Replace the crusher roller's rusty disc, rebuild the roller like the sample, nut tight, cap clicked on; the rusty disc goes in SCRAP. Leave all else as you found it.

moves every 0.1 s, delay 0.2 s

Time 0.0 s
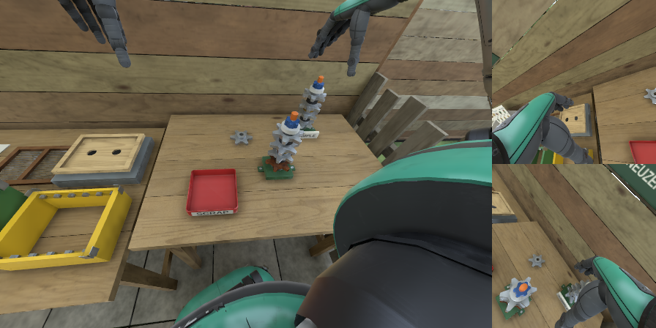C551 R554534358500600500450500586096t515488623i521606624m504606625r487607622l472604602e611543294 L449526332500600500550500414096t515512623i521394624m504394625r487393622l472396602e408511251 E470544

hold
E511497
E536488
E569478
E595469
E602467
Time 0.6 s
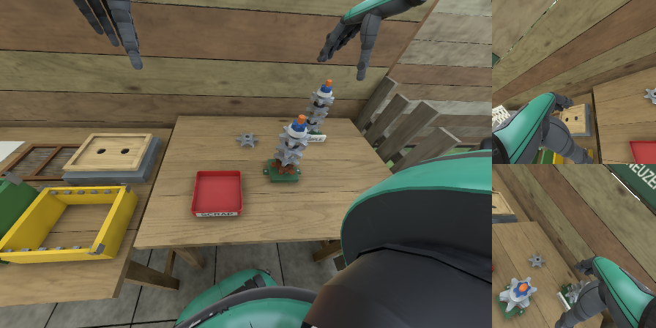C549 R568535351500600500459500591096t515488623i521606624m504606625r487607622l472604602e618543282 L461527336500600500541500409096t515512623i521394624m504394625r487393622l472396602e411512260 E477542

E587472
hold
hold
hold
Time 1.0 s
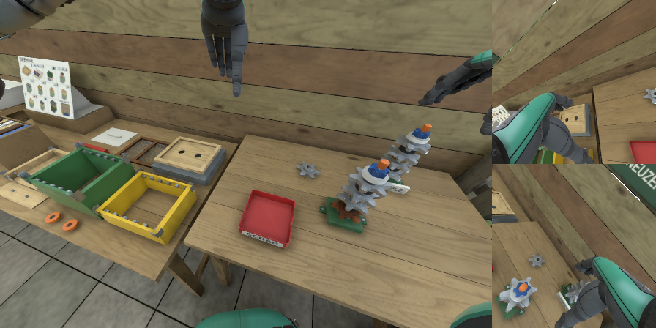C543 R608537318500600500495500600096t515488623i521606624m504606625r487607622l472604602e630546235 L503529343500600500505500400096t515512623i521394624m504394625r487393622l472396602e429514290 E498535

hold
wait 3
R500498500 L500498500
R500492499e499499504 L500492499e498486495
R500485498e498496507 L500485498e497474491
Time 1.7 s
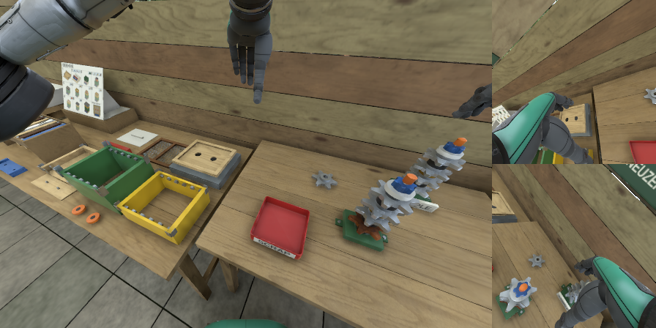C542 R611537314500600500499500600096t515488623i521606624m504606625r487607622l472604602e630546231 L507530342500600500502500400096t515512623i521394624m504394625r487393622l472396602e431514292 E500534

R500482499e497493508 L499481499e497470490
R500489500e497497508 L499489500e499480493
R500497501e497503508 L500498501e500491497
Re498505505 Le500499499
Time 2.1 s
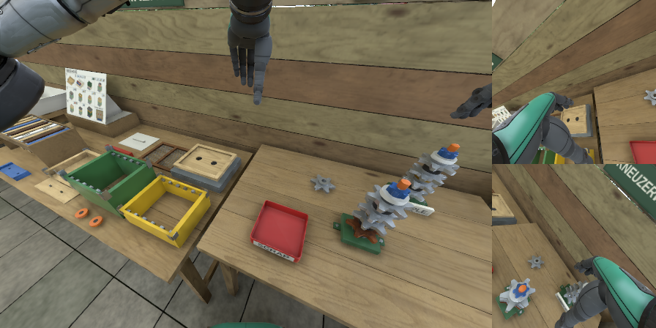C541 R611538317500600501499499600096t515488623i521606624m504606625r487607622l472604602e629550236 L506530345500600500502500400096t515512623i521394624m504394625r487393622l472396602e431510291 E500534

R500501502
hold
hold
B499499498
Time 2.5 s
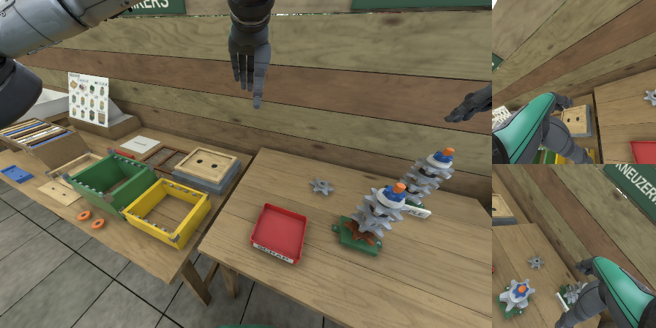C541 R611539317500600500499500600096t515488623i521606624m504606625r487607622l472604602e628552237 L507531345500600500502500400096t515512623i521394624m504394625r487393622l472396602e430510291 E500534

L500499500 B497494491
B494486480
B489477468
B485470457
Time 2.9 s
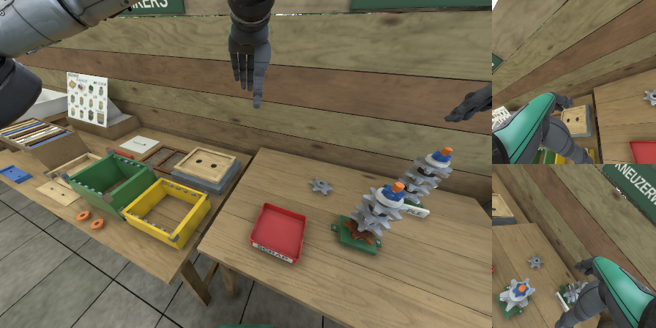C541 R611538317501600500499500600096t515488623i521606624m504606625r487607622l472604602e631551236 L507531345501600500502500400096t515512623i521394624m504394625r487393622l472396602e433510291 E500534

B482465448
B480462442
B479460440
B479460440
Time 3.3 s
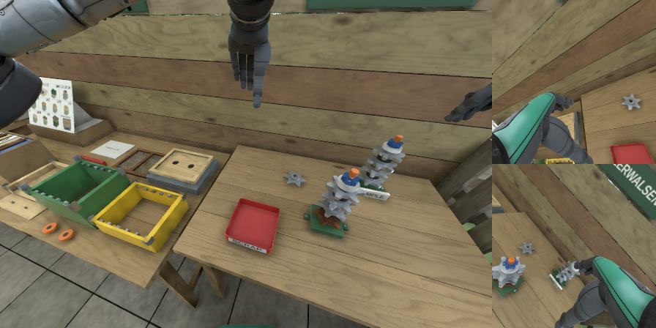C541 R611539317500600500499500600096t515488623i521606624m504606625r487607622l472604602e631551234 L507531345500600500502500400096t515512623i521394624m504394625r487393622l472396602e434510292 E500534

B480461442
B482465447
B485470455
B488476465
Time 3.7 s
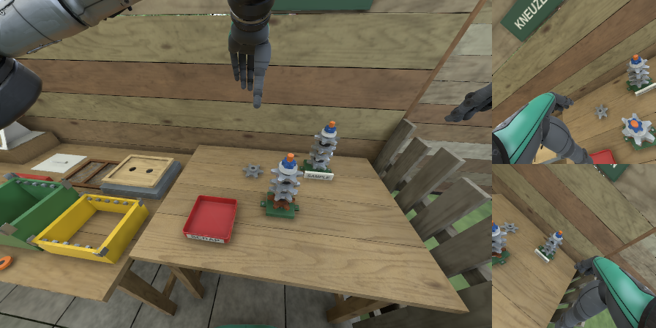C541 R611539317500600500499500600096t515488623i521606624m504606625r487607622l472604602e628551238 L507531345500600500502500400096t515512623i521394624m504394625r487393622l472396602e430510291 E500534

B492484477
B497493489
hold
hold
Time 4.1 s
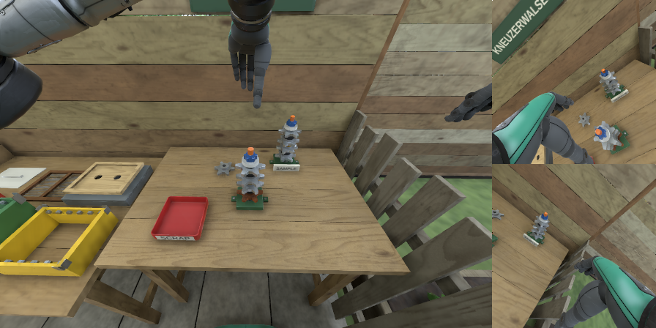C541 R611539317500600501499499600096t515488623i521606624m504606625r487607622l472604602e627552238 L506530345500600500502500400096t515512623i521394624m504394625r487393622l472396602e430510292 E500534

hold
hold
hold
hold
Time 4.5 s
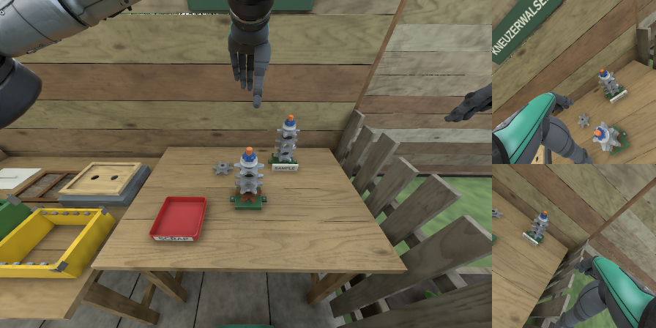C541 R611538317500600500498500600096t515488623i521606624m504606625r487607622l472604602e629551237 L507531345501600500502500400096t515512623i521394624m504394625r487393622l472396602e431510291 E500534

L500501500499500499500
L502503498498501497500
L506504495497502494500e497498499
L511505492495502492500e495496497
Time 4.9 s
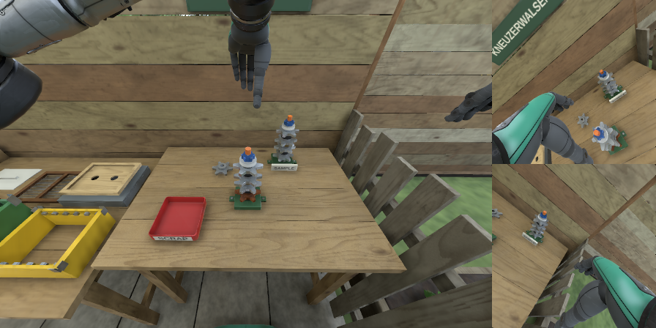C541 R611539317500600500499500600096t515488623i521606624m504606625r487607622l472604602e628551238 L507531345501600499502499400096t515512623i521394624m504394625r487393622l472396602e430510291 E500534

L514505489494502490500e494497497
L516506486492503487500e492501498
L518505483489503484500e490500497
L520505479487502481500e489500497
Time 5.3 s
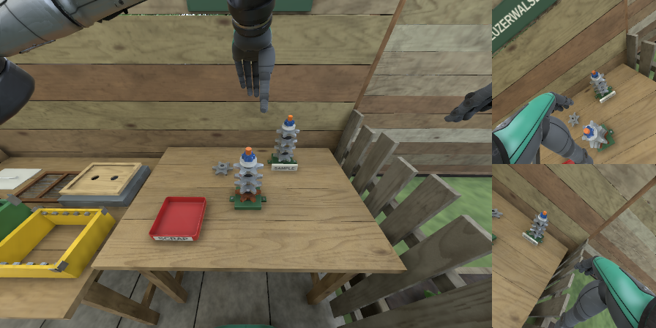C541 R611539317500600500499500600096t515488623i521606624m504606625r487607622l472604602e628551238 L511533342511599493498493400096t515512623i521394624m504394625r487393622l472396602e429510291 E500534

L522502476485500479500e489498496
L523499473482499477500e486500495
L523494472479498474500e486500495
L523488471476496472500e484501494
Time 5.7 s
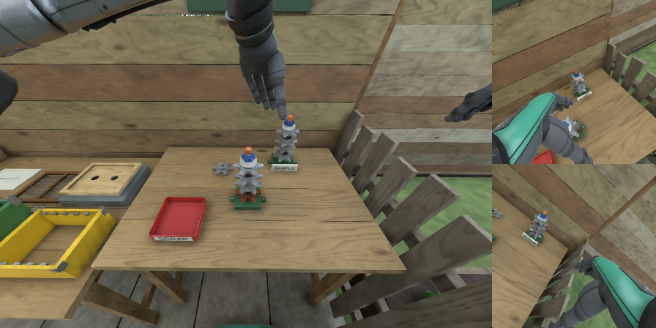C541 R611539317500600500499500600096t515488623i521606624m504606625r487607622l472604602e628552238 L522534332538589474491475404096t515512623i521394624m504394625r487393622l472396602e423510289 E500534

L521481473474493471500e484499493
L519475475471491470500e483500492
L516468481468488468500e482500491
L511464489464485468500e481502491
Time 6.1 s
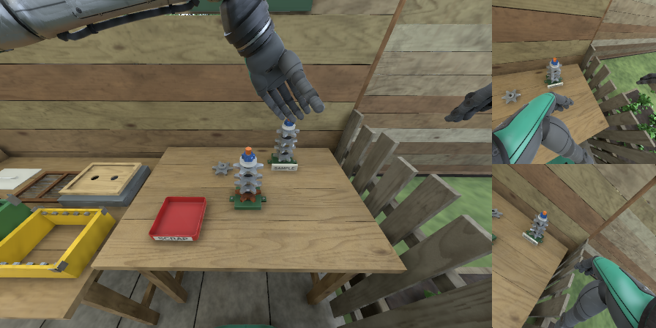C541 R611539317500600500499500600096t515488623i521606624m504606625r487607622l472604602e628551238 L532527320570554453483450415096t515512623i521394624m504394625r487393622l472396602e417509286 E500534

L504460500461482468500e482502491
L497459511458480468500e481503490
L489461523456477467500e481503489
L482462535452474466500e483504490
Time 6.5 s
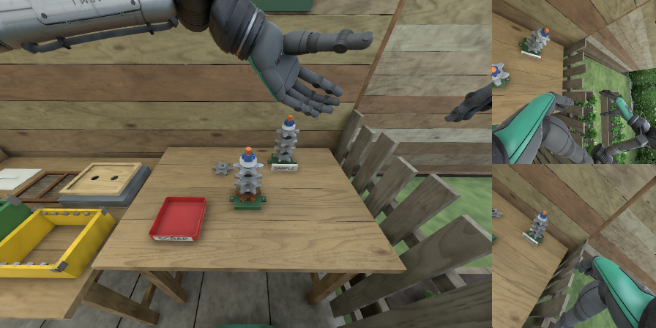C541 R611539317500600500499500600096t515488623i521606624m504606625r487607622l472604602e628551238 L537512316590502456471426439096t515512623i521394624m504394625r487393622l472396602e411510283 E500534

L477464546447472464500e487505493
L474466554443472462500
L473472556440474459500
L472482554440476457500
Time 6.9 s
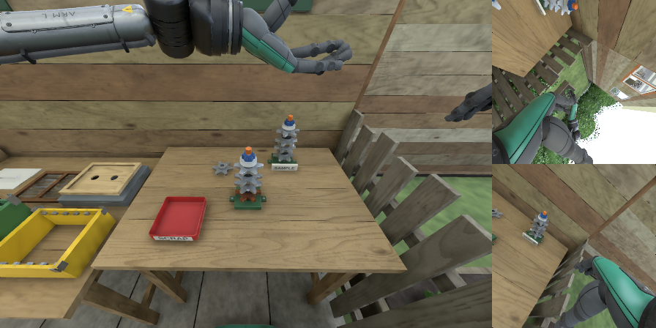C541 R611538317500600500499500600096t515488623i521606624m504606625r487607622l472604602e628551238 L529492334578440518442420484096t515512623i521394624m504394625r487393622l472396602e405511279 E500534

L471496548440478457500e508510510
L470509540441479457500e509507509
L471521530443479457500
L473531520445479459500
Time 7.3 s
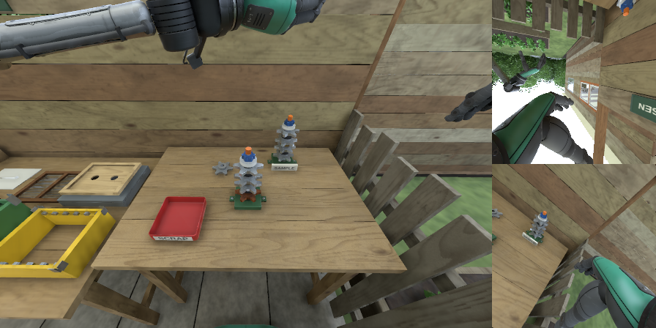C541 R611538317500600500499500600096t515488623i521606624m504606625r487607622l472604602e628551238 L515487358525455586406467510096t515512623i521394624m504394625r487393622l472396602e407515282 E500534

L476540511446479461500
L478545503448478464500
L480548496452477467500e505509506
L480548491456475471500e503508504
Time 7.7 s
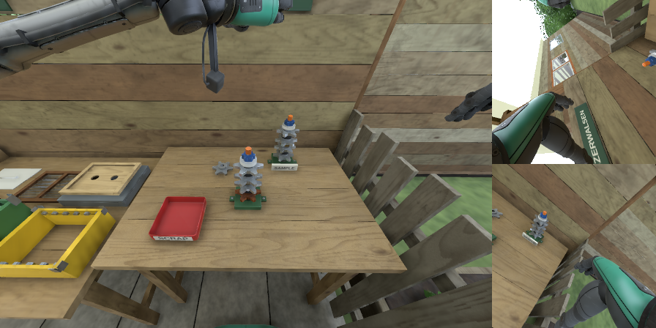C541 R611538317500600500499500600096t515488623i521606624m504606625r487607622l472604602e628551238 L504501366493518598402519489096t515512623i521394624m504394625r487393622l472396602e409519285 E500534

L480546488461475475500e502507503
L482541487465475479500
L483537487469476483500
L485531486473478486500
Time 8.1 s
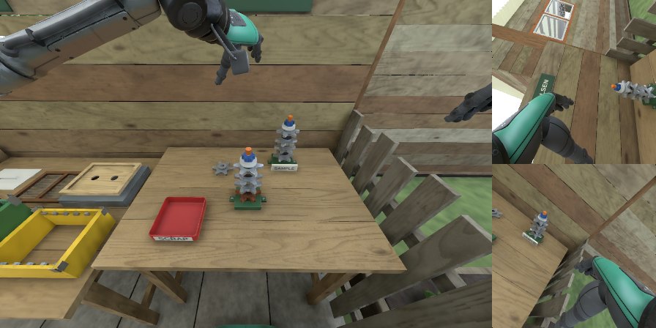C541 R611539317500600500499500600096t515488623i521606624m504606625r487607622l472604602e628551238 L495525361488581557431534436096t515512623i521394624m504394625r487393622l472396602e410524287 E500534

L486527486477479488500
L488522487481481491500
L490518489484484493500
L492514491487487495500
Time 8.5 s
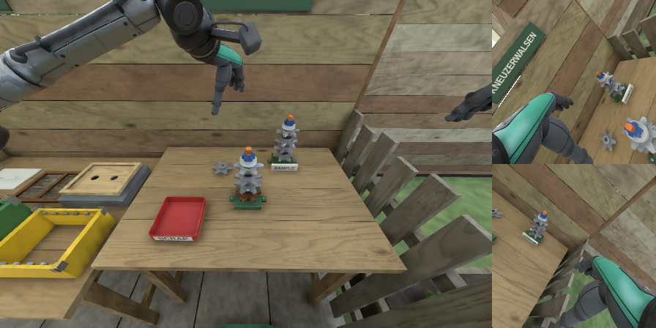C541 R611538317500600500499500600096t515488623i521606624m504606625r487607622l472604602e628551238 L489539354494598520461516410096t515512623i521394624m504394625r487393622l472396602e410527288 E500534

L494510493490490497500
L496507495493493498500
L498504496496496499500
hold
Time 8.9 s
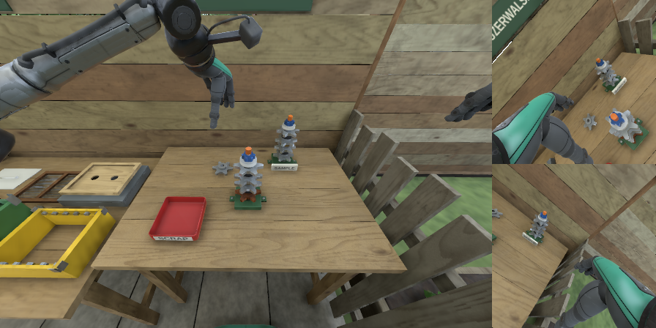C541 R611538317500600500499500600096t515488623i521606624m504606625r487607622l472604602e628551238 L487544350499600504476503403096t515512623i521394624m504394625r487393622l472396602e410528288 E500534

hold
L500500500500500500500
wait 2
Lr500502500
Li501500500m501500500r500520501l501508504
Li502500500m502500500r501552487l503537506
Lr502563457l507561486
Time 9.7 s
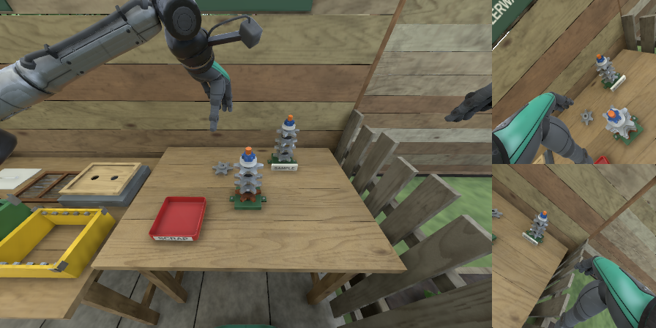C541 R611538317500600500499500600096t515488623i521606624m504606625r487607622l472604602e628551238 L486545349500600500480500402096t515512623i521394624m504394625r487394622l472396602e410528288 E500534

Li502500500r502544447l507555457
Lr502516459l505528452
Lr501502486l501504471
Lr500500498l500499491
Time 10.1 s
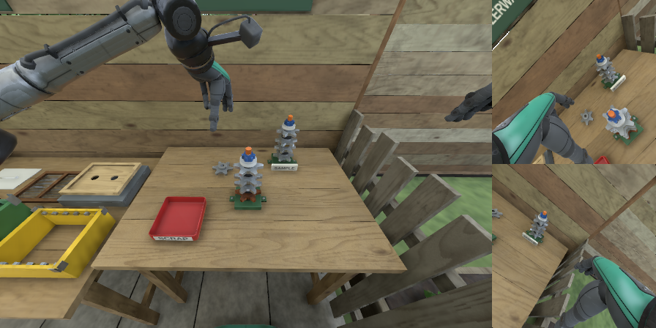C541 R611538317500600500499500600096t515488623i521606624m504606625r487607622l472604602e628551238 L486545349500600500480500402096t515512623i523394624m506394625r489459585l478457590e410528288 E500534

Lt500498501i500502501m500502500r500499497l500500497
L502501500t500495502i500504502m500503501r500499496l500500498
L505504500t500498501m500502500
L507506500t500494502m500502500
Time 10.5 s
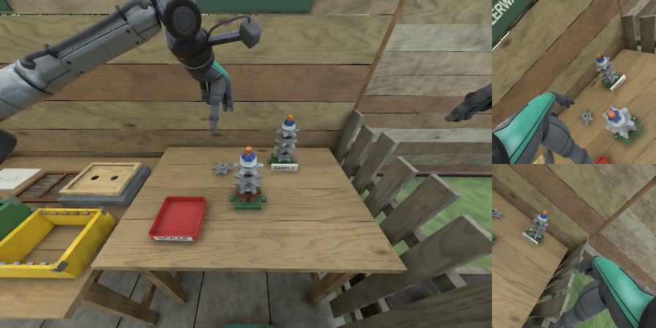C541 R611538317500600500499500600096t515488623i521606624m504606625r487607622l472604602e628551238 L486545349500600500480500402096t515511623i524395625m506395625r490460568l479461560e410528288 E500534

L507506500t500479504i499507502m500509501r500500498l500500498
L507506500t500498500i500498499m500501500r499500500l500500501
L507506500t500500499i500499499m500504500r500500501l500500501
L507506500m500503499r500500501
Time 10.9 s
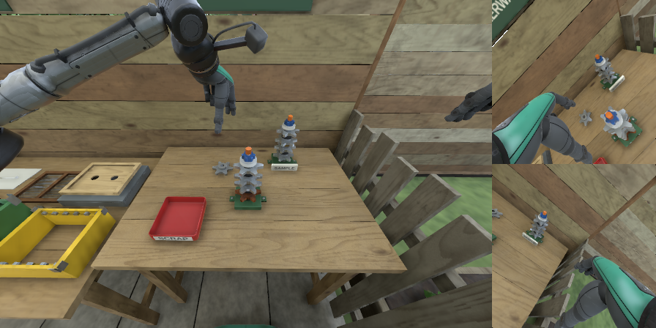C541 R611538317500600500499500600096t515488623i521606624m504606625r487607622l472604602e628551238 L489547349500600500480500402089t515504625i524401627m506398626r490460566l479461559e411529289 E500534

L507506500t500499498i500500498m500503499
L507506500t500499499i501504498m500504500
L507506500t500497499m501505500
L506506500t500495500i500501499
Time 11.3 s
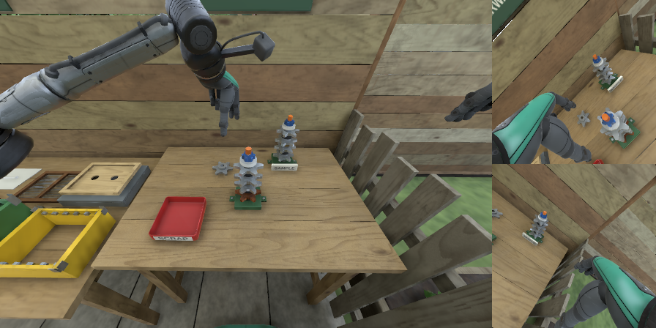C541 R611538317500600500499500600096t515488623i521606624m504606625r487607622l472604602e628551238 L492550349500600500480500402083t515502625i523404627m506404625r490460566l478461560e413530290 E500534

L507506500t500494500i500504500m500505500
L507505500t499494500i500505500m500505500
L507505500t499494500m500505500
L507506500t500495500i500505500m500505500
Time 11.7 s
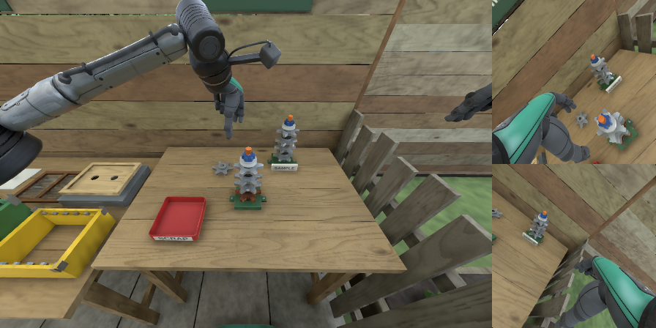C541 R611538317500600500499500600096t515488623i521606624m504606625r487607622l472604602e628551238 L495552349500600500480500402072t516496624i524409625m506409625r490460566l478461560e415531291 E500534

L507506500t500495500i500505500m500505500
L507506500t500495500i500505500m500505500
L507506500t500495500i500505500m500505500
L507506500t500496500i500505500m500505500
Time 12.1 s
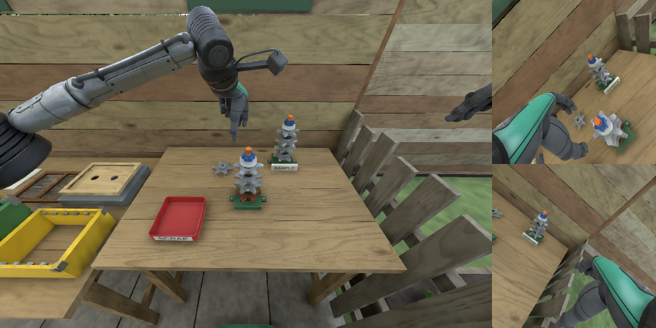C541 R611538317500600500499500600096t515488623i521606624m504606625r487607622l472604602e628551238 L497554349500600500480500402061t515491624i524415625m506415625r490460566l478461560e417532292 E500534

L507506500t500496500i500505500m500505500
L507506500t500496500i500505500m500505500
L507506500t500496500i500505500m500505500
L506505500t500496500i500505500m500505500
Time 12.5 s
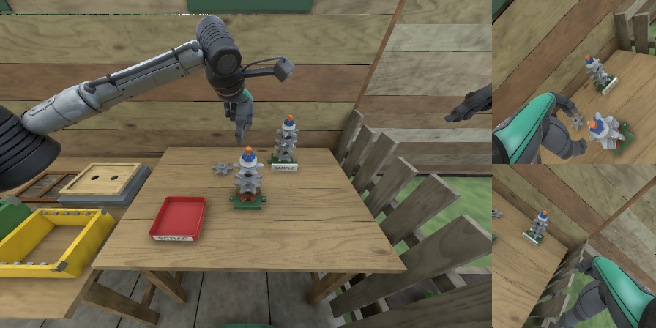C541 R611538317500600500499500600096t515488623i521606624m504606625r487607622l472604602e628551238 L500557349500600500480500402049t515485624i524422625m506422625r490460566l478461560e419533293 E500534

L505505500t500496500m500504500
L503503500t500498500i500501500m500501500
Lt501487498i499507499m500507498r500500498l501500498
Lt500499500i500501500m500501500r500500499l501500500
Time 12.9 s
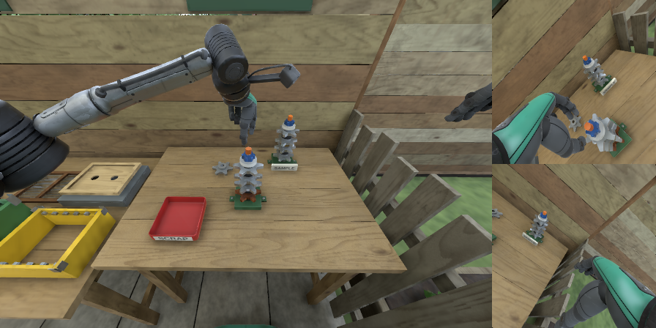C541 R611538317500600500499500600096t515488623i521606624m504606625r487607622l472604602e628551238 L503559349500600500480500402039t515481624i524427625m506427625r490460566l478461560e420533294 E500534

Lt500494499i500504499m500503499l500500499
L500501500t499504501i500497501m500497501r500500501l500500501
L501506500
L502513501t500502501i500499501m500499501
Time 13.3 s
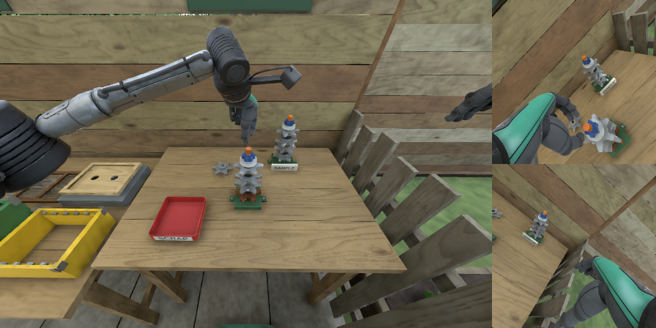C541 R611538317500600500499500600096t515488623i521606624m504606625r487607622l472604602e628551238 L503560349500600500480500402030t515475624i524431625m506430625r490460565l479461559e421534294 E500534

L502521502
L502526502t500497500i500504500m500503500
L501523501t500494500i500507500m500506500e497508499
L500517500e497505499
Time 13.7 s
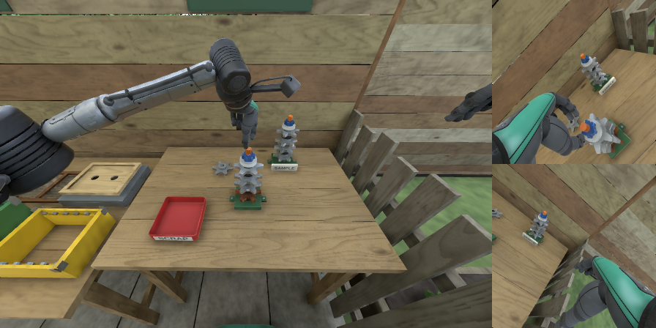C541 R611538317500600500499500600096t515488623i521606624m504606625r487607622l472604602e628551238 L504566350500600500480500402033t515477625i524429626m506429626r490460566l479461560e421537294 E500534

L500508499t500495500i500507500m500505500e498502499
L500503499t500495500i500507500m500506500
L500500500i500507500m500506500
Lt500496500i500507500m500506500
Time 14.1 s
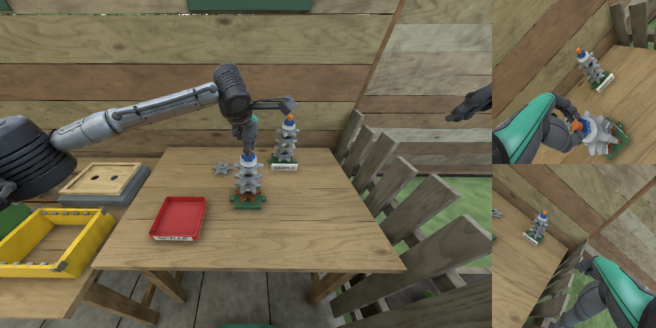C541 R611538317500600500499500600096t515488623i521606624m504606625r487607622l472604602e628551238 L504572350500600500480500402020t515471624i524437626m506435626r490460566l479461560e420539294 E500534

Lt500495500i500502499m500506500
Lt500500499m500506500
Lt501494498i499506498m500503498
Lt502484495i498512497m499507496r500500497l500500498
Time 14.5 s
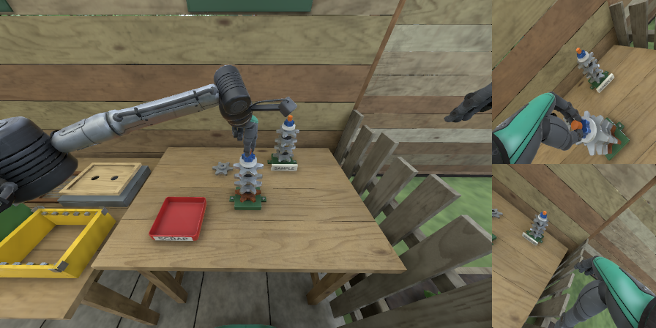C541 R611539317500600500499500600096t515488623i521606624m504606625r487607622l472604602e628552238 L504572350500600500480500402012t515468625i524442626m506441626r490460566l479461560e420539294 E500534

Lt502478492i498514495m499509494l501500497
Li497512496r500500497
Lr500500497l501499497
Lt503480493i497511496m500509496r500500497
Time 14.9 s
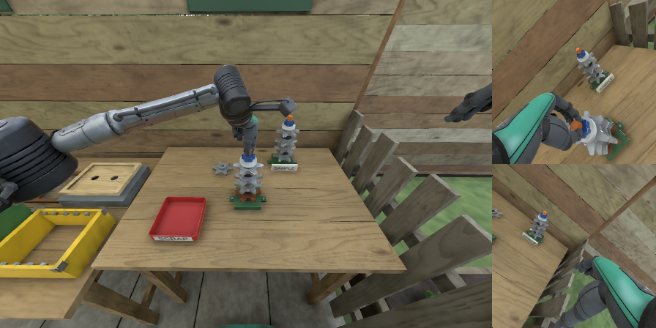C541 R611539317500600500499500600096t515488623i521606624m504606625r487607622l472604602e628552238 L504572350500600500480500402008t514466624i525445626m506443625r490460564l479461557e420539294 E500534

Ll500500498
L498499501r500500497l500500498
hold
Lt503479492i497512495m499510495r500499497l500499498
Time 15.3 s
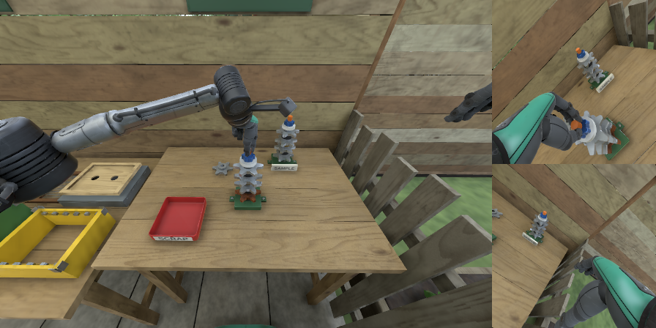C541 R611539317500600500499500600096t515488623i521606624m504606625r487607622l472604602e628552238 L504572350500600500480500402008t515466624i525444626m506442625r490460560l479460554e420539294 E500534

Lt503476490i496514494m499511494l500499498
Lt504473489i496515494m499513494
L499497500t504472488m499513493r500499499l500499498
L499494500
L499491501i495515493r499499499
L499488501
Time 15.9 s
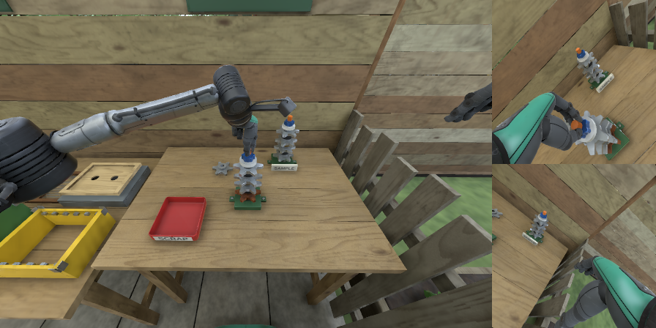C541 R611539317500600500499500600096t515488623i521606624m504606625r487607622l472604602e628552238 L504572350500600500480500402007t515466624i525445626m505443625r490459557l478459551e420539294 E500534

L499487501
L499494500i497518492m501511494r500498499
Lt501477490i498517493m501510495
Lt500482494i498515495m501508497
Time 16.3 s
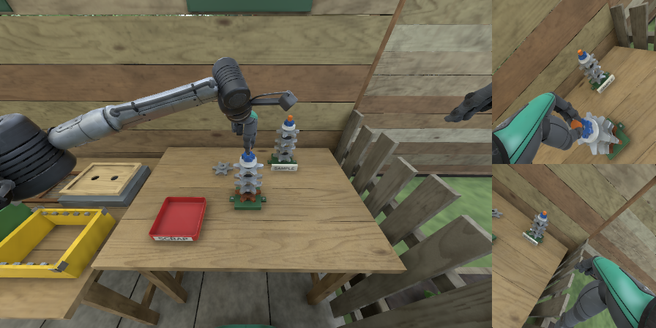C541 R611539317500600500499500600096t515488623i521606624m504606625r487607622l472604602e628552238 L504569350500600500480500402007t517465624i523443626m505444624r490458556l478458551e420537294 E500534

Li496513495
hold
Lt501480493
hold
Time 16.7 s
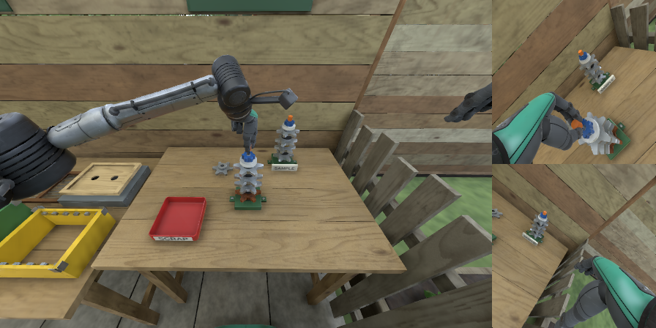C541 R611539317500600500499500600096t515488623i521606624m504606625r487607622l472604602e628552238 L504569350500600500480500402007t516466624i525444626m506443625r490457556l478458551e420537294 E500534

L501500499
hold
hold
hold
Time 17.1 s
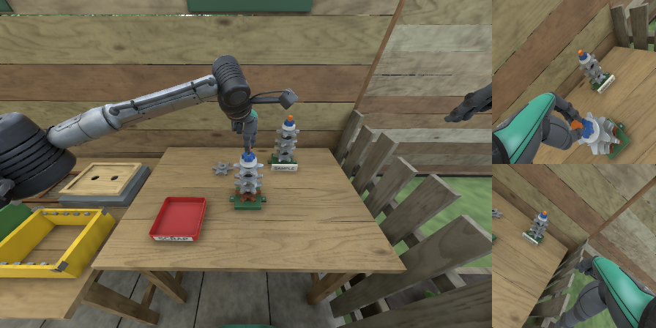C541 R611539317500600500499500600096t515488623i521606624m504606625r487607622l472604602e628552238 L504569350500600500480500402007t515466624i524444626m506443625r490457556l478458551e420537294 E500534

L499492500t501483494i497511496m500507496
L498486500t500486495i498510496m500505497
L491486497500497500500t500488496i498509497
L483494492500495500500t500489497i498508497m500504498
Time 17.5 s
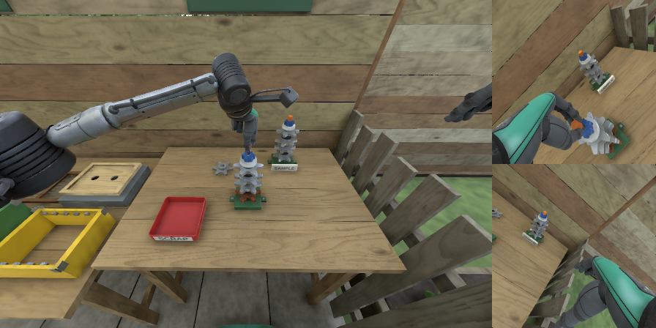C541 R611539317500600500499500600096t515488623i521606624m504606625r487607622l472604602e628552238 L504566350500600500480500402008t515466624i524444626m506443625r490457556l478458551e420536294 E500534

L471506487500492500500t501490497
L463519484500490500500i498507497e468507485
L461530483500489500500t501490497
L464537484500489500500t501489497
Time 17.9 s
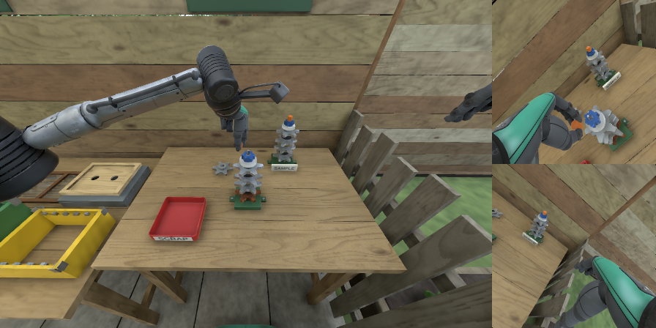C541 R611539317500600500499500600096t515488623i521606624m504606625r487607622l472604602e628552238 L495566346500600500488500401008t515467624i525444626m507443625r490457556l478458551e415536292 E500534

L471543487500491500500t501491498i498506498m500503499
L478548490500494500500
L485552492499496500500e489518489
L490554495499497500500e494518492
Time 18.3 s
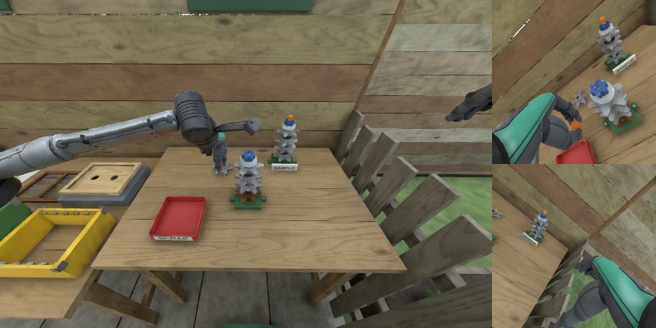C541 R611538317500600500499500600096t515488623i521606624m504606625r487607622l472604602e628551238 L482582340501600500502500400009t515467624i525444626m507442625r490457556l478458551e403542284 E500534

L494555497e498519494
L497555498e501521496
L499555499e503522497
L501553499t501490496i498508497m499504498e505522498
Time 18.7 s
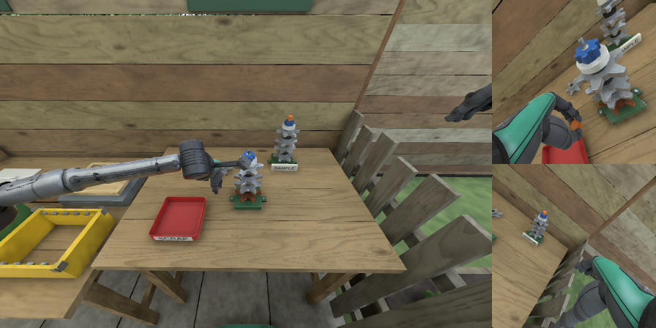C541 R611539317500600500499500600096t515488623i521606624m504606625r487607622l472604602e628551238 L478607339500600499506499400009t515467625i525444626m507442625r490457556l478458551e400552280 E500534

L500544499t501488496e506518498
L500534499m500505498e505513499
L500522500501500500500i497508497
L500513500t501492498i498507498m500503499
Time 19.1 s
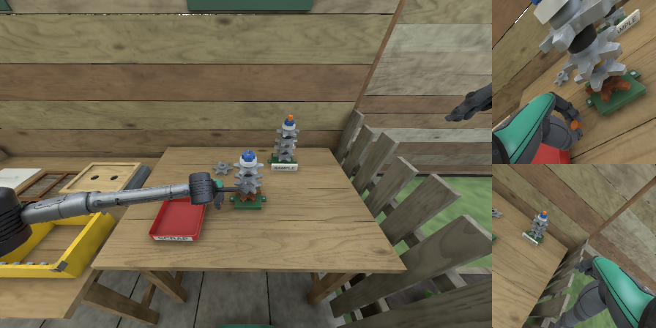C541 R611538317500600500499500600096t515488623i521606624m504606625r487607622l472604602e628551238 L478624338500600499506499400008t515466624i525444626m506442625r490457556l478458551e401559279 E500534

L500505500
hold
Lt501490497
Lt501489497i498507497m500504498
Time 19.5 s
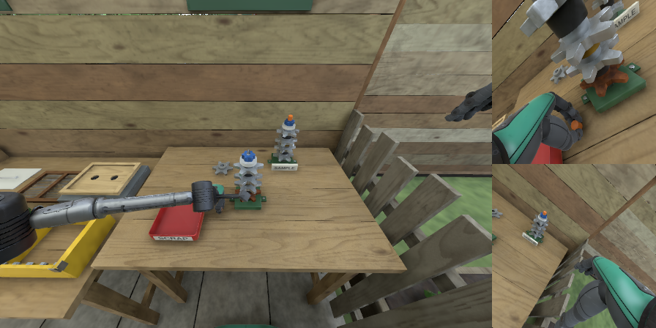C541 R611538317500600500499500600096t515488623i521606624m504606625r487607622l472604602e628551238 L478629339500600500506500400009t515467624i524444626m506443625r490457556l478458551e402561279 E500534

Lt501491498i498506498m500503499
Lt500497499i499502499m500501499
Lt500501500i500499500m500499500
Lt500501500i500498500m500498500
Lt500502500i500498500m500498500
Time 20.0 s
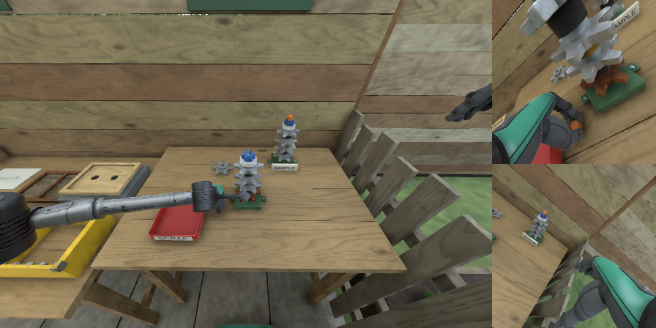C541 R611538317500600500499500600096t515488623i521606624m504606625r487607622l472604602e628551238 L478629339500600500506500400009t515468624i524444626m506442625r490457556l478458551e402561279 E500534

Lt500502500i500497500m500497500
Lt500506500i500492500m500494500r500501501l500501501
Lt501512499i501482499m500489500r500500503
Lt501515499i500480499m500490500r500501504l500501504
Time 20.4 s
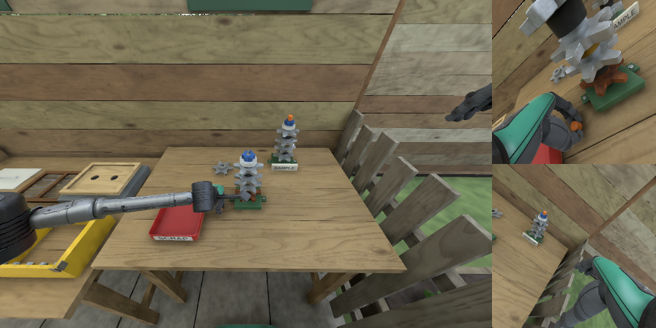C541 R611538317500600500499500600096t515488623i521606624m504606625r487607622l472604602e628551238 L478629339500600500506500400014t515470624i524443625m506439625r490457556l478458551e402561279 E500534

Li499483499r500502507l501501504
Lt500502500i498490499l501501506
Lt500496501i499501501r500500503
Li500507501m501498501r500500502l500501504
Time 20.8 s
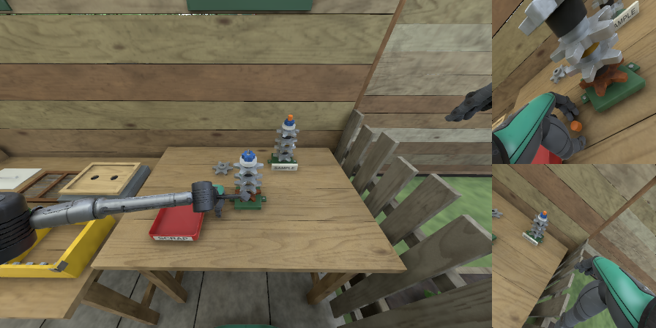C541 R611538317500600500499500600096t515488623i521606624m504606625r487607622l472604602e628551238 L478629338500600500506500400043t515484623i524422624m506429625r490459562l478460555e402561279 E500534

Lt500496500r500500502l500500502
Lt500490499i500503500m500504499
Lt501478495i500506499m499510497r500500498l501499498
L500499500t502472492i499510498m499513495r500500497
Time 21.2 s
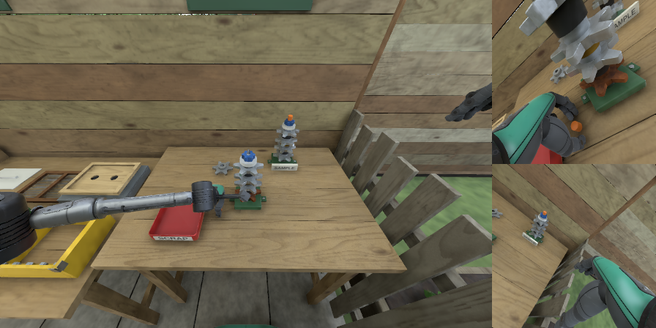C541 R611538317500600500499500600096t515488623i521606624m504606625r487607622l472604602e628551238 L478629339500600500506500400038t516479624i523426625m507428626r490459565l478461559e402561279 E500534

L500492500t499507501i501501500m500496501r500501501l500500501
L500481501t499518504i501497501r500500502l500500502
L501465501500501500500t498523504m501491502r500500502
L502453501500502500500t499510502m500496501r500500501l500500501
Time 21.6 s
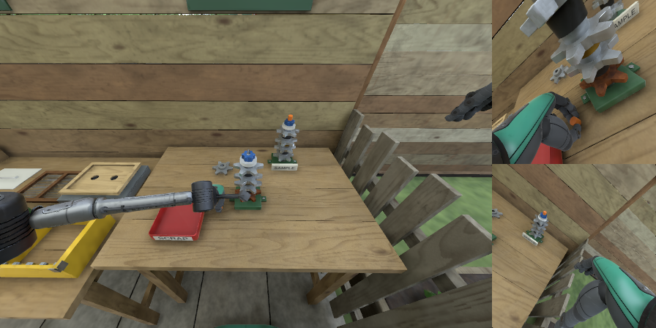C541 R611538317500600500499500600096t515488623i521606624m504606625r487607622l472604602e628551238 L478628338500600500506500400012t517461621i523433624m506435623r490459563l479460557e402561279 E500534

L505445502500505500500t500502500i500499500e495477503
L506443503499508500500i500499500e497473504
L508442504499509500500e499474505
L508443504500510500500t500501500i500498500m500499500e501475505
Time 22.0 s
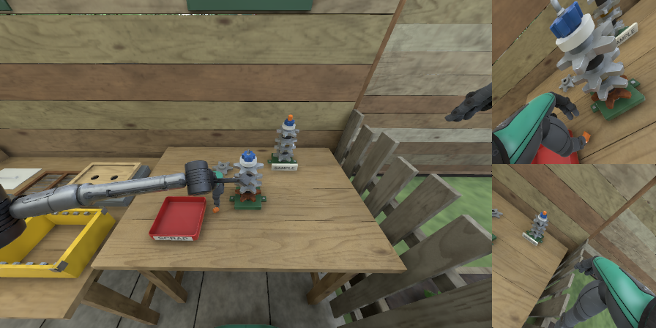C541 R611538317500600500499500600096t515488623i521606624m504606625r487607622l472604602e628551238 L479611339500600500503500400038t515481625i524428625m506427625r490460566l478461560e400554280 E500534

L510444505500512500500t500501500
L512444506500514500500t500502500i500498500m500498500
L515451507499517500500
L516460507499519500500t500502500i500498500m500498500
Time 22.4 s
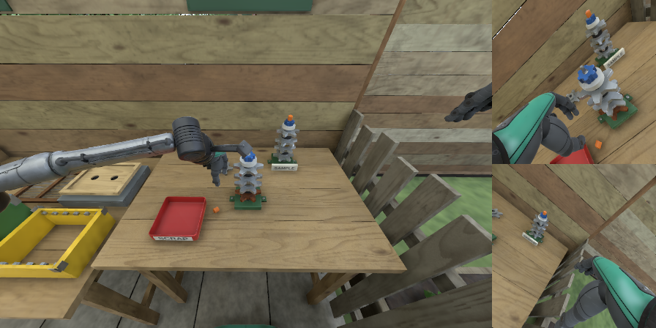C541 R611538317500600500499500600096t515488623i521606624m504606625r487607622l472604602e628551238 L482587341500600500488500401039t515480625i524426625m506426626r490460566l478461560e400544281 E500534

L516470508500520500500
L516478508500520500500t500502500i500498500m500498500
L516485507500520500500t500502500i500498500
L517489507500519499500t500502500m500498500
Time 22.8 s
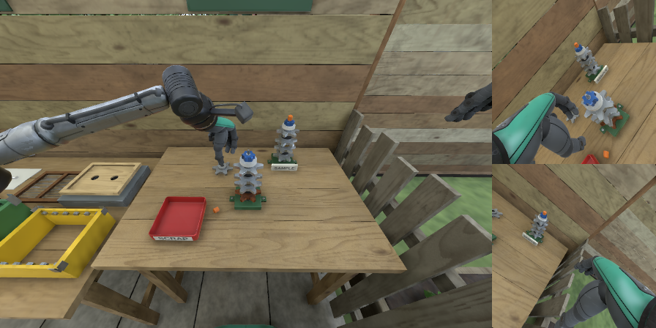C541 R611538317500600500499500600096t515488623i521606624m504606625r487607622l472604602e628551238 L489569344500600500460500408043t515482624i524424625m506424626r490460566l478461560e404538285 E500534

L517492507500519499500t500502500i500498500m500498500
L517494508499520500500t500502500
L516495507500520500500t500502500i500498500m500498500e514498508
L516496507500520500500t500502500i500498500
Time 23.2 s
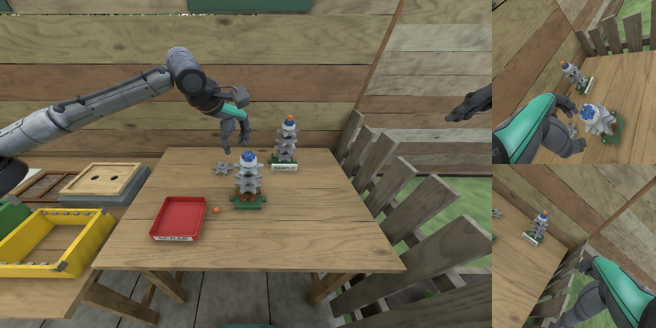C541 R611538317500600500499500600096t515488623i521606624m504606625r487607622l472604602e628551238 L495564346500600500439500421047t515484624i524422625m506422626r490460566l478461560e407538287 E500534

L516499507500519499500t500502500i500498500m500498500
L515505506500517499500t500501500i499500500m500500499
L510520504500512500500
L504532501500506500500t500497500i500503500m500503500
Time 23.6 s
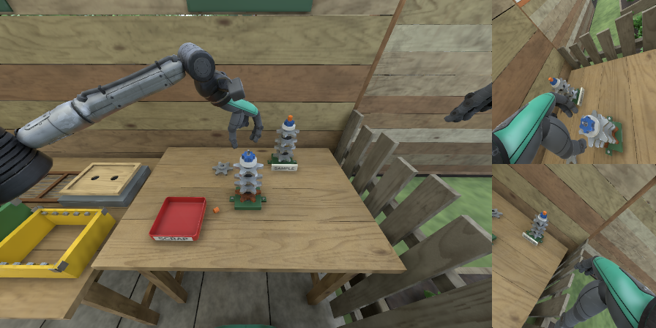C541 R611539317500600500499500600096t515488623i521606624m504606625r487607622l472604602e628552238 L502563349500600500419500441051t515486624i524420625m506420626r490460566l478461560e414538291 E500534

L501533500t500495500i500505500m500504500
L500524500t500495500m500504500
L499513500t500495500i500505500m500505500
Lt500496500i500505500m500505500
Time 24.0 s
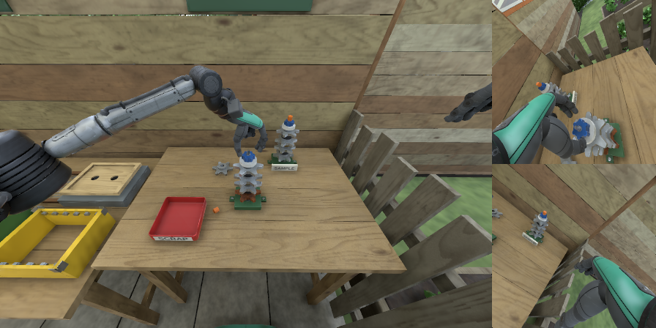C541 R611539317500600500499500600096t515488623i521606624m504606625r487607622l472604602e628552238 L505574350500600500413500450045t515483625i524424625m506423625r490460566l478461560e416545292 E500534

Lt500496500i500505500
Lt500496500i500505500m500505500
Lt500495500i500505500m500505500
Lt500501500i500505500
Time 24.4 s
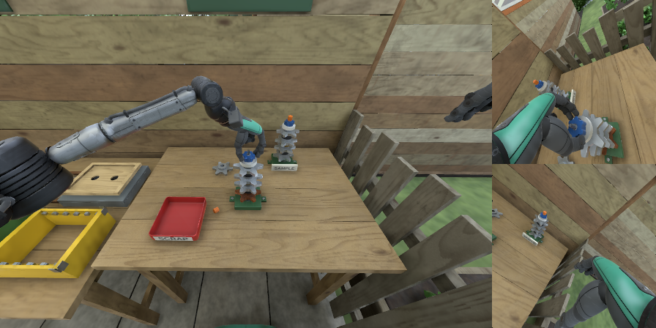C541 R611539317500600500499500600096t515488623i521606624m504606625r487607622l472604602e628552238 L505577350500600500414500450036t515480625i523429625m506428625r490460566l478461560e416545291 E500534

Lt501495499i500502500m500502500
Lt502482496i499507498m500507498r500500498l501500498
Lt503470491i498512496m500511495r500500497
Lt504468489i498515495m500514494l501500497
L501500500500498500500t504468489i498517495m499515494r500500497
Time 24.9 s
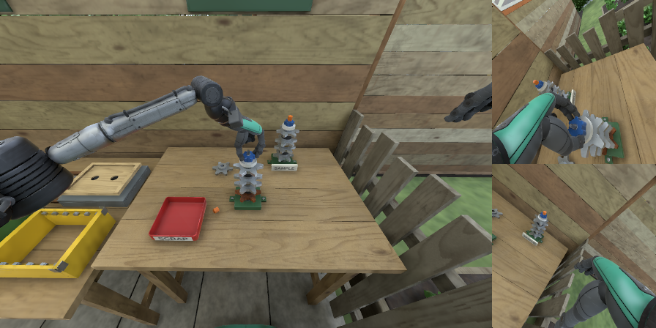C541 R611539317500600500499500600096t515488623i521606624m504606625r487607622l472604602e628552238 L505577350500600500414500450030t514477624i524432625m506432625r490460565l479461559e415545291 E500534

L500499500500489500500t504469489r500500497l500500497
L499499500501477500500i498516495e495491499
L499499501501467500500t505472491i498514496m500513495r500500497l500500498
L499499501501461501500t504477493i499512496m500511496l500499498
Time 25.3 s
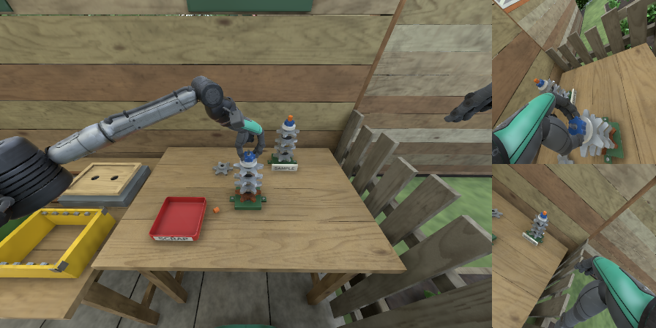C541 R611539317500600500499500600096t515488623i521606624m504606625r487607622l472604602e628552238 L505577350500600500416500445028t514475624i524433625m506432625r490460562l479460556e415545291 E500534

L499499500500458500500t504478494i499512497r500499497l500499498
L499499500501457500500t503477493i498513496l500499498
L499498500501457500500t503474492i498515496m499513495l500499498e522490509
L499498499501457501500t502476492i498514496r499499498l500499498
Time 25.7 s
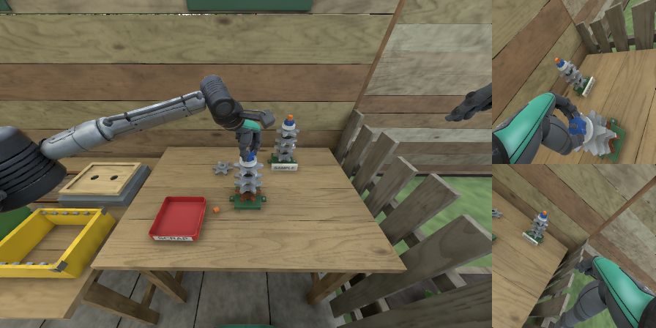C541 R611538317500600500499500600096t515488623i521606624m504606625r487607622l472604602e628551238 L504576350501600500461500408028t515475624i524432625m506432625r490459558l479460553e417541293 E500534

L499498499501457500500t502477493m500512496
L499498499501458500500t502474492i498515496m500513495
L499497498500463500500t503471490i498517495m500515494r500498499e532495507
L499497498500470501500t502477493i498513496m499512495r500499500
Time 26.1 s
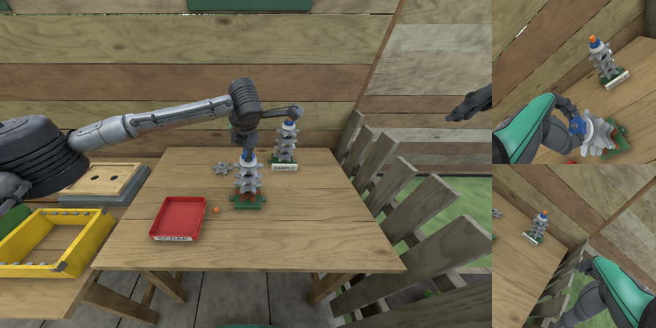C541 R611538317500600500499500600096t515488623i521606624m504606625r487607622l472604602e628551237 L504577350501600500519500402028t515475624i524432625m506432625r490458556l478458551e429538296 E500534

L499498498500482501500t500492499i499505499m499504499
L498498497t500501500i500499500m500499500r500501500
L496498496500499500500t500502500i500499500m500499500r500501500
L495499495t499502500i500498500m500498500
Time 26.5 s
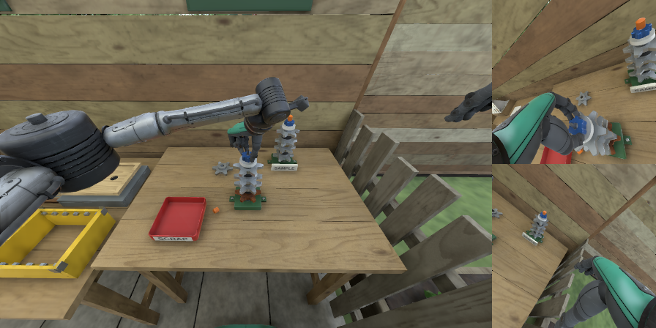C541 R611539317500600500499500600096t515488623i521606624m504606625r487607622l472604602e628551237 L503577350500600500553500415029t516476624i524431626m506431626r490457556l478458551e436538298 E500534

L491500493t498502500i499499500m500498500e488494498
L486501491t498505500i499495500m500495500r500500502l500501501e483490497
L483500490t499505500m500495500e480491496
L483501489i500496500r500501506l501502505e480492495
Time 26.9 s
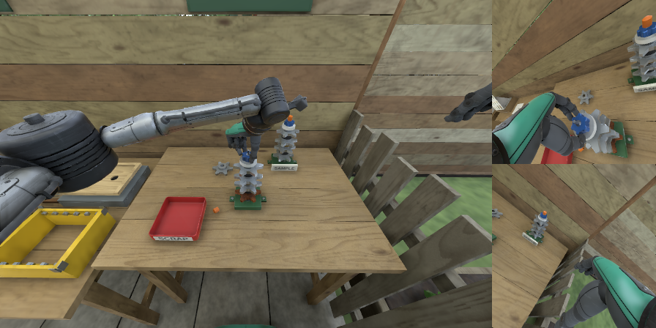C541 R611539317500600500499500600096t515488623i521606624m504606625r487607622l472604602e628552238 L501576348500600501553501415035t515478625i524428626m506428626r490458556l478458551e432536297 E500534

L489501493r500501504l501501504e488494497
Ll501502504
Lr500500502l501501503
L501499500r500500502
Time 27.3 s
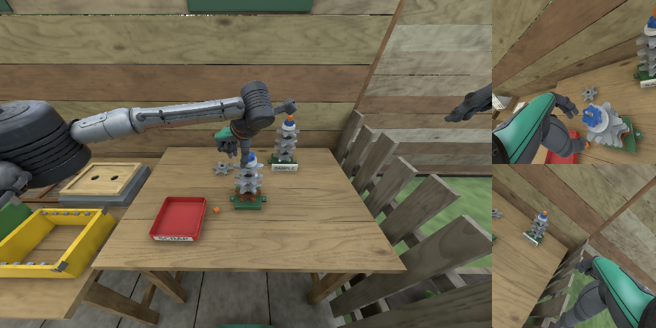C541 R611538317500600500499500600096t515488623i521606624m504606625r487607622l472604602e628551238 L496577345500600501553501415044t515483625i524424626m506424626r490459561l479460555e427533296 E500534

L501499502r500500502l500500502
L507500514r500500502
L516500526t500499500r500500502l500500501
L532501529r500500502l500500501
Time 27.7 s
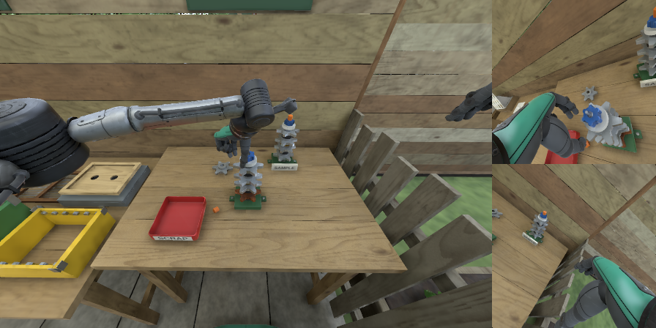C541 R611538317500600500499500600096t515488623i521606624m504606625r487607622l472604602e628551238 L496576346500600500553500415044t515483625i524424626m506424626r490459564l479462558e429533296 E500534

L542500523
L536500508t506494500e538497503
L519500490t504496500
L491499475t501499500
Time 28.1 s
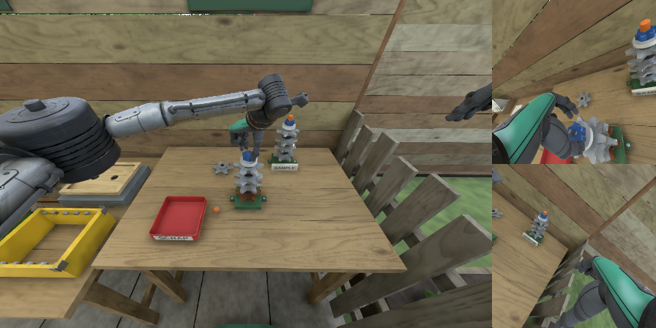C541 R611538317500600500499500600096t515488623i521606624m504606625r487607622l472604602e628551238 L509576356500600500553500415045t513484625i524423626m506424626r490460566l478462559e445533299 E500534

L469498469
L459499478
L462501490i499503499
L483500509i498506499
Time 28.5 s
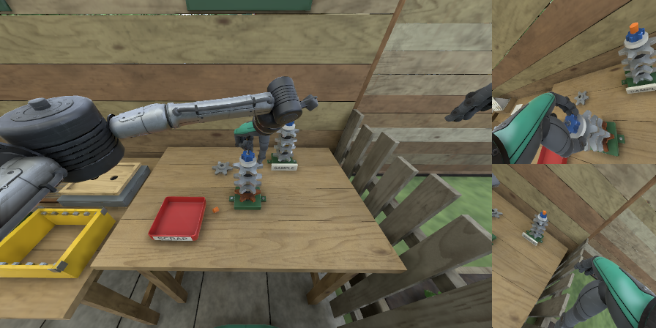C541 R611539317500600500499500600096t515488623i521606624m504606625r487607622l472604602e628551238 L506576348500600501553501415047t515482625i525421626m507420626r490460566l478462559e438533298 E500534

L507499525e513496502
L531500530i500501500e538495506
L542500524i500499500e548497505
L536500508t507494500
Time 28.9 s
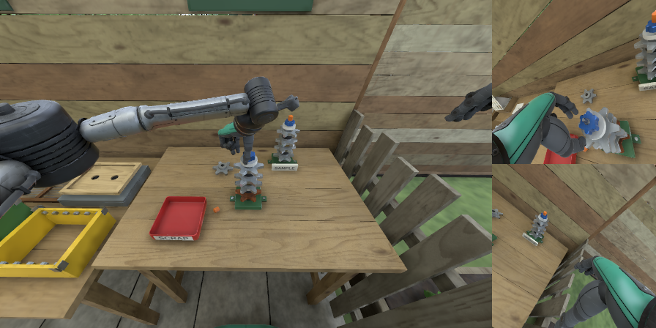C541 R611538317500600501499499600096t515488623i521606624m504606625r487607622l472604602e629551238 L500576352500600500553500415046t511485625i523424625m506424626r490460566l478462559e436533298 E500534

L519499490
L491500474t501499500
L469499469e462494497
L458499478t499500500e456488494
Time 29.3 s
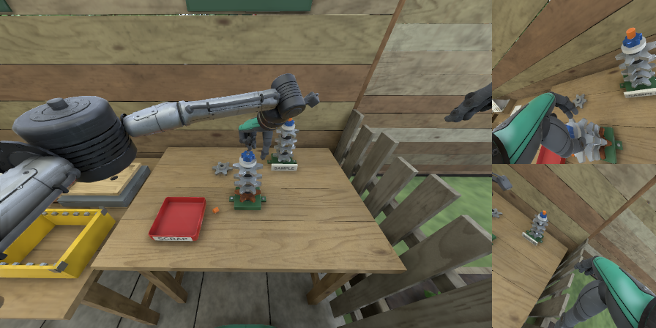C541 R611539317500600500499500600096t515488623i521606624m504606625r487607622l472604602e628551237 L511576352500600500553500415044t516483624i523423625m506424626r490460566l478462559e442533298 E500534

L462500490m499505499e464491493
L483500509i499506500m500501499e488496497
L507499525i500502500
L530500530
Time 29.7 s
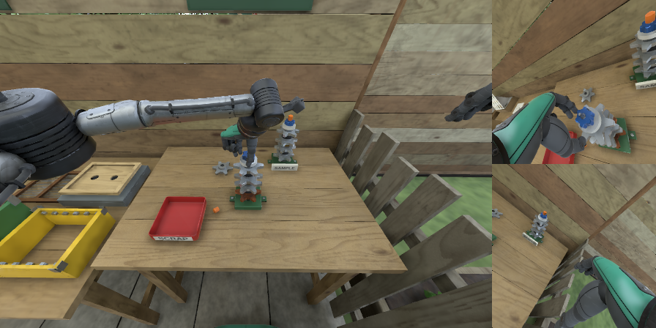C541 R611538317500600500498500600096t515488623i521606624m504606625r487607622l472604602e629551238 L498576345500600501553501415044t515482624i523422625m506424626r490460566l478462559e430530296 E500534

L542501523
L536500508t508493500
L520500490t505495500
L492499475t501499500e483497499
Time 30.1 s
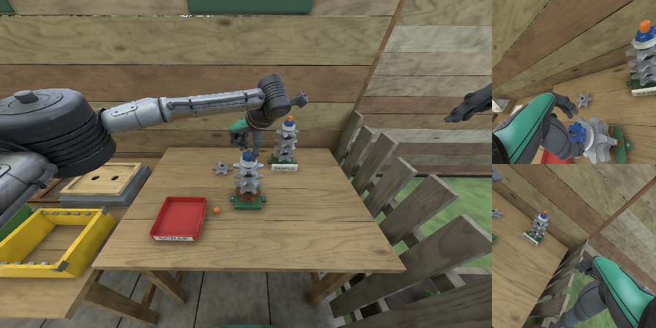C541 R611539317500600500499500600096t515488623i521606624m504606625r487607622l472604602e628552238 L509576356500600500553500415046t513485624i523424625m506424625r490460566l478462559e445531298 E500534

L469499469e462496497
L458499478
L462500490
L483500509i499506500
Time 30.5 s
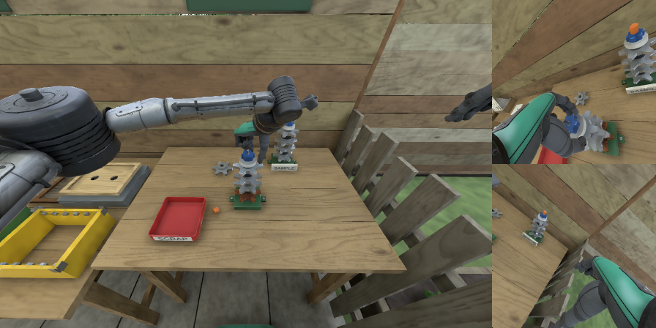C541 R611539317500600500499500600096t515488623i521606624m504606625r487607622l472604602e628551238 L506576348500600501553501415047t516482624i524421626m507420626r490460566l478462559e438530298 E500534

L507500525i500501500
L530500530
L542500523
L536500507t506494500e538497503
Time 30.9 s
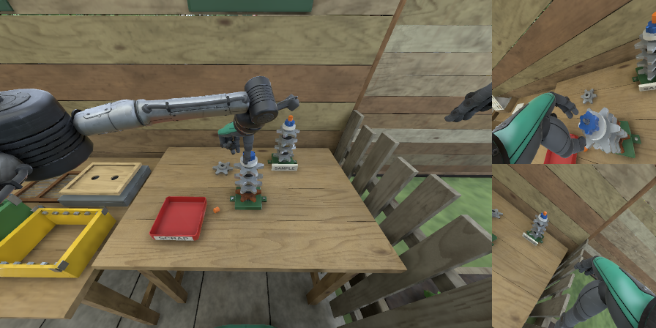C541 R611538317500600501499499600096t515488623i521606624m504606625r487607622l472604602e629551238 L499576350500600500553500415043t515483624i524425625m507424625r490460566l478462559e432530297 E500534

L519500489t504495500
L491499475t501499500
L469498470
L459499478t499501500
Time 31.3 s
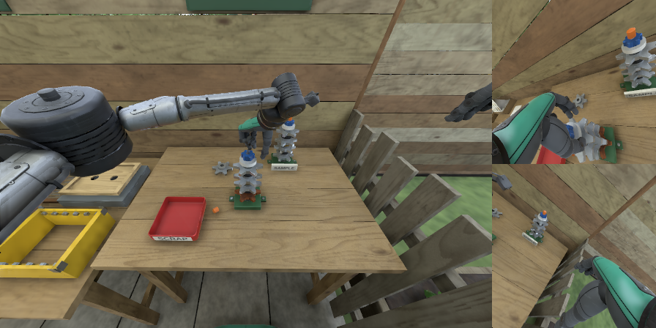C541 R611539317500600500499500600096t515488623i521606624m504606625r487607622l472604602e628551237 L511576353500600500553500415044t515482624i524424625m507424625r490460566l478462559e445530298 E500534

L461500488
L475500495i498506500
Li500502500
Li500501500
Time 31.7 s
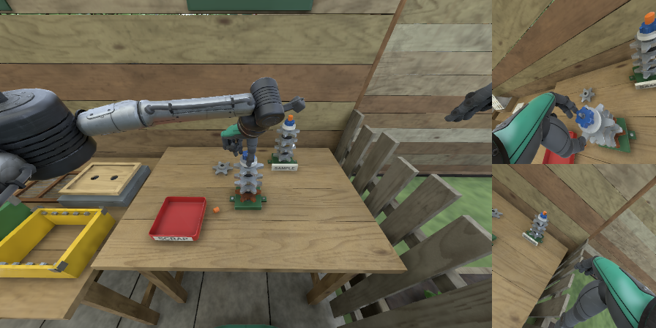C541 R611538317500600500498500600096t515488623i521606624m504606625r487607622l472604602e629551238 L498576345500600501553500415044t515483624i524423625m507423625r490460566l478461559e430530296 E500534

Li500499500
hold
hold
L499500500
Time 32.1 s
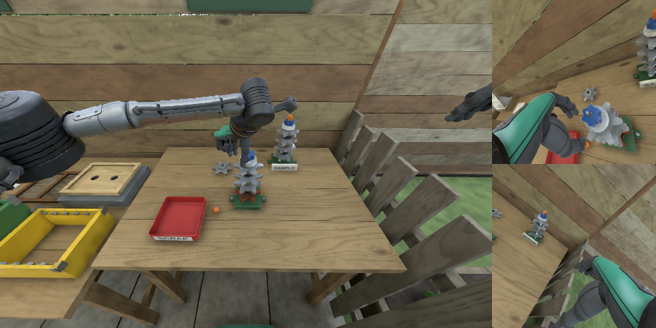C541 R611539317500600500499500600096t515488623i521606624m504606625r487607622l472604602e628551238 L496576345500600500553500415044t515483624i524424625m507424625r490460566l478461559e427531296 E500534

L499500501
hold
hold
hold
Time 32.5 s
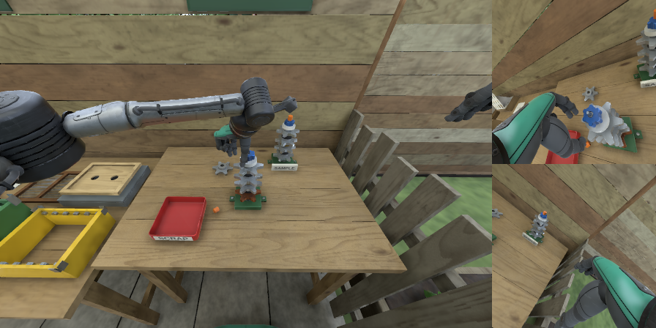C541 R611538317500600500499500600096t515488623i521606624m504606625r487607622l472604602e628551238 L496576345500600500553500415044t515483624i523424625m507424625r490460566l478462559e427531296 E500534

L507500513e510497502
L516500526e524497505
L532499530e541498507
L542500524e549500506
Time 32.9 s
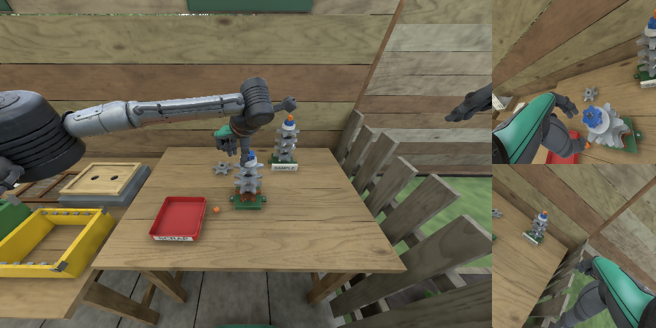C541 R611538317500600500499500600096t515488623i521606624m504606625r487607622l472604602e628551238 L497576349500600500553500415044t515483624i523424625m507424625r490460566l478462559e432530297 E500534

L537499507t505496500
L520500490t505495500
L492499475t501499500
L469499469
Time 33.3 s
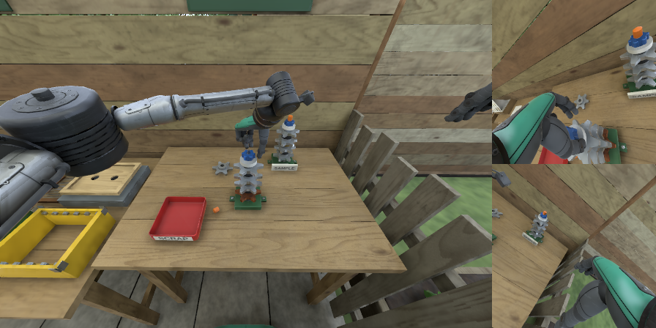C541 R611539317500600500499500600096t515488623i521606624m504606625r487607622l472604602e628551238 L511576355500600500553500415045t515483624i523424625m507424625r490460566l478462559e445530298 E500534

L458499477
L461500490m499504500e462498493
L482500510i499506499
L507499525i500502500
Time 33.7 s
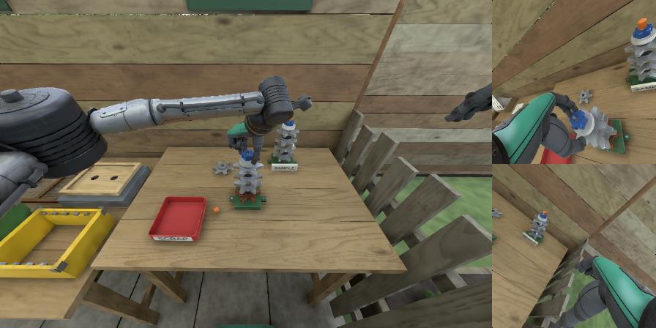C541 R611538317500600500499500600096t515488623i521606624m504606625r487607622l472604602e628551238 L502575346500600501553501415047t515483624i524419626m507423625r490460566l478462559e433530297 E500534

L531501529
L543500524i500499500
L537500508t508493500
L520500490t505494500
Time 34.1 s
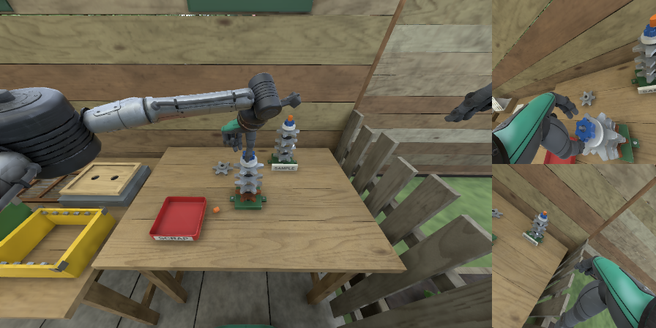C541 R611538317500600501499500600096t515488623i521606624m504606625r487607622l472604602e628551238 L504575354500600500552500415050t509489624i524424625m506424625r490460566l478461559e441530298 E500534

L491499475t501498500e483497499
L469499469e462497497
L458499477t499501500m500499500e454498494
L462500490m499503499e462499493
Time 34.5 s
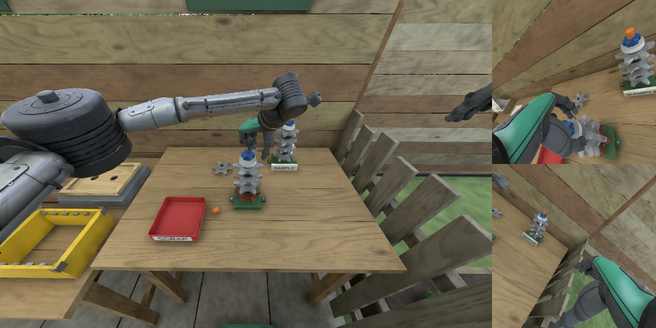C541 R611539317500600500499500600096t515488623i521606624m504606625r487607622l472604602e628551237 L510576351500600500553500415043t516482624i523423625m506424625r490460566l478461559e442530298 E500534

L483500510i499506500
L507500525i500502500
L531500530
L542500524
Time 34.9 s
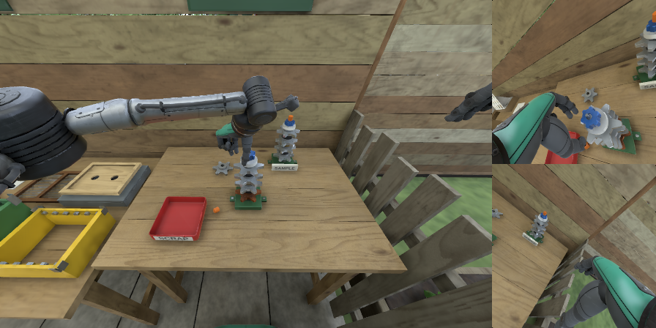C541 R611538317500600501499499600096t515488623i521606624m504606625r487607622l472604602e629551238 L498575349500600501553500415044t515483624i523424625m506424625r490460566l478462559e432530297 E500534

L537499508t508493500
L519500490t506494500
L492499475t501498500e484496499
L469499469
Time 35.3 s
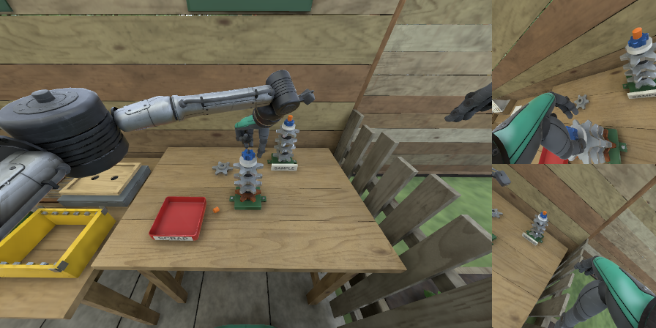C541 R611539317500600500499500600096t515488623i521606624m504606625r487607622l472604602e628551238 L511575355500600500553500415044t515483624i524424625m506424625r490460566l478461559e445531298 E500534

L458499477t499501500
L460500488
L475500496i499505500m500501500
Li500501500
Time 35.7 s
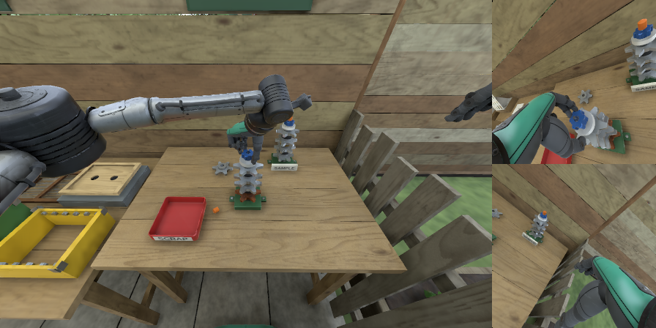C541 R611538317500600500499500600096t515488623i521606624m504606625r487607622l472604602e628551238 L502575346500600501552501415046t516482624i525420625m506423625r490460566l478462559e433530297 E500534

hold
hold
hold
hold
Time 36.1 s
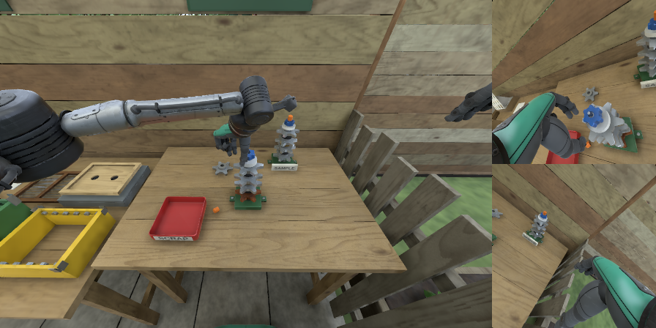C541 R611538317500600500499500600096t515488623i521606624m504606625r487607622l472604602e628551238 L495575345500600500553500415044t515483624i524424625m506424625r490460566l478462559e427530296 E500534

L506500504500509500500t500503500i500497500m500497500
L513500508500519500500
L517500509499532500500i500497500e490499497
L517499509499541499500e483500495
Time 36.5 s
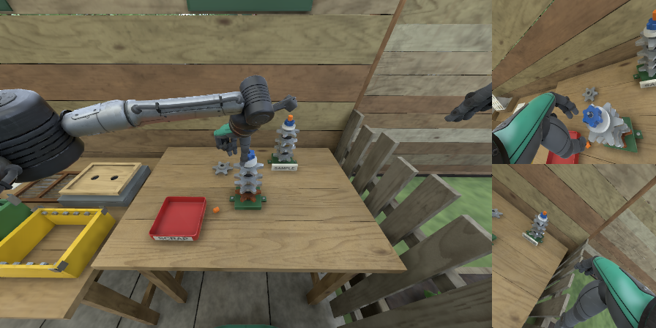C541 R611538317500600500499500600096t515488623i521606624m504606625r487607622l472604602e628551238 L496575346500600500549500413045t515483624i524424625m506423625r490460566l478462559e427530296 E500534

L514499507499546499500e478504493
L510500505499547499500e476508492
L506500503500547499500e478509492
L503501501499547499500e479512492
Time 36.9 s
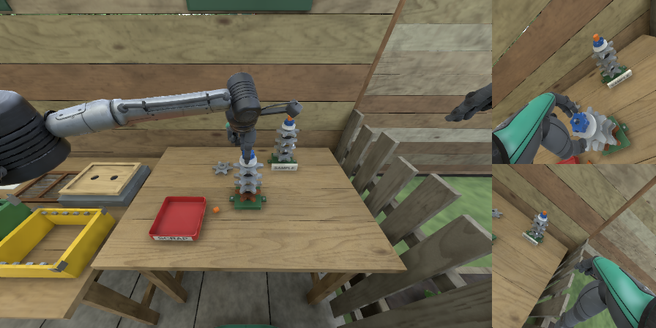C541 R611539317500600500499500600096t515488623i521606624m504606625r487607622l472604602e628551238 L503575349499600499491499400050t515485624i524421625m506421625r490460566l478462559e420532293 E500534

L501500500499547499500
L500500500499547498500
L500500499499547498500
L499500500499546499500t500497500i500503500m500503500
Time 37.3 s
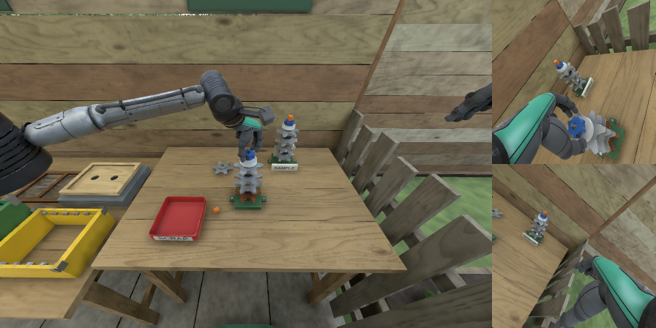C541 R611538317500600500499500600096t515488623i521606624m504606625r487607622l472604602e628551238 L504575350499600499438499421050t515485624i524421625m506421625r490460566l478462559e414535291 E500534

L500500500499542499500t500494500i500505500m500505500
L501500500500535499500i500505500
L501500499500521499500t500496500i500505500m500505500
Lt500497500i500505500m500505500
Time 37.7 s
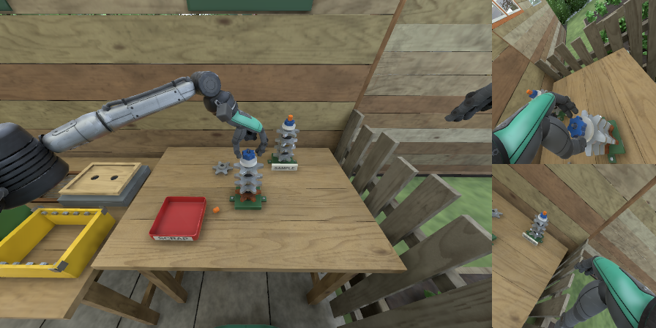C541 R611538317500600500499500600096t515488623i521606624m504606625r487607622l472604602e628551238 L504575350500600499402500479043t515482624i524424625m506424625r490460566l478462559e419542293 E500534

Lt500497500i500505500m500505500
Lt500496500i500505500m500505500
Lt500501500i500505500m500505500
Lt500499500i500501500m500501500
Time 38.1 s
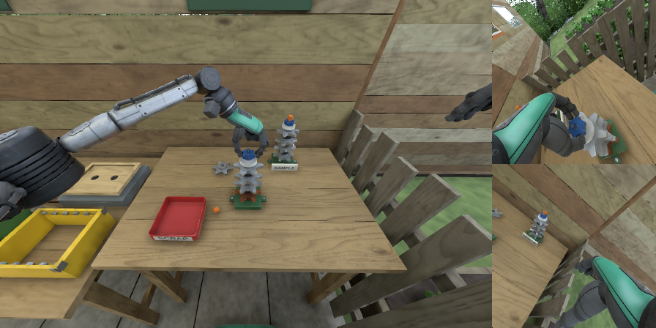C541 R611538317500600500499500600096t515488623i521606624m504606625r487607622l472604602e628551238 L504575350500600500400500491035t515479624i524429625m506429625r490460566l478462559e421542294 E500534

Lt501489498i499504499m500504498r500500499l500499499
L499500500t502477494i498509497m500508496r500500497l501499498
Lt503470491i498513496m500512495l501499497
Lt503473491r500500497
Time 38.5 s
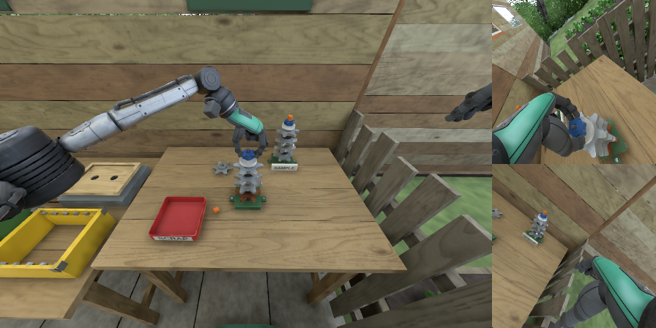C541 R611538317500600500499500600096t515488623i521606624m504606625r487607622l472604602e628551238 L504575350500600500400500491031t515478624i524432625m506432625r490459565l478461559e420542294 E500534

L500499500500498500500t502477494m499512496r500500497l501500498
L500499500500489500500t502482495i499510497m499510497l500500498e492494497
L499499501501477501500r500500497l500500498
L498499501501467501500t502481495i499510498m500509497l500500498
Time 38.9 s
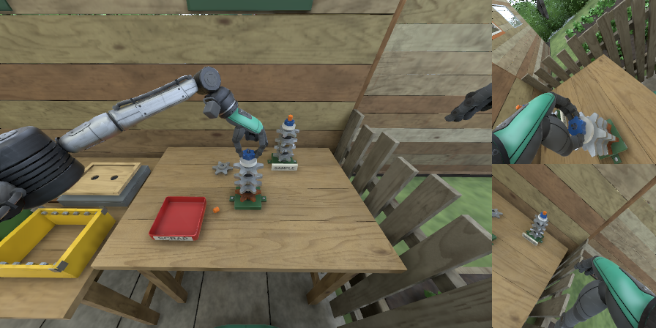C541 R611538317500600500499500600096t515488623i521606624m504606625r487607622l472604602e628551238 L504575350500600499401500490029t515476624i523432625m507432625r490459562l479460556e420542294 E500534

L498498501501461500500t502480495m500510497r500499497l500499498
L499498501501458500500t502477494i499513497m500512496l500499498
L499498501501458500500t502475492i498515496m499514495r500499498l500499498e497481498
L499498500501458500500t502474491r499499498
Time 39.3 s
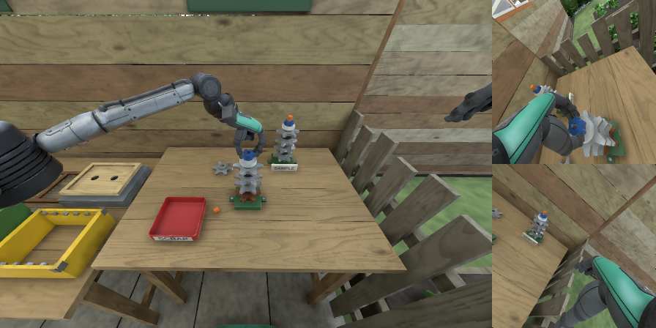C541 R611539317500600500499500600096t515488623i521606624m504606625r487607622l472604602e628552238 L504575350500600500413500451029t515476624i524431625m506431625r490459559l479460553e414539291 E500534

L499497500501458501500l500499499
L498497500500457501500
L498497501501457500500
L498497500501458500500e527489509
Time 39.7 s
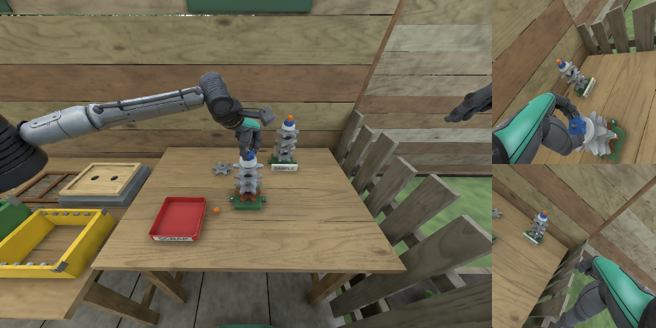C541 R611539317500600500499500600096t515488623i521606624m504606625r487607622l472604602e628552238 L504575350500600500454500411029t515475624i524431626m506431625r490458557l478459551e415533291 E500534

L498496500501458501500
L499496500500458501500
L499495500500459501500
L499498499500463500500e535497506
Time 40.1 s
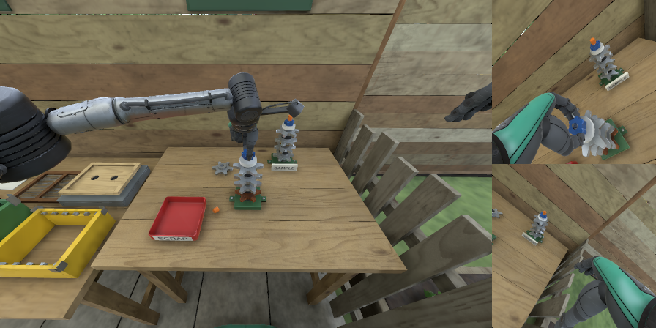C541 R611539317500600500499500600096t515488623i521606624m504606625r487607622l472604602e628551238 L504575350501600500511500401029t516475624i524432626m506432625r490458556l478458551e425529295 E500534

L499499499501470501500
L499500499500482501500
Lt500477493i499513496m500512495r500499499
L499500499500499500500t499482496i499511497m500509497
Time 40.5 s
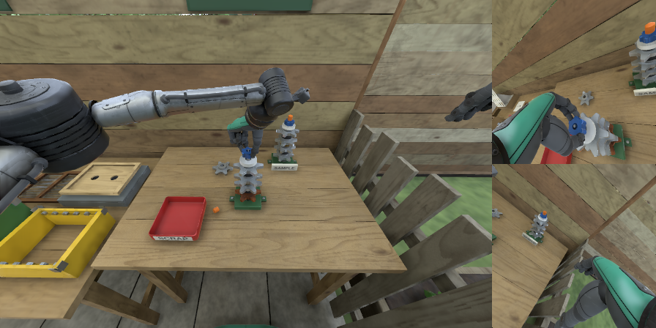C541 R611538317500600500499500600096t515488623i521606624m504606625r487607622l472604602e628551238 L504573350500600500559500420029t516476624i524432626m506432625r490458556l478458551e439528297 E500534

hold
Lt499479494i498512497m499511496
L500499499t500475492i498514496m499512495
L500492500t500474492m499513495
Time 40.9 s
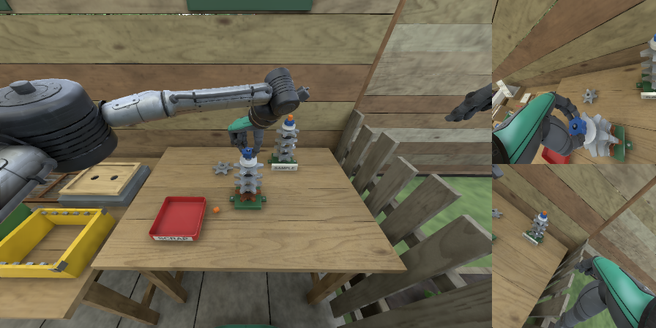C541 R611538317500600500499500600096t515488623i521606624m504606625r487607622l472604602e628551238 L504573350500600501564500424029t516476624i524432625m506432625r490457556l478458551e441528298 E500534

L499484500e499485497
L496473500500501500500t501475492e497476495
L490470501500502500500t501483495i499509497m500509496e490478494
L477480504499505500500t501482495i499510497e475489494
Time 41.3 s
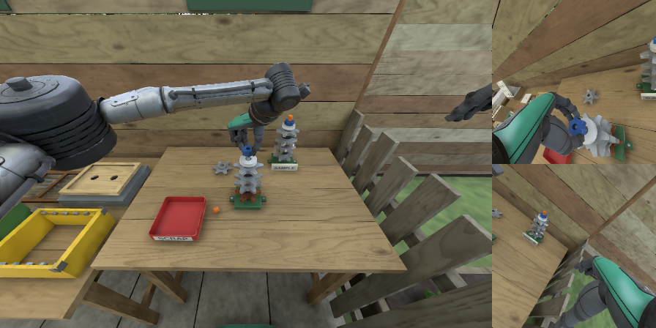C541 R611538317500600500499500600096t515488623i521606624m504606625r487607622l472604602e628551238 L504571350500600500564500423029t515476624i524432625m505432625r490457556l478458551e441526297 E500534

L463495507499509500500t501483496i499509498m500508497e460499493
L452507509499511500500i499508498e450505490
L447510510500512499500e445508485
L446511509500513499500t501480495i498510498m500509497e446509481
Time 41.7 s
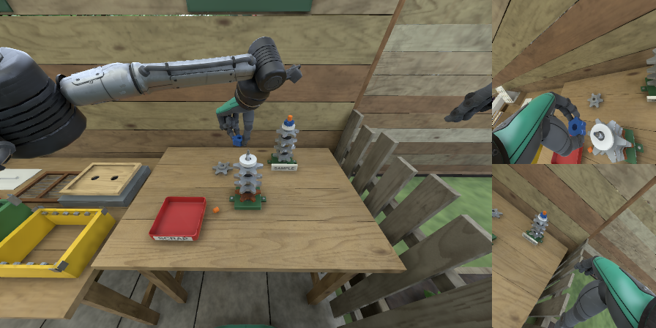C541 R611538317500600500498500600096t515488623i521606624m504606625r487607622l472604602e628551238 L493563352500600500557500418029t514477624i524433625m506432625r490457556l478458551e426521294 E500534

L446511509499513500500t502477493i498511497m500510496e450514479
L446512509499513500500t502475493i498512497m500511496
L446512510500512500500i499512496
L446512510500512500500
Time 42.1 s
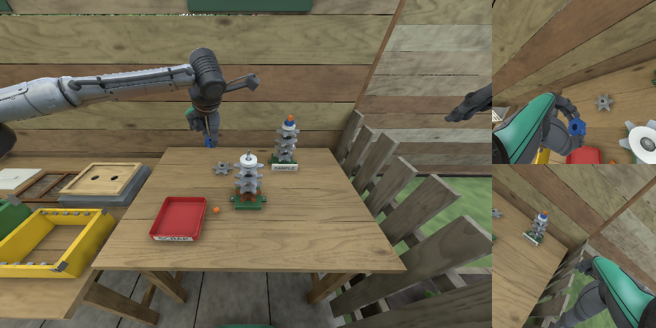C541 R611538317500600500498500600096t515488623i521606624m504606625r487607622l472604602e628552238 L471568357500600500541500409029t514476624i524433625m506432625r490457556l478458551e406526286 E500534

L446513509500512500500
L447517509500512500500e470509471
L450522509500512500500
L455530508500511500500
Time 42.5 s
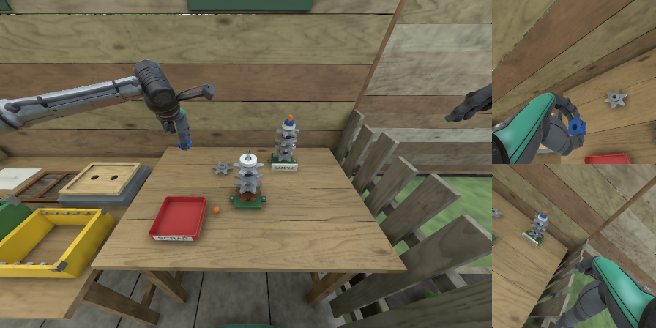C541 R611538317500600500499500600096t515488623i521606624m504606625r487607622l472604602e628551238 L451572360500600500527500404029t514476624i524433625m506432625r490457556l478458551e395530277 E500534

L461538506500509500500
L469545505500507500500t502478493i498508498m500516494
L477550504500505500500
L486554502500504500500
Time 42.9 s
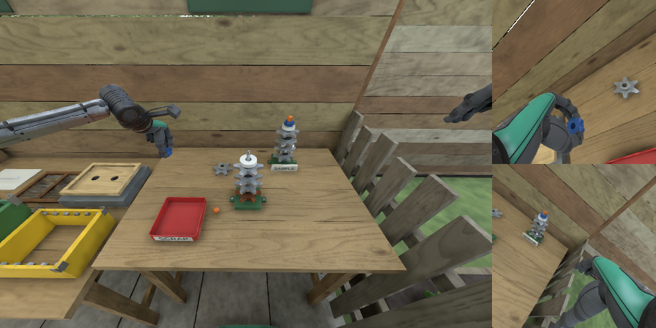C541 R611539317500600500498500600096t515488623i521606624m504606625r487607622l472604602e628552238 L431586364500600500511500401022t515472624i524438624m506432625r490457556l478458551e386537267 E500534

L493555500
L497556499e504514505
L500554499
L500545500
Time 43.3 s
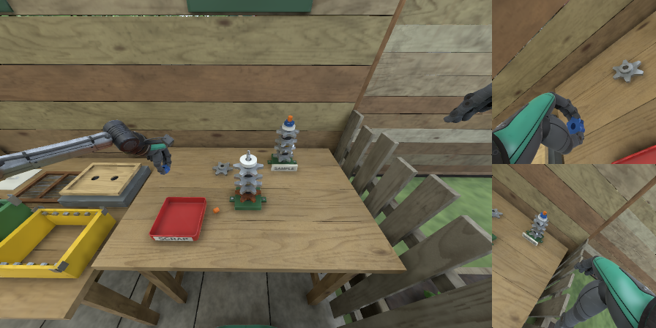C541 R611539317500600500499500600096t515488623i521606624m504606625r487607622l472604602e628552238 L425609365500600500506500400022t516473624i524438624m506433625r490457556l478458551e386544267 E500534

L501535500
L500522500
L500513499t500485496i499504499m500510497
Lt500495499i500501500m500504499
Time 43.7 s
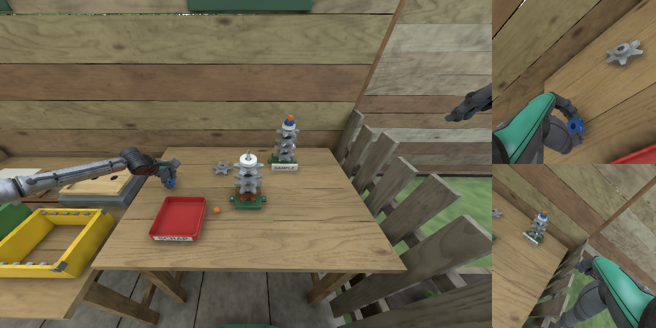C541 R611538317500600500499500600096t515488623i521606624m504606625r487607622l472604602e628551238 L425626365500600500506500400022t516473624i524438624m506433625r490457556l478458551e389549269 E500534

Lt500501500i500499500m500499500
L499500500t500501500i500499500m500499500
Lt500502500i500498500m500498500
Lt500502500i500497500m500498500
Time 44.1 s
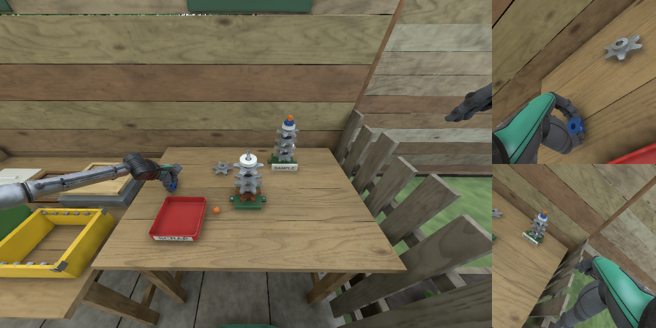C541 R611538317500600500499500600096t515488623i521606624m504606625r487607622l472604602e628551238 L425628365500600500506500400025t516474624i524437624m505431625r490457556l478458551e389549269 E500534

Lt500506500i500492501m500494500r500501501l500501501
Lt500510500i500484501m501488500r500503503l500500503
Lt500510500i499480500m501486499r500502506l500501503
Li500489500m501493500r500501504l501503504
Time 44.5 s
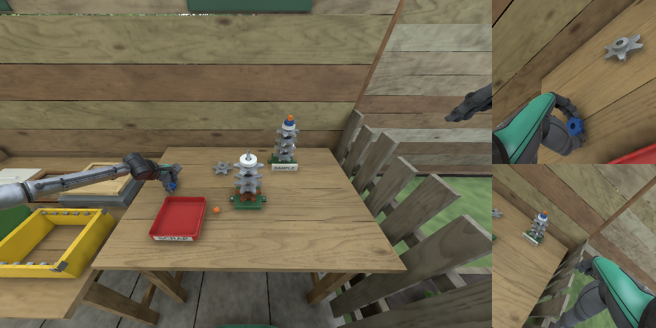C541 R611538317500600500499500600096t515488623i521606624m504606625r487607622l472604602e628551238 L425628365500600500506500400038t515480624i524429625m505425625r490459557l478459552e389549269 E500534

Li500497500m500499500r500500503l501502505
Lr500500502l500500503
Lm500502500r500500502l500499503
Lr500500502l501500502
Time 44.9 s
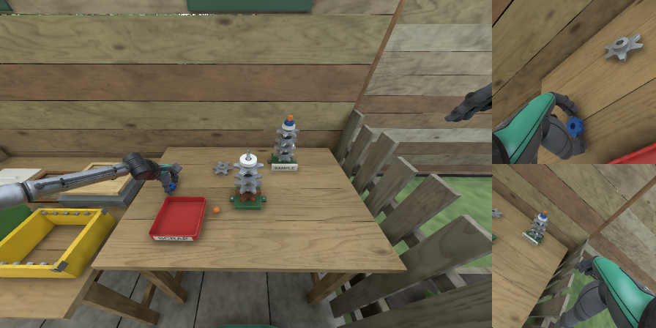C541 R611538317500600500499500600096t515488623i521606624m504606625r487607622l472604602e628551238 L425628365500600500506500400053t515487624i524418625m506418625r490460562l478461557e389549269 E500534

Lr500500502l501500501
L500497500r500500502l501500501
L500489500r500500502l500500501
L503478500t500501500
L509464499
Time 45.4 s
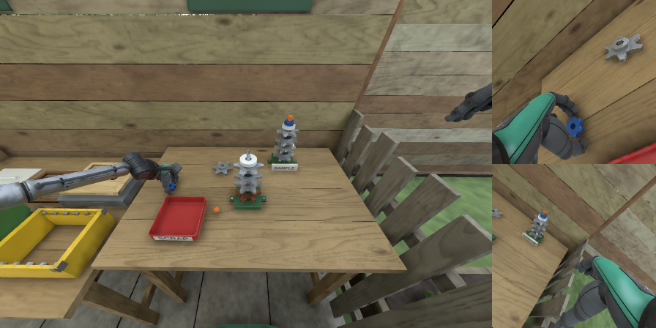C541 R611538317500600500499500600096t515488623i521606624m504606625r487607622l472604602e628551238 L425626365500600500507500400053t515487624i524419625m506419625r490460565l479461559e388549269 E500534

L519457497500501500500t500503500i500498500m500498500e497484499
L533459494e501484504
L543465492500501500500t500504500i500496500m500496500
L547467492500501500500
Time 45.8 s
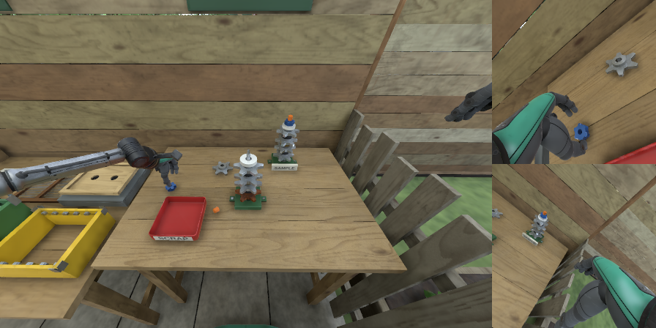C541 R611538317500600500499500600096t515488623i521606624m504606625r487607622l472604602e628551238 L432611363500600500506500400056t515489624i524418625m506418625r490460566l478461560e388543269 E500534

L547467493500502500500t500503500i500496500m500496500
L548467492i500498500
L548467492t500503500i500497500m500497500e517487518
L547467492500501500500t500503500e519485519
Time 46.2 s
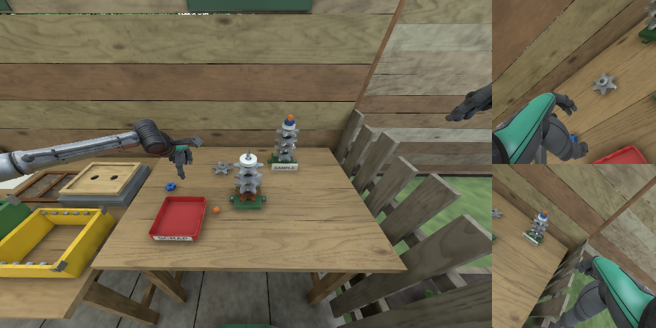C541 R611538317500600500499500600096t515488623i521606624m504606625r487607622l472604602e628551238 L449599360500600501504501400063t515492624i524414625m506414625r490460566l479461560e390541272 E500534

L547467492500502500500t500504500i500497500m500497500e522485520
L547469491e524488520
L547467492t500503500i500497500m500497500e527486520
L547467492500501500500t500503500i500497500m500497500e529485519
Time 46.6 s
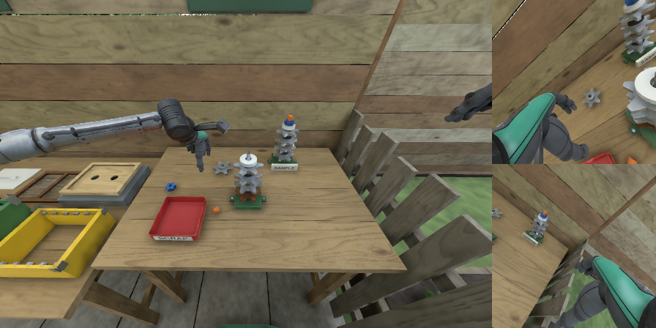C541 R611538317500600500499500600096t515488623i521606624m504606625r487607622l472604602e628551238 L471584356500600500502500400070t515496624i524411625m506411625r490460566l479461560e400534282 E500534

L547468492t500503500i500496500m500496500e533485519
L547466493500502500500t500503500e535482517
L545471492t500503500i500497500m500497500
L539476493
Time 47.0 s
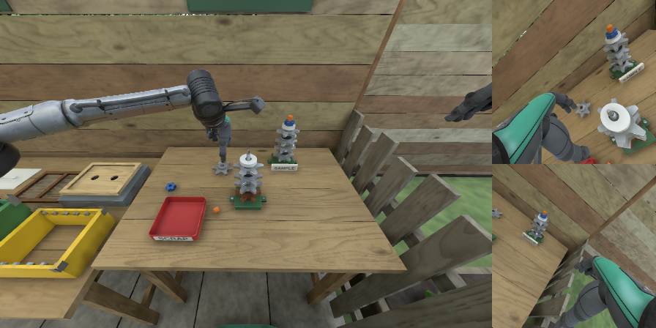C541 R611538317500600500499500600096t515488623i521606624m504606625r487607622l472604602e628551238 L490571353500600500500500400077t515499624i524407625m506407625r490460566l479461560e413528290 E500534

L530490495t500501500i500499500m500499500
L518511497500501499500
L508532498t500499500i500501500m500501500
L502546499e498518502
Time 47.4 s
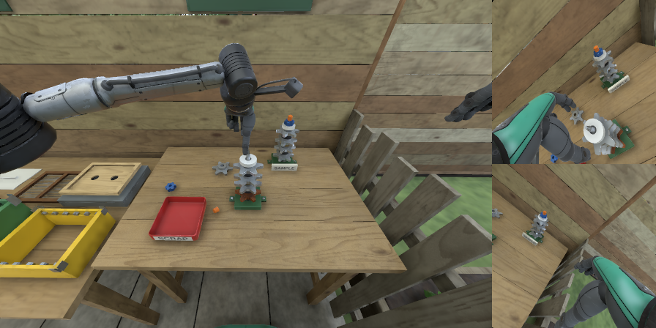C541 R611539317500600500499500600096t515488623i521606624m504606625r487607622l472604602e628551238 L503567351500600500499500400081t515501624i524405625m506405625r490460566l479461560e423526294 E500534

L500546499e500516502
L500536499
L500522500
L500510500
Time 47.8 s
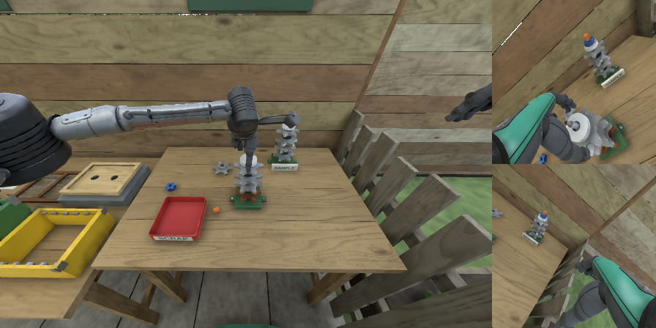C541 R611538317500600500499500600096t515488623i521606624m504606625r487607622l472604602e628551238 L504582350500600500499500400079t515500624i524406625m506406625r490460566l479461560e423531294 E500534

hold
hold
Lt500495500i500505500m500505500
Lt500489500i500510500m500510500
Lt500498500i500501500m500501500
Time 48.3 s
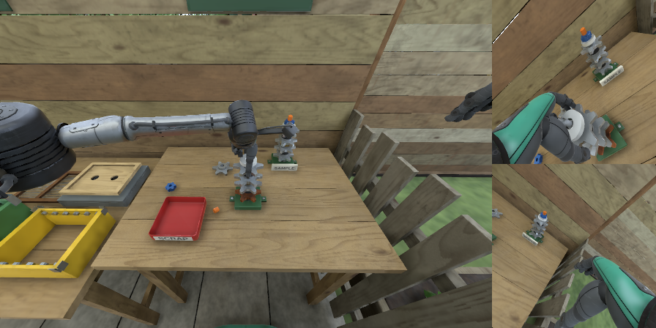C541 R611538317500600500499500600096t515488623i521606624m504606625r487607622l472604602e628551238 L504586351500600500499500400079t515500624i524406625m506406625r490460566l479461560e423534295 E500534

Lt500493500i500503500m500502500r500500499l500500499
Lt500487500i499505500m500505499r500500497l501500497
Lt501476498i499513500m500512499
Lr500500497
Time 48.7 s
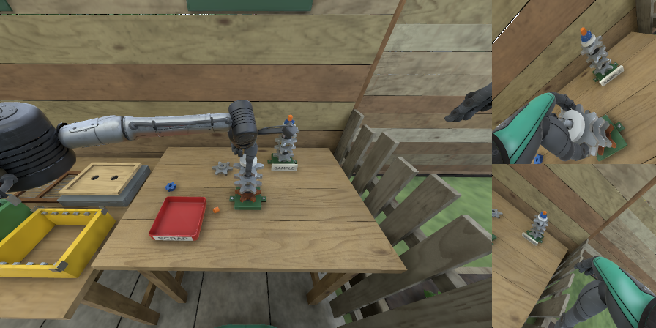C541 R611538317500600500499500600096t515488623i521606624m504606625r487607622l472604602e628551238 L504586351500600500499500400067t515493624i524412625m506411625r490460565l478461559e423534295 E500534

Lt501479497i500513499m499512498r500500497l501500497
Lt501479497m499512498
Lr500500497
L500498500t501478497r500499497l500500498
L500494500
L500488500i501510500m498511499r500499498l500500498
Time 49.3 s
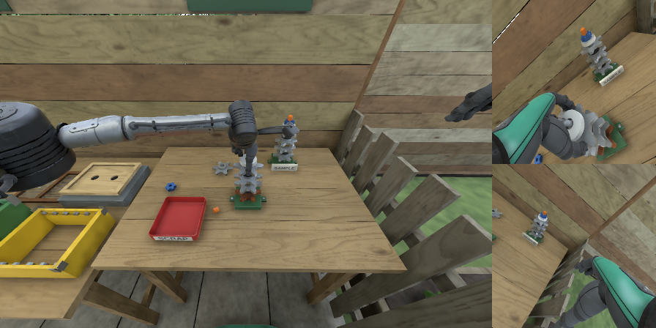C541 R611538317500600500499500600096t515488623i521606624m504606625r487607622l472604602e628551238 L504586351500600500499500400060t515490624i523415625m508414625r490460560l479461555e423534295 E500534

L500480500
L499477500
L499481500t502478497r500499499l500499499
L500487500
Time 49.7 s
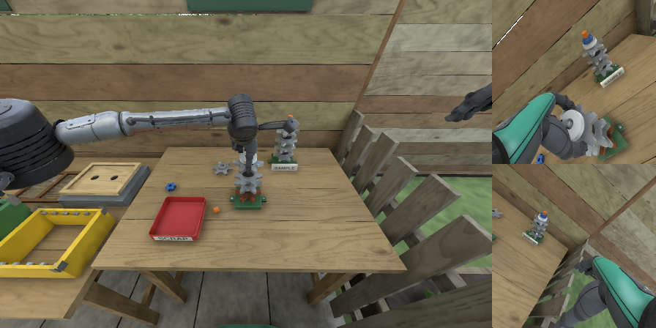C541 R611538317500600500499500600096t515488623i521606624m504606625r487607622l472604602e628551238 L504581351500600500499500400060t515490624i523415626m507414625r490459558l479461553e423531294 E500534

hold
Lr499499499l500499499
hold
hold
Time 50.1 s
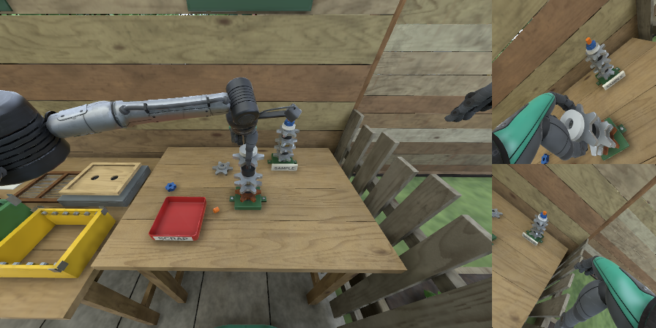C541 R611538317500600500499500600096t515488623i521606624m504606625r487607622l472604602e628551238 L504577351500600500499500400060t515490624i523415626m507414625r490458556l478459552e423530294 E500534

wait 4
L500491500
L501482500
L502470499e503486499
L505465497e506482499
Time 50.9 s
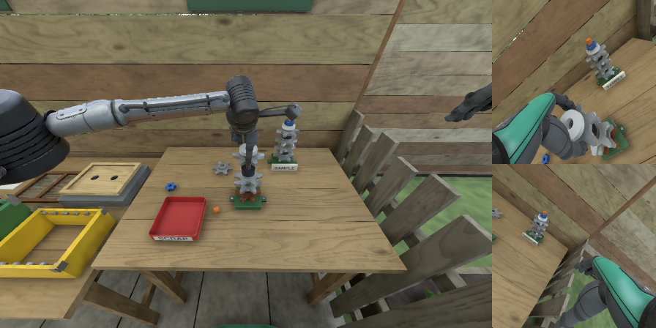C541 R611538317500600500499500600096t515488623i521606624m504606625r487607622l472604602e628551238 L504574351500600500499500400060t515490624i523415626m507414625r490458556l478459551e423529294 E500534

L514475492e512485501
L526493486
L537510480500499501500
L544517477
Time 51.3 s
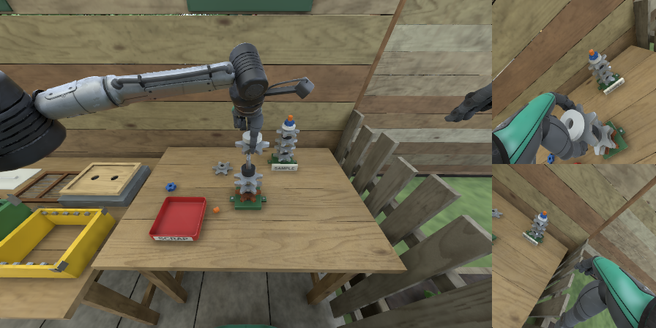C541 R611538317500600500499500600096t515488623i521606624m504606625r487607622l472604602e628551238 L510565348500600500499500400060t515490624i523415626m507414625r490458556l478459551e428524295 E500534

L545524475
L542529476e535510505
L535537480e530512503
L528544484e525516502
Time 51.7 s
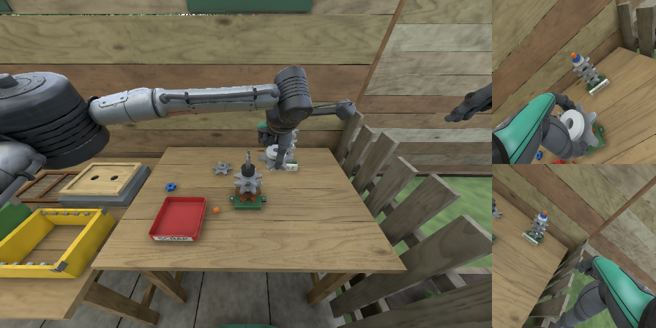C541 R611539317500600500499500600096t515488623i521606624m504606625r487607622l472604602e628551238 L527574338500600500500500400060t515490624i523415626m507414625r490458556l478459551e442527298 E500534

L521550488500500499500
L515553491
L509554494
L504556496t501478497i502511499m497512498r500499500l500499500e510526499
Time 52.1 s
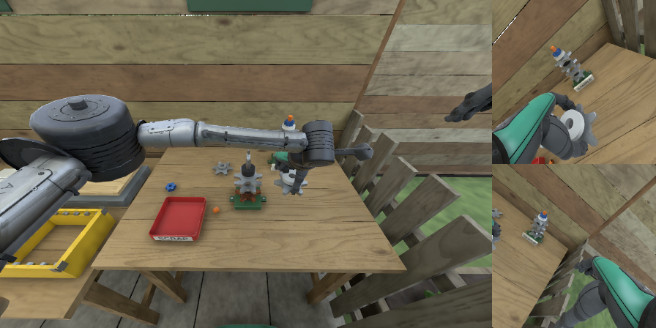C541 R611539317500600500499500600096t515488623i521606624m504606625r487607622l472604602e628551238 L536592333500600499500499400060t515490624i523415626m507414625r490458556l478459551e450533298 E500534

L501556498
L500554499e505536496
L500546499e502539494
L500536499e501536493
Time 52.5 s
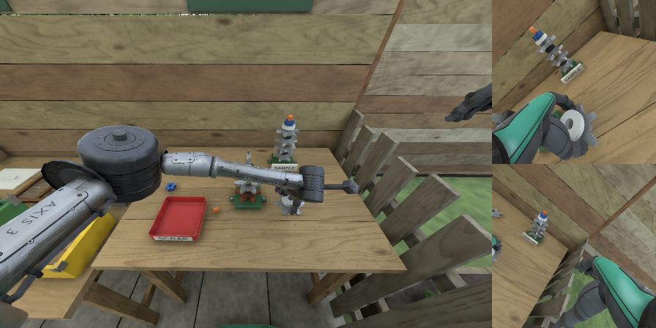C541 R611538317500600500499500600096t515488623i521606624m504606625r487607622l472604602e628551238 L538614332500600499500499400060t515490624i523415625m507414625r490457556l478458551e454544298 E500534

L500522500e500526493
L500514499t500483499i501508500m498509499e499517495
Lt500494500i500503500m499503500e499507498
Lt500501500i500499500m500499500
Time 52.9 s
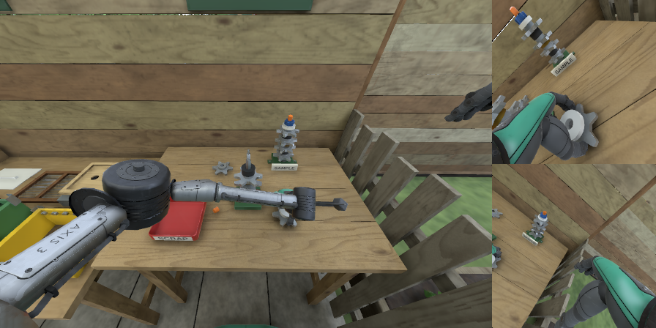C541 R611539317500600500499500600096t515488623i521606624m504606625r487607622l472604602e628552238 L538628332500600499500499400060t515490624i523415625m507414625r490457556l478458551e455558295 E500534

L499499500t500501500i500499500
Lt500501500i501498500m500498500
Lt500502500i501497500m500498500
Lt500506500i500494500m500494500r500501501l500501501
Lt500511500i500491500m499491500r500500503
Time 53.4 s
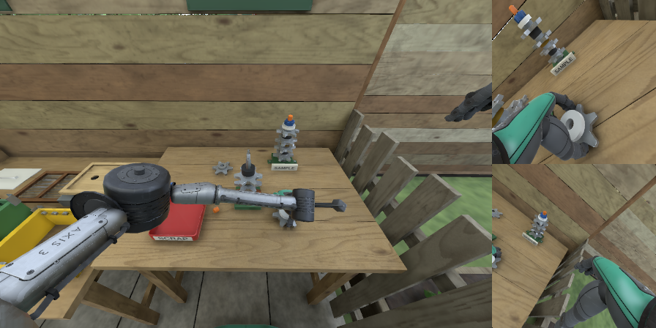C541 R611538317500600500499500600096t515488623i521606624m504606625r487607622l472604602e628551238 L538629332500600500500500400066t515493625i524412625m507412626r490457556l478458551e455560295 E500534

Lt500508500i500494500m499494500r500502506l501502503
Lt500504500i500498500m499498500r500501504l501502506
L500498500r500503504l501501504
L500492500t500499500r500502503l500500503
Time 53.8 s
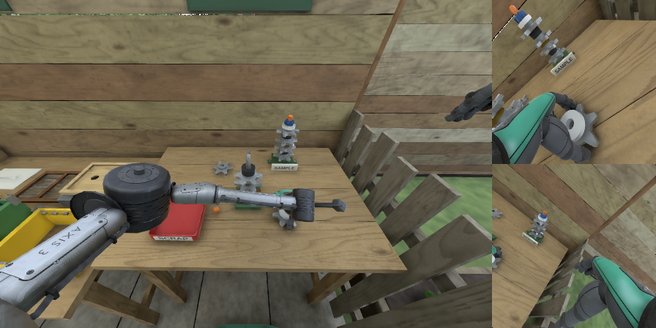C541 R611538317500600500499500600096t515488623i521606624m504606625r487607622l472604602e628551238 L538629332500600500500500400083t515502625i524405625m506404626r490458560l478460553e455560295 E500534

L500482500r500501503l500500502
L500467500
L498457501r500500502
L495453503r500499502l501500501e491477506
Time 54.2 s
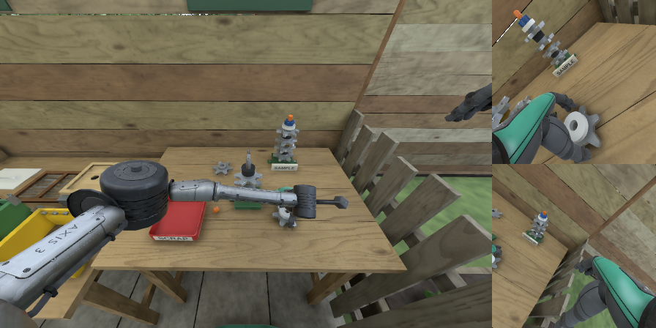C541 R611538317500600500499500600096t515488623i521606624m504606625r487607622l472604602e628551238 L538621332500600500500500400081t515501625i523405625m506405626r490460564l478460558e454557296 E500534

L492457504e490477505
L492467505
L494480503
L497491502
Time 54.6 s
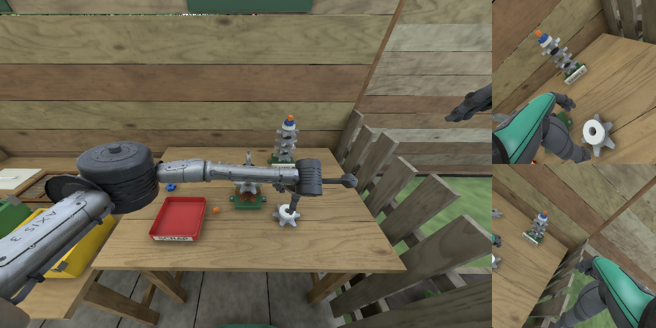C541 R611539317500600500499500600096t515488623i521606624m504606625r487607622l472604602e628552238 L536605334500600500500500400081t515501625i523405625m506405626r490460566l479460559e450549298 E500534

hold
hold
hold
Lt500501500i500499500m500503499
Lt500503500i497496500m499520495
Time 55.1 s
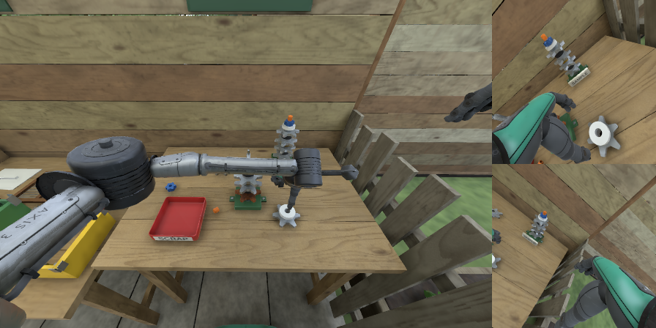C541 R611539317500600500499500600096t515488623i521606624m504606625r487607622l472604602e628552238 L535602334500600500500500400081t515501625i523405625m506405626r490460566l479460559e449548298 E500534

Lt500507499i494492499m499539480
Lt500509499i493491499m500543461
Lt500508498i494494498m501531459
Lt500505499i497497499
hold
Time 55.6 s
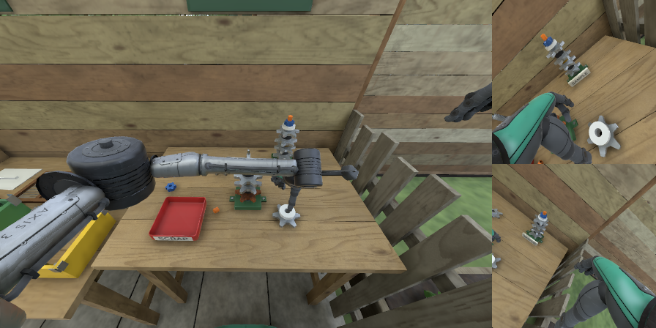C541 R611539317500600500499500600096t515488623i521606624m504606625r487607622l472604602e628552238 L535602334500600500500500400072t515509624i517396624m505449597r490460566l479460559e449548298 E500534

Lm500501494
Lm500500495
hold
Lt500498501i500501501
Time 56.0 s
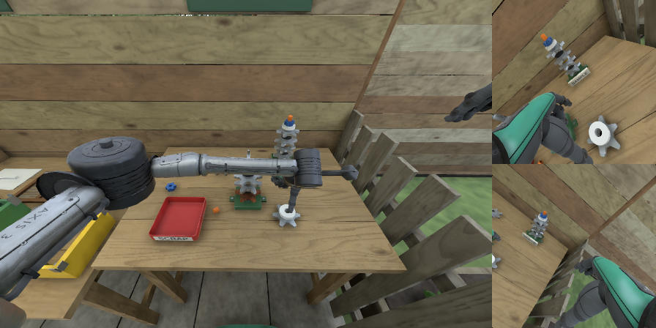C541 R611539317500600500499500600096t515488623i521606624m504606625r487607622l472604602e628552238 L535602334500600500500500400072t515512623i515394624m506456577r490460566l479460559e449548298 E500534

L494498497500500498500t500499500
L487495494500500495500t500497501i500503501
L473489488500500490500
L461483483500500485500t500495501i500501500
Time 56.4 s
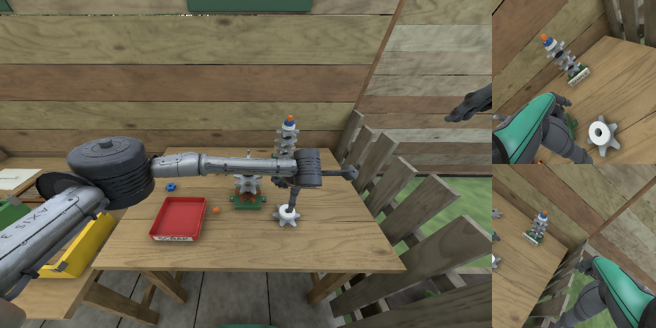C541 R611539317500600500499500600096t515488623i521606624m504606625r487607622l472604602e628552238 L533602333502600500500500400069t515511623i515396624m506456574r490460566l479460559e445548298 E500534

L451480480500500482500t500495501i500502500e423502483
L447479479499500480500t500490502i500507502m500500498r500500498l500500499e418501472
L445481484499500480500t500497500i500500499m500501500r500501500l500501500e419501461
L445482493499500480500t500497500i500498499e423501450
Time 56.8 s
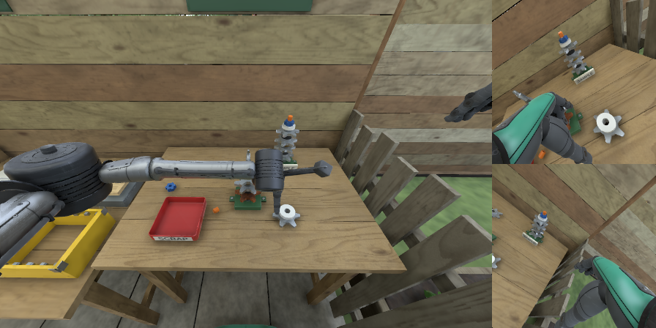C541 R611539317500600500499500600096t515488623i521606624m504606625r487607622l472604602e628552238 L521596328520598500500501400062t515506624i515402626m506456574r490460566l479460559e425549294 E500534

L447487508499500481500t500499499i500498498m500500501r500500501e435499446
L450492523499500483500t500501500i499500500e450496450
L457499538499500486500t500493501i500508501m500499499r500499498l500499499e470496465
L466503548499500489500t500498500i500503500m500500501r500499500l500500501
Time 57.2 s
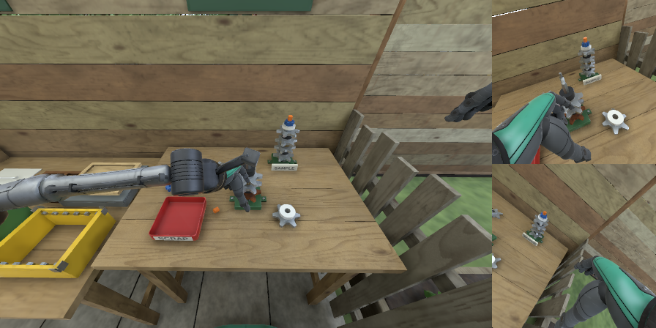C541 R611538317500600500499500600096t515488623i521606624m504606625r487607622l472604602e628552238 L500589325546589500500500400056t515502625i515403626m506457574r490460566l479461559e395550276 E500534

L480505549500500492500t500497500i500503500m499500500l501500500
L494507543500500494500t500504499i500496499m500500501r500500501
L517508529500500496500t500501500i500500499
L536508515t500492501i500509501m500500498r500500498l500500499
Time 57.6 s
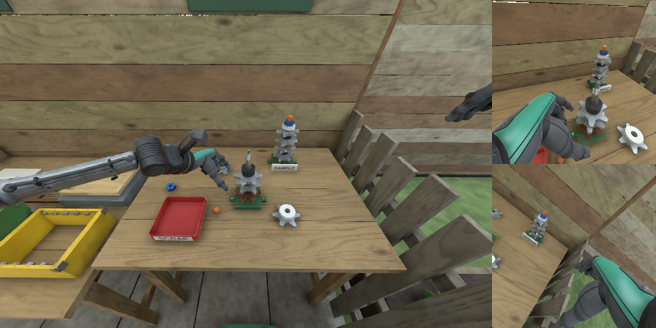C541 R611538317500600500499500600096t515488623i521606624m504606625r487607622l472604602e628552238 L486589344561579500500500400051t515498625i515408626m506456574r490459566l479461559e388550268 E500534

L540507505t500501500i500501500m500500499r500501500l500500501e524509524
L531505501501499500500t500492500i500507501m500500499r500500499l500500499e519505517
L517502500t500505499i500495499m500500501r500500501l500500501
Lt500501500i500501500
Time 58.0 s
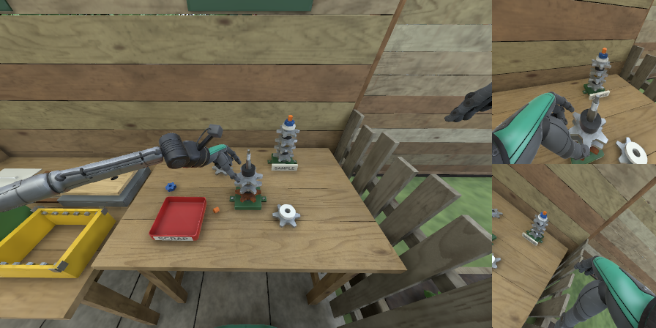C541 R611538317500600500499500600096t515488623i521606624m504606625r487607622l472604602e628551238 L496591350563578499499499400046t515496626i515412626m506456573r490460565l479461559e396553276 E500534

Lt500504499i500495499
hold
Lt500502499i500499499
L503504500t500499500i500502500
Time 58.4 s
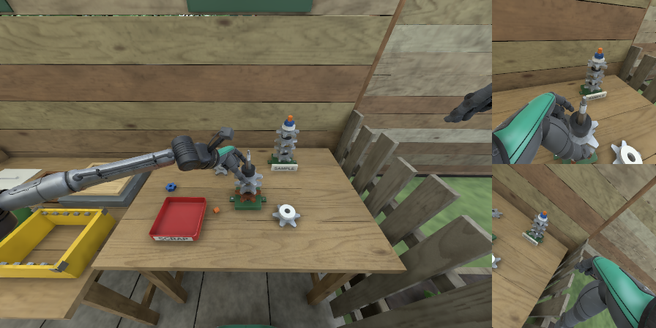C541 R611539317500600500499500600096t515488623i521606624m504606625r487607622l472604602e628552238 L501592351563578500500500400050t515498625i515409626m506456574r490460566l479461560e398554278 E500534

L505509500t500492501i500509501m500500499r500500499l500500499
L506513501t500498500i500503500m500500501r500501500l501500500
L504514501t500492500i500508500m500500499r500500499l500500499
L502511500t500501500i500496500m500500501r500500501l500500501
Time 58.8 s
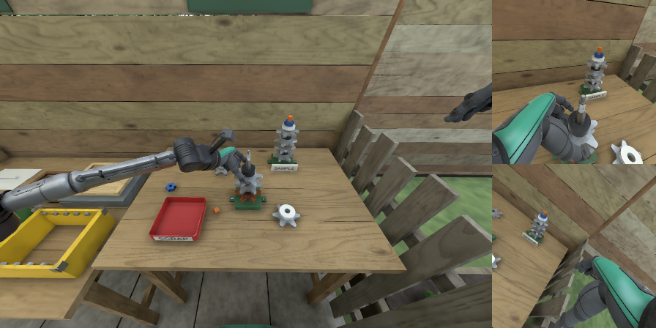C541 R611539317500600500499500600096t515488623i521606624m504606625r487607622l472604602e628552238 L502595351563578500500500400045t515495625i515413626m506456574r490460566l479461559e400555279 E500534

Li500496500
hold
Lt499500500i500500499
Lt500494500i500507500l501500500
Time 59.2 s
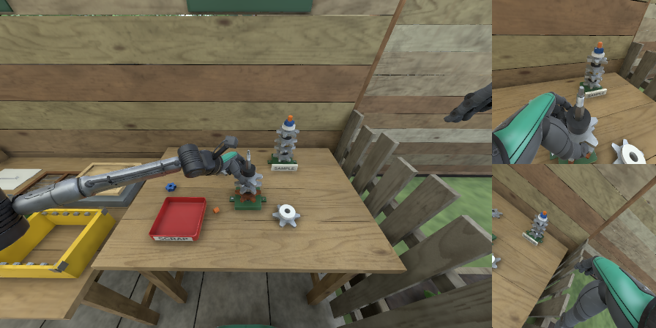C541 R611539317500600500499500600096t515488623i521606624m504606625r487607622l472604602e628552238 L503598351563578500500500400046t516495625i515411626m506456574r490460566l478461560e400557279 E500534

Lt499500500i500502500
Lt500493500i500508501m500500498r500500498l500500498
Lt500485499i501515499m500500497r500500497l500500497
Lt501478497i502522497m500500497r500500497l501500497
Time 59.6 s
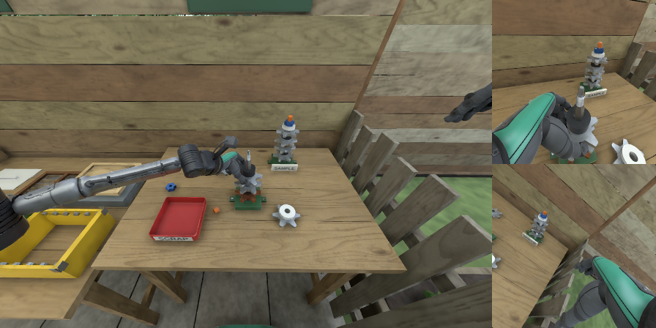C541 R611539317500600500499500600096t515488623i521606624m504606625r487607622l472604602e628552238 L503598351563578500500500400042t515492625i515415626m506456574r490460566l479461560e400557279 E500534

Lm500500497r500500497l501499497
Lt502478497i502522497m500500497r500500497
L500499500m500500497r500500497l500500498
L500493500m500500497r500500497l500500498
L500485500m500500497r500500497l500500498
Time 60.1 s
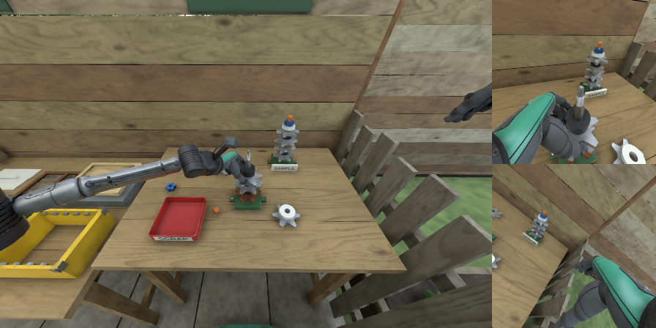C541 R611539317500600500499500600096t515488623i521606624m504606625r487607622l472604602e628552238 L503598351563578500500500400037t515489625i516418626m506456569r490460561l479460555e400557279 E500534

L500471500
L499460500m500500497r500499497l500499498
L500461500e498482503
L500471500m500500497l500499498e499485503
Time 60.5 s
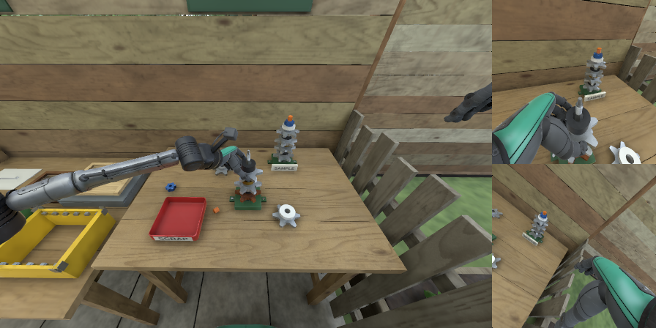C541 R611539317500600500499500600096t515488623i521606624m504606625r487607622l472604602e628552238 L503591351563578500500500400037t515489625i516419626m506456566r490460559l479460553e400555279 E500534

L500485500
Lm500499498r499499499l500499499
hold
hold
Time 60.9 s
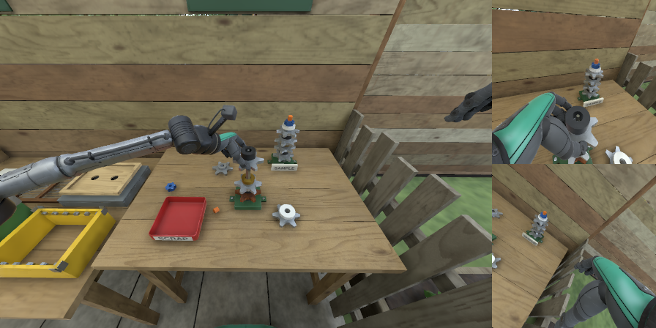C541 R611539317500600500499500600096t515488623i521606624m504606625r487607622l472604602e628552238 L503580351563578500500500400037t515489625i516419626m506456563r490459557l478459551e399549280 E500534

L500491500r500498499
L500481500
L500466500
L499459498
L498465490
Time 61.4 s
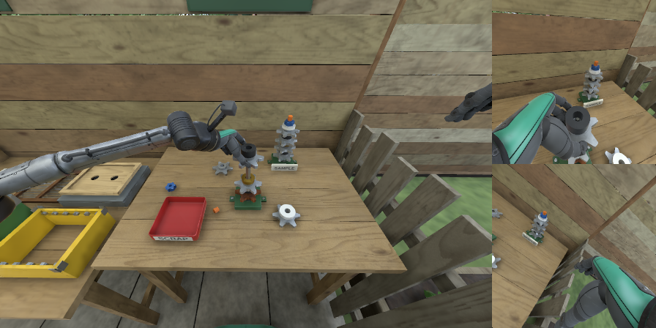C541 R611539317500600500499500600096t515488623i521606624m504606625r487607622l472604602e628552238 L503576351563578500500500400037t515489625i516419626m506455562r490457556l478458551e399547281 E500534

L495481480
L492501467e482497484
L490515457e478502478
L490525452e476508474
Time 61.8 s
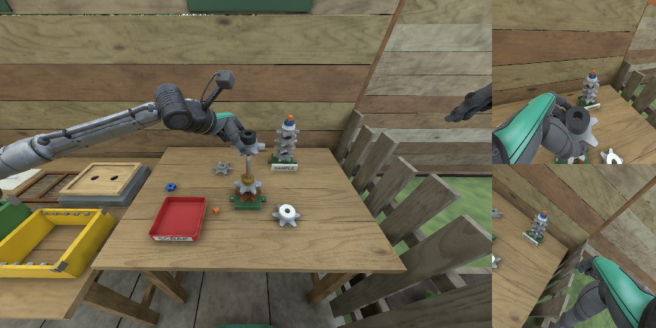C541 R611539317500600500499500600096t515488623i521606624m504606625r487607622l472604602e628552238 L501564345563578500500500400037t515489625i516419626m506455562r490457556l478458551e395543278 E500534

L490531453e479511474
L492538460e483513476
L493545467e487515479
L495550476e492518483
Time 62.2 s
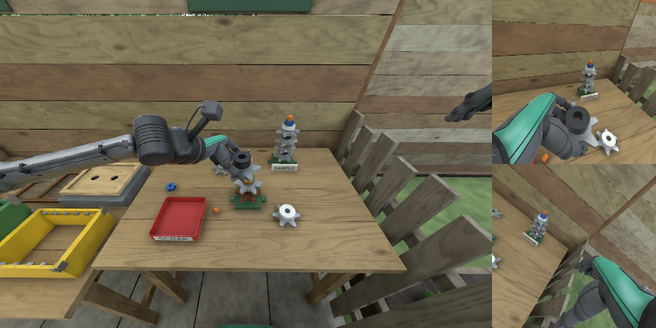C541 R611538317500600500498500600096t515488623i521606624m504606625r487607622l472604602e628551238 L498575327563578500500500400037t515489625i516419626m506455562r490457556l478458551e387547268 E500534

L496554483e496521487
L498555490e500522491
L499556494e503523494
L500556497e506524496
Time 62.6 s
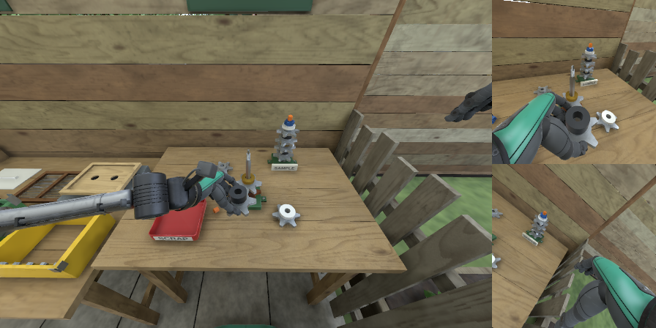C541 R611538317500600500499500600096t515488623i521606624m504606625r487607622l472604602e628552238 L496597318563578500500500400037t515489625i516419626m506455562r490457556l478458551e385555262 E500534

L500555499e507524497
L499547499e507521497
L500536500e506517498
L500523500e504511499
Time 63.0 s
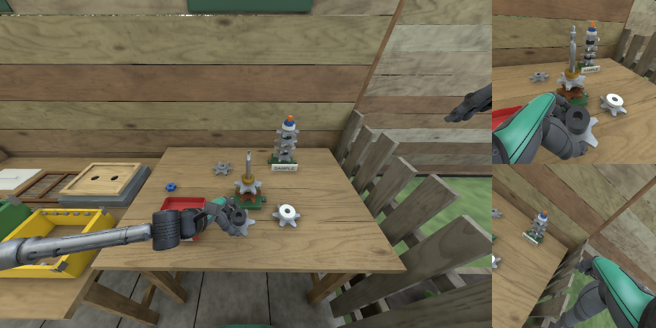C541 R611539317500600500499500600096t515488623i521606624m504606625r487607622l472604602e628552238 L496620317563578499500500400037t515489625i516419626m506455562r490457556l478458551e388565261 E500534

L500514500t502483498i501516498e503507499
Lt501494500i500506500e501502499
Lt500501500i500499500
L500498500t500501500i500499500
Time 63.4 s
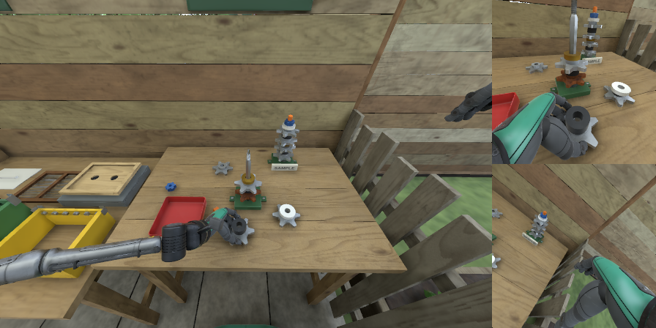C541 R611538317500600500499500600096t515488623i521606624m504606625r487607622l472604602e628551238 L496629317563578500500500400038t515489625i515419626m506455562r490457556l478458551e389568260 E500534

Lt500502500i500498500
Lt500502500i500498500
Lt500506500i500494500m500500502r500501501l500501501
Lt500506500i500493500m500501506r500501502
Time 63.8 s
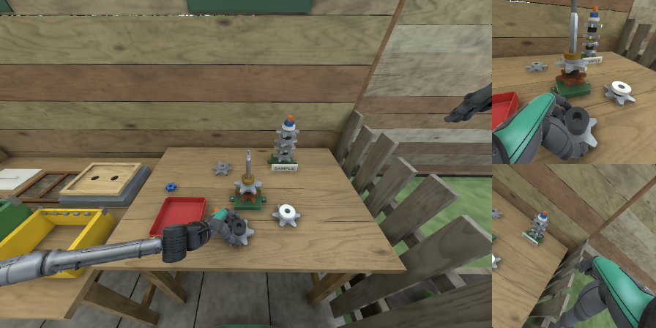C541 R611539317500600500499500600096t515488623i521606624m504606625r487607622l472604602e628552238 L496629317563578500500500400041t515492625i515416626m506455562r490457556l478458551e389568260 E500534

Lt500504500i500495500m500501508r500502506l501502505
L500496500m500501508r500501504l501501504
L500488500m500500506r500503504
L500475500r500501505l501501503
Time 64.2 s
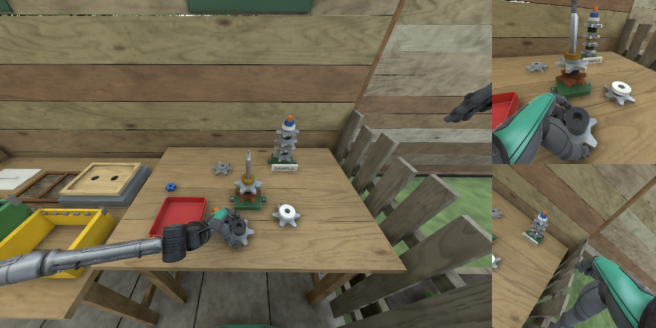C541 R611539317500600500499500600096t515488623i521606624m504606625r487607622l472604602e628552238 L496629317563578500500500400049t515497625i515409626m506456569r490459559l478460554e389568260 E500534

L499460501m500500502
L496452508t500497500i500502500l500500503e491475504
L491453520t501500500i500499500r500500502l500500502e492472506
L486460532t500501500r500500501e495474506
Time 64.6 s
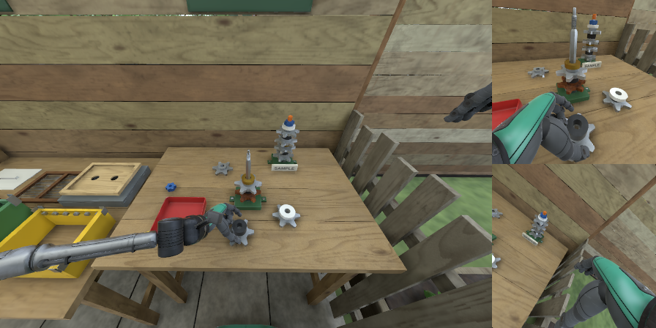C541 R611539317500600500499500600096t515488623i521606624m504606625r487607622l472604602e628552238 L495619317563578500500500400050t515497625i515409626m506456573r490460564l479461557e388564260 E500534

L482468542e497477506
L480476547e500481508
L478486550e503487510
L485494547500499500500e508493514
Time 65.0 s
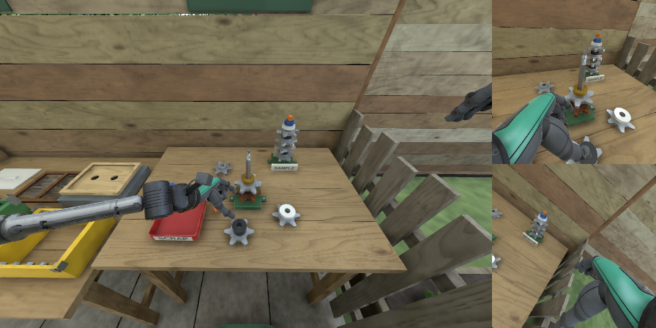C541 R611538317500600500499500600096t515488623i521606624m504606625r487607622l472604602e628552238 L489601331563578500500500400050t515498625i515409626m506457574r490460566l479461559e385552264 E500534

L501501538
L521505526t500501500i500499500
L540507513
L545509504
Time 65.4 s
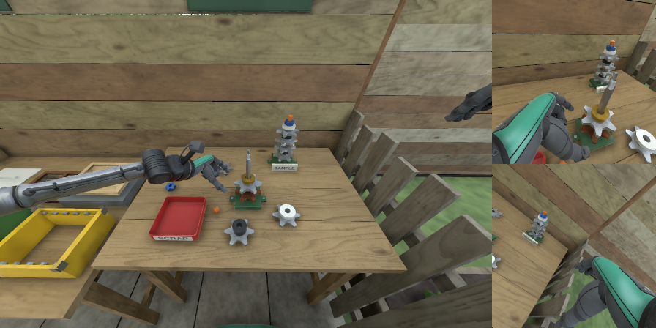C541 R611538317500600500499500600096t515488623i521606624m504606625r487607622l472604602e628552238 L486599349563578500501500400050t515498625i515409626m506457574r490460566l479461559e391551271 E500534

L536513500t500494500i500505500r500500499
L521515500t500500499i500500499r500499500
L509516499t500499500i500501500
L502512499t500491500i500509500m500500499r500500499l500500499e503504501
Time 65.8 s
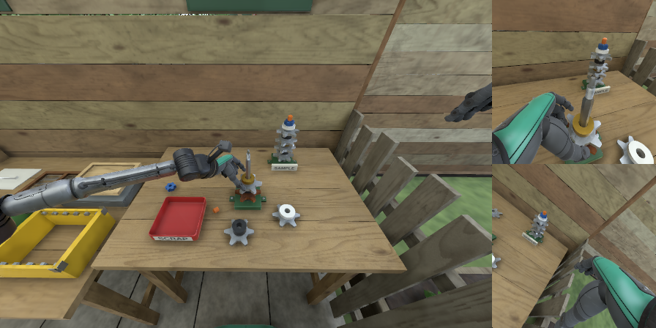C541 R611539317500600500499500600096t515488623i521606624m504606625r487607622l472604602e628551238 L500602351563578500501500400050t515498625i515409626m506457574r490460566l479461559e399556278 E500534

L500507499t500499500i500501500m500500501r500500501l500500501
hold
Lm500500501r500500501l500500501
Lt500496500i500504500
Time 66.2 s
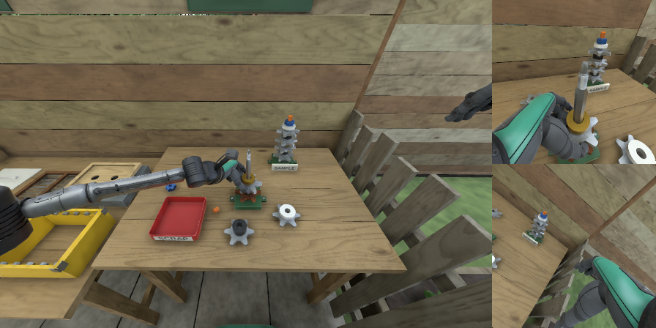C541 R611538317500600500499500600096t515488623i521606624m504606625r487607622l472604602e628552238 L503607351563578500501500400042t515492625i515414626m506457574r490460566l479461559e401558279 E500534

hold
hold
Lt500496500i500505500
Lt500499500i500502500
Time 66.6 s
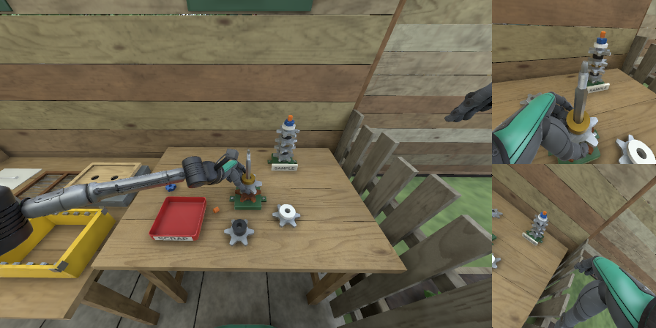C541 R611538317500600500499500600096t515488623i521606624m504606625r487607622l472604602e628552238 L503607351563578500501500400041t515492624i515415625m506457574r490460566l478461560e401558279 E500534

Lt501490500i501510500m500500498r500500498l501499498
Lt501482498i501518498m500500497r500500497l501500497
Lt501478497i502522497l501500497
Lt501477497i502523497m500500497r500500497l501500497
Lm500500497r500500497
L500497500t502478497m500500497l500500498
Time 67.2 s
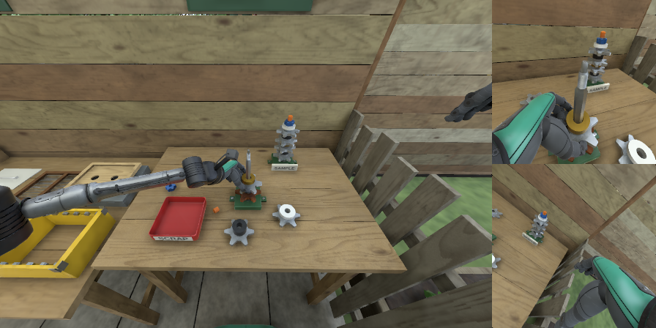C541 R611539317500600500499500600096t515488623i521606624m504606625r487607622l472604602e628552238 L503607351563578500501500400037t515489624i515417625m506456571r490460563l479461557e401558279 E500534

L500490500m500500497r500500497l500500498
L500478500
L500463500m500500497r500500497l500499498
L500453501
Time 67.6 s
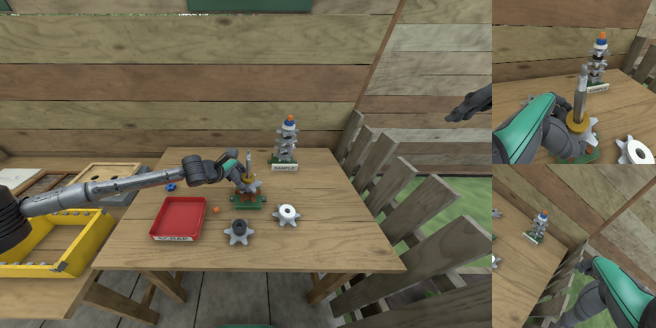C541 R611539317500600500499500600096t515488623i521606624m504606625r487607622l472604602e628551238 L503605351563578500501500400037t514489625i515418626m506456568r491460560l479461554e401558279 E500534

L500450500m500500497r499499498l500499498e496476503
L500456500e498478503
L500468500e499485502
L500481500m500499498r500499499l500499499e500492501
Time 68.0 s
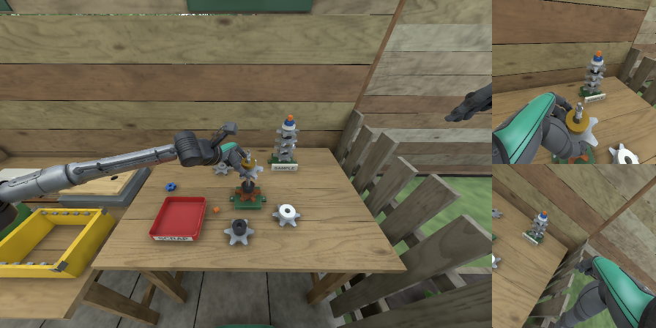C541 R611538317500600500499500600096t515488623i521606624m504606625r487607622l472604602e628551238 L503585351563578501501500400037t514489625i515418626m506456564r490459558l479459552e399548280 E500534

L500491500
hold
Lr500499499
hold
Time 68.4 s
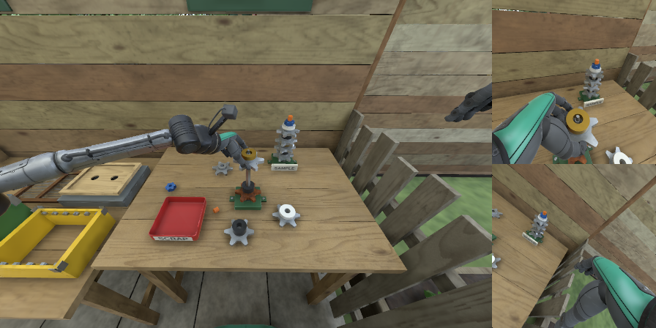C541 R611539317500600500499500600096t515488623i521606624m504606625r487607622l472604602e628552238 L503580351563578500501500400037t514489625i515418626m506455563r490458557l478459551e399546281 E500534

L499496500
L499488500
L500475500
L500461500
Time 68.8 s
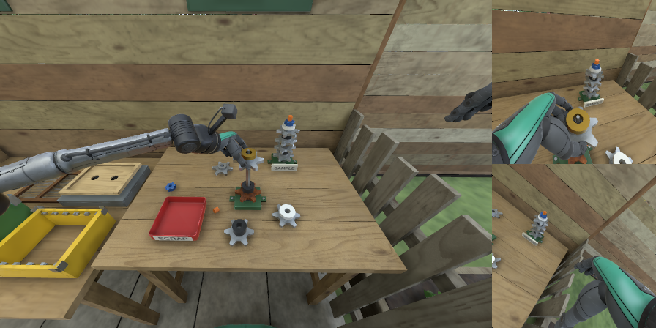C541 R611539317500600500499500600096t515488623i521606624m504606625r487607622l472604602e628552238 L503579351563578500501500400037t514489625i515418626m506455562r490458556l478459551e399546281 E500534

L495458502500499500500
L485470505500497500500
L472488510500496500500e487492489
L459504514500494500500
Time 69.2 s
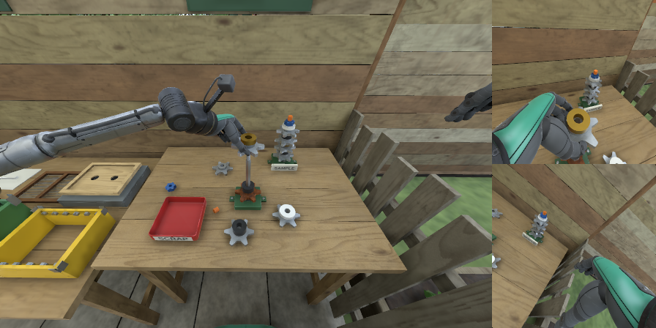C541 R611539317500600500499500600096t515488623i521606624m504606625r487607622l472604602e628552238 L501566351563578501502500400037t514489625i515418626m506455562r490458556l478459551e399542281 E500534

L451513517500493500500
L448517518500492500500
L448518518500492500500t504477497r500499499
L450522517500492500500
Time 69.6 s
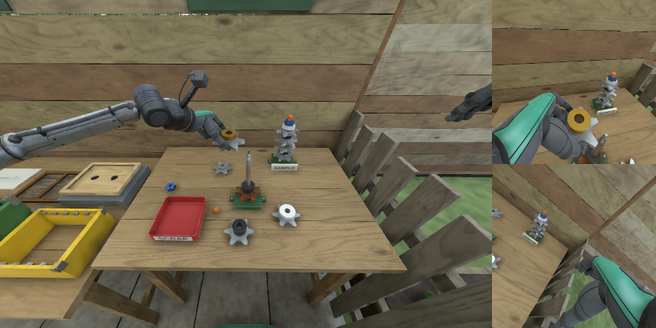C541 R611538317500600500499500600096t515488623i521606624m504606625r487607622l472604602e628551238 L482568358563578507512500401037t514489625i515418626m506455562r490458556l478459551e391541273 E500534

L454529516500493500500e489504485
L459536514500494500500
L466542512500494500500
L473549509500495500500
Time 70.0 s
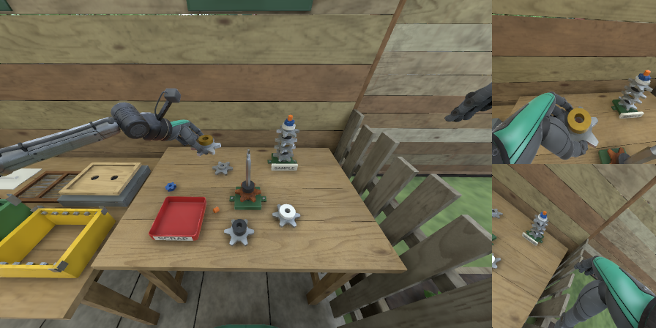C541 R611538317500600500499500600096t515488623i521606624m504606625r487607622l472604602e628551238 L465578365562578513521500402037t515489625i515418626m506455562r490457556l478458551e387543267 E500534

L482553505
L489555502
L495556501500499500500
L498557500e509519506
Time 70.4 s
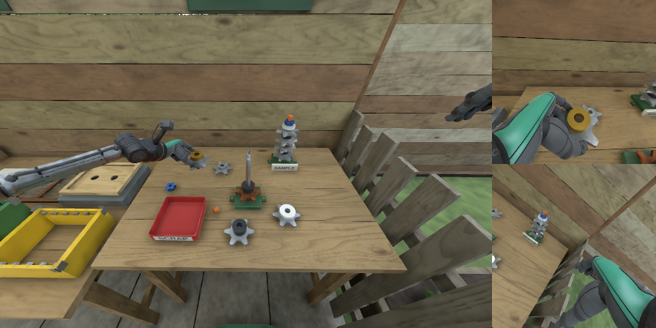C541 R611538317500600500499500600096t515488623i521606624m504606625r487607622l472604602e628551238 L454601368561577516526500403037t516489625i515418626m506455562r490457556l478458551e386551265 E500534

L500553499t501477496e510519506
L500543499e510517506
L500531499
L500519500
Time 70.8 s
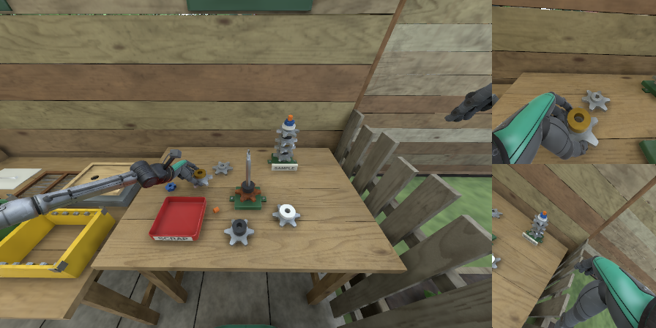C541 R611538317500600500499500600096t515488623i521606624m504606625r487607622l472604602e628551238 L454621369561577516527499404037t515489625i515418626m506455562r490457556l478458551e389557267 E500534

L500510500t501488499i501513499
L500502500t500499500i500501500
Lt501501500i500499500
Lt500501500i500498500
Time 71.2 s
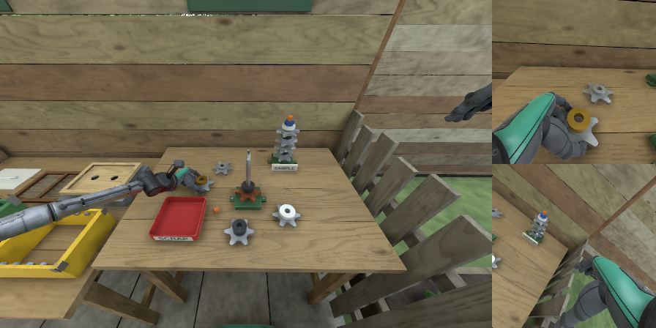C541 R611539317500600500499500600096t515488623i521606624m504606625r487607622l472604602e628552238 L454628369561577517527500404038t515489624i515417626m506455562r490457556l478458551e391561268 E500534

Lt500502500i500498500
Lt500502500i500497500
Lt500507500i499492500m500501504r500501502l500501502
Lt500508500i499490500m500502507r500502506l500502505
Lt500505500i499490499m500502508r500502504l500501504
L500501500t500501500m500500506r500503504
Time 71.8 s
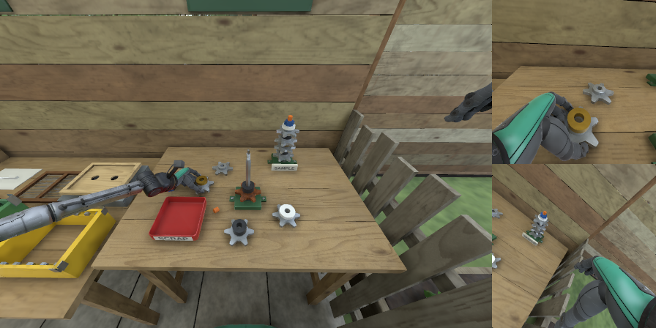C541 R611539317500600500499500600096t515488623i521606624m504606625r487607622l472604602e628552238 L454628369561577517527500404043t515493624i515414626m506456563r490457556l478459551e391561268 E500534

L500495500m500499505r500501505l500500502
L500487500i500501500m500499504r500500506l501501504
L501473500t500496500i500505501m500500502r500499504
L502461500t501492500i501510501m500500498r500499499l501500501
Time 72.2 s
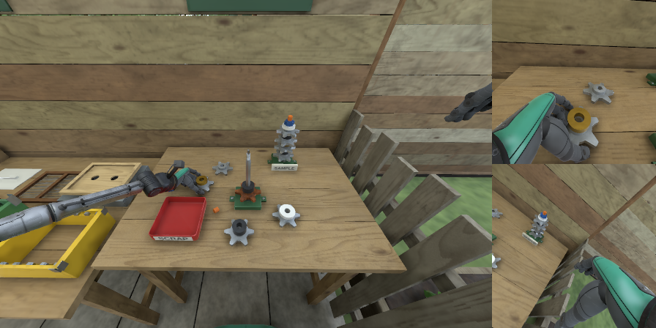C541 R611539317500600500499500600096t515488623i521606624m504606625r487607622l472604602e628552238 L454628369561578517527500404052t515498624i515405625m506457573r490461563l478460556e391560267 E500534

L510459494500503502500t500499500i500504500m500500501r500500501l500500501
L521466487500506503500t500497500i500503500m500500501r499500500
L533476479499509504500t500502500r500500501e498488502
L539481474499511505500t500500499e501490505
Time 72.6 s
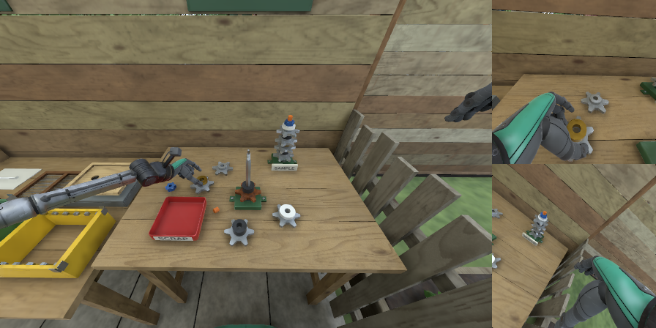C541 R611538317500600500499500600096t515488623i521606624m504606625r487607622l472604602e628552238 L456613367560579515525500403044t515494625i515412626m506457573r490460565l479461559e388555266 E500534

L544484473499512505500t500499500i500502500e504493508
L546487473499512505500t499500500i500499500
L549491478499510504500t500497501i500500499
L551496485500507503500t500493500i500505500m500500499r500500499l500500499
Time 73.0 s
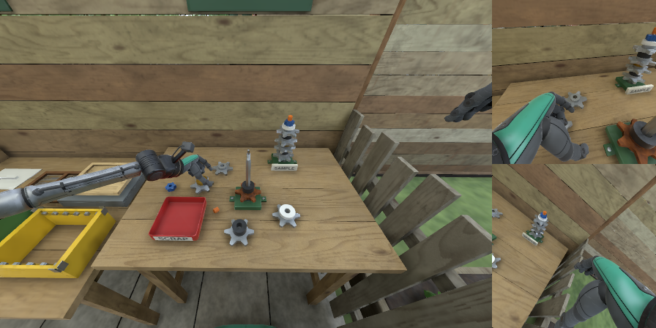C541 R611539317500600500499500600096t515488623i521606624m504606625r487607622l472604602e628552238 L470607358557582507512500401044t515494624i515413626m506457574r490460566l478461559e388552268 E500534

L553501492500504501500t501488500i501510500m500500497r500500497l501500497
L551505497t500500499i500502500m500499500r500500501l501500500e530509526
L540509500t500502500i500499500m500500501r500500501l500500501
L526512500t500502500i500501500l500500502
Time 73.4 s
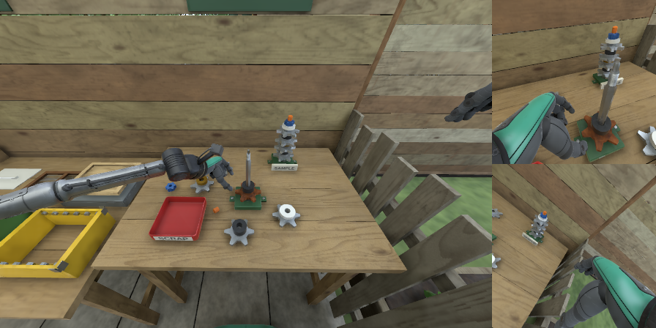C541 R611538317500600500499500600096t515488623i521606624m504606625r487607622l472604602e628552238 L491605351553585501501500400035t515487625i515417626m506457573r490460565l479461558e396555276 E500534

L512515499t500493500i500509500
L504514499t500488500i500512500
L500511500t500492500i500507500
Lm500500499
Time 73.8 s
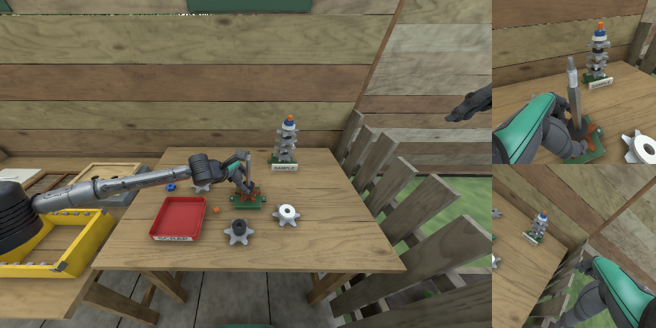C541 R611538317500600500499500600096t515488623i521606624m504606625r487607622l472604602e628551238 L503610351553585500501500400030t515485624i515423626m506457574r490460566l479461559e404559282 E500534

Lt500494499i501508499m500500497r500500497l500500498
Lt500490498i501511498
Lm500500497l501500497
Lt500488498i501513497m500500497r500500497l501499497
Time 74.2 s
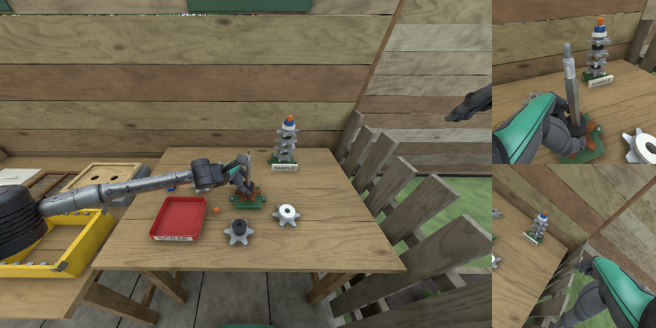C541 R611538317500600500499500600096t515488623i521606624m504606625r487607622l472604602e628552238 L503612351554584501501500400025t516481625i515425626m506457573r490460565l479461559e404560281 E500534

Lm500500497
Lm500500497r500500497l500500498
Lm500500497r500500497l500500498
hold
Lt499487498m500500497r499499497l500499498
L499494500t500483496i501517496m500500497l500499498
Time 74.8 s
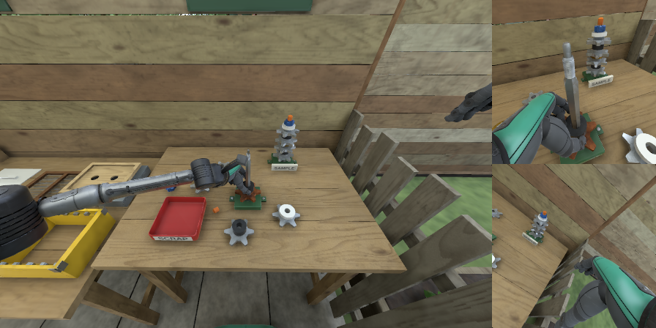C541 R611539317500600500499500600096t515488623i521606624m504606625r487607622l472604602e628552238 L503612351554584501501500400024t516481624i516427625m506457567r491460560l479460554e404560281 E500534

L499485500t500482496
L499469500i501518496m500499498r500499499l500499499
L499454500i502518496l500499499e495478503
L499444500e495473504
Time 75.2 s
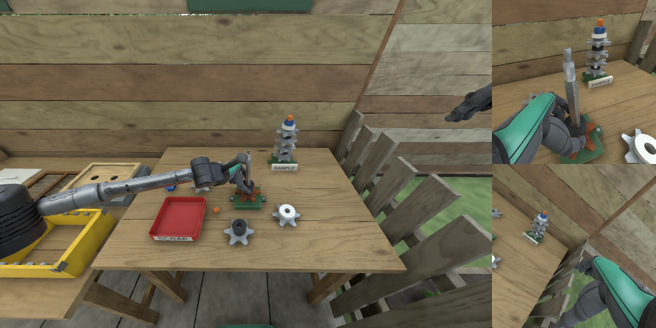C541 R611539317500600500499500600096t515488623i521606624m504606625r487607622l472604602e628551238 L503609351554584500501500400023t516480624i515426625m506456564r490459557l478459552e404558281 E500534

L499441501r500499499e496472504
L499440501
L499440501
L498443502500500501500
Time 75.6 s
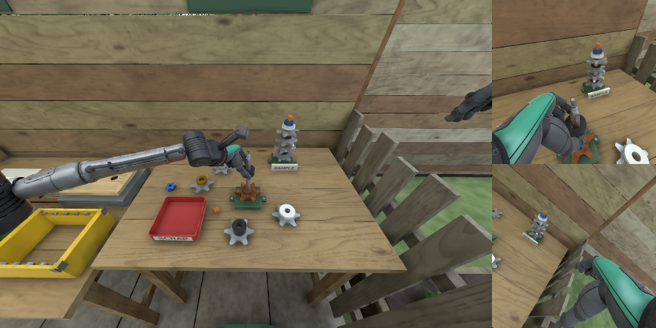C541 R611538317500600500499500600096t515488623i521606624m504606625r487607622l472604602e628551238 L503590351554584501501500400024t516480624i515426625m506455563r490458556l478458551e402550283 E500534

L497450504
L492468512500501500500e501485501
L486489522
L478507534500501500500
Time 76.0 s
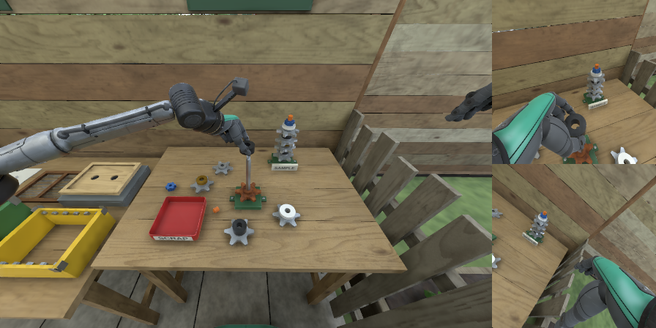C541 R611538317500600500499500600096t515488623i521606624m504606625r487607622l472604602e628551238 L502565351553585501501500400024t515480624i515427625m506455563r490458556l478458551e403539284 E500534

L472518541499502500500
L470522544
L470523544500502500500
L471525543
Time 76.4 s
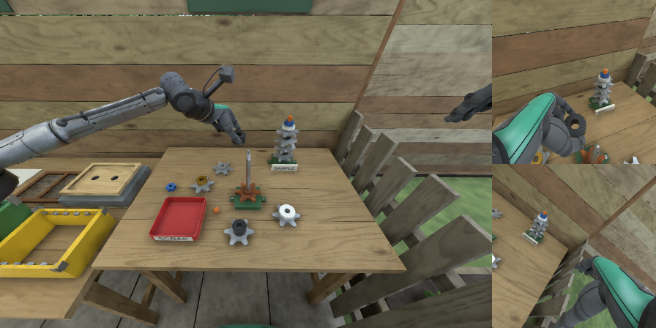C541 R611539317500600500499500600096t515488623i521606624m504606625r487607622l472604602e628552238 L493569366553585499499499400024t515480624i515427625m506455563r490458556l478458551e404542285 E500534

L472529541501501500500
L475537537500501500500e516513508
L479542533500501500500
L483548526501501500500
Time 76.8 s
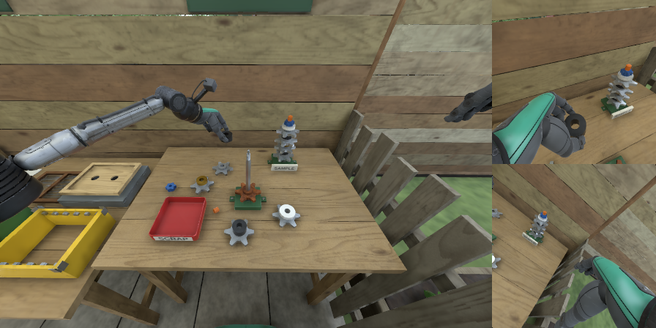C541 R611539317500600500499500600096t515488623i521606624m504606625r487607622l472604602e628552238 L481579383553585498497499400024t515480624i515427625m506455563r490458556l478458551e409548288 E500534

L487552520
L491554513
L495554507500500500500
L498546503
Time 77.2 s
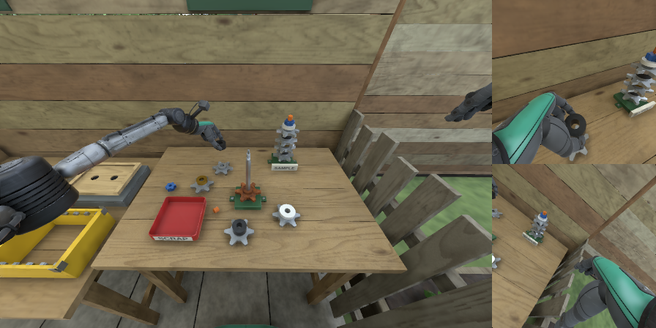C541 R611538317500600500499500600096t515488623i521606624m504606625r487607622l472604602e628551238 L474596392553585497495500400024t515480624i515427625m506455563r490458556l478458551e416554290 E500534

L500533501
L501516500501500500500
L501506500
hold
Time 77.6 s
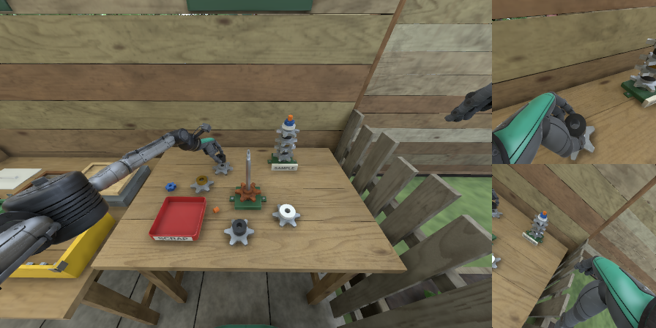C541 R611538317500600500499500600096t515488623i521606624m504606625r487607622l472604602e628551238 L473615394553585497495499400024t515480624i515427625m506455563r490458556l478458551e424562291 E500534

hold
hold
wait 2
L499499500
hold
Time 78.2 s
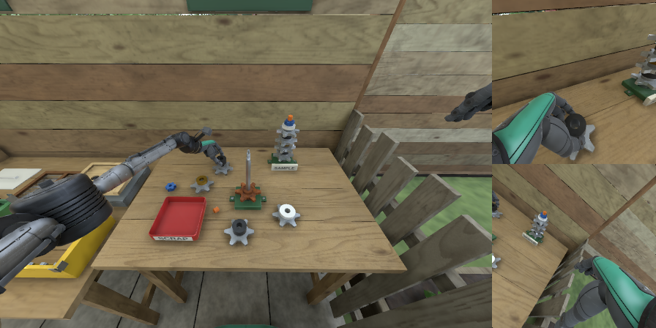C541 R611538317500600500499500600096t515488623i521606624m504606625r487607622l472604602e628551238 L473616395553585498495500400024t515480624i515427625m506455563r490458556l478458551e424563291 E500534

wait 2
L501503501
L502507501
L503511501
L503512501
L502510501
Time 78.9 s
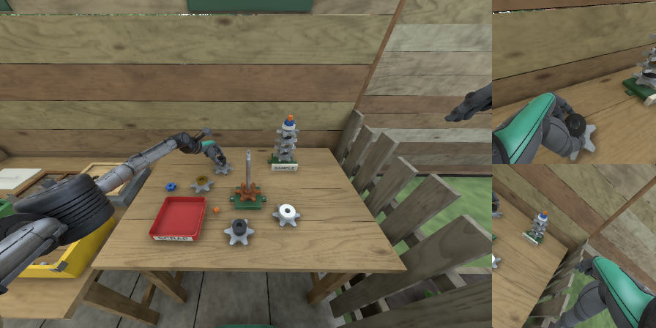C541 R611538317500600500499500600096t515488623i521606624m504606625r487607622l472604602e628551238 L473618395553585498495500400024t515480624i515427625m506455563r490458556l478458551e426563291 E500534

L501507500t501487498i501514498
Lt500496499i500505499
Lt500501500i500499500
Lt500501500i500499500
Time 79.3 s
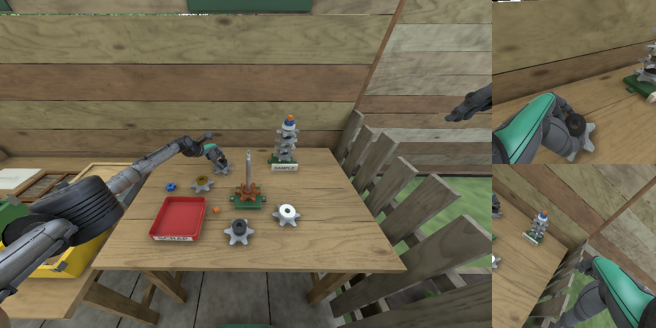C541 R611538317500600500499500600096t515488623i521606624m504606625r487607622l472604602e628551238 L474622395553585497495500400024t515480624i515426625m506455563r490458556l478458551e429565291 E500534

Lt500501500i500498500
Lt500502500i500498500
Lt500506500i500494500m500500502r500501501l500501501
Lt500511500i500489500m500501506r500503503l500500503
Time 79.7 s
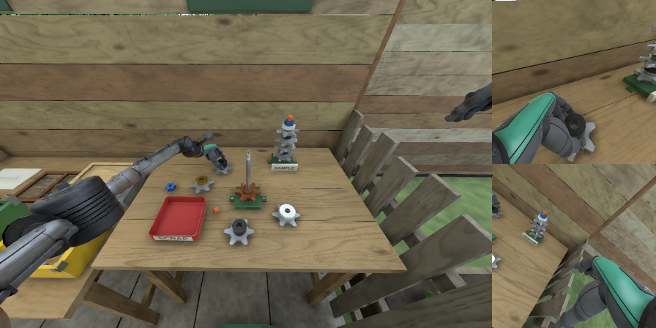C541 R611538317500600500499500600096t515488623i521606624m504606625r487607622l472604602e628551238 L474622395553585497495500400027t515482624i515424625m506455563r490458556l478458551e429565291 E500534

L500499500t500514500i500486500m500502507r500502506l500501503
Lm500501507l501502506
Lm500500505
L500495500m500499504r500500502l500500503
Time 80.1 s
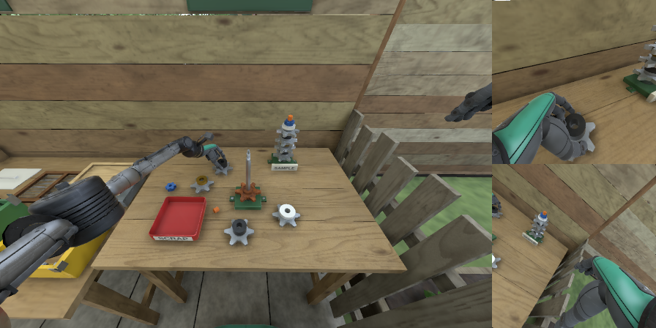C541 R611538317500600500499500600096t515488623i521606624m504606625r487607622l472604602e628551238 L474622395553585498495500400044t515494624i515412626m506457569r490460560l478459554e429565291 E500534

L500487500r500500502l500500502
L500476497r500500502e481487499
L501468492500500501500r500500502
L502471479500499502500r500500502l501500501
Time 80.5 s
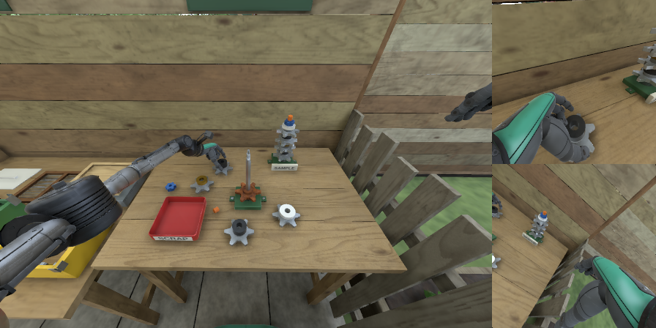C541 R611538317500600500499500600096t515488623i521606624m504606625r487607622l472604602e628551238 L474620395553585498496500400050t515498624i515409625m506456574r490460563l478460558e428564291 E500534

L505483462500499504500r500500502
L507495448500498504500
L508498443500498504500
L510500441499499505500t500501500i500499500
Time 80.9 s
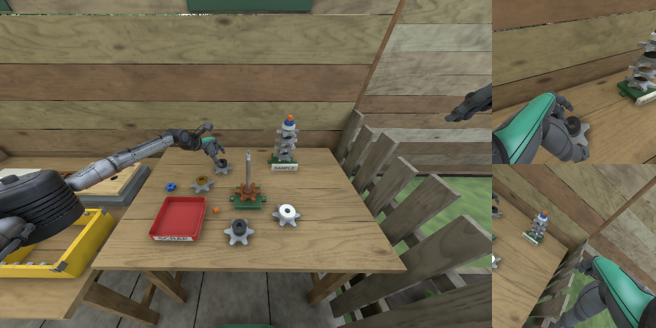C541 R611538317500600500499500600096t515488623i521606624m504606625r487607622l472604602e628551238 L475609385550587499497501400050t515498624i515409625m506456574r490460566l479461559e408557285 E500534

L511500442499499505500
L519501447500499505500e484499486
L529502455500499504500e497502497
L542505470e514507510
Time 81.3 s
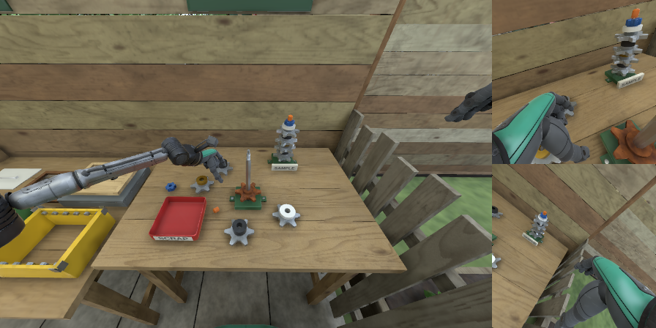C541 R611538317500600500499500600096t515488623i521606624m504606625r487607622l472604602e628551238 L479609361544590500499500400051t515498624i515408625m506456574r490460566l479460559e397556276 E500534

L550507486499500501500t500498500e528511519
L546510496t500497500i500502500e531512520
L532513499t500491501i500508501m500500499r500500499l500500499
L516516500t500494500i500505500m500500501r500499500l500501500
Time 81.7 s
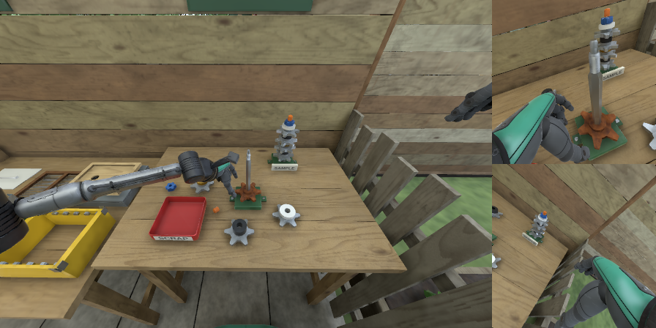C541 R611539317500600500499500600096t515488623i521606624m504606625r487607622l472604602e628552238 L497612351541591500500500400051t515498624i515408625m506456574r490460566l479460559e405560282 E500534

L506514500t500491500i500509500
L501511499t500499500i500499500m500500501
L500505500t500492500i500507500m500500498r500500499l500500499
Lt501486499i501514499m500500497r500500497l501500497
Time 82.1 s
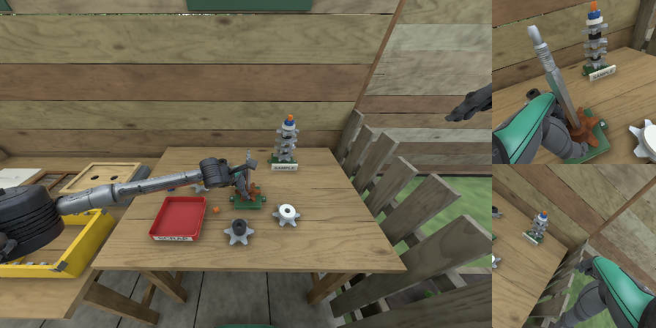C541 R611538317500600500499500600096t515488623i521606624m504606625r487607622l472604602e628551238 L503617351541591499500499400040t515490624i515415626m506456574r490459566l479461559e409562283 E500534

Lt501483498i501517498m500500497
L500500500t501482498i502517498m500500497r500500497
Lt501482498m500500497r500500497l501500497
Li501517498m500500497
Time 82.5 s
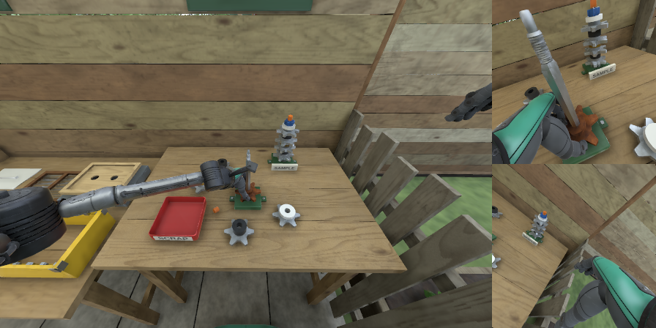C541 R611538317500600500499500600096t515488623i521606624m504606625r487607622l472604602e628551238 L503618351541591500500500400037t515488624i515417626m506456572r490459563l479461557e409563283 E500534

Lm500500497r500500497
Lm500500497r500500497l500500498
hold
Lm500500497r499499497l500499498
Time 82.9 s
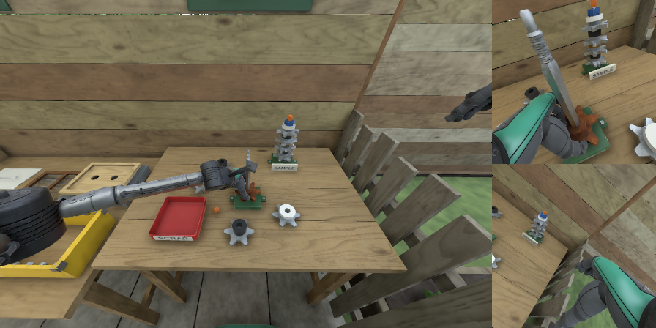C541 R611538317500600500499500600096t515488623i521606624m504606625r487607622l472604602e628551238 L503618351541591500500500400037t515488625i515417625m506456568r491460560l480461554e409563283 E500534

L500494500t500478497i502520498m500500497
L500486500i502521497l500499499
L500471500t501477496m500499498r500499499l500499499
L500456500e496478505
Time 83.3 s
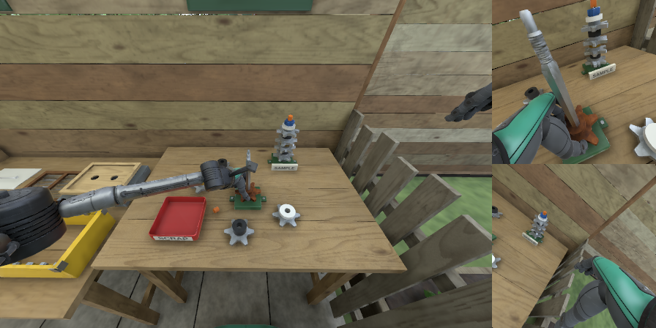C541 R611538317500600500499500600096t515488623i521606624m504606625r487607622l472604602e628551238 L503618351541591499500499400037t515488625i515417625m506456565r490459557l479460552e409563283 E500534

L500444501r500499499l500499499
L500440501r500499499
L500440501
L500440501
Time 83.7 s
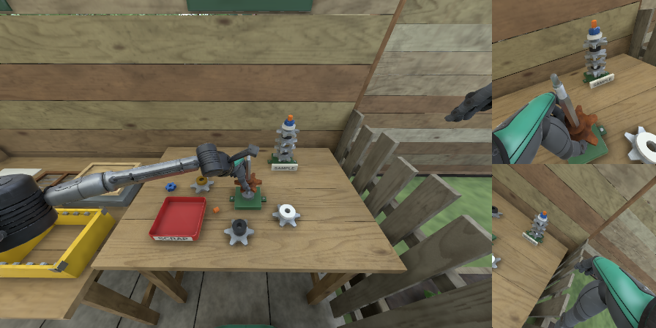C541 R611538317500600500499500600096t515488623i521606624m504606625r487607622l472604602e628551238 L503602351541591500500500400037t515488624i515417625m506455563r490458557l479459551e407556285 E500534

L500440501e502473506
L500441501e502472505
L494450499
L487464495500500501500
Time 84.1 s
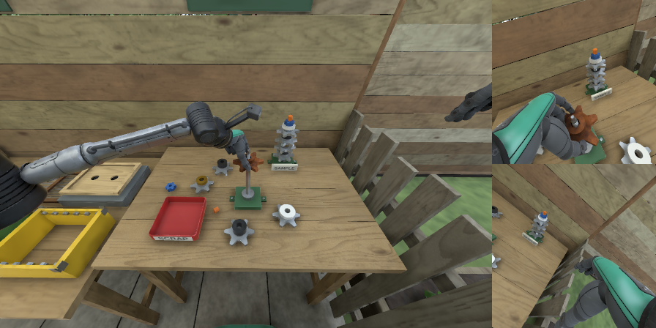C541 R611538317500600500498500600096t515488623i521606624m504606625r487607622l472604602e628551238 L503578350541591500500500400037t515488624i515417625m506455563r490458556l478459551e407546286 E500534

L473484489500499501500
L459501484500499500500
L450512480
L447515479500499500500
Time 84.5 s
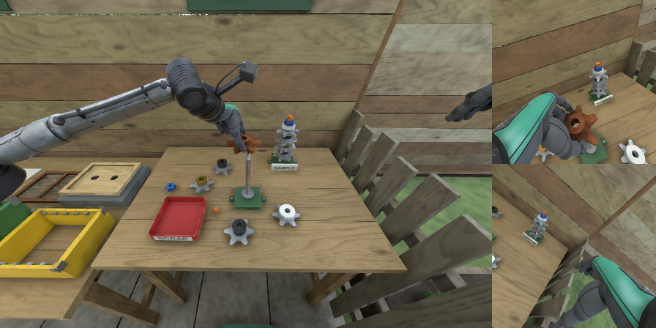C541 R611538317500600500499500600096t515488623i521606624m504606625r487607622l472604602e628551238 L498563348540591500500500400037t515488624i515417625m506455563r490458556l478459551e403540285 E500534

L448515478499499500500e460501453
L449516478499499500500e466498451
L450520479499499500500
L452526480
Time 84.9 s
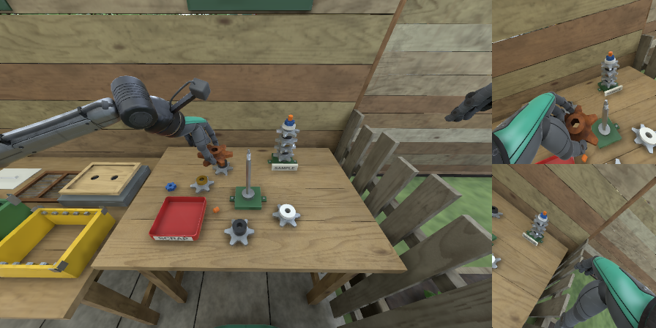C541 R611538317500600500498500600096t515488623i521606624m504606625r487607622l472604602e628551238 L477569340541591501502500400037t515488624i515417625m506455563r490458556l478459551e387542268 E500534

L456533482500499500500
L463540485500499500500
L471547488499499500500
L479552490
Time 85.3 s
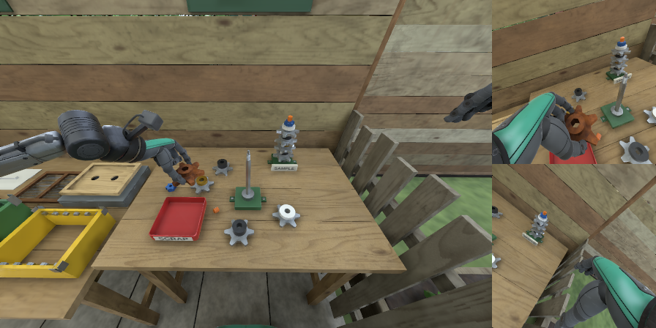C541 R611539317500600500498500600096t515488623i521606624m504606625r487607622l472604602e628552238 L456582332541591502504501400037t515488624i515417625m506455563r490458556l478459551e375542243 E500534

L486554494
L492554497
L497546498
L500533499
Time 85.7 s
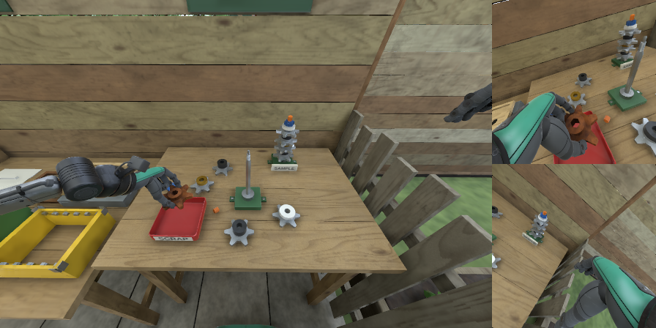C541 R611539317500600500499500600096t515488623i521606624m504606625r487607622l472604602e628552238 L447603328541591502505500400037t515488624i515417625m506455563r490458556l478459551e375544239 E500534

L501517499
L500506500
hold
hold
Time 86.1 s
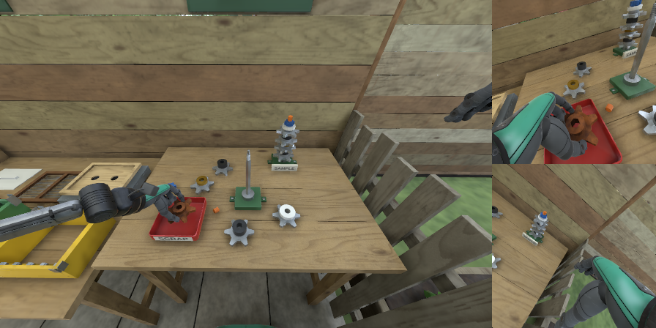C541 R611539317500600500499500600096t515488623i521606624m504606625r487607622l472604602e628552238 L447615328541591501504500400037t515488624i515417625m506455563r490458556l478459551e375547240 E500534

L500500500
L500507500
L500515500
L500523499
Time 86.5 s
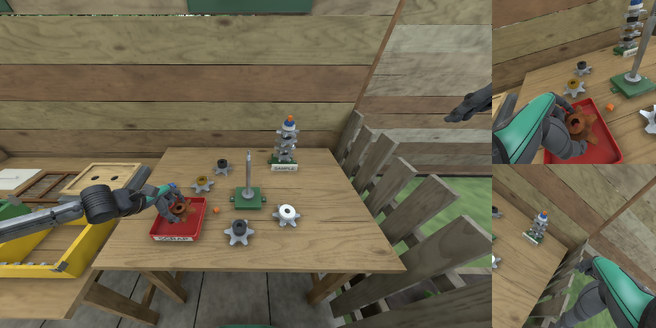C541 R611539317500600500499500600096t515488623i521606624m504606625r487607622l472604602e628552238 L447616328541591502505500400037t515488624i515417625m506455563r490458556l478459551e375547240 E500534

L500526500
L500522499
L500514500t501483498i501516499
Lt500494500i500505500
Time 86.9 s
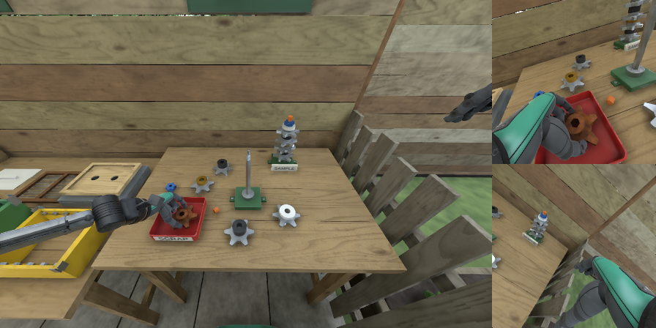C541 R611539317500600500499500600096t515488623i521606624m504606625r487607622l472604602e628552238 L447625328541591501505499400037t515488624i515417625m506455563r490458556l478459551e376550242 E500534

L500500500t500501500i500499500
Lt500501500i500499500
Lt500502500i500498500
Lt500502500i500498500
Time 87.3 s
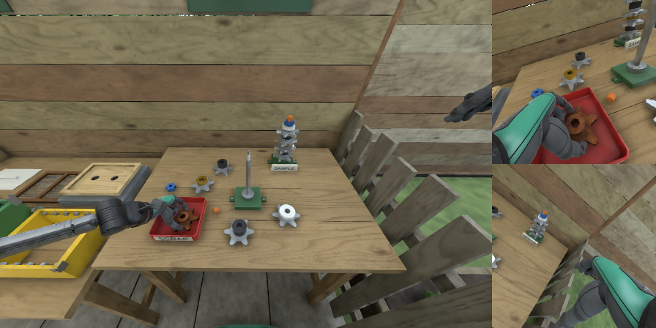C541 R611539317500600500499500600096t515488623i521606624m504606625r487607622l472604602e628552238 L447628328541591502505500400040t514490624i514415625m506455563r490458556l478459551e377551243 E500534

Lt500506500i500495500m500500502r500501501l500501501
Lt501507500i501494500m500501506r500503503l501502503
Li501496500m500502507r500502506l500501505
Lm500501507l500501504
L500496500t500501500m500500506
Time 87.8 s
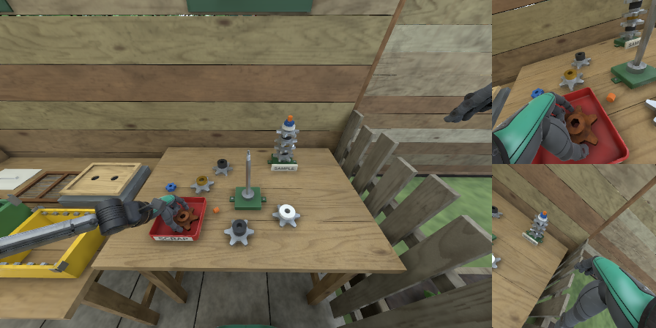C541 R611539317500600500499500600096t515488623i521606624m504606625r487607622l472604602e628552238 L447627328541591502505500400048t515496625i515410625m506456566r490460558l479460553e376551243 E500534

L500489500r500500502l500500503
L500479501r500500502
L500466502m500500501r500500502l500499503
L503463508500500499500r500500502l501500502
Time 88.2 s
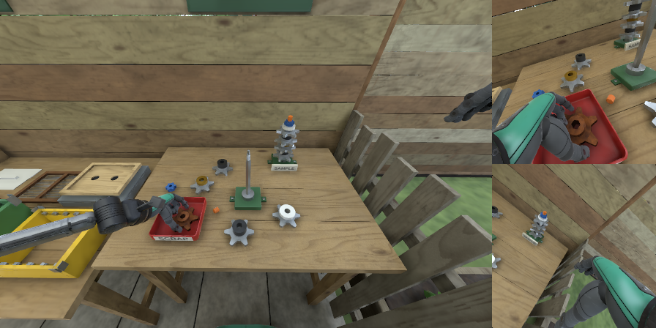C541 R611539317500600500499500600096t515488623i521606624m504606625r487607622l472604602e628552238 L447623328541591502505500400050t515498624i515409625m506456574r490460563l478461557e376550242 E500534

L508471520500501498500r500500502e502495512
L513484533500502496500r500500502
L516493544500502495500
L518498550500502494500
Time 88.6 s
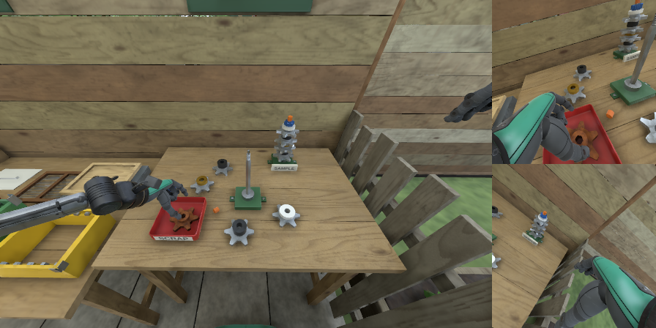C541 R611539317500600500499500600096t515488623i521606624m504606625r487607622l472604602e628552238 L450611336543590501503500400050t515498624i515409625m506457574r490460565l479461559e377548246 E500534

L519499552500502495500
L519499552500502495500
L519500551500501494500
L519500551501501494500e531509538
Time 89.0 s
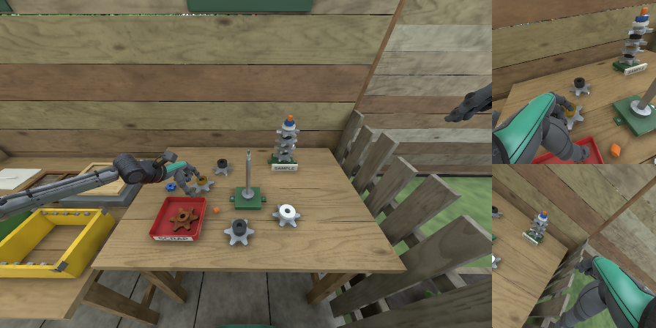C541 R611539317500600500499500600096t515488623i521606624m504606625r487607622l472604602e628552238 L458610356550586499500499400050t515498624i515409625m506457574r490460566l479461559e385553263 E500534

L519499552501502494500
L518499553501502495500
L518502552500501495500
L518507549501501495500
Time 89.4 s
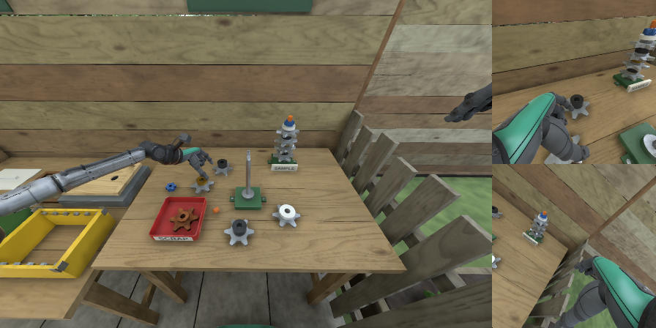C541 R611539317500600500499500600096t515488623i521606624m504606625r487607622l472604602e628552238 L466609377557582498497499400050t515498624i515409625m506457574r490460566l479461559e400558278 E500534

L515515541501501495500
L511522531501501497500
L506523517
L502520506500499500500
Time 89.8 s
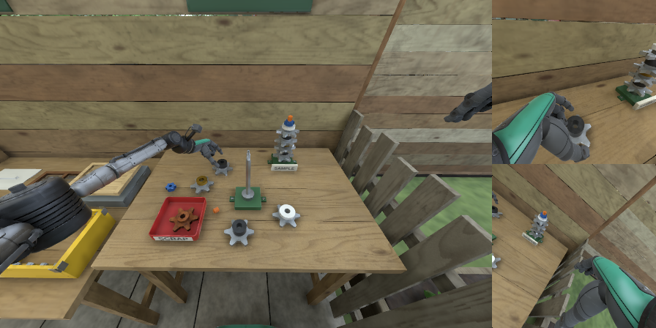C541 R611539317500600500499500600096t515488623i521606624m504606625r487607622l472604602e628552238 L472613393563578496495500400050t515498624i515409625m506457574r490460566l479461559e416562288 E500534

L499512501500499500500
hold
hold
hold
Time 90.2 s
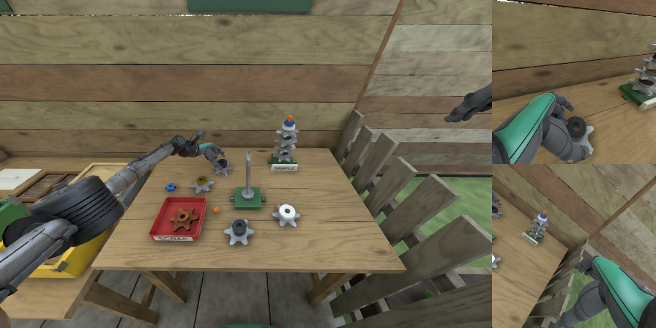C541 R611539317500600500499500600096t515488623i521606624m504606625r487607622l472604602e628552238 L473619395563578496495499400050t515498624i515409625m506457574r490460566l479461559e429565291 E500534

hold
L499504500
L498509500t500498500i500502500
L498516500t500496500i500504500
L499520500t500499500i500501500
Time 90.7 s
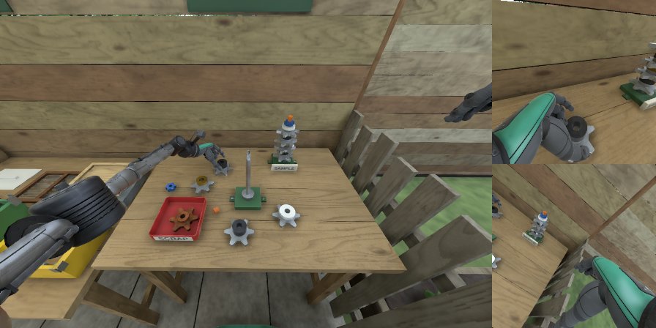C541 R611539317500600500499500600096t515488623i521606624m504606625r487607622l472604602e628552238 L472621396563578497495500400049t515497624i515409625m506457574r490460566l479461559e430565292 E500534

L500519500t500495500i500505500
L501513499t500501500i500499500e517500503
L501506499501500500500e505501501
Lt500502500e500502500
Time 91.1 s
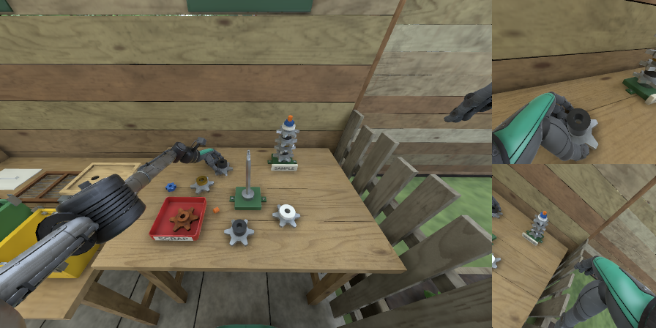C541 R611539317500600500499500600096t515488623i521606624m504606625r487607622l472604602e628552238 L472628395563578496495499400044t515494625i515413625m506457574r490460566l479461559e439565293 E500534

hold
Lt500498500i500503500
Lt500492500i500508500
Lt500499500i500502500
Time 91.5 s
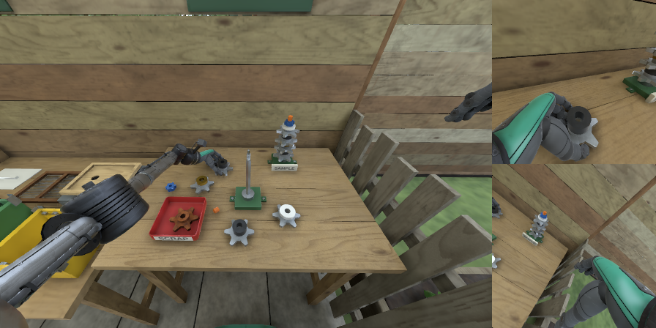C541 R611539317500600500499500600096t515488623i521606624m504606625r487607622l472604602e628552238 L472628395563578497495500400046t515495625i515411625m506457574r490460566l479461559e440566293 E500534

L500500500t500493500i500506500m500500499r500500499l500500499
Lt500502500m500500501r499500500l500501500
Lm500500501
Lt500498500m500500501
Lt500491500i500508500m500500497r500499498l500499498
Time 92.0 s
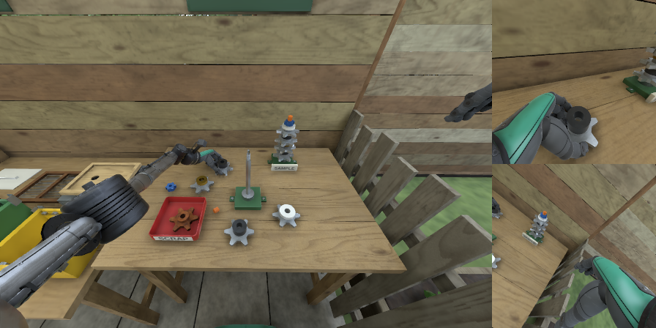C541 R611539317500600500499500600096t515488623i521606624m504606625r487607622l472604602e628552238 L472629395563578497495500400041t515493625i515418626m506457575r490460566l479461559e440566293 E500534

Lt501485499i501513499r501500497l501500497
Lt501485499i501513499m500500497l501499497
Lt501484499i501515498m500500497r500500497l501499497
Lm500500497r500500497
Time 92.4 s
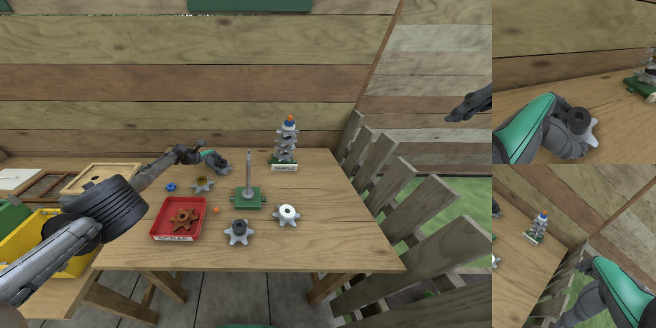C541 R611539317500600500499500600096t515488623i521606624m504606625r487607622l472604602e628552238 L472629395563578497495500400038t515491625i515419626m506457572r490460563l479461557e440566293 E500534

L500499500m500500497l500500498
L500494501m500500497r500500497l500500498
L500488500
L500478500m500500497r500499497l500499498
L499472499
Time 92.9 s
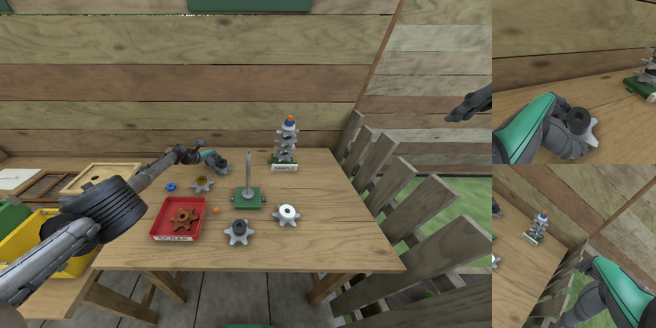C541 R611539317500600500499500600096t515488623i521606624m504606625r487607622l472604602e628552238 L472628395563578497495500400038t515491625i515420625m506456568r490460560l479460554e438566293 E500534

L500472500m500500497l500499498e476490498
L500481499m500499498r499499499
L500491499499500500500
L500496500
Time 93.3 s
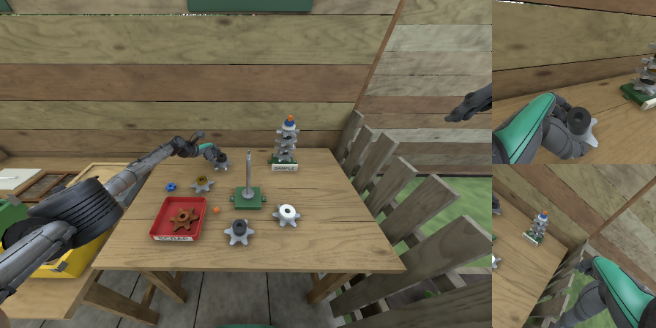C541 R611538317500600500499500600096t515488623i521606624m504606625r487607622l472604602e628552238 L472618395563578497495501400038t515491625i515420625m506456565r490459558l478459552e427565291 E500534

Lm500499499r500499499
hold
L500498499t501482498i502517498r500498499
L502491496t501478497i502521496
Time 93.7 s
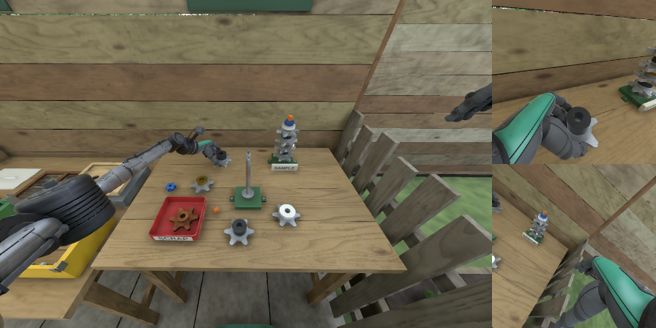C541 R611538317500600500499500600096t515488623i521606624m504606625r487607622l472604602e628551238 L472616395563578497495500400039t515491625i515420625m506455563r490458557l478459551e426563291 E500534

L504482493500499500500t501477497
L508467487t502477497i503523496
L511455482500499500500i503522496
L514448478500498500500
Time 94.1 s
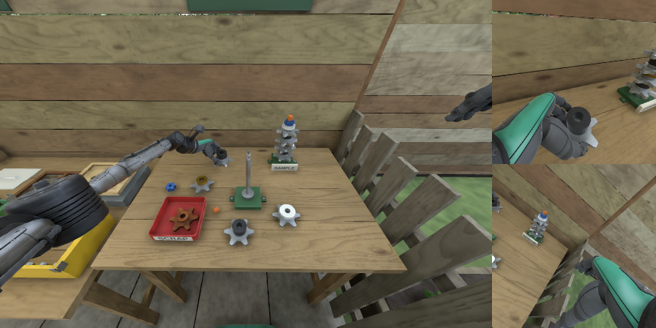C541 R611538317500600500499500600096t515488623i521606624m504606625r487607622l472604602e628551238 L473613394563578497496500400038t514490625i514420625m506455563r490457556l478459551e421562290 E500534

L514446477e472471492
L515446477500499500500
L515446477500499500500
L518449473500499500500
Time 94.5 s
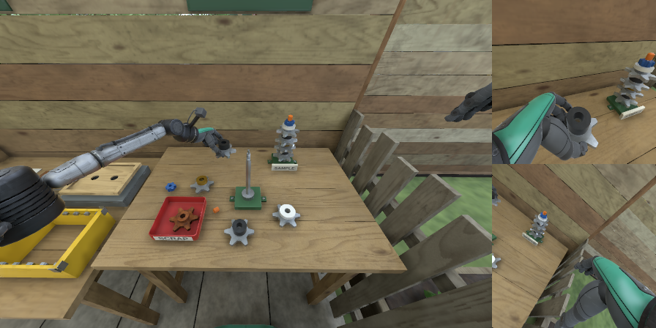C541 R611538317500600500499500600096t515488623i521606624m504606625r487607622l472604602e628551238 L479591385563578499498500400038t514490625i515420625m506455563r490457556l478459551e406550285 E500534

L521453469500499500500
L525461463499499500500e489481493
L528470458e491484494
L531482454500500499500e493489495
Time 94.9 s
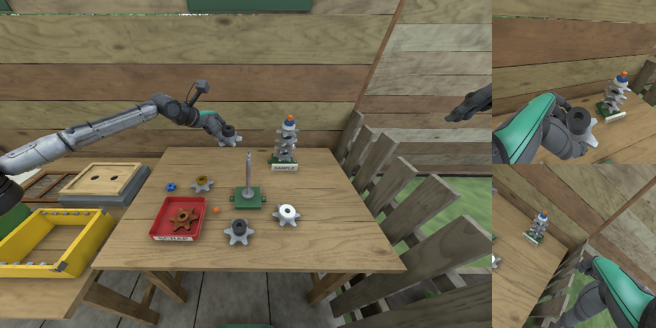C541 R611538317500600500499500600096t515488623i521606624m504606625r487607622l472604602e628551238 L487571373563578500500501400038t514490625i515420625m506455563r490457556l478459551e401542283 E500534

L530492455
L524497465
L516500476499500500500
L508500488
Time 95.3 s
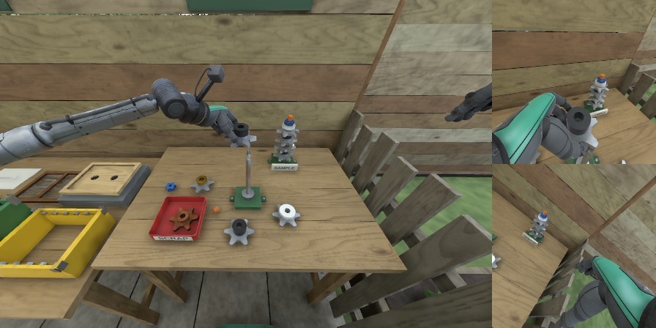C541 R611538317500600500498500600096t515488623i521606624m504606625r487607622l472604602e628551238 L499565355563578500500501400038t515490625i515420625m506455563r490457556l478459551e399539281 E500534

hold
hold
L500505501500501500500
L501511501500502500500
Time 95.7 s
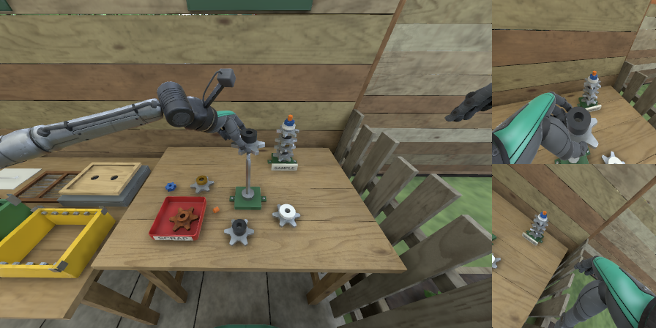C541 R611538317500600500499500600096t515488623i521606624m504606625r487607622l472604602e628551238 L502565351563578500500500400038t515490625i515420625m506455563r490457556l478459551e399539281 E500534

L501518501500502500500
L500521501
L500524500
L500523499e500508499
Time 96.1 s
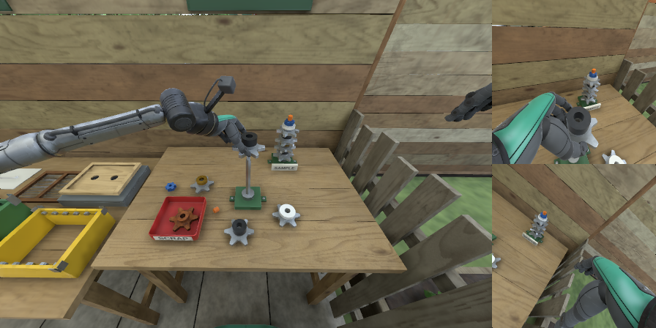C541 R611538317500600500499500600096t515488623i521606624m504606625r487607622l472604602e628551238 L503569351563578499498500400038t515490625i515420625m506455563r490457556l478459551e399541281 E500534

L500523499e500506499
L499524500t503476497
L499531500
L500537500
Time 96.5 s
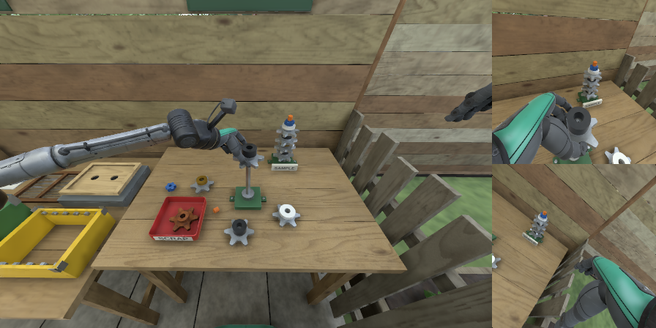C541 R611538317500600500499500600096t515488623i521606624m504606625r487607622l472604602e628552238 L503579351563578499498500400038t515491625i515420625m506455563r490457556l478459551e399545281 E500534

L500542499
L500542499
L500543499e504517499
L500542499e505516499
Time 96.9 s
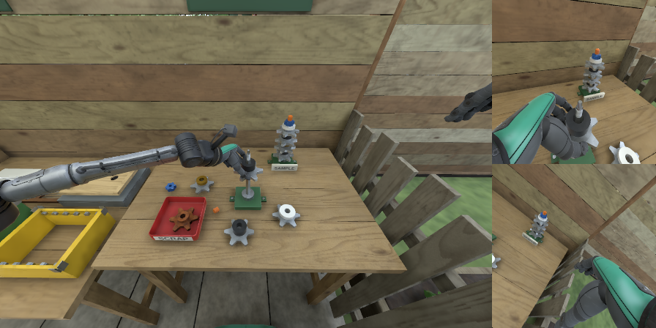C541 R611539317500600500499500600096t515488623i521606624m504606625r487607622l472604602e628552238 L503596351563578499498500400038t515491625i515420625m506455563r490457556l478459551e400554280 E500534

L500539500
L500534500
L499524500
L500514499t501482498i501516498
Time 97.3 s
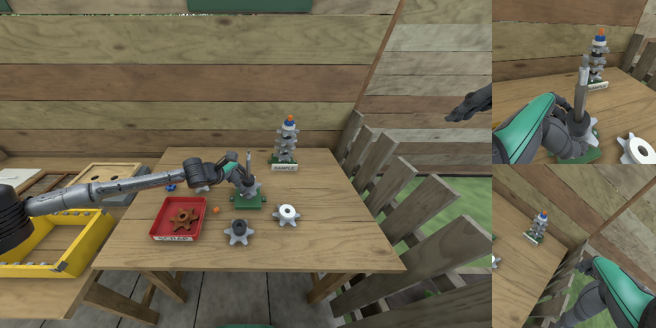C541 R611539317500600500499500600096t515488623i521606624m504606625r487607622l472604602e628552238 L503611351563578499498500400038t515491625i515420625m506455563r490457556l478459551e402559280 E500534

L500505500t500494500i500506500
L500500499t500501500i500499500
Lt500501500i500499500
Lt500502500i500498500
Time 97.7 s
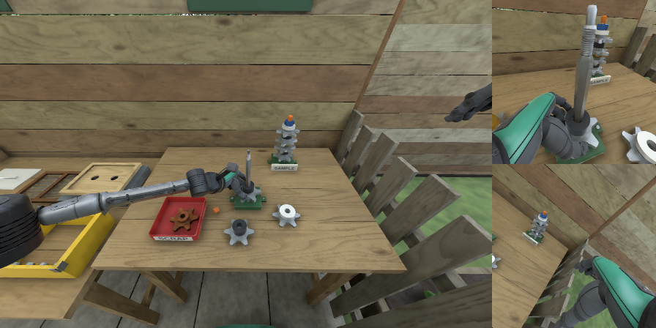C541 R611539317500600500499500600096t515488623i521606624m504606625r487607622l472604602e628552238 L503618351563578499498500400039t515491625i515420625m506455563r490457556l478459551e403563279 E500534

Lt500502500i500498500
Lt500505500i500493500m500501502r500501501l500501501
Lt500506500i500492500m500501505r500500503l501502503
Lt500503500m500500506r500501504l501502505
L500497500m500500506r500503505l500501503
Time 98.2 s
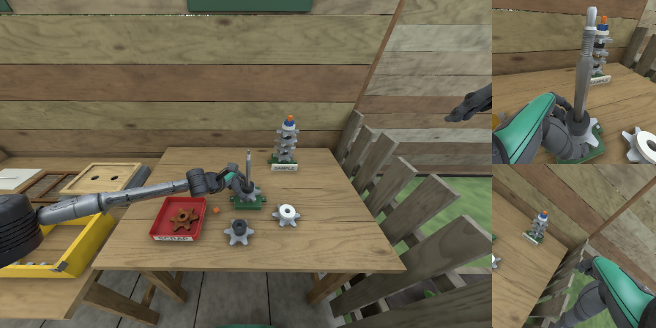C541 R611539317500600500499500600096t515488623i521606624m504606625r487607622l472604602e628552238 L503618351563578499498500400046t515496625i515413626m506455564r490457557l478459552e403563279 E500534

L499489500m500500506r500502506l500500502
L492483501m500501505l500500502
L479482501
L465486501r500500502e477481487
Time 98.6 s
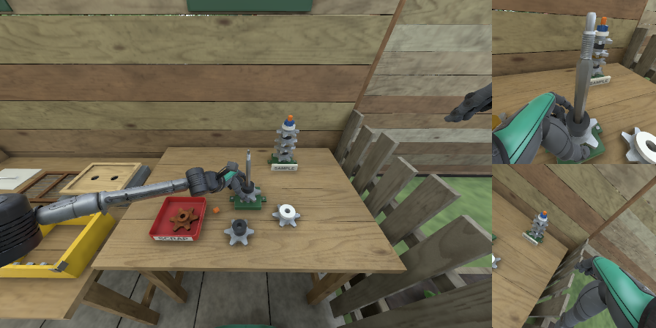C541 R611539317500600500499500600096t515488623i521606624m504606625r487607622l472604602e628552238 L503616351563578499498500400050t515498625i515409625m506456571r490460562l478461555e403562279 E500534

L452491503500499500500m500500501l501500502e474479482
L446494508500497500500
L444496516499493500500
L447499522499489500500l500500501
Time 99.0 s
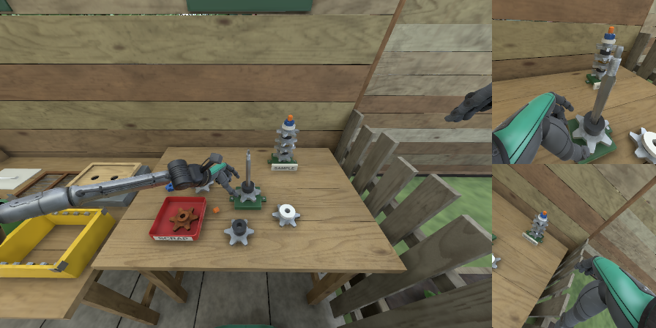C541 R611539317500600500499500600096t515488623i521606624m504606625r487607622l472604602e628552238 L487610352563578500500500400050t515498625i515409625m506456574r490460566l479461558e392553272 E500534

L449500527500487500500l500500501
L452505527500486500500
L457513526500487500500
L467521520500490500500e502505502
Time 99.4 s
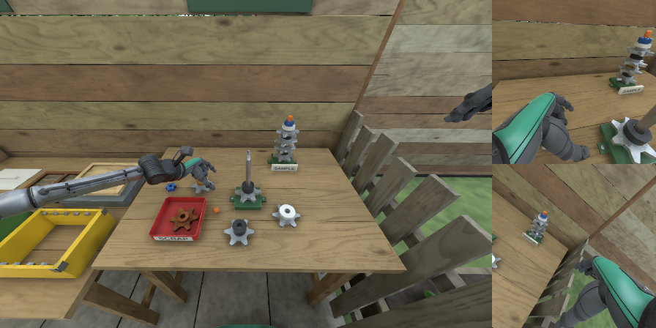C541 R611539317500600500499500600096t515488623i521606624m504606625r487607622l472604602e628552238 L465610362562578509515500401050t515498625i515409625m506456574r490460566l479461559e388552267 E500534

L482523511500494500500
L494518504
L500510500
L500503500
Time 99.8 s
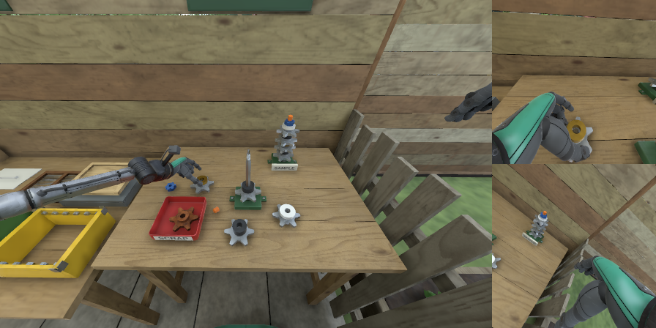C541 R611538317500600500499500600096t515488623i521606624m504606625r487607622l472604602e628551238 L454616369561577516526499404050t515498625i515409625m506456574r490460566l479461559e389553268 E500534

hold
hold
L500504500i500501500
L500509500500501501500t500495500i500505500m500500499r500500499l500500499
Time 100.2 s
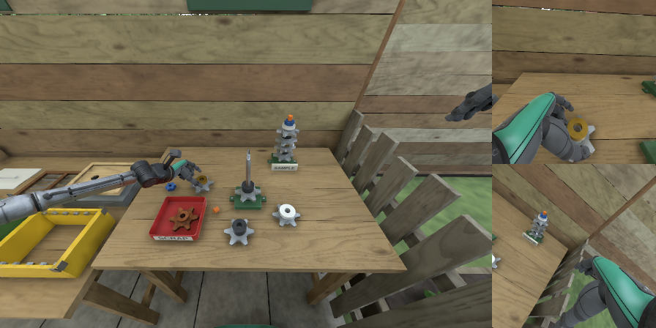C541 R611538317500600500499500600096t515488623i521606624m504606625r487607622l472604602e628551238 L454619369561577517527499404050t515498625i515409625m506456574r490460566l479461559e389555268 E500534

L500516499t500499500i500502500m500501500r500500501l501500500
L500521500500501500500t500497500i500503500m500500499r500500501
L501520500t500501500i500498500m500500501r500500501l500500501
L501513500
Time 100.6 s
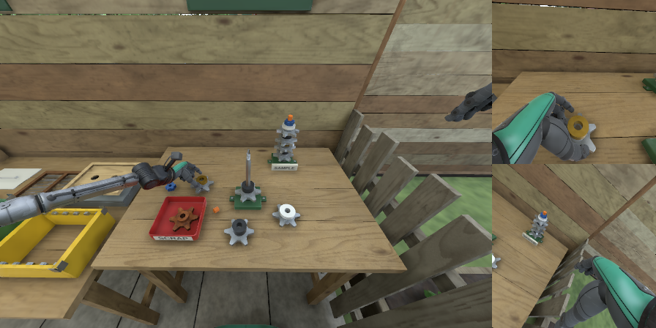C541 R611538317500600500499500600096t515488623i521606624m504606625r487607622l472604602e628551238 L454623369561578516526500403046t515495625i515412626m506457574r490460566l479461559e390557269 E500534

L501506500
hold
hold
Lt500499500i500502500
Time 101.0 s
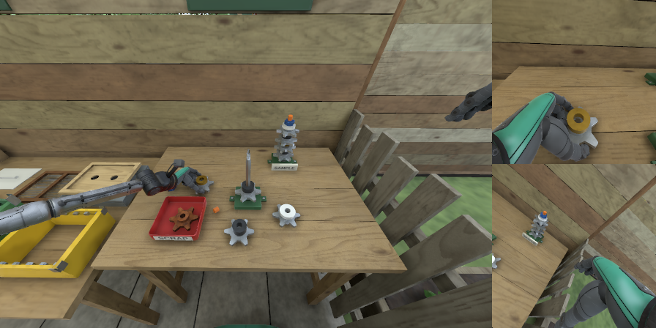C541 R611538317500600500499500600096t515488623i521606624m504606625r487607622l472604602e628551238 L454628369561578516526500403047t515496625i515411626m506456575r490460566l478461560e391559269 E500534

L500500500500501500500t500493500i500508500
Lt499500500i500501500
L500500500500500500500t500495500i500505500m500500498r500500499l501500499
Lt500490500i501510500m500500497r500500497l501500497
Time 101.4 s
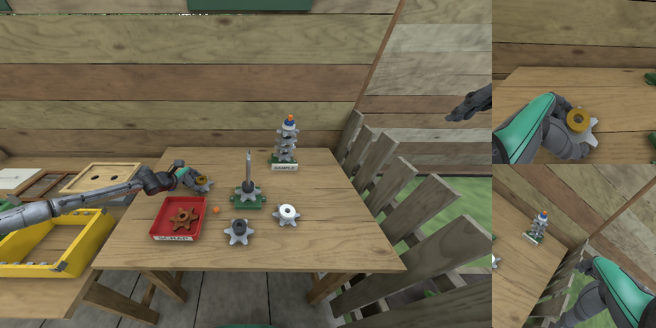C541 R611538317500600500499500600096t515488623i521606624m504606625r487607622l472604602e628551238 L454628369561578516525500403042t515492625i515415626m506456575r490460566l478461560e391559269 E500534

Lt501485499i501515499m500500497
Lm500500497r500500497l501500497
Lt501485498i501514498m500500497r500500497l501500497
Lm500500497r500500497
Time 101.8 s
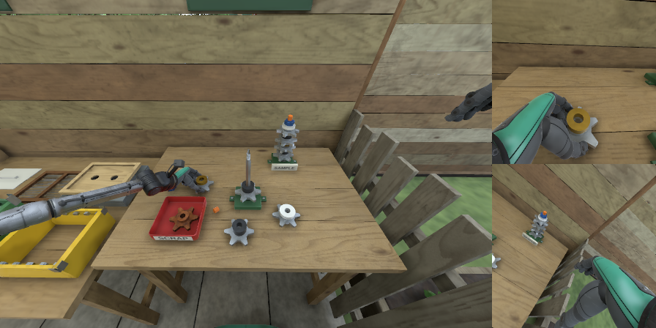C541 R611538317500600500499500600096t515488623i521606624m504606625r487607622l472604602e628551238 L454628369561578516525500403038t515490625i516418626m506456572r490460564l479461557e391559269 E500534

Lm500500497r500500497l500500498
Lm500500497r500500497l500500498
L500495500
L500488500m500500497r500499497l500499498
L500476500
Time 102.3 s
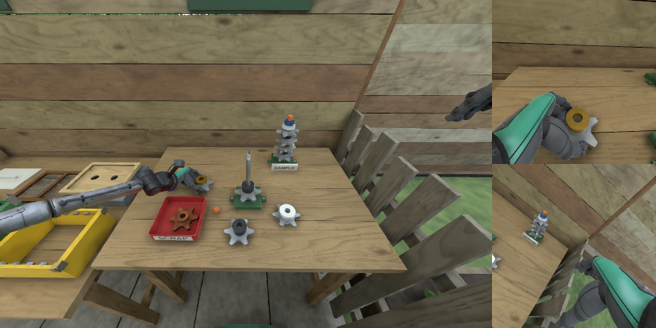C541 R611538317500600500499500600096t515488623i521606624m504606625r487607622l472604602e628551238 L454628369561578516525500403037t515489624i516418625m506456568r490460560l479461554e392559269 E500534

L500469500m500500497
L500472500e494485498
L500480500m500499498r499499499l500499499e497489500
L500490500e498494499
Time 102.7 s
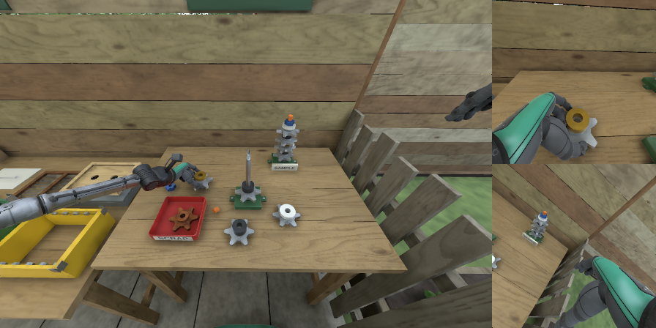C541 R611538317500600500499500600096t515488623i521606624m504606625r487607622l472604602e628551238 L454619369561578516525500403037t515489624i515418625m506456564r490459557l479460552e389554268 E500534

Le499498499
L500499499r500498499l500499499
hold
L500497499t502483498i501517498
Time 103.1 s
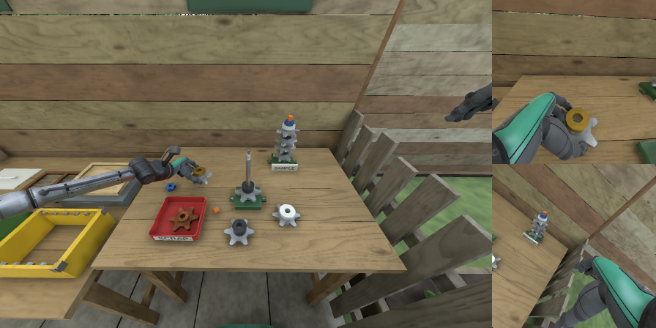C541 R611538317500600500499500600096t515488623i521606624m504606625r487607622l472604602e628552238 L454616369561578516525500403038t515489624i515418625m506455563r490459557l478459551e389553268 E500534

L503491499500501500500t502479497i501521497
L507482498500502500500t503478497
L514468495500505500500t502477497i502523497
L519455493500506500500
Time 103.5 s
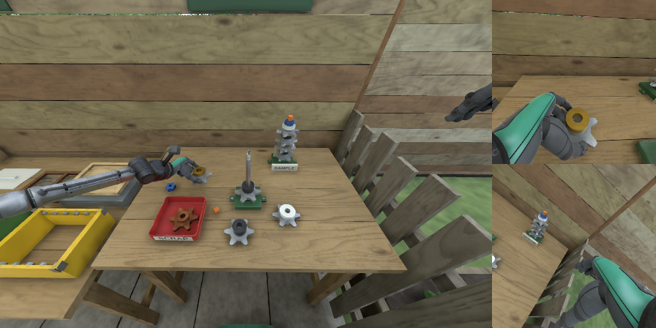C541 R611538317500600500499500600096t515488623i521606624m504606625r487607622l472604602e628551238 L455614369561578515524500403037t515489624i515418625m506455563r490457556l478458550e388552268 E500534

L522447492500507500500e498480502
L523445492500508500500e498479501
L524445492500508500500e501481504
L525446491500508500500e502484504
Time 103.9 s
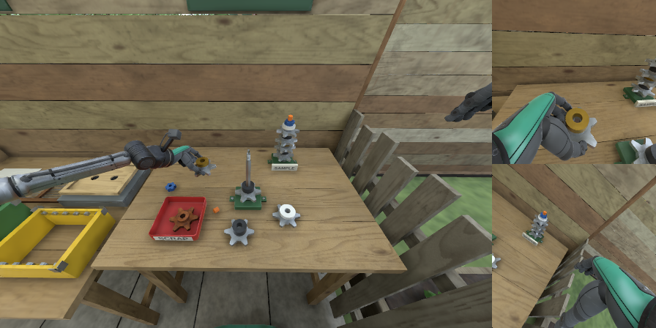C541 R611538317500600500499500600096t515488623i521606624m504606625r487607622l472604602e628551238 L461599366562578511518500402037t515489624i514419625m506455563r490457556l478458550e387547267 E500534

L529449490500507500500e506485509
L534453488500507500500e508485511
L541462485500506499500e511488514
L547471483500504499500e514489516
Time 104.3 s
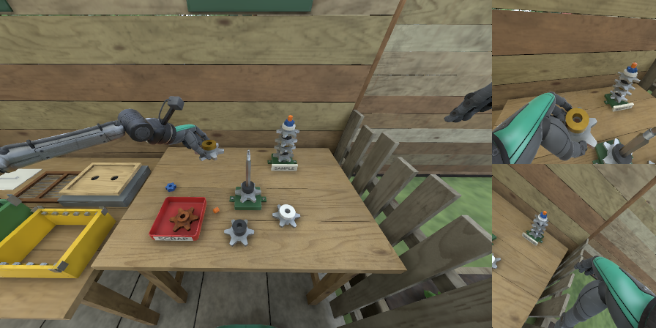C541 R611538317500600500499500600096t515488623i521606624m504606625r487607622l472604602e628552238 L474575362563578504506500400037t515489624i514419626m506455563r490457556l478458550e389538271 E500534

L551483481500502500500e518492519
L550490481e521494520
L539497484500501500500e516498515
L526499490e511499510
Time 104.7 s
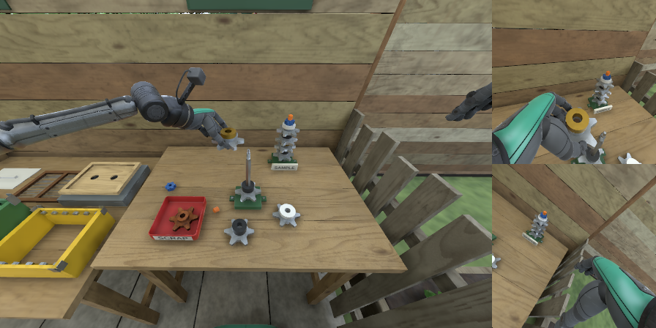C541 R611538317500600500499500600096t515488623i521606624m504606625r487607622l472604602e628551238 L493565354563578500501500400037t515489624i514419626m506455563r490457556l478458550e396534278 E500534

L512501495e507499506
hold
L499499500
hold
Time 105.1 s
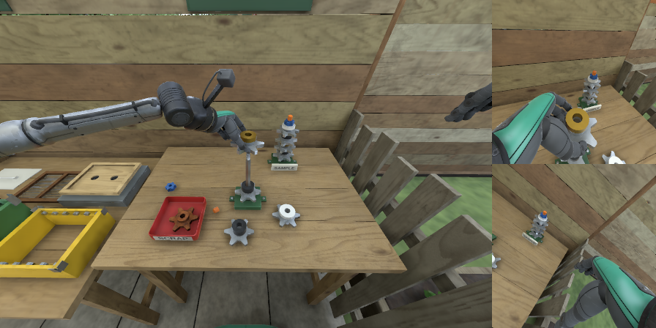C541 R611538317500600500499500600096t515488623i521606624m504606625r487607622l472604602e628551238 L503565350563578500500500400037t515489624i514419626m506455563r490457556l478458550e399534281 E500534

L499500500
L501505500500499500500
L501512500
L501520499500499500500
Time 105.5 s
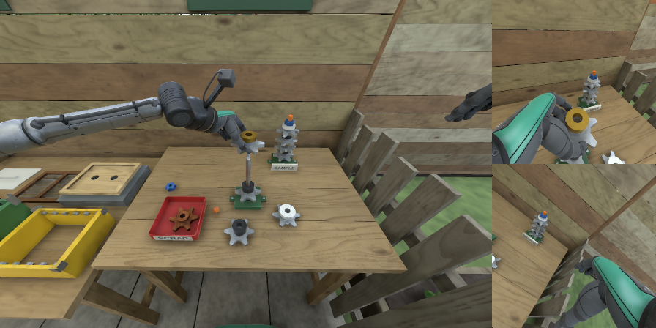C541 R611538317500600500499500600096t515488623i521606624m504606625r487607622l472604602e628551238 L503565351563578500500500400037t515489624i514419626m506455563r490457556l478458550e399534281 E500534

L500524499
L500525499
L500526499
L500528499e501510500
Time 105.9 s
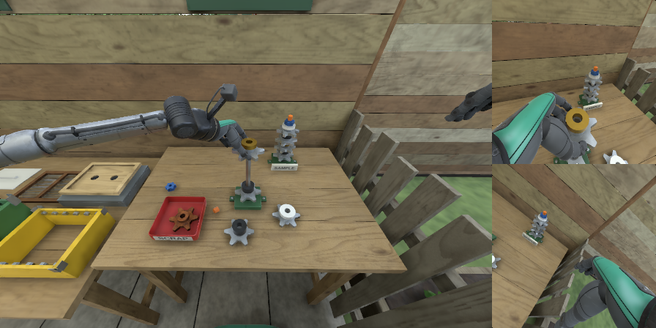C541 R611538317500600500499500600096t515488623i521606624m504606625r487607622l472604602e628551238 L503573351563578500501500400037t515489624i514419626m506455563r490457556l478458550e399537281 E500534

L500531499e501511500
L500537500e502515500
L499544500e503521500
L499544500e504521500
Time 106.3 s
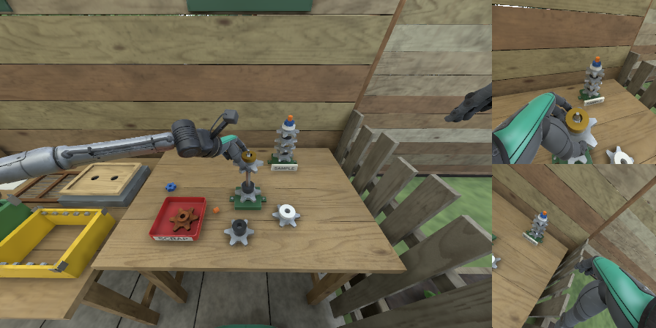C541 R611539317500600500499500600096t515488623i521606624m504606625r487607622l472604602e628552238 L503586351563578501501500400037t515489624i515419626m506455563r490457556l478458550e400544282 E500534

L499540499e503520499
L500528499e503515499
L500518499t502482498i502517498e501509499
Lt501494500i501506500
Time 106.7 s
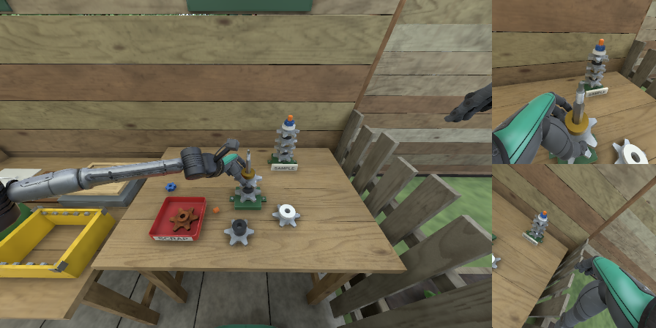C541 R611539317500600500499500600096t515488623i521606624m504606625r487607622l472604602e628552238 L503602351563578500501500400037t515489624i515419626m506455563r490457556l478458550e401551281 E500534

Lt500501500i500499500
L500498500500500500500t500501500
Lt500502500i499498500
Lt500502500i500498500
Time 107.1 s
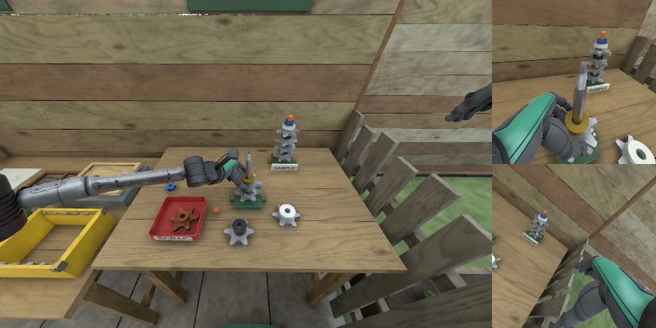C541 R611538317500600500499500600096t515488623i521606624m504606625r487607622l472604602e628551238 L503607351563578501501500400040t515491624i515417626m506455563r490457556l478458550e402553281 E500534

Lt500505500i500494500m500500502r500501501l500501501
Lt500506500i500493500m500501506r500501502l501503503
Lt500504500i500495500m500502507r500502506l500501504
L499498500m500501507r500501504l501502504
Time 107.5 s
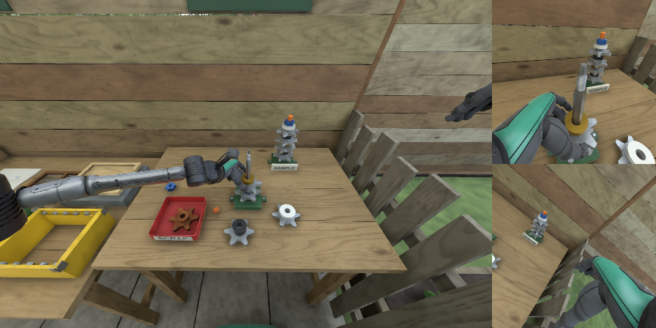C541 R611538317500600500499500600096t515488623i521606624m504606625r487607622l472604602e628551238 L503606351563578501501500400045t515494624i515413626m506455564r490457556l478459551e402553281 E500534

L499491500m500499505r500501507l501501505
L495485500m500499506l501501504
L485483500m500500503r500501504l500500503
L472486499
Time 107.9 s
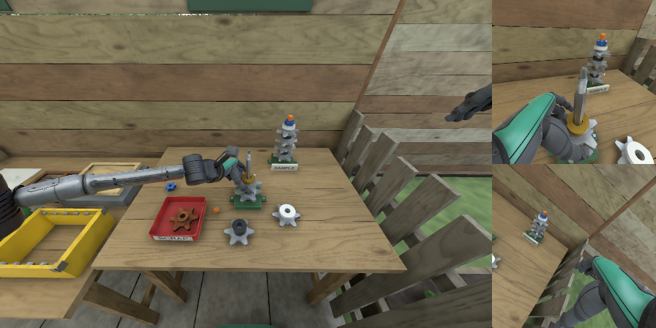C541 R611538317500600500499500600096t515488623i521606624m504606625r487607622l472604602e628551238 L503604351563578501501500400049t515497624i514410626m506456572r490459563l479461557e401552281 E500534

L461490497l500500501
L460496490e474488475
L472502479
L489507468
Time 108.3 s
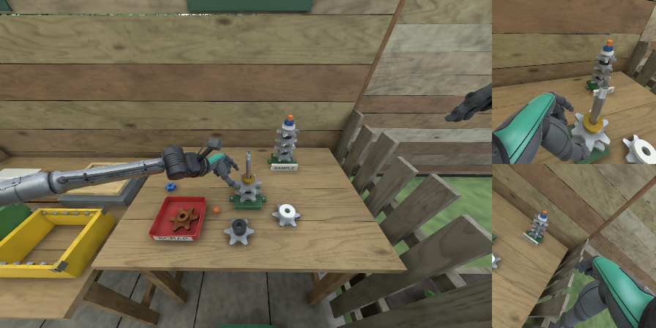C541 R611538317500600500499500600096t515488623i521606624m504606625r487607622l472604602e628551238 L491599350563578501502500400049t515497624i515410626m506457574r490460566l478461559e394548276 E500534

L506512459
L516515454500501500500
L519517453
L517520456
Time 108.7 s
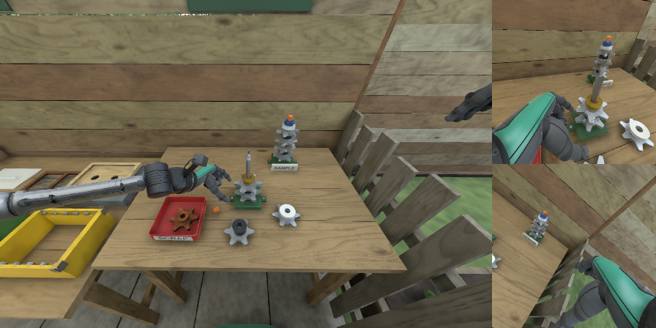C541 R611538317500600500499500600096t515488623i521606624m504606625r487607622l472604602e628552238 L488603336563578501501500400049t515497624i514410626m506457574r490460566l479461559e387548267 E500534

L515527463500501499500e502518495
L512531472i500499500e504518498
L507527485
L502518494
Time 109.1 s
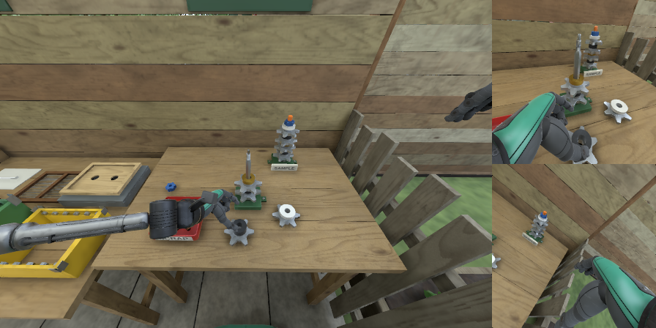C541 R611539317500600500499500600096t515488623i521606624m504606625r487607622l472604602e628552238 L494613320563578500500500400049t515497624i515410626m506457574r490460566l479461559e386556263 E500534

L500508499
hold
hold
L499504500
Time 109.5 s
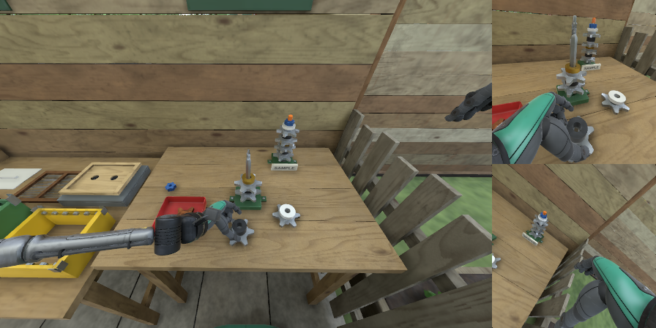C541 R611538317500600500499500600096t515488623i521606624m504606625r487607622l472604602e628551238 L495619317563577500500500400050t515497624i514409626m506457574r490460566l479461559e387560263 E500534

L499509500t501497500i501501500
L499517499t501492500i501506500m500500498r500499499l500499499
L499521499t500499500i500499500m500500501r500500501l500500501
L499520499t500495500i500505500m500500499r500499500l501500500
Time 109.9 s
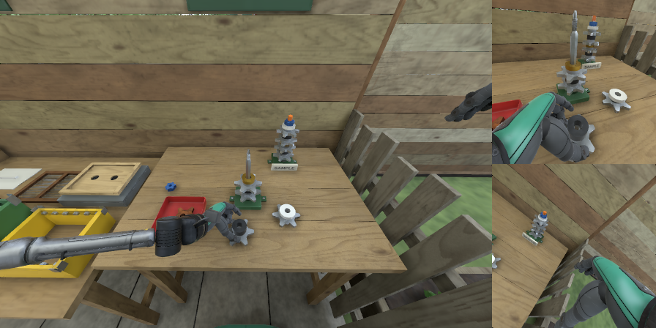C541 R611538317500600500499500600096t515488623i521606624m504606625r487607622l472604602e628551238 L495621317563577500500500400048t515496624i515409626m506457574r490460566l479461559e388561263 E500534

L501513499t500503500i500499500m500500501r500500501l501500501
L501506500
hold
hold
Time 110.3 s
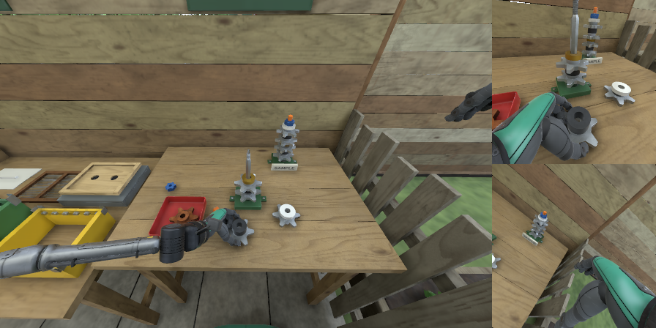C541 R611538317500600500499500600096t515488623i521606624m504606625r487607622l472604602e628551238 L495628317563577500500500400043t515493624i515413626m506457574r490459566l479461559e389565262 E500534

Lt500498500i500501500
Lt500495500i500506500
Li500509500
Lt500496500i500503500
Lt500496500i500498500
Li500503500r500500499
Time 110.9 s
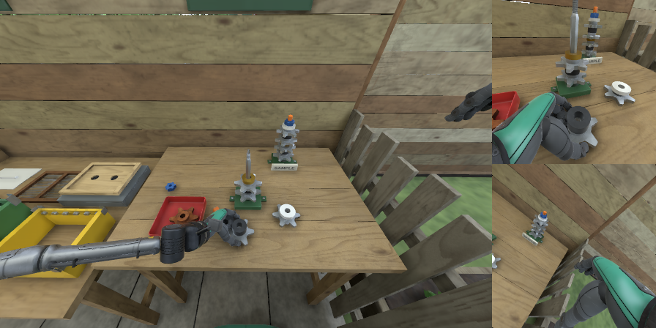C541 R611538317500600500499500600096t515488623i521606624m504606625r487607622l472604602e628551238 L495629317563577500500500400040t515491624i515417626m506457574r490460566l479461559e389565262 E500534

Lt500490499i500510499m500500497r500500497l500500498
Lt501486499i501515499
Lm500500497r500500497l501500497
Lt500484499i501515499m500500497r500500497
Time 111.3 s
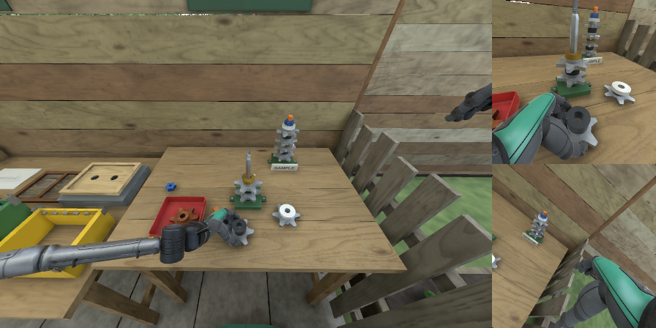C541 R611538317500600500499500600096t515488623i521606624m504606625r487607622l472604602e628551238 L495629317563577500500500400038t515489624i515417626m506457573r490460565l479461558e389565262 E500534

Lm500500497r500500497l501500498
L500495500m500500497r500500497l500500498
L500488500m500500497r500500497l500500498
L500478500
L500472500t502486498i502516498m500500497r500499497l500499498e495483503
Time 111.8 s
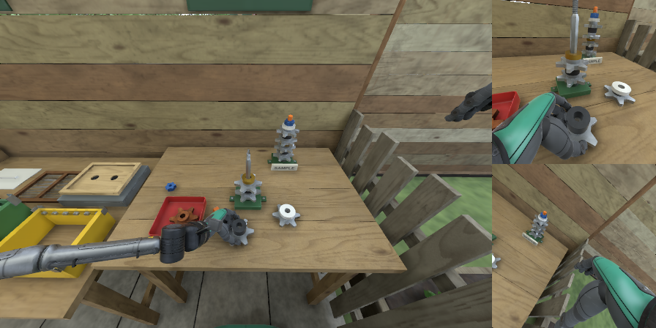C541 R611538317500600500499500600096t515488623i521606624m504606625r487607622l472604602e628551238 L495628317563578500500500400037t514488625i515417626m506456568r490460560l479461555e389564262 E500534

L500474500t500508500i499492500m500500506r500500505l500500504
L500482500i499489501m500501507r500500505
Lt499511501m500500507l500501504
Lm500499503r500500502l500500502
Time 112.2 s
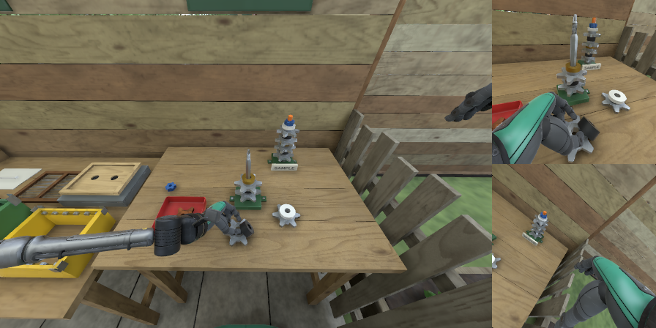C541 R611538317500600500499500600096t515488623i521606624m504606625r487607622l472604602e628551238 L495618317563577500500500400021t516478624i516428625m506457569r491460561l479460555e387559263 E500534

L500500500r499500502l500500502
hold
Lr500500502
Lr500500501
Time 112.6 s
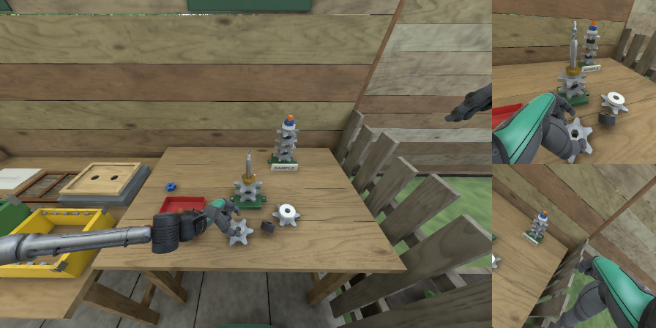C541 R611538317500600500499500600096t515488623i521606624m504606625r487607622l472604602e628551238 L495616317563578500500500400032t515486624i515421625m506456574r490460564l479461559e387559263 E500534

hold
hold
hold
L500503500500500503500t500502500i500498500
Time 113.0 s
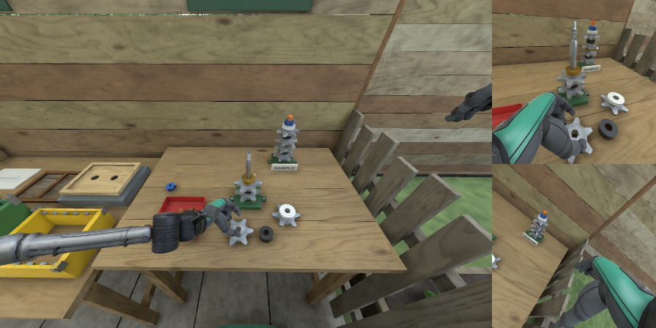C541 R611538317500600500499500600096t515488623i521606624m504606625r487607622l472604602e628551238 L495616317563577500500500400032t515486624i515421625m506456574r490460566l479461560e387559263 E500534

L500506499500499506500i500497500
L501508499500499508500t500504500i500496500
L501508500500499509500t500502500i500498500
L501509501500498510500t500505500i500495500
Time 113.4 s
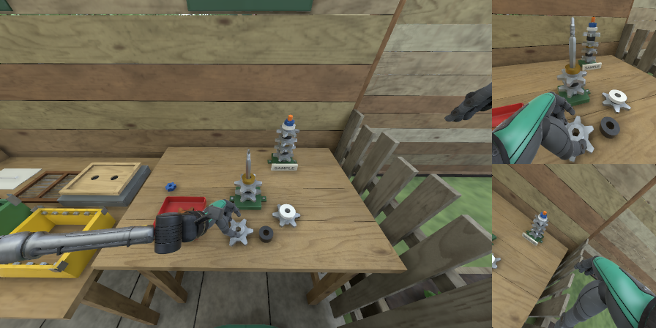C541 R611538317500600500499500600096t515488623i521606624m504606625r487607622l472604602e628551238 L495619316558581500501500400035t515488624i515418625m506456574r490460566l479461560e388559265 E500534

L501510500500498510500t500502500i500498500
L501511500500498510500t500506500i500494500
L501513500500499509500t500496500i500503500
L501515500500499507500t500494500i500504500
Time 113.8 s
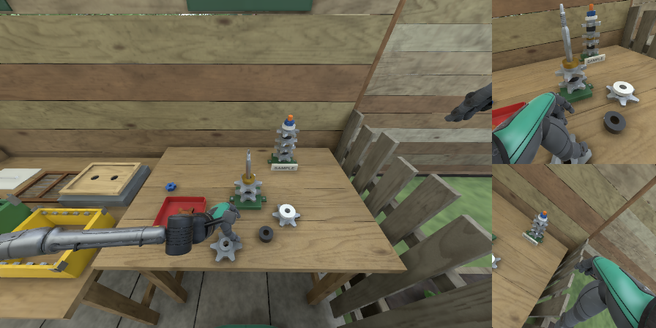C541 R611538317500600500499500600096t515488623i521606624m504606625r487607622l472604602e628551238 L495623317546589501503500400041t515492624i515414626m506456574r490460566l479461560e393561269 E500534

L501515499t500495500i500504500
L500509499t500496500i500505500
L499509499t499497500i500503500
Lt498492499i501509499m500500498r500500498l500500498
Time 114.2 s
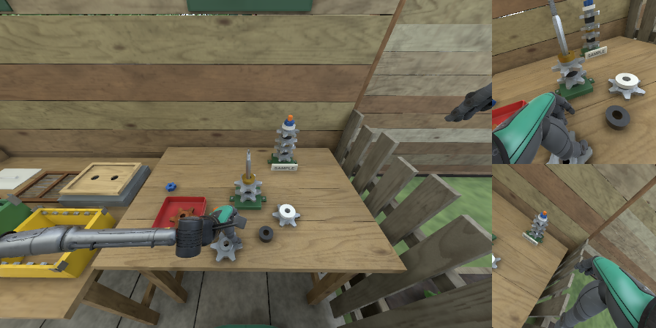C541 R611538317500600501499499600096t515488623i521606624m504606625r487607622l472604602e628552238 L495627317541591502504500400036t517488624i515418626m506456574r490460566l479461560e395563272 E500534

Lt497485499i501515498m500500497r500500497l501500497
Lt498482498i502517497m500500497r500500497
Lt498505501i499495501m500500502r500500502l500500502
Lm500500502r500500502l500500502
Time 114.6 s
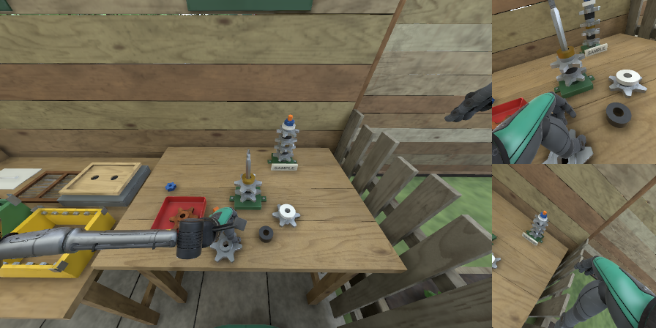C541 R611538317500600500499500600096t515488623i521606624m504606625r487607622l472604602e628551238 L495629316541591501504499400015t516474623i516433624m506456571r490460563l479461557e395564271 E500534

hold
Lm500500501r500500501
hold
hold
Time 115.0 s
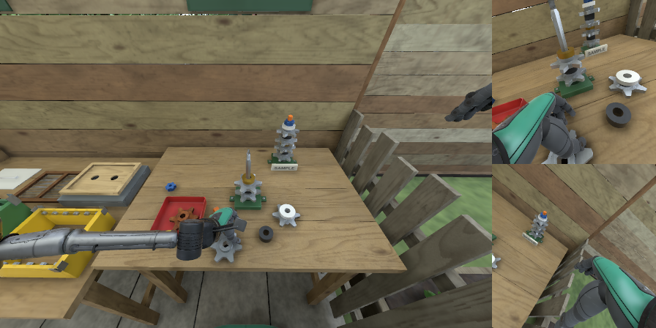C541 R611538317500600500499500600096t515488623i521606624m504606625r487607622l472604602e628551238 L495629317541591502504500400030t515484624i515422626m506456573r490460565l479461559e395564271 E500534

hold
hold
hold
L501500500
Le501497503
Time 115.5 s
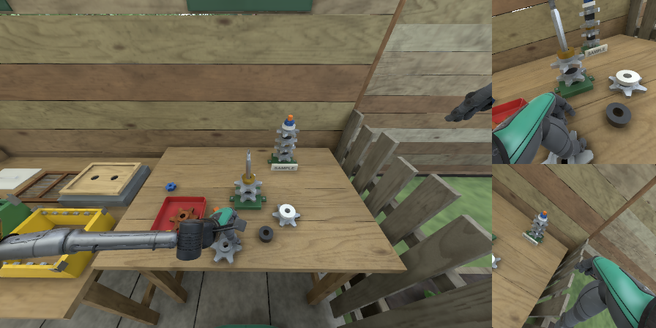C541 R611538317500600500499500600096t515488623i521606624m504606625r487607622l472604602e628551238 L495629317541591502504500400031t515485624i515422626m506456574r490460566l479461559e395564271 E500534

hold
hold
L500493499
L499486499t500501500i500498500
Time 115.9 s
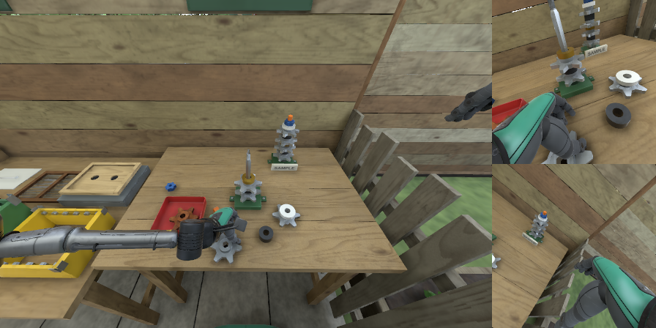C541 R611538317500600500499500600096t515488623i521606624m504606625r487607622l472604602e628551238 L495629317541591502504500400031t515485624i515422626m506456574r490460566l479461559e396563272 E500534

L497482497500501500500t500502500i500497500
L494484493500502500500t500501500i500499500
L493487489500503500500t500504500i500496500
L492490488500503500500t500502500i500498500
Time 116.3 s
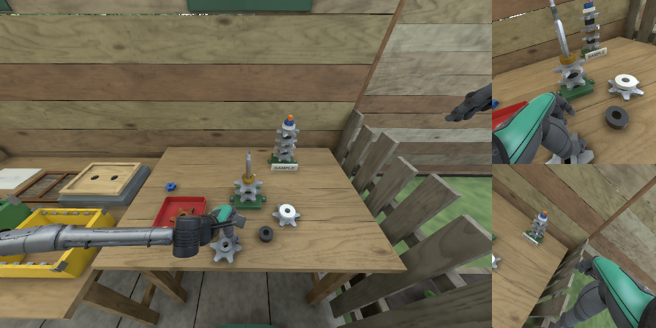C541 R611538317500600500499500600096t515488623i521606624m504606625r487607622l472604602e628551238 L494623315541591501503500400033t515486624i515420626m506456574r490460566l479461559e393560271 E500534

L491493487500503500500t500506500i500494500
L491496486500504500500t500502500i500498500
L491498486499504500500t500507500i500494500
L491499486499504500500t500503500i500497500
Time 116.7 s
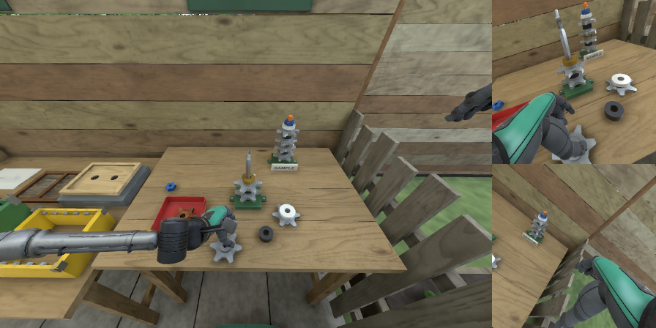C541 R611538317500600500499500600096t515488623i521606624m504606625r487607622l472604602e628551238 L491620310541591500499500400039t515490625i515416626m506456574r490460566l479461559e390558267 E500534

L491499488500503500500t500506500i500494500
L493499489500503500500
L496500493
hold
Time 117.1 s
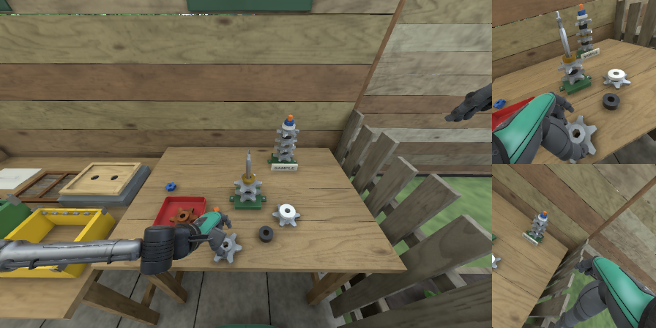C541 R611538317500600500499500600096t515488623i521606624m504606625r487607622l472604602e628551238 L488619305541591498494500400047t515495625i514410626m506456574r490460566l479461559e385556262 E500534

hold
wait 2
L499504501
L499509501t501497500i501502500e501500502
L499517501500501500500t500499500i501500500
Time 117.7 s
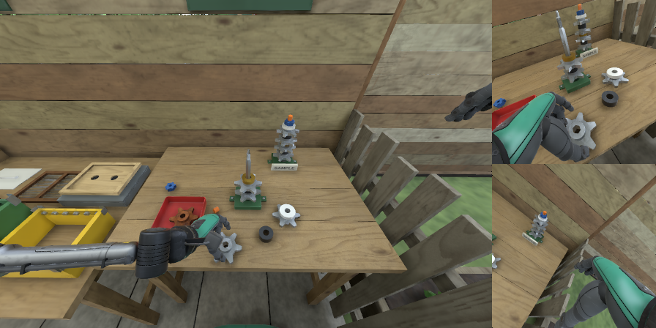C541 R611538317500600500499500600096t515488623i521606624m504606625r487607622l472604602e628551238 L487619304541591497493500400049t515497625i514409626m506456574r490460566l479461559e384556260 E500534

L499521502t500499500
L498520501t500493500i500506500m500500499r500500499l500500499
L499513500t500496500i499504500m500500501r500499500l500500501
L500506500t500491500i499508500
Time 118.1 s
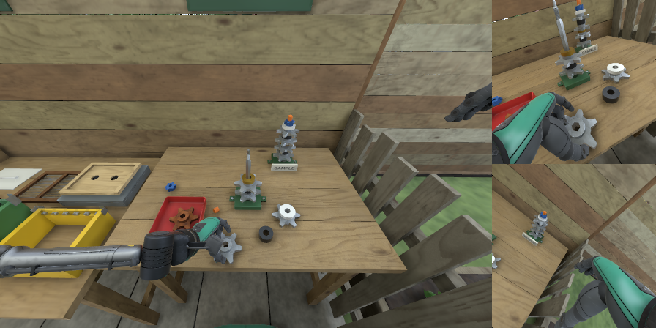C541 R611538317500600500499500600096t515488623i521606624m504606625r487607622l472604602e628552238 L486626304540591496492500400048t515496625i515409626m506456574r490460566l479461559e385558260 E500534

Lt500497500i500503500m500500501r500500501
Lt500497500
Li501502500m500500499l500500499
Lt501490499i501509499m500500497r500500497l501500497
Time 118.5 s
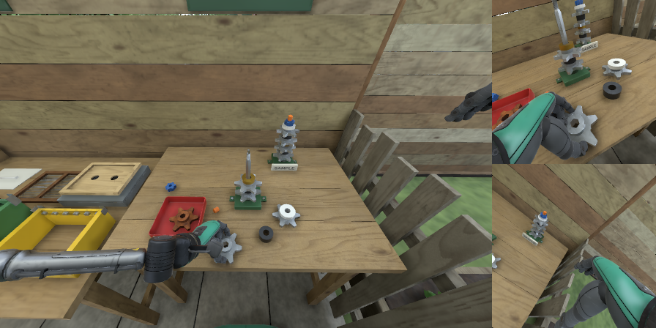C541 R611538317500600500499500600096t515488623i521606624m504606625r487607622l472604602e628552238 L486629305540591497492500400039t515490625i515416626m506456574r490460566l478461560e386559261 E500534

Lt501484498i501515498
Lt501484498i501515498m500500497r500500497
Lt501481498i501518498m500500497r500500497l501500497
Lm500500497r500500497
Li501518498m500500497r500500497
L500498500t502479497i502521498m500500497r500500497l500500498
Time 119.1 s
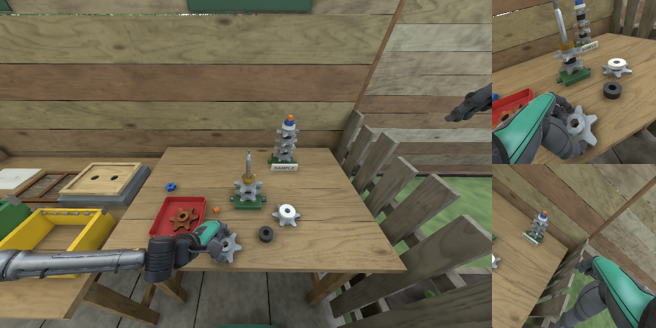C541 R611538317500600500499500600096t515488623i521606624m504606625r487607622l472604602e628551238 L486629305540591497492500400036t515488624i515417625m506456570r490460562l479461556e386559260 E500534

L500491500t502478496i502522497m500500497l500500498
L500481502t502477496i502523497m500500497r500499497l500500498
L500467509m500500497l500499498
L500456519m500500497e497479505
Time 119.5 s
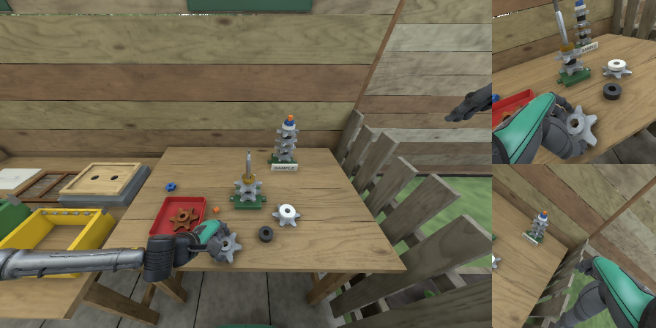C541 R611538317500600500499500600096t515488623i521606624m504606625r487607622l472604602e628551238 L486627305540591497492500400036t515487624i515417625m506456566r490460559l479461553e385559260 E500534

L500452528500499500500m500499498r499499498e500476510
L500453533500498500500e503477512
L500452533500498500500r499499499l500499499e504479511
L500449530500498500500e504479510
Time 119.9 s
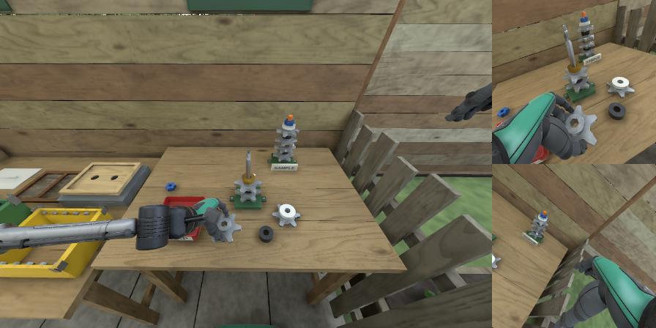C541 R611538317500600500499500600096t515488623i521606624m504606625r487607622l472604602e628551238 L486607315541591497494500400036t515487624i515417625m506455563r490459557l479460552e385549263 E500534

L500446524500498500500e505480509
L500444520500497500500r500498499l500499500e504478508
L502443518500497500500
L506446519
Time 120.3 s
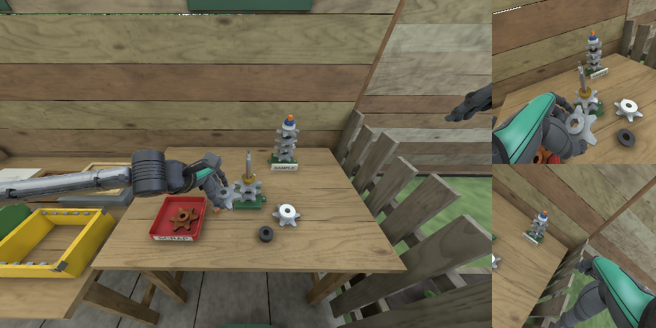C541 R611538317500600500499500600096t515488623i521606624m504606625r487607622l472604602e628551238 L486585325541591499497500400036t515487624i515417625m506455563r490458556l478459551e386540267 E500534

L516456527500498501500
L525467536
L532482542e535489534
L532492542e537494531
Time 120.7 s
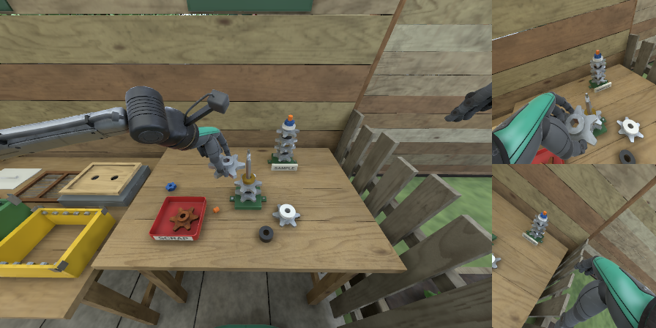C541 R611538317500600500499500600096t515488623i521606624m504606625r487607622l472604602e628551238 L491568334540592499499500400036t515487624i515417625m506455563r490457556l478458551e391535273 E500534

L526499533e530497523
L517501522
L508501511
hold
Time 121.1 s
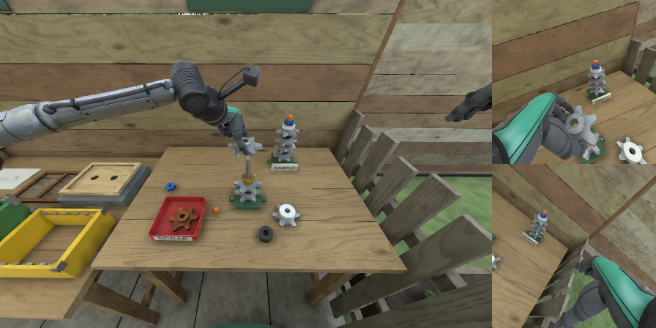C541 R611538317500600500499500600096t515488623i521606624m504606625r487607622l472604602e628551238 L503565349540592499499499400036t515487624i515417625m506455563r490457556l478458551e406531286 E500534

hold
hold
hold
hold
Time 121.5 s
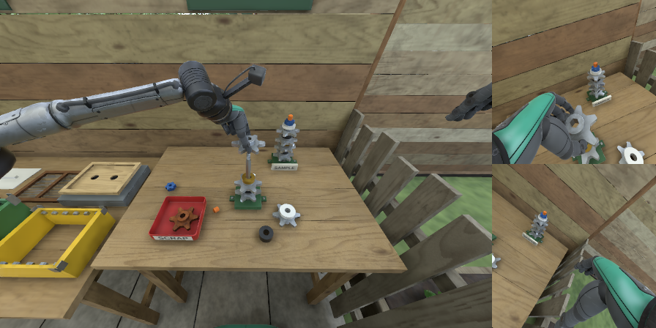C541 R611538317500600500499500600096t515488623i521606624m504606625r487607622l472604602e628551238 L504565350540591500500500400036t515487624i515417625m506455563r490457556l478458551e407532287 E500534

L500507499
L501514499
L500521499
L500523499
L500526499
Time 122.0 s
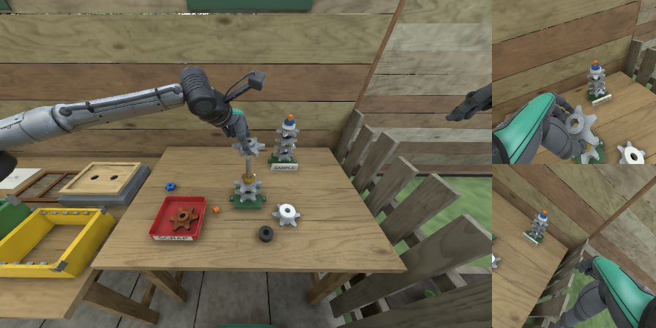C541 R611538317500600500499500600096t515488623i521606624m504606625r487607622l472604602e628551238 L504569350540592500500500400036t515487624i515417625m506455563r490457556l478458551e407534287 E500534

L500527499e498509499
L500529499e499510499
L500531500e499512499
L500536499e501516500
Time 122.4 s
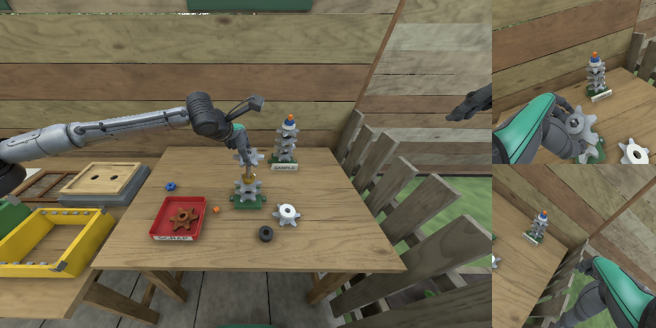C541 R611538317500600500499500600096t515488623i521606624m504606625r487607622l472604602e628551238 L504580350540592500500500400036t515487624i515417625m506455563r490457556l478458551e407538287 E500534

L500538499e501517500
L500529500e501513500
L500518500t500483498i502517498e500509499
Lt500494500i501506500e500503499
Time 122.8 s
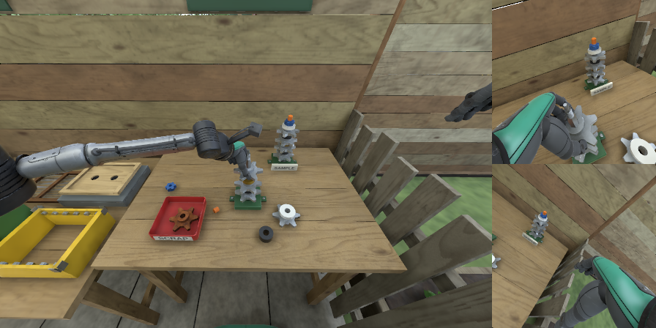C541 R611538317500600500499500600096t515488623i521606624m504606625r487607622l472604602e628551238 L504595350540592500500500400036t515487624i515417625m506455563r490457556l478458551e407545287 E500534

Lt500501500i500499500
Lt500501500i499499500
Lt500502500i499498500
Lt500502500i500498500
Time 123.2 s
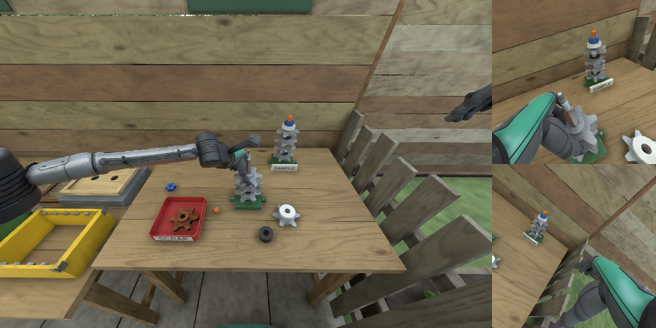C541 R611539317500600500499500600096t515488623i521606624m504606625r487607622l472604602e628552238 L504598350540591500500500400038t515488625i515416625m506455563r490457556l478458551e407546287 E500534

Lt500507500i500495500m500500502r500501501l500501501
L500499500t500508500i501494500m500501505r500501502l500500503
Lt500506500i501496500m500500506r500502506l500501504
Li500499500m500500506r500501504l501502506
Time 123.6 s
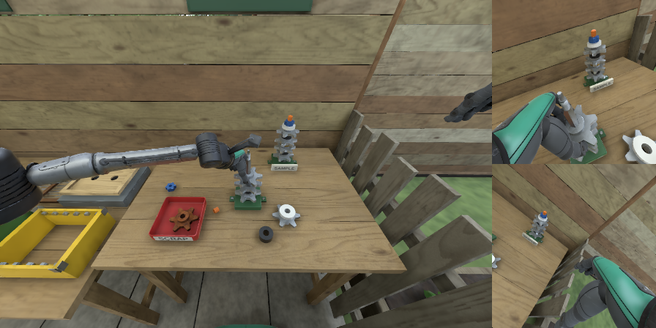C541 R611539317500600500499500600096t515488623i521606624m504606625r487607622l472604602e628552238 L504598350540592500500500400045t515493625i514411625m506455564r490457556l478458551e407546287 E500534

L499497500m500500506r500501506
L499490500m500501505r500501505l501501502
L494484500l500500502
L484482500r500500502
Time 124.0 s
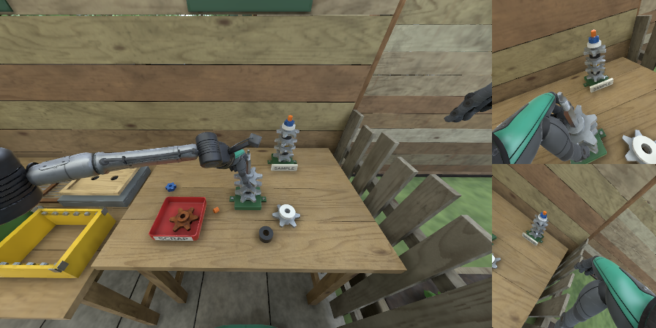C541 R611539317500600500499500600096t515488623i521606624m504606625r487607622l472604602e628552238 L504597350540592500500500400050t515497625i515409625m506456572r490459562l478460557e407545287 E500534

L472485499r500500501
L462490498500500499500l501500501e473491480
L464495493t500499500i501501500l501501501e473494478
L479498485500500498500t500493500i501508500m500500499r500500499l501500500
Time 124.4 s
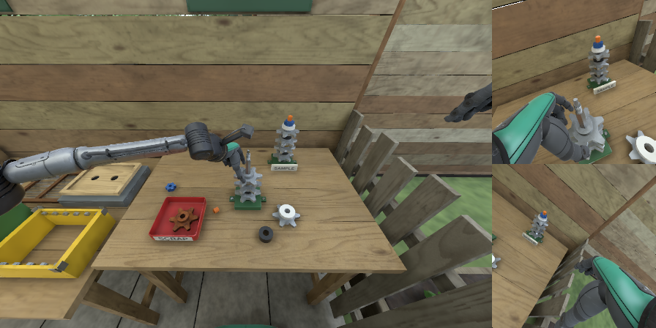C541 R611539317500600500499500600096t515488623i521606624m504606625r487607622l472604602e628552238 L498591350540592500500500400050t515497625i515409625m506457574r490460565l478460559e402543284 E500534

L500500476500500497500t500498500i500502500m500500501r500500501
L520501468500500496500t500494500i500506500m500500499r500500499
L532503463499500496500t499500500i500499500m500500501r500500501l500500501
L537506461500500496500
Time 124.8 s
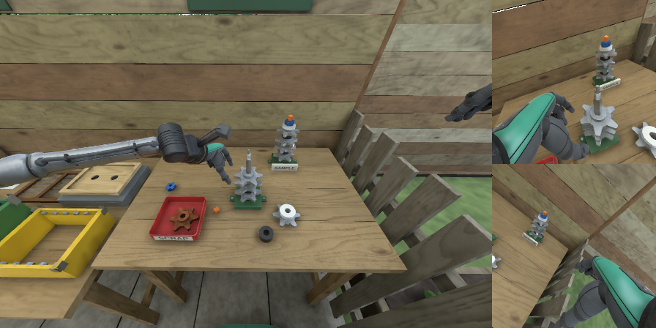C541 R611538317500600500499500600096t515488623i521606624m504606625r487607622l472604602e628551238 L490590343544590501500501400044t515494625i515414625m506457574r490460566l479460559e394543276 E500534

L536510462500500496500t500500499i500499500e514510512
L535515463500500496500t501500500e517513513
L532523465500500496500i500501500e519519512
L529533470500500496500t500499500e519526509
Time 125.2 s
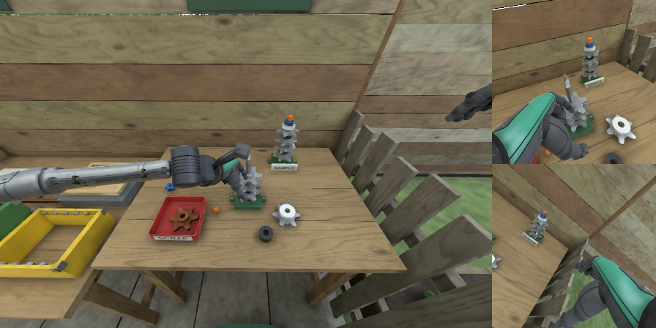C541 R611538317500600500499500600096t515488623i521606624m504606625r487607622l472604602e628551238 L505593327548587500500500400042t515493624i515414625m506457574r490460566l479461560e399547280 E500534

L523541476t500498500i500502500e517529505
L516545483500500498500t500492500i500508500m500500498r500500498l500500499e514529501
L510542488t500499500i500501500m500500499r500500499
L504533494t500501500m500499500
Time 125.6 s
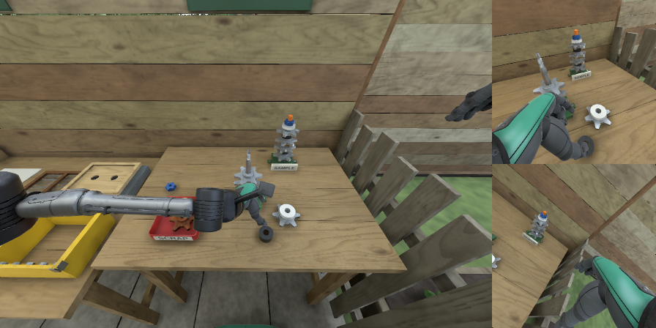C541 R611538317500600500499500600096t515488623i521606624m504606625r487607622l472604602e628551238 L515605317552586500500500400041t515492624i515415625m506457574r490460566l479461560e405555283 E500534

L502520498i500496500m500500501r500500501
L500509500l501500501
hold
hold
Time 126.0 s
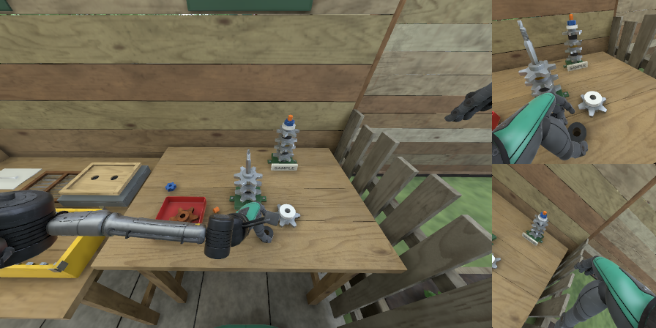C541 R611538317500600500499500600096t515488623i521606624m504606625r487607622l472604602e628551238 L518618314553585500500500400039t515491624i515416625m506456574r490460566l478461559e408564282 E500534

L499504500t500499500i500501500
L499509500t500498500i500502500
L499517500t500495500i500504500m500500499r500500499l500500499
L500521501t500498500i500502500m499500500e502508498
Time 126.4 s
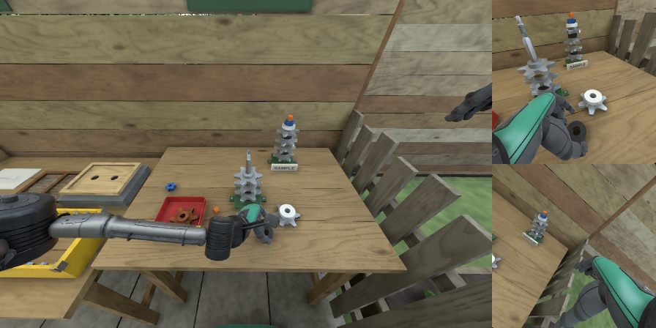C541 R611538317500600500499500600096t515488623i521606624m504606625r487607622l472604602e628552238 L518620314553585500500500400040t515491624i515416625m506456574r490460566l479461560e408565282 E500534

L500519500t500494500i500506500m500500501e502506498
L500513500t500490500i500511500m500500501e501504499
Lt500489500i500512500r500500501l500500501
Lt500499500i500502500m500500499
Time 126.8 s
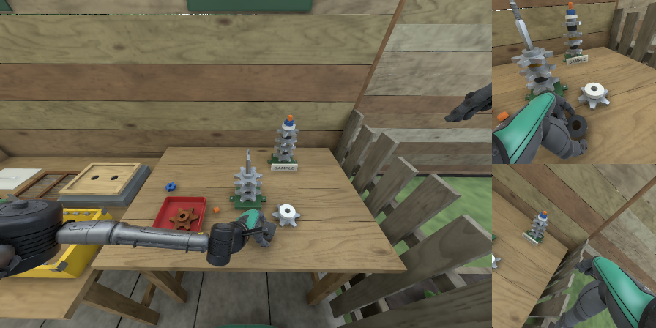C541 R611539317500600500499500600096t515488623i521606624m504606625r487607622l472604602e628552238 L518628314553585500500500400029t515484624i515423626m506457575r490460566l479461559e409568281 E500534

L500500500t500496499i500505499m500500498r500500499l500500499
Lt500492498i501509498m500500497r500500497l500500497
Lt500490498i501510498m500500497l501500497
Lt500488498i501512498m500500497r500500497l501499497
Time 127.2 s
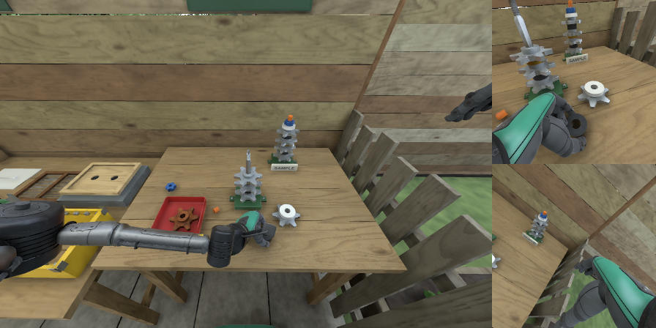C541 R611538317500600500499500600096t515488623i521606624m504606625r487607622l472604602e628552238 L518629314553585500500500400025t515481624i515426625m506456573r490460565l479461558e409568281 E500534

Lm500500497r500500497
Lm500500497l500500498
Lm500500497r500500497l500500498
hold
L500498500t501486498i502513498m500500497r500499497l500499498
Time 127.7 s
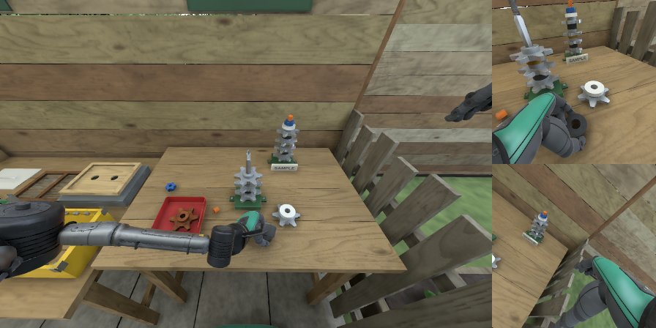C541 R611538317500600500499500600096t515488623i521606624m504606625r487607622l472604602e628551238 L518629314553585500500500400024t515481624i515427625m506456568r490460561l479460555e409568281 E500534

L500492500t501483497i502516497m500500497l500499498
L500482501i502517496m500500497r500499498l500499498
L500467501t501482496i502518495m500499498r500499498l500499498
L500454501m500499498e494477507
L498447503e493471508
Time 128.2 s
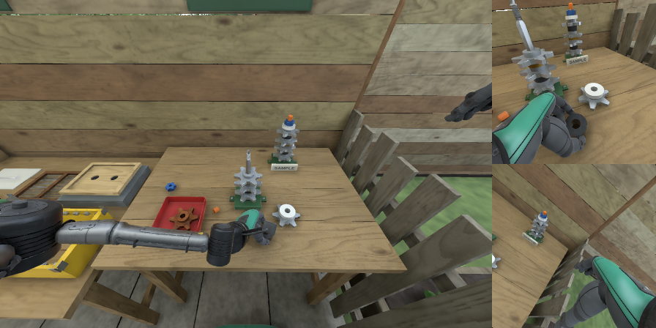C541 R611538317500600500499500600096t515488623i521606624m504606625r487607622l472604602e628552238 L517624314553585500500500400024t515481624i515427625m506456564r490459558l478459552e408566281 E500534

L497445507t501481496i502517496r499499499e493469507
L497445510e494470505
L496444512e494470503
L495445513e494470502
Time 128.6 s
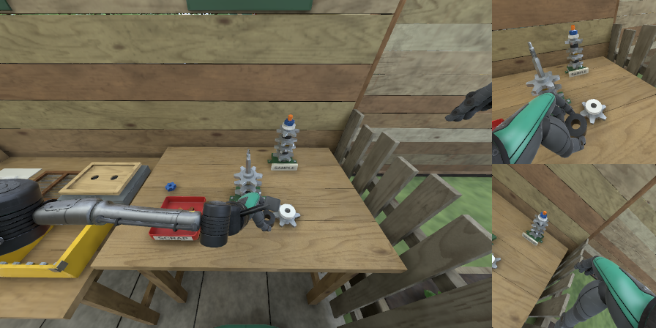C541 R611538317500600500499500600096t515488623i521606624m504606625r487607622l472604602e628551238 L517605315553585501500500400024t515481624i515428625m506455563r490458556l478458551e406557284 E500534

L494446515e495471501
L492449521e495474499
L490453528e495477498
L486462536e496482497
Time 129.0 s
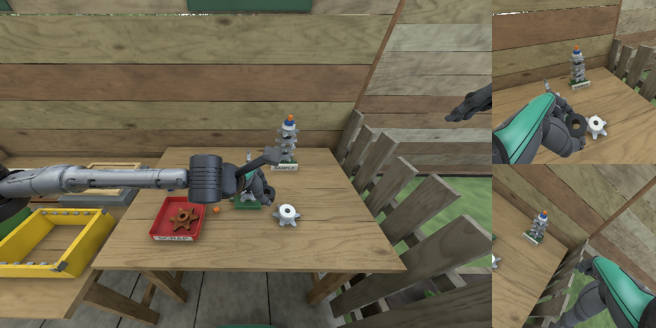C541 R611538317500600500498500600096t515488623i521606624m504606625r487607622l472604602e628551238 L515582320553585500500500400024t515481624i515428625m506455563r490458556l478458551e404544285 E500534

L483472543
L481483548
L482494547
L486500537500500500500
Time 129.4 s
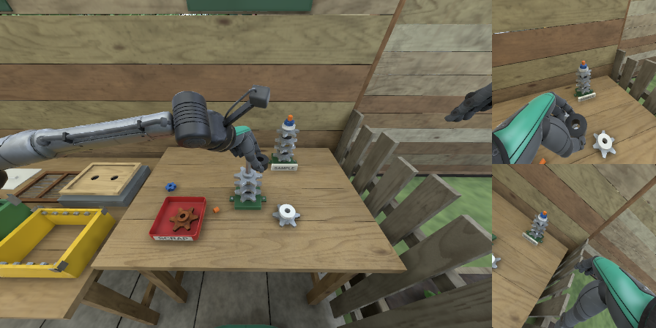C541 R611538317500600500499500600096t515488623i521606624m504606625r487607622l472604602e628552238 L510566334553585500500500400024t515481624i515428625m506455563r490458556l478458551e402537284 E500534

L490501524
L495501512500500500500
hold
hold
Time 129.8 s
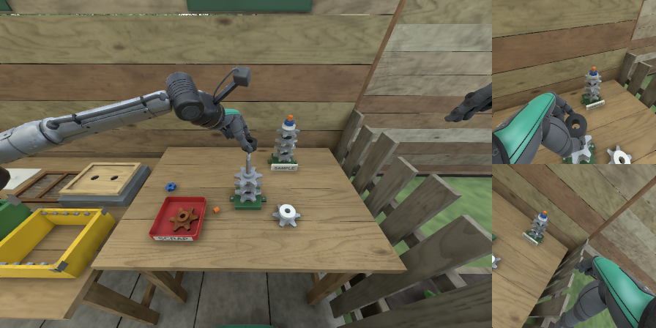C541 R611539317500600500499500600096t515488623i521606624m504606625r487607622l472604602e628552238 L503565350553585500500500400024t515481624i515428625m506455563r490458556l478458551e403538284 E500534

hold
L500506500
L501512500e500501500
L501518500500499500500
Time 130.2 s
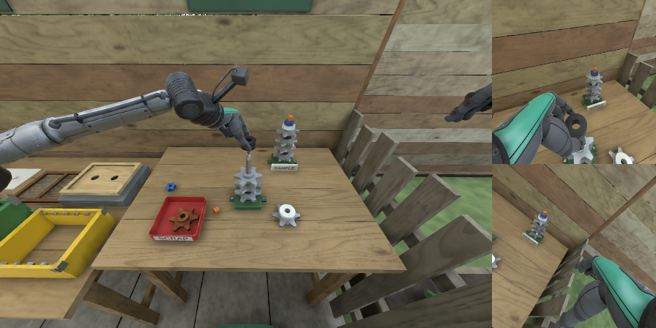C541 R611539317500600500499500600096t515488623i521606624m504606625r487607622l472604602e628552238 L503565351553585500500500400024t515481624i515428625m506455563r490458556l478458551e403538284 E500534

L501521500
L500524499
L500524499
L499524499
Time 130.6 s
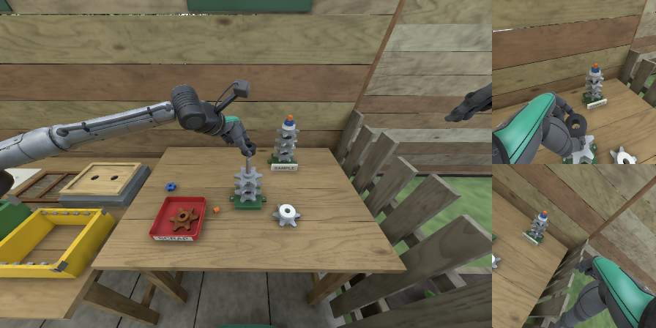C541 R611538317500600500499500600096t515488623i521606624m504606625r487607622l472604602e628552238 L503573351553585500501500400024t515481624i515428625m506455563r490458556l478458551e403541284 E500534

L499525500
L500528500
L500529500e500510499
L500523499
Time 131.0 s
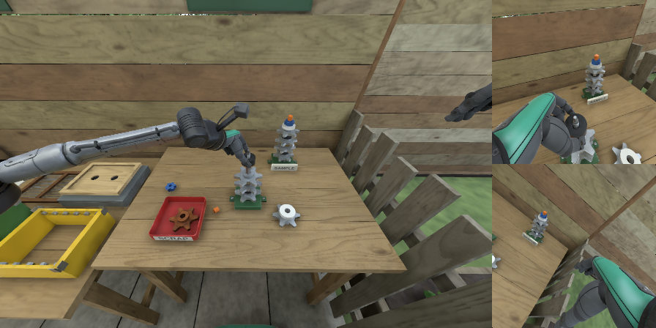C541 R611538317500600500499500600096t515488623i521606624m504606625r487607622l472604602e628552238 L503582351553585500501500400024t515481624i515428625m506455563r490458556l478458551e402545284 E500534

L500514500t501486498i502513498r500499500
L500506500t500495499i500504499
L500501500t500501500i500499500r500501500
Lt500501500r500501500
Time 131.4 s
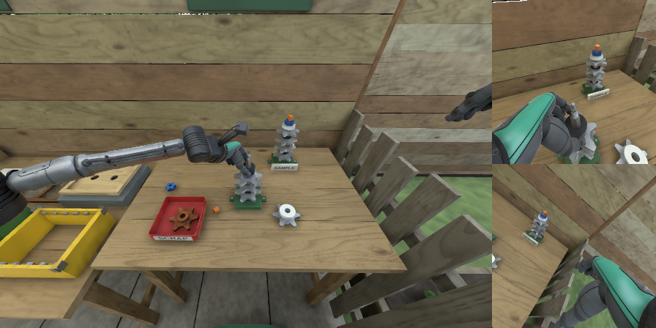C541 R611538317500600500499500600096t515488623i521606624m504606625r487607622l472604602e628551238 L503591351553585500501500400024t515481624i515427625m506455563r490457556l478458551e403548283 E500534

L500500500t500502500i500499500
Lt500502500i500498500
Lt500506500i500494500m500500502r500500501l500501501
Lt500508500i500491500m500501506r500502503
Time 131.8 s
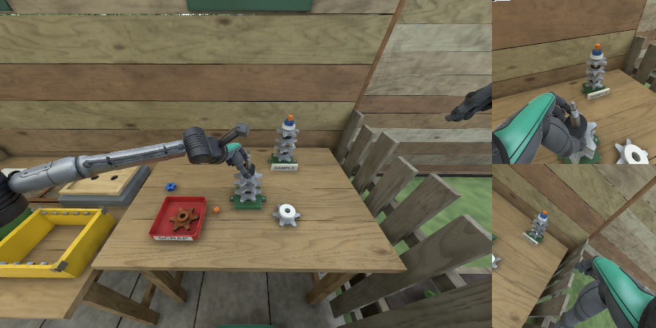C541 R611538317500600500499500600096t515488623i521606624m504606625r487607622l472604602e628551238 L503591351553585500501500400028t515483624i515425625m506455563r490458556l478458551e403548283 E500534

Lr500501506l501502505
Lm500500506l501501503
Lt500501500m500500506r500500503l501501506
Lr500500502
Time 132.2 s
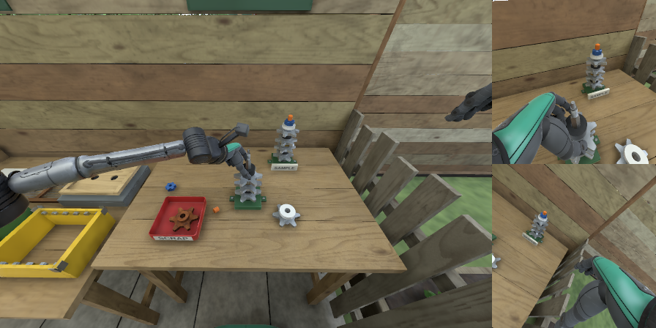C541 R611538317500600500499500600096t515488623i521606624m504606625r487607622l472604602e628551238 L503591351553585500501500400038t515490624i515417625m506456568r490460559l478459553e403548283 E500534

Lm500500503r500500502l500501504
L499497500r500500502l500500502
L498490500m500500501r500500502l500500501
L494484500r500500502
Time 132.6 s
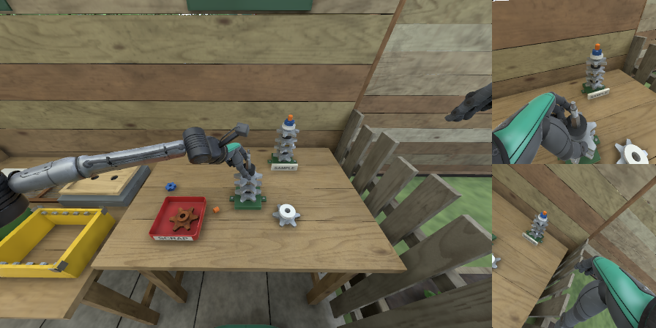C541 R611538317500600500499500600096t515488623i521606624m504606625r487607622l472604602e628551238 L503591351553585500501500400040t515491624i515416625m506456573r490460564l479461559e403548283 E500534

L483483500
L469486499t500499500
L456492498499498501500
L452500495499495502500t500497500i500502500e472493473
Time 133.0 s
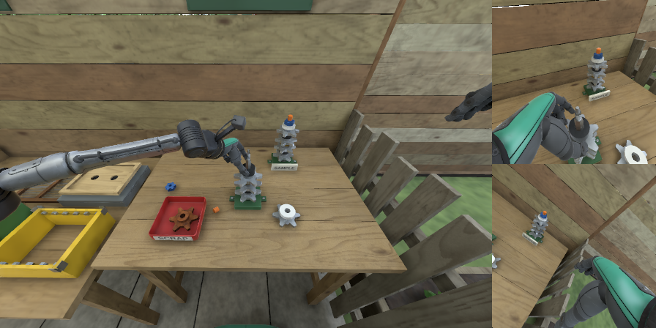C541 R611538317500600500499500600096t515488623i521606624m504606625r487607622l472604602e628551238 L500586351553585501501500400039t515491624i515416625m506456574r490460566l478461559e400546282 E500534

L461510490499489504500t500496500i501505500m500500499
L475517486498485506500t499500500i500501500m500501500
L487522484497483508500t499500500i500501500m500500501
L493523485497482508500t500495500i500505500m500500499r500500499
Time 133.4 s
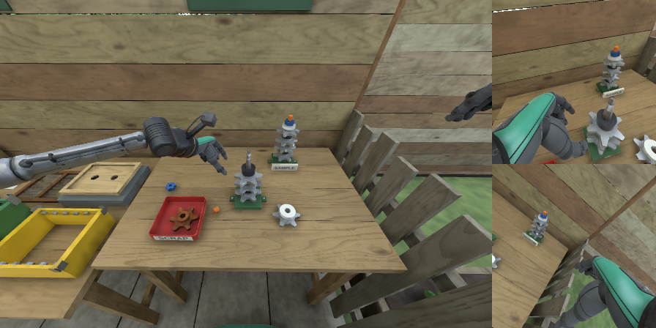C541 R611538317500600500498500600096t515488623i521606624m504606625r487607622l472604602e629551238 L482587348549587505511499401035t515488624i515419625m506456574r490460566l478461559e390544271 E500534

L494523485498482508500t500497500i500504500m500499500r500500501
L494523484498482508500t501496500i500505500
L493523484498482508500t500496500i500503500m500500501r500500501
L494528485498483507500i500504500m500501500r500500499e514509512
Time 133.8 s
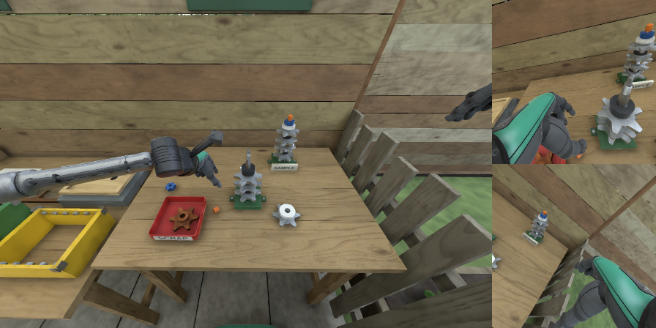C541 R611538317500600500499500600096t515488623i521606624m504606625r487607622l472604602e628551238 L477596342538592513536498407031t515485624i515423625m506456574r490460566l478461559e392548273 E500534

L495537488498485506500t500501500i499500500r500500499e515512512
L497541491498489505500t500497500i500502500
L498536494499494503500t500494499i500506499m500500499
L499523498t500499500i500501500m500499500
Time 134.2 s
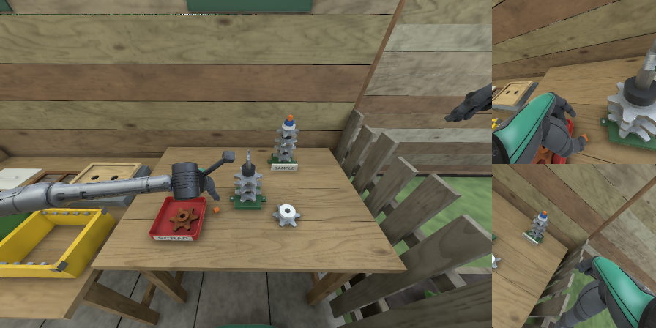C541 R611538317500600500499500600096t515488623i521606624m504606625r487607622l472604602e628551238 L475607337527595517555499416026t515482624i515426625m506457574r490460566l478461559e396551277 E500534

L500511499t500498500i500502500
Lt500501500i500498500r500500501
L500500500i500499500
hold
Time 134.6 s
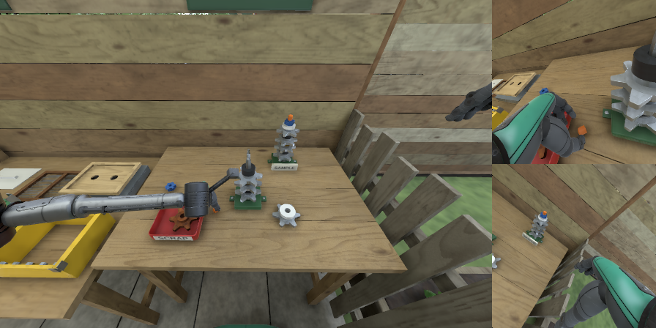C541 R611538317500600500499500600096t515488623i521606624m504606625r487607622l472604602e628551238 L474618336524596517559500419023t515480624i515428625m506456574r490460566l478461559e399556278 E500534

hold
L500505501500499500500
L500511501t500498500i500502500r500500499
L500518501500499500500t500495500i500505500m500500497r500500497l501500498
L501521502500499500500t500496500i500504500m500500501r500500499l501500500
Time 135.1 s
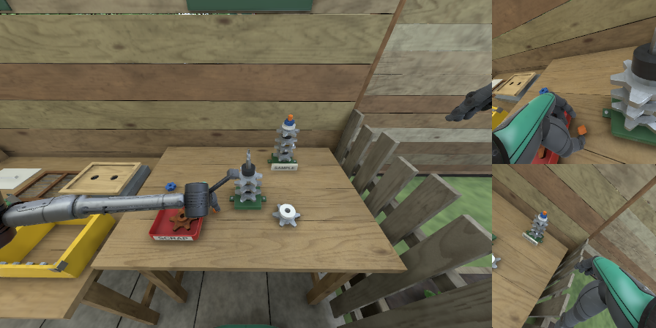C541 R611538317500600500499500600096t515488623i521606624m504606625r487607622l472604602e628551238 L474619336524596518559500419023t515480624i515427625m506456574r490460566l478461559e399556278 E500534

L501519501t500496500i500504500m500500501r500500501e506506502
L500514500t500497500i500504500l500500501e504503502
L499507500t500497500i500504500r500500501
Lt500497500i500504500
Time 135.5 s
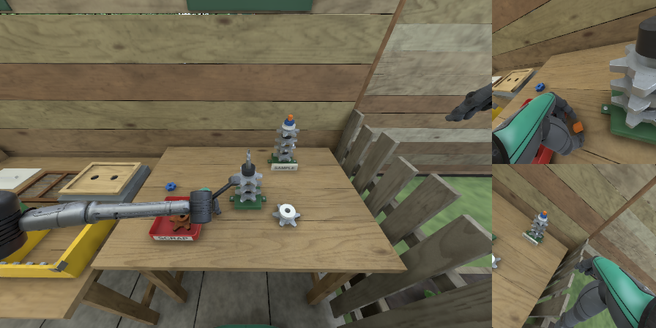C541 R611538317500600500499500600096t515488623i521606624m504606625r487607622l472604602e628551238 L475626336523596518560500420017t515476624i515431625m506456574r490460565l479461559e401559278 E500534

Lt500497500i500504500
Lt500497500i500504500
Lt500497500i500504500
Lt500496500i500504500
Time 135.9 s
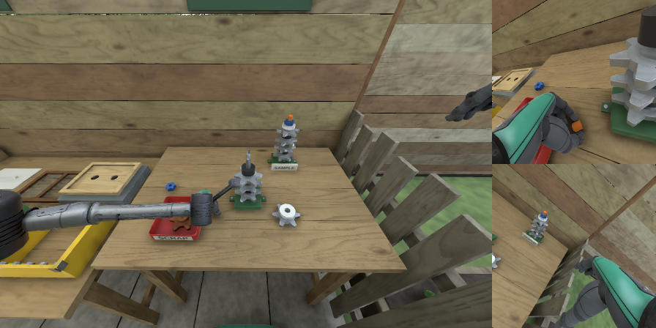C541 R611538317500600500499500600096t515488623i521606624m504606625r487607622l472604602e628551238 L474628337523596518561500420011t515472624i515436625m506456574r490460566l479461559e401559279 E500534

Li500505500
Lt499497500i500505500
Lt500499500i501502500
Lt500495499i501505498m500500498r500499498l500500498
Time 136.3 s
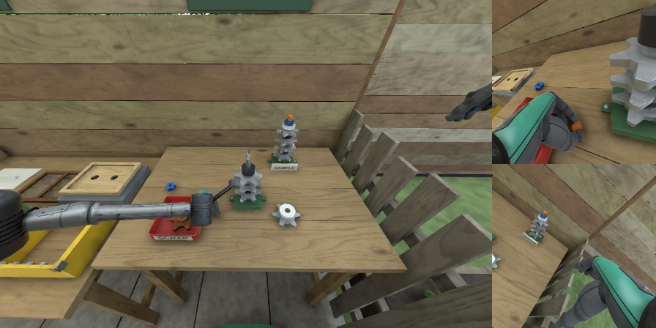C541 R611538317500600500499500600096t515488623i521606624m504606625r487607622l472604602e628551238 L474628337523596518561501420006t515469624i515440626m506456574r490460566l479461559e401559279 E500534

L501501500t501493498i501506497m500500497r500500497
L501496500t501492497i501507497l501500497
L501489499t501490497i501507498m500500497r500500497
L500476500500500500500m500500497r500500497l501499498
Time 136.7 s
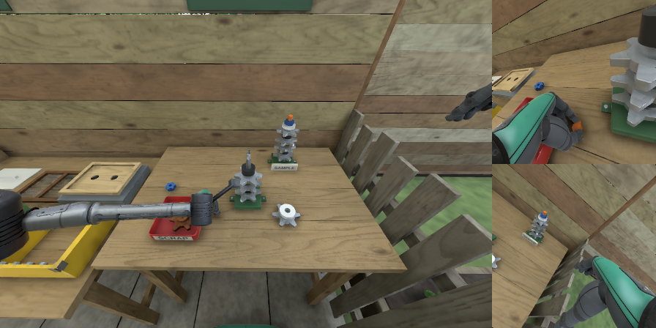C541 R611538317500600500499500600096t515488623i521606624m504606625r487607622l472604602e628551238 L474628337523596518561500420004t515468624i516442625m506456572r490460564l479461558e401559279 E500534

L500466500500501502500t501492498m500500497r500500497l500500498
L502467499500504506500i501507498m500500497r500500497l500500498
L505476497500507511500e507486510
L507487496501509514500m500500497r500499497l500499498e512489512
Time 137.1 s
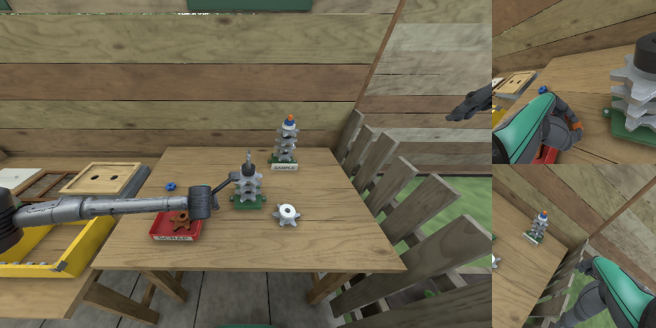C541 R611538317500600500499500600096t515488623i521606624m504606625r487607622l472604602e628551238 L474617337522596518560501420003t516467624i516442625m506456569r490460561l479460555e400555279 E500534

L507495495501510516500e514493512
L507499494501510516500m500500497r500499498l500499498e515496512
L507499494500510516500
L507499495500510516500m500500497r500499499l500499499
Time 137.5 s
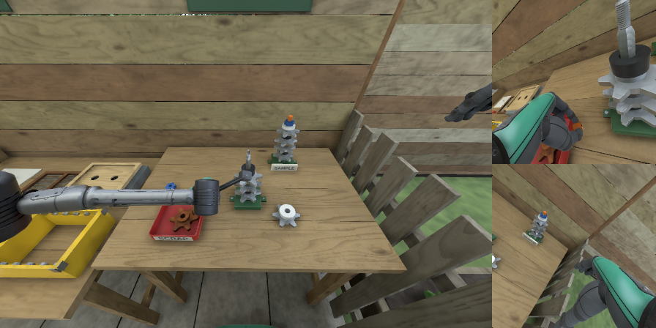C541 R611539317500600500499500600096t515488623i521606624m504606625r487607622l472604602e628552238 L476613335507598517549511414003t516467624i516442625m507456566r490459558l479460553e404553283 E500534

L507499495501510516500
L507500494501510516500
L507499494501510516500m500499500r499499499
L507500495501510515500
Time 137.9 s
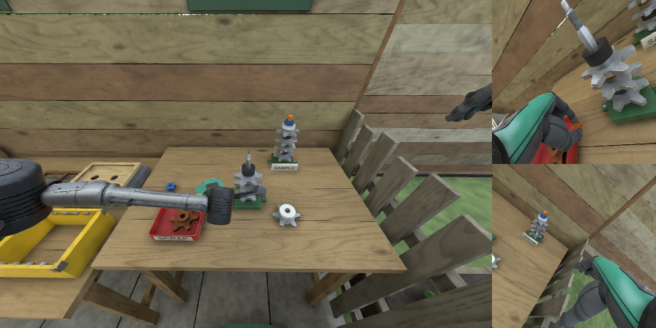C541 R611538317500600500499500600096t515488623i521606624m504606625r487607622l472604602e628551238 L479613332484597519531523407003t516467624i516442625m507456563r490458557l478458552e412551289 E500534

L506500494501511515500e518492509
L506500494501511516500
L507500494501510516500
L507500494500510516500
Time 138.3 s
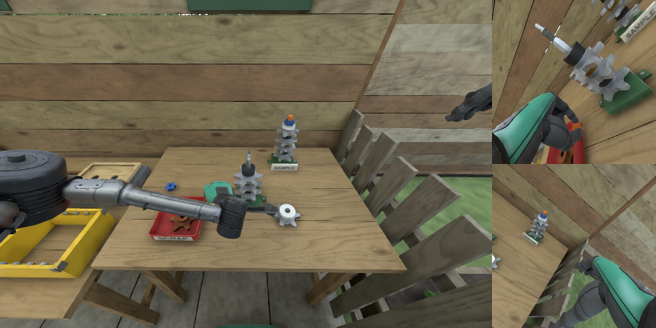C541 R611538317500600500499500600096t515488623i521606624m504606625r487607622l472604602e628551238 L480612330466591524511529405003t516467624i516442625m507455563r490458556l478458551e419548292 E500534

L507500494500510516500
L506500494501510516500
L506501494501510515500
L506501494501510515500
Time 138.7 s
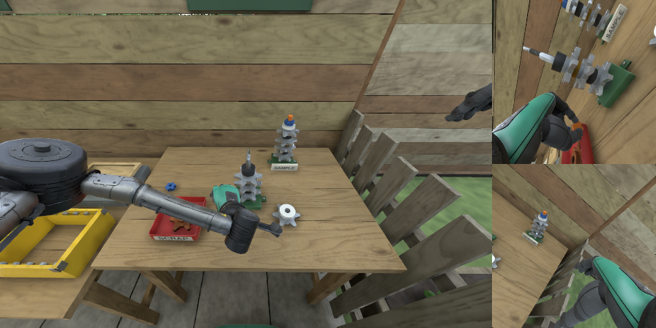C541 R611538317500600500499500600096t515488623i521606624m504606625r487607622l472604602e628551238 L482612328452583529493529405003t516467624i516442625m507455563r490458556l478458551e424547295 E500534

L506501493500510516500e519493505
L506500493501510516500e520492505
L506500494501510516500e519493504
L506501494500510515500e517494503
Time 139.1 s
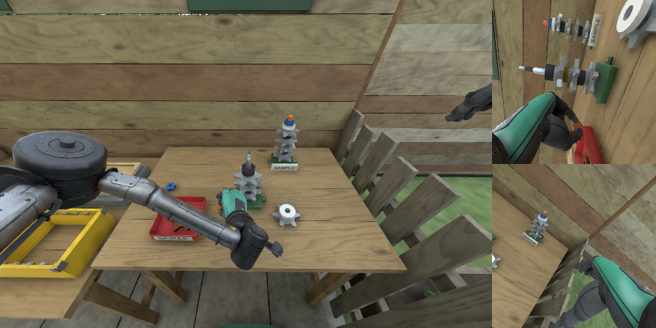C541 R611538317500600500499500600096t515488623i521606624m504606625r487607622l472604602e628551238 L485612326438568539471526408003t516467624i516442625m507455563r490458556l478458551e434544297 E500534

L505501494500510515500
L505501493501510516500
L505501493501511516500e513500501
L505501493501511516500e508506500
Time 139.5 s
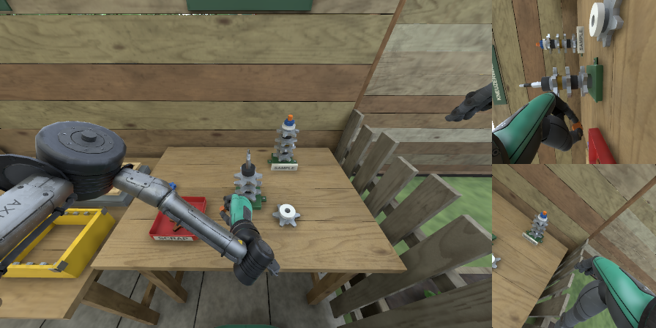C541 R611538317500600500499500600096t515488623i521606624m504606625r487607622l472604602e628551238 L487612324431553549453518414003t516467624i516442625m507455563r490458556l478458551e441542298 E500534

L505503493500510515500e505510499
L505509494500509514500e505515499
L504515495501508513500e505519498
L502520496501506508500e501525496
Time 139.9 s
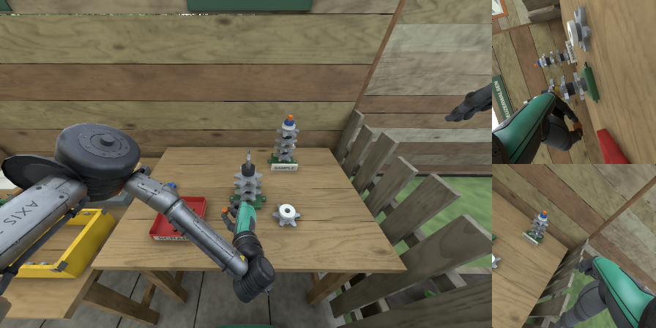C541 R611538317500600500499500600096t515488623i521606624m504606625r487607622l472604602e628552238 L488612321429539559439508421003t516467624i516442625m507455563r490458556l478458551e443545298 E500534

L501518498e497522496
L499512499500501501500e496515497
hold
L500500500
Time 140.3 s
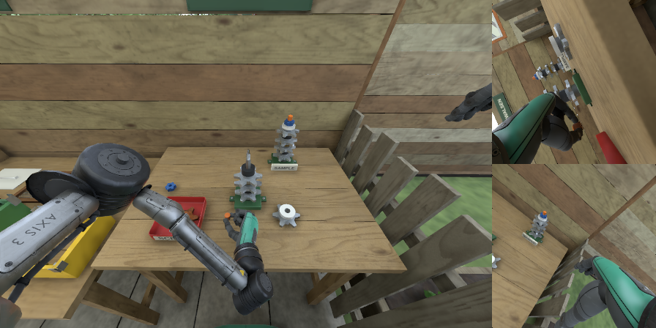C541 R611538317500600500499500600096t515488623i521606624m504606625r487607622l472604602e628551238 L490619320430529565432501426003t516467624i516442625m507455563r490458556l478458551e444553297 E500534

hold
hold
hold
L500508500e497510497
L500516500e494520494
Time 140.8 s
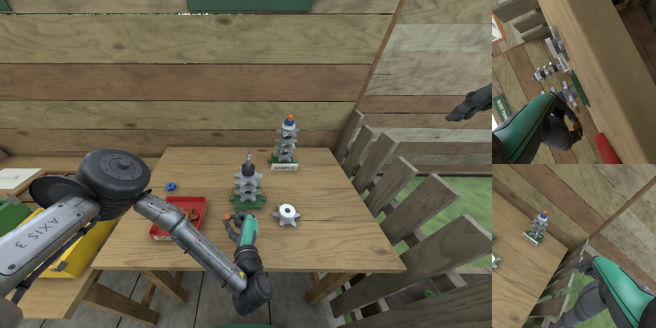C541 R611538317500600500499500600096t515488623i521606624m504606625r487607622l472604602e628551238 L490620320430529565432501427003t516467624i516442625m507455563r490458556l478458551e444555297 E500534

L499523500e494526492
L500523500e494525491
L500518499e495520492
L500510499t501495499i501506498e495513494
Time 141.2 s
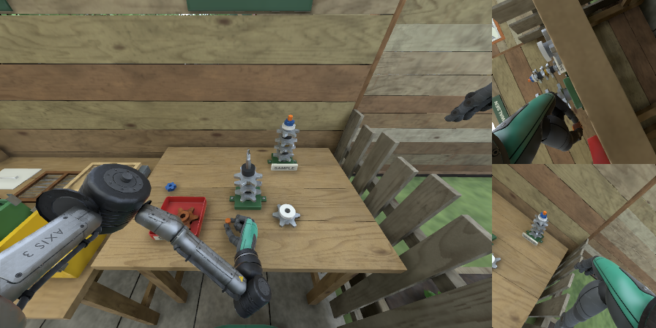C541 R611538317500600500498500600096t515488623i521606624m504606625r487607622l472604602e628551238 L489627320429529565432500426003t516467624i516442625m507455563r490458556l478458551e442561295 E500534

Lt500498500i500502500e495509496
Lt500501500i500499500
Lt500501500i500498500
Lt500502500
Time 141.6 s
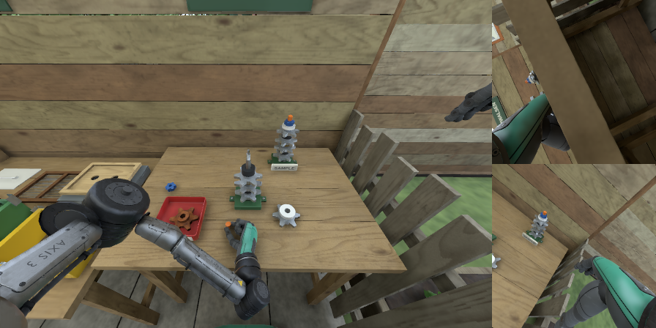C541 R611538317500600500499500600096t515488623i521606624m504606625r487607622l472604602e628552238 L489630320430529565432500426004t516467624i516441626m507455563r490458556l478458551e440568292 E500534

Lt500502500i500498500
Lt500506500i499493500m500501502r500501501l500501501
Lt500509500i499490500m500499504r500501504l500502504
Lt500507500i499491500m500500505l500501503
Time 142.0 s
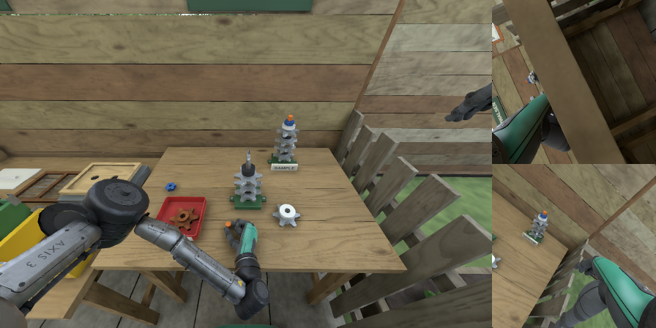C541 R611538317500600500499500600096t515488623i521606624m504606625r487607622l472604602e628551238 L490630320430529565432501426008t515470624i516439625m507455563r490458556l478458551e440568292 E500534

Lm500503505r500501507l501502503
Lm500502505l501502503
L501498500i500499500m499500503r500501505e496503498
L502491499m499499504r500500502l501500502e492504497
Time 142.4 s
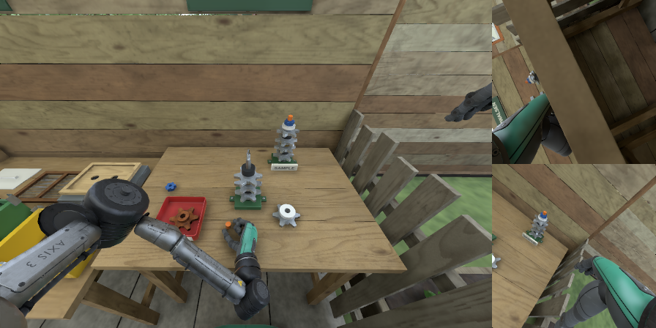C541 R611538317500600500499500600096t515488623i521606624m504606625r487607622l472604602e628551238 L490630320430529565432501426019t515477624i515429625m507457570r490460563l478461556e440568292 E500534

L502484498t500503500i500498500m500500502r500500502l501500502e488504497
L501475498i500498500m500500502r500500501e485503497
L501469499499499499500t500504500i500497500m500500502l500500501e487498499
L503468501499498498500t500504500i500497500l500499501
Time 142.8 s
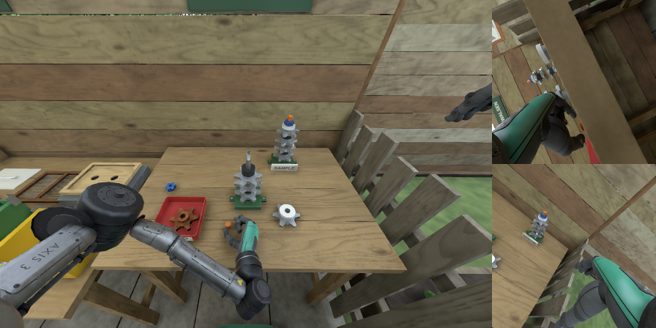C541 R611538317500600500498500600096t515488623i521606624m504606625r487607622l472604602e628552238 L490626320430529565432500427021t515478624i515428625m506457573r490460566l479462558e437569291 E500534

L507472502499497496500i500497500m500500501
L512479503497496492500t500504500i500496500
L517484505495494488500
L520488507494492486500t500505500i500495500
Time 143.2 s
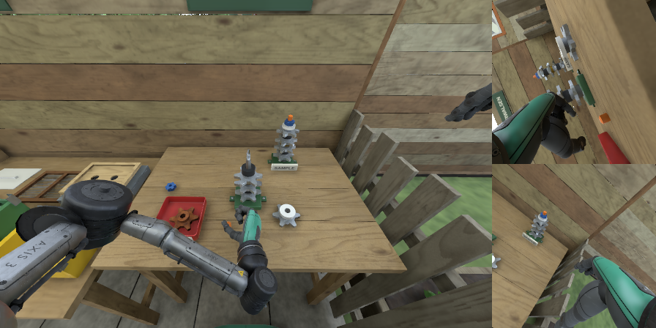C541 R611538317500600500499500600096t515488623i521606624m504606625r487607622l472604602e628551238 L493613320430535562435503424028t515483624i515423625m506456574r490460566l479461559e434567291 E500534

L521491507494491485500t500503500i500497500
L522492507494492484500t500506500i500494500
L521493507494492484500t500503500i500498500e511505499
L521492508495492484500t500506500i500494500e512504499
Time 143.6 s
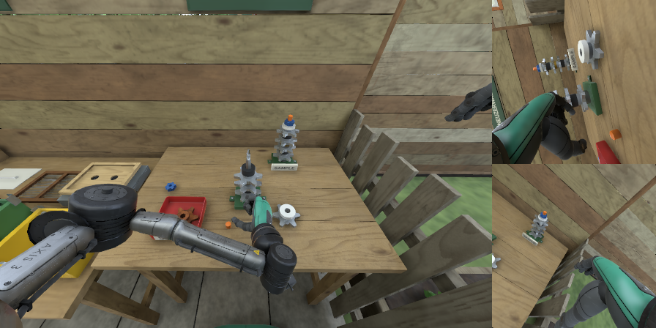C541 R611538317500600500499500600096t515488623i521606624m504606625r487607622l472604602e628551238 L502610322433555549446508417035t515488624i515419625m506456574r490460566l479461560e437570291 E500534

L521493508494492484500t500503500i500498500e512505498
L521493507494492484500t500506500i500494500e512506498
L520492507494491484500t500503500i500498500
L520493507494491484500t500506500i500494500
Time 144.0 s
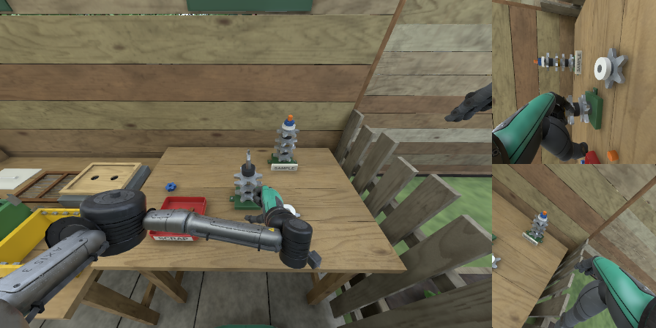C541 R611538317500600500499500600096t515488623i521606624m504606625r487607622l472604602e628552238 L511607325442573536458512410043t515493624i515414626m506456574r490460566l479461560e442572290 E500534

L520493507494492484500t500503500i500497500
L520493507494492484500t500506500i500494500
L520493507494492484500t500503500i500497500
L520493508494492484500t500506500i500494500
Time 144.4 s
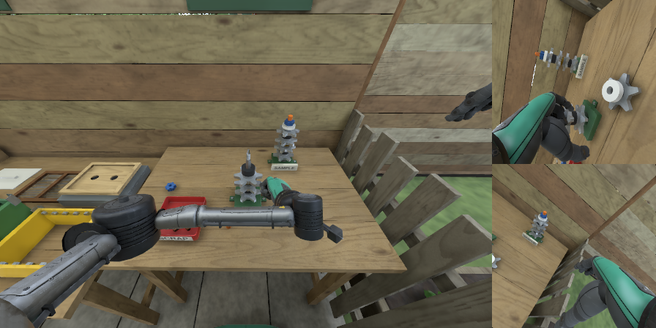C541 R611538317500600500499500600096t515488623i521606624m504606625r487607622l472604602e628551238 L519605327457587523472511405051t515498624i515408626m506456574r490460566l479461560e448575289 E500534

L520493507495492484500t500503500i500497500
L520493507495492484500t500506500i500494500
L519494507494492484500t500503500i500497500e511500498
L519494507494492484500t500505500i500495499e509495501
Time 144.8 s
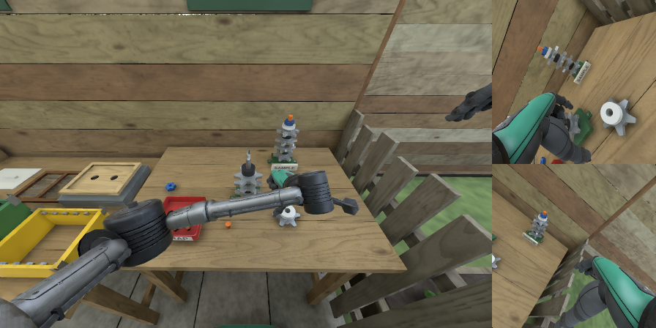C541 R611538317500600500499500600096t515488623i521606624m504606625r487607622l472604602e628551238 L527603330473596513484509402058t515503624i515403626m506456574r490460566l479461560e452576288 E500534

L518494507495492485500e506492504
L515496505495493488500t500504499i500497499e505494504
L511497504497495491500e503496502
Le501498501
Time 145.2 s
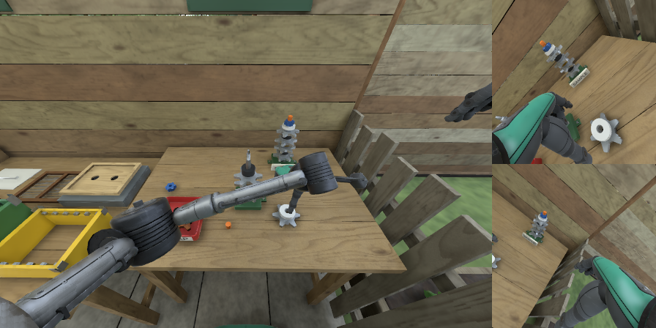C541 R611538317500600500499500600096t515488623i521606624m504606625r487607622l472604602e628552238 L536601332494600502497502400066t515509624i515399625m506456574r490460566l479461560e456575288 E500534

L502498500500500498500
hold
hold
hold
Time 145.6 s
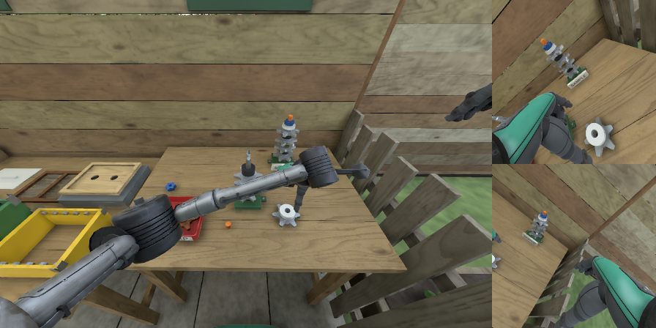C541 R611538317500600500499500600096t515488623i521606624m504606625r487607622l472604602e628551238 L538600332500600500500500400069t515511623i515397625m506456574r490460566l479461560e457574289 E500534

Li502498499m500500506
Lt500501500i505497500m499492528
Li507497500m499465547
Li507496499m500450543
Lm501450523
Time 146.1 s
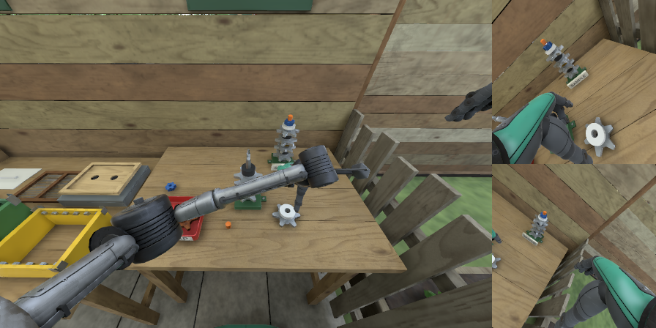C541 R611538317500600500499500600096t515488623i521606624m504606625r487607622l472604602e628551238 L538600332500600500500500400071t515511623i518397625m505455592r490460566l479461560e456574289 E500534

Lm501468504
Lm501482500
hold
L500502500t500499500i501500500m500498500
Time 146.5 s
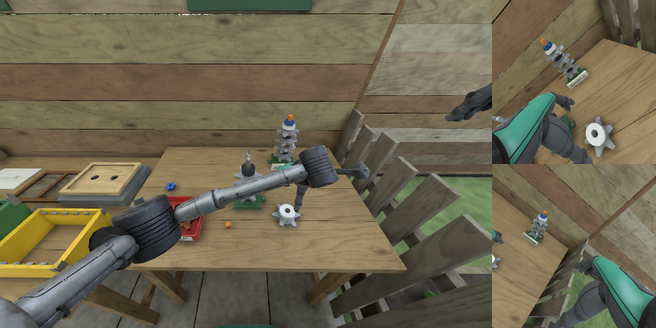C541 R611538317500600500499500600096t515488623i521606624m504606625r487607622l472604602e628551238 L538600332500600500500500400096t515512623i524396625m506397625r490460566l479461560e456574288 E500534

L500507500i501500500e498499501
L500513500t500497501i500502501m500504500e496498502
L499517500e494496503
L499521500t500496501i499503500m500503500e494497502
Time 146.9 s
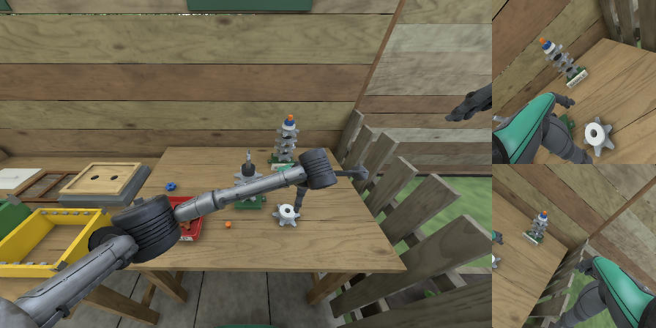C541 R611538317500600500499500600096t515488623i521606624m504606625r487607622l472604602e628551238 L538602332500600500500500400096t515510623i524397625m506396625r490460566l479461560e456573289 E500534

L500522500t500495501i500499500m500501500e496500500
L500522499t500499500
L500521499t500497500i500504500m500505500
L500520500t500497501i500504501m500502500r500500499
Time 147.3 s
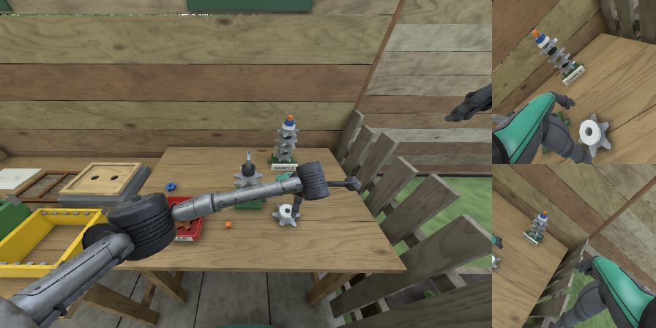C541 R611538317500600500499500600096t515488623i521606624m504606625r487607622l472604602e628552238 L538610333500600500500500400093t515506625i524398625m506398625r490460566l479461560e454573289 E500534

L500518500t501500500i500501500m500500499r501500500
L500514500t500497500i500502500m500503500r500499500
L500508499t500499500i500501500m500502500r500499500
Lt500502499i500499499m500501500r499500500
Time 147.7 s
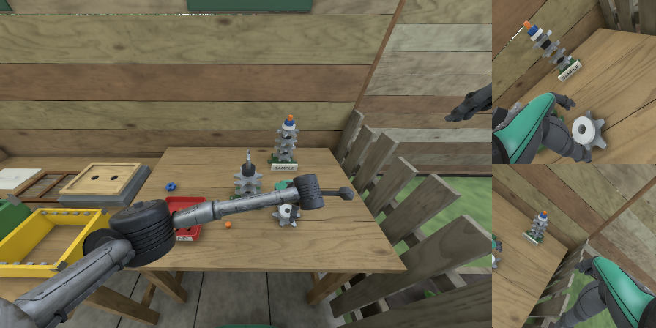C541 R611538317500600500499500600096t515488623i521606624m504606625r487607622l472604602e628552238 L538618332500600500500500400089t515504625i524400626m506400625r490460566l479461559e454576288 E500534

Lt500499499i500502499m500502500
Lt500497500i500501500
Lt500499500i500501500m500501500
L500502500t500498500i500502500m500501500
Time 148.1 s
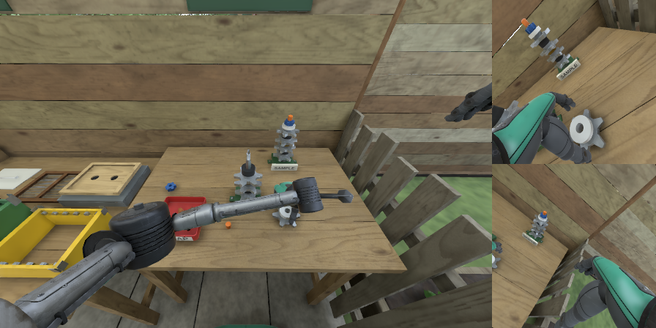C541 R611538317500600500499500600096t515488623i521606624m504606625r487607622l472604602e628552238 L538620332500600500500500400085t515503624i524403625m506403625r490460566l479461560e454577287 E500534

L500506500500501500500t500493501i500505501m500504500r500500499l500500499
L500512499500502500500t500498500i500503500m500503500r501500500l501500500
L500519499500502500500t500495500i500502500m500503500l500500499
L500521499500502500500t500502499i500500499m501500500r500500501l500500501
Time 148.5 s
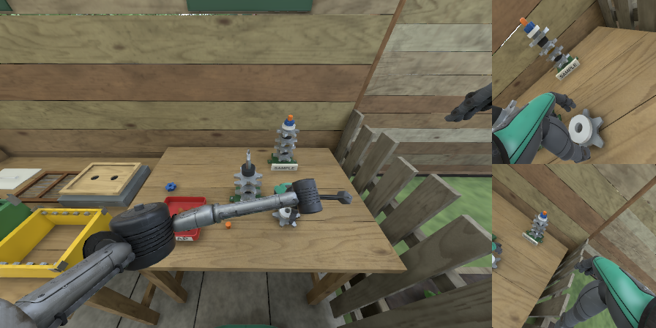C541 R611538317500600500499500600096t515488623i521606624m504606625r487607622l472604602e628552238 L538622332500600500499500400076t515498625i524407626m506407625r490460566l479461559e454578287 E500534

L500517499m500499500
L500510500m500499500
hold
hold
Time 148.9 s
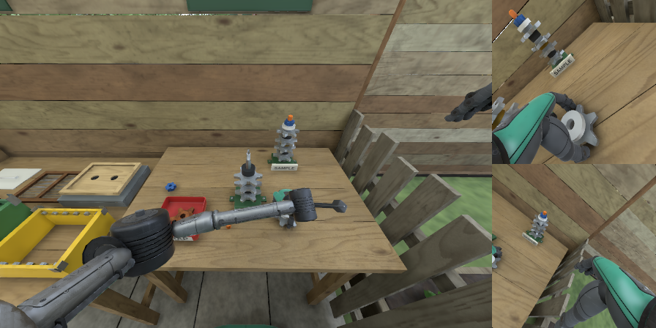C541 R611538317500600500499500600096t515488623i521606624m504606625r487607622l472604602e628551238 L538628332500600500497500400077t515499624i524407625m507407625r490460566l478461560e453580285 E500534

hold
Lt500493500i500507500m500506500
Li500512500m500511500
Li500507500m500511500
Lt500494500i500499500m500505500
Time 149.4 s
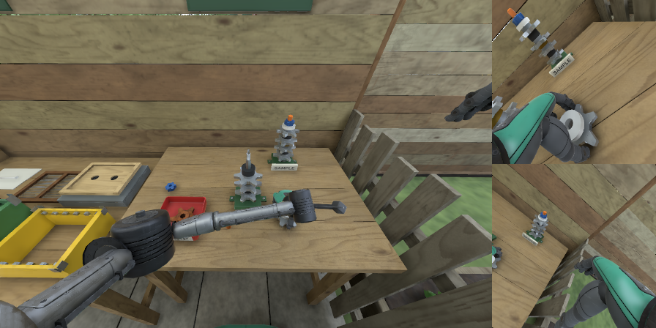C541 R611538317500600500499500600096t515488623i521606624m504606625r487607622l472604602e628552238 L538629332500600500497500400068t515495624i524412625m506412625r490460566l478461560e453580285 E500534

Li500502501m499500500r500500499
Lt500488500i500506500m500502499r500500498l501500498
Lt500483500i500512500m500506499r500500497l501500497
Lt501482499m500508499r500500497
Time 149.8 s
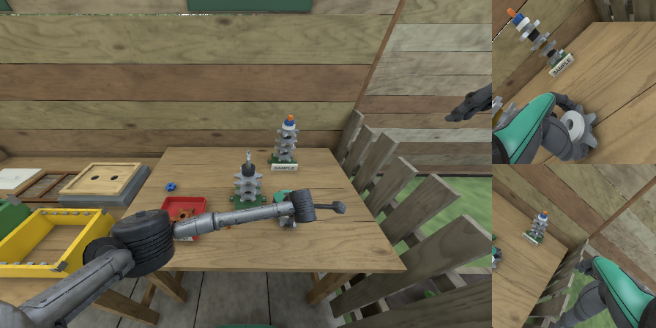C541 R611538317500600500499500600096t515488623i521606624m504606625r487607622l472604602e628552238 L538629332500600500497500400063t515493624i523414626m506414625r490460566l479461560e453580285 E500534

Lt501482499i500511500m499509499r500500497l501500497
Li500510499r500500497
L500497500t501482498r500500497l501500498
L500492500r500500497l500500498
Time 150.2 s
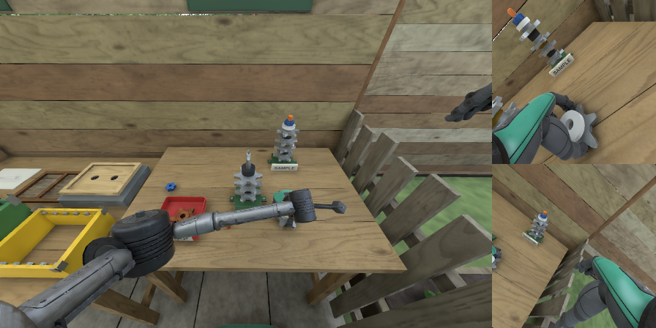C541 R611538317500600500499500600096t515488623i521606624m504606625r487607622l472604602e628552238 L538629332500600500497500400061t515491625i523416626m507415625r490460562l479461556e453580285 E500534

L500483500e499492506
L500473500r500499497l500500498
L500470500
L500476500r500499498l500499498
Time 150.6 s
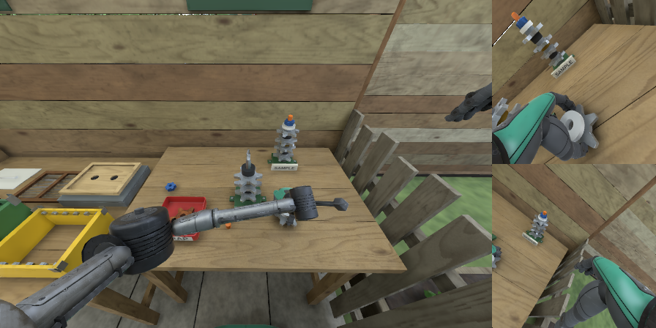C541 R611538317500600500499500600096t515488623i521606624m504606625r487607622l472604602e628551238 L538625332500600500497500400061t515492624i523416625m507415625r490460559l479461554e453579286 E500534

L500486500
hold
L500498500t502482499r500499499l500499499
hold
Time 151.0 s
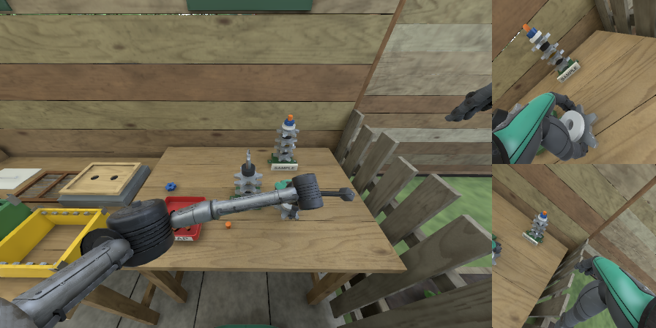C541 R611538317500600500499500600096t515488623i521606624m504606625r487607622l472604602e628551238 L538616332500600500497500400061t515492624i523416625m507415625r490459557l478460552e453576288 E500534

hold
L499492500t501478497i500511499m499510498r499499499l500499499
L497482501t501477497
L494467503i500512499r499499499
L492455505500499500500e496482510
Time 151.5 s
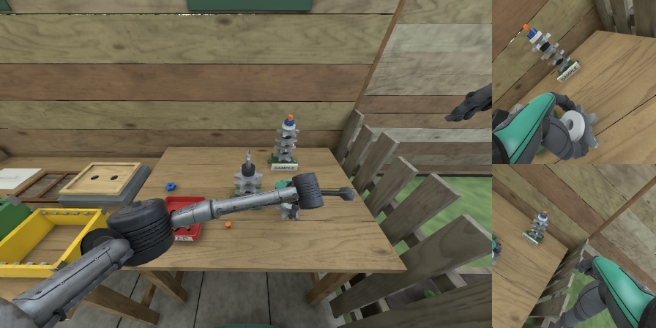C541 R611538317500600500499500600096t515488623i521606624m504606625r487607622l472604602e628551238 L538616332500600500497500400061t516492625i523416625m507416625r490458556l478459551e453576288 E500534

L490448506r500499500e497478511
L490445506e498477511
L489445506500499500500e497471512
L488446507e492459515
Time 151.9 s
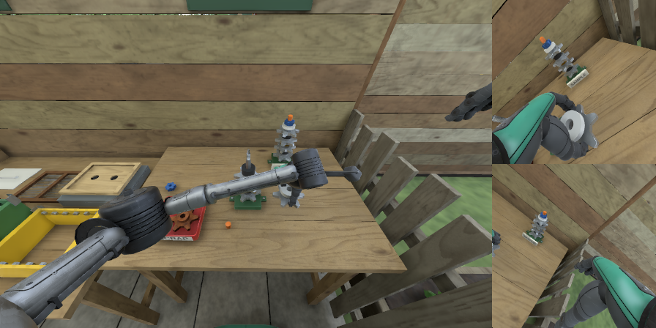C541 R611538317500600500499500600096t515488623i521606624m504606625r487607622l472604602e628551238 L535599334500600500498500400060t516491624i523416625m507416625r490457556l478458550e451570291 E500534

L483448510500499500500e484450515
L476453513e476449511
L467461519499499501500e468451506
L460471522e465462501
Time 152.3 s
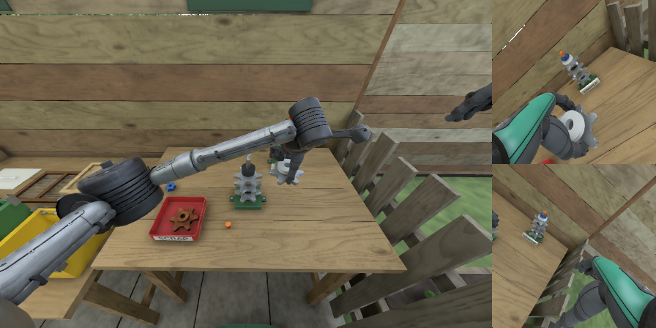C541 R611538317500600500499500600096t515488623i521606624m504606625r487607622l472604602e628551238 L529575337500600501499501400060t516491624i523416625m507416625r490457556l478458550e445549298 E500534

L456483524e462482496
L457492523e466496494
L466498518e473502494
L477501512e483503496
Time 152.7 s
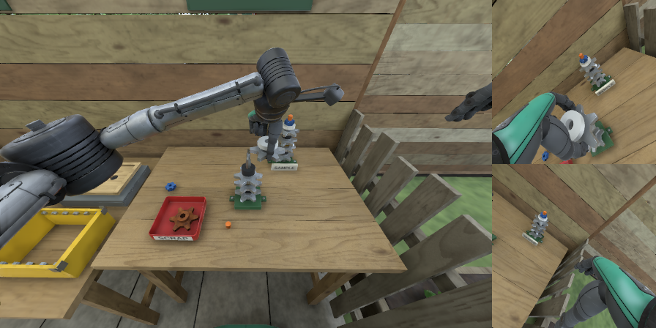C541 R611538317500600500499500600096t515488623i521606624m504606625r487607622l472604602e628551238 L515565345500600500500500400060t516491624i523416625m507416625r490457556l478458550e434540298 E500534

L490500506e492501498
L497500502
hold
hold
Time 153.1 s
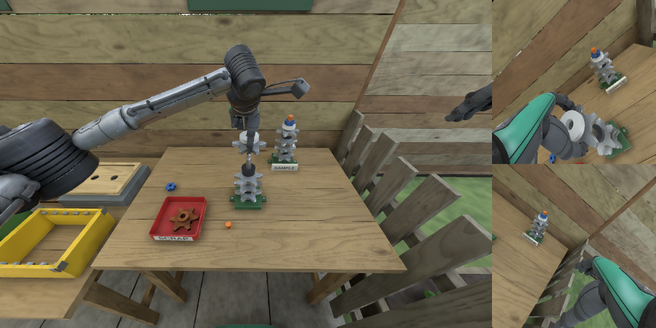C541 R611538317500600500499500600096t515488623i521606624m504606625r487607622l472604602e628551238 L504565350500600500499500400060t516491624i523416625m507416625r490457556l478458550e427540296 E500534

L499505500500497500500
L499512501500496500500
L500519501500497500500
L500522500
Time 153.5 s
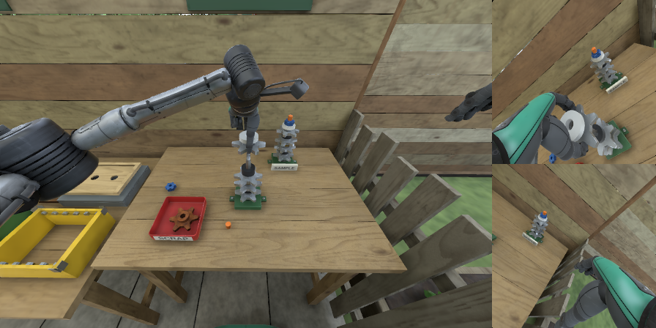C541 R611538317500600500499500600096t515488623i521606624m504606625r487607622l472604602e628551238 L504567351500600500502500400060t516491624i523416625m507416625r490457556l478458550e427541296 E500534

L500525500
L499526500
L500525499i501511499m498510498
L500525499
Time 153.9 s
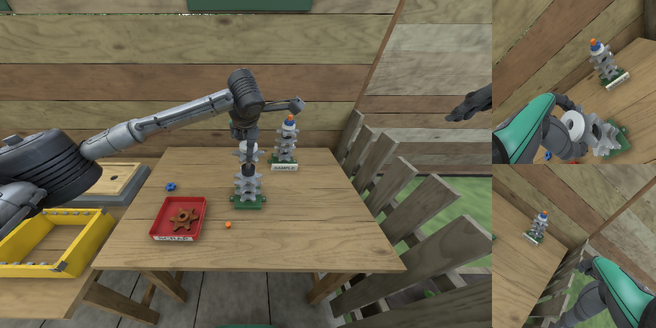C541 R611538317500600500499500600096t515488623i521606624m504606625r487607622l472604602e628551238 L504576351500600500503500400060t516491624i523416625m507416625r490457556l478458550e426546295 E500534

L500520500e498506498
L500514500t501483499i501508500m498508499
Lt500494500i500503500m499503500
Lt500501500i500499500m500499500
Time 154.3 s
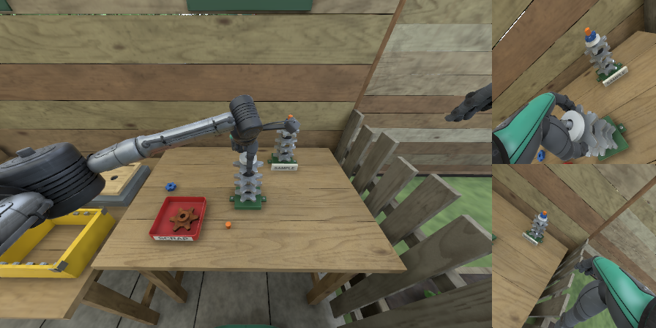C541 R611538317500600500499500600096t515488623i521606624m504606625r487607622l472604602e628552238 L504585351500600500504500400060t516491624i523417625m507416625r490457556l478458550e425550294 E500534

Lt500501500i500499500m500499500
Lt500502500i500498500m500498500
Lt500502500i500498500m500498500
Lt500505500i500494500m500494500r500501501l500501501
Lt500508500i501491500m499491500r500501502l501503503
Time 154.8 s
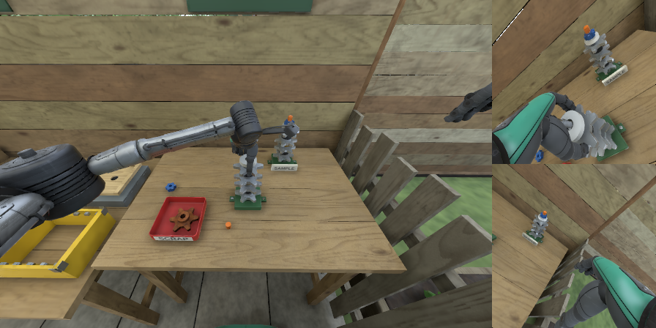C541 R611539317500600500499500600096t515488623i521606624m504606625r487607622l472604602e628552238 L504587351500600500504500400065t515494624i523414625m507413625r490457556l478458550e425550294 E500534

Lm499493500r500502506l500501504
Lt500504500r500501504l501502504
Li500499500r500503504l501501505
Lt500499500r500501505l501501504
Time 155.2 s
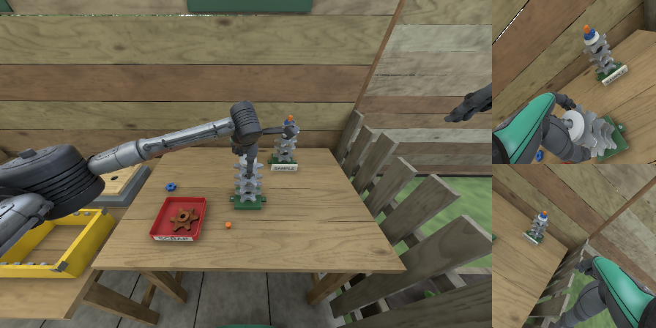C541 R611539317500600500499500600096t515488623i521606624m504606625r487607622l472604602e628552238 L504587351500600500503500400082t515502624i524405625m506405625r490459560l478460554e425550294 E500534

L500498500l501500503
L500490500r500499503
L500479500l500500501
L500463500r500500501l500500501
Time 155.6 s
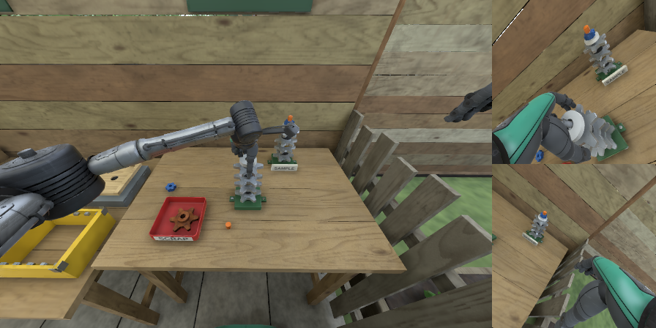C541 R611539317500600500499500600096t515488623i521606624m504606625r487607622l472604602e628552238 L504586351500600500504500400081t515501624i524405625m506405625r490460565l479461558e425550294 E500534

L499452501i500501500m500501500
L497453501e502477503
L491466502m500501500
L477489504500499500500t500493501i500503501m500503500r500500499
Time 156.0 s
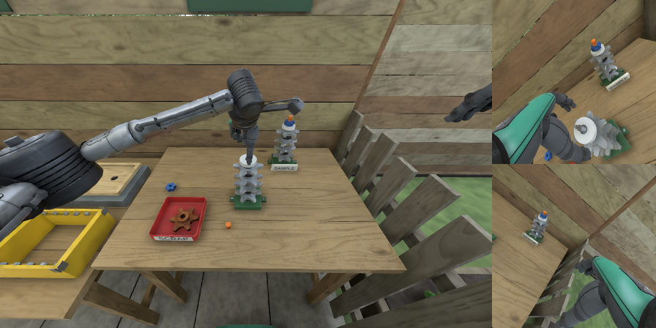C541 R611539317500600500499500600096t515488623i521606624m504606625r487607622l472604602e628552238 L504571351500600500503500400081t515501624i524405625m506405625r490460566l479461559e426545295 E500534

L465509507t500498500i500503500r500499500
L455524508t500496500r500499500
L450529509t500492500i500505500m500504500r500500498l500499498
L449530509t499501500i500499500m500501500r500501500l501500500e462512478
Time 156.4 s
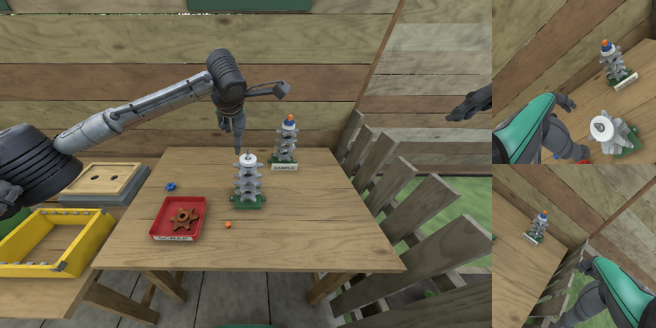C541 R611538317500600500499500600096t515488623i521606624m504606625r487607622l472604602e628551238 L493568353500600500504500400074t516497625i524408626m506408625r490460566l479461559e420541294 E500534

L449530508t500495500i500503500m500504500r500500499l500500499e465510477
L450530508499499500500t500501500m500502500r500500501l500500501e467509476
L450530508t500496500i500502500
L449529510t500489499i500505500m500506499r500500498l500500498
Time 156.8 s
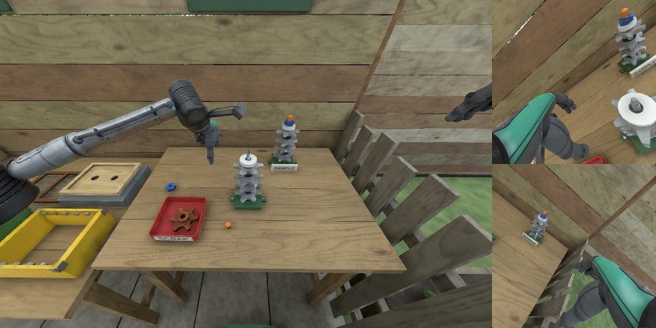C541 R611538317500600500498500600096t515488623i521606624m504606625r487607622l472604602e628552238 L470582357500600500505500400067t515493625i524411625m506412625r490460565l479461559e402548283 E500534

L449529510t500498500i500504500m500504500r500500501l501500501
L449529509t500499500i500503500r500500501l501500500
L450529508t500493500i500507500m500507500r500500499l500500499
L450531509t500499500i500501500m500501500r500500501l500500501e485502480
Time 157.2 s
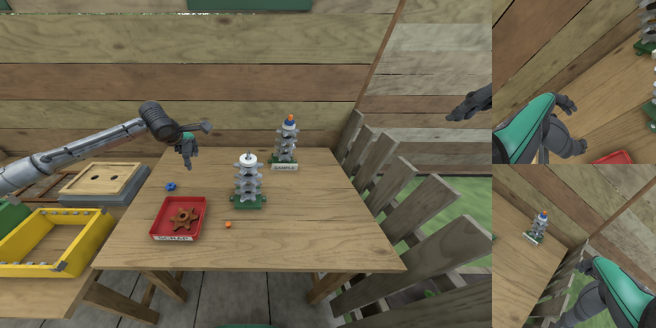C541 R611538317500600500499500600096t515488623i521606624m504606625r487607622l472604602e628551238 L452592360500600500505500400057t515488625i524415625m506416625r490460565l479461559e394551275 E500534

L452533509t500493499i500503500m500503500r500500499l500500499
L458537507500499500500t500504500i500499500m500499500r500500502l500500501
L467540505r500500501l500500501
L481534503
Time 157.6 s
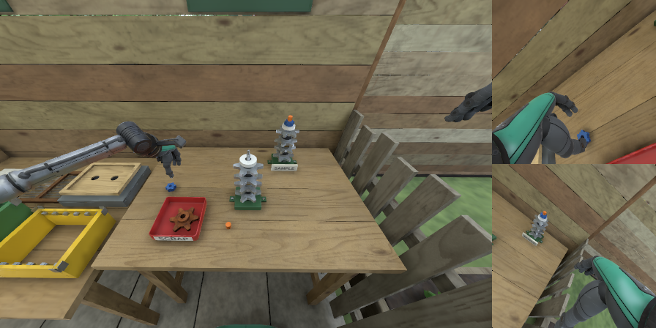C541 R611539317500600500499500600096t515488623i521606624m504606625r487607622l472604602e628552238 L430608365500600500506500400050t515484624i524419626m506419625r490460565l479461559e388554266 E500534

L492524501
L499512500
hold
L500500500
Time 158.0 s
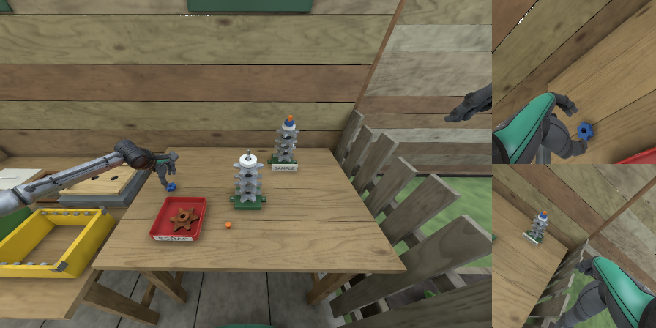C541 R611539317500600500499500600096t515488623i521606624m504606625r487607622l472604602e628552238 L425618365500600500506500400054t515488625i524418626m506419625r490460566l478461560e388557265 E500534

hold
Lt500499500i500501500
L500502500500497500500
L499504500500493500500
L499508500500489500500t500493499i500503500m500503500r500500499l501500499
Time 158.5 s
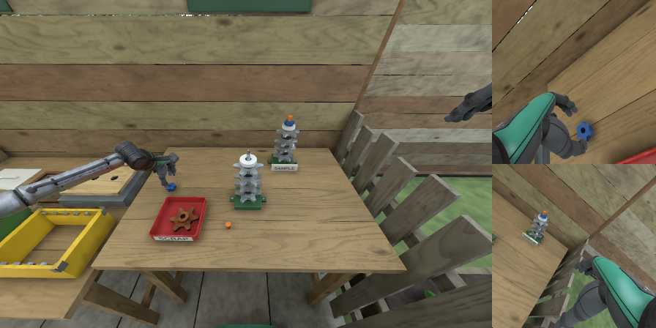C541 R611539317500600500499500600096t515488623i521606624m504606625r487607622l472604602e628552238 L424619366500600500508500400054t515487625i524419626m506419625r490460566l478461560e388557265 E500534

L498510500501486500500t500498500i500502500m500502500r500500499l501500500
L498513499501485501500t500493499i500504499m500504499l500500499
L498515499500487501500t500498500i500503500m500503500r500500501l500500501
L499515499500492500500t500496500i500505500m500504500
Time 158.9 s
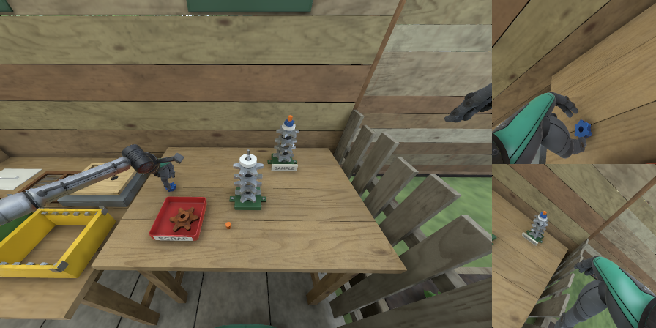C541 R611539317500600500499500600096t515488623i521606624m504606625r487607622l472604602e628552238 L424622365500600500523500403048t515484624i523421626m506421625r490460566l479461559e389559266 E500534

L500513500t500497500i500504500m500504500e502502503
Lt500497500i500505500m500504500
L500502500t500496500i500505500m500504500l500500499
Li500504500m500504500r500500499
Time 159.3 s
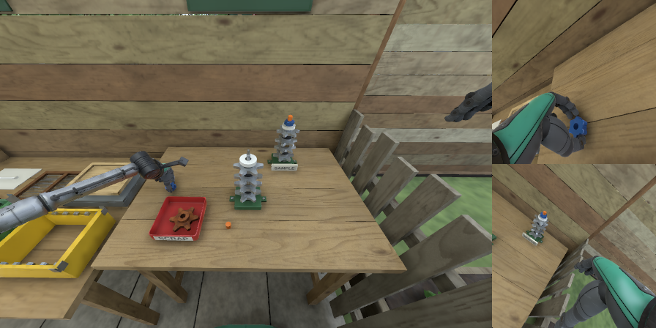C541 R611538317500600500498500600096t515488623i521606624m504606625r487607622l472604602e628551238 L424627365500600500532500405038t516479624i523427625m506426625r490460567l479461560e391560268 E500534

Lt499496500i500505500m500504500
Lt499501500i501500500m500504500
Li500499500m500504500
Lt501494499i500503500m500501500
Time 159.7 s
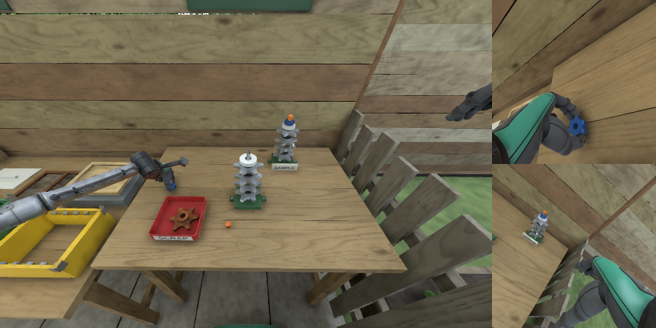C541 R611538317500600500499500600096t515488623i521606624m504606625r487607622l472604602e628551238 L424627365500600500532500405033t515478625i524430626m506430625r490460566l479461559e391560267 E500534

Lt502484497i499507499m500504499r500500498l500500498
Lt502476494i499511497m500507497r500500497l501500497
Li499511497m500509497
L500498500t501483496i499510498m500508498r500500497l501499497
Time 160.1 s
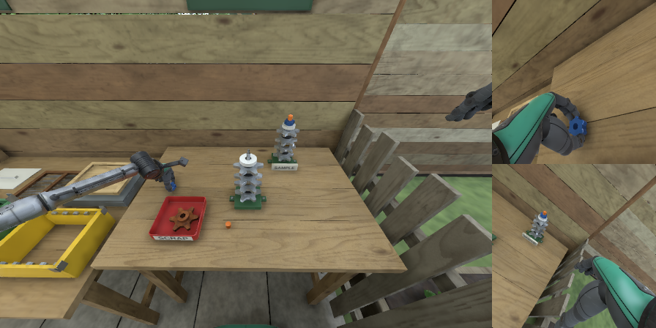C541 R611538317500600500499500600096t515488623i521606624m504606625r487607622l472604602e628551238 L424627365500600500532500405030t515475624i524431626m506431625r490460564l479461558e391560267 E500534

L500491500t502482495m500509497r500500497
L500480500l500500498
L501464500i498510497r500500497l500500498
L504452500500499500500
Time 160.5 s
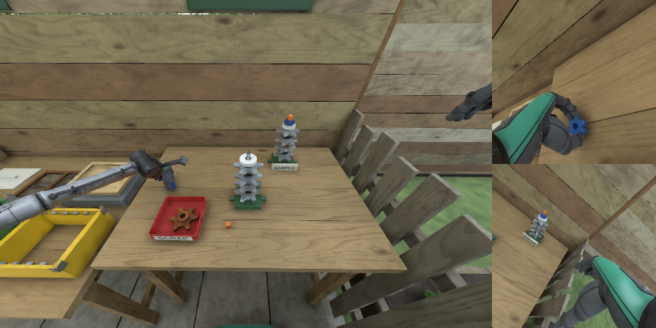C541 R611538317500600500499500600096t515488623i521606624m504606625r487607622l472604602e628551238 L424625365500600500532500405029t515475624i524431626m507431625r490460561l479460555e391560267 E500534

L515447498500496500500t502481495i498511497m499509497r500499497l500499498
L525450496500493500500l500499498
L536456494500490500500t502478494i499512497m499510497e512490518
L542460493500488501500t503475493i499513497m499511496r499499499l500499499e518490524
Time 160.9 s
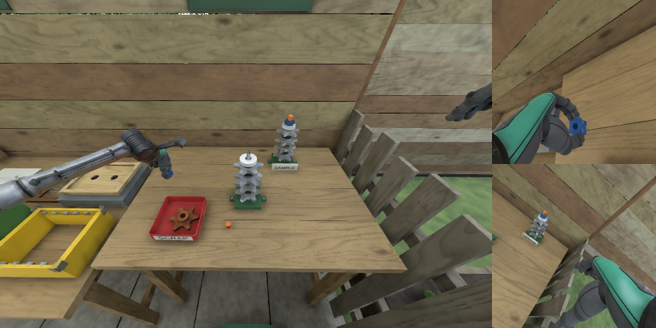C541 R611538317500600500499500600096t515488623i521606624m504606625r487607622l472604602e628551238 L427606364500600501535500406029t515475624i524431625m506431625r491460558l479460553e389555267 E500534

L545462492499487501500t503474492i498514496m500512496l500499499e523491527
L545463492499487500500i498514496r499499499e528492529
L545462493500488500500r500499499e531490529
L545462492500488500500
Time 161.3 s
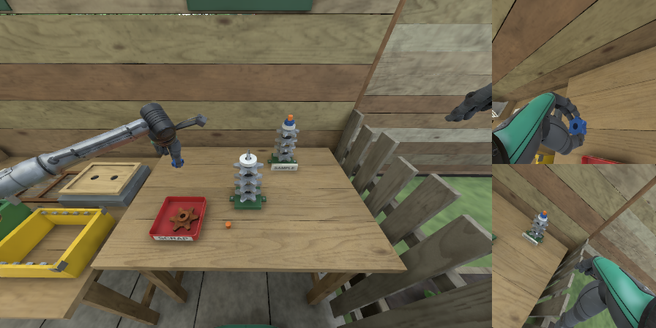C541 R611538317500600500499500600096t515488623i521606624m504606625r487607622l472604602e628551238 L444590361500600500550500414029t515475624i524431626m506431625r490459557l478458551e395552276 E500534

L545463492500488500500
L546464492500488500500e540479526
L548469492500489500500e541468523
L551473491500491500500e542461519
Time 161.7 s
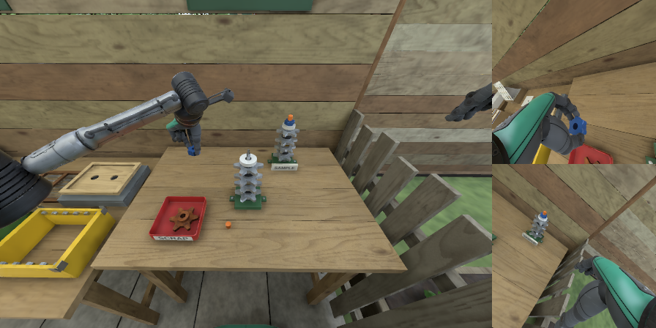C541 R611538317500600500499500600096t515488623i521606624m504606625r487607622l472604602e628551238 L465573357500600500566500425029t515475624i524431625m507431625r490458556l478458551e413545290 E500534

L553480490500493500500e543462514
L554486490500495500500e545464510
L555493490500497500500e546468506
L551498490500498500500e545470502
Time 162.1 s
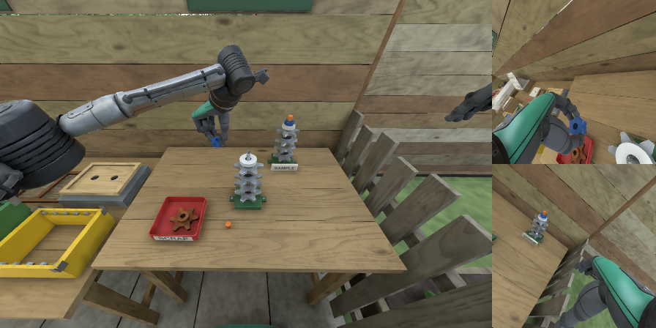C541 R611539317500600500499500600096t515488623i521606624m504606625r487607622l472604602e628552238 L483565354500600500573500432029t515475624i524431625m507431625r490458556l478458551e425534295 E500534

L539500493e534479499
L525500496e523485498
L511501498e512492499
L503500499t502482495i499510497m499508497r500499499
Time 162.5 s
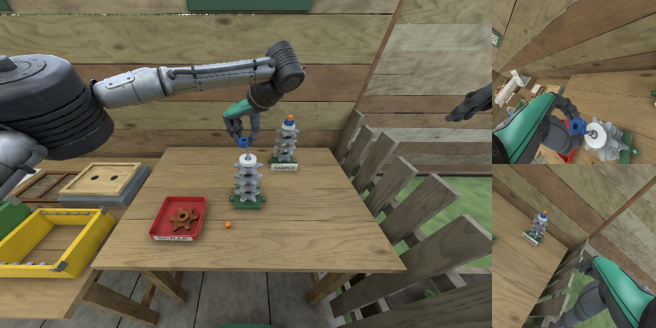C541 R611538317500600500499500600096t515488623i521606624m504606625r487607622l472604602e628551238 L502564351500600500575500434029t515475624i524431625m507431625r490458556l478458551e442522297 E500534

hold
hold
L500504500
L500509500e500499500
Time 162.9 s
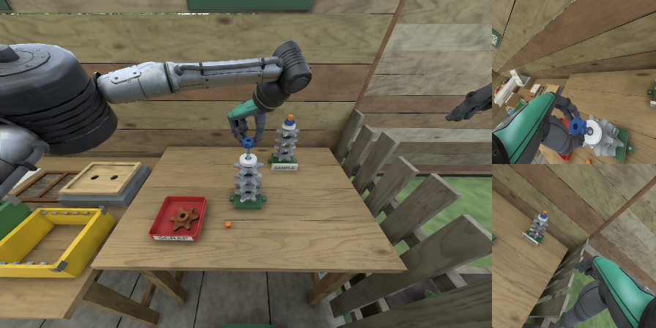C541 R611538317500600500499500600096t515488623i521606624m504606625r487607622l472604602e628551238 L504564350500600500575500434029t515476624i524431625m506431625r490457556l478458551e446520296 E500534

L500513501e500497499
L500515501e501500500
L500516500e499505501
L500516499e498506501
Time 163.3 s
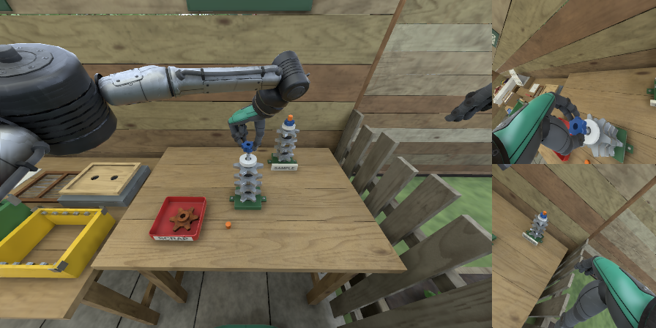C541 R611538317500600500499500600096t515488623i521606624m504606625r487607622l472604602e628552238 L504568351500600500575500434029t515476624i524431625m506431625r490457556l478458551e446520296 E500534

L500513500
L500508500
L499504500
hold
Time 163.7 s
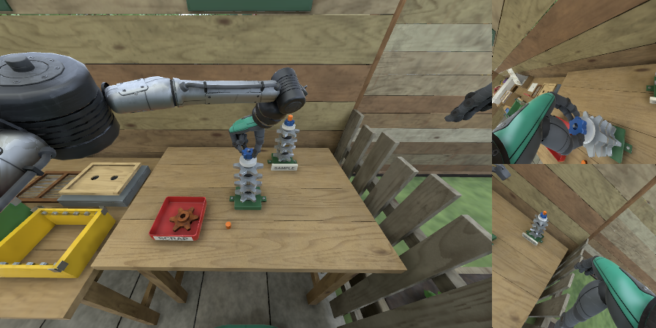C541 R611538317500600500499500600096t515488623i521606624m504606625r487607622l472604602e628552238 L504575351500600500575500434029t515476624i524432625m506431625r490457556l478458551e446522297 E500534

hold
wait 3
L500501500500513500500
L500501500500526500500t502483495i498509498
L500501500499537500500
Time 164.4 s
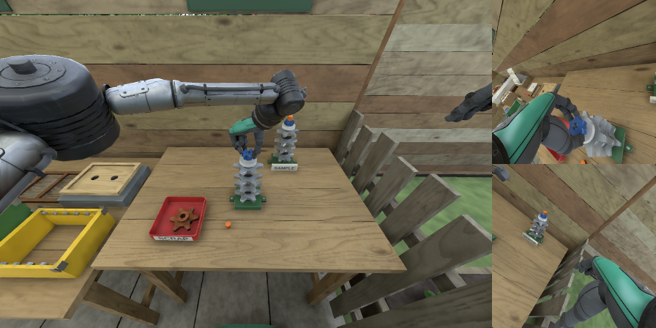C541 R611538317500600500499500600096t515488623i521606624m504606625r487607622l472604602e628552238 L504575351500600500574500433029t515476624i524432625m506432625r490457556l478458551e444522297 E500534

L500501500499542500500t501480495i498510498m500508497e462497494
L501501500499545500500t501478494i499512497m500509497
L501501500500545499500t500477494
L500502499499545499500e464508491
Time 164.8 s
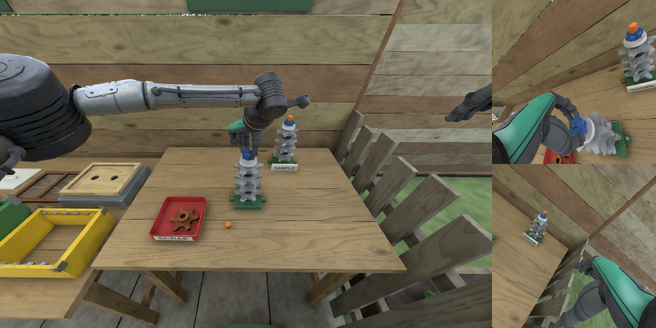C541 R611538317500600500498500600096t515488623i521606624m504606625r487607622l472604602e628552238 L504575351500600500538500408029t517476624i523431625m506432625r490457556l478458551e434521296 E500534

L500502499499544499500t500478494
L500502499499540499500
L500502500500534499500t500484496i499509498m500507498
L499502500500520500500t500494499i500503499m500502499
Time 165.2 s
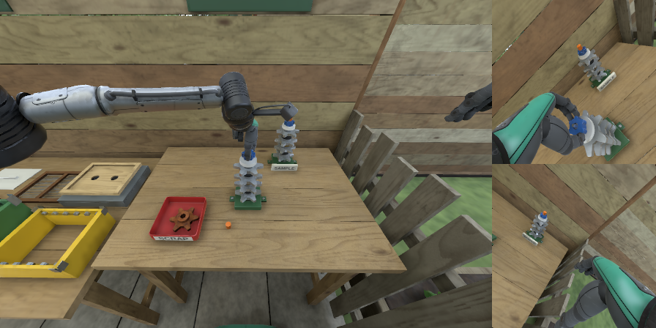C541 R611539317500600501499500600096t515488623i521606624m504606625r487607622l472604602e628552238 L504575351500600500477500403029t517475624i524431625m506432625r490457556l478458551e420524292 E500534

L498502501499508500500t500501500i500499500m500499500
L497502502t500501500i500499500m500499500
L495502503t499502500i500498500m500498500
L490501506t499502500i500498500m500498500
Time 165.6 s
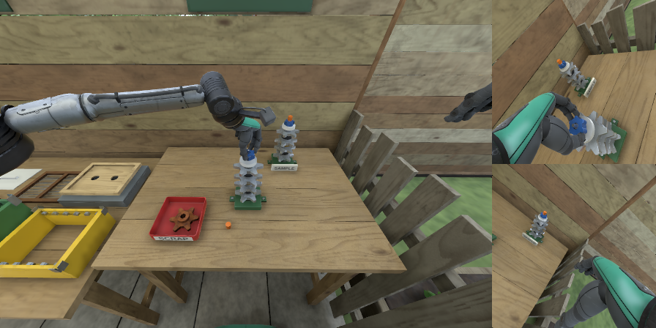C541 R611539317500600500499500600096t515488623i521606624m504606625r487607622l472604602e628552238 L504575351500600501447500415031t517476624i525430625m506431625r490457556l478458551e415527291 E500534

L485501509t498505500i500495500m500494500r500501501l500501501
L482501511t497505500i499495500r500501502e491498495
L483501510t498504500i499497500r500501505l501502505e491499495
L488499506t499501500r500501504l501501504
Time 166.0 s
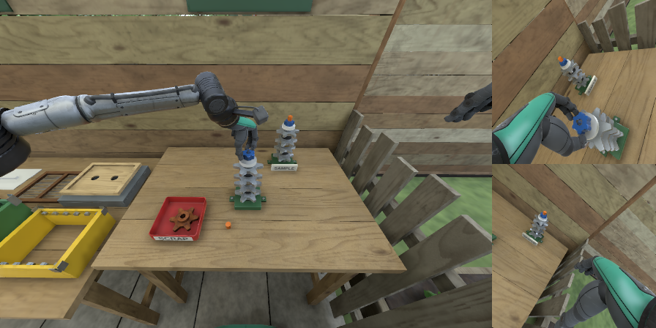C541 R611539317500600500499500600096t515488623i521606624m504606625r487607622l472604602e628552238 L500575353500600500447500415040t517481625i525426626m506427625r490458556l478459551e412528289 E500534

Lr500501507l501502504
L500500500l500501505
Lr500501505
L502500498r500500502
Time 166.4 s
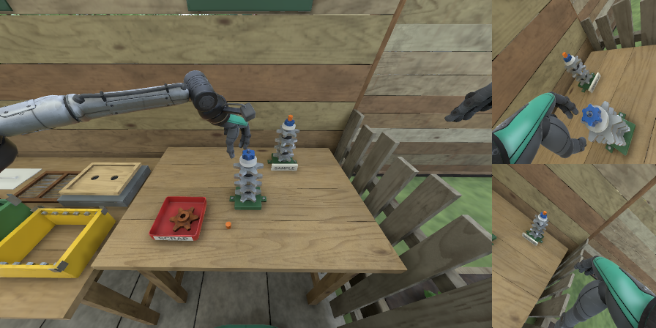C541 R611538317500600500499500600096t515488623i521606624m504606625r487607622l472604602e628552238 L496575355500600500448500415044t515483625i524424626m506424625r490459561l479460555e410528288 E500534

L507500487r500500501
L516499475
L530499471
L542499476
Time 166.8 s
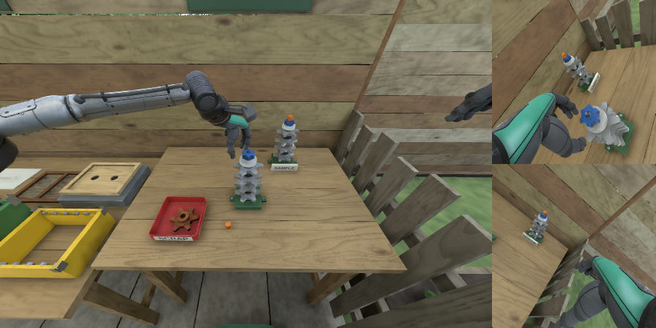C541 R611538317500600500499500600096t515488623i521606624m504606625r487607622l472604602e628552238 L498575352500600500448500415044t515483625i524424626m506424625r490460566l478461559e411527288 E500534

L538500490500501500500i501508499e527496512
L520500509i500503500e520496508
L492500525i500501500e504501502
L470501530i500499500
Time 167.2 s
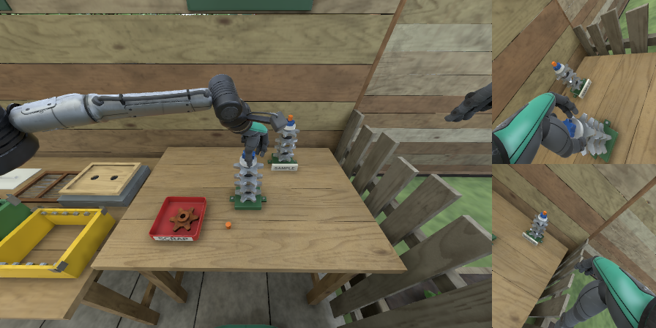C541 R611538317500600500499500600096t515488623i521606624m504606625r487607622l472604602e628552238 L511575346500600500447500415044t515483625i524424625m506424625r490460566l478461559e419526292 E500534

L459501522
L461501509t495496499
L482500490t495495499
L506499475t499498499
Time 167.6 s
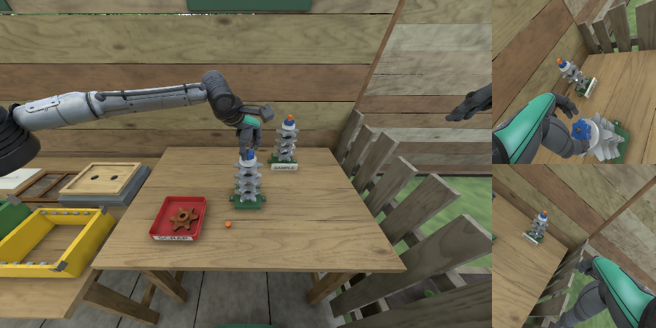C541 R611538317500600500499500600096t515488623i521606624m504606625r487607622l472604602e628551238 L500575355500600500448500415046t517485625i524424625m506424625r490460566l478461559e412528289 E500534

L530499470t501500500e510492504
L542499476t501501500e525491511
L538501491i500504500
L521500509m501504500
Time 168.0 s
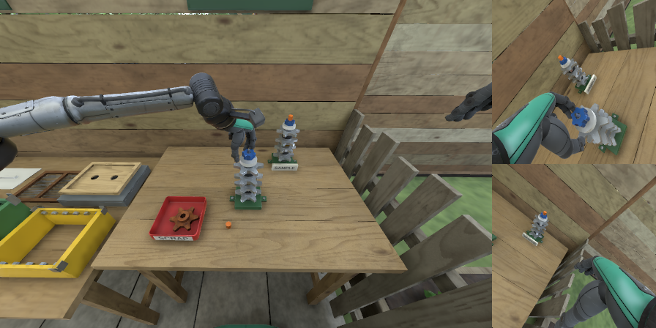C541 R611538317500600500499500600096t515488623i521606624m504606625r487607622l472604602e628551238 L502575348500600501448501415046t514482624i523420625m506422625r490460566l478461559e412527289 E500534

L492500525
L470501530
L458501522
L461501509t495496500
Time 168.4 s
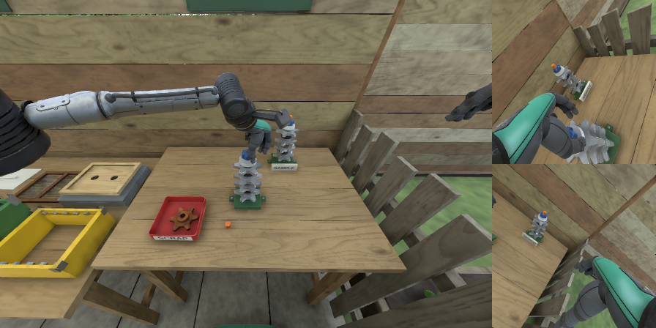C541 R611538317500600500499500600096t515488623i521606624m504606625r487607622l472604602e628552238 L510575350500600500447500415044t515483624i523424625m506424625r490460566l478461559e419526293 E500534

L482500490t496495500e483498491
L507500475t499498500e494495496
L531499470m500499500e510492504
L542500476t501500500
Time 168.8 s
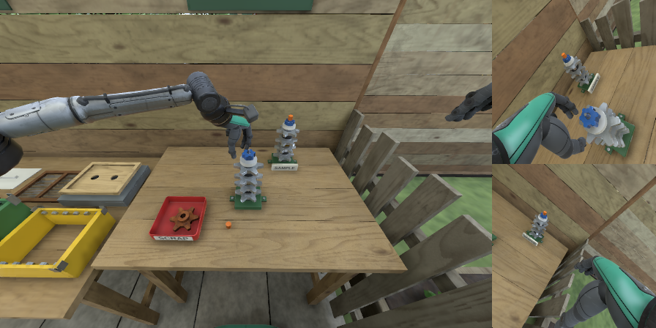C541 R611538317500600500498500600096t515488623i521606624m504606625r487607622l472604602e629551238 L498576352500600500447500415043t514482624i523424625m507424625r490460566l478461559e411527288 E500534

L538501491
L520500509m500505499
L492500525
L470501530m500501500
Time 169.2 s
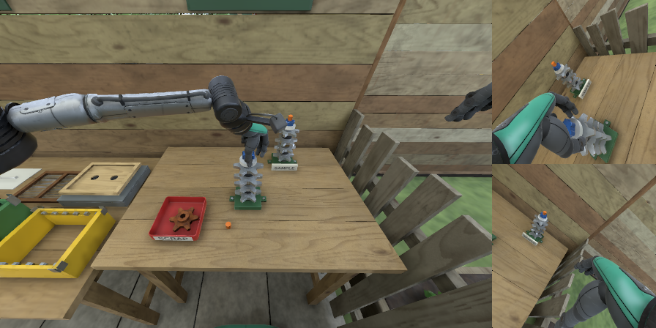C541 R611538317500600500499500600096t515488623i521606624m504606625r487607622l472604602e628552238 L511576346500600500447500415044t515482624i523424625m506423625r490460566l478461559e419526292 E500534

L458501522
L460500509t495497500e473501487
L482500490t495495500e482496490
L507500475t499499500
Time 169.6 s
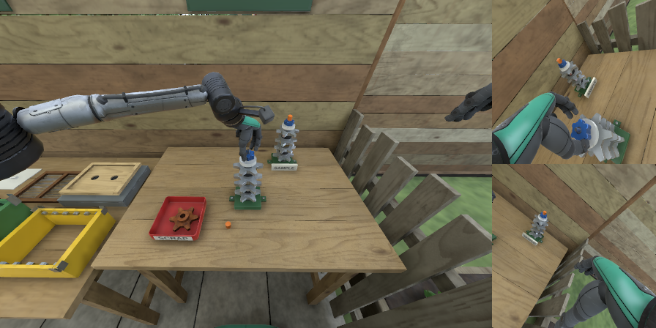C541 R611538317500600500499500600096t515488623i521606624m504606625r487607622l472604602e628552238 L502576355500600500448500415047t518486625i523424625m506424625r490460566l478461559e415528291 E500534

L531499470
L542499476
L538500491
L520500509
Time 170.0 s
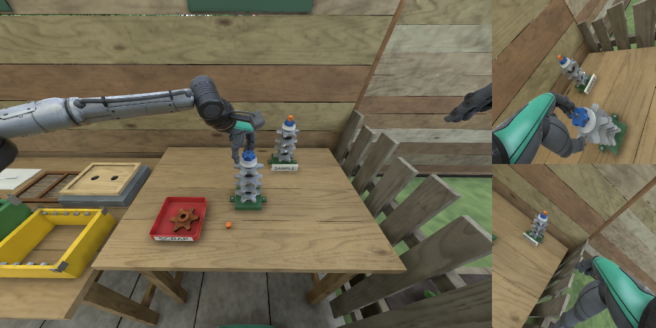C541 R611539317500600500499500600096t515488623i521606624m504606625r487607622l472604602e628552238 L502576349500600501448501415046t514482624i523420626m506422626r490460566l478461559e412527289 E500534

L492500524
L470501530e489503496
L459501522e478503491
L460500512e476502489
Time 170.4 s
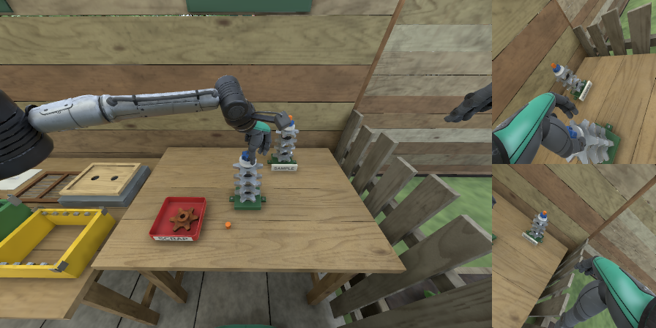C541 R611539317500600500499500600096t515488623i521606624m504606625r487607622l472604602e628552238 L510576350500600500447500415044t515483624i523424625m506424625r490460566l478461559e419528293 E500534

L475500503t496495500
Lt499499500
hold
L501500500
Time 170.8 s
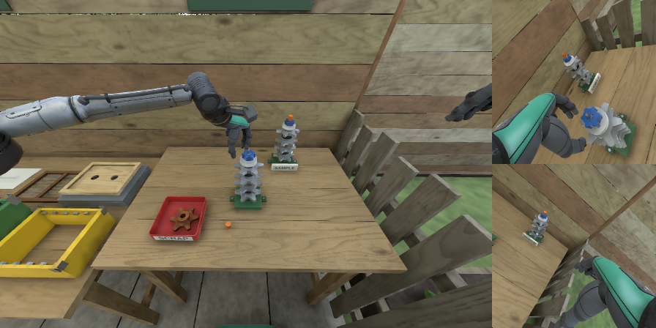C541 R611538317500600500499500600096t515488623i521606624m504606625r487607622l472604602e628552238 L496576356500600500447501415044t514482625i523424625m506424625r490460566l478461559e411528288 E500534

L501500498t501500500
L506500486
L515499474
L530499471
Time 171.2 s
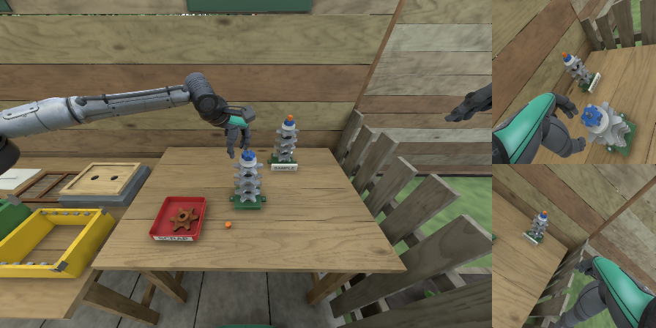C541 R611538317500600500499500600096t515488623i521606624m504606625r487607622l472604602e628552238 L496576355500600500447500415044t514483625i523424625m506424625r490460566l478461559e410528288 E500534

L541499477e524493511
L538500491
L521500509
L493500525
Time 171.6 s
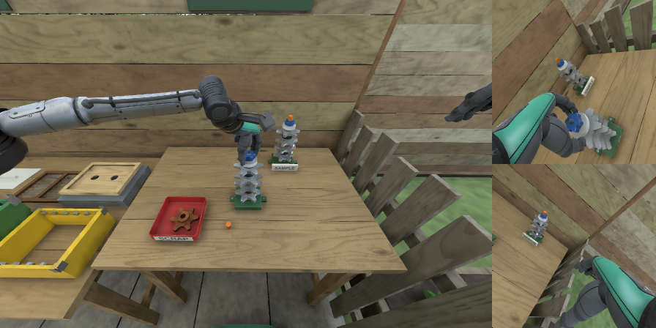C541 R611538317500600500499500600096t515488623i521606624m504606625r487607622l472604602e629552238 L506576346500600500448500415046t515483625i523423626m506419626r490460566l478461559e415527290 E500534

L470501530
L458501522
L460500509
L482500490t495495499e481499490
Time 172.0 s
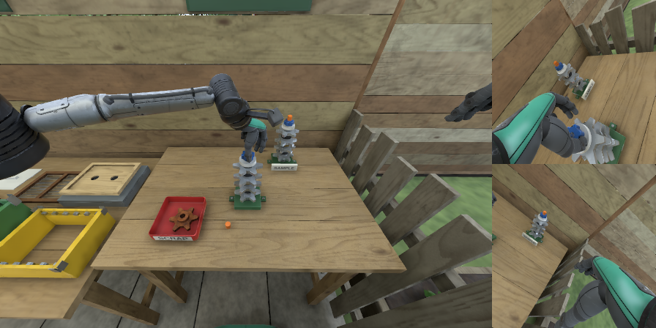C541 R611538317500600500499500600096t515488623i521606624m504606625r487607622l472604602e628552238 L504576354500600500447500415049t520488625i523424625m506424625r490460566l478461559e415529291 E500534

L507500475t499499500e494494496
L531499470e512492505
L542500476e524493511
L538500491
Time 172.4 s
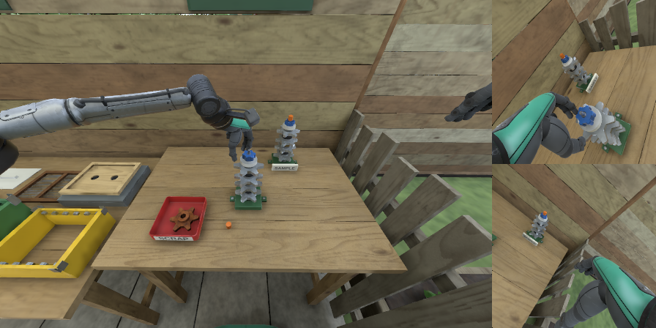C541 R611538317500600500498500600096t515488623i521606624m504606625r487607622l472604602e629552238 L499576351500600500447501415043t514482624i523424625m506424625r490460566l478461559e411528288 E500534

L520501509
L492499525
L470501530
L458501522
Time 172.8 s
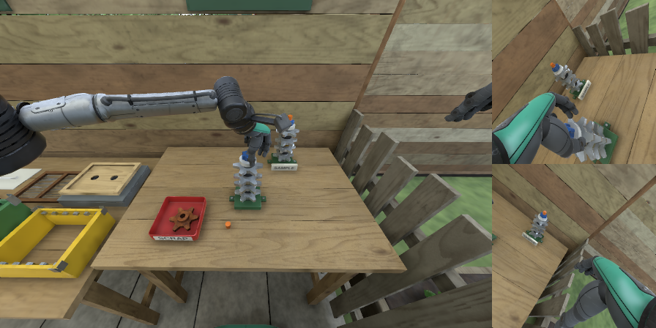C541 R611538317500600500499500600096t515488623i521606624m504606625r487607622l472604602e628552238 L511576347500600500447500415044t515483625i523424625m506424625r490460566l478461559e419526293 E500534

L461500509
L482500489t496495499
L507500475t499498500e494495496
L531499471e512492505
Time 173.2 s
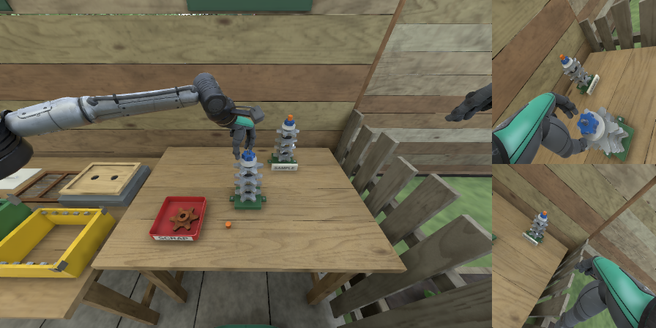C541 R611538317500600500499500600096t515488623i521606624m504606625r487607622l472604602e628552238 L497576355500600500448500415045t515483625i523424625m506424625r490460566l478461559e411529288 E500534

L542499477t501501500e524493511
L538500490e526498512
L520501509e521499509
L492500525
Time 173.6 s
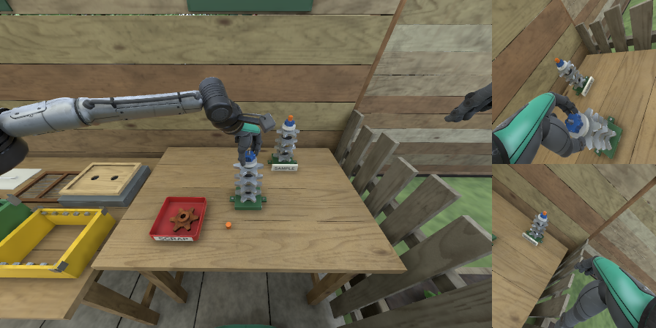C541 R611539317500600500499500600096t515488623i521606624m504606625r487607622l472604602e628552238 L507577346500600500448500415046t514482625i523423626m506420626r490460566l478461559e415527290 E500534

L470501530
L459500522
L461500509t495496500
L482501490t496494500
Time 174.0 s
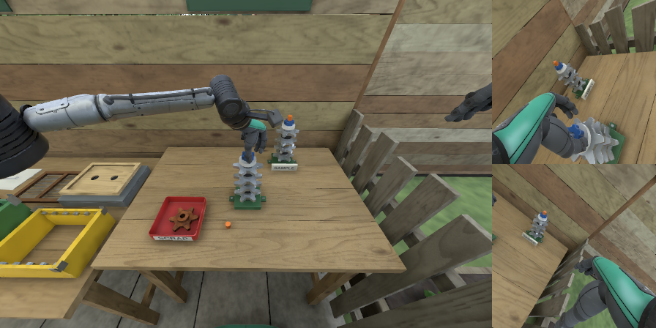C541 R611539317500600500499500600096t515488623i521606624m504606625r487607622l472604602e628552238 L506577353500600500447500415048t520487625i523424625m506424625r490460566l478461559e417528292 E500534

L506500475t499498500
L530499470e511494505
L542499476e524492511
L538500491e527495512
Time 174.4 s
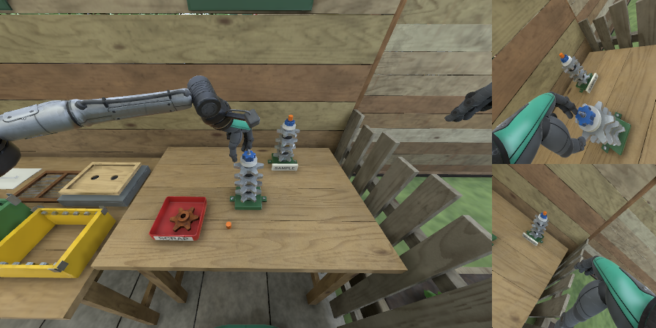C541 R611538317500600500498500600096t515488623i521606624m504606625r487607622l472604602e629552238 L499577351500600500447500415043t515482625i523424625m506424625r490460566l478461559e411529288 E500534

L520500509e521499509
L492500525
L470501530
L459500522
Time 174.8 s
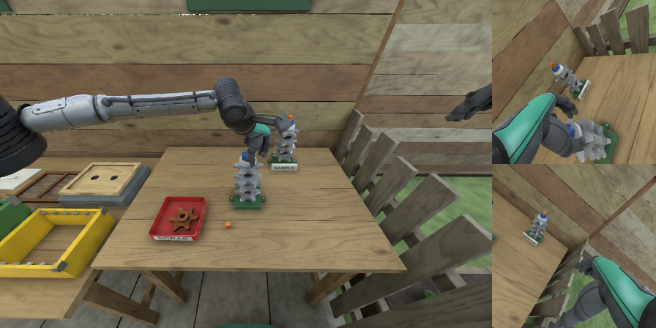C541 R611538317500600500499500600096t515488623i521606624m504606625r487607622l472604602e628552238 L511576348500600500447500415043t515482625i523424625m506424625r490460566l478461559e419527293 E500534

L460500511
L474500504500500500500t494494499
Lt499498500
L500500500
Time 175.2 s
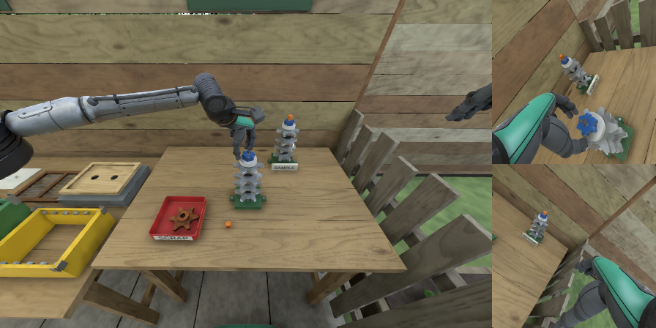C541 R611538317500600500499500600096t515488623i521606624m504606625r487607622l472604602e628551238 L498576356500600500448500415045t516484625i523424625m506424625r490460566l478461559e412529290 E500534

Lt501501500
hold
hold
L505499496500492500500t500503500i500497500m500497500
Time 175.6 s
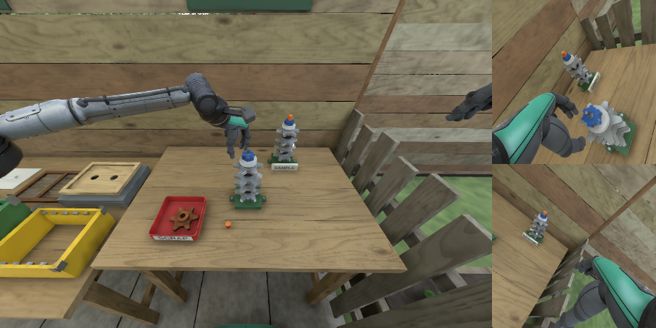C541 R611538317500600500499500600096t515488623i521606624m504606625r487607622l472604602e628551238 L496577356500600500448500415043t515482625i523424625m506424625r490460566l478461559e410529289 E500534

L512499492500483500500e511489504
L517499490501472500500
L516499491501465501500
L514499492501461501500
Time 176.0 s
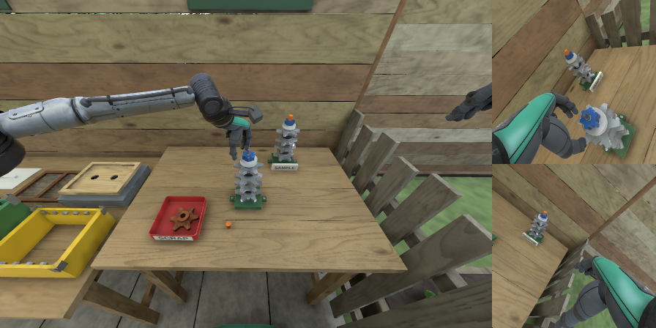C541 R611538317500600500499500600096t515488623i521606624m504606625r487607622l472604602e628551238 L499577354500600500461500408048t515485624i523421625m506421625r490460566l478461559e415526290 E500534

L510499494501460500500t500496500i500503500m500503500e538489511
L505499497501464500500t500494500i500505500m500505500e533491508
L502499499501470500500m500505500
L500500500500482501500t500495500i500505500m500505500
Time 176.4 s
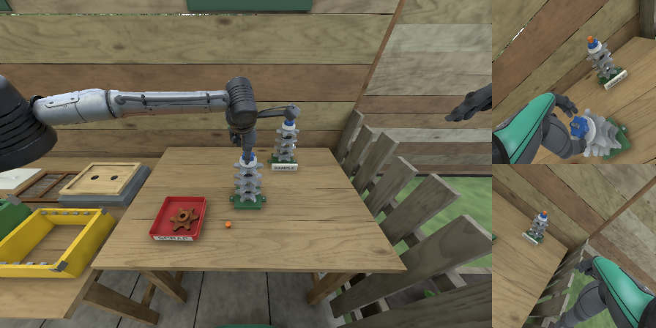C541 R611538317500600500499500600096t515488623i521606624m504606625r487607622l472604602e628552238 L504577351500600500514500401047t515484624i523422625m506422625r490460566l478461559e428523295 E500534

Lt500496500i500505500m500505500
Lt500496500i500505500m500505500
Lt500501500i500505500m500505500
Li500505500m500505500
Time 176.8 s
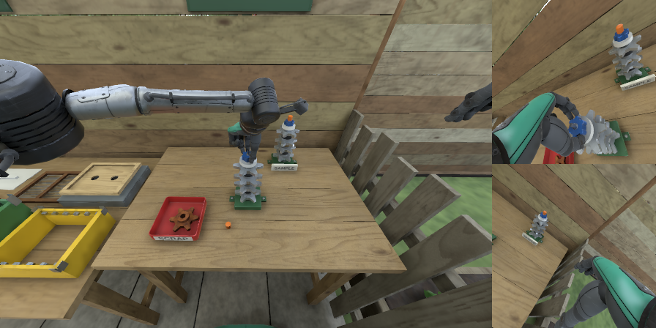C541 R611539317500600500499500600096t515488623i521606624m504606625r487607622l472604602e628552238 L504577351500600500535500406035t515478625i523429626m506429625r490460566l478461559e432523296 E500534

Lt500498500i500501500m500501500
Lt501485497i499506498m500506497r500500499l501499499
Lt502472492i499512496m499511495r500500497l501500497
Lt503466488i498517495m499516493
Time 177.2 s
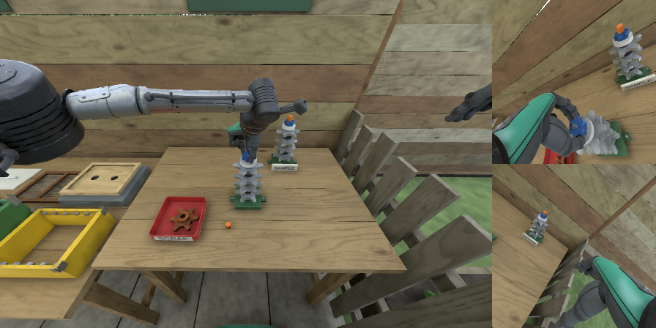C541 R611539317500600500499500600096t515488623i521606624m504606625r487607622l472604602e628552238 L504577351500600500535500406031t515478625i523432626m506432626r490460566l479461559e433523296 E500534

Lr500500497l501500497
L500499500500502500500t503467488i498517494m499517493r500500497l501500497
L500499500500510500500
L500500500500521499500r500500497l500500498
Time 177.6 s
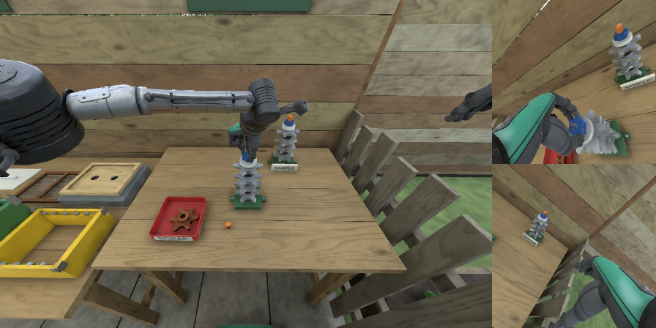C541 R611539317500600500499500600096t515488623i521606624m504606625r487607622l472604602e628552238 L504577351500600500535500406028t515476624i523432625m506432625r490460562l479461556e433523296 E500534

L500500500499530499500
L501500500499536500500t501467488m501515494r500499497l500499498
L502500500499538500500e473506492
L502500500500539499500
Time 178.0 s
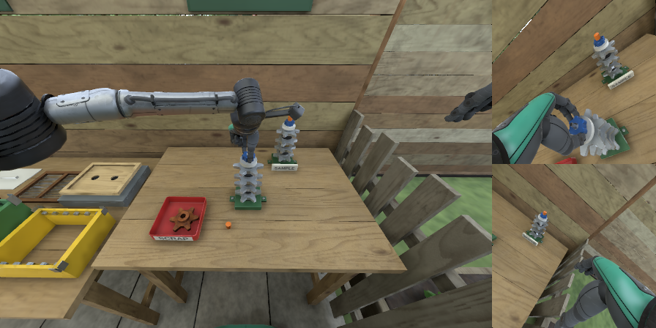C541 R611538317500600500499500600096t515488623i521606624m504606625r487607622l472604602e628552238 L504577351499600500497500400028t518476624i523432625m505434625r491460559l479461553e424525294 E500534

L502500499500539499500t498467488i498518495r499499498l500499499
L500500500500537500500m499511496
L500500501499534499500t495466487m500514495r499499499e489509496
L500500501499529499500t492467487i498514496m500515495r500498499l500499499
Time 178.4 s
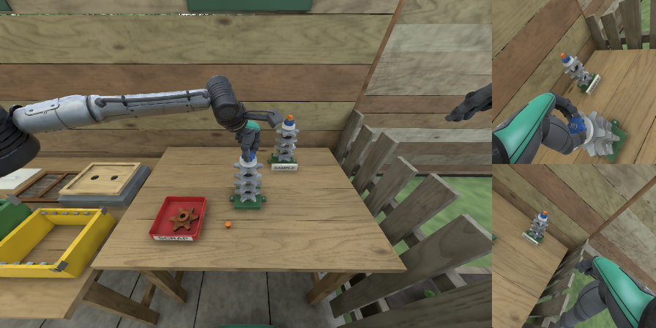C541 R611538317500600500499500600096t515488623i521606624m504606625r487607622l472604602e628552238 L504576351500600500452500412022t521474624i523437624m505436624r490459557l479459552e416527291 E500534

L501500501500518499500
Lt489466486i498515495m501515494
Lt488465486i498515495m501515494
Lt487465485
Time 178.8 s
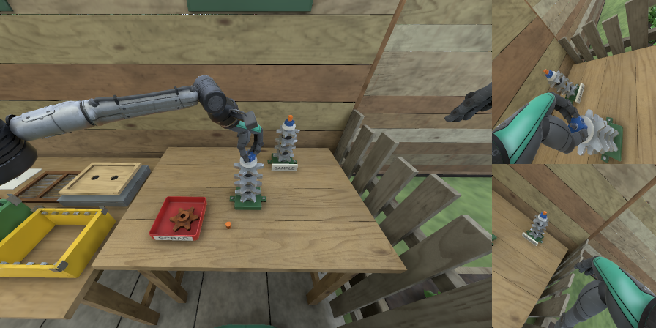C541 R611538317500600500499500600096t515488623i521606624m504606625r487607622l472604602e628552238 L505576351501600501427501432021t524473624i523438625m504437625r490457556l478458551e413531290 E500534

Lt494473491i499511497m501511496
Lt496491498i500504499m501504499
Lt500501500i500499500m500499500
Li499498500m500498500
Lt499501500i499498500m500497500
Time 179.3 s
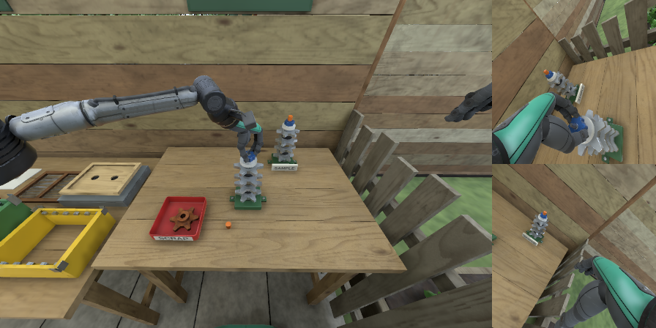C541 R611538317500600500499500600096t515488623i521606624m504606625r487607622l472604602e628552238 L505576351501600501427501432022t525474625i524438625m505437625r490457556l478458551e413531290 E500534

Lt498501500i500497500m500497500
Lt496505500i500494500m500493500r500501501l500501501
Lt492510500i500486500m501486500r500501502
Lt489515499i500485500m502481500r500502506l501502505
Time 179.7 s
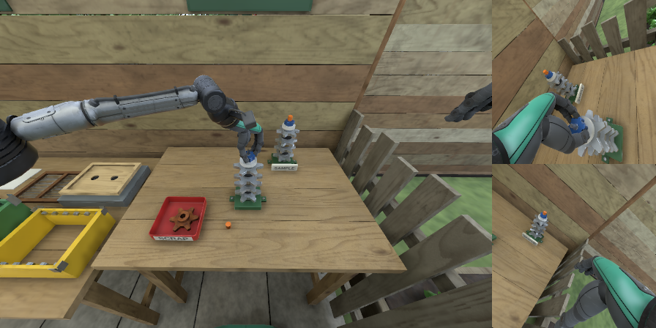C541 R611538317500600500499500600096t515488623i521606624m504606625r487607622l472604602e628552238 L505576351501600501426501432028t526477624i523434625m504434625r490457556l478458551e413531290 E500534

Lt488513499i501490500m502488500r500501504l500501504
Lt493506499m501496500r500501507l500501503
Lt499499500r500501505l501502503
L500498500t502496500l501501503
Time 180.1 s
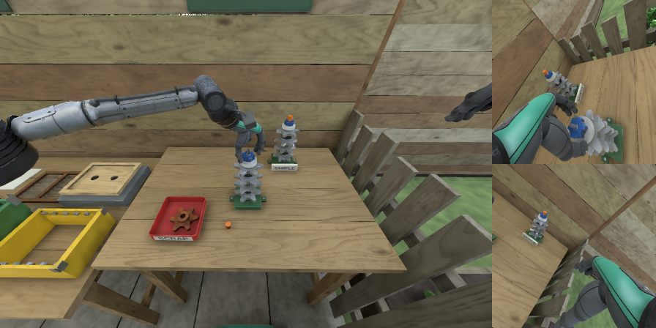C541 R611538317500600500499500600096t515488623i521606624m504606625r487607622l472604602e628552238 L505577351501600500426501432058t513491624i524420625m506417625r490459562l478460555e413531290 E500534

L500492500i500499500
L500483500500500501500r500500501
L499472499l500500501
L497467497500499500500t500498500i500501500m500502500l500500502
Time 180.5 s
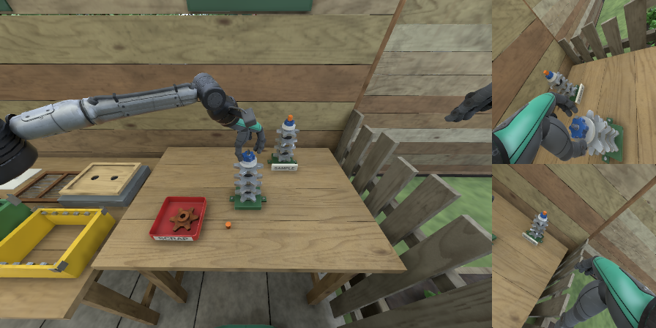C541 R611538317500600500499500600096t515488623i521606624m504606625r487607622l472604602e628552238 L505574351501600500426501432054t515488624i524420625m506419625r490460565l479461558e413530290 E500534

L492479490500495500500t500494500i500503500l500499501
L486499481500491500500t500497500i500502500e482493489
L479517472500487500500t500494500i499503500m500502500e474497484
L475527466500484500500t501486499i499507500m500507499r500500497l500500498
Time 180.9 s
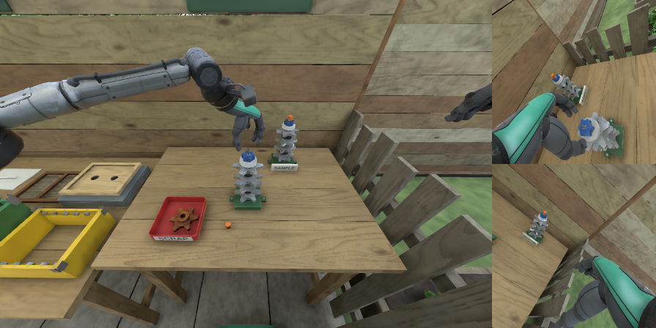C541 R611539317500600500499500600096t515488623i521606624m504606625r487607622l472604602e628552238 L502566347500600501431500428048t515484624i524421625m506420625r490460566l479461559e410526288 E500534

L474535464500482500500t500500501i500500501m500500501r499500500l500501500
L477540465500482500500t500492499i500505499m500505499r500500499l500500499
L483545470499482500500t499505501i501500500m500501501r500500502l500500501
L488549475499482500500t500501500i500503500r500500501e494516497
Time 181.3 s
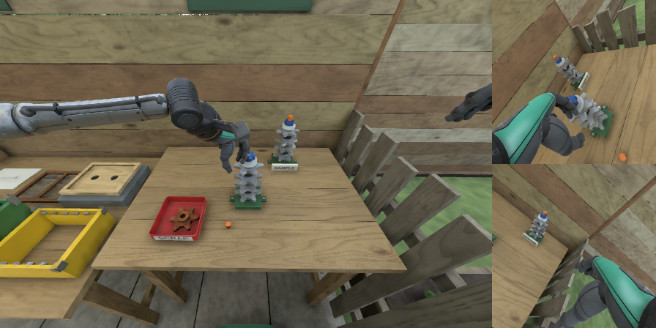C541 R611538317500600500499500600096t515488623i521606624m504606625r487607622l472604602e628552238 L492579333500600501450501414039t515478624i523424625m506423625r490460565l478461559e399529280 E500534

L492552480500482500500t500500501e502518503
L495554483500483501500t500501500m500502500e506522507
L497554486500487500500t500496499i500502499m500503499e510524508
L498551490500490500500t500501500i500501500m500502500e509525507
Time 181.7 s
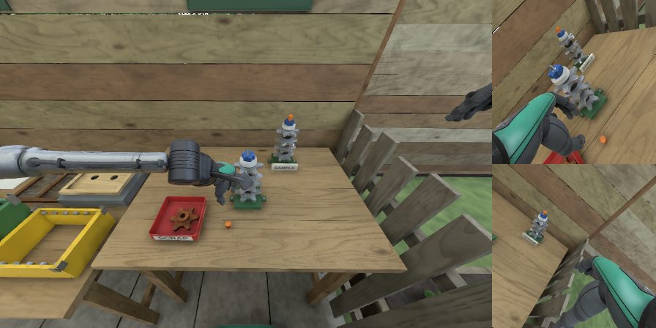C541 R611538317500600500499500600096t515488623i521606624m504606625r487607622l472604602e628552238 L488600324500600500473500404036t515478624i524427625m506426626r490460566l478461559e398536280 E500534

L499539494
L500526497500498500500
L500513500
hold
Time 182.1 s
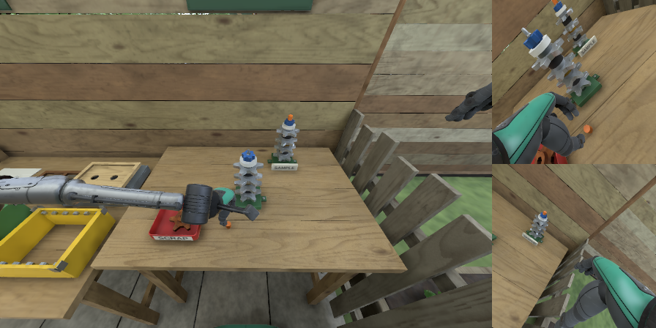C541 R611538317500600500499500600096t515488623i521606624m504606625r487607622l472604602e628551238 L487617321500600500482500402035t515478624i524428625m506428626r490460566l478461559e401544282 E500534

hold
hold
L500503500t500499500m500501500
L500509500t500498500i500502500m500502500
L500517500t500496499m500503499
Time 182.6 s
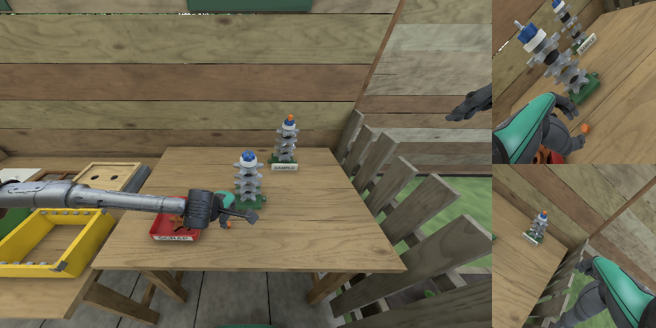C541 R611538317500600500499500600096t515488623i521606624m504606625r487607622l472604602e628551238 L487618322500600500482500402036t515478624i524428625m506428626r490460566l478461559e401545282 E500534

L500521501t500498500i500502500m500502500
L499519500t500496500i500505500m500505500
L499513500i500505500
L500506500t500496500i500505500m500505500
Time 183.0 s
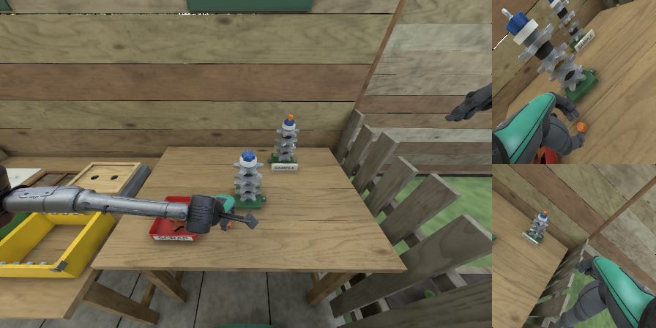C541 R611538317500600500499500600096t515488623i521606624m504606625r487607622l472604602e628551238 L487625322500600500482500402030t515476624i524430625m506430625r490460566l478461559e402549283 E500534

Lt500496500i500505500m500505500
Lt500496500i500505500m500505500
Lt500496500i500505500m500505500
Lt500496500i500506500m500505500
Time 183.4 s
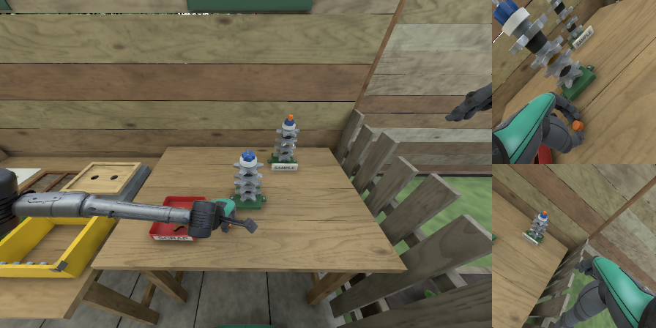C541 R611538317500600500499500600096t515488623i521606624m504606625r487607622l472604602e628551238 L487627322500600500482500402021t515472624i524436626m506436625r490460566l478461559e402550283 E500534

Lt500496500i500506500m500505500
Lt500501500i500506500m500503500
Lt500496499i500502499m500502499
Lt501491497i499502498m500503498r500500498l501500498
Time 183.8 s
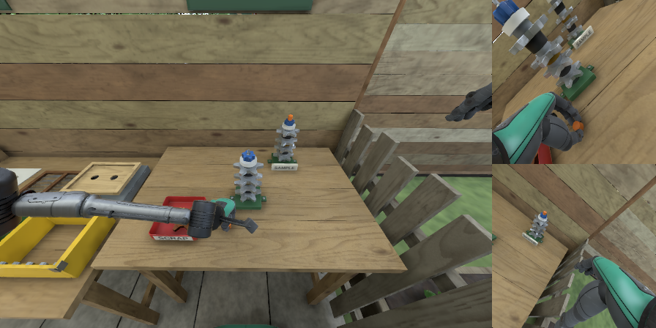C541 R611538317500600500499500600096t515488623i521606624m504606625r487607622l472604602e628551238 L487627322500600500482500402013t515469625i524442626m506441626r490460566l478461559e402550283 E500534

Lt501486496i499503498m500504498r500500497
L500499500l501499497e502495502
L500492500i499506498m500505497r500500497e500493501
L500481500m500506497r500500497l501500498e499490500
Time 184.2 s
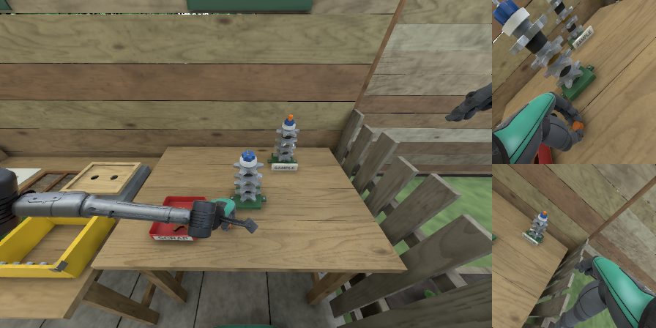C541 R611538317500600500499500600096t515488623i521606624m504606625r487607622l472604602e628551238 L487627322500600500482500402011t515468624i524442625m506442625r490460564l479461558e402550283 E500534

L500465501500499500500l500500498e494484498
L500452501500498500500r500500497l500500498e494477498
L501444502500494500500e497475500
L502444503500489501500r500499497l500499498e505476505
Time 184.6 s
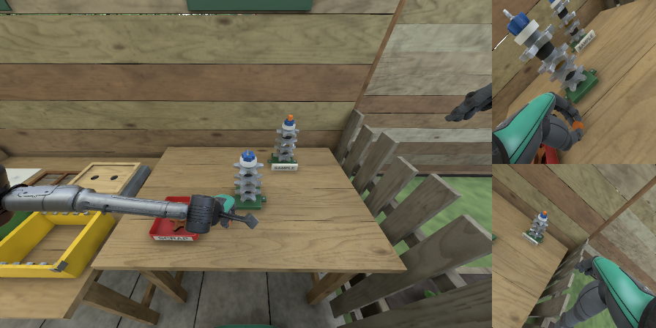C541 R611538317500600500499500600096t515488623i521606624m504606625r487607622l472604602e628552238 L487618322500600500483500402010t516467624i524442625m506442625r490460561l479460555e401544282 E500534

L502447504500484501500e510477508
L503449505500481501500e514478510
L503451506500480500500r500499498l500499498e517478510
L503451506500480500500e520478510
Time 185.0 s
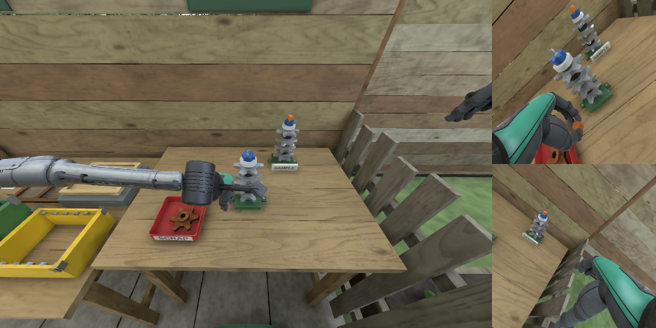C541 R611538317500600500499500600096t515488623i521606624m504606625r487607622l472604602e628552238 L488595323500600500499500400010t516467624i524442625m506442625r490459558l478459553e404534285 E500534

L505452509500480500500e524479511
L509453515500480501500t501489497r500499499e527478512
L516461527500482501500
L523469538500485501500
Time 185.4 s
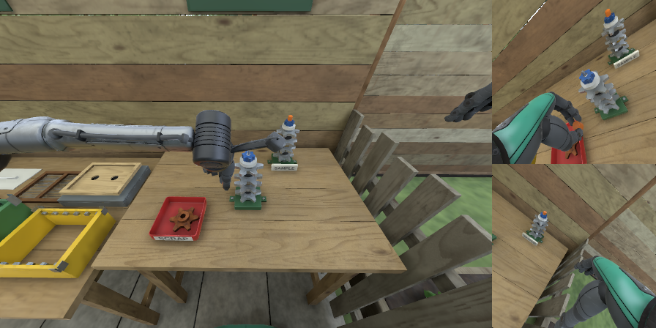C541 R611538317500600500499500600096t515488623i521606624m504606625r487607622l472604602e628552238 L489578325501600500524500403010t516467624i524442625m506442625r490458556l478458551e409528288 E500534

L527483545500491500500
L527494545500495500500
L521501536
L514503524e521499504
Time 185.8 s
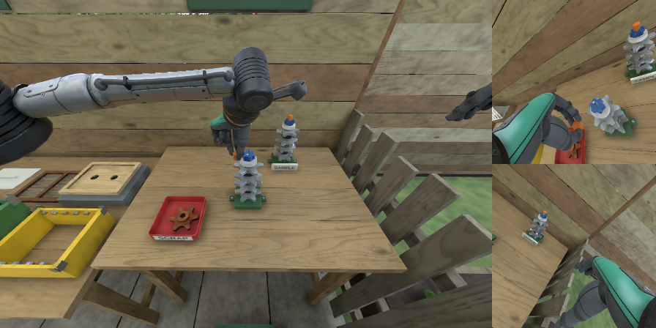C541 R611538317500600500499500600096t515488623i521606624m504606625r487607622l472604602e628551238 L499564341500600499544499410010t516467624i524442625m506442625r490458556l478458551e429522295 E500534

L506503512
L502501504
hold
L500500500
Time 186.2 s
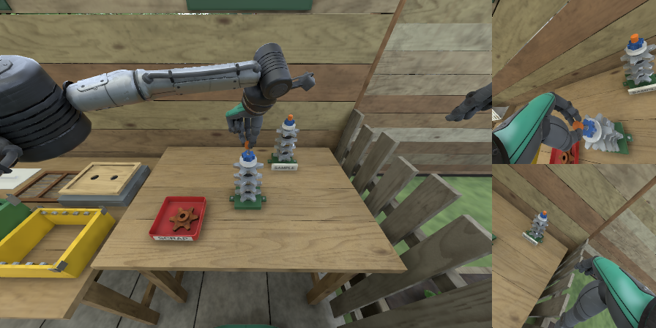C541 R611538317500600500499500600096t515488623i521606624m504606625r487607622l472604602e628552238 L504565350500600499545499411010t516467624i524442625m506442625r490458556l478458551e435522296 E500534

L500501501501500500500t502487496i498507497r499499500
L500503501t502484495i498509497m499508497
L501506501501501500500
L500508501
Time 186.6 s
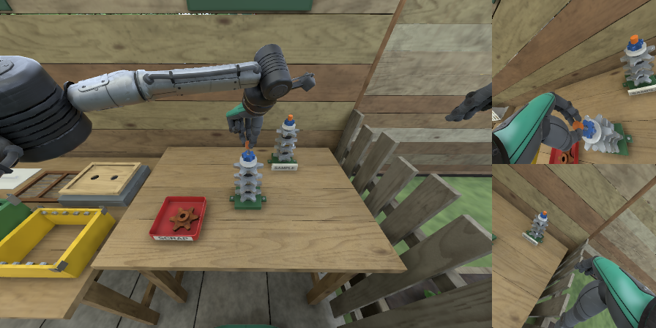C541 R611538317500600500499500600096t515488623i521606624m504606625r487607622l472604602e628552238 L504565350500600500545500411010t516467624i524442625m506442625r490458556l478458551e435522296 E500534

L500510501t502484495m500508496
L500509500
L500508500
hold
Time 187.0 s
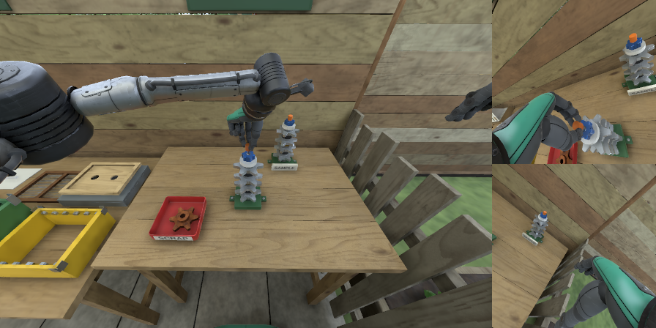C541 R611538317500600500499500600096t515488623i521606624m504606625r487607622l472604602e628552238 L504568350500600501544501410009t516467624i524443625m506442625r490457556l478458551e435523296 E500534

hold
L500500500
hold
Lt501487496i498506498m500505498
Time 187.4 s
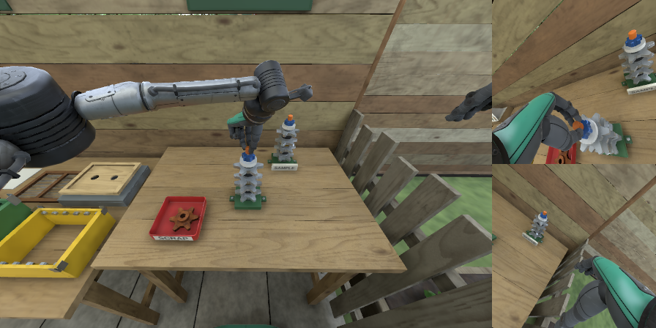C541 R611538317500600500499500600096t515488623i521606624m504606625r487607622l472604602e628552238 L504570350500600501544501410009t516467624i524443625m506443625r490457556l478458551e435524296 E500534

Lt500496499i499502499m500502499
Lt500501500i500499500m500499500
Lt500501500m500499500
Lt500502500i500498500m500498500
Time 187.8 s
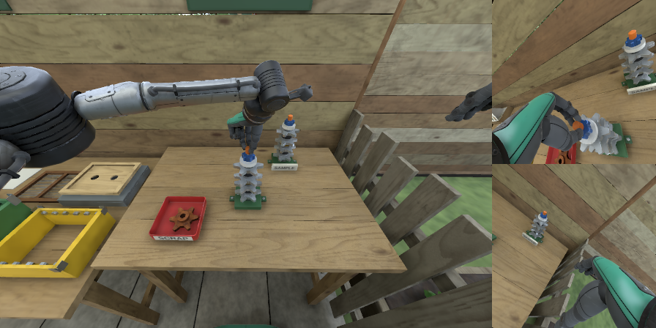C541 R611538317500600500499500600096t515488623i521606624m504606625r487607622l472604602e628552238 L504570350500600501544501410011t516468624i524442625m506442625r490457556l478458551e435524296 E500534

Lt500502500i500498500m500498500
Lt500505500i500492500m500493500r500501501l500501501
Lt500506500i500492500m500492500r500500503
Lt500503500r500501504l501502505
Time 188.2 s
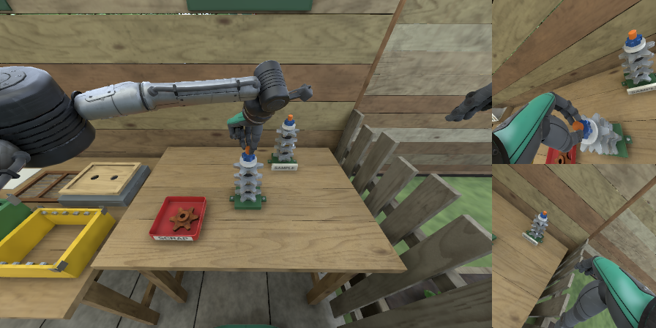C541 R611538317500600500499500600096t515488623i521606624m504606625r487607622l472604602e628552238 L504570350500600501544501410016t516470624i524440625m506439625r490457556l478458551e435524296 E500534

Lm500497500r501503504l501501503
Lr500502506l500500504
L500497500t499500500l500501504
L501494499t499497500i500502500m500502500r500500505l501501505
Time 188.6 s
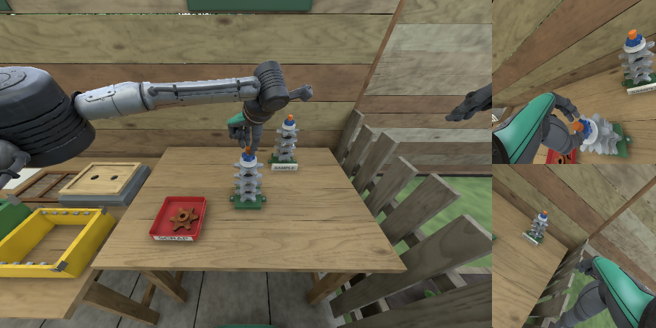C541 R611538317500600500499500600096t515488623i521606624m504606625r487607622l472604602e628552238 L504570350500600501544501410027t516474624i524432625m506432625r490459561l478460555e435525296 E500534

L501491499499500500500t500492498i499504499m500503499r500500502l501501503
L501491498t500498500i500502500m500502500r500500501
L500493499t500496500i500505500m500505500
Lt500499501
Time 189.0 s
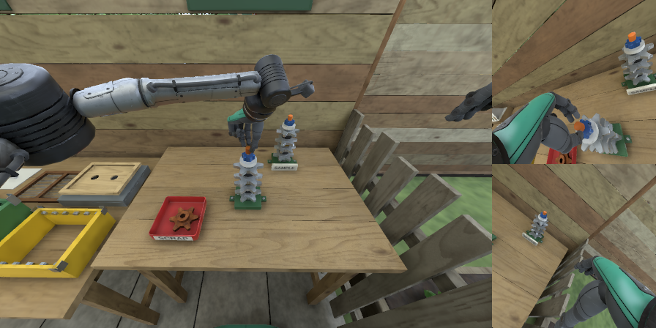C541 R611538317500600500499500600096t515488623i521606624m504606625r487607622l472604602e628552238 L504567350500600500544500410019t515469623i523435625m506434625r490460566l479461559e435523296 E500534

Lt500497500i500505500m500505500
Lt500496500i500505500m500505500
Lt500496500i500504500m500504500
Lt500496500m500503500
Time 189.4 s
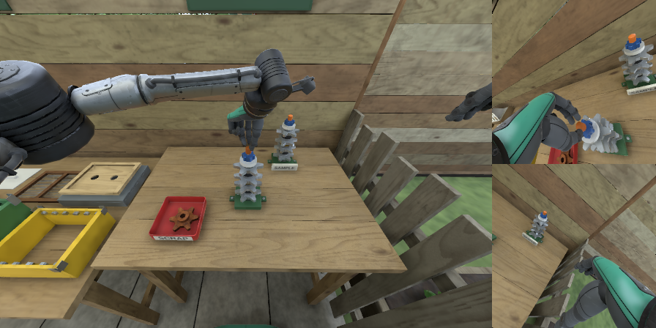C541 R611538317500600500499500600096t515488623i521606624m504606625r487607622l472604602e628552238 L504567350500600500544500410014t515468624i524439625m506439625r490460566l479461559e435523296 E500534

Lt501490497i499506498m500505498r500500499
Lt502477491i498512496m499511495r500500497l500500498
Lt500498499i500501499m500501499r500500501l500499500
Lt500494498i499503499m500503499r500499499l500499499
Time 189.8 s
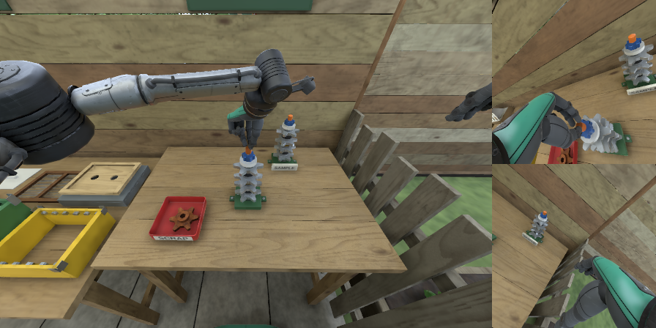C541 R611538317500600500499500600096t515488623i521606624m504606625r487607622l472604602e628552238 L504567350500600500544500410000t516457622i523447624m506447623r490460565l479461559e435523296 E500534

Lt499508503i500496501m501495502r500500502l500500501
hold
L500501500i501497501m500496502
L500503500
L500505500
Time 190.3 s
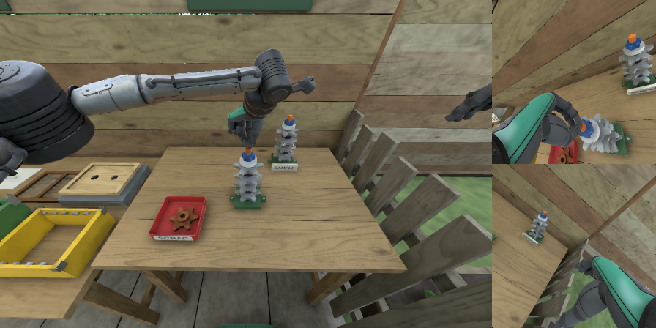C541 R611538317500600500499500600096t515488623i521606624m504606625r487607622l472604602e628552238 L504567350500600500544500410001t515460623i523444625m506445624r490460566l478461559e435523296 E500534

L500507500
L500511500
L500512501
L500514501
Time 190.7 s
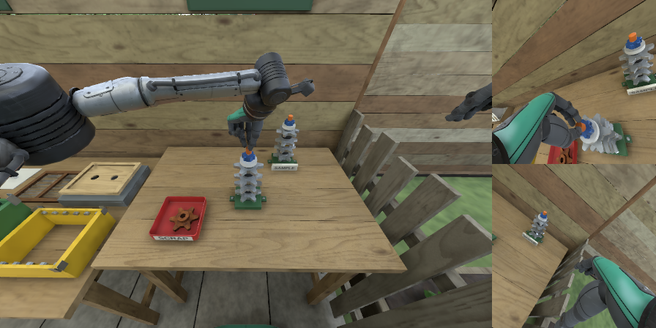C541 R611538317500600500499500600096t515488623i521606624m504606625r487607622l472604602e628552238 L504568350500600500544500410005t514463624i524443625m506442626r490460566l478461559e435524296 E500534

L499514501t501501500
L499515501t502501501m501502500
hold
Lt502497500i499502500m500503499
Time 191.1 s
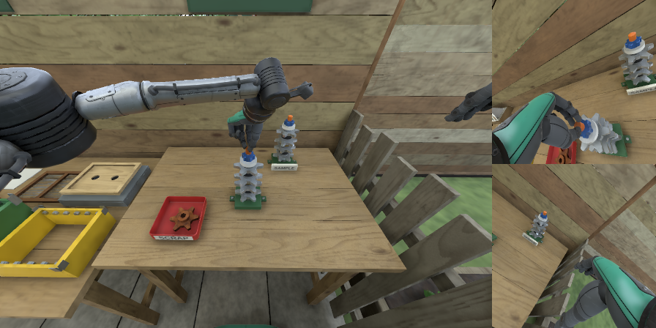C541 R611538317500600501499499600096t515488623i521606624m504606625r487607622l472604602e628552239 L504569351501600501545501410006t514463624i524442625m507442626r490460566l478461559e435525297 E500534

Lt502494498i499503499r500499498l501500499
Lm499504498r500500497l501499498
L500513501l501500497
L500506501t502495499r500500497l500500498
L499498500r500499498l500500499e500495499
L500490500r500499499
L498481500t501496499m500503498
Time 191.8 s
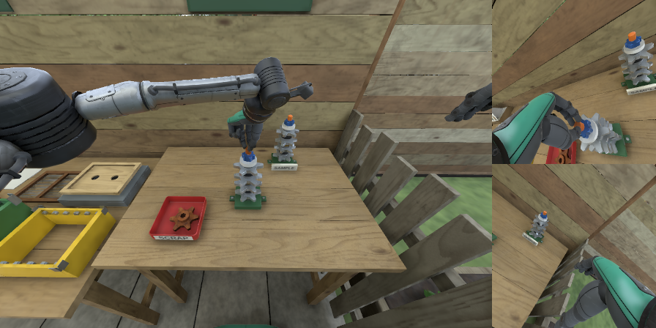C541 R611538317500600501499499600096t515488623i521606624m504606625r487607622l472604602e628552239 L504569350500600500544500410005t514462623i524443625m506442625r490460563l479461557e435525297 E500534

L493473497t499501500i500498500m500499500r500500501
L485468495t499508501i501494501m500494501r500500502l500500502
L478475492i501494501
L473485490t500507502r500500502
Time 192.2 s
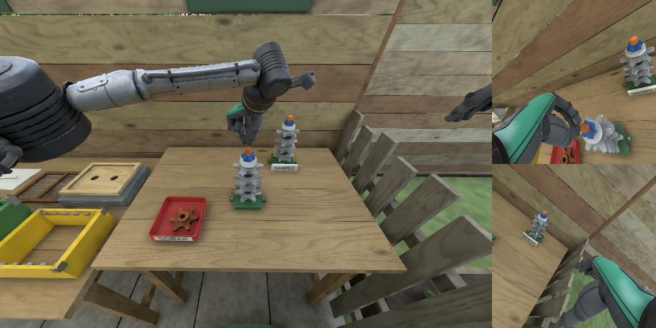C541 R611539317500600500499500600096t515488623i521606624m504606625r487607622l472604602e628552238 L502561349500600500544500410001t515460623i523444624m506443624r490459562l479460556e432520295 E500534

L470491490t501506501i500495500m501495500r500500502l500500501e470496490
L470491490i500497500m501497501l500500501e472494489
L470492489t500506500i500494500m500494500
L470492489t500502500i500498500m500498500
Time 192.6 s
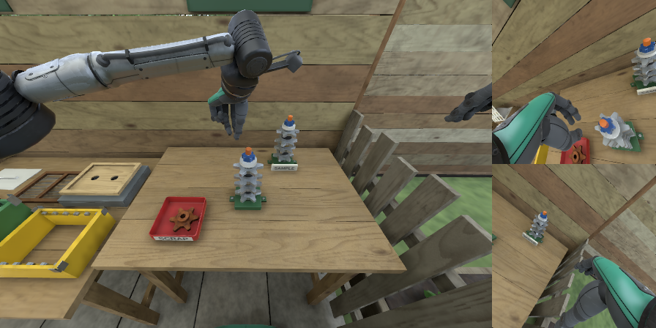C541 R611539317500600500498500600096t515488623i521606624m504606625r487607622l472604602e628552238 L493555346500600500544500410014t515468624i524438625m506438625r490459565l478461558e424519292 E500534

L470492489t500506500i500494500m500494500l501500501
L470491489t500502500i500498500m500498500
L470492489t500508500i500493500m500493500
L471492490t500502500i500498500m500499500
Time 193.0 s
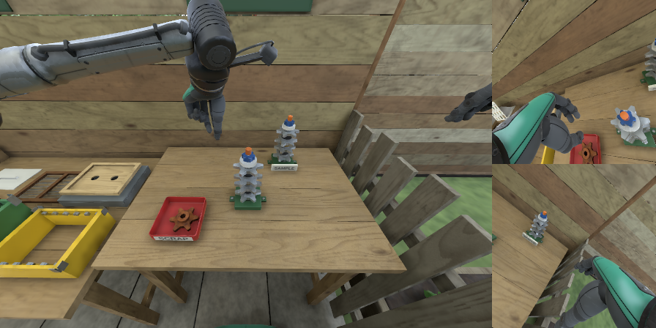C541 R611539317500600500499500600096t515488623i521606624m504606625r487607622l472604602e628552238 L479551341500600500544500410026t515474624i524432625m506432625r490459565l479461559e410518286 E500534

L475493491t500507500i500494500m500494500
L481495493
L490497496
L496499499
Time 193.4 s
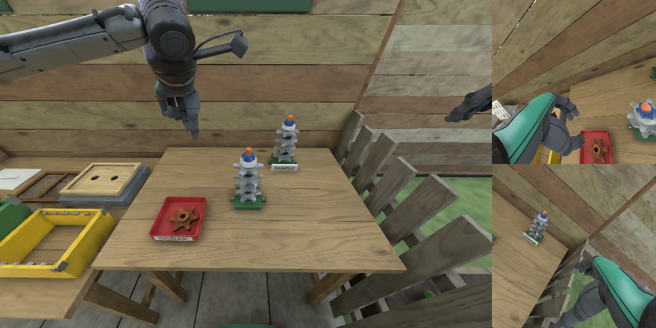C541 R611539317500600500499500600096t515488623i521606624m504606625r487607622l472604602e628552238 L468548337500600500544500410037t515479624i524427625m506427625r490459566l479461560e402519280 E500534

hold
hold
hold
hold
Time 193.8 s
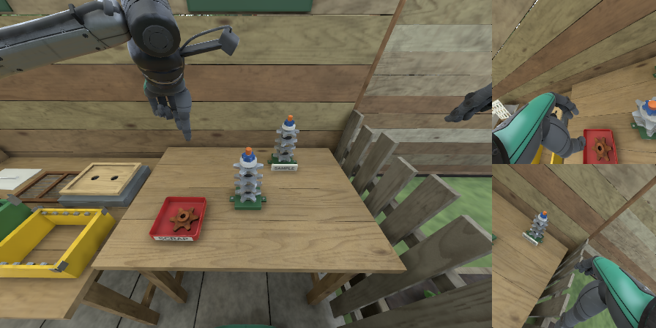C541 R611539317500600500499500600096t515488623i521606624m504606625r487607622l472604602e628552238 L466548336500600500544500410042t515482624i524425625m506425625r490459566l479461560e401519279 E500534

hold
hold
hold
hold
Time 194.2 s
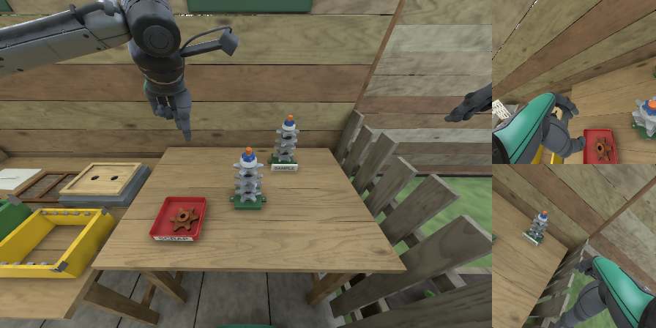C541 R611539317500600500499500600096t515488623i521606624m504606625r487607622l472604602e628552238 L466548336500600500544500410042t515482624i524425625m506425625r490459566l479461560e401519280 E500534

hold
hold
hold
hold
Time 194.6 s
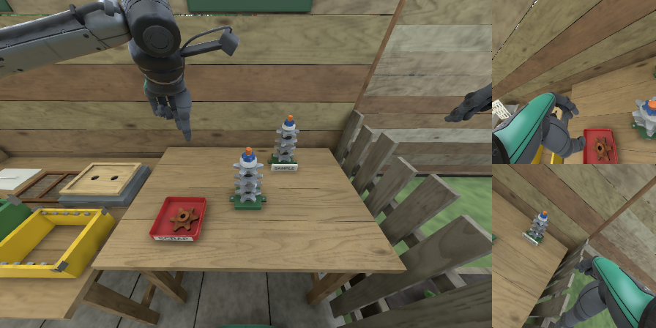C541 R611539317500600500499500600096t515488623i521606624m504606625r487607622l472604602e628552238 L466548336500600500544500410042t515482624i524425625m506425625r490459566l479461560e401519280 E500534

done
